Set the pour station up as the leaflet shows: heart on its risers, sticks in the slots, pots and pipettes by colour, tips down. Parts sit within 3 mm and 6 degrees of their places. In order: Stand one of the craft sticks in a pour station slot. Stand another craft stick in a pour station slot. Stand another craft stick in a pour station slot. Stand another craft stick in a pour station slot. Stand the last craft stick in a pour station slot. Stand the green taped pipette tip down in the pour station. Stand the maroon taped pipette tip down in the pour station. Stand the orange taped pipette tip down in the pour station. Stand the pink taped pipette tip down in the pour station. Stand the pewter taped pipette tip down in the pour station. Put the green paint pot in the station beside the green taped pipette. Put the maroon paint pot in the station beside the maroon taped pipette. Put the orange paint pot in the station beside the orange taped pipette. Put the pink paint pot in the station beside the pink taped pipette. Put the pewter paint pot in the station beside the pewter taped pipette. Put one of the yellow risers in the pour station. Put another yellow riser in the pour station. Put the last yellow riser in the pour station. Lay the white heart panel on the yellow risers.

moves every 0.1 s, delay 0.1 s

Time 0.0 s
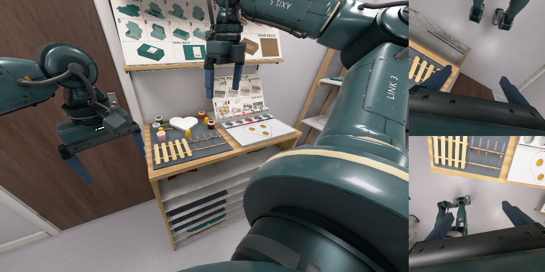C534 R514532356500600500574500568110e577500321 L447562309499600500427500432110e404523249 E456534

hold
B500499499
B501497497
B502494493
B504491489
B505488486
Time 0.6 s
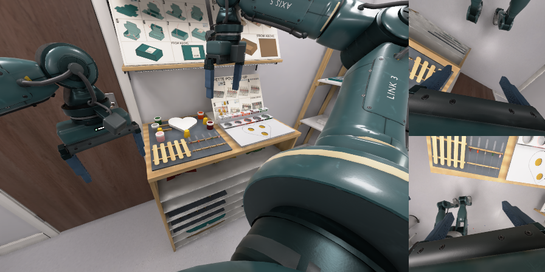C534 R514532356500600500574500568110e577500322 L447562309500600500427500432110e404523250 E456534

B506485483
B506482480
B507479476
B508476473
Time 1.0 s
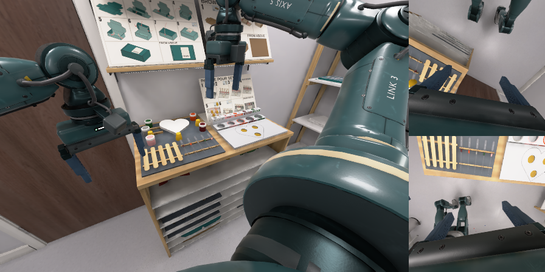C534 R514532356500600500574500568110e579500322 L447562309500600500427500432110e405523252 E456534

B510473470
B510471468
B511470466
B511468464
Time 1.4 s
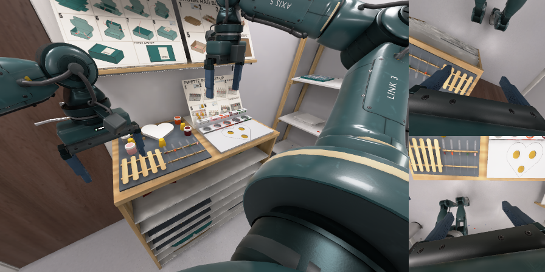C534 R514532356500600500574500568110e577500321 L447562309500600500427500432110e404523249 E456534

B512466461
B512464459
B513462458
B513460456
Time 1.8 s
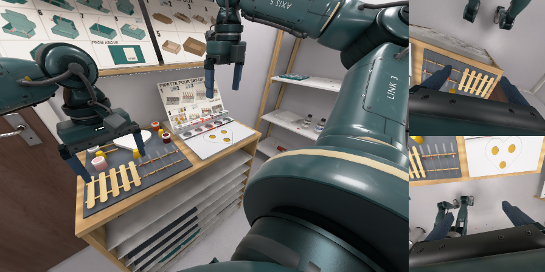C534 R514532356500600500574500568110e577500321 L447562309500600500427500432110e404523249 E456534

B513460455
B514460454
B514459454
B514458454
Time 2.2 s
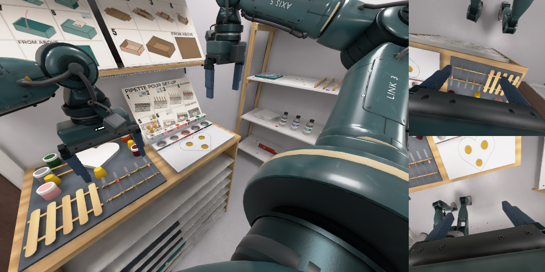C534 R514532356500600500574500568110e580500322 L447562309499600500427500432110e405523253 E456534

B514458453
B514459453
B514459454
B513460456
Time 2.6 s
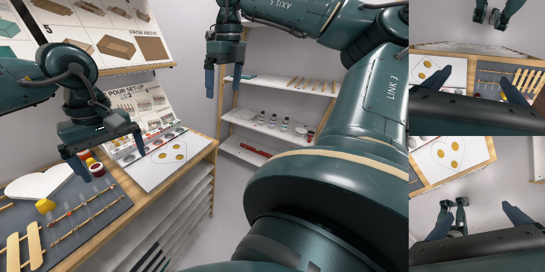C534 R514532356500600499574500568110e580500322 L447562309499600500427500432110e405523253 E456534

B513461457
B513462457
B513463458
B512465461
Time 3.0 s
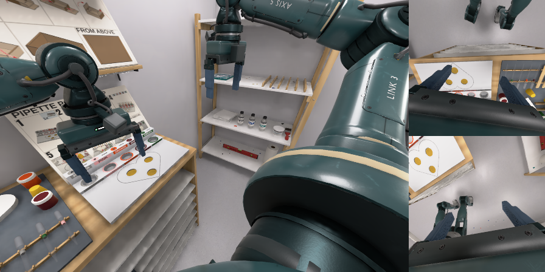C534 R514532356500600500574500568110e577500321 L447562309499600500427500432110e404523250 E456534

B511467463
B510469465
B510472467
B510474470
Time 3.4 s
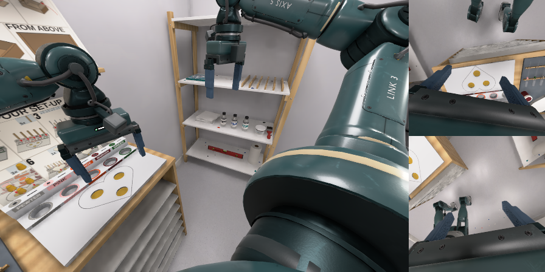C534 R514532356500600499574501568110e577500321 L447562309499600500427500432110e404523249 E456534

B509476473
B507478476
B506481479
B506484482
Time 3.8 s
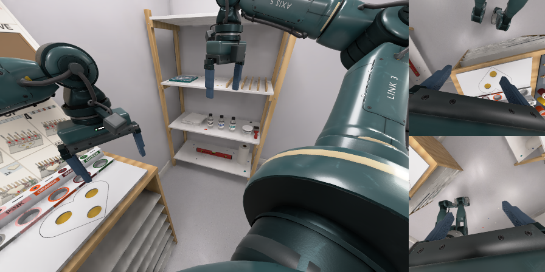C535 R514532356500600499574501568110e578500322 L447562309499600500427500432110e404523251 E456534

B505488486
B504491489
B502493492
hold
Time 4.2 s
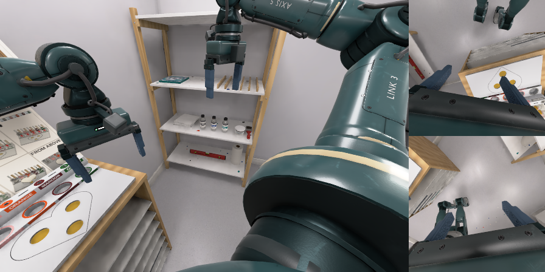C534 R514532356500600499574500568110e578500321 L447562309499600500427500432110e404523250 E456534

hold
hold
E502500
E515500
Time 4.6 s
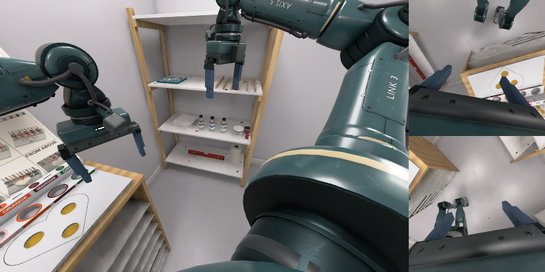C534 R514532356500600500574500568110e577500322 L447562309500600500427500432110e404523250 E456534

E539501
E572502
E604503
E631504
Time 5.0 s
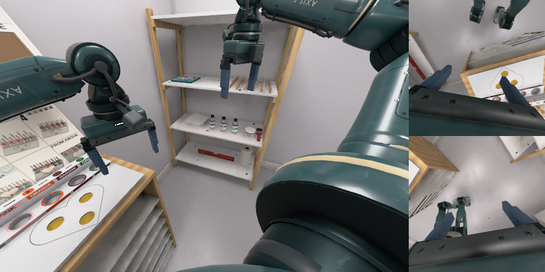C535 R531532353500600500582500558110e588500311 L458562315500600500418500442110e407523261 E464534

E650505
E659505
E657505
E644504
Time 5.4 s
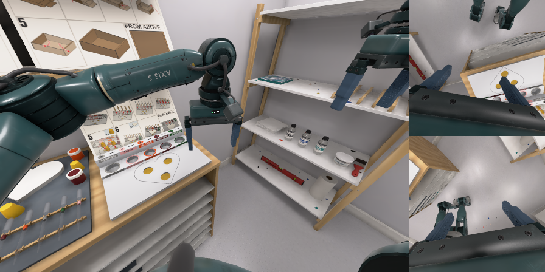C536 R602531305500600500600500494110e620499236 L522561321500600501400500506110e448522311 E503536

E623504
E594503
E559502
hold
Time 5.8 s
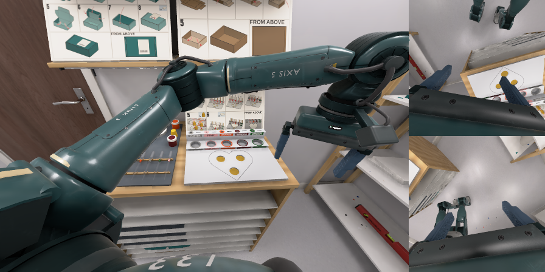C537 R625531250500600500586500449110e610499180 L561561300500600501414500551110e492522325 E530536

hold
hold
hold
hold
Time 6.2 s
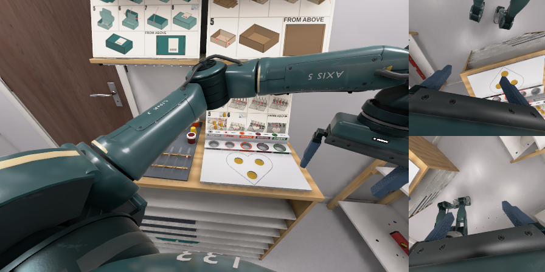C537 R627531236500600500580500440110e605499168 L569561294500600501420500560110e502522325 E536537

hold
L485503507499498501460
L469507514497497502460
L457510519496496502460
L453511521496495502460
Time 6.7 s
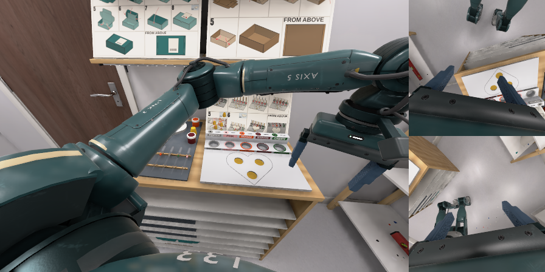C537 R627531236499600500580500440110e605499168 L560563297499600498418500557095e497523329 E536537

L451512522496495503460
L450512522496495503460
L450512522496495503460
L449512523495495503462
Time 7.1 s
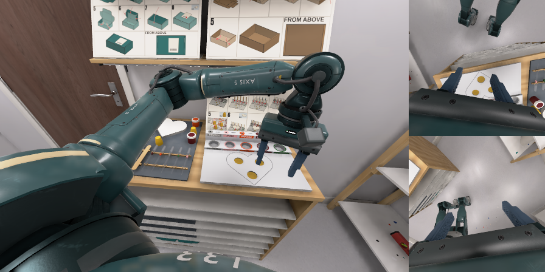C537 R627531236499600500580501440110e605499168 L537568308496600492413500550055e472530341 E536537

L450512523495495503500
L450512523496495503500e443510504
L450511522496495502500
L450512522496494502500
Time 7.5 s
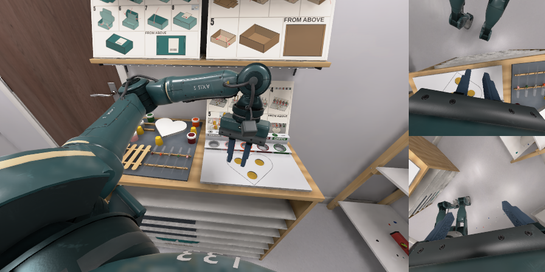C537 R627531236499600500580500440110e605499168 L519573317494599486410501544026e454535344 E536537

L450512522496494503500
L451512522496495503500
L450512523496495502500
L450512523496495502500
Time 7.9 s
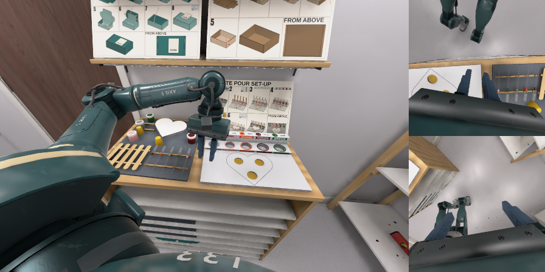C537 R627531236499600500580500440110e605499168 L498578326492597479407500537026e431539340 E536537

L450512522496495502500
L451512522496495502500
L451511522496495502500
L450511522496495502500
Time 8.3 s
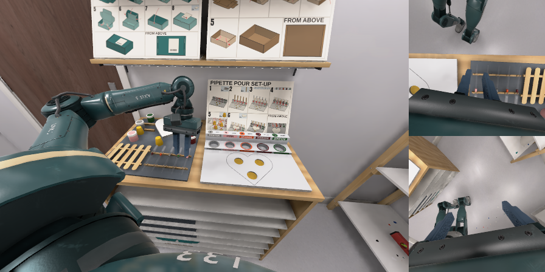C537 R627531236499600500580500440110e605499168 L475584337492596472404500529026e409542329 E536537

L451512522496495501500
L450512523496495501500
L450512523496495502500
L451512522496495502500
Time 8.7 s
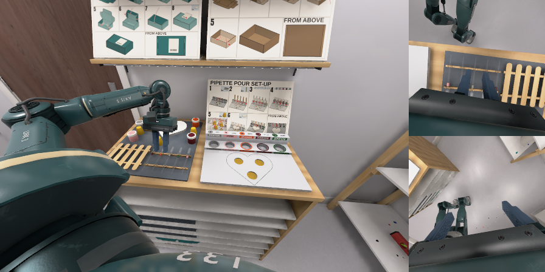C537 R627531236499600500580500440110e605499168 L457588346493594466403501522026e401542322 E536537

L451512521496495501500
L453512521497495501500
L462514517497496501500
L473515512498497501500
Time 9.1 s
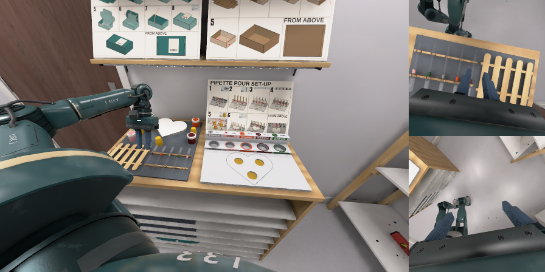C537 R627531236500600500580500440110e605499168 L435594356495591459401501514026e396542316 E536537

L487515506
L496512502
L500507501
hold
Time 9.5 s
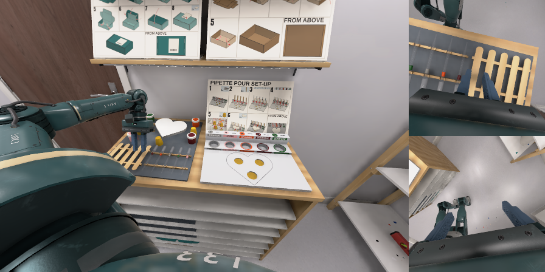C537 R627531236500600500580500440110e605499168 L432599357495591458401500513026e396542316 E536537

hold
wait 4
L501500500
hold
hold
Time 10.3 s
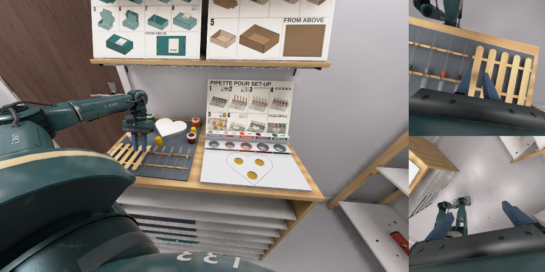C537 R627531236500600500580500440110e605499168 L432599358495591458401500513026e396542316 E536537

hold
L501508499
L502515499500501500500
L502516499
L501512500
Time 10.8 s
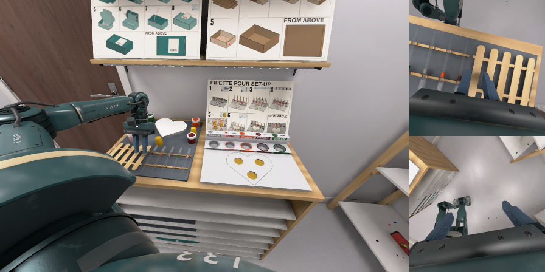C537 R627531236500600500580500440110e605499168 L433602357494591458401500514026e396543317 E536537

L500508500
L500506500
hold
hold
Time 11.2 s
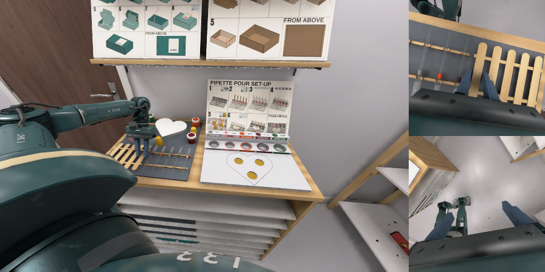C537 R627531236500600500580500440110e605499168 L433607357494591458401500514026e397543317 E536537

L500500500500500500474
hold
hold
hold
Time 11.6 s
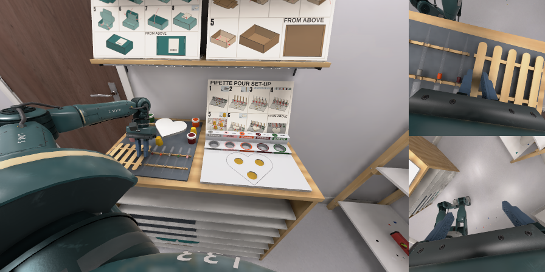C537 R627531236500600500580500440110e605499168 L433607357494591458401500514019e397543317 E536537

hold
hold
L500491500
L502482500
L510478498503500500500
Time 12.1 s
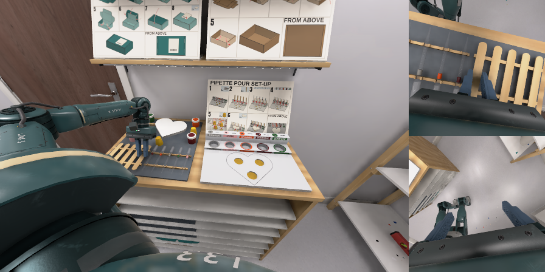C537 R627531236500600500580500440110e605499168 L433605357494591458401500514019e397543317 E536537

L522480495507500499500
L537483495511500499500
L548487497513500498500
L555490502514500498500
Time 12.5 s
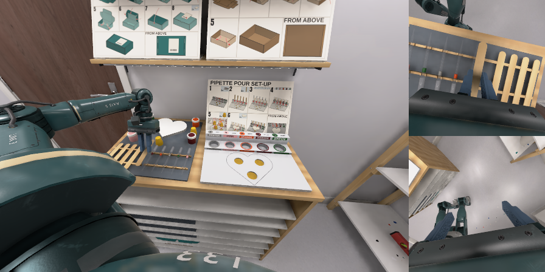C537 R627531236500600500580500440110e605499168 L441597356495594467401500514019e396542316 E536537

L556491505515500498500
L556492507515500498500
L555491508515500497500
L555491508514500497500
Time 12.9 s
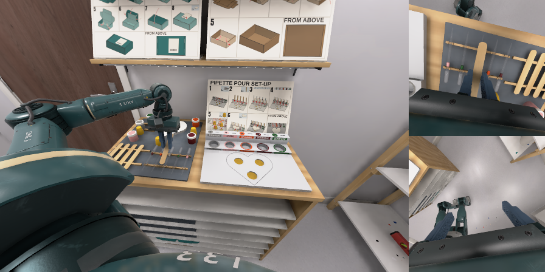C537 R627531236500600500580500440110e605499168 L467592357498600491401499514019e405544325 E536537

L556492509515500498500e533502525
L555492509515500498500
L555491507515500498500
L555491506515500498500
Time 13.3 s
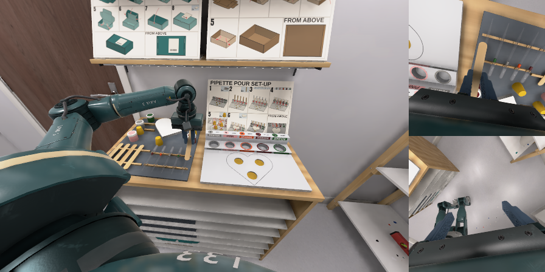C537 R627531236500600500580500440110e605499168 L488589360501600510401500514019e416545333 E536537

L555491505515500498500
L555491505515500498500
L555491503515500498500
L554491502515500499500
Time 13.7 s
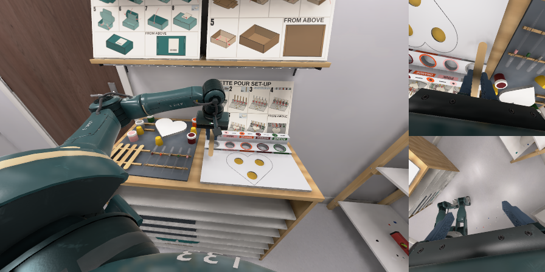C537 R627531236500600500580500440110e605499168 L511585362504595531401500513019e435546341 E536537

L555490502516500499500
L555490502516500498500
L555490501516500498500
L554490502515500498500
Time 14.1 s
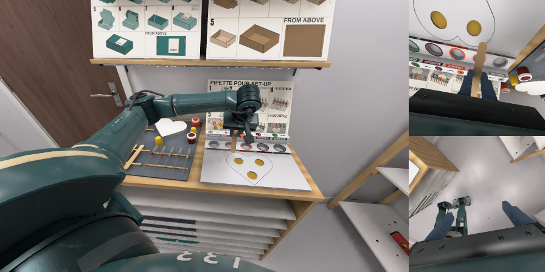C537 R627531236500600500580500440110e605499168 L537580363506584553401499513019e463544344 E536537

L555489503516500498500
L554488504516500498500
L555488505516500499500
L554488508516500499500
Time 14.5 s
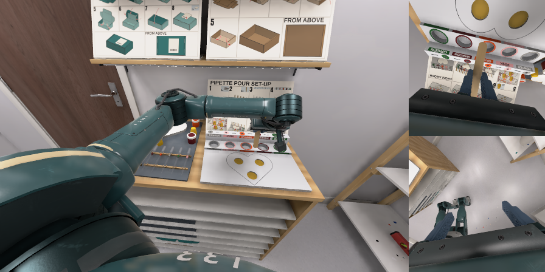C537 R627531236500600500580500440110e605499168 L558577363508572569401499512019e480542340 E536537

L554488511516500498500
L552488514516500498500e548492470
L550488517516500499500e548491464
L540492520513500499500e538494466
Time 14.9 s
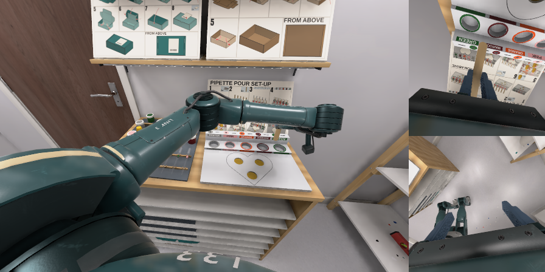C537 R627531236500600500580500440110e605499168 L583571368508552585401499510019e506538325 E536537

L527498520509501499500e529500473
L513503517505501499500e515504485
L504505511
L499504507
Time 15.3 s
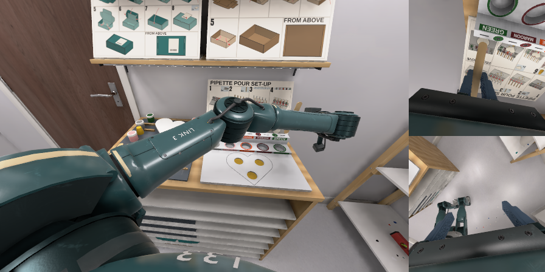C537 R627531236500600500580500440110e605499168 L593570374509542590401499510019e514539317 E536537

hold
L499501501
hold
hold
hold
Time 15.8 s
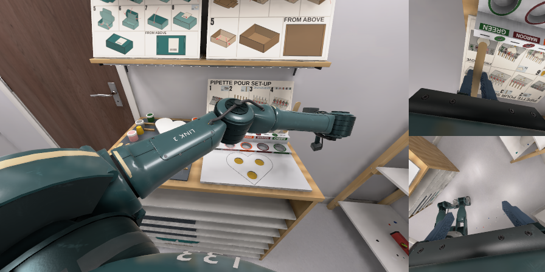C537 R627531236500600500580500440110e605499168 L593571375509542590401499511019e514539317 E536537

hold
L500504499
L500508497
L500508497499500499500
L499506498
L499505502
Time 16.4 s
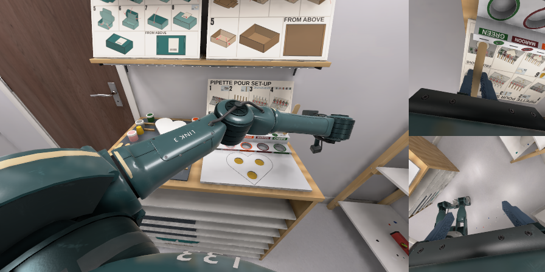C537 R627531236500600500580500440110e605499168 L593573375510543590401500511019e514540318 E536537

L500505504
L501505505
L501504504
L500504503
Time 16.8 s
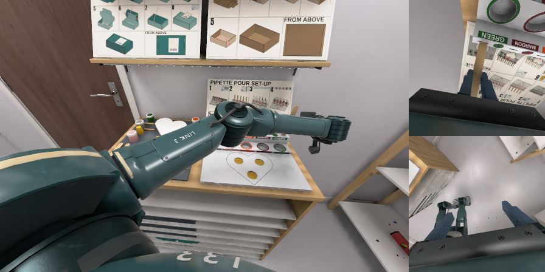C537 R627531236500600500580500440110e605499168 L593575376510543590401500511019e514541317 E536537

L500506501
hold
hold
hold
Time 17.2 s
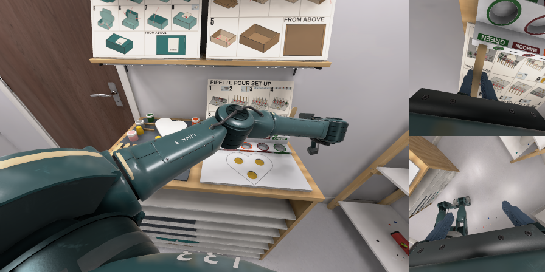C537 R627531236500600500580500440110e605499168 L593577376510543590401500511019e514542317 E536537

hold
L500511499
L499521499
L500527499
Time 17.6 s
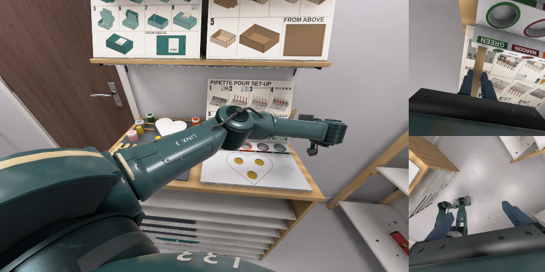C537 R627531236500600500580500440110e605499168 L593580376510543590401500511019e514543317 E536537

L500524500
L500518499
L500511500
hold
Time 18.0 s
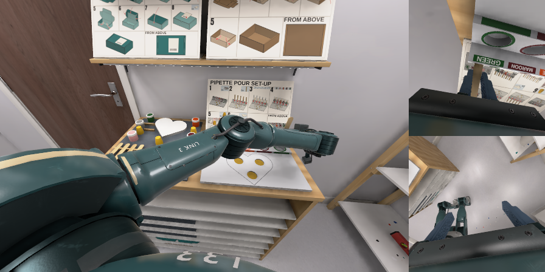C537 R627531236500600500580500440110e605499168 L593589376510543590401500511019e515548315 E536537

hold
hold
L500500500500500500511
hold
hold
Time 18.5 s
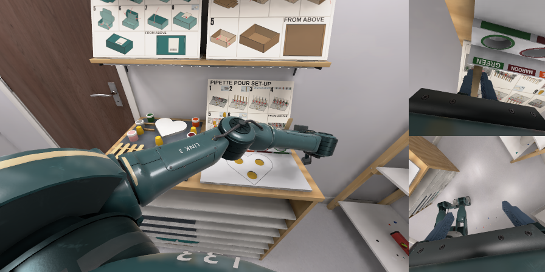C537 R627531236500600500580500440110e605499168 L593589376510543590401500511019e516549315 E536537

hold
hold
hold
L500496491
L497492482e495486508
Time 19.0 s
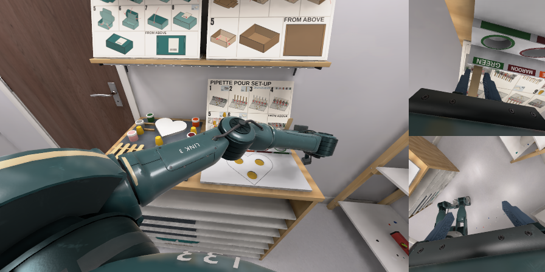C537 R627531236500600500580500440110e605499168 L593589376510543590401500511030e516549314 E536537

L487491480497500500500
L474495484493500501496
L459500491489500501500
L448504495486500501500
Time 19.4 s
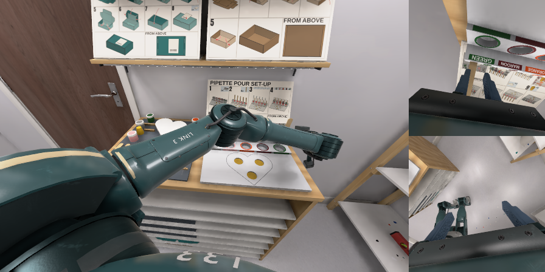C537 R627531236499600500580500440110e605499168 L586587368510548587401500511026e505541326 E536537

L443505497485499501500
L443505497484499502500
L443505497484500502500
L442505497484500502500
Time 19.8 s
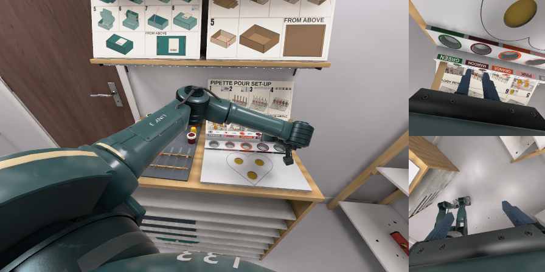C537 R627531236499600500580500440110e605499168 L565588367509564577401500511026e488537337 E536537

L443504497484500502500
L442504497484500502500
L442504496484500502500
L442504496484499501500
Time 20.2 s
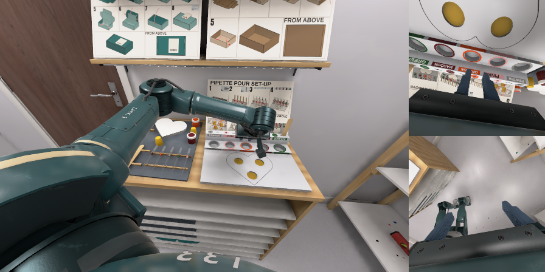C537 R627531236499600500580501440110e605499168 L541590366507579561401500512026e463535343 E536537

L443504496484499501500
L443504496484500502500
L443503496484500502500
L442503496484500502500
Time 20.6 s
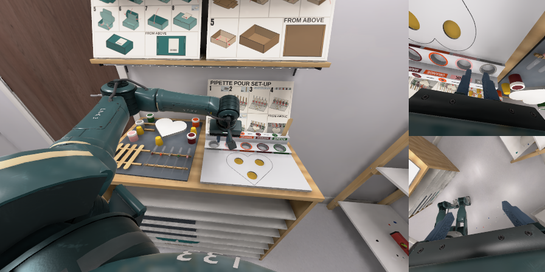C537 R627531236499600500580500440110e605499168 L517592364505591542401500512026e439536342 E536537

L442503495484500502500
L442502495484500502500
L443502495485500502500
L443502496485500501500
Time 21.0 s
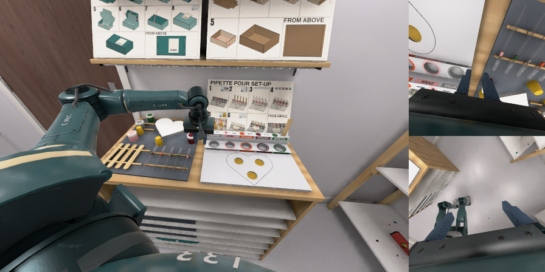C537 R627531236499600500580500440110e605499168 L490593363502598517401500512026e414539332 E536537

L443502496484500502500
L442502495484500502500
L443502495485500502500
L443501495485500502500
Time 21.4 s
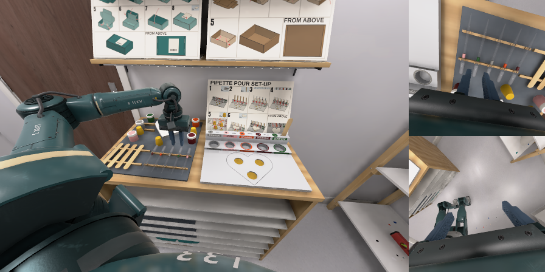C537 R627531236499600500580500440110e605499168 L469593361500600498401500513026e404540324 E536537

L443501495485501502500
L443501495485501502500
L443500495485500502500
L445501495485500502500
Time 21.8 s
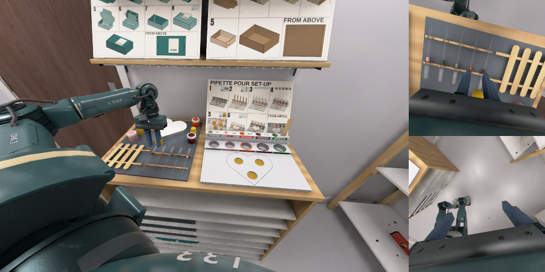C537 R627531236499600500580500440110e605499168 L445594360498597476401501513026e396542316 E536537

L455505496488500502500
L466509497491500502500
L482511499495500502500
L494511500
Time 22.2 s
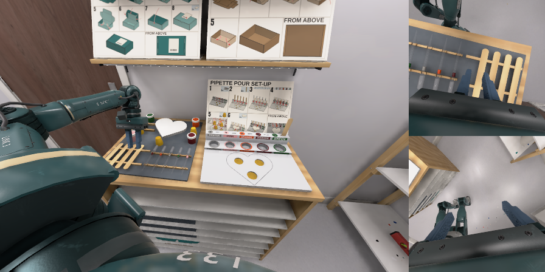C537 R627531236500600500580500440110e605499168 L426596358496591459401501513026e394542314 E536537

L500507500
L500503500
hold
hold
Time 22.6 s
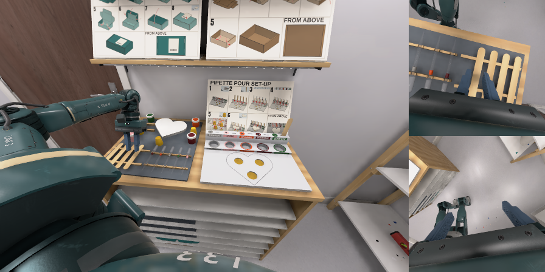C537 R627531236500600500580500440110e605499168 L424599358495591458401500513026e394542314 E536537

hold
L499508502500501500500
L498516503
L499517502
L500513500
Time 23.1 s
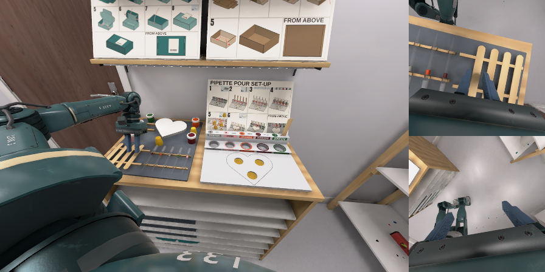C537 R627531236500600500580500440110e605499168 L424603359494590458401500514026e395542315 E536537

L500509500
L500506500
L500503500
hold
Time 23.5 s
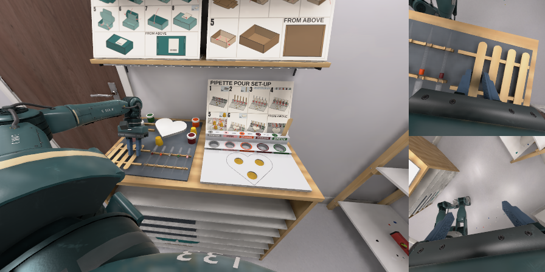C537 R627531236500600500580500440110e605499168 L424607359494590458401500514026e395543315 E536537

hold
L500500500500500500474
hold
hold
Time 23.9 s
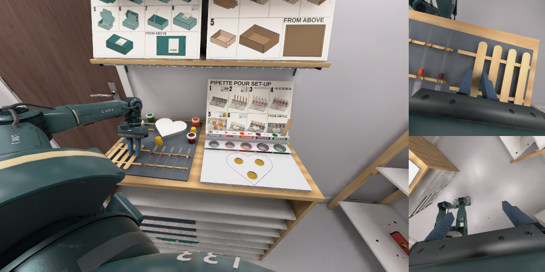C537 R627531236500600500580500440110e605499168 L424607359494590458401500514020e395543315 E536537

hold
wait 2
L500491500
L502482500501500500500
L511479500504500500500
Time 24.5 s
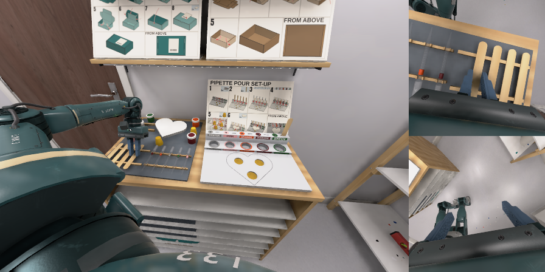C537 R627531236500600500580500440110e605499168 L424604359494591458401500514019e394542315 E536537

L523480500507499500500
L538483501511499499500
L550487503515498498500
L555489504516498498500
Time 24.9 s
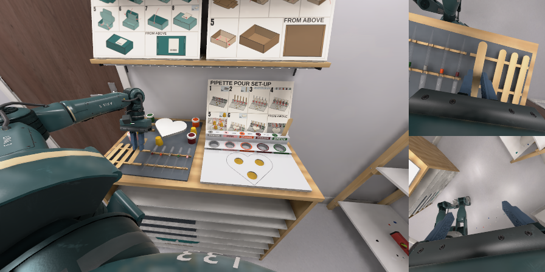C537 R627531236500600500580500440110e605499168 L433597359495594467401499513019e394542314 E536537

L556490505516498498500
L556490507516499497500
Re500500500 L555491508516499497500e517494519
L555491508516500498500
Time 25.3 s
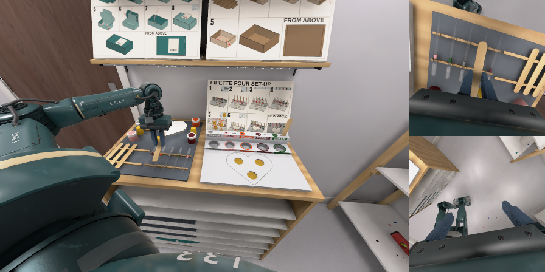C537 R627531236500600500580500440110e605499168 L456593361499600491401500510019e398541319 E536537

L556490508516500498500
L556491507516500498500
L555490507516500498500
L555490506516501498500
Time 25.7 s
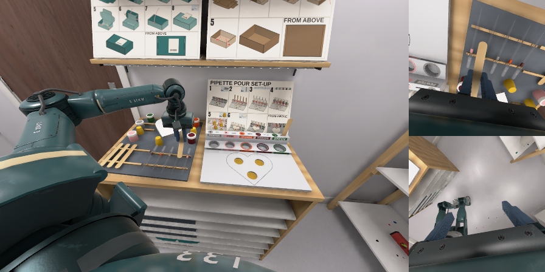C537 R627531236500600500580500440110e605499168 L479589363501599514400500510019e408538328 E536537

L556490505516501498500
L556489503516500499500
L555489501516500499500
L555490500517501498500e550490515
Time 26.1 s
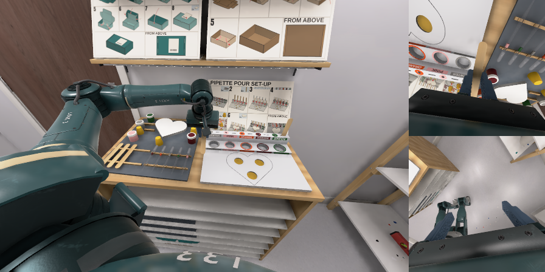C537 R627531236500600500580500440110e605499168 L506584365504592539401500510019e431534340 E536537

L555491500517501498500
L555489500517500498500
L555490500516500499500
L556490502517500499500
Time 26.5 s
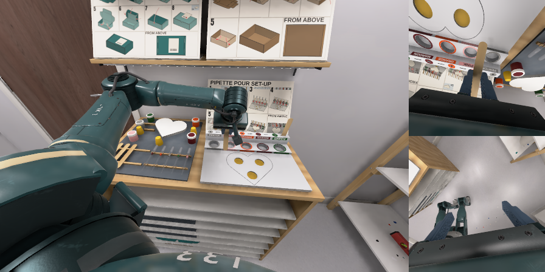C537 R627531236500600500580500440110e605499168 L526580365506582557401500511019e448531343 E536537

L555490504517501498500
L555490506517501498500
L554490509517500499500
L554489513517500499500
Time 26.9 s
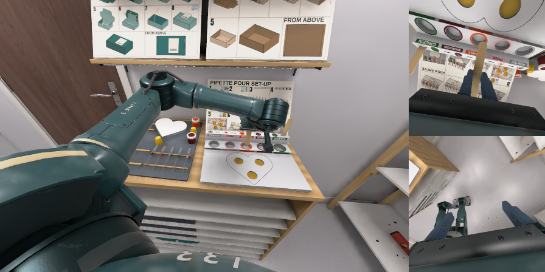C537 R627531236500600500580500440110e605499168 L553575366508563577401500511019e478530340 E536537

L551488516517501499500
L540492518514501499500
L527497519510501499500
L514502517
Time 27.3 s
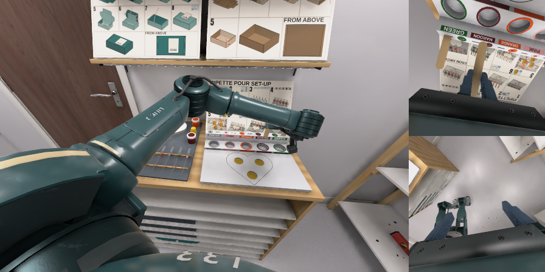C537 R627531236500600500580500440110e605499168 L571572371509546588401499511019e492532334 E536537

L504505512502500500500
L499505506
L499502502500500500500
hold
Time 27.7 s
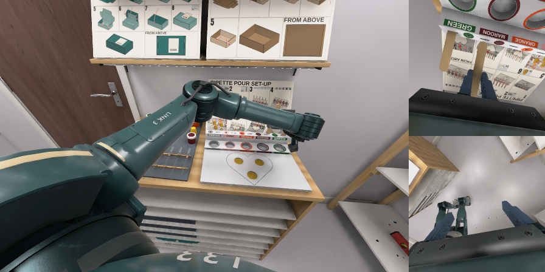C537 R627531236500600500580500440110e605499168 L575573376510542590401500511019e496534332 E536537

hold
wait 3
L499502501
L498503501
L498505503
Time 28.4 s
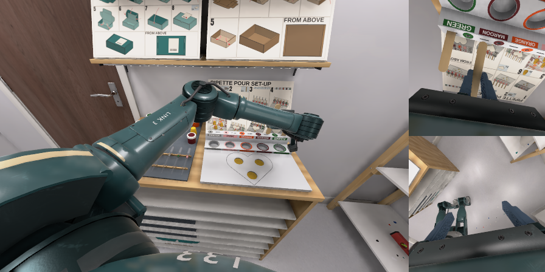C537 R627531236500600500580500440110e605499168 L574574377510542590401500511019e495534332 E536537

L499505505
L500505506
L501505505
L501505502
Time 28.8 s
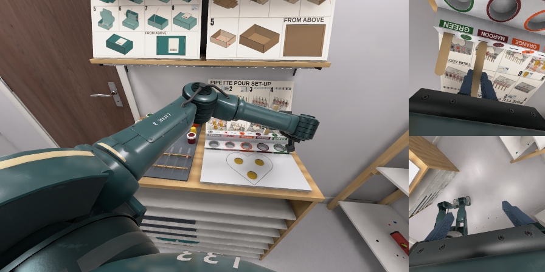C537 R627531236500600500580500440110e605499168 L574575378510542590401500511019e495535332 E536537

L500504500
L500503499
hold
L500500500
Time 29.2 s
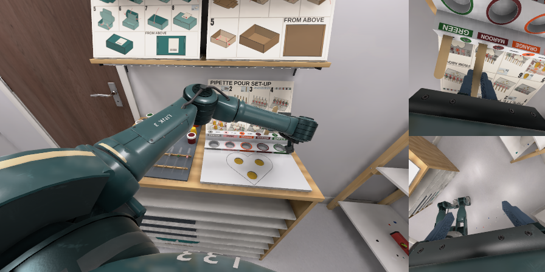C537 R627531236500600500580500440110e605499168 L574577379510542590401500511019e496536332 E536537

hold
L500501500
L500511499
L500521499
L500525499
L500524500
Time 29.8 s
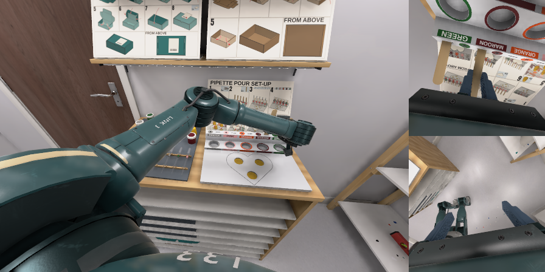C537 R627531236500600500580500440110e605499168 L574581378510542590401500511019e496538332 E536537

L500519500
L500511500
L500504500
hold
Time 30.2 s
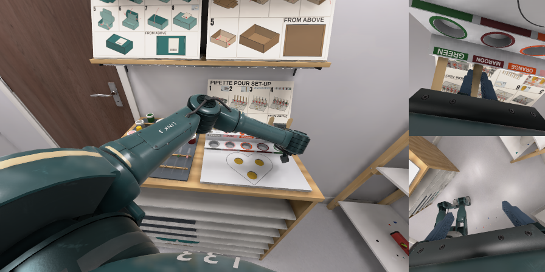C537 R627531236500600500580500440110e605499168 L574589378510542590401500511019e497542332 E536537

L500501500
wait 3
L500500499
hold
hold
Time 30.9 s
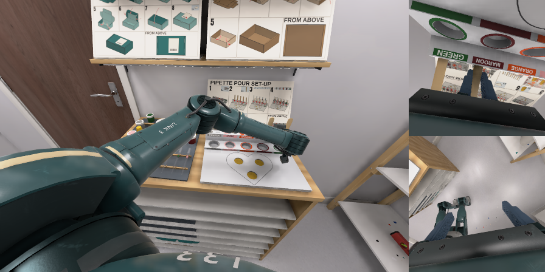C537 R627531236500600500580500440110e605499168 L574589378510542590401500511019e497542332 E536537

L500501500500500500511
hold
hold
hold
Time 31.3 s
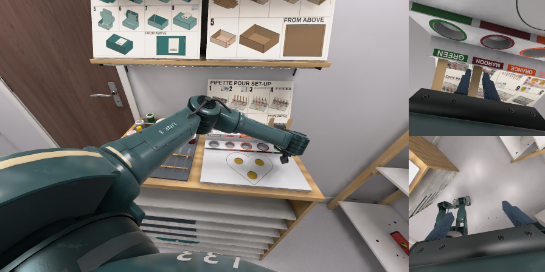C537 R627531236500600500580500440110e605499168 L574590378510542590401500511030e497543332 E536537

hold
hold
L499495490
L496491481499500500500
L486491480496500500500
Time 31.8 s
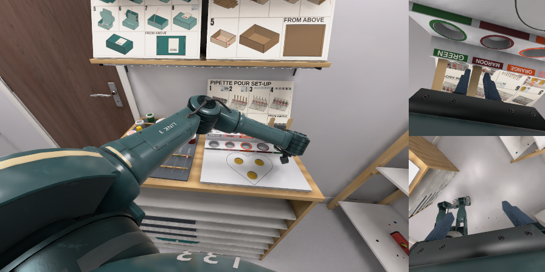C537 R627531236500600500580500440110e605499168 L574589377510542590401500511030e497542332 E536537

L474495484493500500496
L459501490489500501500
L448504495485500502500
L442505497483500502500
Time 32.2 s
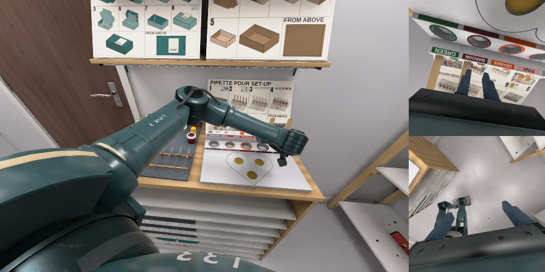C537 R627531236499600500580500440110e605499168 L564587370510551586401500512026e487537337 E536537

L442505497483500501500
L442506497483500502500
L442505497483500502500
L441505496483499502500
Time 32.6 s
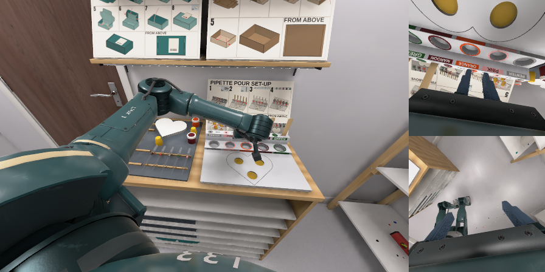C537 R627531236499600500580501440110e605499168 L536589369509572569401500512026e456534344 E536537

L442505495483499502500
L442505496483500502500
L441504496483500502500
L441504495483500502500
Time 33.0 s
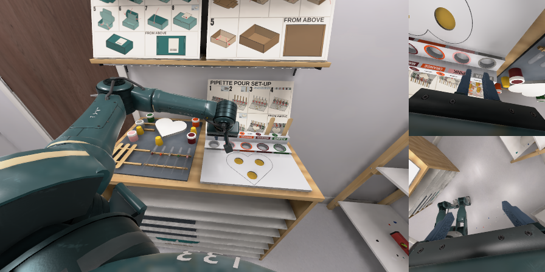C537 R627531236499600500580501440110e605499168 L515591367507585553401500512026e437534342 E536537

L442504495483500502500
L442504495483500502500
L442503495483500501500
L442502495483500502500
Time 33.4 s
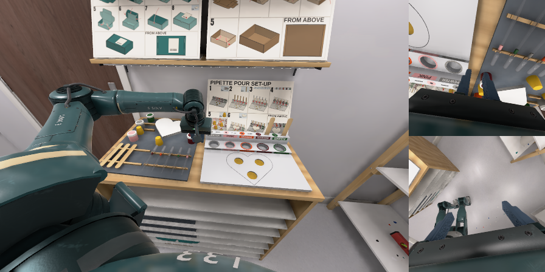C537 R627531236499600500580500440110e605499168 L488592365504596528401500513026e410538330 E536537

L442503495483500502500
L442503495483500502500
L442502494484500502500
L442502494484500503500
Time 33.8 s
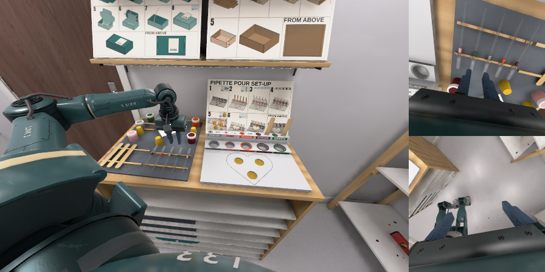C537 R627531236499600500580500440110e605499168 L467593364502600507401501513026e401540322 E536537

L443502494484500503500
L443501495484500502500
L442501495483500502500
L442501495483500503500
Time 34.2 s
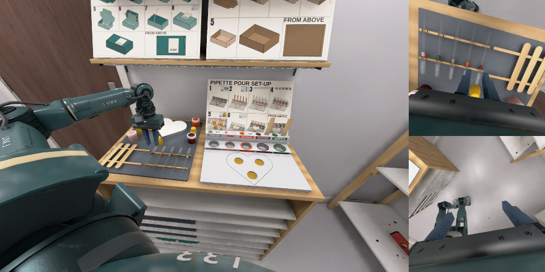C537 R627531236499600500580500440110e605499168 L439594362499598481401501513026e393542313 E536537

L444501495484500503500
L454504496487500502500
L465509497491501502500
L481512498495501502500
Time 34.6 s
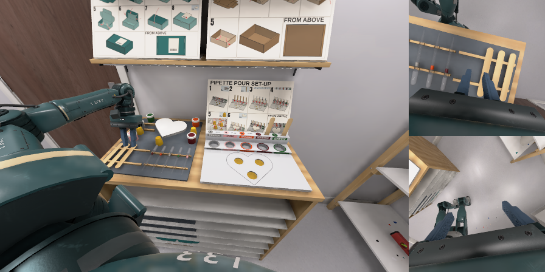C537 R627531236500600500580500440110e605499168 L420594360496592462401501513026e392542312 E536537

L493512499
L500507501
hold
hold
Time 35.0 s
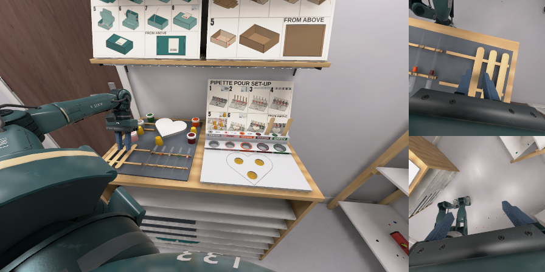C537 R627531236500600500580500440110e605499168 L415599360495591458401501514026e393542312 E536537

L500501500
hold
hold
hold
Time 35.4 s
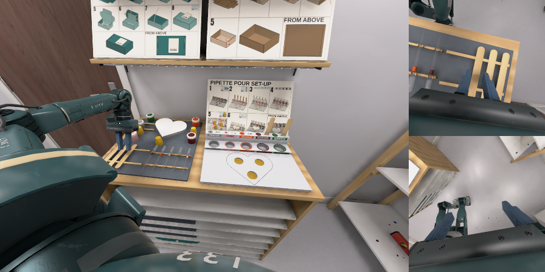C537 R627531236500600500580500440110e605499168 L415599360495591458401500514026e392542312 E536537

L500507500
L499515501
L499516501
L500513501
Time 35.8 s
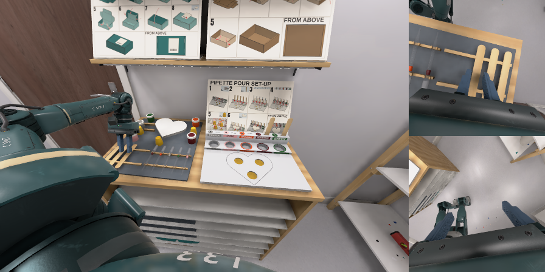C537 R627531236500600500580500440110e605499168 L415603360495591458401500514026e393543313 E536537

L500509500
L500506500
hold
L500501500
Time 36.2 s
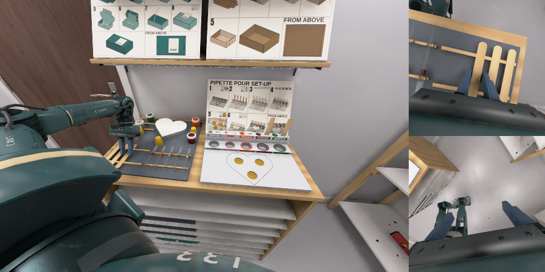C537 R627531236500600500580500440110e605499168 L415607360495591458401500514026e393543313 E536537

hold
L500500500500500500474
hold
hold
hold
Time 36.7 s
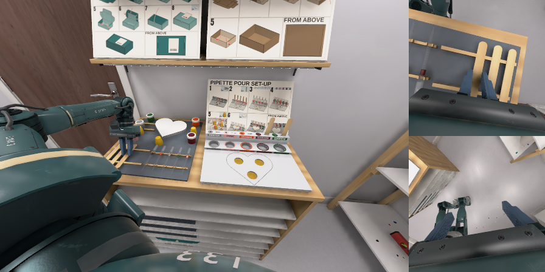C537 R627531236500600500580500440110e605499168 L415607360495591458401500514019e393543313 E536537

hold
hold
L500491500
L502482500501500500500
L511478500504500500500
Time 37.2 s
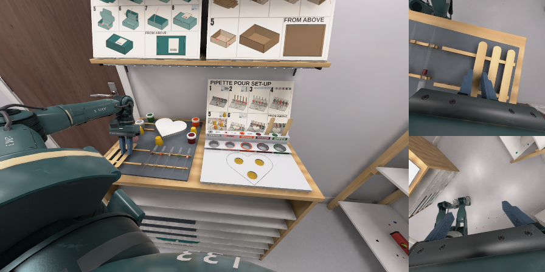C537 R627531236500600500580500440110e605499168 L415604360495591458401500514019e393543313 E536537

L524480501507500499500
L539484503511500498500
L550487504515500498500
L555488504517500498500
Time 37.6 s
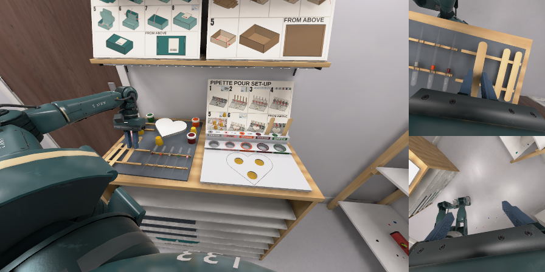C537 R627531236500600500580500440110e605499168 L430596361496596473401500514019e392542311 E536537

L556489504517500497500
L556489505517500497500
L556489505517500497500
L557489505518500498500
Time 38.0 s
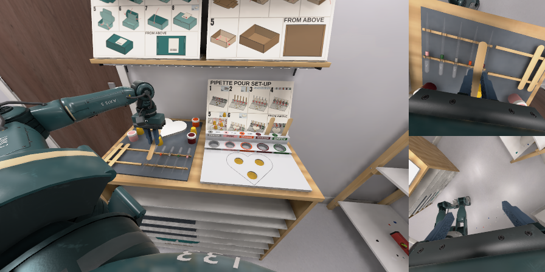C537 R627531236500600500580500440110e605499168 L453591362500600499401500514019e395541316 E536537

L556490505518500498500
L556490505517500497500
L556490504517500497500e526494524
L556490503518500498500e531493526
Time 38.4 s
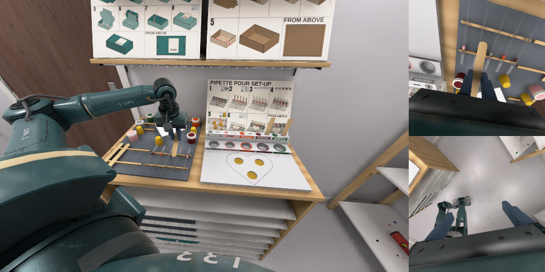C537 R627531236500600500580500440110e605499168 L477587364503597524401500513019e404540325 E536537

L556489503518500498500e537492527
L556489503517500498500e542494527
L556488503518500498500e546491525
L556489503518499498500e549492523
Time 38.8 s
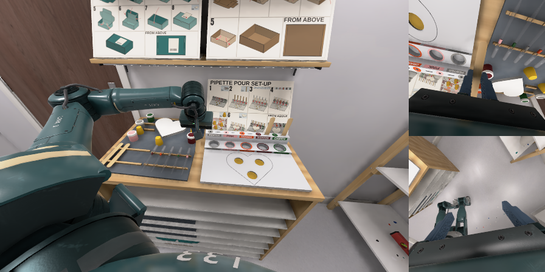C537 R627531236500600500580500440110e605499168 L498582365506589545401500513019e417537334 E536537

L556488504518500498500
L556488505518500498500
L555488506518500498500
L555487508518500498500
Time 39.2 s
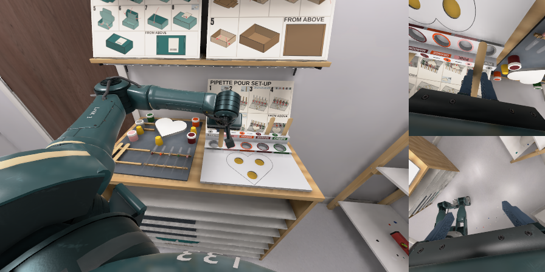C537 R627531236500600500580500440110e605499168 L521577366508574567401499512019e440534342 E536537

L555487511518500498500
L554487515519500498500
L551488518519500498500
L541493520515500499500
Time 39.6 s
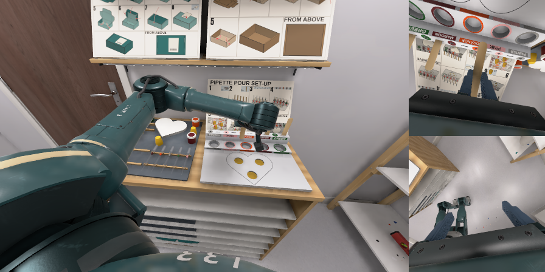C537 R627531236500600500580500440110e605499168 L544572371509554584401500511019e464533343 E536537

L529499520511500499500
L514503516
L504505511
L499504506
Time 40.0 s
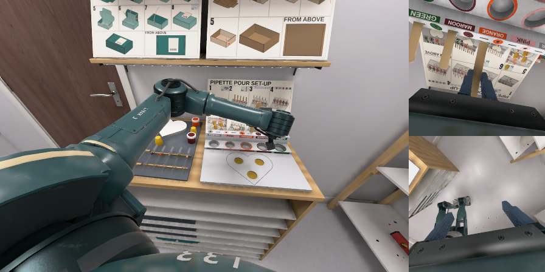C537 R627531236500600500580500440110e605499168 L555571377510542590401500511019e476535341 E536537

L499502503500500500500
hold
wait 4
L499503499
L499505499501500500500
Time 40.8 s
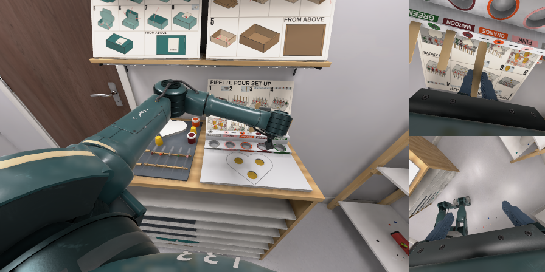C537 R627531236500600500580500440110e605499168 L555572379510543590401500511019e476535341 E536537

L500506502
L501506505
L501506506
L500505505
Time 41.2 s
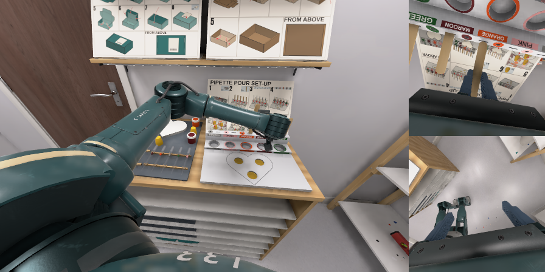C537 R627531236500600500580500440110e605499168 L555575380510542590401500511019e477537341 E536537

L500505502
L500504501
L500502499
hold
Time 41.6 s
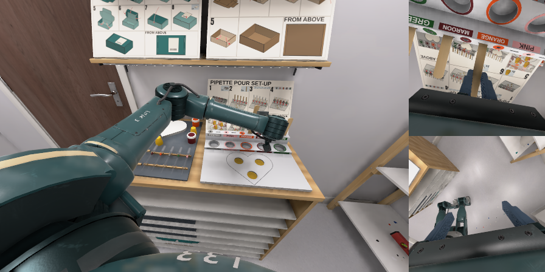C537 R627531236500600500580500440110e605499168 L555576381510542590401500511019e477537341 E536537

hold
hold
L500511500
L500521499
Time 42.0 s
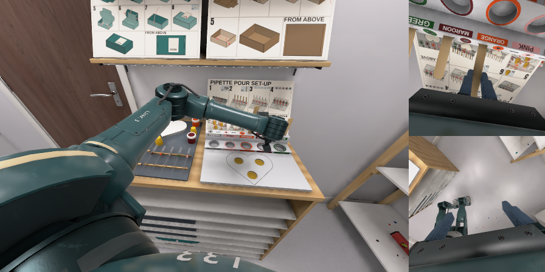C537 R627531236500600500580500440110e605499168 L555577380510542590401500511019e477537341 E536537

L500527499e505509499
L500524499e506501498
L500518500
L500511500
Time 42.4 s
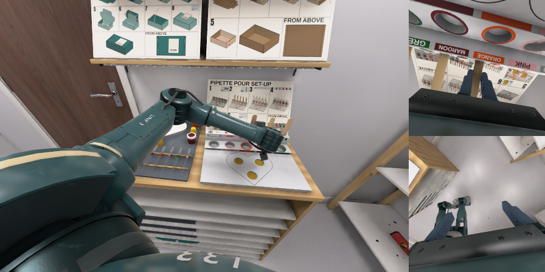C537 R627531236500600500580500440110e605499168 L555587380510542590401500511019e479540340 E536537

hold
hold
hold
L500500500500500500511
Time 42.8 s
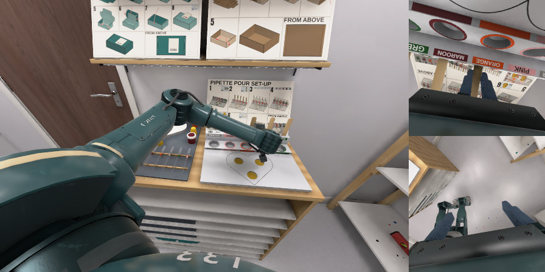C537 R627531236500600500580500440110e605499168 L555589380510542590401500511019e479541340 E536537

hold
hold
hold
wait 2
L500496491
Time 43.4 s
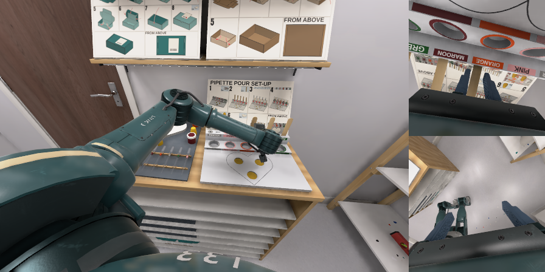C537 R627531236500600500580500440110e605499168 L555589380510542590401500511030e479541340 E536537

L497492481500499499500
L490490479498498495500e495488501
L480494483497495490496e484486504
L465498489494491483500
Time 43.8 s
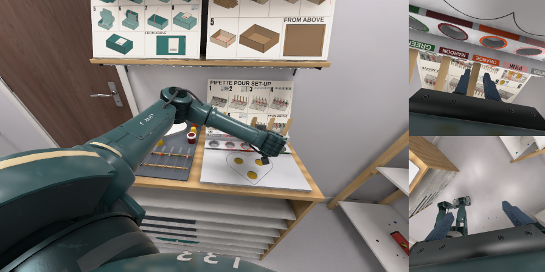C537 R627530236499600500580500440110e604498168 L552585373510543590401505509030e476536341 E536537

L453502494492487476500
L446505496491484472500
L445504496491483472500
L444504496491483472500
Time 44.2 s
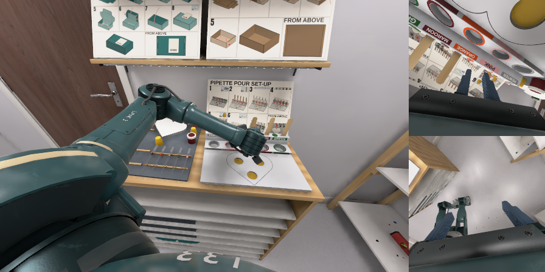C537 R627531236499600500580500440110e605499168 L533587370510550586408539488026e454540344 E536537

L445504496491482472500
L445504495491481473500
L445503495491480474500
L445503496491480475500
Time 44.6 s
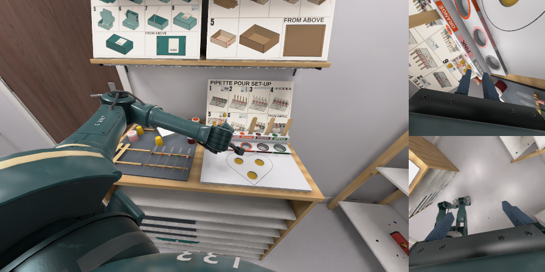C537 R627531236499600500580500440110e605499168 L509588369510558581437567460026e428544339 E536537

L444504496491480475500
L444503495491479475500
L444503495491478475500
L445503495491478476500
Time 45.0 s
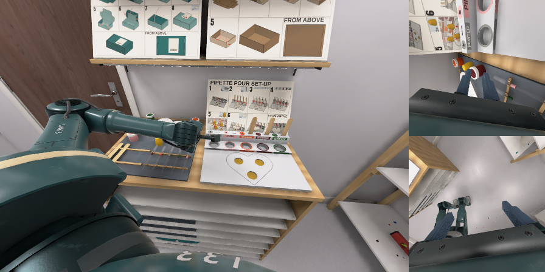C537 R627531236499600500580500440110e605499168 L489589367509565576474575439026e409544329 E536537

L444503495491477477500
L444503494491476477500
L444503494491476478500e465498441
L445503495491476479500e472502442
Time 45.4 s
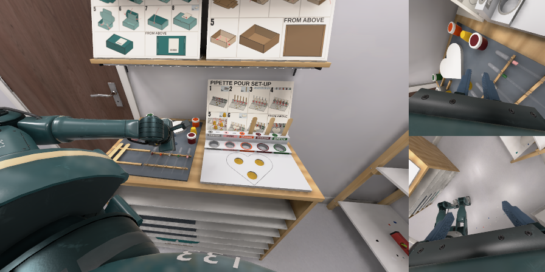C537 R627531236499600500580500440110e605499168 L463591365509573568528564428026e385541300 E536537

L445503495492475479500e479503443
L444503494492474480500e485502446
L444503494491474480500e491504452
L444502495491473481500e494506457
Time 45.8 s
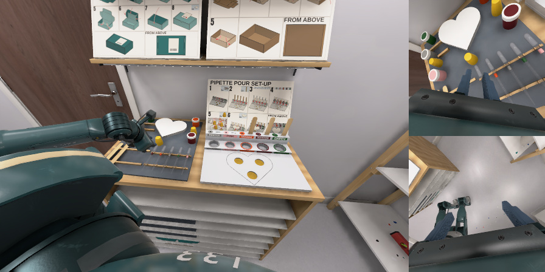C537 R627531236500600500580500440110e605499168 L442592364508578562564544437026e379542282 E536537

L445502495492473482500
L446503494492473483500
L449503494492474484500
L459506496493479488500
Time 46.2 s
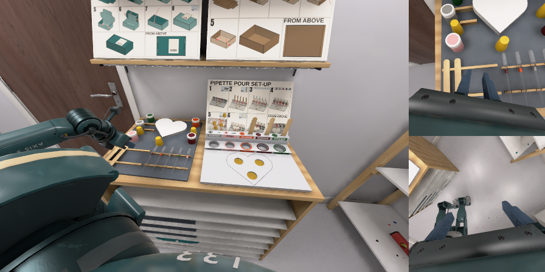C537 R627531236499600500580500440110e605499168 L419593362507584554592515465026e378544266 E536537

L470511497495485492500
L484513498498492496500
L494512499e500504497
L500507500e500505499
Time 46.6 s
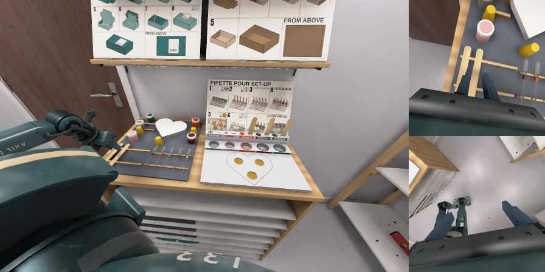C537 R627531236499600500580500440110e605499168 L406597361507587550599500486026e378545262 E536537

hold
hold
hold
hold
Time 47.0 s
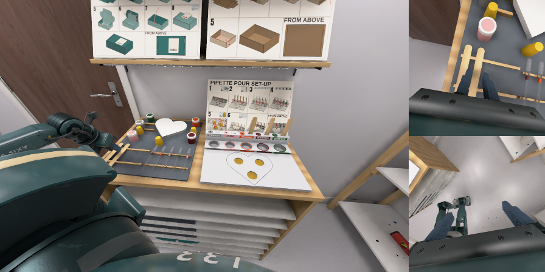C537 R627531236500600500580500440110e605499168 L406598361507586550599500486026e378546262 E536537

hold
hold
hold
L500500501
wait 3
L501508500
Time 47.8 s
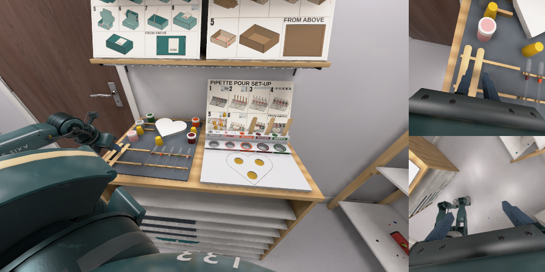C537 R627531236500600500580500440110e605499168 L406598361506586550599500486026e378546262 E536537

L502515501
L501516501
L500513500
L500509500
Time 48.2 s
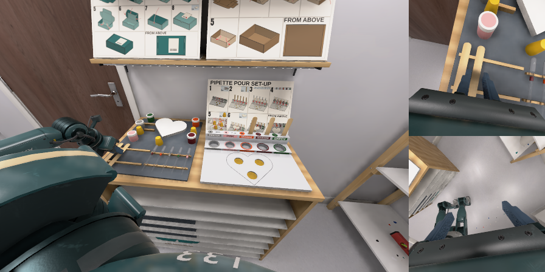C537 R627531236500600500580500440110e605499168 L406604361507586550599500486026e378546263 E536537

L500506500
L500503500
hold
hold
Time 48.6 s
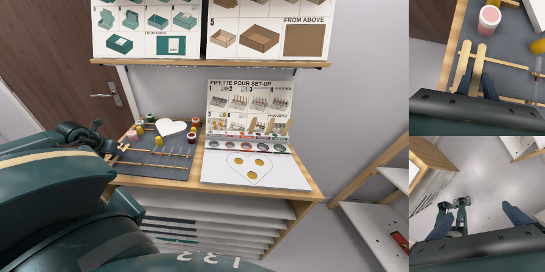C537 R627531236500600500580500440110e605499168 L406606361507586550599500486026e378546264 E536537

L500500500499500500474
hold
hold
hold
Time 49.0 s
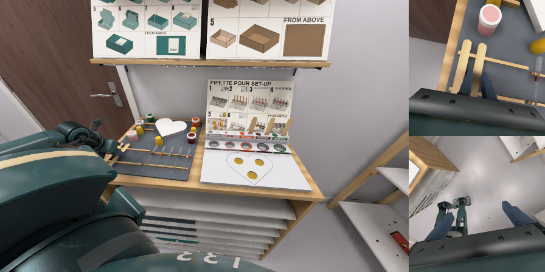C537 R627531236500600500580500440110e605499168 L406606361507587549599500486019e378546264 E536537

hold
hold
L500491500
L502482500501501500500
L509478501502505503500e500499499
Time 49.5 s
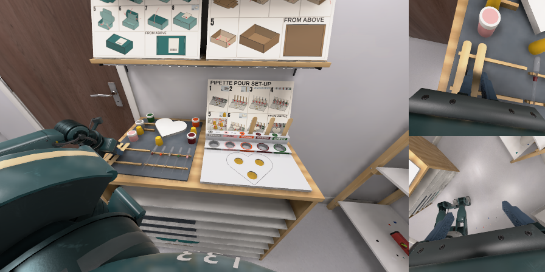C537 R627531236500600500580500440110e605499168 L406603361507587549599500486019e378546264 E536537

L518480502503510506500e500501503
L530483504505518510500
L541486504507524514500
L548487505508527517500
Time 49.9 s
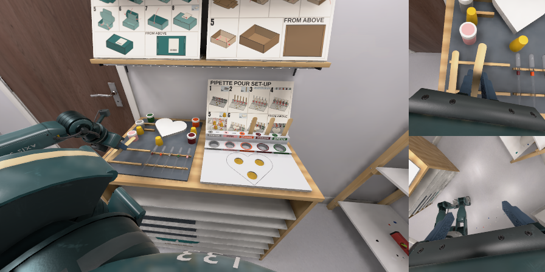C537 R627531236500600500580500440110e605499168 L416596362507584553594512468019e378545265 E536537

L550488506508527518500
L550488506508527518500e503496532
L550489507508527519500e504497537
L550489507508526520500e508498544
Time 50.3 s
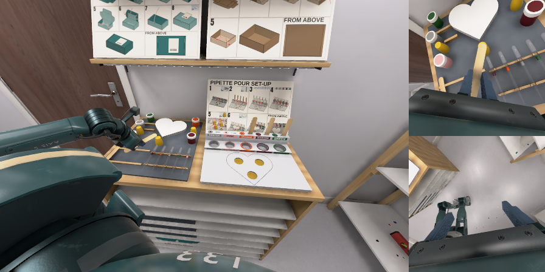C537 R627531236500600500580500440110e605499168 L436590364508579561568540439019e378542276 E536537

L550490508508526520500
L550490507508525521500
L550491507508525521500
L551491506508524522500
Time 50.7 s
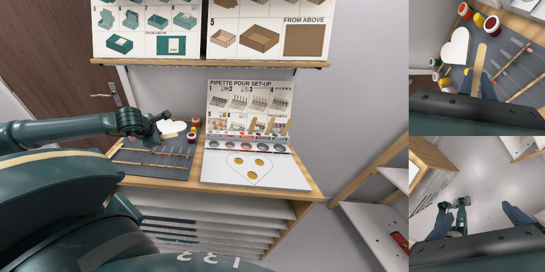C537 R627531236500600500580500440110e605499168 L458586366508573567526564427019e383541295 E536537

L550492505508524523500
L550493503508523523500
L549492502508523523500
L549492501508522524500
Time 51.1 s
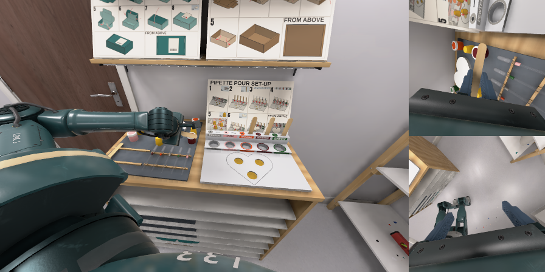C537 R627531236500600500580500440110e605499168 L478583368509568573479573435019e396542317 E536537

L550492501508522525500e550500541
L550491502508521525500
L549490503508521525500
L548490504507520526500
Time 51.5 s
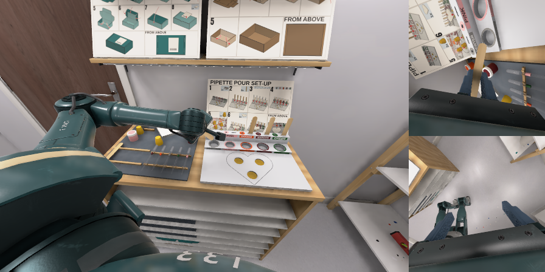C537 R627531236500600500580500440110e605499168 L499579368509561578436564458019e417542334 E536537

L547489507508519526500
L547488509508519527500
L546487511508519527500
L544487513507518527500
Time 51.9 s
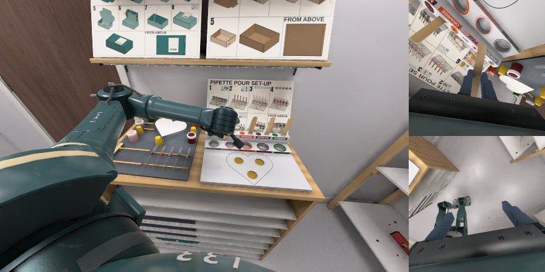C537 R627531236500600500580500440110e605499168 L519574371509555583408536486019e438539342 E536537

L540489515507517525500
L531494516505513520500
L521500516504509514500
L511504513502505507500
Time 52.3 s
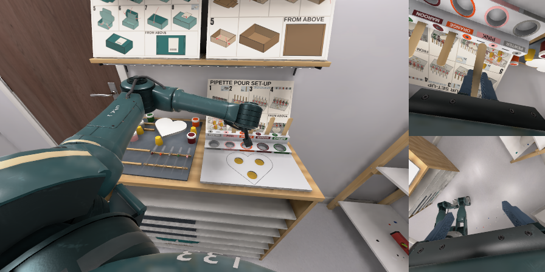C537 R627531236500600500580500440110e605499168 L534571377509550586400504508019e455534344 E536537

L503505509
L500504505500500500500
hold
hold
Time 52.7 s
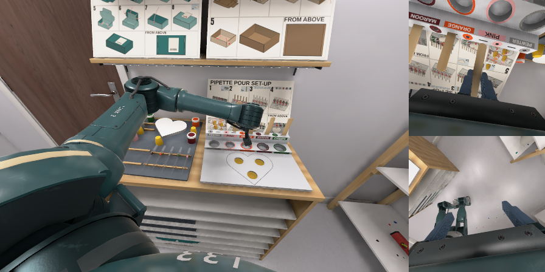C537 R627531236500600500580500440110e605499168 L536572381509549586401500511019e457534344 E536537

hold
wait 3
L499502499
L499504499
L500505501
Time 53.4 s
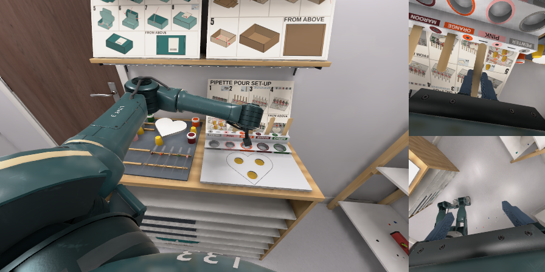C537 R627531236500600500580500440110e605499168 L536573380509550586401500511019e457534344 E536537

L500505504
L500505506
L500505505
L501504502
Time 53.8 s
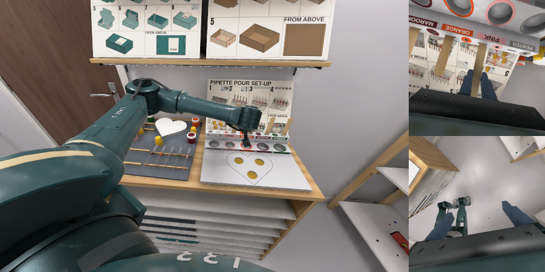C537 R627531236500600500580500440110e605499168 L536575382509549586401500511019e457535344 E536537

L501505500
hold
L500505500
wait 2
L500500500
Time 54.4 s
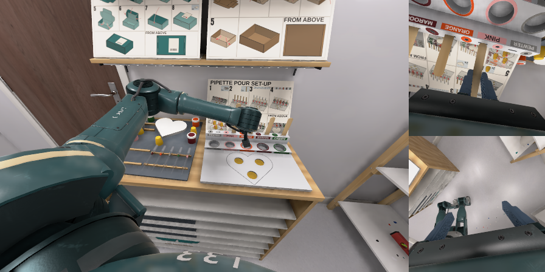C537 R627531236500600500580500440110e605499168 L536575382509548587401500511019e457536344 E536537

L500494499
L500491498
L500491496
L500496495
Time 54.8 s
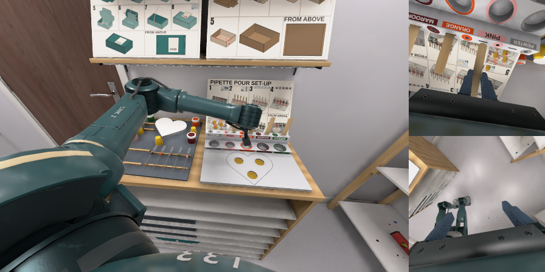C537 R627531236500600500580500440110e605499168 L536573382509550586401500511019e457534344 E536537

L500499495
hold
hold
hold
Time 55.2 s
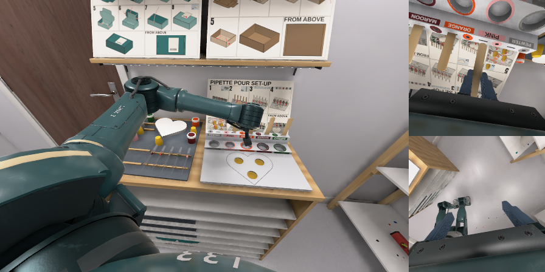C537 R627531236500600500580500440110e605499168 L536572380509550586401500511019e457534344 E536537

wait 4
L500503501500501499500
L500506502501502499500
L500507504
L500506506
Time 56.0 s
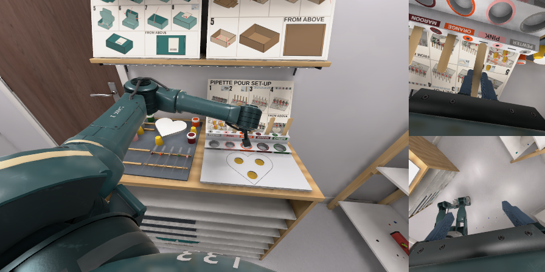C537 R627531236500600500580500440110e605499168 L536573381511549587401500513019e456535344 E536537

L500505506
L500504505
L500505503
L500504501
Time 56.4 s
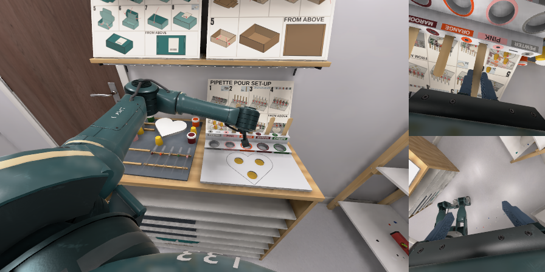C537 R627531236500600500580500440110e605499168 L536576383511549587401501513019e456536344 E536537

L500502499
L500501499
hold
hold
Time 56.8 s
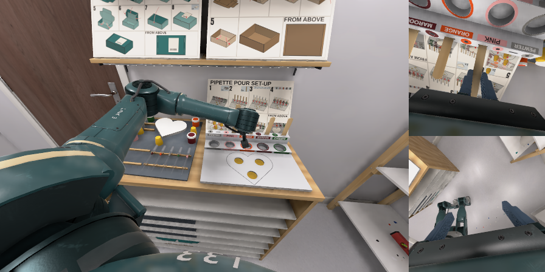C537 R627531236500600500580500440110e605499168 L536576383511549587401501513019e456536344 E536537

L500510499
L500521499
L500527499
L500525500
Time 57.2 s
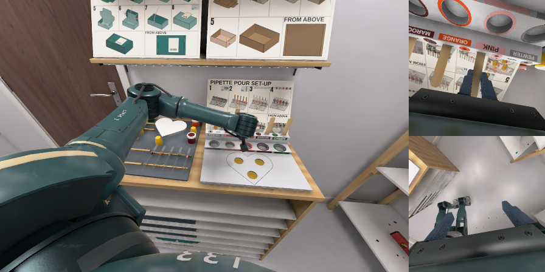C537 R627531236500600500580500440110e605499168 L536582383511549587401501513019e457538344 E536537

L500518500
L500511500
hold
hold
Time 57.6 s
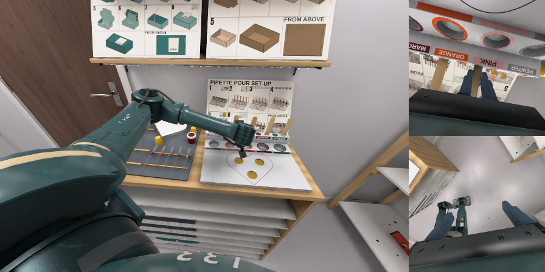C537 R627531236500600500580500440110e605499168 L536589383511549587401501513019e458542344 E536537

hold
L500501500
hold
L500502499
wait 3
L500502500499500500511
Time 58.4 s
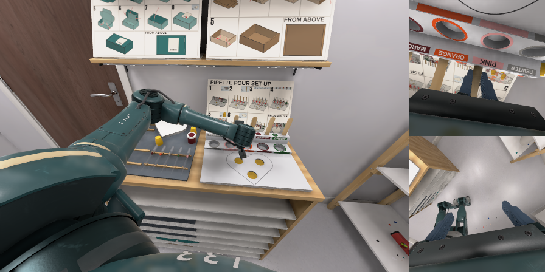C537 R627531236500600500580500440110e605499168 L536589382511548587401501513019e458542344 E536537

hold
L500501500500500500500
hold
hold
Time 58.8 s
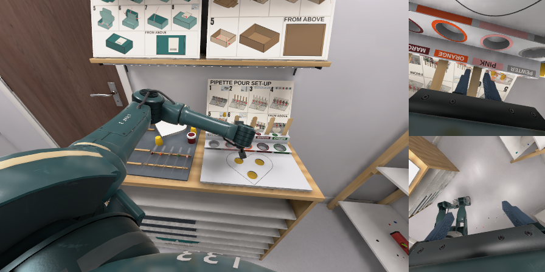C537 R627531236500600500580500440110e605499168 L536589382511548587401501513030e458542344 E536537

hold
hold
hold
L500499500
L500498500
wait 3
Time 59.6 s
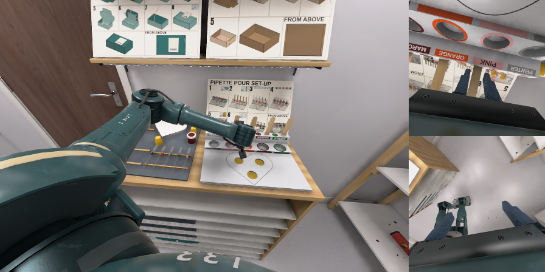C537 R627531236500600500580500440110e605499168 L536589382511548587401501513030e458542344 E536537

L499495491
L497491483500499499500
L490490481499497495500
L481493484497494491500
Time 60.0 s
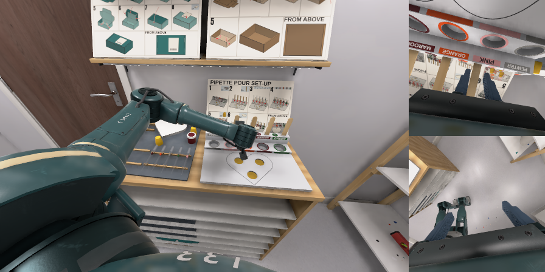C537 R627531236500600500580500440110e605499168 L535586378511548587401502512030e458541344 E536537

L468497489494490483500
L457502493492486477500
L450504495492483474500
L449504495492481473500
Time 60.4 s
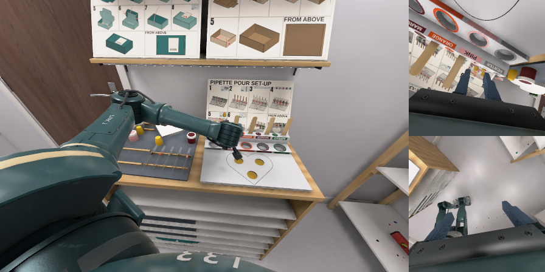C537 R627531236499600500580500440110e605499168 L518586373511554583406533491030e439544342 E536537

L449503495491481473500e447503482
L448503495491480474500e446498478
L448503495491480475500
L449504495491479475500
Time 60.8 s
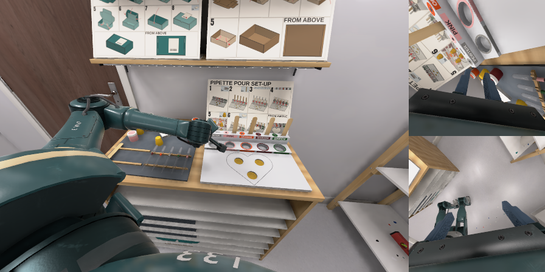C537 R627531236499600500580500440110e605499168 L499587372510560579428559464030e421545336 E536537

L449503495492479475500
L448503494492478476500
L448503494492478476500
L448503495492477476500
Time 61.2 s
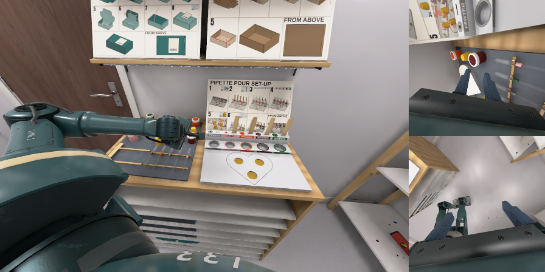C537 R627531236499600500580500440110e605499168 L477588369510567574467572439030e400543321 E536537

L448503495492476477500
L449503494491476478500
L449503494492476478500e477498448
L448502495492475478500e481501448
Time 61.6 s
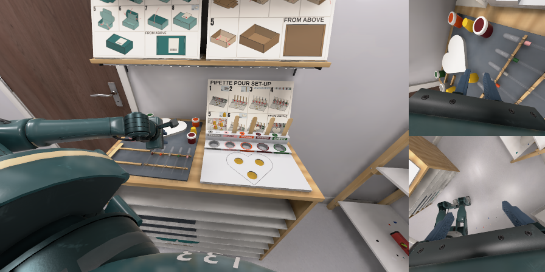C537 R627531236499600500580500440110e605499168 L456590367509573568515566427030e385540300 E536537

L448503495492475479500e487502452
L448503494492475480500e492503456
L448503494492474480500
L448502494492473481500
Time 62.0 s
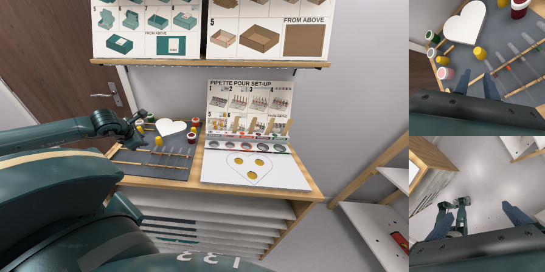C537 R627531236499600500580500440110e605499168 L431591365508579561564542436030e378541275 E536537

L449503494492473482500
L449503494492473482500
L450503494493473483500e501507481
L452503494493474484500e501508486
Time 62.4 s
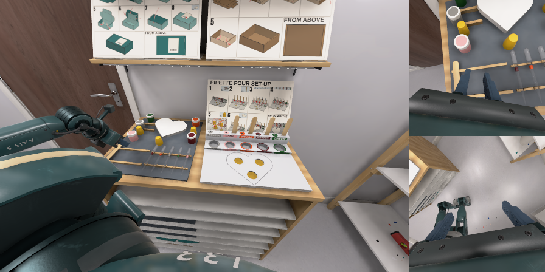C537 R627531236499600500580500440110e605499168 L410592363507584554592515464030e378543264 E536537

L461507495494478488500
L472511497496484492500
L486513498498492496500
L495511499
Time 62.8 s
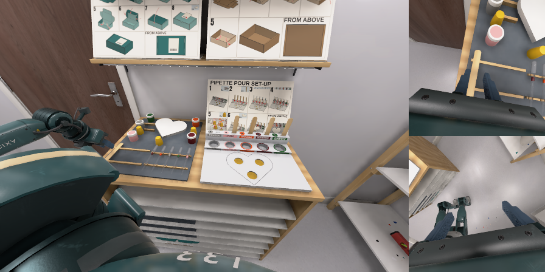C537 R627531236499600500580500440110e605499168 L398596362507586550599500486030e378544261 E536537

L499507500
hold
hold
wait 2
L501508500
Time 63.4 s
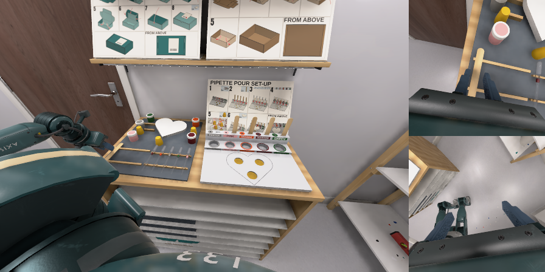C537 R627531236500600500580500440110e605499168 L397598362507586550599500487030e378544261 E536537

L501517500
L501518501
L500514501
L500509500e500504500
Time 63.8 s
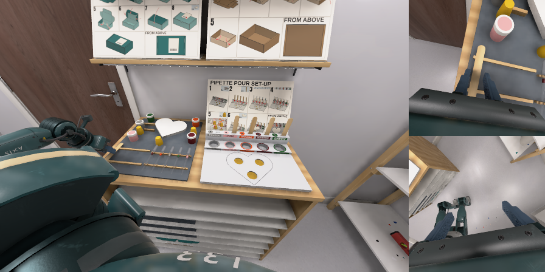C537 R627531236500600500580500440110e605499168 L398604362507586550599500486030e378545262 E536537

L500506500e500504499
Le500502499
L500501500
hold
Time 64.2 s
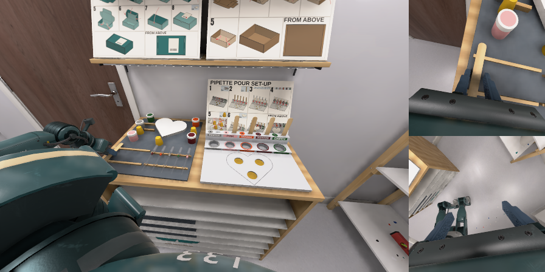C537 R627531236500600500580500440110e605499168 L398606362507586550599500486030e378546262 E536537

L500500500499500500470
L500500500
hold
hold
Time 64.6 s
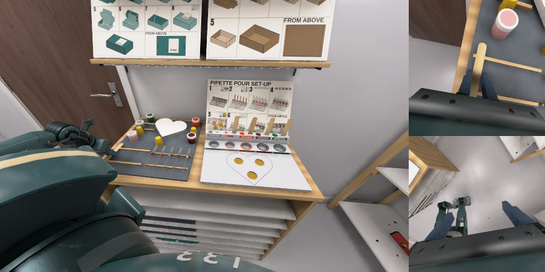C537 R627531236500600500580500440110e605499168 L398606362507587549599500486020e378546263 E536537

hold
hold
L500491500
L501482500501501500500
L507478499502505503500
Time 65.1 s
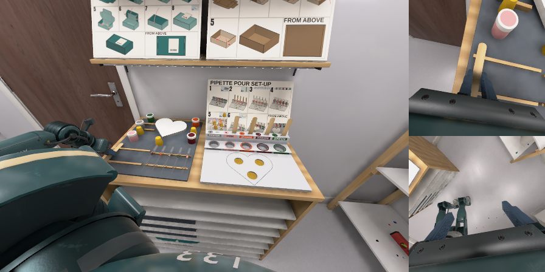C537 R627531236500600500580500440110e605499168 L398605362507587549599500486019e378546262 E536537

L515479499503510506500e500498496
L526483499505518511500
L534486500506524514500
L539489503507526517500
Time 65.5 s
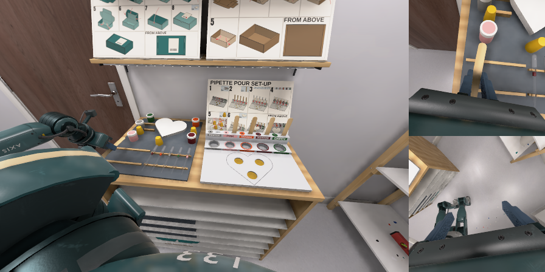C537 R627531236500600500580500440110e605499168 L404596362506585552596510472019e378544261 E536537

L541491506508527518500e499495515
L542492507508527519500e499497518
L542491507507526519500e499496522
L543490507507526520500e501495528
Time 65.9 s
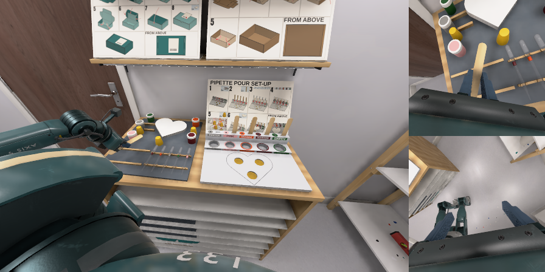C537 R627531236500600500580500440110e605499168 L420592363506580560572537442019e378541266 E536537

L545490507507526521500e502495533
L546490506508526521500e506497537
L547489505508525521500e508497540
L546490504507524521500e510499542
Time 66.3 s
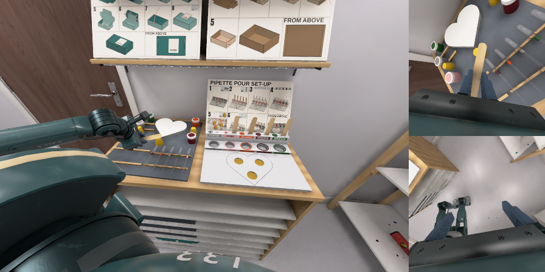C537 R627531236500600500580500440110e605499168 L439588365507575566531561427019e379539280 E536537

L547490504507524522500e514501546
L547490504507524523500
L547490503507523524500
L547490503507523524500
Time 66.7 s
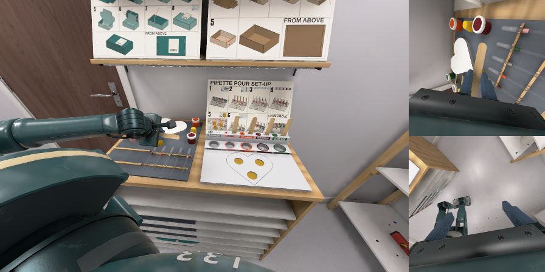C537 R627531236500600500580500440110e605499168 L461583367508569572478572434019e388540305 E536537

L547490503508522524500
L546490504508522525500
L546490505508521525500
L547489508507521525500
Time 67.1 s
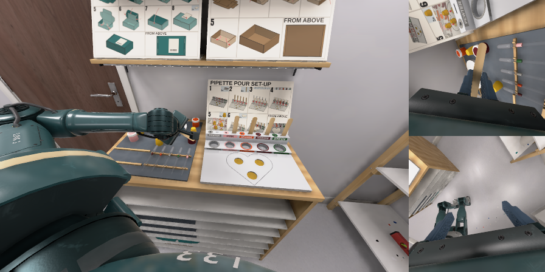C537 R627531236500600500580500440110e605499168 L478580368508563577440565453019e398543319 E536537

L547488509508520526500
L546488511508519526500e547497531
L546488513508519527500e546494526
L544488516508518526500
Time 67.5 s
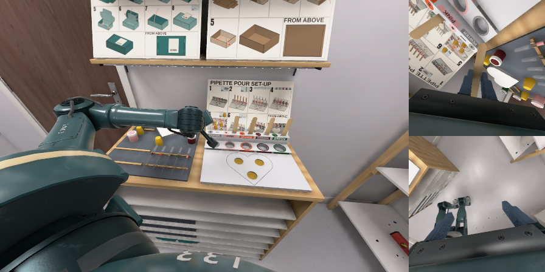C537 R627531236500600500580500440110e605499168 L498575371509557582410540482019e418544334 E536537

L540490516507517525500
L531494518506513520500
L522500518504509514500
L511504514502505507500
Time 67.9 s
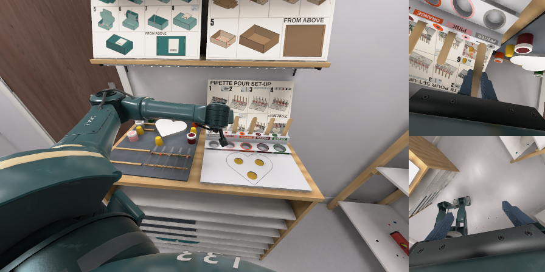C537 R627531236500600500580500440110e605499168 L514571378509551586400506507019e434542341 E536537

L504506509
L500504504
hold
L500500500
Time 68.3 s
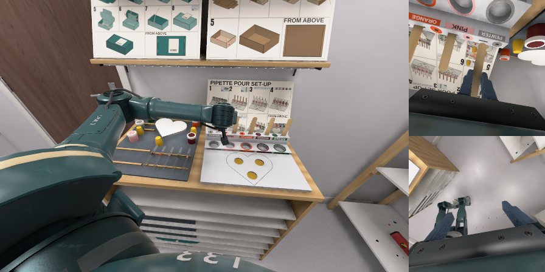C537 R627531236500600500580500440110e605499168 L517573382510550586401500511019e437542342 E536537

hold
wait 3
L500502501
L500504501
L500505503501500500500
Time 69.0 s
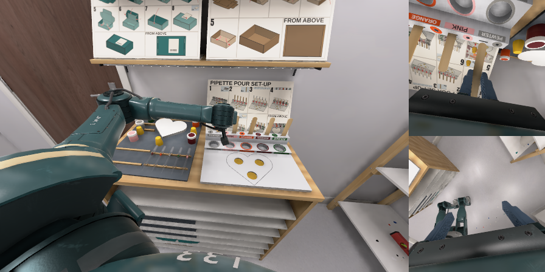C537 R627531236500600500580500440110e605499168 L517573382510550586401500511019e437542342 E536537

L500505505
L500505506
L500505505
L500505502
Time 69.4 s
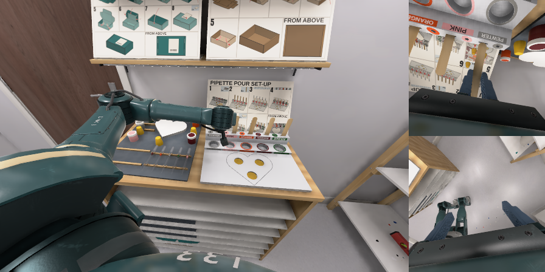C537 R627531236500600500580500440110e605499168 L518575385510549587401500511019e437543342 E536537

L500505500
hold
hold
hold
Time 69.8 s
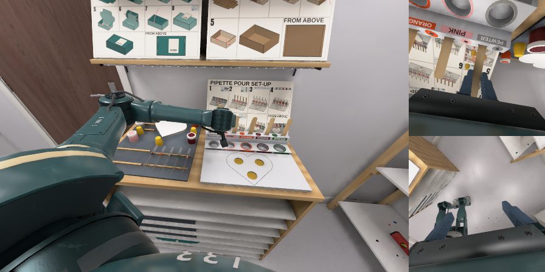C537 R627531236500600500580500440110e605499168 L518577385510549587401500511019e437544342 E536537

L500510499
L500521499
L500527499
L500525500
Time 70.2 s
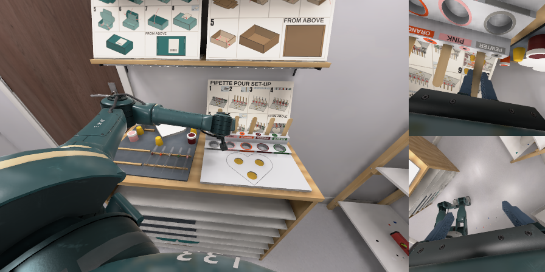C537 R627531236500600500580500440110e605499168 L518582384510549587401500511019e437545342 E536537

L500518500
L500511500
hold
hold
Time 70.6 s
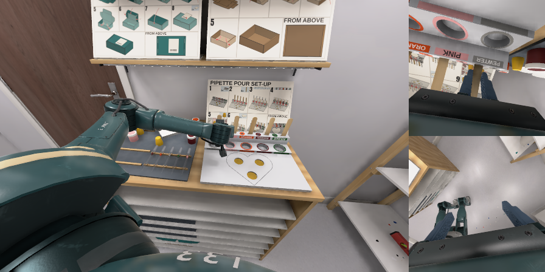C537 R627531236500600500580500440110e605499168 L518589384510549587401500511019e438549342 E536537

hold
L500500500500500500511
hold
hold
hold
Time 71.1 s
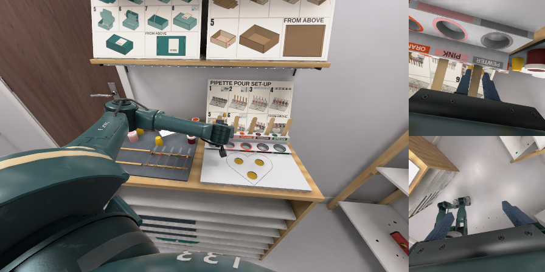C537 R627531236500600500580500440110e605499168 L518589384510549587401500511030e438549342 E536537

hold
hold
L499495491
L498490482499500500500
L494490478495500500500
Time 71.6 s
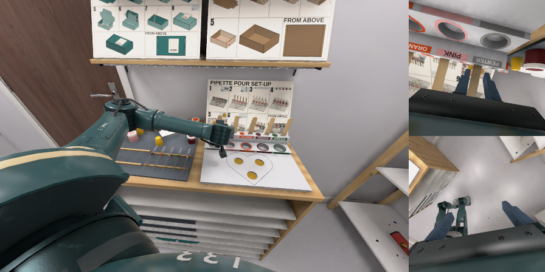C537 R627531236500600500580500440110e605499168 L517588382510549586401500511030e438549342 E536537

L489495480489500501496
L480503484481500502500
L474508485474500502500
L470510484469500503500
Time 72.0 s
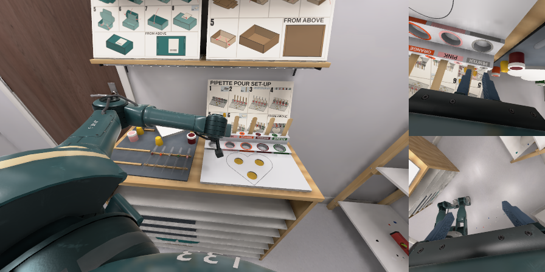C537 R627531236499600500580500440110e605499168 L511587374509566575401500511026e433546341 E536537

L469509482467501503500
L468508482468501503500
L468508481468500503500
L469507481467500503500
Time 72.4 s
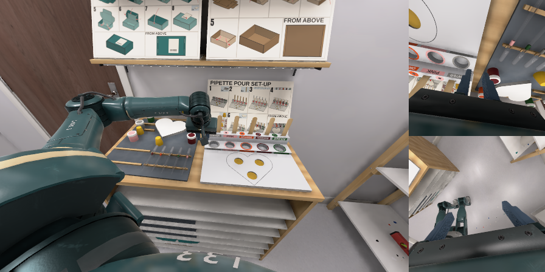C537 R627531236499600500580500440110e605499168 L498591367505592538401500513026e421543336 E536537

L469506481467500503500
L468505480467500504500
L468505480467500504500
L469504481468501504500
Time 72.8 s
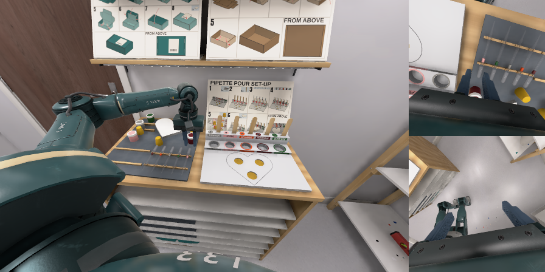C537 R627531236500600500580500440110e605499168 L484593359499600492401500513026e416543333 E536537

L471503482471501503500
L476506486477500503500
L483510490483500502500
L491512495491500502500
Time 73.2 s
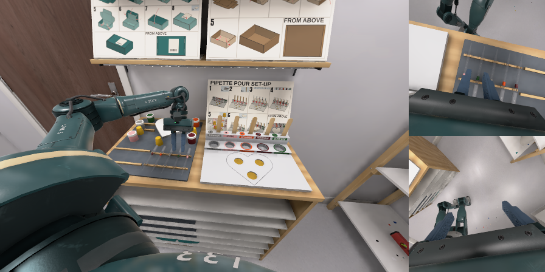C537 R627531236500600500580500440110e605499168 L473595353494589455401501513026e415545333 E536537

L497511499e501498501
L500507500e500498500
hold
hold
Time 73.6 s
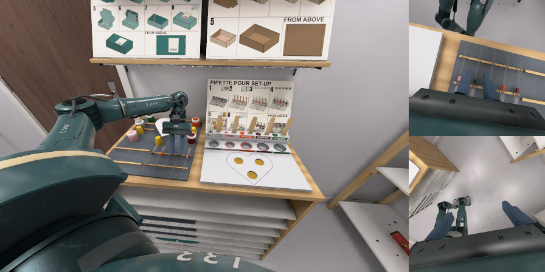C537 R627531236500600500580500440110e605499168 L471598352493587450401500514026e416545333 E536537

hold
hold
L499508500
L499516499
L499517499
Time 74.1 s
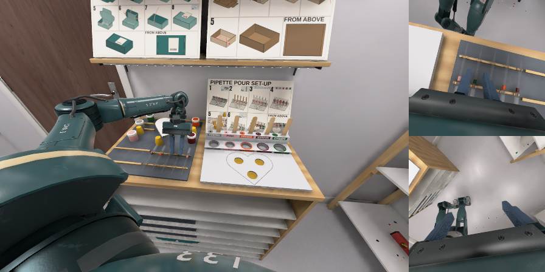C537 R627531236500600500580500440110e605499168 L471600352493587451401500514026e415545333 E536537

L500513500
L500509500
L500506500
L500503500
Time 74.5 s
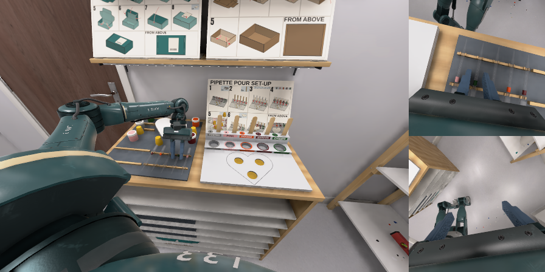C537 R627531236500600500580500440110e605499168 L471606352493587450401500514026e416547333 E536537

hold
hold
L499500500500501500474
hold
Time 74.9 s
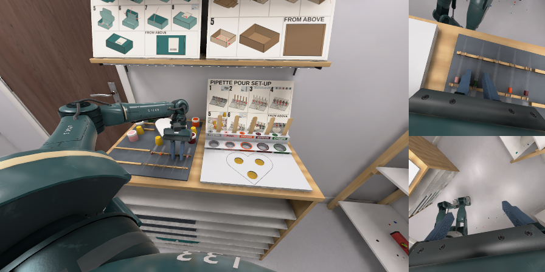C537 R627531236500600500580500440110e605499168 L471606352493587451401500514026e416547333 E536537

L500500500500500500500
hold
hold
hold
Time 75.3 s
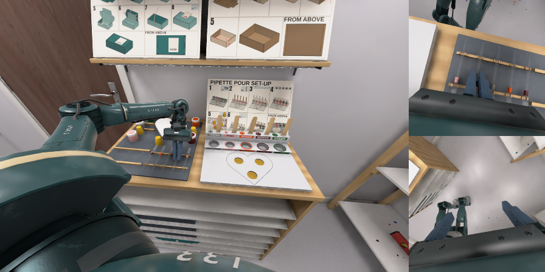C537 R627531236500600500580500440110e605499168 L471606352493587451401500514006e416547333 E536537

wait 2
L500491500
L502482500
L511478502504500499500
L524479503508500499500
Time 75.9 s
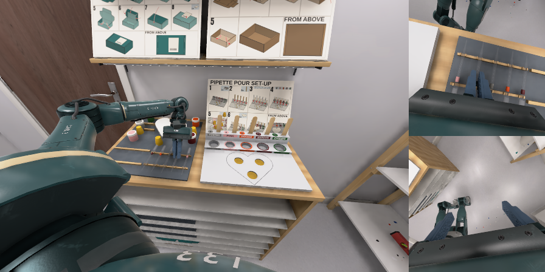C537 R627531236500600500580500440110e605499168 L471603352493587451401500514006e416546333 E536537

L539482506514499498500
L550484508519499498500
L555486509521500497500
L556487509522500497500e530490514
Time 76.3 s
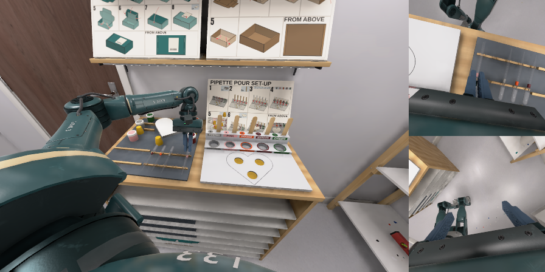C537 R627531236500600500580500440110e605499168 L486595354496595468401500513006e422544336 E536537

L556488510522499497500
L556488511523499497500
L556489511523500497500
L556488510523500497500
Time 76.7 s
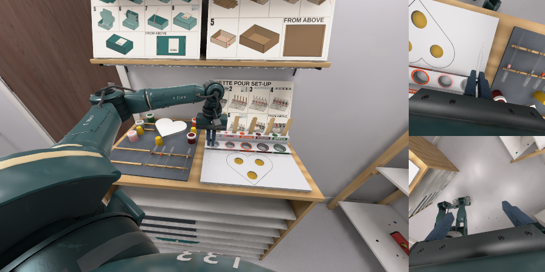C537 R627531236500600500580500440110e605499168 L510590358500600500401500512006e436541342 E536537

L556487509524500497500
L556487508524500498500
L556487507523500498500
L556486506523500497500
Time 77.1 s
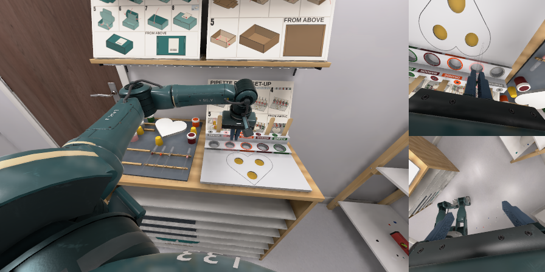C537 R627531236500600500580500440110e605499168 L533584361504594533401500512006e456537344 E536537

L555485506523500497500
L555484506524500498500
L555484509524499498500
L555484511524499498500
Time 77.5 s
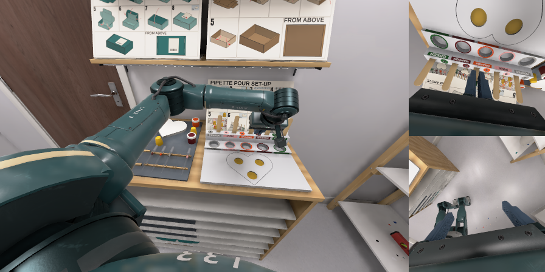C537 R627531236500600500580500440110e605499168 L560577363508575565401500512006e484533338 E536537

L551484515523500498500
L546486519522500498500
L531492524515500498500
L516500525508500499500
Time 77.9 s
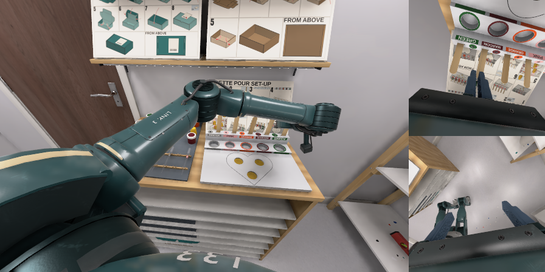C537 R627531236500600500580500440110e605499168 L581571369509552585401500511006e502534328 E536537

L504503522
L501504515
L499503509
hold
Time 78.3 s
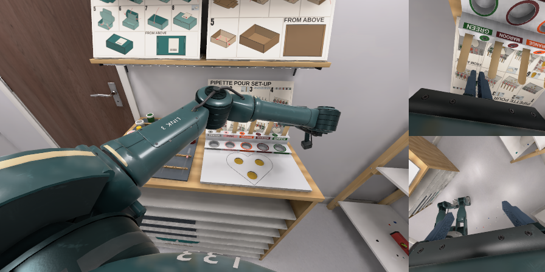C537 R627531236500600500580500440110e605499168 L584572376510548587401501511006e504535327 E536537

hold
hold
hold
L500504502500500501500
L500507503499500501500
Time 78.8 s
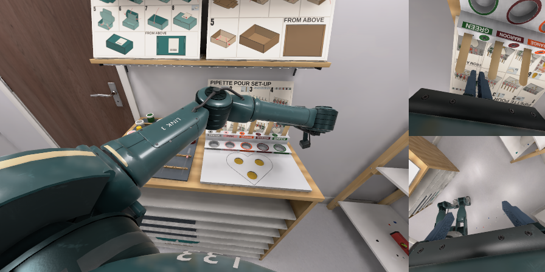C537 R627531236500600500580500440110e605499168 L584572377510548587401501511006e504536327 E536537

L500508502499501501500
L500507502
L500506502
L500505502
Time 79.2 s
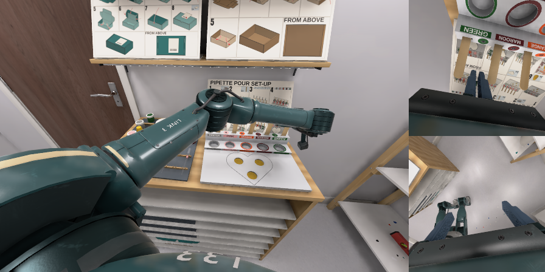C537 R627531236500600500580500440110e605499168 L584575378510549587401499512006e504537327 E536537

L500503501
hold
hold
L500511500
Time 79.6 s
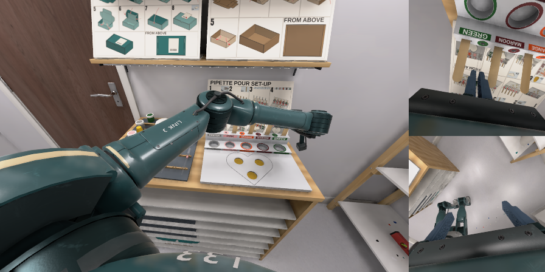C537 R627531236500600500580500440110e605499168 L584576379510549587401499512006e504538327 E536537

L500523499
L500528499
L500525500
L500518500
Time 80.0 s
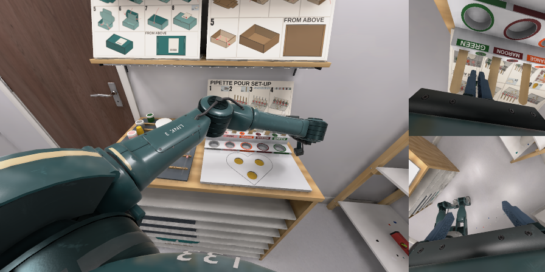C537 R627531236500600500580500440110e605499168 L584585378510549587401499512006e505543326 E536537

L500511500
L500504500
hold
hold
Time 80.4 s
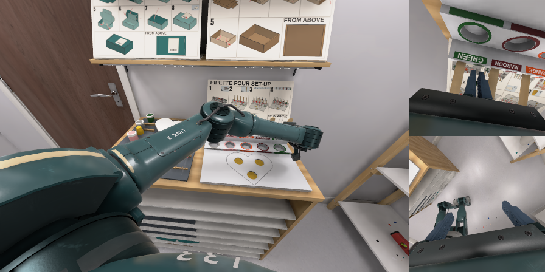C537 R627531236500600500580500440110e605499168 L584589378510549587401500512006e505545325 E536537

hold
L500501500500500500512
hold
hold
hold
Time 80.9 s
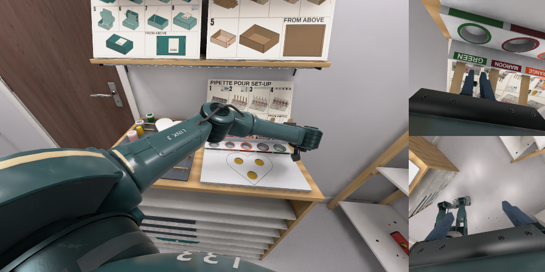C537 R627531236500600500580500440110e605499168 L584589378510549587401500512018e505545325 E536537

hold
hold
L499494491
L497490482
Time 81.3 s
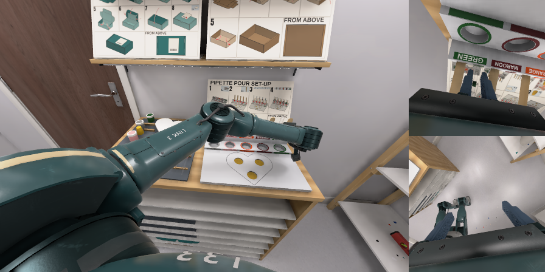C537 R627531236500600500580500440110e605499168 L584589378510549587401500512018e505545325 E536537

L487490480497500501500
L475495483492499501508
L461500489487499501500
L450504493484500501500
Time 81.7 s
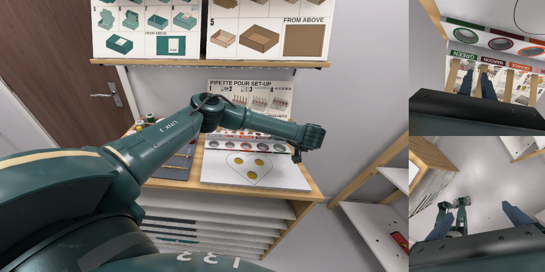C537 R627531236499600500580500440110e605499168 L576586370509555583401500512024e500540330 E536537

L444506495483500502500
L443507495483500502500
L444507494482500502500
L444506494482500502500
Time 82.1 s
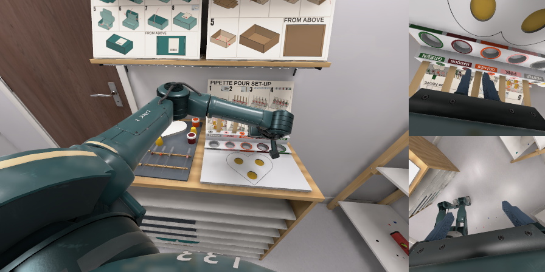C537 R627531236499600500580500440110e605499168 L551588368508575565401500513026e472537342 E536537

L444505494482499502500
L443505494482499502500
L443505493482500502500
L443505493482500502500
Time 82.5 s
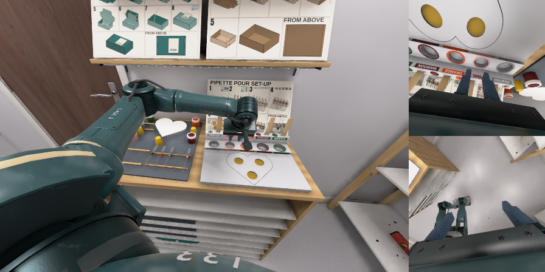C537 R627531236499600500580501440110e605499168 L530590366506588548401500512026e455536344 E536537

L444505493482500502500
L443504493482500502500
L443504493482500502500
L443504493482500502500
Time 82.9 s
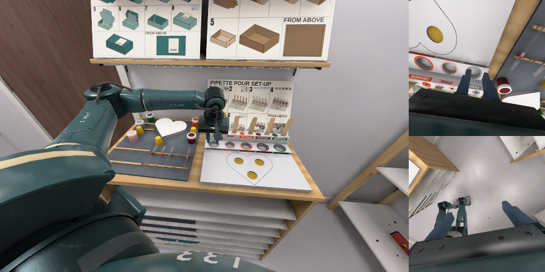C537 R627531236499600500580500440110e605499168 L504592363503598522401500513026e427538339 E536537

L443503492482500502500
L444503492483500502500
L444503493483500502500
L443502493483500502500
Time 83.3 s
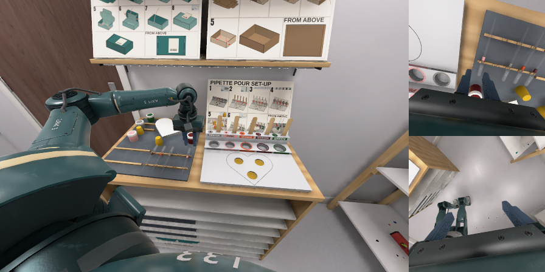C537 R627531236499600500580500440110e605499168 L483593360501600500401501513026e415540333 E536537

L444502492483500502500
L444502492483500503500
L445501493483500503500
L447502493484500502500
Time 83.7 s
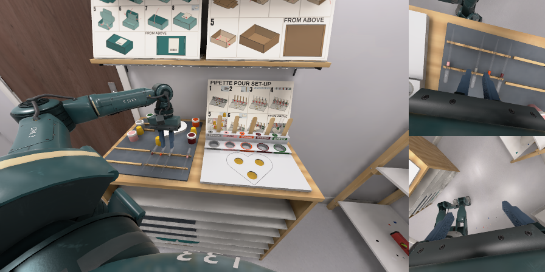C537 R627531236499600500580500440110e605499168 L459594358497597475401500513026e403541324 E536537

L456506494486500502500
L468510496490500502500
L483512498
L494511499
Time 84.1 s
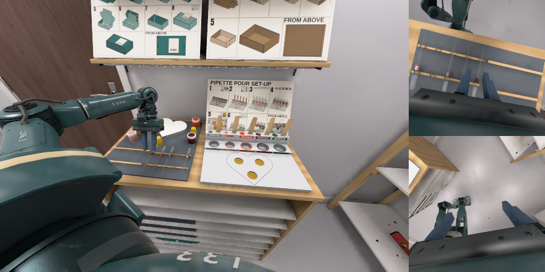C537 R627531236500600500580500440110e605499168 L442597356495591458401501513026e398542319 E536537

L499507500
hold
L500500500500500500500
hold
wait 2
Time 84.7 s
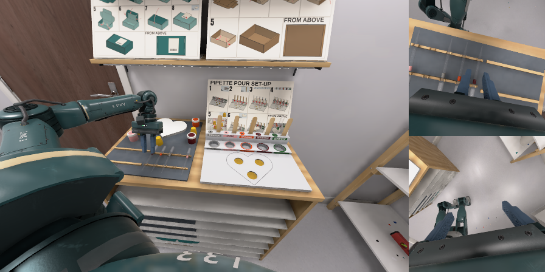C537 R627531236500600500580500440110e605499168 L442599355495591458401500513026e398542319 E536537

L500508501
L499516500500501500500
L499517500
L500513500
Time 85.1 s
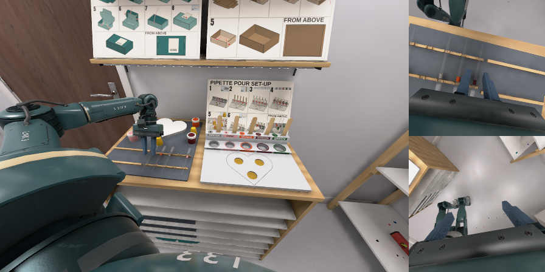C537 R627531236500600500580500440110e605499168 L441603355494591458401500514026e399543320 E536537

L500509500
L500506500
L500503500
hold
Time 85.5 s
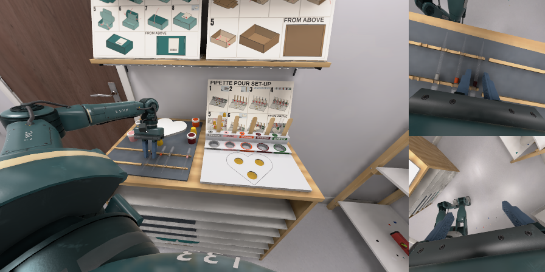C537 R627531236500600500580500440110e605499168 L442607356494591458401500514026e399543320 E536537

hold
L500500500500500500474
hold
hold
hold
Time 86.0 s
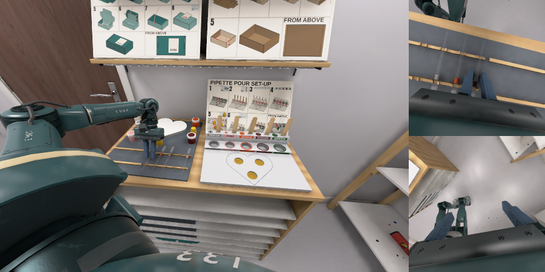C537 R627531236500600500580500440110e605499168 L442607356494591458401500514009e399543320 E536537

hold
hold
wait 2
L500491500
L502482500
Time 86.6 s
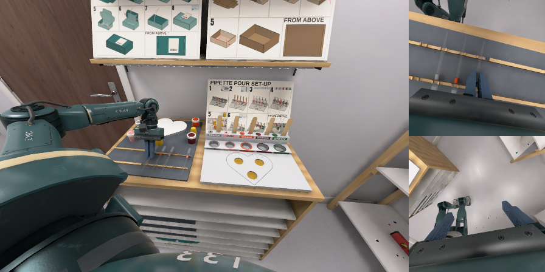C537 R627531236500600500580500440110e605499168 L442607356494591458401500514006e399543320 E536537

L511478501504500500500
L522480503508500499500
L536483504512500498500
L547486505516500498500
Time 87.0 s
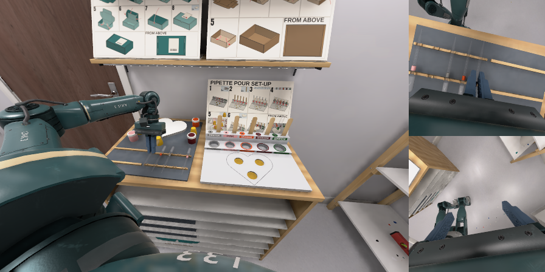C537 R627531236500600500580500440110e605499168 L448598356495594466401500514006e399542320 E536537

L553487506518500498500
Re500500500 L554488505518500497500e515494514
L552488506518499497500
L552488507519499497500
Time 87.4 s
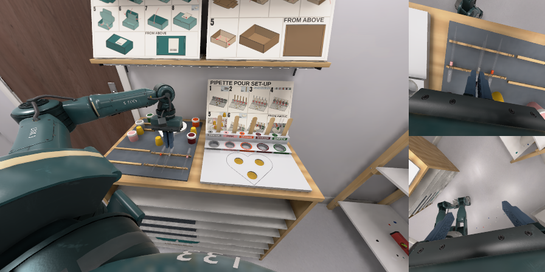C537 R627531236500600500580500440110e605499168 L467593358498599487401500514006e404541325 E536537

L552490507519500498500
L552490506519500498500
L551490506518500498500
L551490506518500497500
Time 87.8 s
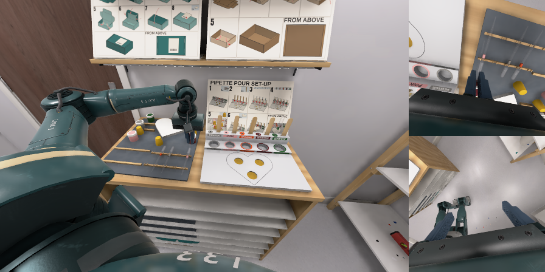C537 R627531236500600500580500440110e605499168 L491588360502598518401499513006e419538335 E536537

L551489505519500497500e539492517
L551489505519500498500
L551488505519500498500
L551488505519500498500
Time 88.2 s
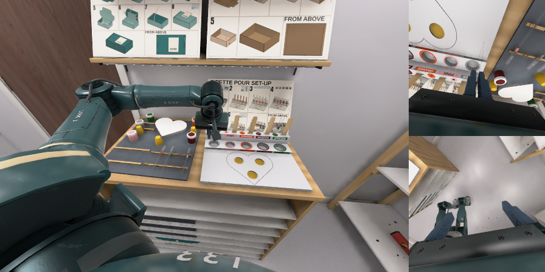C537 R627530236500600500580500440110e605499168 L510583362505591541401500513006e432535340 E536537

L550488505519500498500
L550488505519500498500
L549488507519500498500
L549488508519500498500
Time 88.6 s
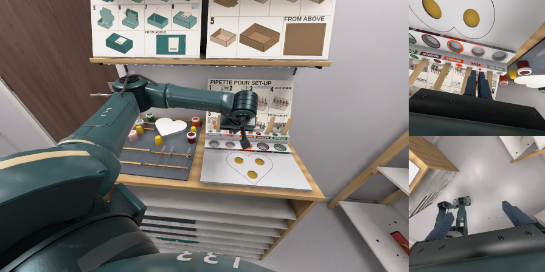C537 R627530236500600500580500440110e604499168 L534578364508574566401500512006e459533343 E536537

L548488510519500498500
L548487512519500498500
L545488515518500499500
L539490518517500499500
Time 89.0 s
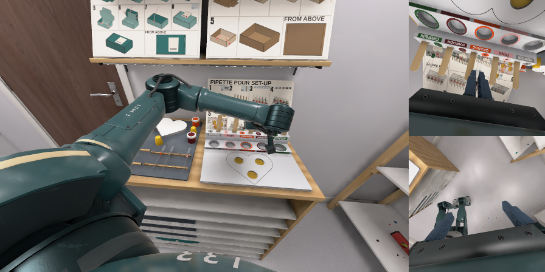C537 R627530236500600500580500440110e604499168 L555572368509554584401500511006e479532340 E536537

L527495522512500499500
L513501524
L504504520502501500500
L501504514
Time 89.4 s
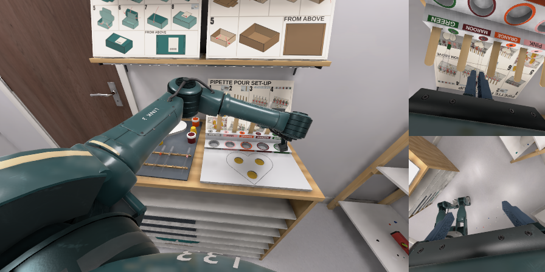C537 R627530236500600500580500440110e604499168 L565571376509541591401499511006e486533337 E536537

L500502507500500500500
L499501503
hold
hold
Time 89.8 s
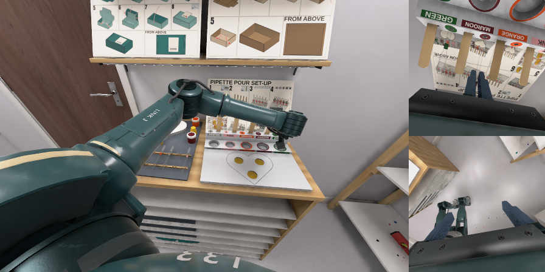C537 R627530236500600500580500440110e604499168 L565572379510541591401499511006e486534337 E536537

hold
L499502501500500499500
L499504501
L499507502
L500507502
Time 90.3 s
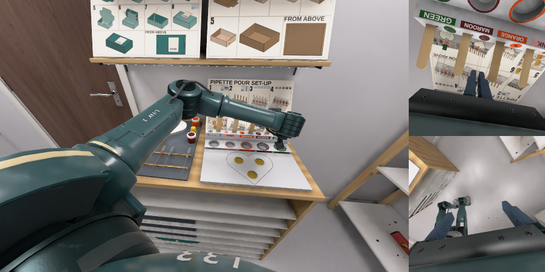C537 R627530236500600500580500440110e605499168 L565573380510541591401500511006e486534337 E536537

L501507502
L501506501
hold
hold
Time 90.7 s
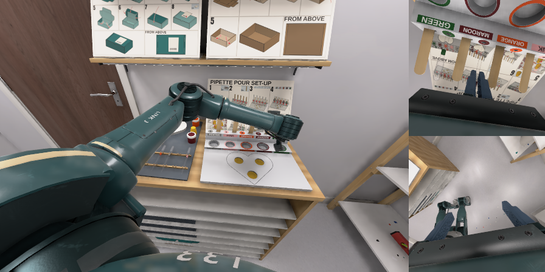C537 R627530236500600500580500440110e605499168 L565576381510541591401500511006e486536337 E536537

hold
L500511500
L500522500
L500528500e506508498
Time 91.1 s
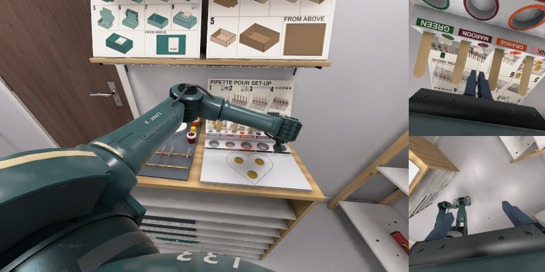C537 R627530236500600500580500440110e605499168 L565579381510541591401500511006e486537337 E536537

L500525500e507502497
L500518500
L500511499
hold
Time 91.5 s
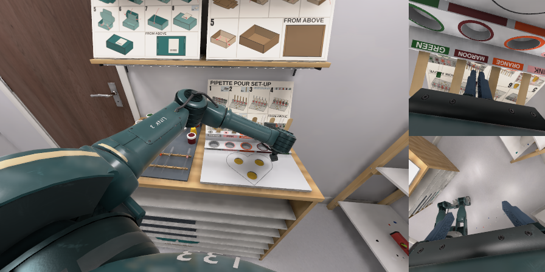C537 R627531236500600500580500440110e605499168 L565589381510541591401500511006e489540336 E536537

L500501500
hold
hold
L500500500500500500512
hold
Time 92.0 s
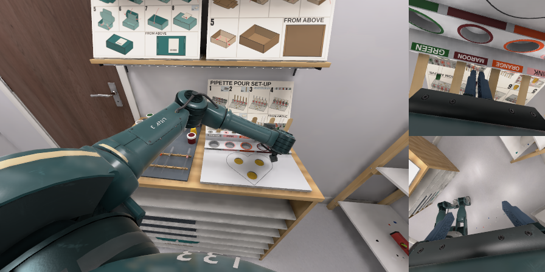C537 R627531236500600500580500440110e605499168 L565589380510541591401500511006e489541336 E536537

hold
hold
hold
hold
L499496490
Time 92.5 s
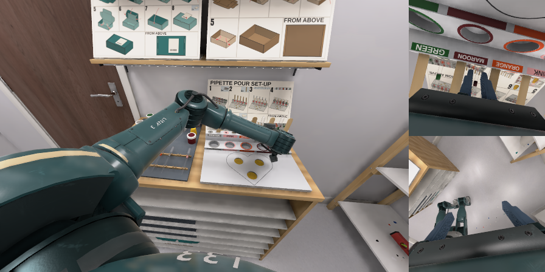C537 R627531236500600500580500440110e605499168 L565589380510541591401500511018e489541336 E536537

L496492481499500500500
L488492479496500500500
L478496483491500501508
L463502487484500501500
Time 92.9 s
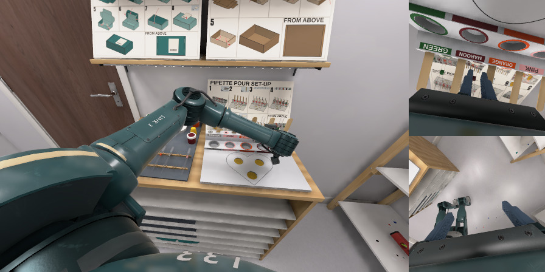C537 R627531236499600500580500440110e605499168 L563587374511543590401501511018e487538337 E536537

L452506490479500502500
L446507492477500502500
L446507492477500503500
L446507492476500503500
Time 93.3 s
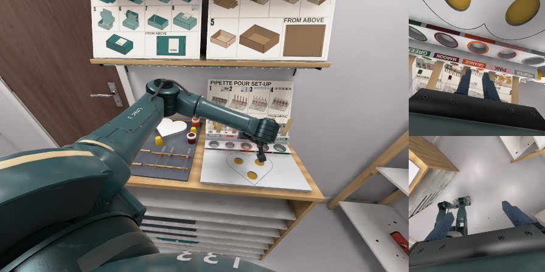C537 R627531236499600500580500440110e605499168 L545588370509565575401501512026e468535343 E536537

L446507491476500503500
L446506491476500502500
L445505490476500502500
L446505490476500502500
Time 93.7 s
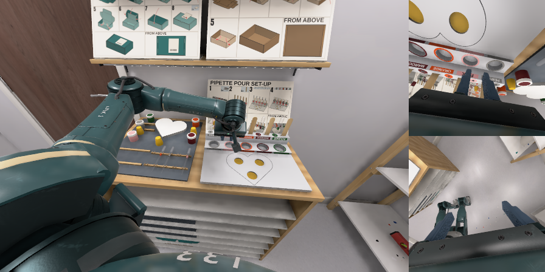C537 R627531236499600500580500440110e605499168 L522591366506587549401500512026e444534343 E536537

L445505490476500503500
L445505490476500503500
L446504490477500502500
L445503489477500503500
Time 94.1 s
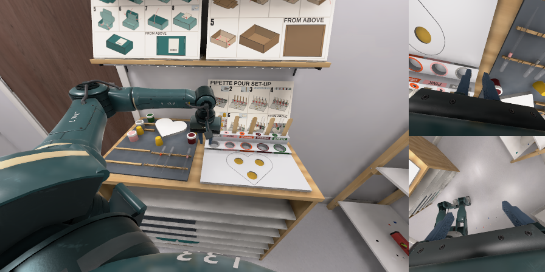C537 R627531236499600500580500440110e605499168 L499593363503598518401500512026e424536337 E536537

L445502489477500503500
L446502490476500503500
L446502490476500503500
L446501490477500503500
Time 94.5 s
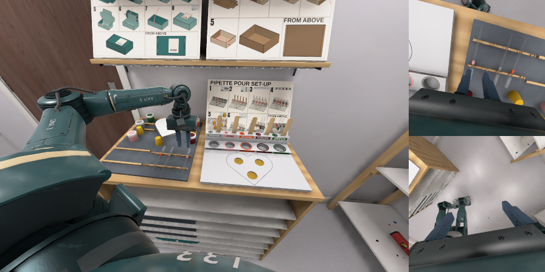C537 R627531236499600500580500440110e605499168 L476594359499599485401500513026e411539330 E536537

L448501490478500503500
L458505492482501502500
L470510494488501502500
L485512497494500502500
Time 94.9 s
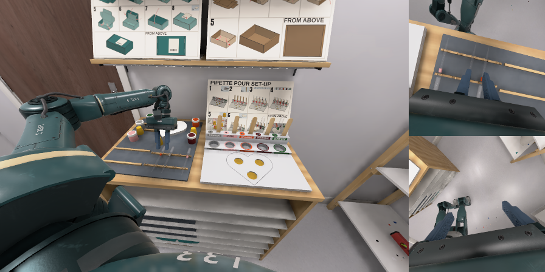C537 R627531236500600500580500440110e605499168 L454595355495588454401501513026e405541326 E536537

L495511499
L500507501
L500503501500500500500
L500500500
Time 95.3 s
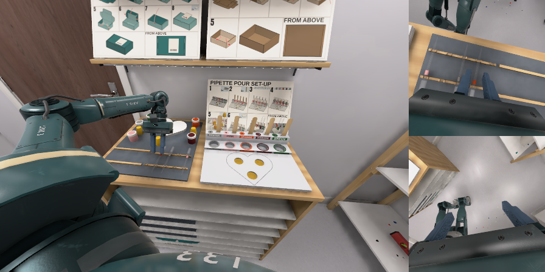C537 R627531236500600500580500440110e605499168 L452599354494587450401500513026e405542326 E536537

hold
hold
hold
L499508500500501500500
L499515500
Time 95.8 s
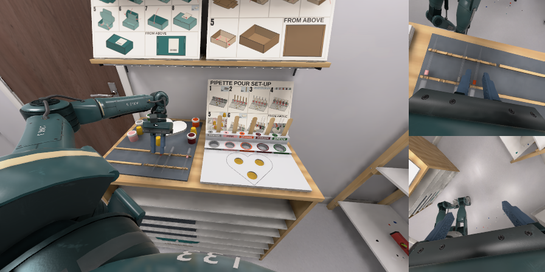C537 R627531236500600500580500440110e605499168 L452599354494587450401500513026e405542326 E536537

L499517501
L500513501
L500509500
L500505500
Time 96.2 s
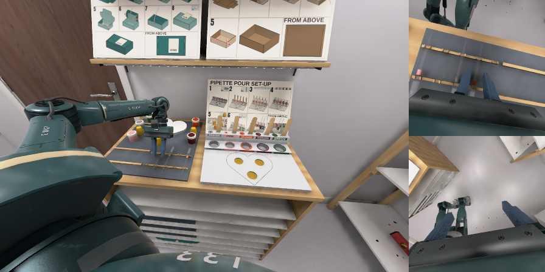C537 R627531236500600500580500440110e605499168 L451605354493586450401500514026e406543326 E536537

L500503500
hold
hold
L500500500500500500474
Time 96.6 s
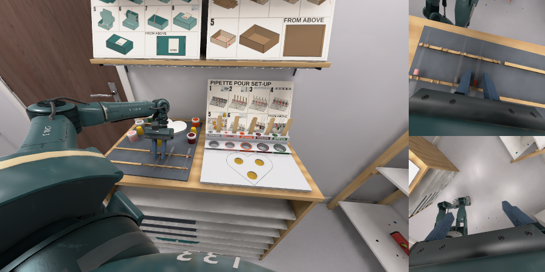C537 R627531236500600500580500440110e605499168 L451607354493586450401500514026e406543327 E536537

hold
hold
hold
hold
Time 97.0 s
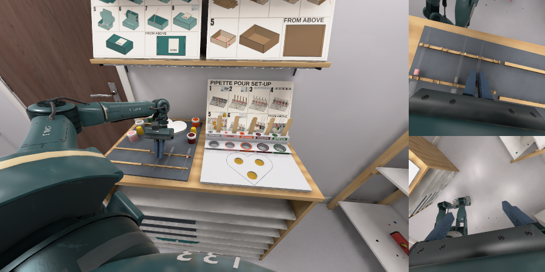C537 R627531236500600500580500440110e605499168 L451606354493586450401500514007e406543327 E536537

hold
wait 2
L500491500
L501482500501500500500
L510477502505500499500
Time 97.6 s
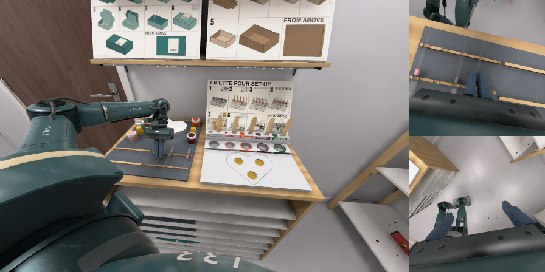C537 R627531236500600500580500440110e605499168 L451605354493586450401500514006e406543326 E536537

L521478504510500499500
Re500500501 L536481507516501498500e505491504
L548483510521500497500
L553484511524500497500
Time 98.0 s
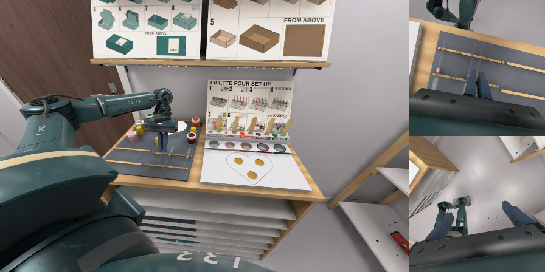C537 R627531236500600500580500440110e605499168 L462595356495594467401500515006e407539327 E536537

L553485511525500497500
L554485511525500496500
L554484512525499496500
L554485511525499497500
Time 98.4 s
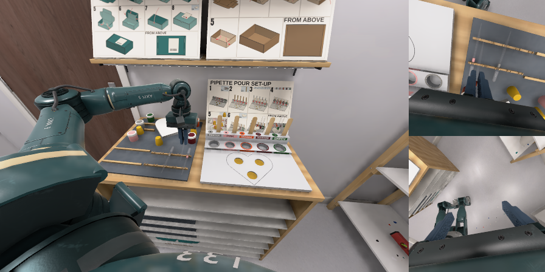C537 R627531236500600500580500440110e605499168 L482590360499600498401500514006e413537331 E536537

L554486510525500497500
L555485508525500497500e538487516
L554485508525499497500
L554485508526499497500
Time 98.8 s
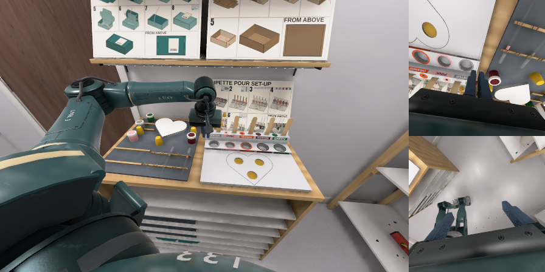C537 R627531236500600500580500440110e605499168 L508582364505592538401500513006e432531340 E536537

L554485508526500497500
L553484511527500497500
L552483514527499497500
L548483518525499498500
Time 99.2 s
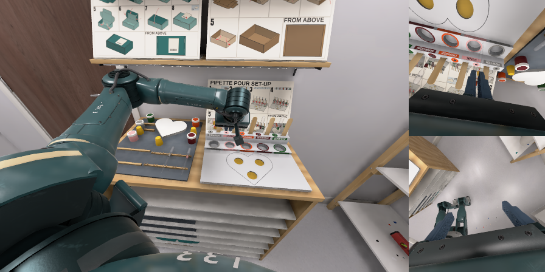C537 R627531236500600500580500440110e605499168 L528577367508575566401500512006e449529343 E536537

L541485520523499498500
L526493523516500499500
L512501525508500500500
L503504521502500500500
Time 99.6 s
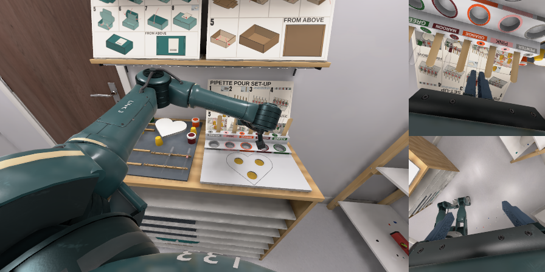C537 R627531236500600500580500440110e605499168 L545571375509550586401500511006e467529342 E536537

L500503514
L500502507
hold
hold
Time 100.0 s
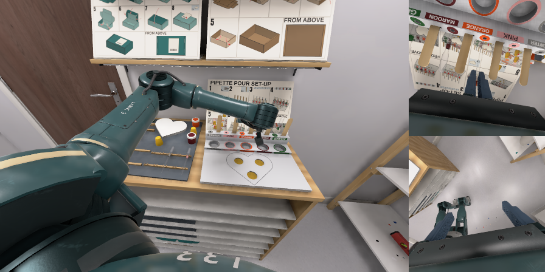C537 R627531236500600500580500440110e605499168 L547572381510549587401500511006e468530342 E536537

L499500500
hold
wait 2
L500502500
L499504500501500500500
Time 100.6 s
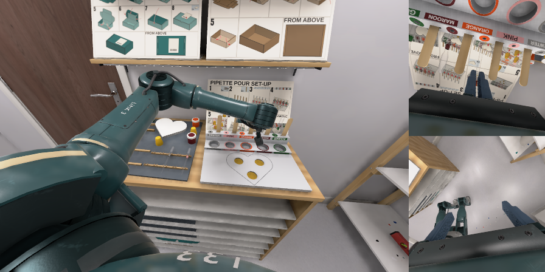C537 R627531236500600500580500440110e605499168 L546572381510549587401500511006e468530342 E536537

L499507501
L499507502
L500506502
L500505501
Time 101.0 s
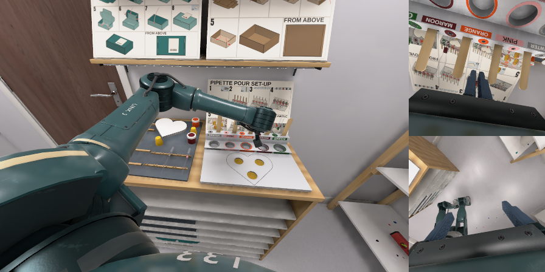C537 R627531236500600500580500440110e605499168 L546575382510548587401500511006e468531342 E536537

L500504501
hold
L500500500
hold
L500501500
L500511500
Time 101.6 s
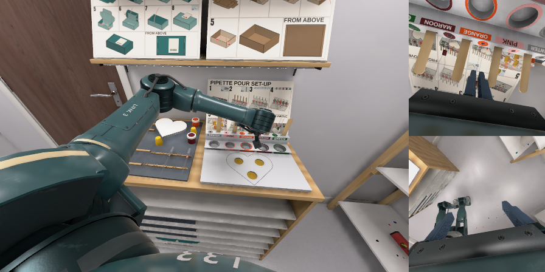C537 R627531236500600500580500440110e605499168 L546576382510548587401500511006e468532342 E536537

L500522500
L500527500
L500526500
L500518499
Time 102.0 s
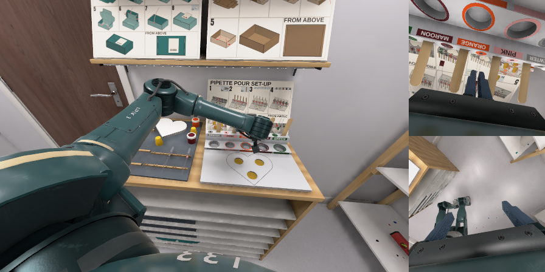C537 R627531236500600500580500440110e605499168 L546583382509548587401500511006e469536343 E536537

L500511499
hold
hold
L500500500
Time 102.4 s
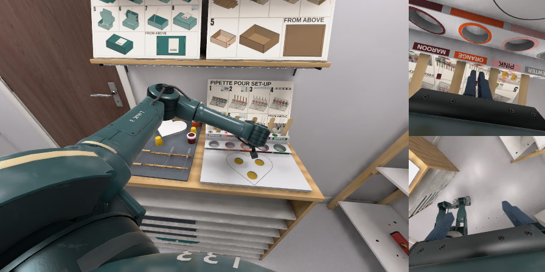C537 R627531236500600500580500440110e605499168 L546589382510548587401500511006e470538343 E536537

hold
L500500500500500500512
hold
hold
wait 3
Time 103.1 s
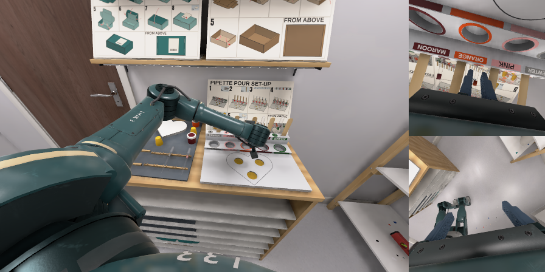C537 R627531236500600500580500440110e605499168 L546589382510548587401500511018e470538343 E536537

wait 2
L499495491
L498491482
L492491478495500501500
L484495480489500501508
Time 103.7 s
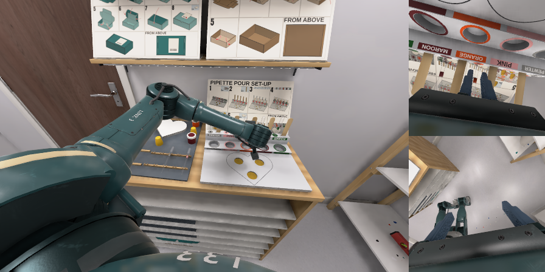C537 R627531236500600500580500440110e605499168 L546587378510548587401500511018e470537343 E536537

L472502484481500502500
L463508485473500502500
L457510485469500503500
L455510483467500503500
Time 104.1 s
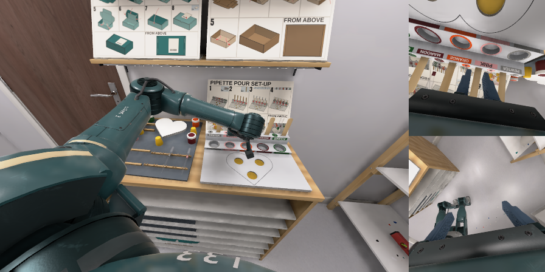C537 R627531236499600500580500440110e605499168 L533588370508573568401500511026e452534344 E536537

L455510482466500503500
L454508481466500503500
L454507481467501503500
L454506481467501503500
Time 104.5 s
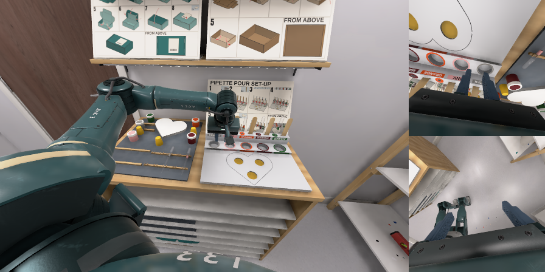C537 R627531236499600500580500440110e605499168 L516591364504594533401500512026e438535342 E536537

L455505481466500503500
L454505481466500504500
L455504482468500504500
L458503483470500504500e487504494
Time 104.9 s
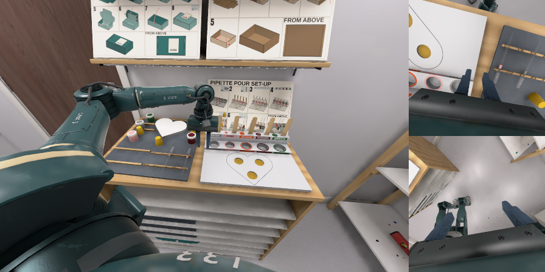C537 R627531236499600500580500440110e605499168 L497593356499599486401500513026e426538338 E536537

L466506486476500503500
L476510491483500502500
L487513495491501501500
L496511498
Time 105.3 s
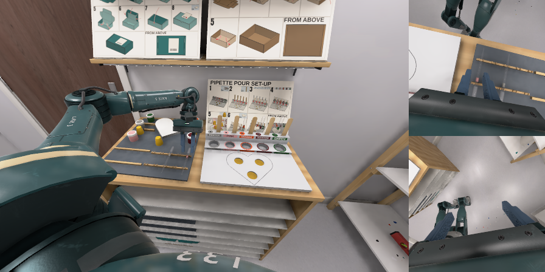C537 R627531236500600500580500440110e605499168 L482595351494588453401501513026e422540336 E536537

L500507500
L500503500500500501500
hold
hold
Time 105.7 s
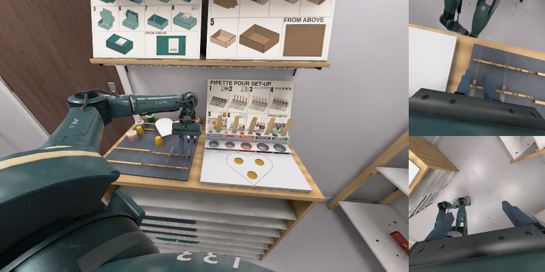C537 R627531236500600500580500440110e605499168 L481599350493587450401500514026e422541337 E536537

hold
L500508501
L499515501
L499517500
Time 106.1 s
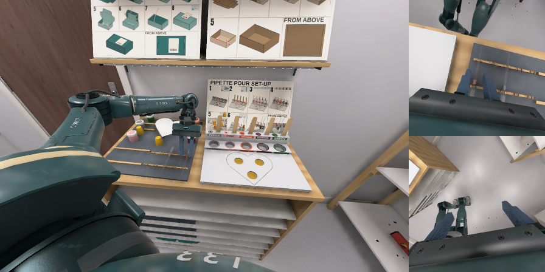C537 R627531236500600500580500440110e605499168 L481601350493587450401500514026e422542337 E536537

L499513500
L500509500
L500506500
L500504500
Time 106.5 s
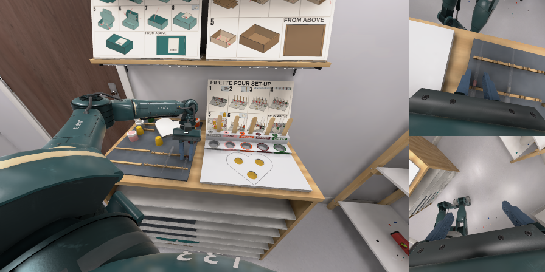C537 R627531236500600500580500440110e605499168 L481606350493587450401500514026e423544337 E536537

hold
hold
L500499500500500500474
hold
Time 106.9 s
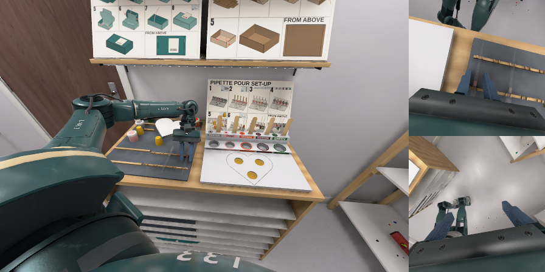C537 R627531236500600500580500440110e605499168 L481607350493587450401500514026e423544337 E536537

hold
hold
hold
hold
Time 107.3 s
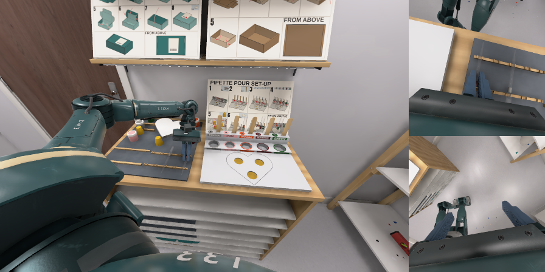C537 R627531236500600500580500440110e605499168 L481606350493587450401500514006e423544337 E536537

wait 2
L500491500
L501482501501500500500
L506478504506500499500
L513480507512500498500
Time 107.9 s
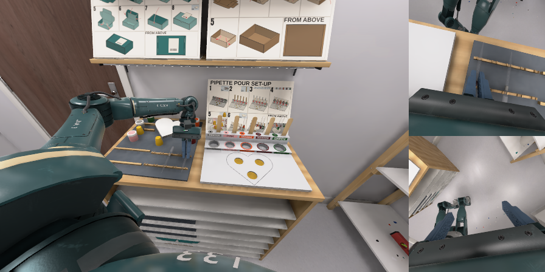C537 R627531236500600500580500440110e605499168 L481602351493587452401500514006e422543337 E536537

L522482512521500497500
L529483517528499497500
L533483520532499497500e505487502
L535482521534499496500e508486503
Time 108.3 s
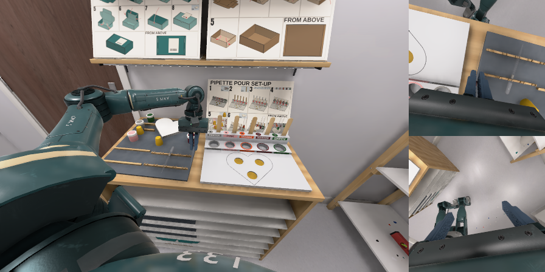C537 R627531236500600500580500440110e605499168 L491594356497598483401500513006e422539337 E536537

L535480521534500496500
L534479521534500496500
L534478521535500496500
L534478520534500497500
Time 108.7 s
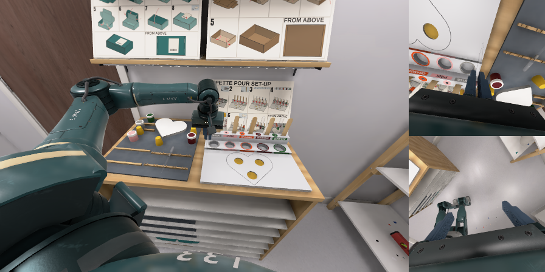C537 R627531236500600500580500440110e605499168 L506586365504595532401500512006e428534339 E536537

L534476520534499497500
L534475520534499497500
L531477518532500497500
L526480517528500498500
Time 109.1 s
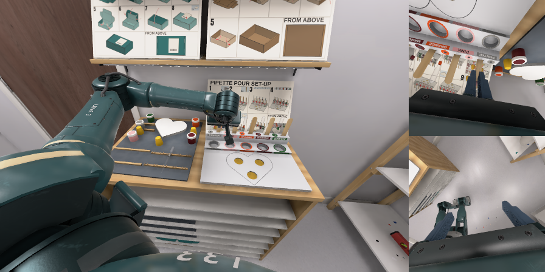C537 R627531236500600500580500440110e605499168 L520576373508568573401500511006e439532342 E536537

L518488520519500498500
L511496522511500499500
L505502519
L502503513
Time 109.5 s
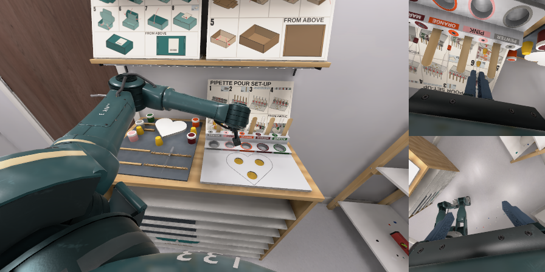C537 R627531236500600500580500440110e605499168 L527572382509548587401500511006e449532343 E536537

L500502507
hold
L500500500
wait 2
L499502500
L499504500
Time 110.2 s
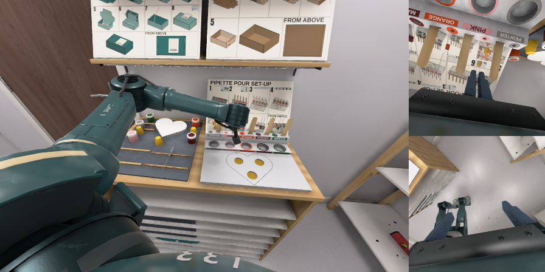C537 R627531236500600500580500440110e605499168 L528572383509548587401500511006e449533343 E536537

L499506501
L500507502
L500507502
L500506501
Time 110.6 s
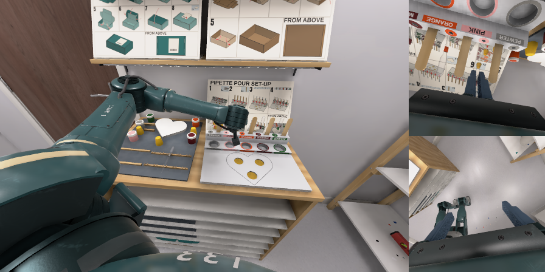C537 R627531236500600500580500440110e605499168 L527575384509548587401500511006e449534343 E536537

L500503501
hold
hold
L500500500
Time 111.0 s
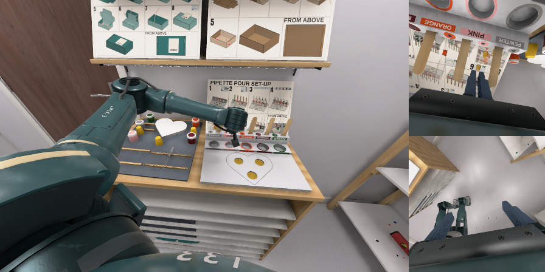C537 R627531236500600500580500440110e605499168 L527576384509548587401500511006e449534343 E536537

L500502500
L500511500
L500521500
L500527500e504508501
L500526500
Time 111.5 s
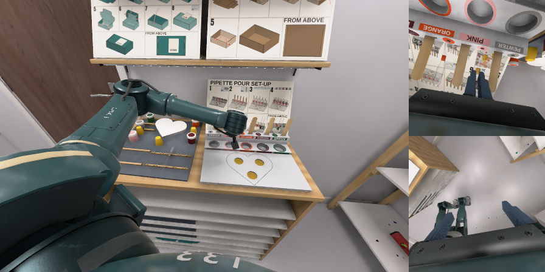C537 R627531236500600500580500440110e605499168 L527582384509548587401500511006e450537344 E536537

L500519499
L500511499
hold
L500501500
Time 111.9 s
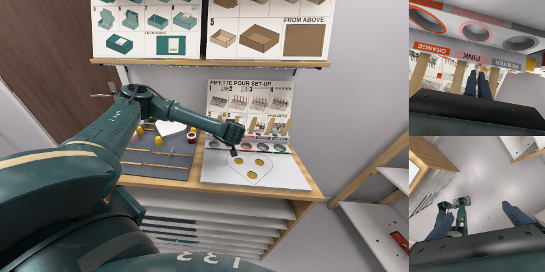C537 R627531236500600500580500440110e605499168 L527588384509548587401500511006e451539344 E536537

hold
hold
L500500500501500500512
hold
hold
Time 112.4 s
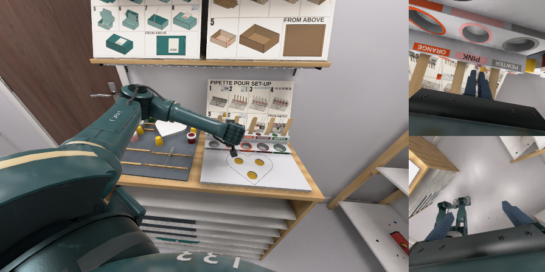C537 R627531236500600500580500440110e605499168 L528589384509548587401500511015e451539344 E536537

hold
hold
hold
L499495491
L497490482499500500500
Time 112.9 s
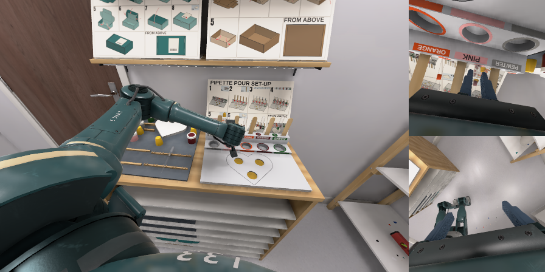C537 R627531236500600500580500440110e605499168 L527588383509548587401500511018e451539344 E536537

L492491478495500500500
L484495480489500501508
L472503483480500502500
L462508485473500502500
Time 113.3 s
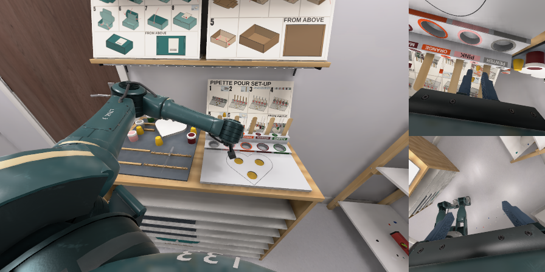C537 R627531236499600500580500440110e605499168 L522586375509557582401500511026e447537343 E536537

L455510485469500503500
L454510484467501503500
L454509483466501503500
L454508482467500503500
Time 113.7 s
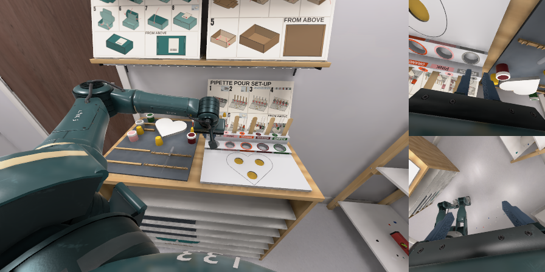C537 R627531236499600500580500440110e605499168 L501590368505590544401500512026e424536337 E536537

L453507481467500503500
L454506481467500503500
L454505482466500504500
L454504482467500504500
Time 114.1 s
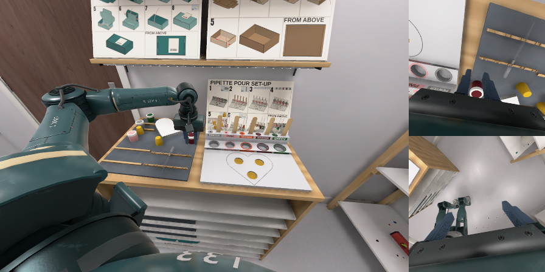C537 R627531236499600500580500440110e605499168 L484592361501600504401500513026e414537332 E536537

L454503482468501504500
L456503483470501503500
L466506487476500503500
L476511491483500503500
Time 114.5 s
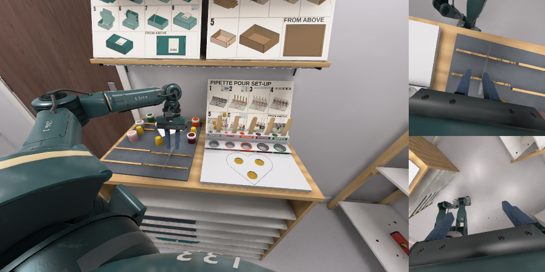C537 R627531236500600500580500440110e605499168 L465594354495590458401501513026e409540329 E536537

L488512495491500502500
L495511498e502499501
L499507500
hold
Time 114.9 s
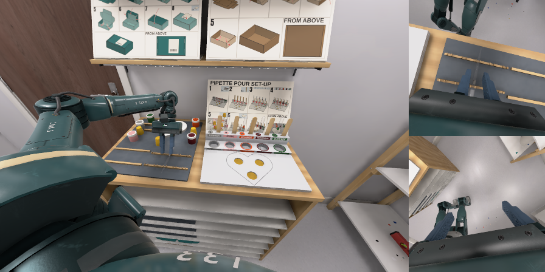C537 R627532236500600500580500440110e605499168 L461599353494587450401500513026e410541329 E536537

hold
hold
hold
L500508500500501500500
L500516501
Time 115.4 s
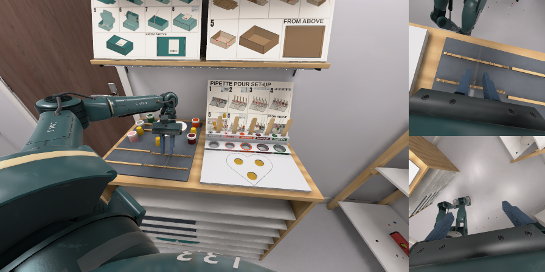C537 R627532236499600500580500440110e605499168 L461600353493587451401500514026e410541329 E536537

L500518501
L500514501
L500510500
L500507500
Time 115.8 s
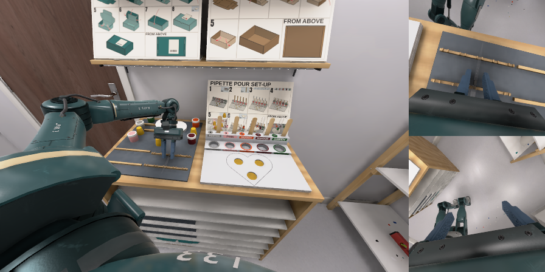C537 R627532236500600500580500440110e605499168 L461606353493586450401500514026e411542330 E536537

hold
hold
L500500500500500500474
hold
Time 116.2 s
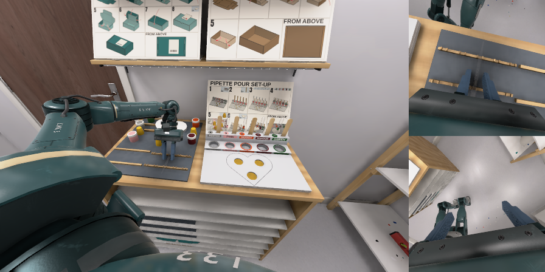C537 R627532236500600500580500440110e605499168 L461608353493587450401500514026e411543330 E536537

hold
hold
hold
hold
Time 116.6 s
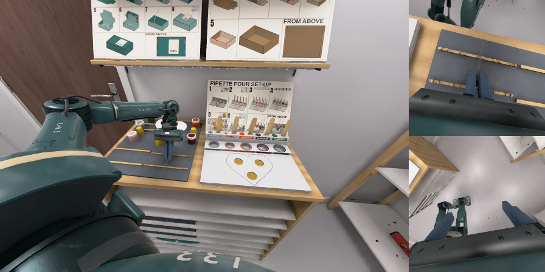C537 R627532236500600500580500440110e605499168 L461608353493587450401500514006e411543330 E536537

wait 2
L500490500
L501481500501500500500
L506477503506500499500
L512478506511500499500
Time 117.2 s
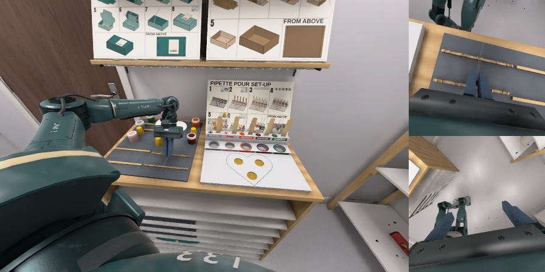C537 R627532236500600500580500440110e605499168 L462603353493587452401500514006e411542330 E536537

L523479511520500497500
L531479516528500496500
L536479519533499496500
L536480519534499496500
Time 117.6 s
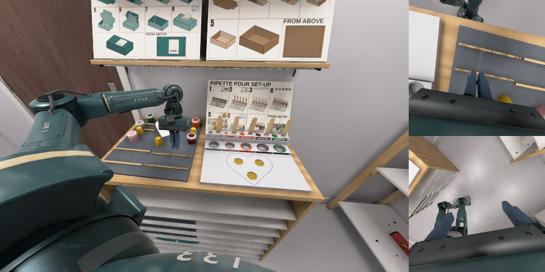C537 R627532236500600500580500440110e605499168 L472593358498598483401500514006e409540329 E536537

L536480520535499496500e506492503
L535480520535500496500e508492505
L535479520535500496500e513494508
L535479519534500496500e519495511
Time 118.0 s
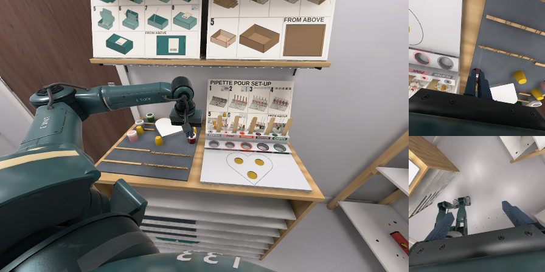C537 R627531236500600500580500440110e605499168 L487584366504594533401499513006e411536330 E536537

L534479520534499497500e522494513
L534477520535499497500e528497515
L531478519532500497500e529499514
L526481517527500497500e525499511
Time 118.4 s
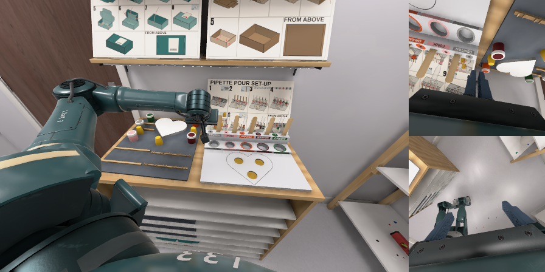C537 R627531236500600500580500440110e605499168 L502575374508567573401499511006e420534335 E536537

L517490520519500498500
L510498523510500499500
L504502521504500500500
L502503514
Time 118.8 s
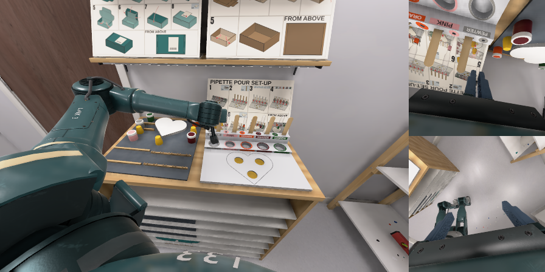C537 R627530236500600500580500440110e604498168 L508571383510549587401500511006e428533339 E536537

L500501507
hold
hold
L500500500
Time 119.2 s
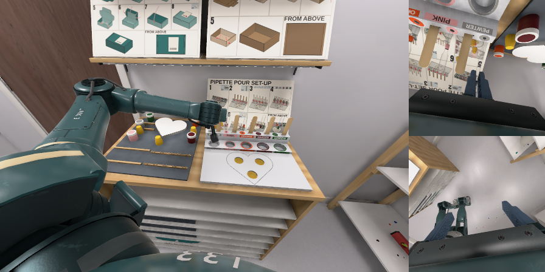C537 R627530236500600500580500440110e605498168 L509571385510548587401500511006e429534339 E536537

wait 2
L500503500500500499500
L499505500
L499506501
L500507501
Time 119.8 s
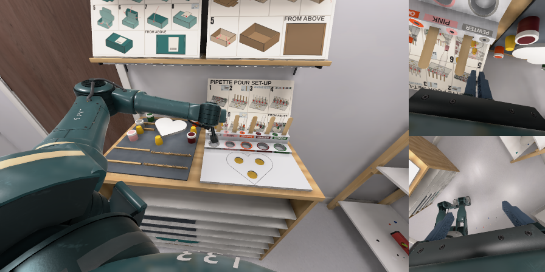C537 R627530236500600500580500440110e604498168 L509572385510548587401501511006e429534339 E536537

L500507501
L500506501
L500503501
hold
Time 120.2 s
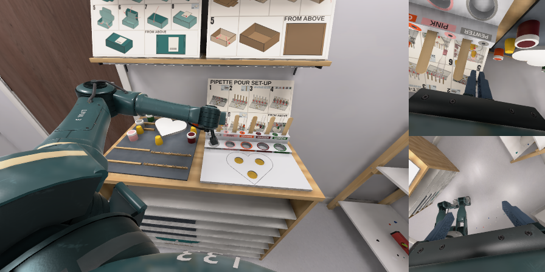C537 R627530236500600500580500440110e604498168 L509575386510548587401501511006e429535339 E536537

hold
L500511500
L500522500
L500528500
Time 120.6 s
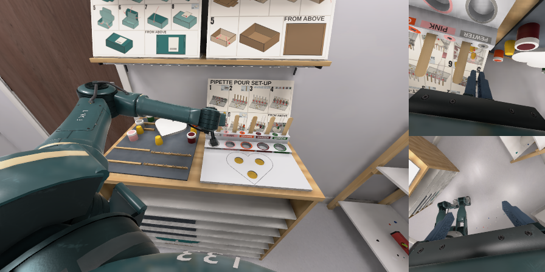C537 R627530236500600500580500440110e604498168 L509578386510548587401501511006e429536339 E536537

L500525500
L500519499
L500511499
L500505499
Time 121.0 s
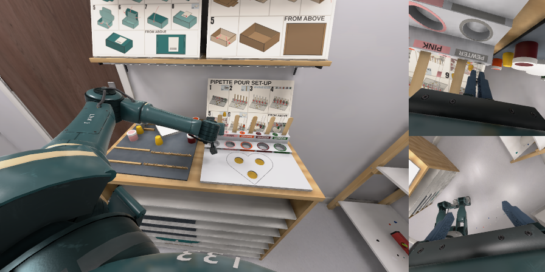C537 R627530236500600500580500440110e604498168 L509587386510548587401501511006e431540340 E536537

hold
hold
L501501499500500500512
hold
L500500499
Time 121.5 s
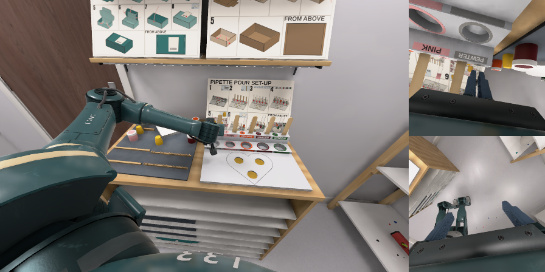C537 R627530236500600500580500440110e605498168 L509588386510548587401501511009e431540340 E536537

hold
hold
hold
L499494491
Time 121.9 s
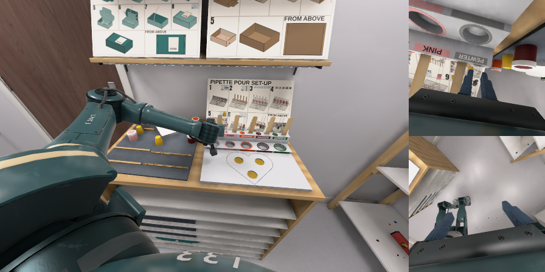C537 R627530236500600500580500440110e604498168 L509588386510548587401501511018e431540340 E536537

L497490483500499499500
L489491480499497495500
L480496484498494490540
L470500495497490482500
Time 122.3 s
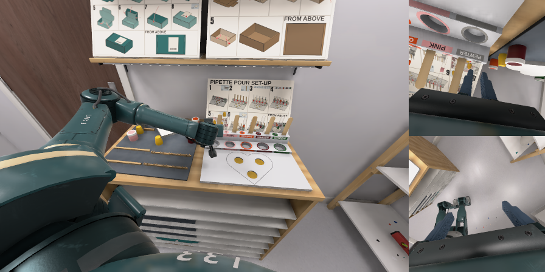C537 R627530236499600500580500440110e604498168 L504585379510548587401508507022e426540338 E536537

L463501507496487475500
L464500517495485471500e461501478
L470497523494484470500
L475497526494483469500
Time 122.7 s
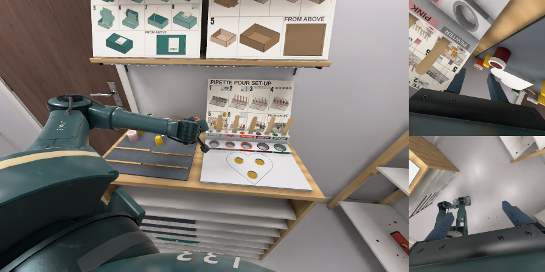C537 R627531236500600500580500440110e605499168 L492585383511550586409541488054e413542332 E536537

L476499526494484470500
L475501524493484470500
L474503522492484470500
L473506521492483471500
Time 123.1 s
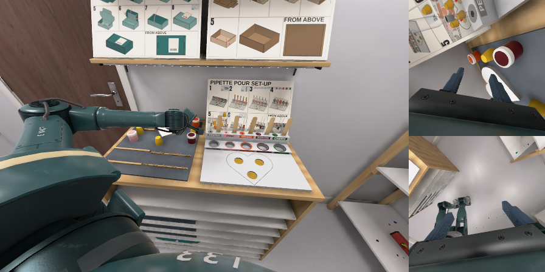C537 R627531236499600500580500440110e605499168 L481585394514554583441572463058e404543325 E536537

L471507520491483472500
L468506521490483472500
L466504522490482472500
L463504523490481473500
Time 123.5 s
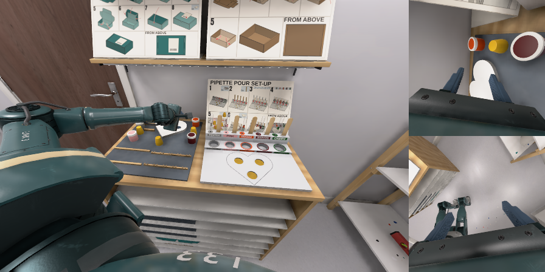C537 R627531236500600500580500440110e605499168 L467588404518560578492580440058e397543318 E536537

L462502525489481474500
L460500528488480474500
L460499529488480475500
L459498529488479476500
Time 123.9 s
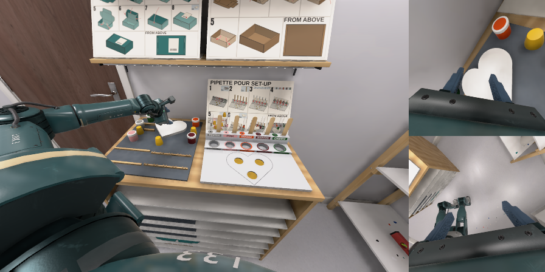C537 R627531236500600500580500440110e605499168 L453588415520566573533565432058e395542316 E536537

L459498529488478476500
L458498528488477477500
L459499527488477478500
L459499527488477478500e518498519
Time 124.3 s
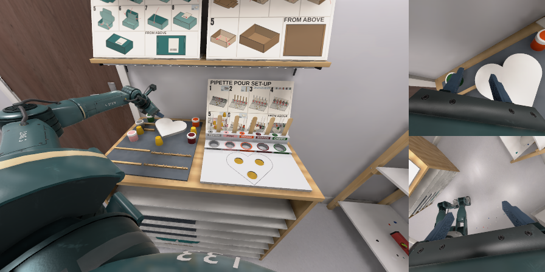C537 R627531236500600500580500440110e605499168 L436588427521572566572535439058e398542319 E536537

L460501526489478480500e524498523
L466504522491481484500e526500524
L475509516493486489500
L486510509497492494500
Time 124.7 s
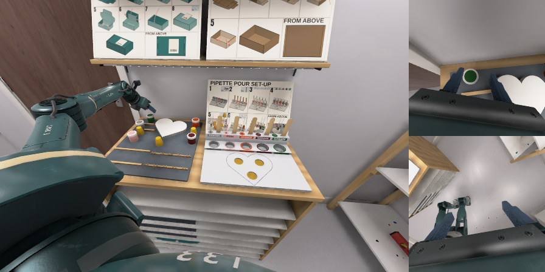C537 R627531236500600500580500440110e605499168 L420590438523576560592502462058e411543330 E536537

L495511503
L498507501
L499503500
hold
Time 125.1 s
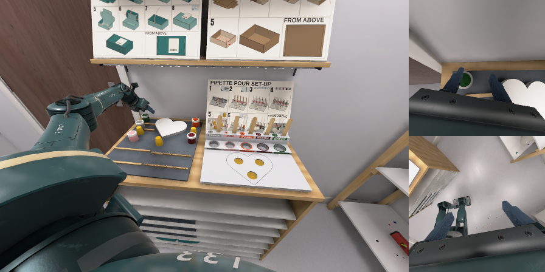C537 R627531236500600500580500440110e605499168 L419593439523576560593500464058e413544331 E536537

hold
L500500500
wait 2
L496497500500495500500
L490493501500490500500
L487491501500486500500
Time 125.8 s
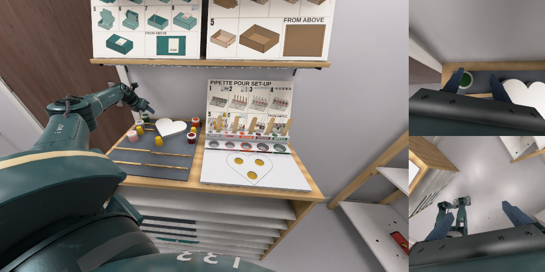C537 R627531236500600500580500440110e605499168 L418593439521576561594500467058e412544331 E536537

L487493501500486500500
L488499501500488500500
L491506500500491500500
L496509500500495500500
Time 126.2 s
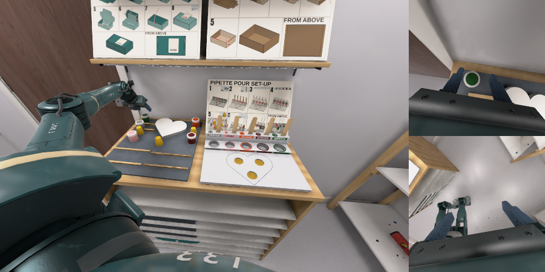C537 R627531236500600500580500440110e605499168 L413590440510576564599500485058e410542330 E536537

L498508500
hold
hold
hold
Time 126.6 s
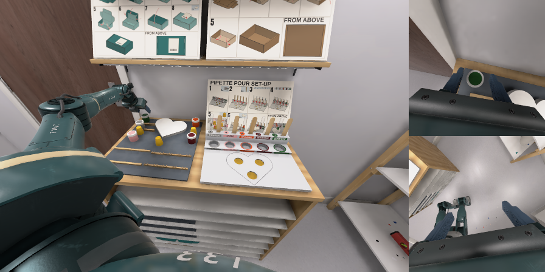C537 R627531236500600500580500440110e605499168 L411593440507576564599500490058e410543330 E536537

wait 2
L501509500
L501516500
L500518500
L499513500
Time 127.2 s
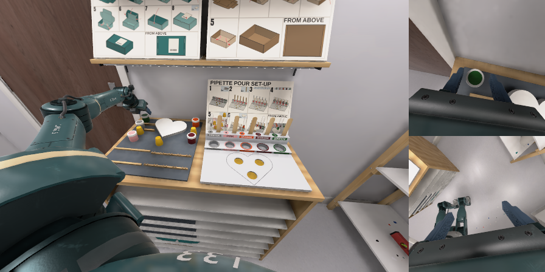C537 R627531236500600500580500440110e605499168 L412596440507577564599500489058e411544330 E536537

L499509500
L500506500
hold
hold
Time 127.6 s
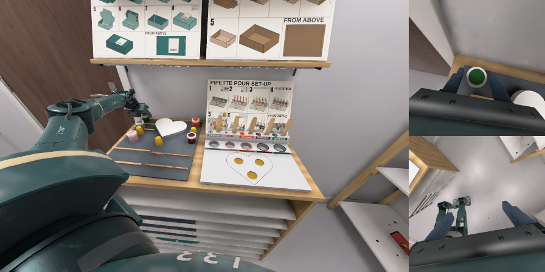C537 R627531236500600500580500440110e605499168 L411601440507577564599500490058e411546330 E536537

L501500500500500500460
L501500500500500500460
L500500500500500500460
L500500500500500500460
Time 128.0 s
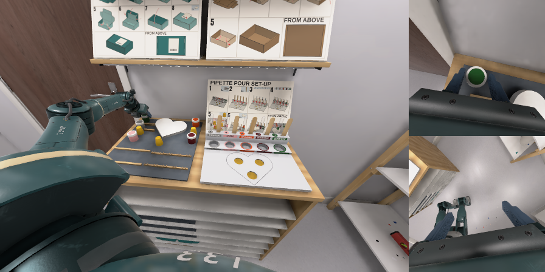C537 R627531236500600500580500440110e605499168 L412601440507577564599500490044e411546330 E536537

L500500500500500500490
L500500500500500500490
L500500500500500500490
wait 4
L500486500
L501472499
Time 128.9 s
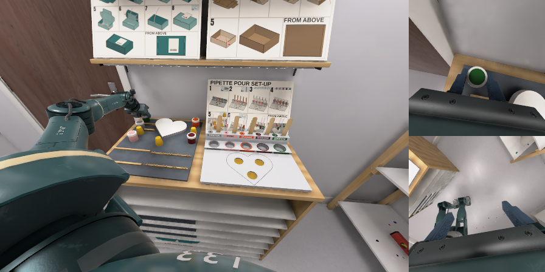C537 R627531236500600500580500440110e605499168 L412601440507576564599500490042e411546330 E536537

L507469494
L516475487499500500500
L530484478
L541491470499500500500
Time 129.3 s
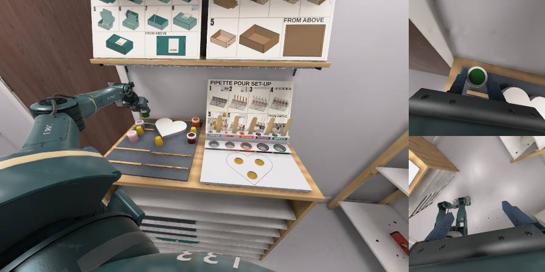C537 R627531236500600500580500440110e605499168 L416589436506577564599500490042e404541325 E536537

L546495467498500500500
L547496466
L547496466
L546496465498500500500
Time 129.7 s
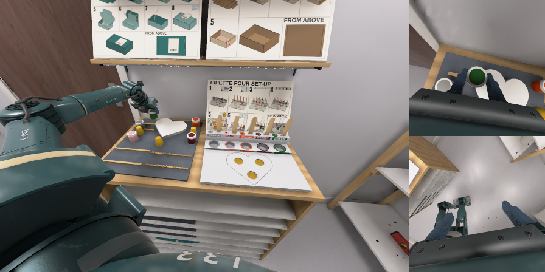C537 R627531236500600500580500440110e605499168 L433586423506578563599501490042e399541320 E536537

L546497464
L546497464498501500500
L546498464
L546498463498500500500
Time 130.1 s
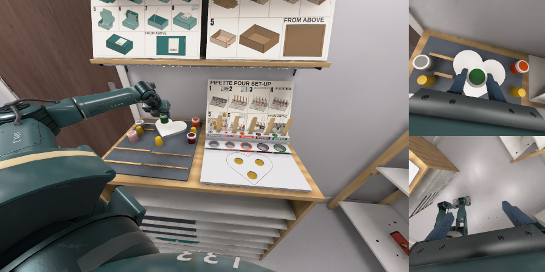C537 R627531236500600500580500440110e605499168 L453584406506579562599501490042e398541319 E536537

L546498464
Re500500500 L547499465e514494514
L548500467
L549499468
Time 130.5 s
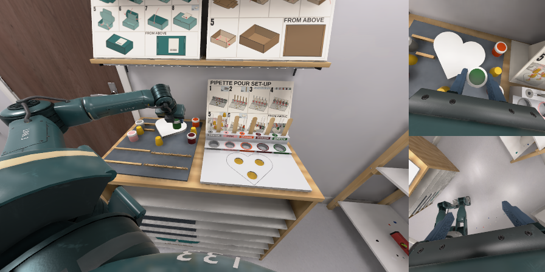C537 R627531236500600500580500440110e605499168 L473584391505579561599501490042e403540324 E536537

L549501469
L551501471
L552501474e540490525
L553502476
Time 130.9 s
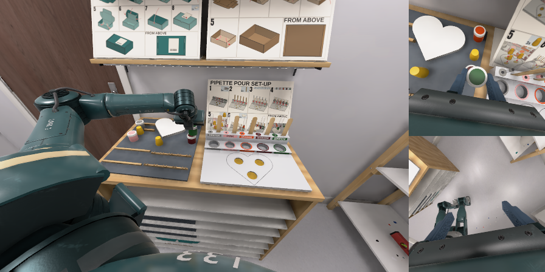C537 R627531236500600500580500440110e605499168 L493584378505579561599501490042e418537334 E536537

L554501479
L555503481501501500500
L555503484
L556503487501500499500e559497510
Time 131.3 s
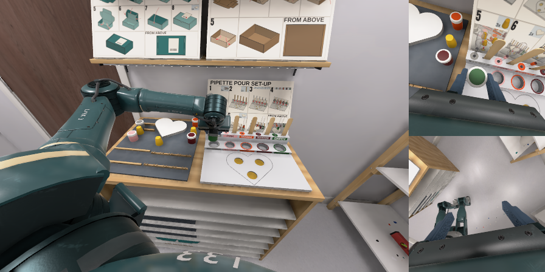C537 R627531236500600500580500440110e605499168 L516585369506579561599501489042e441535342 E536537

L557502489e560497505
L557503491501500499500e558500501
L557503494e556503497
L557502496501501499500e557502492
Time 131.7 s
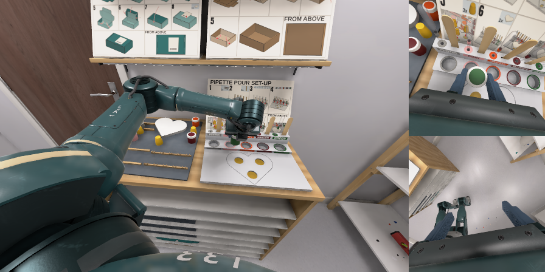C537 R627530236500600500580500440110e604499168 L537585364506579562600501490042e460534344 E536537

L557503497502501500500
L557503497
L558502497
L557503497501501499500
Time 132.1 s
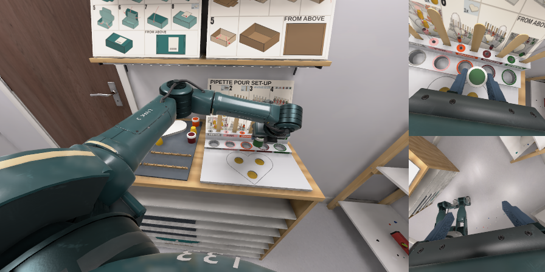C537 R627530236500600500580500440110e604498168 L561587362505578563599501490042e484535338 E536537

L553504497
L546506499502500499500
L531509508
L516511516
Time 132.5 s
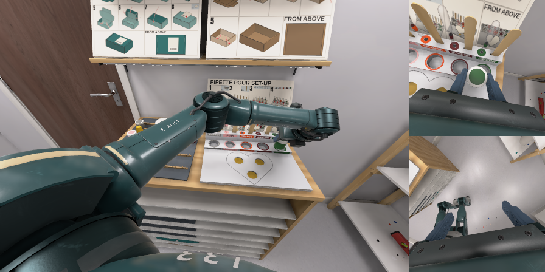C537 R627530236500600500580500440110e604498168 L583589361506577563599501490042e505539326 E536537

L506510519
L502507515
L500504508
hold
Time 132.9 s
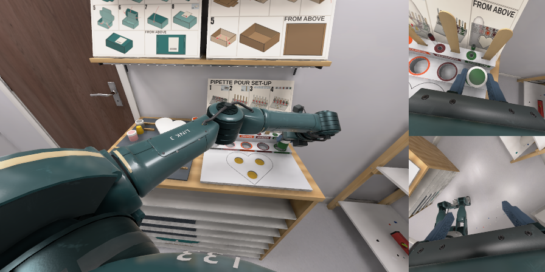C537 R627530236500600500580500440110e604498168 L588593366506577564599500490042e511543321 E536537

hold
hold
L500500500
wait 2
L500501501500501499500
L500503502
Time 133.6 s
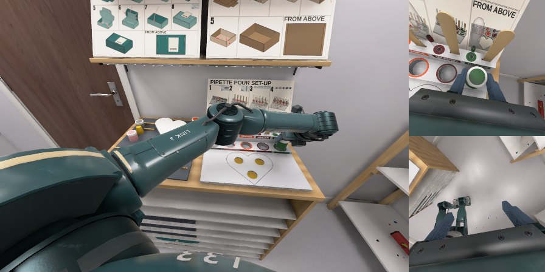C537 R627530236500600500580500440110e604499168 L588593367506577564599500490042e510543321 E536537

L499506502500500499500
L499509500
L500510500
L500510500
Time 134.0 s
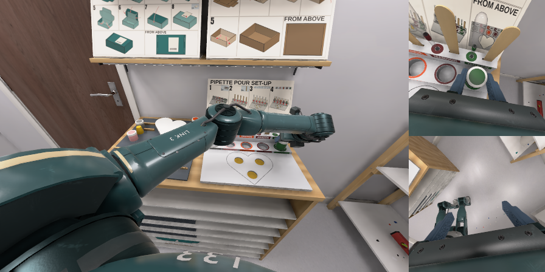C537 R627530236500600500580500440110e604499168 L588596368508577564599499489042e510545322 E536537

L500508500
L500506500
L500504500
hold
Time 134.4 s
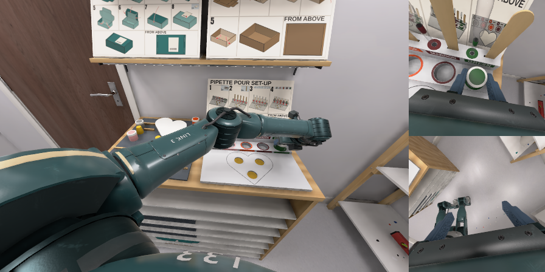C537 R627530236500600500580500440110e604499168 L588599368508577564599499489042e510546321 E536537

hold
L500500500500500500512
hold
hold
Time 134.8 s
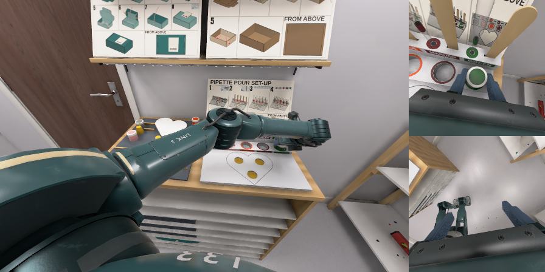C537 R627530236500600500580500440110e605499168 L588600368508576564599499489047e510547321 E536537

hold
hold
hold
L499492493
L497484487
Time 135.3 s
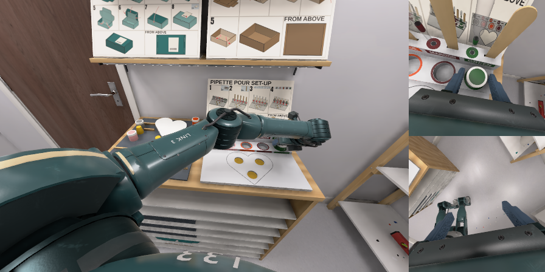C537 R627530236500600500580500440110e605499168 L588600368508576564599499489054e510547321 E536537

L491477487
L481477492500500500504
L465482500
L452489507500499500500
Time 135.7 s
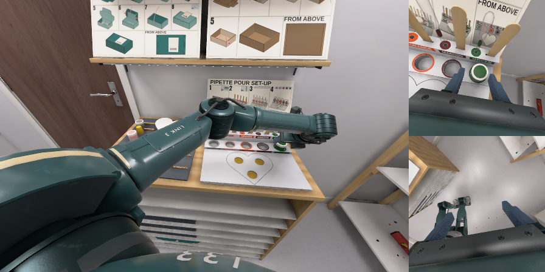C537 R627530236499600500580500440110e604499168 L584591363508576564599499489056e504541326 E536537

L445494511
L444498512
L444500513499499500500
L444500513e447494515
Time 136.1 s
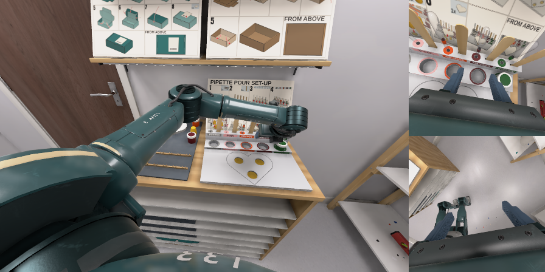C537 R627530236499600500580500440110e605499168 L563588367508576565599498489058e484537339 E536537

L443500512499499501500
L443500510
L443501508500500501500
L443500507500501502500
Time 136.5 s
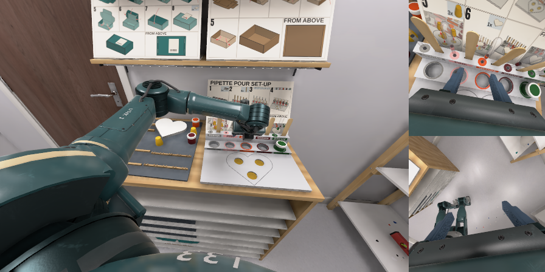C537 R627531236499600500580500440110e605499168 L539588372507576564600498490058e461536344 E536537

L443500506499502502500
L444500505499502501500e443499489
L444500506e443500484
L444500507e445501480
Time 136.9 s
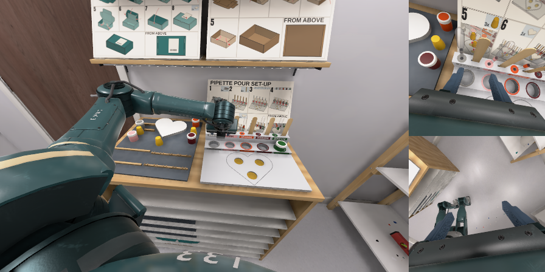C537 R627531236499600500580500440110e605499168 L515588375508577564599500488058e436536341 E536537

L446500513
L450500519500499501500
L460504522500498501500
L472508520500498500500
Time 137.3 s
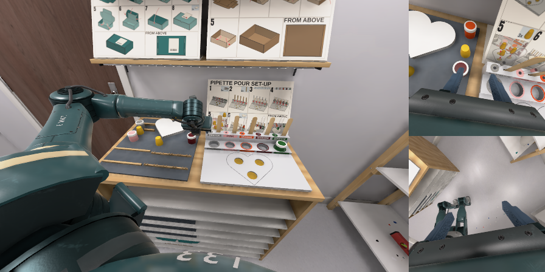C537 R627531236500600500580500440110e605499168 L493588380508577564599500488058e415538333 E536537

L485511512
L494511505
L500507501
hold
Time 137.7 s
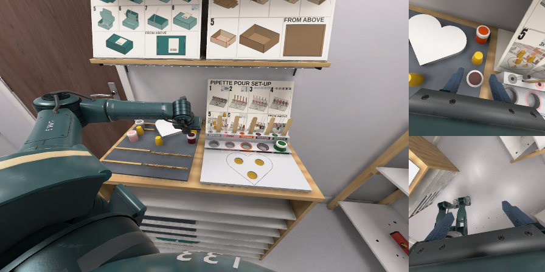C537 R627531236500600500580500440110e605499168 L485592386507577564599500489058e410540329 E536537

hold
hold
hold
L500508500
L500516500
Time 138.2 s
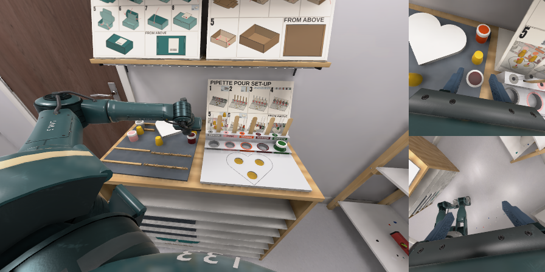C537 R627531236500600500580500440110e605499168 L485594386507577564599500489058e410540330 E536537

L500518500
L500514500
L500510500
L500507500
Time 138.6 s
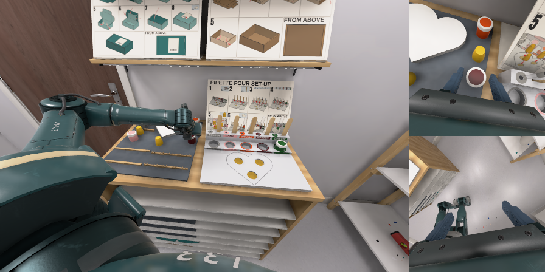C537 R627531236500600500580500440110e605499168 L486599386507577564599500490058e411541330 E536537

L500503500
L500501500
L500500500500500500460
L500500500500500500460
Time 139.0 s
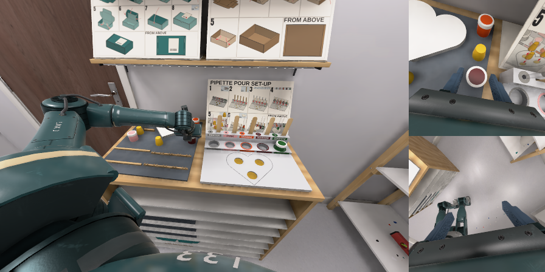C537 R627531236500600500580500440110e605499168 L486601386507577564599500490058e411542330 E536537

L500500500500500500460
L500500500500500500460
L500500500500500500490
L500500500500500500490
L500500500500500500490
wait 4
L500491500
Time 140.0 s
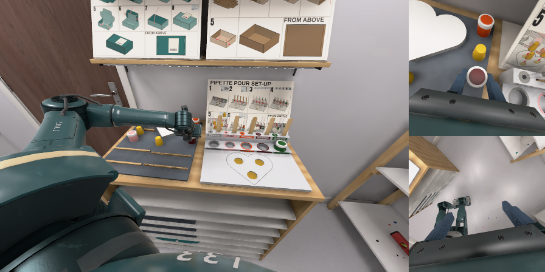C537 R627531236500600500580500440110e605499168 L486601386507577564599500490042e411542330 E536537

L501482498
L505479489
L510483479500499499500
L522486470500498499500e512493508
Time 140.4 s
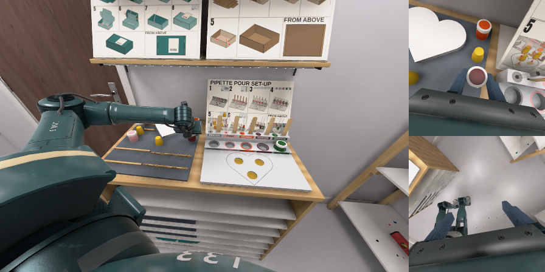C537 R627531236500600500580500440110e605499168 L486595384507577564599500489042e411541330 E536537

L533488466499498499500e525492516
L544491471e538492522
L550495480500499499500e548493523
L555498487
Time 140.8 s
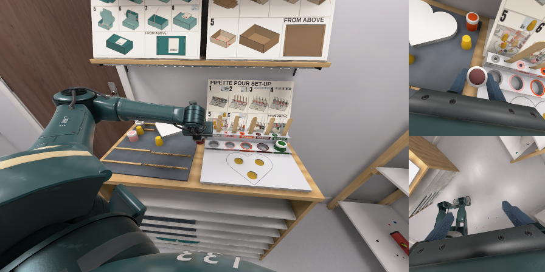C537 R627531236500600500580500440110e605499168 L501590370507577564600498492042e426537338 E536537

L556499492501500500500
L556500494
L556501495501501500500
L556500495
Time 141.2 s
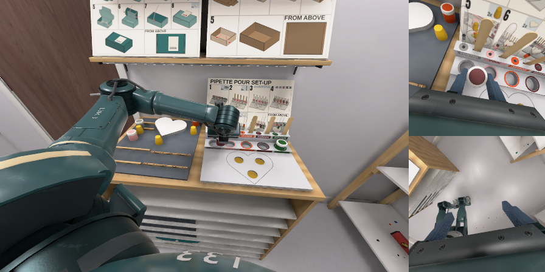C537 R627530236500600500580500440110e604498168 L521588367506576564600498492042e444535343 E536537

L556499494500502500500e555497499
L555498495
L555499496
L555502498500501499500
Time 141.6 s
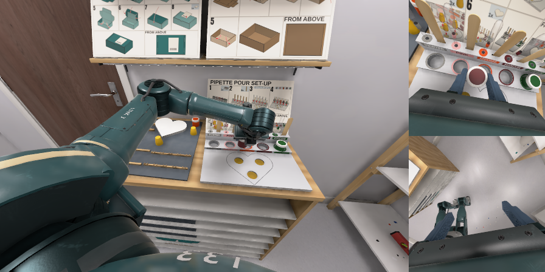C537 R627530236500600500580500440110e605499168 L545589364507576564600499491042e468536343 E536537

L552503502500502500500
L539506508
L525508513
L511508515
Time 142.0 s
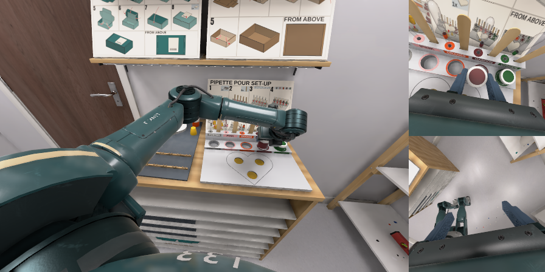C537 R627531236500600500580500440110e604499168 L566591364507577564599500490042e487539337 E536537

L503506512
L500503506
hold
hold
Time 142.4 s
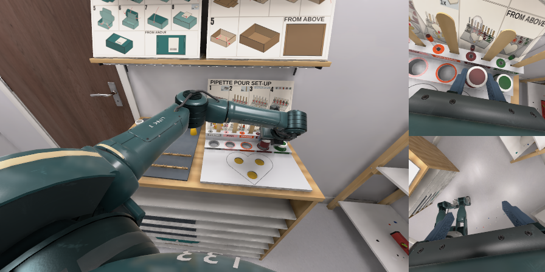C537 R627530236500600500580500440110e605499168 L569593369508577564599499489042e490541336 E536537

hold
L500500501
hold
L500500500
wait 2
L499502501501500500500
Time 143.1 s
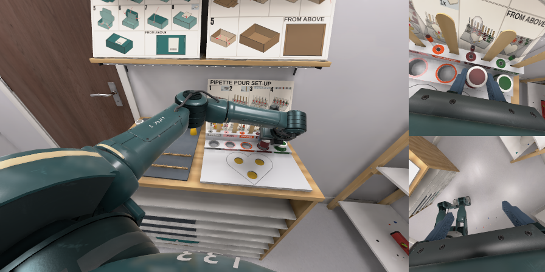C537 R627531236500600500580500440110e605499168 L569593369508577564599499489042e490541336 E536537

L499505503
L500507502501500500500
L500508501
L500510500
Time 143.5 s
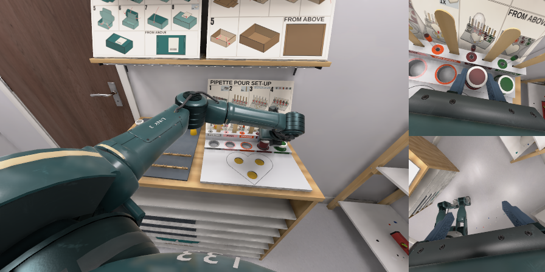C537 R627531236500600500580500440110e605499168 L569595370508576565599499489042e490542336 E536537

L500510500
L500509500
L500507500
hold
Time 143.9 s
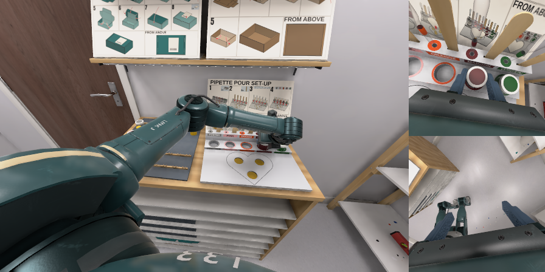C537 R627531236500600500580500440110e605499168 L569599370508576565599499489042e490544336 E536537

hold
hold
L500501500500500500512
hold
hold
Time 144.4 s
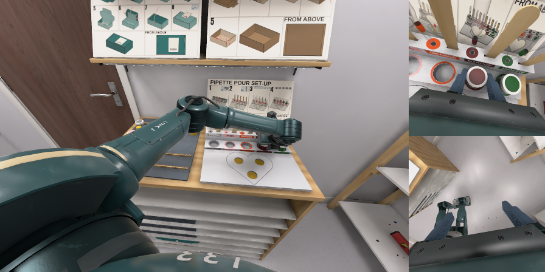C537 R627531236500600500580500440110e605499168 L569600370508576565599499489044e490544336 E536537

hold
hold
hold
L499489491
L497479483
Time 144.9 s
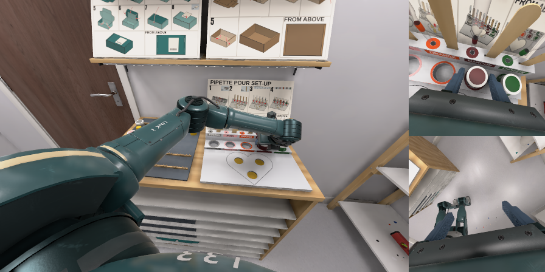C537 R627531236500600500580500440110e605499168 L569600370508576565599499489054e491544335 E536537

L491475482
L483479488500501500504
L469483501500503500500
L456488512499505500500e450488516
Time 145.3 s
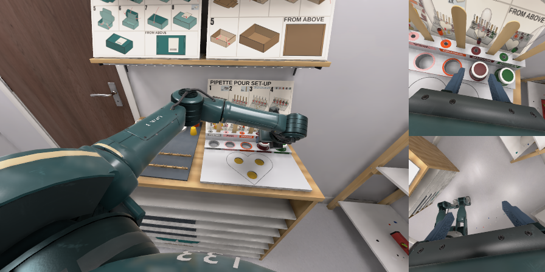C537 R627531236499600500580500440110e604499168 L565591364509576565599499488055e486539338 E536537

L449491516499506501500e442488514
L447494514499506501500
L447497510499505500500
L446497507499505500500
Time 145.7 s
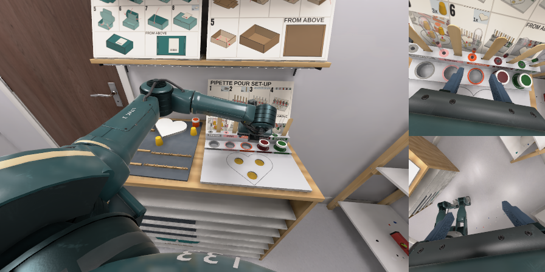C537 R627531236499600500580500440110e605499168 L542587369514576563598499479058e457535344 E536537

L445498505498506501500
L445498505498507501500
L446499507499507500500
L447499510499507500500
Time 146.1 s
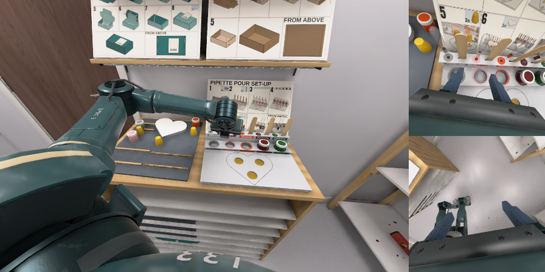C537 R627531236499600500580500440110e605499168 L522586372519577561596499471058e437536342 E536537

L449500516499507501500e445503475
L452500522499507501500e454502474
L456500530499507501500
L461500536499508501500
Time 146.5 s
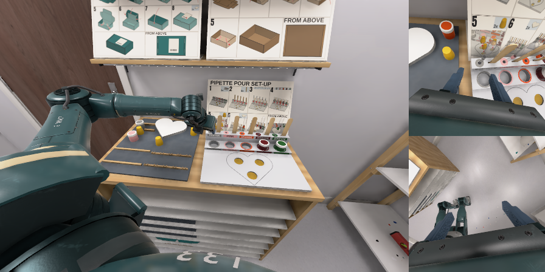C537 R627531236499600500580500440110e605499168 L501586378525578558592499461058e413538332 E536537

L468500543500508500500
L476501548501508500500
L485502552501507500500
L494502553502507500500
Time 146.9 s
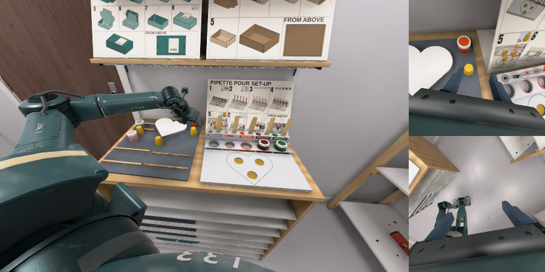C537 R627531236500600500580500440110e605499168 L487586396531578554587499451058e406539327 E536537

L502501553502506500500
L508500550502506500500
L510507537e530499517
L508514523501502500500
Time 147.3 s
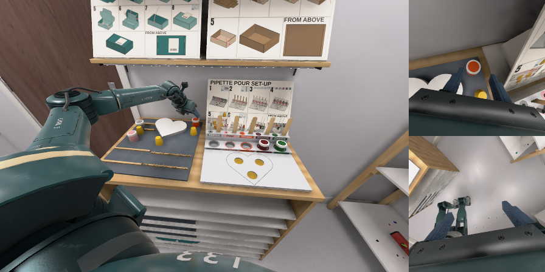C537 R627531236500600500580500440110e605499168 L487586418536577552582500443058e417539334 E536537

L505515510501501500500
L502513503
hold
hold
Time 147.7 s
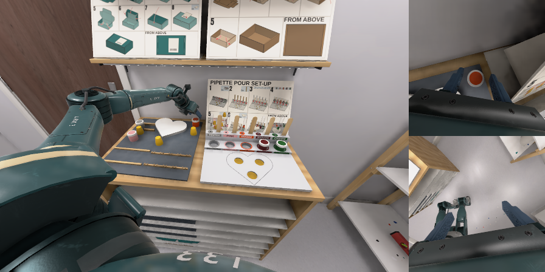C537 R627531236500600500580500440110e605499168 L490592424538577552581500441058e422540337 E536537

hold
hold
hold
L502509500
L503516500
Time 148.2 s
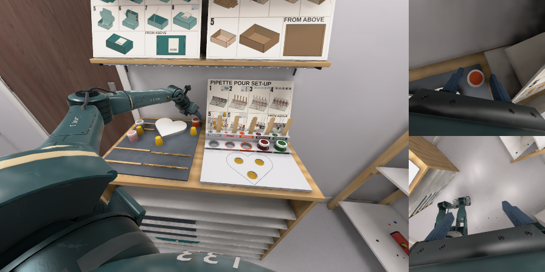C537 R627531236500600500580500440110e605499168 L490592424538577552581500441058e423540337 E536537

L502518500
L500513500
L500509500
L500507500
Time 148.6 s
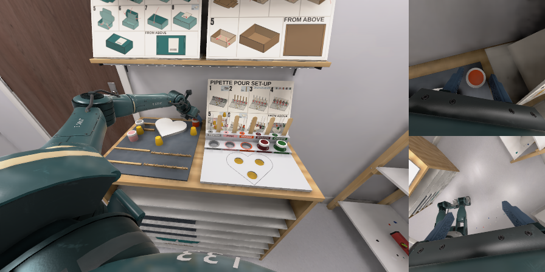C537 R627531236500600500580500440110e605499168 L490599424538577552581500441058e424543337 E536537

hold
hold
L500500499500500500460
L500500500500500500460
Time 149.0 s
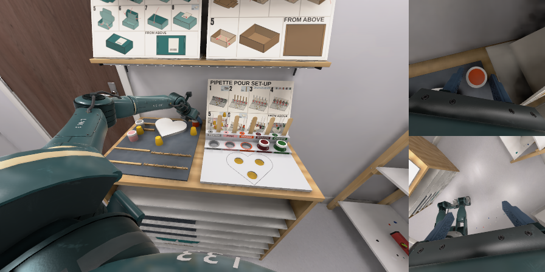C537 R627531236500600500580500440110e605499168 L490601424538577552581500441058e424543337 E536537

L500500500500500500460
L500500500500500500460
L500500500500500500490
L500500500500500500490
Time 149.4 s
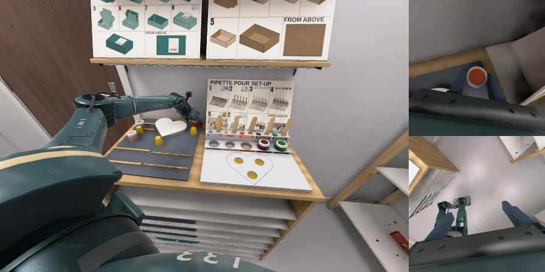C537 R627531236500600500580500440110e605499168 L490600424538577552581500441042e424543337 E536537

L500500500500500500490
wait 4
L500491500
L500481498
L498474492
L495473482499499501500
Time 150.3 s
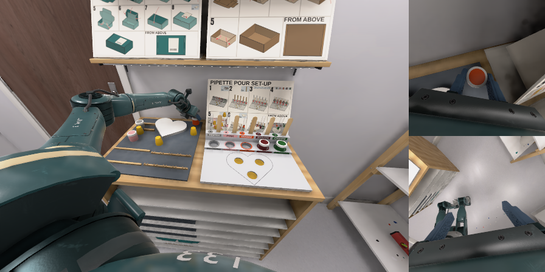C537 R627531236500600500580500440110e605499168 L490596423538577552581500441042e423542337 E536537

L493475468498498501500
L491478456498497501500
L491483449498497500500
L494488446498497500500
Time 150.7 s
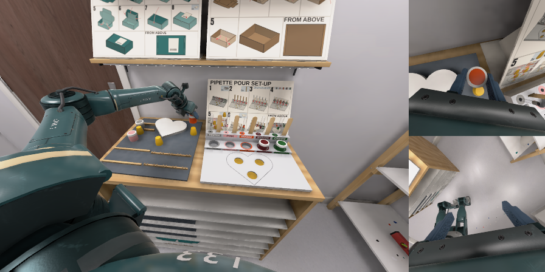C537 R627531236499600500580500440110e605499168 L486585406535578552583500445042e409539329 E536537

L500494446498497501500
L505498446497497501500
L514501448498497501500
L524504451498496500500e504497503
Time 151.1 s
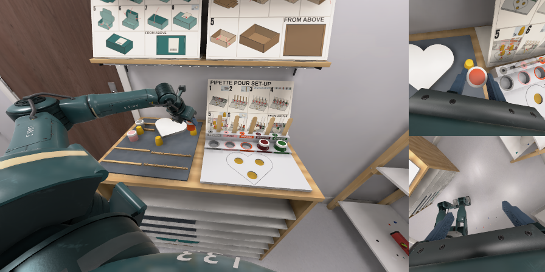C537 R627531236499600500580500440110e605499168 L486583386532579552585500448042e403540323 E536537

L535507458499496500500e518493515
L543507467499496500500e532491525
L549507476500496500500
L553506484501496500500
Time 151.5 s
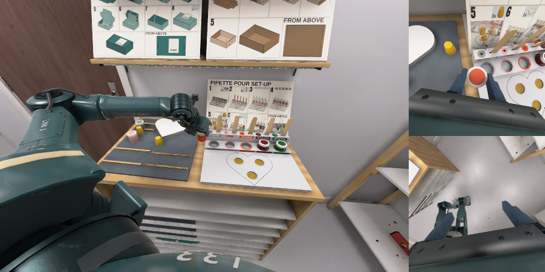C537 R627531236500600500580500440110e605499168 L501586370528580553588500453042e409538329 E536537

L554505491501496499500
L555504495502496499500e559494523
L554504497503496499500
L555504498503496499500
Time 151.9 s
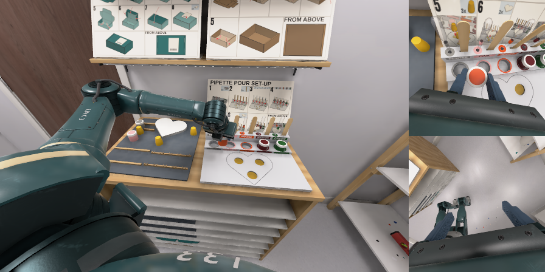C537 R627530236500600500580500440110e605498168 L524587366526578557591500459042e432535340 E536537

L554505499502496498500
L551507502503496498500
L539509508502497499500
L524510514
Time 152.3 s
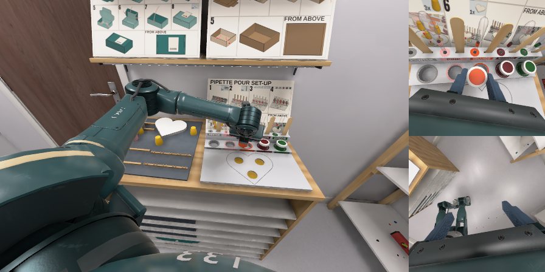C537 R627530236500600500580500440110e604498168 L547590367523576561594500465042e461536344 E536537

L510508514501499499500
L503506511
L500503506
hold
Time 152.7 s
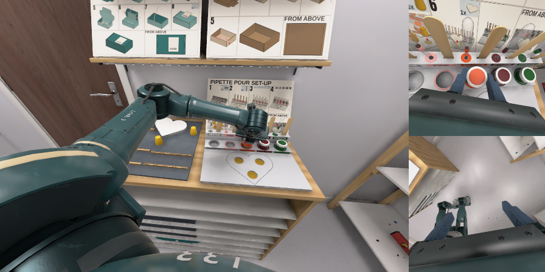C537 R627530236500600500580500440110e604498168 L551593371523575562594499466042e464538343 E536537

hold
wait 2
L499502501499501501500e500496500
L499504502
L499506502
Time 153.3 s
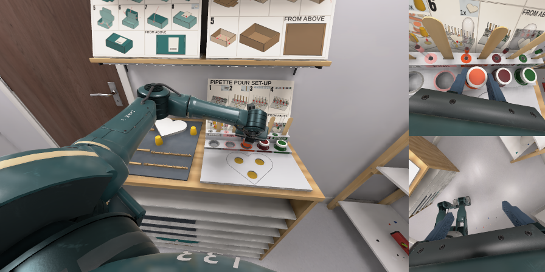C537 R627531236499600500580500440110e605499168 L550594371523576561594499465042e464538343 E536537

L500509501
L500509500
L500509500
L500509500
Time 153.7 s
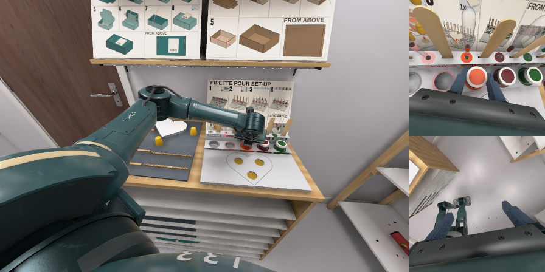C537 R627531236499600500580500440110e605499168 L550597372523576561594500465042e464540343 E536537

L500507500
L500504500
hold
hold
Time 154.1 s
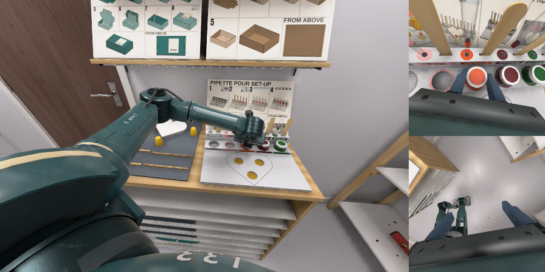C537 R627531236500600500580500440110e605499168 L550600372523576561594499465042e464542343 E536537

L500500500500500500512
hold
hold
hold
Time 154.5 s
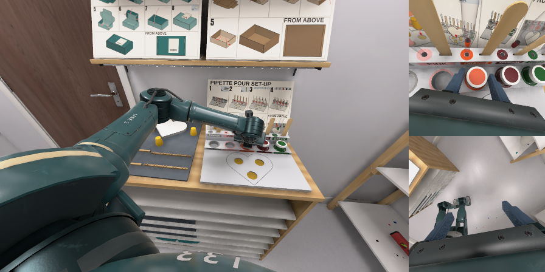C537 R627531236500600500580500440110e605499168 L550600372523576561594499465054e464542344 E536537

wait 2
L498492493
L494484487
L486479487
L477480490499500500504
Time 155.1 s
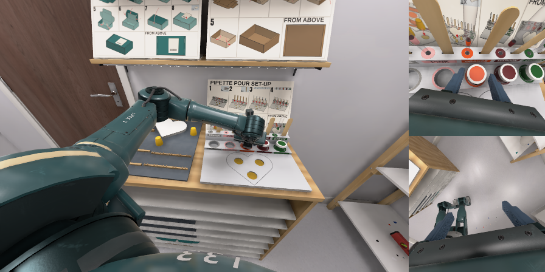C537 R627531236499600500580500440110e605499168 L548596368523576561594499465054e461539344 E536537

L464485498499501501500
L452491505499502501500
L446497509e443496493
L445500510500501500500
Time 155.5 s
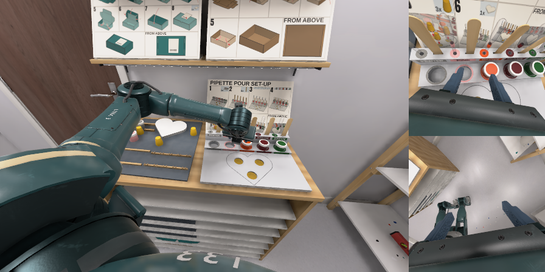C537 R627531236499600500580500440110e605499168 L535591368524577560593500464058e448537344 E536537

L446501510500501500500
L445500510
L445499510
L445499510499500501500
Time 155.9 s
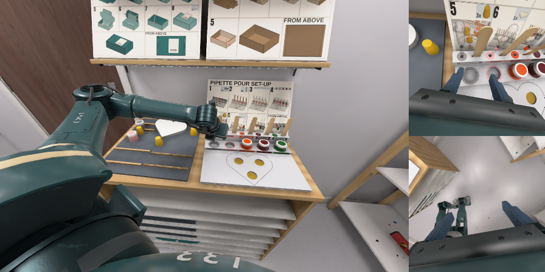C537 R627531236499600500580500440110e605499168 L512590372525576560593499462058e423538337 E536537

L445499509
L445498509
L445498509
L445499509
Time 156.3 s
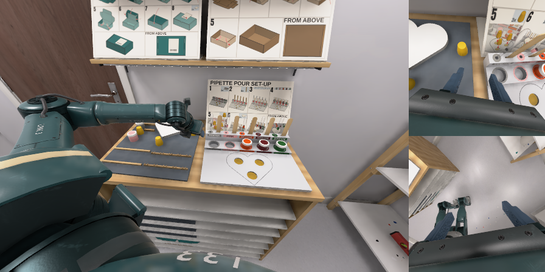C537 R627531236499600500580500440110e605499168 L489590377524577559593500462058e403541324 E536537

L444499510
L445499510500499500500e474510460
L445500510e478511463
L446500511e483510467
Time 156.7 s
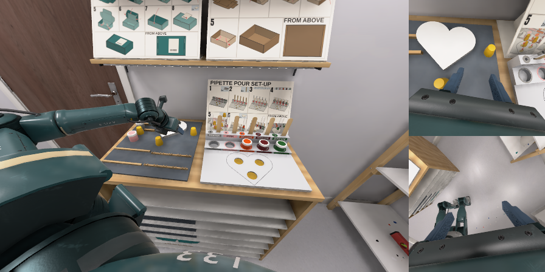C537 R627531236499600500580500440110e605499168 L463589382524577559593500463058e387545304 E536537

L444500510
L445499509501499500500
L445498509
L445499509e494505480
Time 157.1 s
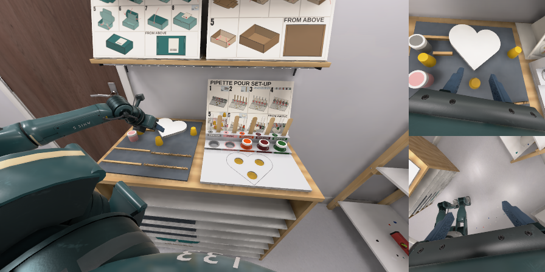C537 R627531236499600500580500440110e605499168 L443589386524577560593500463058e383547294 E536537

L445498509e496508484
L446500508
L455503507500499500500
L467508506
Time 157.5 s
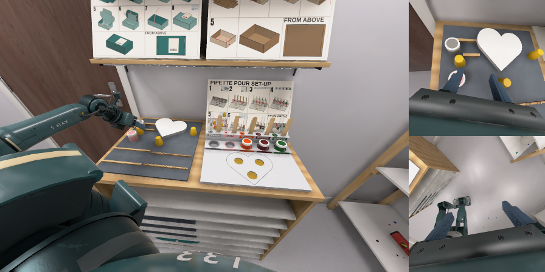C537 R627531236500600500580500440110e605499168 L417588390524576560593500464058e380549286 E536537

L482512503
L494512501
L500507500
hold
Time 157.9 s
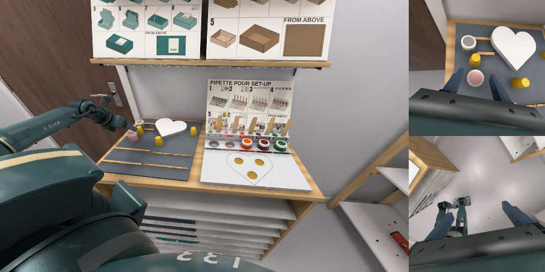C537 R627531236500600500580500440110e605499168 L411592392523576560593500464058e380549285 E536537

hold
hold
hold
L501508501
L501515501
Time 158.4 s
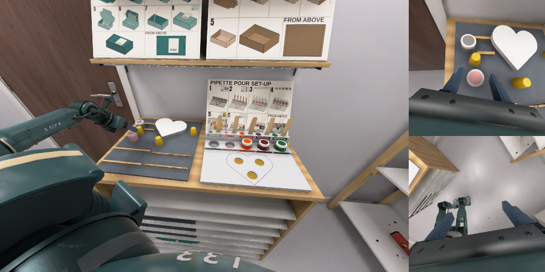C537 R627531236500600500580500440110e605499168 L411593392523576560593500464058e380549286 E536537

L501517501
L500513501e501504502
L500509500
L500506500
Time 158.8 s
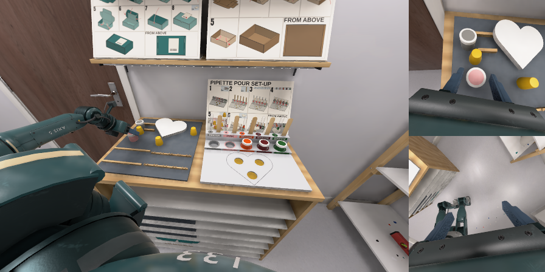C537 R627531236500600500580500440110e605499168 L411599392523577560593500464058e381550286 E536537

hold
hold
L500500500500500500460
L500500500500500500460
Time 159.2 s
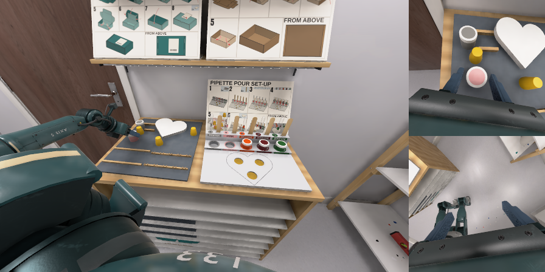C537 R627531236500600500580500440110e605499168 L411601392523577560593500464057e381550286 E536537

L500500500500500500460
L500500500500500500460
L500500500500500500490
L500500500500500500490
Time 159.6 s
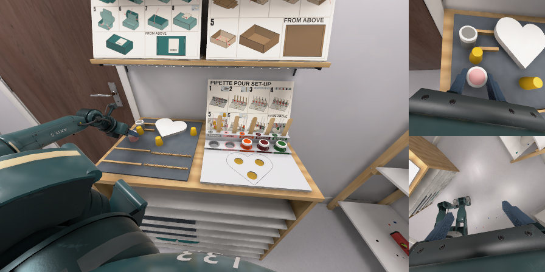C537 R627531236500600500580500440110e605499168 L411601392523576560593500464042e381550286 E536537

L500500500500500500490
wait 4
L500491500
L502482500
L510477498
L521477495
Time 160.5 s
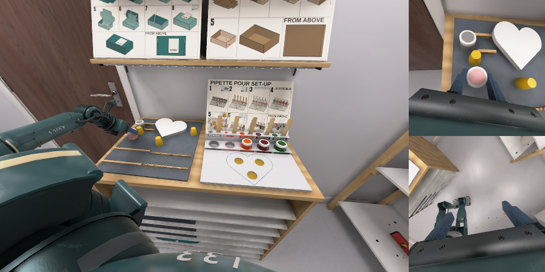C537 R627531236500600500580500440110e605499168 L412596392523576560593500464042e381550286 E536537

L535478492e500499501
L545481490501499499500e501501504
L551484489
L552487488
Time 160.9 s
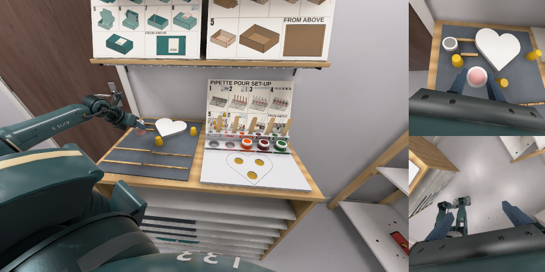C537 R627531236500600500580500440110e605499168 L430586387523576561594500465042e381549288 E536537

L553491487
L553495487
L554499486
L553501485
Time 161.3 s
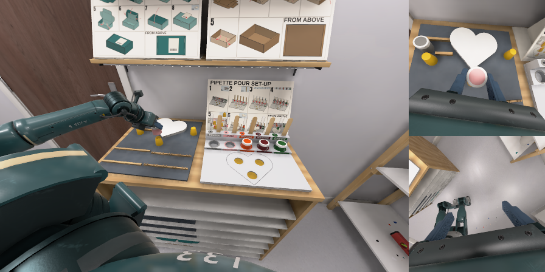C537 R627531236500600500580500440110e605499168 L452584381523576561594500465042e384545297 E536537

L553503485
L553505485
L553506486
L553507487
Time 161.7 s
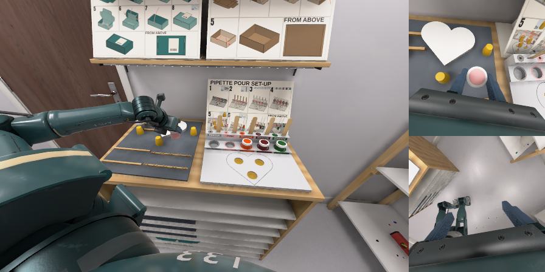C537 R627531236500600500580500440110e605499168 L471585375523576561594500465042e389543307 E536537

L553506489
Re500500500 L554505490e542490542
L555504492499500500500
L555502494
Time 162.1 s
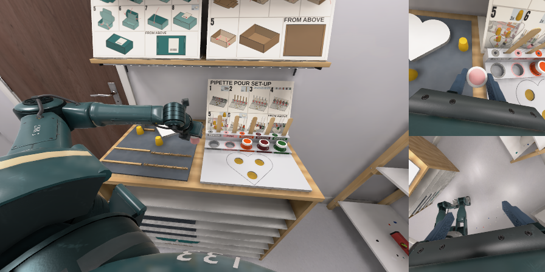C537 R627531236500600500580500440110e605499168 L494588370523576561594499465042e404540325 E536537

L554503495
L555502497
L554502499
L551504501501501500500e552498516
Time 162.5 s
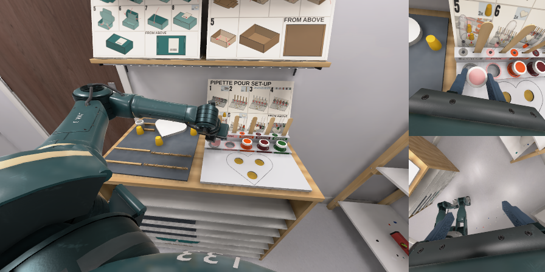C537 R627531236500600500580500440110e605499168 L517589368523577560594499465042e427537338 E536537

L538507507e540499509
L524509512
L510508513
L504505510
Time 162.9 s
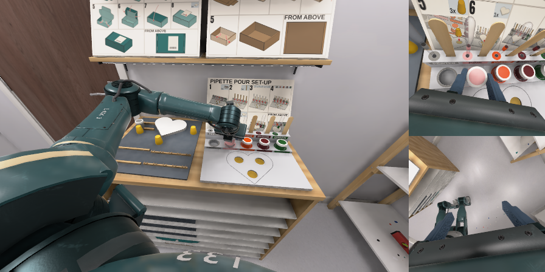C537 R627529236499600500580500440110e604498168 L531591372523576560594500465042e444536343 E536537

hold
L500501502
hold
hold
hold
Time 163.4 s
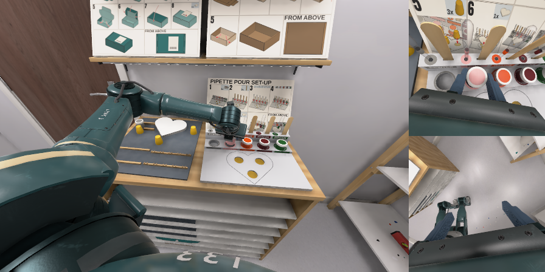C537 R627529236500600500580500440110e604498168 L532592374523576560594499465042e445537343 E536537

L499502500500499500500
L499504501
L500507501
L500509500
L500510499501500500500
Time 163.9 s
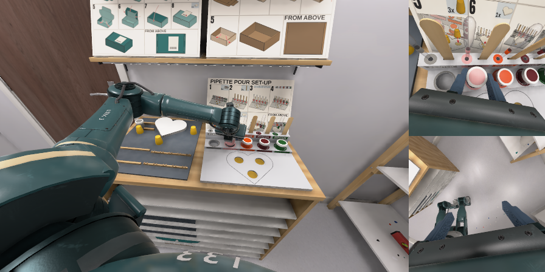C537 R627529236500600500580500440110e604498168 L531594374523576561594499466042e445538343 E536537

L500510500
L500508500
L500507500
hold
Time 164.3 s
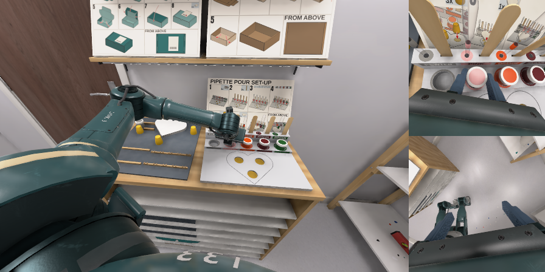C537 R627530236500600500580500440110e604498168 L531598374523576561594500466042e445540343 E536537

hold
hold
L500500500500500500512
hold
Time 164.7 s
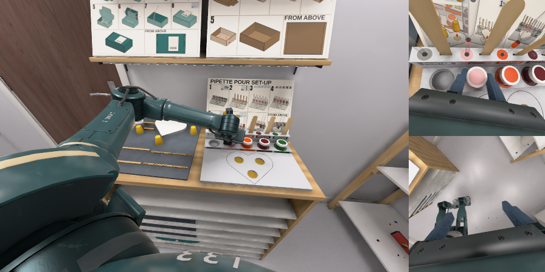C537 R627530236500600500580500440110e604498169 L531599374523576561594500466042e445540343 E536537

hold
L500500500
hold
hold
L498492494
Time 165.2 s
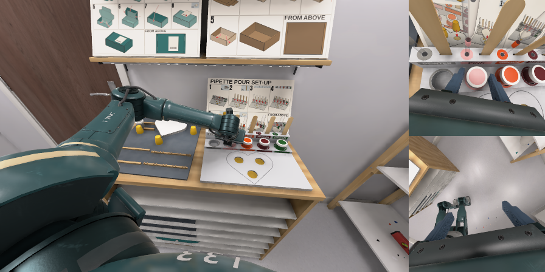C537 R627529236500600500580500440110e604498168 L531599374523576561594500466054e445540343 E536537

L494484488
L487478489
L478478494499499500504
L465483505
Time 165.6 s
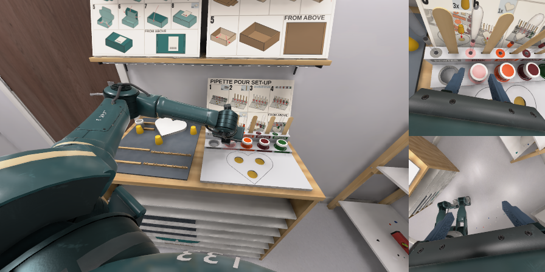C537 R627530236499600500580500440110e604498169 L527592370523576561594500466055e442538343 E536537

L453490513e451495485
L447496517
L446500518500500500500
L447502519
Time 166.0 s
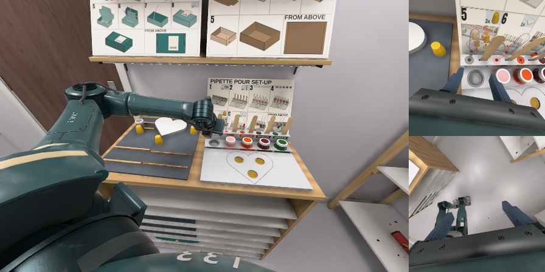C537 R627529236499600500580500440110e604498169 L505588377523576561594499466058e418537335 E536537

L447502521
L447500521
L447499521
L448498522
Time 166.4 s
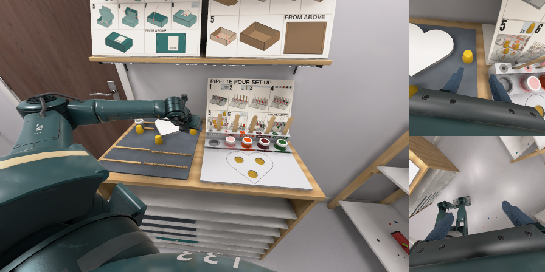C537 R627529236499600500580500440110e604498169 L483588386523576561594499466058e402541323 E536537

L448498523
L449497523500501500500
L449498522
L448498523
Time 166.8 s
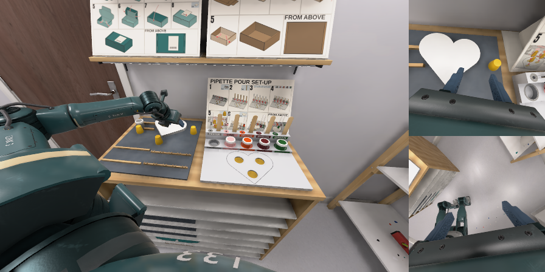C537 R627529236499600500580500440110e604498169 L462587396523576561594499465058e393543312 E536537

L448500522500500501500
L448500522
Re500499500 L449500522e495505492
L449499522
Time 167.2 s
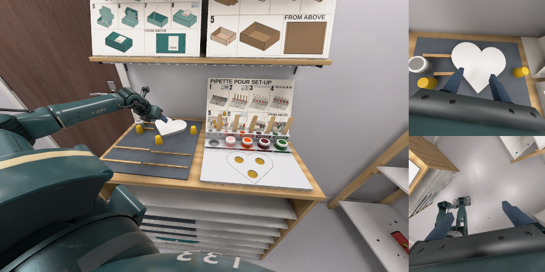C537 R627529236499600500580500440110e604498169 L443587404523576561594500465058e390543308 E536537

L448499522
L448499521500501501500
L450498521
L458503518
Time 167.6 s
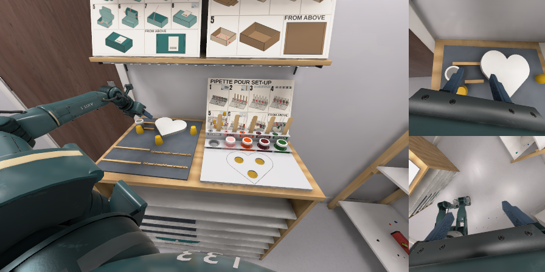C537 R627530236500600500580500440110e604498168 L421586414523576560593500464058e389544307 E536537

L469508513
L483511507
L494511502
L500507500
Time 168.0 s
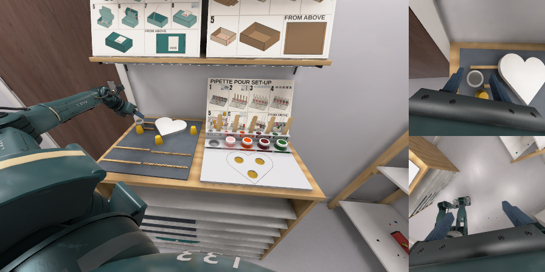C537 R627529236500600500580500440110e604498168 L411590419523576560593500464058e391543310 E536537

L500503500
hold
hold
hold
L501508501
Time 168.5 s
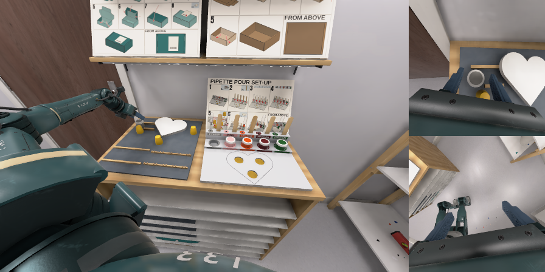C537 R627529236500600500580500440110e604498168 L410591419523576560593500464058e391543311 E536537

L502515501
L501517500
L500514500
L500509500
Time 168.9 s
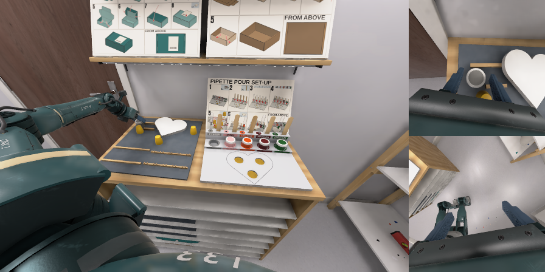C537 R627529236500600500580500440110e604498168 L411597419523576560593500464058e392543311 E536537

L500506500
L500503500
hold
hold
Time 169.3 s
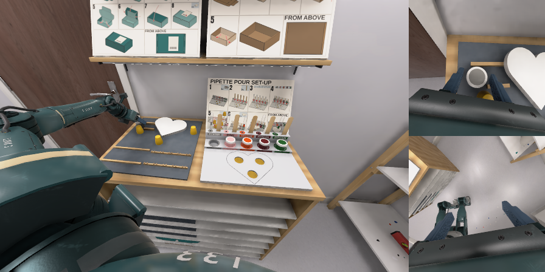C537 R627529236500600500580500440110e604498168 L411599419523576560593500464058e392543312 E536537

L500500500500500500460
L500500500500500500460
L500500500500500500460
L500500500500500500460
L500500500500500500490
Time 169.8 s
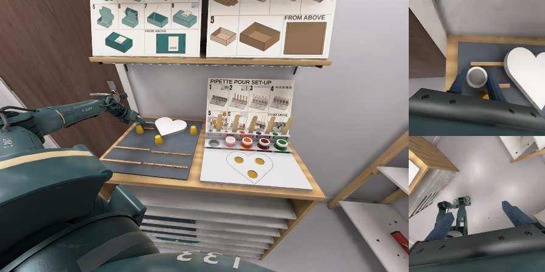C537 R627529236500600500580500440110e604498169 L411599419523576560593500464043e392543312 E536537

L500500500500500500490
L500500500500500500490
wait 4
L500491500
L502482500
L511476501
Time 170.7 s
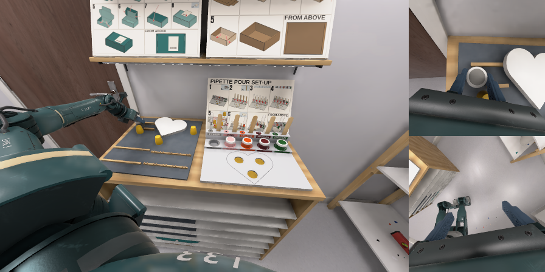C537 R627529236500600500580500440110e604498168 L411596419523576560593500464042e392543311 E536537

L521477501501499500500
L534480493501499499500
L543485482502499499500
L545492472502499499500e491506484
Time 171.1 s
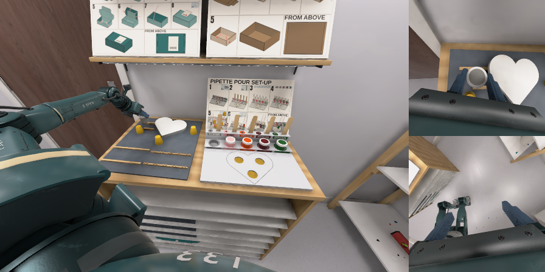C537 R627529236500600500580500440110e604498168 L421588417523576561594500465042e391543310 E536537

L545497467501499499500e492507485
L546500467500499499500e494505489
L548502469500499499500
L548504472
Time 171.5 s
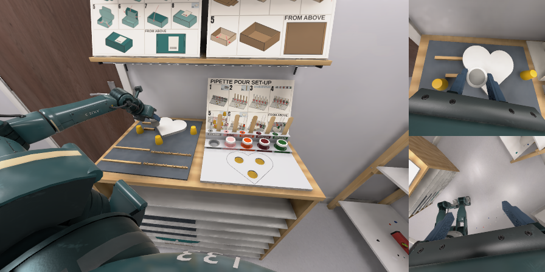C537 R627529236500600500580500440110e604498169 L440586403522574564594500467042e388545305 E536537

L550503473499500499500
L550502473498500499500
L549502472
L548502471499499500500
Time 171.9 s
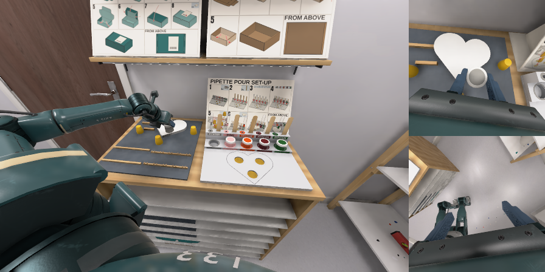C537 R627530236500600500580500440110e604498168 L461588391522575563595499468042e390544308 E536537

L548502471499499500500
L549501471499500500500
L549500472
Re500500500 L550500475499501500500e532491532
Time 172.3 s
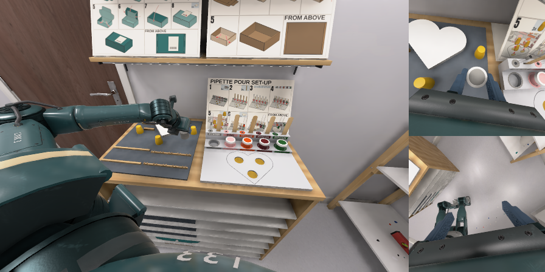C537 R627529236500600500580500440110e604498168 L481588379522575562595499468042e397542318 E536537

L552500480e538489534
L554500488500501500500e545488534
L552503494500502501500e550491531
L541505503e539495522
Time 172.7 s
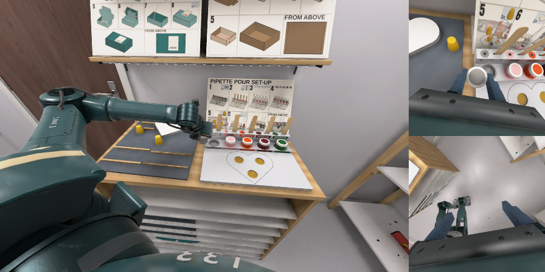C537 R627529236500600500580500440110e604498169 L503588371522576562594499467042e413537331 E536537

L527508510e528502514
L513509512e512502506
L504506510e504501502
L500503506
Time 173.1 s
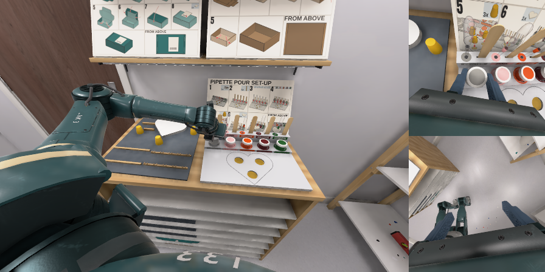C537 R627529236500600500580500440110e604497168 L513592374522576561594500466042e426537338 E536537

hold
hold
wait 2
L499502501
L499505502499500500500
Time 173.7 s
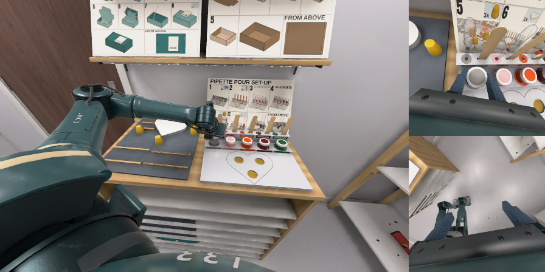C537 R627530236500600500580500440110e604498168 L513592375523576561594500466042e426537338 E536537

L500507501
L500508500
L500509500
L500510500
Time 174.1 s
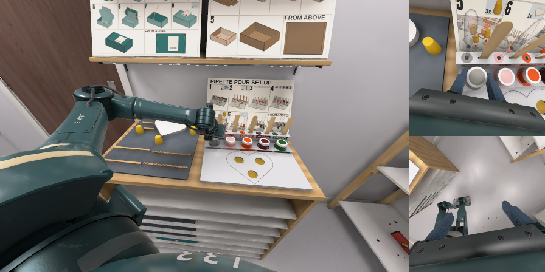C537 R627529236500600500580500440110e604498168 L513595376522576561594499466042e426538338 E536537

L500509500
L500507500
hold
hold
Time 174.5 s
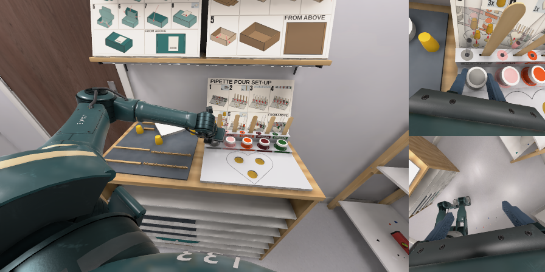C537 R627529236500600500580500440110e604498168 L513598376523576561594499466042e427540339 E536537

hold
L500501500500501500512
hold
L500501500
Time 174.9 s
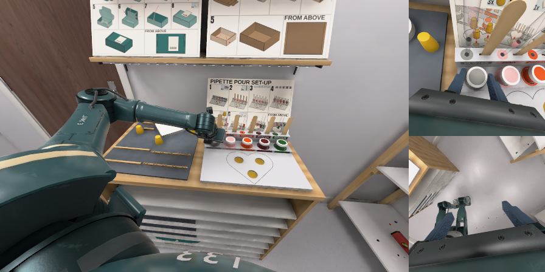C537 R627530236500600500580500440110e604498168 L513599376523576561594499465054e426540339 E536537

hold
hold
hold
L498492494
L495483488
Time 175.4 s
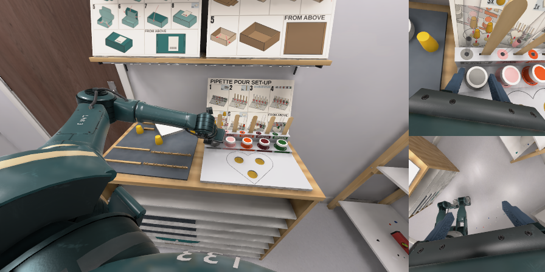C537 R627530236499600500580500440110e604498168 L512598375523576561594499465054e426540338 E536537

L490476491499499500500
L483476499499499500494
L469482508498499501500
L457489517497499501500
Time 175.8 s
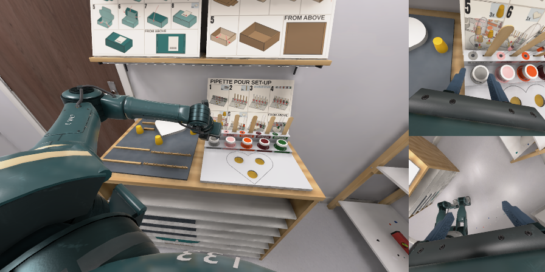C537 R627530236499600500580500440110e604498168 L507589373523577560594499466048e421538336 E536537

L459492531496499501500
L469493542496499501500e488496491
L479498548494501503500
L483504548493502503500
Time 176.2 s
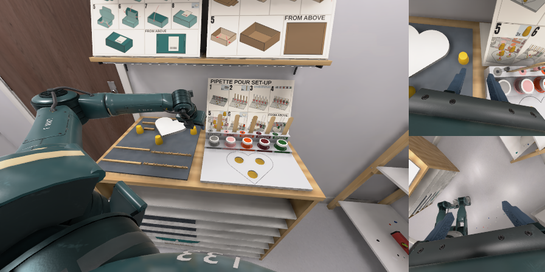C537 R627529236500600500580500440110e604498168 L492586388520581556594499467048e410538330 E536537

L487513539493502503500
L490518527494502503500
L495517513
L499513504
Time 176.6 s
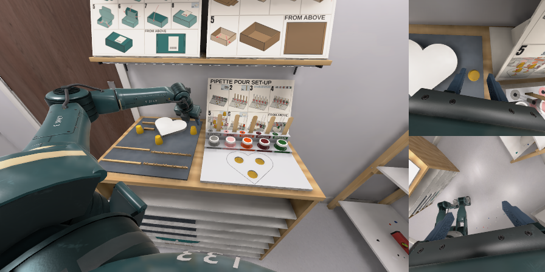C537 R627529236500600500580500440110e604498168 L487592402518587547593500464048e415537333 E536537

L500507500
hold
hold
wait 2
L500508500
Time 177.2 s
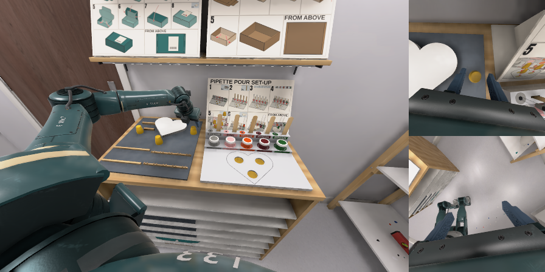C537 R627529236500600500580500440110e604498169 L487594403518586547593500464048e416538333 E536537

L500516499
L500518499
L500514500
L500510500
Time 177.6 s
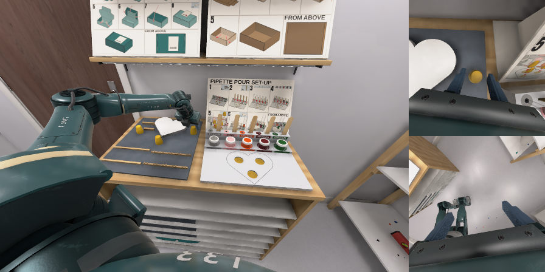C537 R627529236500600500580500440110e604498168 L487600402518587547593500464048e417540334 E536537

L500507500
hold
hold
L500499500500500500460
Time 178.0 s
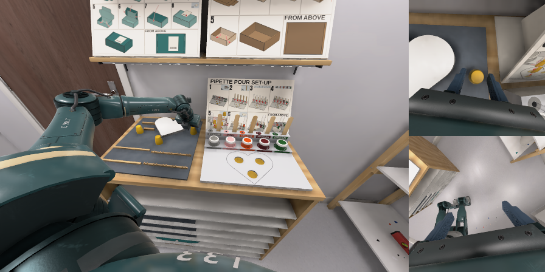C537 R627529236500600500580500440110e604498168 L487602402518587547593500464048e417540334 E536537

L500500500500500500460
L500500500500500500460
L500500500500500500465
hold
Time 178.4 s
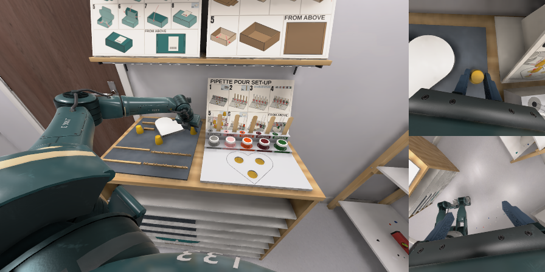C537 R627529236500600500580500440110e604498168 L487602402518587547593500464030e417540334 E536537

hold
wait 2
L500486500
L500471499
L498465494499499500500
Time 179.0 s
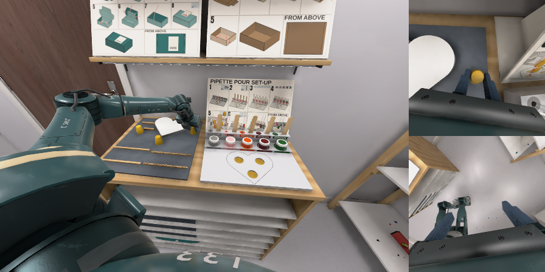C537 R627529236500600500580500440110e604498168 L487598402518586547593500464030e416539333 E536537

L496469486497499501500
L496475469495498501500
L499482454494498501500
L511490448495498501500e492494494
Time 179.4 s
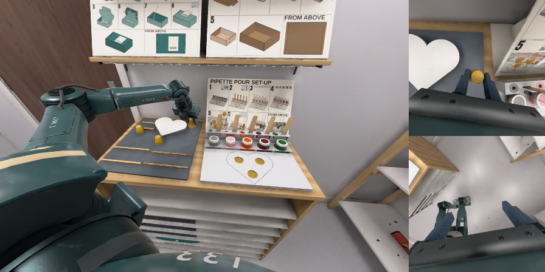C537 R627529236499600500580500440110e604498168 L485586393516589544594500466030e411537330 E536537

L525495451
L538498458500499500500
L547500465
L553501473501500499500
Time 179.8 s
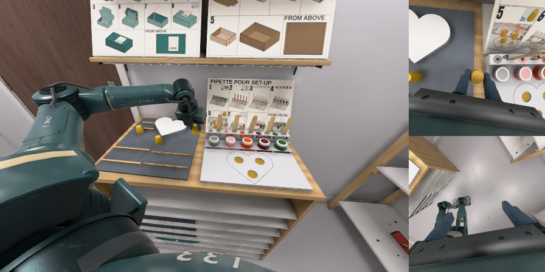C537 R627530236500600500580500440110e604498169 L496584374515590542595500468030e417534334 E536537

L555501479502500499500e545488520
L556500484503501499500
L557500486503501499500
L557502486502502499500
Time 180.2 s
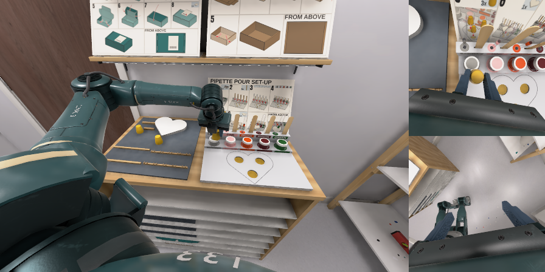C537 R627529236500600500580500440110e604498169 L516584366516588544595500467030e432530340 E536537

L556504485502502499500
L553506480502502499500
L549509474502501499500e550499500
L547511470501501499500e551499496
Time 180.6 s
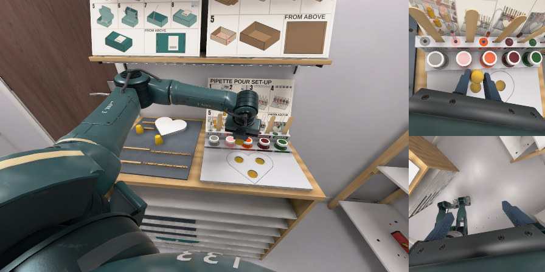C537 R627529236500600500580500440110e604498169 L542586357518587546594500465030e461530343 E536537

L543513472501501499500
L531519482
L518521494
L507520501
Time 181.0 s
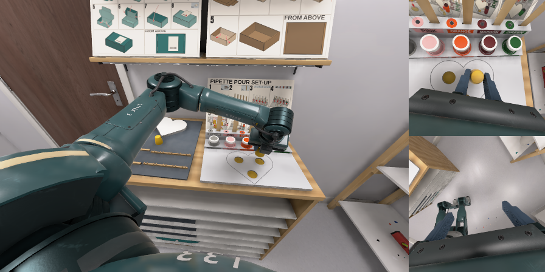C537 R627530236500600500580500440110e604498169 L557593348518586547594499465030e476533341 E536537

L502514503500501500500
L500507502
hold
hold
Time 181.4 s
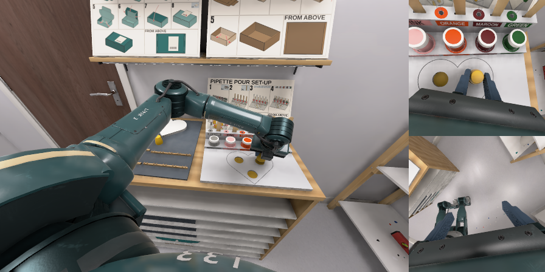C537 R627529236500600500580500440110e604498168 L559598348519586547593499464030e477535341 E536537

hold
L500500500
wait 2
L500503499
L499505499
L499507499500499501500
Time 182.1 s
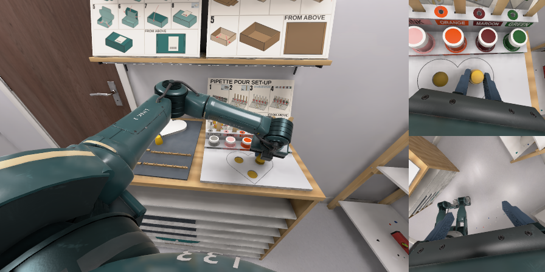C537 R627529236500600500580500440110e604498169 L559599348519586547593499464030e477535341 E536537

L499507500
L500507500500500500500
L500505500
L500503500
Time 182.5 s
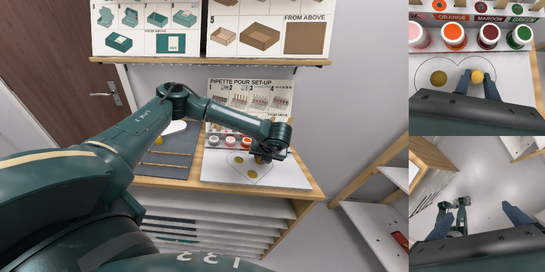C537 R627529236500600500580500440110e604498168 L558602348518586547593500464030e477537341 E536537

hold
hold
L500501500499500500513
hold
L500500501500500500500
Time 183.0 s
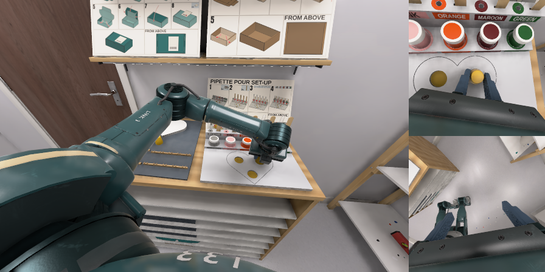C537 R627529236500600500580500440110e604498169 L558602348518587546593500464039e477537341 E536537

hold
hold
hold
L499491495
L496482490
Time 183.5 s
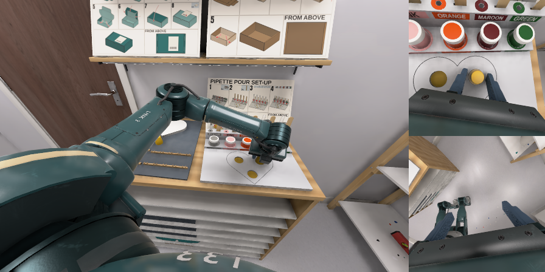C537 R627529236500600500580500440110e604498168 L558602348518587547593500464043e477537341 E536537

L488476490
L478477494500500500505
L464482502
L452488510e452490505
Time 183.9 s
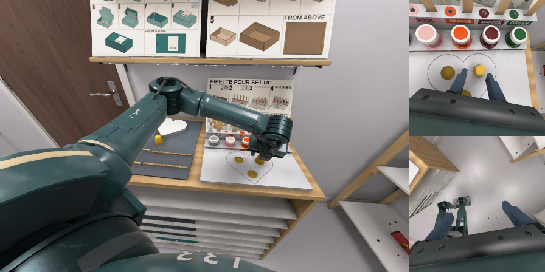C537 R627529236499600500580500440110e604498169 L553593345519586547593500464047e472533342 E536537

L447494515
L446497517
L446499518
L446500519
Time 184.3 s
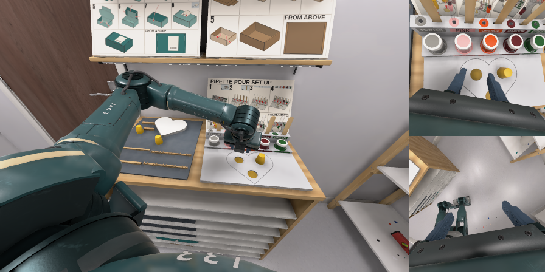C537 R627529236499600500580500440110e604498169 L529590351519586547593499464048e443531342 E536537

L446500519
L447500519e444506481
L447499519e446506476
L447499519e449507472
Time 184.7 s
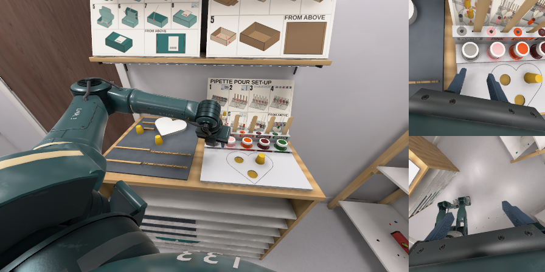C537 R627530236499600500580500440110e604498168 L510590359519586547593499464048e425534337 E536537

L446500519499500501500
L446500519
L446500519
L447500518
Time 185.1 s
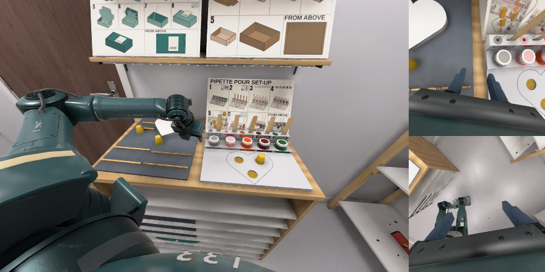C537 R627529236499600500580500440110e604498168 L488589367518587546593500464048e404538325 E536537

L447500518
L446500519
L447500519
L448501518
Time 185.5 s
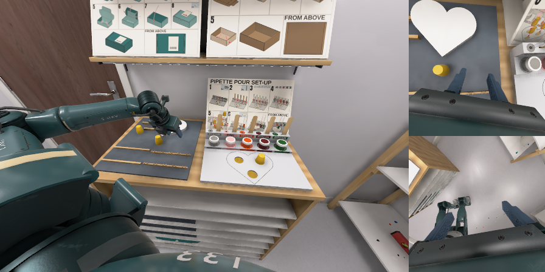C537 R627529236499600500580500440110e604498168 L465589375518587546593500464048e391544310 E536537

L456505515e489508479
L467509511e493509485
L483511506
L494511502
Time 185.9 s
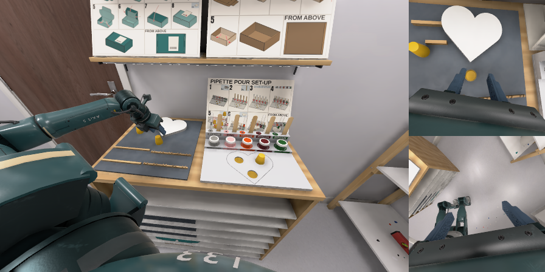C537 R627530236500600500580500440110e604498168 L446592382518587546593500464048e386548300 E536537

L500507500
hold
L501500500
hold
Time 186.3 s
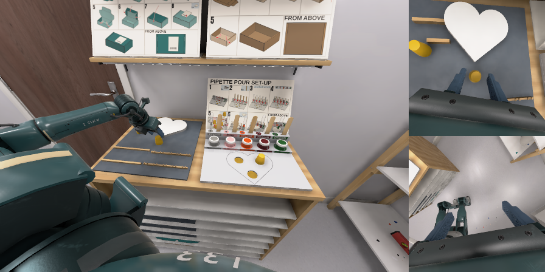C537 R627530236500600500580500440110e604498168 L446594382518587547593500464048e386548300 E536537

hold
L500508500
L501516500
L500517500
L500513500
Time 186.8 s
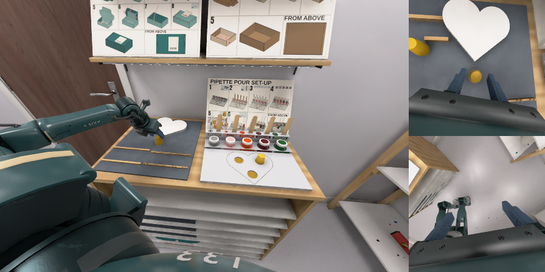C537 R627530236500600500580500440110e604498168 L446599382518587546593500464048e386547301 E536537

L500509500
L500507500
hold
hold
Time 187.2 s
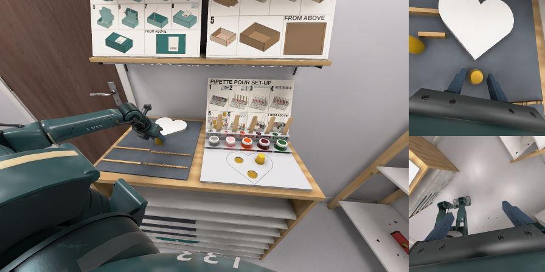C537 R627530236500600500580500440110e604498168 L446602382518587546593500464048e386547301 E536537

hold
L500500500500500500460
L500500500500500500460
L500500500500500500460
L500500500500500500461
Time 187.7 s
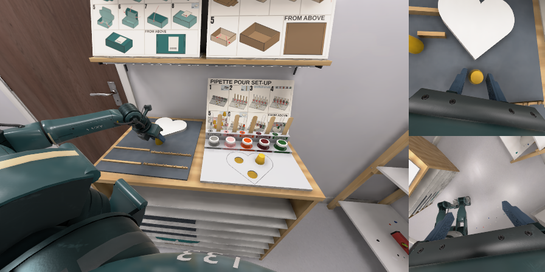C537 R627530236500600500580500440110e604498168 L446602383518587547593500464039e386547301 E536537

hold
hold
hold
hold
L500491500
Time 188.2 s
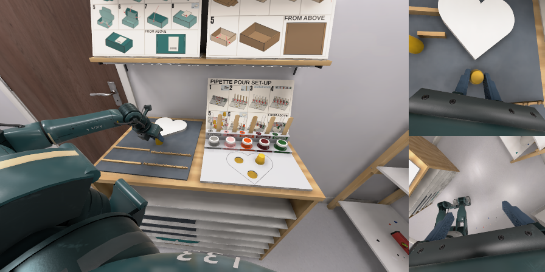C537 R627530236500600500580500440110e604498168 L446602383518587547593500464030e386547301 E536537

L502482499
L512480496
L524483492
L538488488
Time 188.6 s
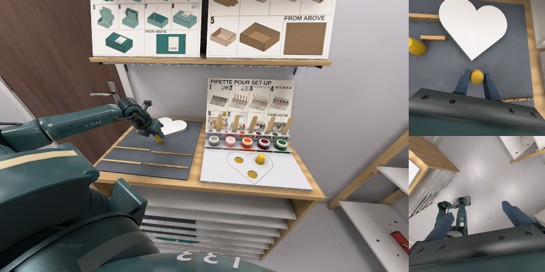C537 R627530236500600500580500440110e604498169 L449596381518587547593500464030e386547301 E536537

L549493484
L554496482
L554497481
L554497481
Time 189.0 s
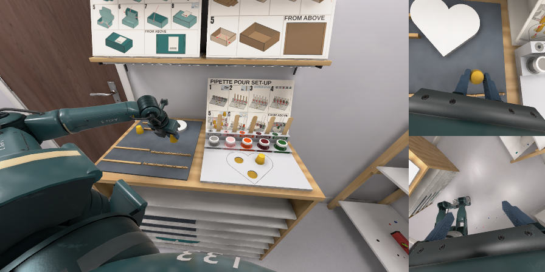C537 R627530236500600500580500440110e604498168 L469593374518587547593500464030e391544311 E536537

L555497482
L555498482500500499500e539487536
L554499481e543486534
L554500481e547485532
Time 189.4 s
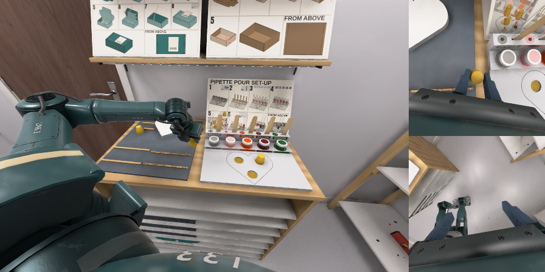C537 R627530236500600500580500440110e604498168 L494592365518587547593500464030e410537329 E536537

L555501481
L554501482
L554502481
L554502481e560493516
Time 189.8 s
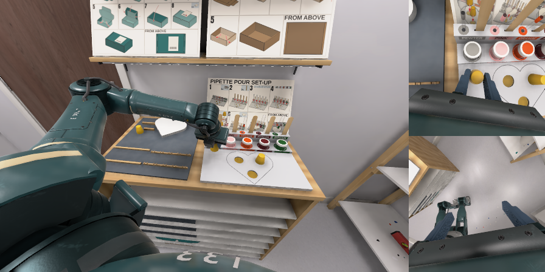C537 R627529236500600500580500440110e604498168 L514592358518587547593500464030e427534338 E536537

L553504482
L544507486
L533510491
L518511497
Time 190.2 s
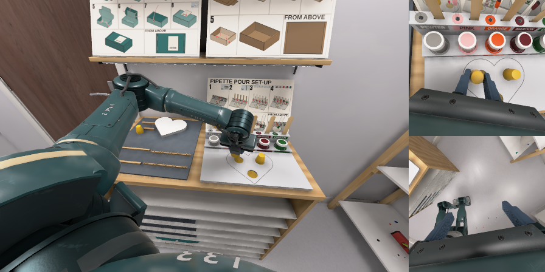C537 R627529236500600500580500440110e604498169 L534595350518587546593500464030e450532343 E536537

L506510501
L500507501
hold
hold
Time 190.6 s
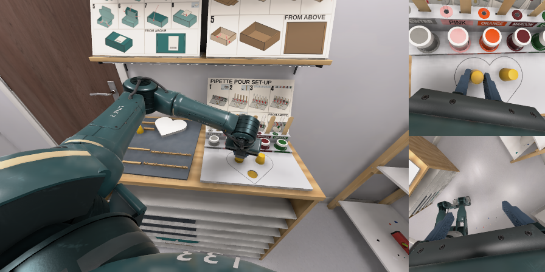C537 R627529236500600500580500440110e604498169 L537598350519587546593499464030e456534344 E536537

hold
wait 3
L500502501501500500500
L499504501
L499506500
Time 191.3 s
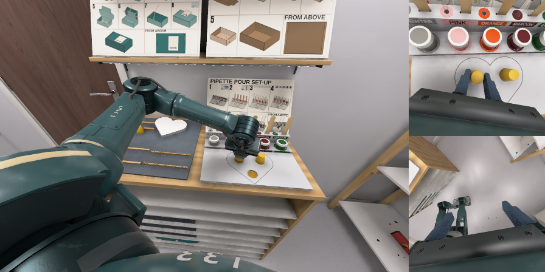C537 R627529236500600500580500440110e604498169 L537599351519586547593500464030e456534344 E536537

L500507500
L500507500
L500506500
hold
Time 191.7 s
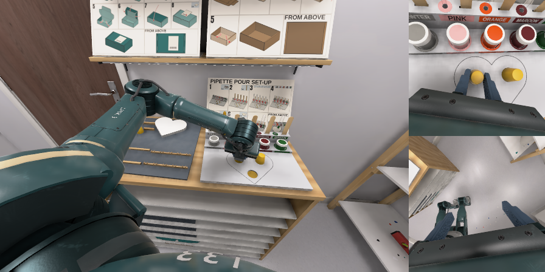C537 R627529236500600500580500440110e604498169 L537601350519586547593500464030e456536344 E536537

hold
L500501500500500500513
hold
hold
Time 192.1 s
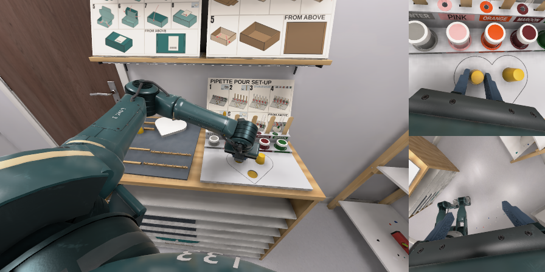C537 R627529236500600500580500440110e604498169 L537602350519586547593500464042e456536344 E536537

hold
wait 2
L498490495
L495481491e497486499
L489476491e489485499
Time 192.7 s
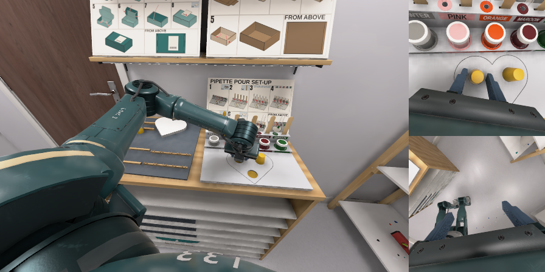C537 R627529236499600500580500440110e604498168 L537601350519586547593499464043e456536344 E536537

L480478495499500500505
L466482505
L456487513
L451492519
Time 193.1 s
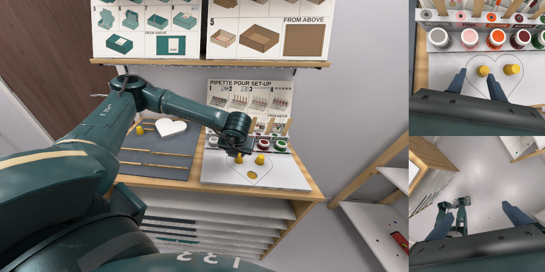C537 R627531236499600500580500440110e604499168 L528593348519586547593499464048e446532343 E536537

L451496522500500501500
L450499524e447505480
L451500524
L451500524
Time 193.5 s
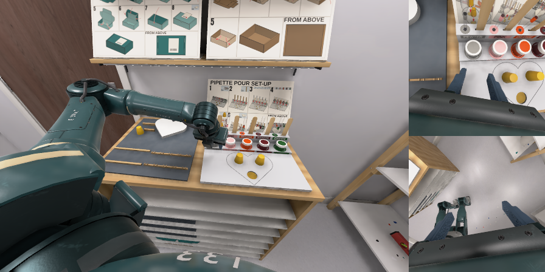C537 R627531236499600500580500440110e605499168 L505591359518587547593500464048e417536334 E536537

L451501524
L451500524
L450500524
L451500524
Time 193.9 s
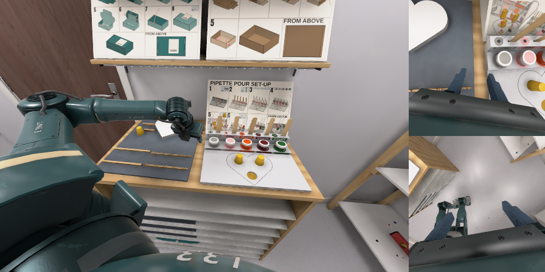C537 R627532236499600500580500440110e605499168 L487591368518586547593500464048e404539325 E536537

L451500524
L452500524e480511473
L451500524e484511476
L452500524e487510480
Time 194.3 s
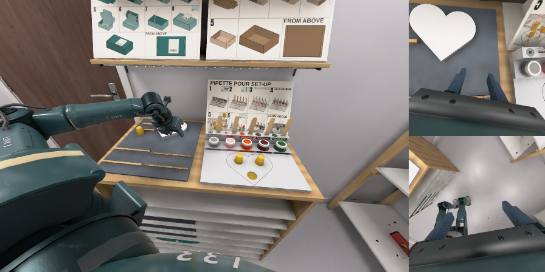C537 R627531236500600500580500440110e605499168 L467591378518587547593500464048e393543313 E536537

L451500524
L451500524
L451500525
L452500524
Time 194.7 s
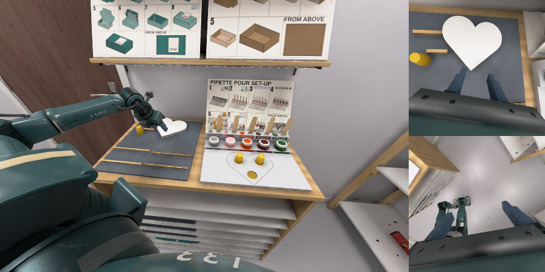C537 R627530236500600500580500440110e604499168 L446590389518587547593500464048e388545305 E536537

L452500524
L451500524e501503500
L453501523
L462504519
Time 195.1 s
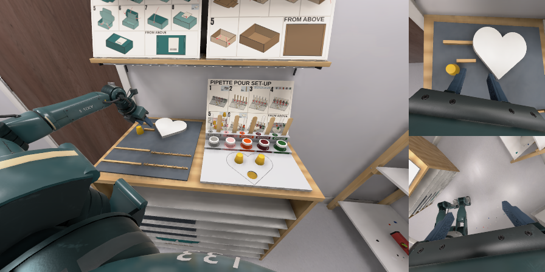C537 R627531236500600500580500440110e604499168 L426590400518587547593500464048e388546304 E536537

L473509513
L485511507
L494511502
L500507500
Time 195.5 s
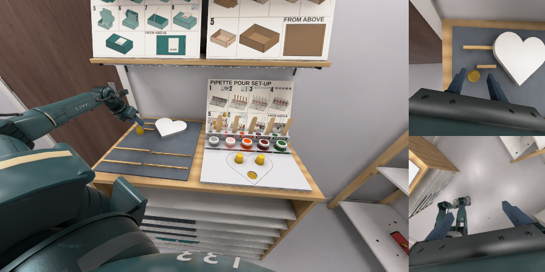C537 R627531236500600500580500440110e605499168 L414593406518587546593500464048e389545306 E536537

hold
hold
hold
hold
L500508500
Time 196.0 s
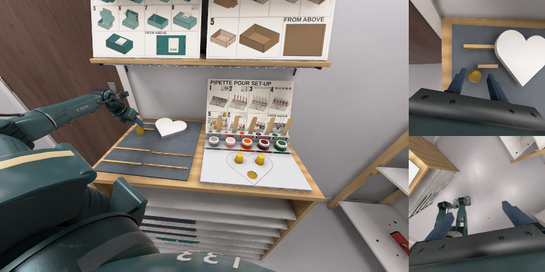C537 R627531236500600500580500440110e605499168 L414595406518587547593500464048e389545306 E536537

L500516500
L500518500
L500513500
L500509500
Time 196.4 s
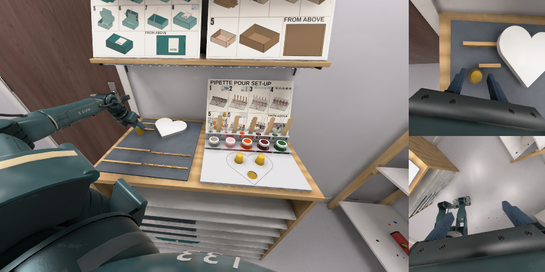C537 R627531236500600500580500440110e605499168 L414600406518587547593500464048e389545307 E536537

L500506500
hold
L500501500
L500500500500500500460
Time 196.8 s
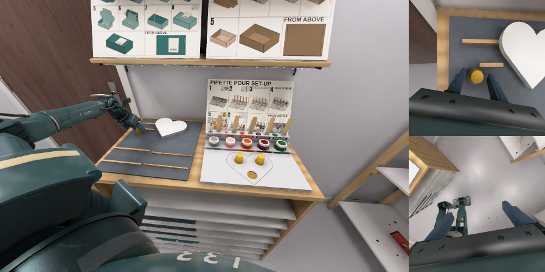C537 R627531236500600500580500440110e605499168 L414603406518587547593500464048e389545307 E536537

L500500500500500501460
L500500500500500500460
L501500500500500500463
hold
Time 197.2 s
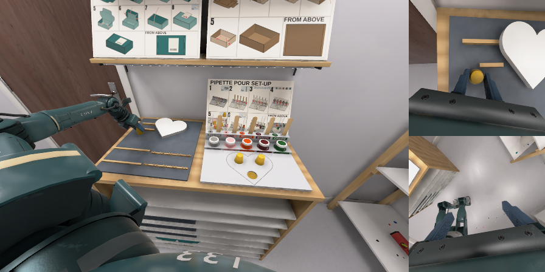C537 R627531236500600500580500440110e605499168 L414603406518587547593500464031e389545307 E536537

hold
hold
hold
L500491500
L502483499
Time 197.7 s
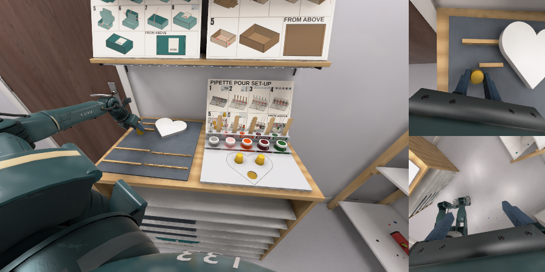C537 R627531236500600500580500440110e605499168 L414603406518587547593500464030e389545307 E536537

L510480494
L520483488
L533489481e496505492
L543494476e496505492
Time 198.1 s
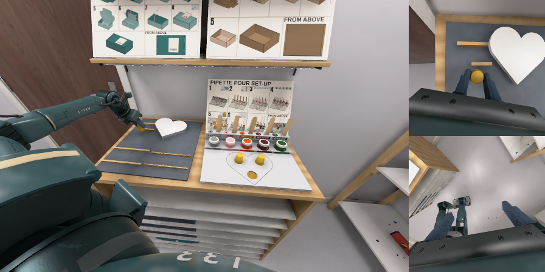C537 R627531236500600500580500440110e605499168 L422595401517587547593501464030e387546304 E536537

L548496473500500499500e497503494
L548497472e499500498
L548498473e501499502
L549498474e503499506
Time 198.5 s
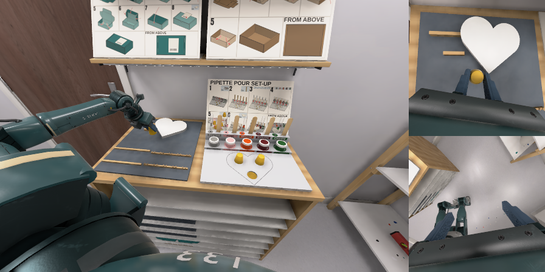C537 R627531236500600500580500440110e605499168 L442594389518586547593500464030e387547303 E536537

L549499473
L549500473
L549500474
L549501474
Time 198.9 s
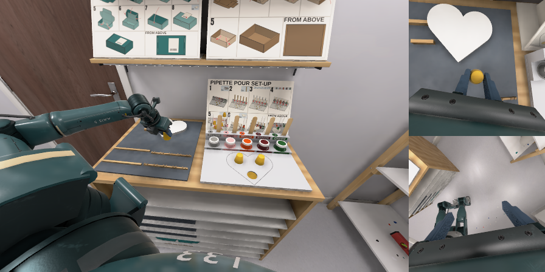C537 R627531236500600500580500440110e605499168 L460593379518586547593500464030e389545307 E536537

L549501474
L548501473
L548501473
L549501473
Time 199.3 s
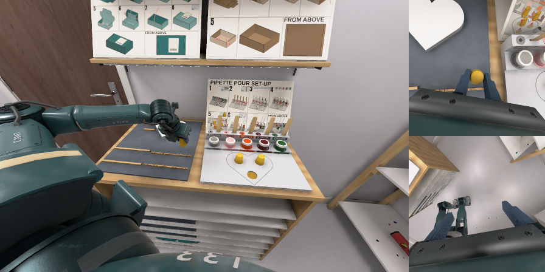C537 R627531236500600500580500440110e605499168 L480594367518586547593500464030e397542317 E536537

L549500473e538487533
L548500474e542487532
L548499474e547486530
L549501473
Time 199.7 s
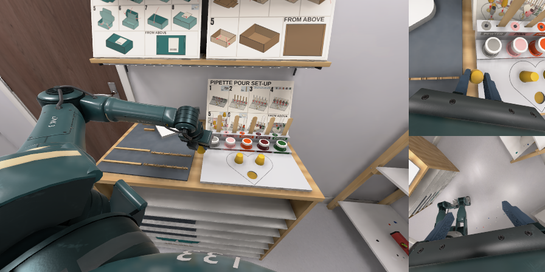C537 R627531236500600500580500440110e604499168 L500594356518586547593500464030e413537331 E536537

L549500473500500499500
L549500473
L549501473
L549501474e562496509
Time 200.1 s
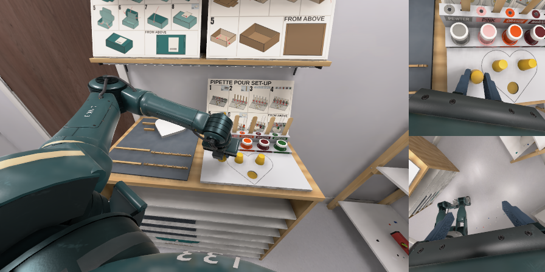C537 R627530236500600500580500440110e604498168 L520594344519586547593499464030e437533341 E536537

L549501475e560496504
L548501476e558498499
L540506481e548503496
L529510488
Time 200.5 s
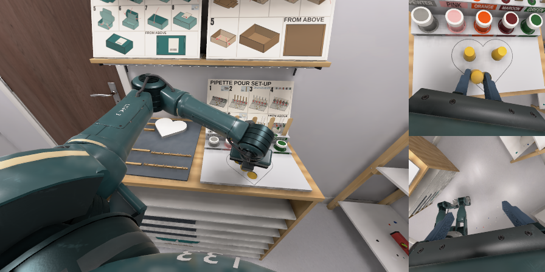C537 R627531236500600500580500440110e604499168 L540595333518586547593499464030e462532343 E536537

L515511496501501499500
L505510501
L500506502
hold
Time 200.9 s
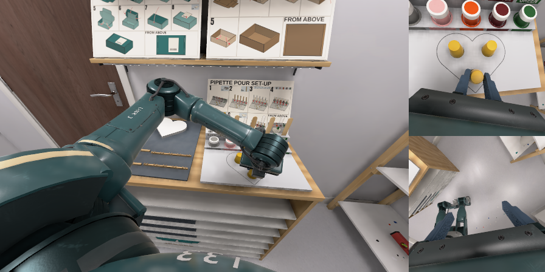C537 R627531236500600500580500440110e605499168 L546599332519586547593499464030e471535342 E536537

hold
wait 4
L499502500499499501500
L499504500499499502500
L500506500
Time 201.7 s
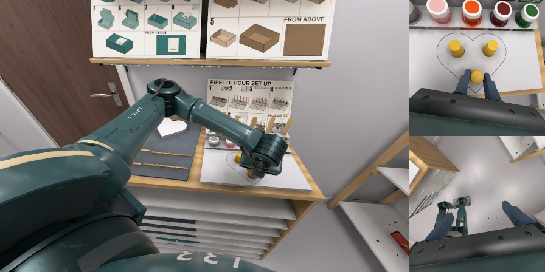C537 R627531236500600500580500440110e605499168 L546600332518586547593499464030e471535342 E536537

L500507500
L500507500
L500506500
L500504500
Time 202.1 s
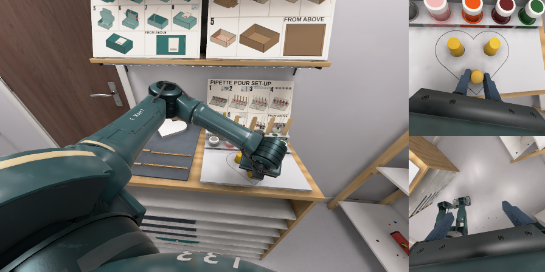C537 R627531236500600500580500440110e605499168 L546602332518587547593500464030e472536342 E536537

hold
hold
L500501500500500500513
hold
hold
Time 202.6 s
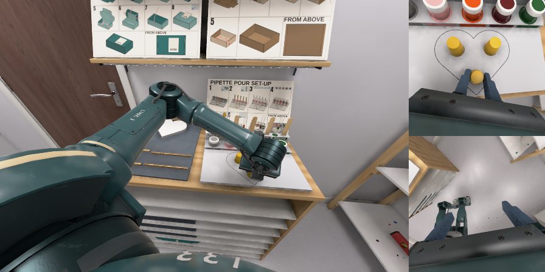C537 R627531236500600500580500440110e605499168 L546603332517587547593500464032e472537342 E536537

hold
hold
hold
L498491495
L495481491499500501500
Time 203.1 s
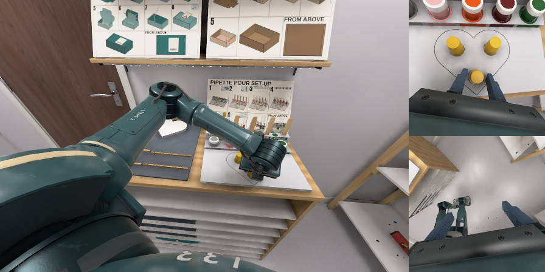C537 R627531236500600500580500440110e604499168 L546603332518587547593500464043e472537342 E536537

L489474493498501504500
L483473499497501507540
L474478509494502511540e482482500
L467484519492503515540
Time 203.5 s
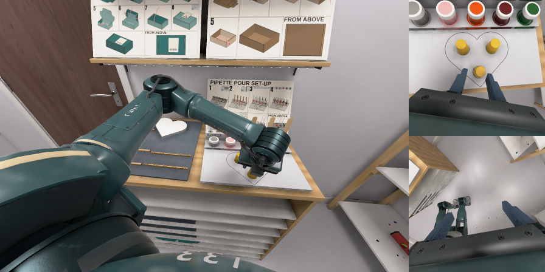C537 R627531236500600500580500440110e604499168 L540592330512589544593506463051e467530342 E536537

L463491527489504515540
L463497530487505513540
L461501534485506509537
L460503536484507506500
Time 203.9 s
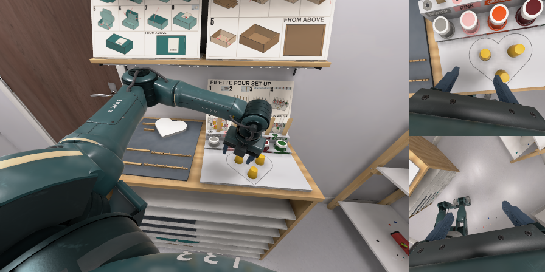C537 R627531236499600500580500440110e605499168 L527589340497595531588517456082e456529343 E536537

L460503537484507503500
L462503537485508499500
L462504538487508495500
L462504539490509492500
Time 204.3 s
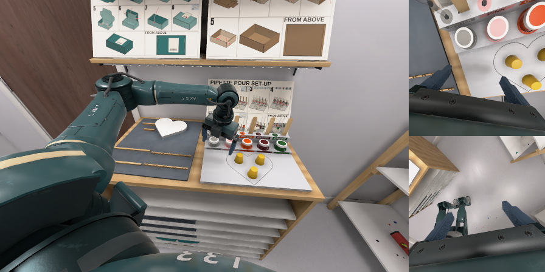C537 R627531236499600500580500440110e605499168 L511590355494599509582510444110e439533342 E536537

L464504540493509490500
L465506541496510488500e473505490
L466506542500510487500e474506489
L467505544504510486500e478507490
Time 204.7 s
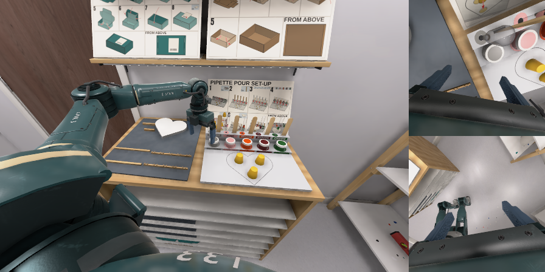C537 R627531236499600500580500440110e604499168 L494593375511599496573489432110e422537337 E536537

L468504544508510487500
L468502545511509488500
L469499544514509491500
L470497544516508493500
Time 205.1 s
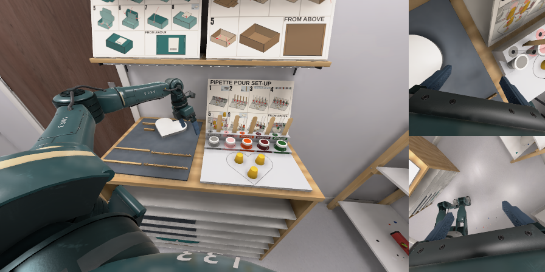C537 R627530236500600500580500440110e604499168 L483594391527596503562484423110e417539334 E536537

L471495542518507496500
L472496540518506498500
L476502534517505500500
L481509526513503501500
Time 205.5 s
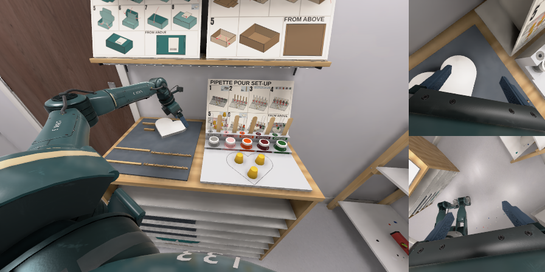C537 R627530236500600500580500440110e604499168 L471592409536591522552500415110e413541332 E536537

L489512515508502502500
L496512506
L500508501501500500500
hold
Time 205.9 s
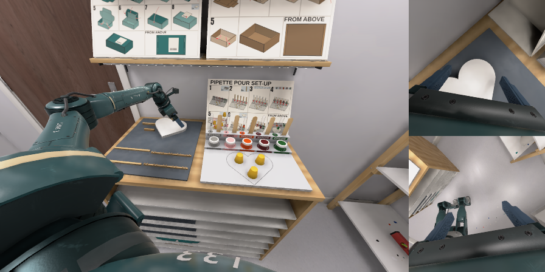C537 R627531236500600500580500440110e604499168 L465597417536588532549511414110e413543332 E536537

hold
hold
hold
L502508498
L503516497
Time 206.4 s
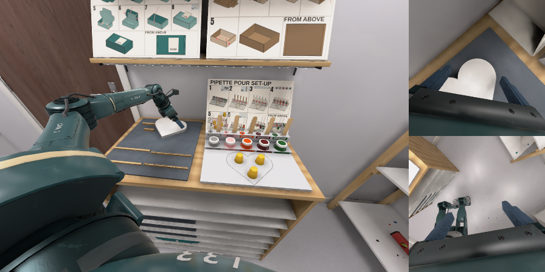C537 R627531236500600500580500440110e604499168 L465597417536588532549511414110e413543331 E536537

L502518498
L500514500
L499510501
L499506501
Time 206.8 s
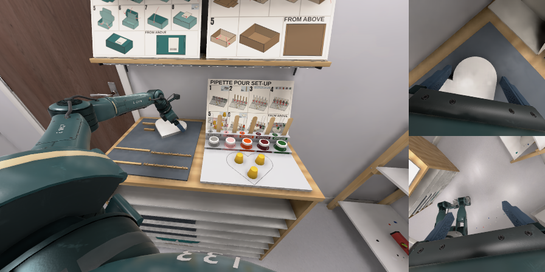C537 R627531236500600500580500440110e604499168 L466603416536588532549511414110e413545332 E536537

L500503500
hold
hold
L500500500500500500460
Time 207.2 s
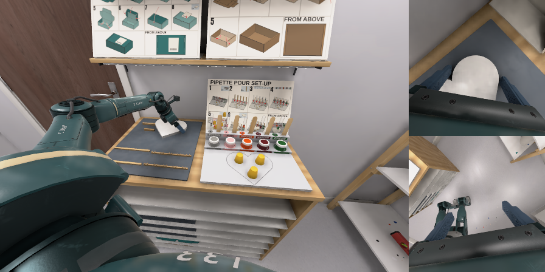C537 R627531236500600500580500440110e604499168 L466605416536587532549511414110e413545332 E536537

L500500500500500500460
L500500500500500500460
L500500500500500500490
L500500500500500500490
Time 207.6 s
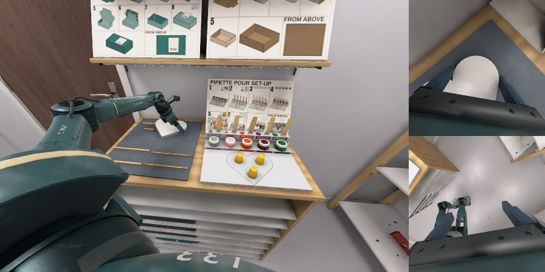C537 R627531236500600500580500440110e604499168 L466605416536588532549511414097e413545332 E536537

L500500500500500501490
L500500500500500501490
L500500500500500500490
L500500500500500500490
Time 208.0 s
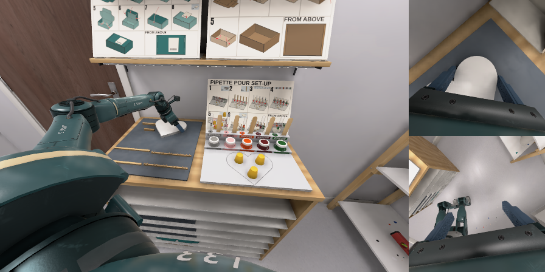C537 R627531236500600500580500440110e604499168 L466605416536588532549511414091e414545332 E536537

L500500500500500500490
L500500500500500500490
L500500500500500500490
L500500500500500500490
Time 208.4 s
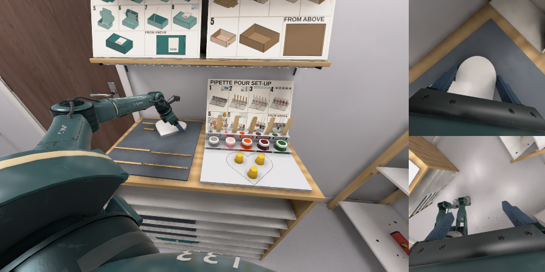C537 R627531236500600500580500440110e604499168 L466605416536588532549511414085e413545332 E536537

L500500500500500500490
L500498500500500500490
L500491500500500500490
L501482499500500500490
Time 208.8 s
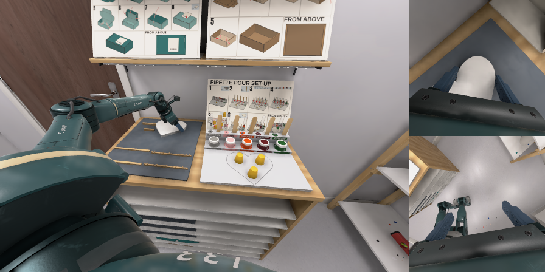C537 R627530236500600500580500440110e604499168 L466605416536588532549511414081e413545332 E536537

L505478490500499499490
L510478479500498498500
L515479467500497497500
L520479459500496497500
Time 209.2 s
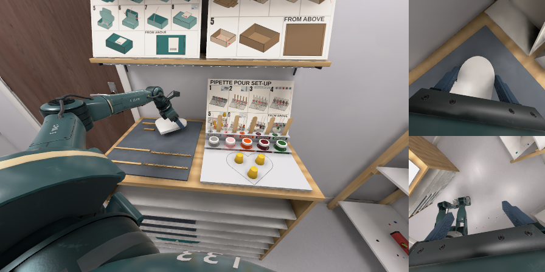C537 R627531236500600500580500440110e604499168 L468597412536587533551511415078e410543329 E536537

L524480454499496498490
L527482453498497498500
L530485455498498499500
L533489456498498500500
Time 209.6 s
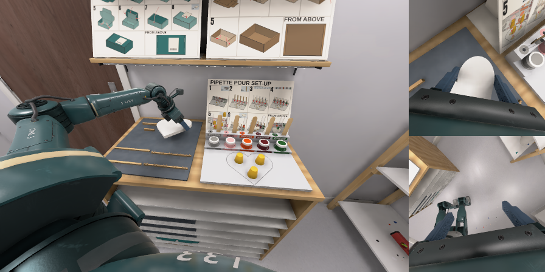C537 R627531236500600500580500440110e604499168 L477589394537586534556509418077e402542323 E536537

L536494457497499501500e507496506
Re500498499 L539496458497500502500e513494512
L541498461497500502500e521495517
L544500464497500502500e526496521
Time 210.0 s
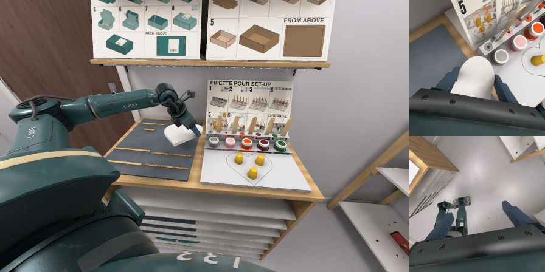C537 R627531236500600500580500440110e605499168 L493586373535588532557507418077e406540326 E536537

L546501468497500501500e534496524
L549501472497500501500e539495525
L551502476e545496525
L553501481499500500500e550496523
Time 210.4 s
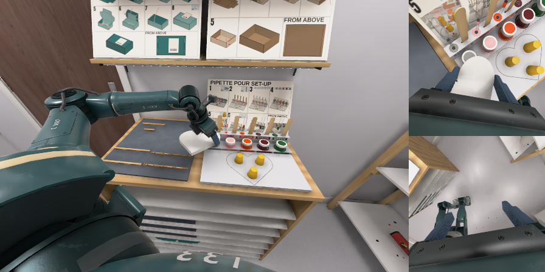C537 R627531236500600500580500440110e604498168 L510586361534590529558505418077e417539334 E536537

L554500485499499499500e550495519
L555500488500499498500e551496515
L556499489500499497500
L555499488500498497500
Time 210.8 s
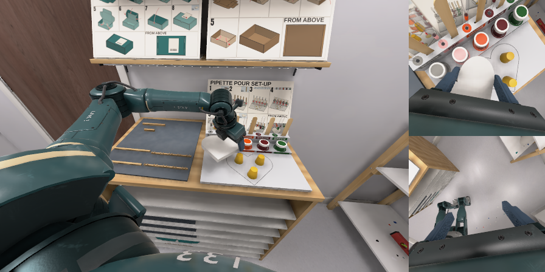C537 R627531236500600500580500440110e604498168 L533587354534590528559503419077e438537342 E536537

L552499487500497497500
L548500488500498497500
L534508493500499498500
L518517498500499499500
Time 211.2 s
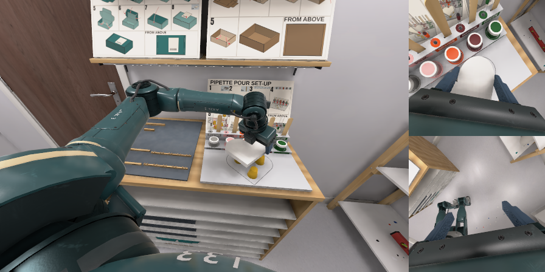C537 R627531236500600500580500440110e604498168 L557587348537588529561500421077e463538344 E536537

L506518502
L502513503
L500507501
hold
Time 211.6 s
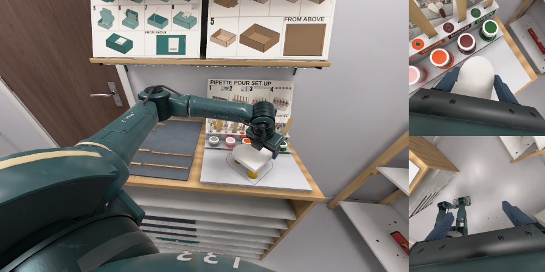C537 R627531236500600500580500440110e604498168 L560593348537588529562499422077e465540343 E536537

hold
hold
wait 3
L500501500500499501500
L500504500
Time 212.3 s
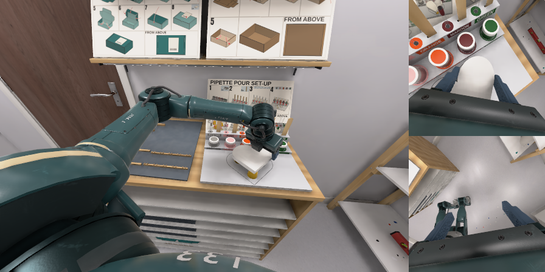C537 R627531236500600500580500440110e604498168 L560593348537588529562500422077e465541343 E536537

L500506500
L500506500
L500504500
hold
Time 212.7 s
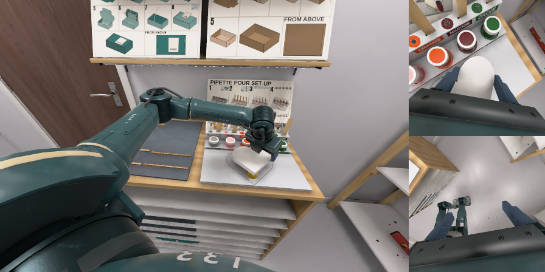C537 R627531236500600500580500440110e604498168 L560596348537588529563500422077e465542343 E536537

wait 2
L499500499500500500533
hold
L500500500
hold
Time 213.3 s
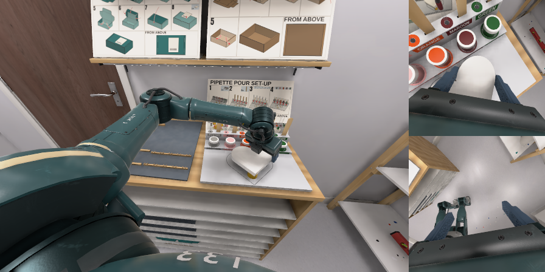C537 R627531236500600500580500440110e604498168 L560596348537588530563500422086e465542343 E536537

hold
hold
L500499500
L500490500e499492500
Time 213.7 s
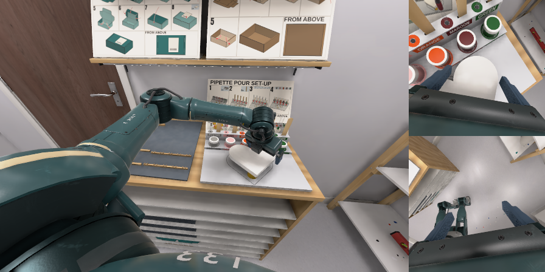C537 R627531236500600500580500440110e604498168 L560596348537588530563500422110e465542343 E536537

L500479499e499487500
L500472496e501485499
L499470491e500484499
L499465483
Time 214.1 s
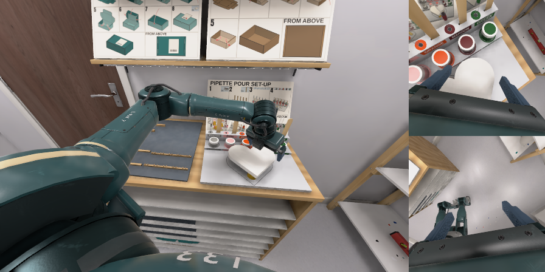C537 R627531236500600500580500440110e604498168 L560589348537588530563500422110e465538343 E536537

L499460477
L498464475
L498469479
L499479487
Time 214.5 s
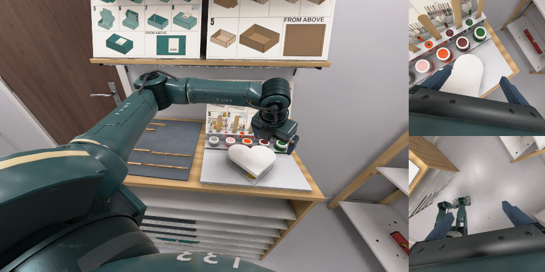C537 R627531236500600500580500440110e604498168 L559574339537588530563500422110e466530343 E536537

L500489493
hold
L500499499
hold
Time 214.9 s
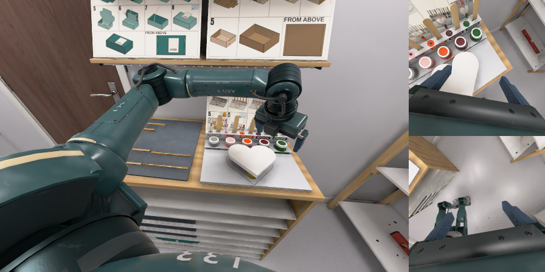C537 R627531236500600500580500440110e604498168 L558568335536588530563500422110e467527342 E536537

L500500500
hold
hold
hold
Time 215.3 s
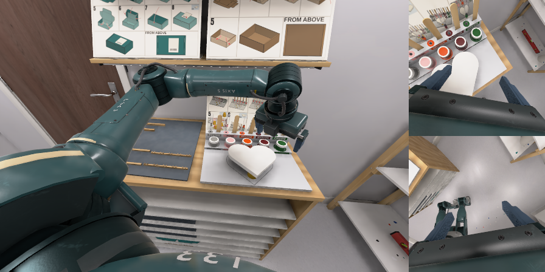C537 R627531236500600500580500440110e604498168 L558568335536588530563500422110e467527342 E536537

hold
hold
hold
hold
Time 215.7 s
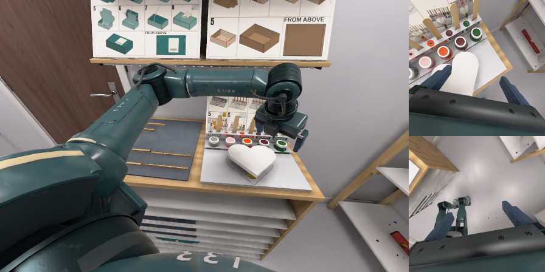C537 R627531236500600500580500440110e604498168 L558568335536588530563500422110e467527342 E536537

done
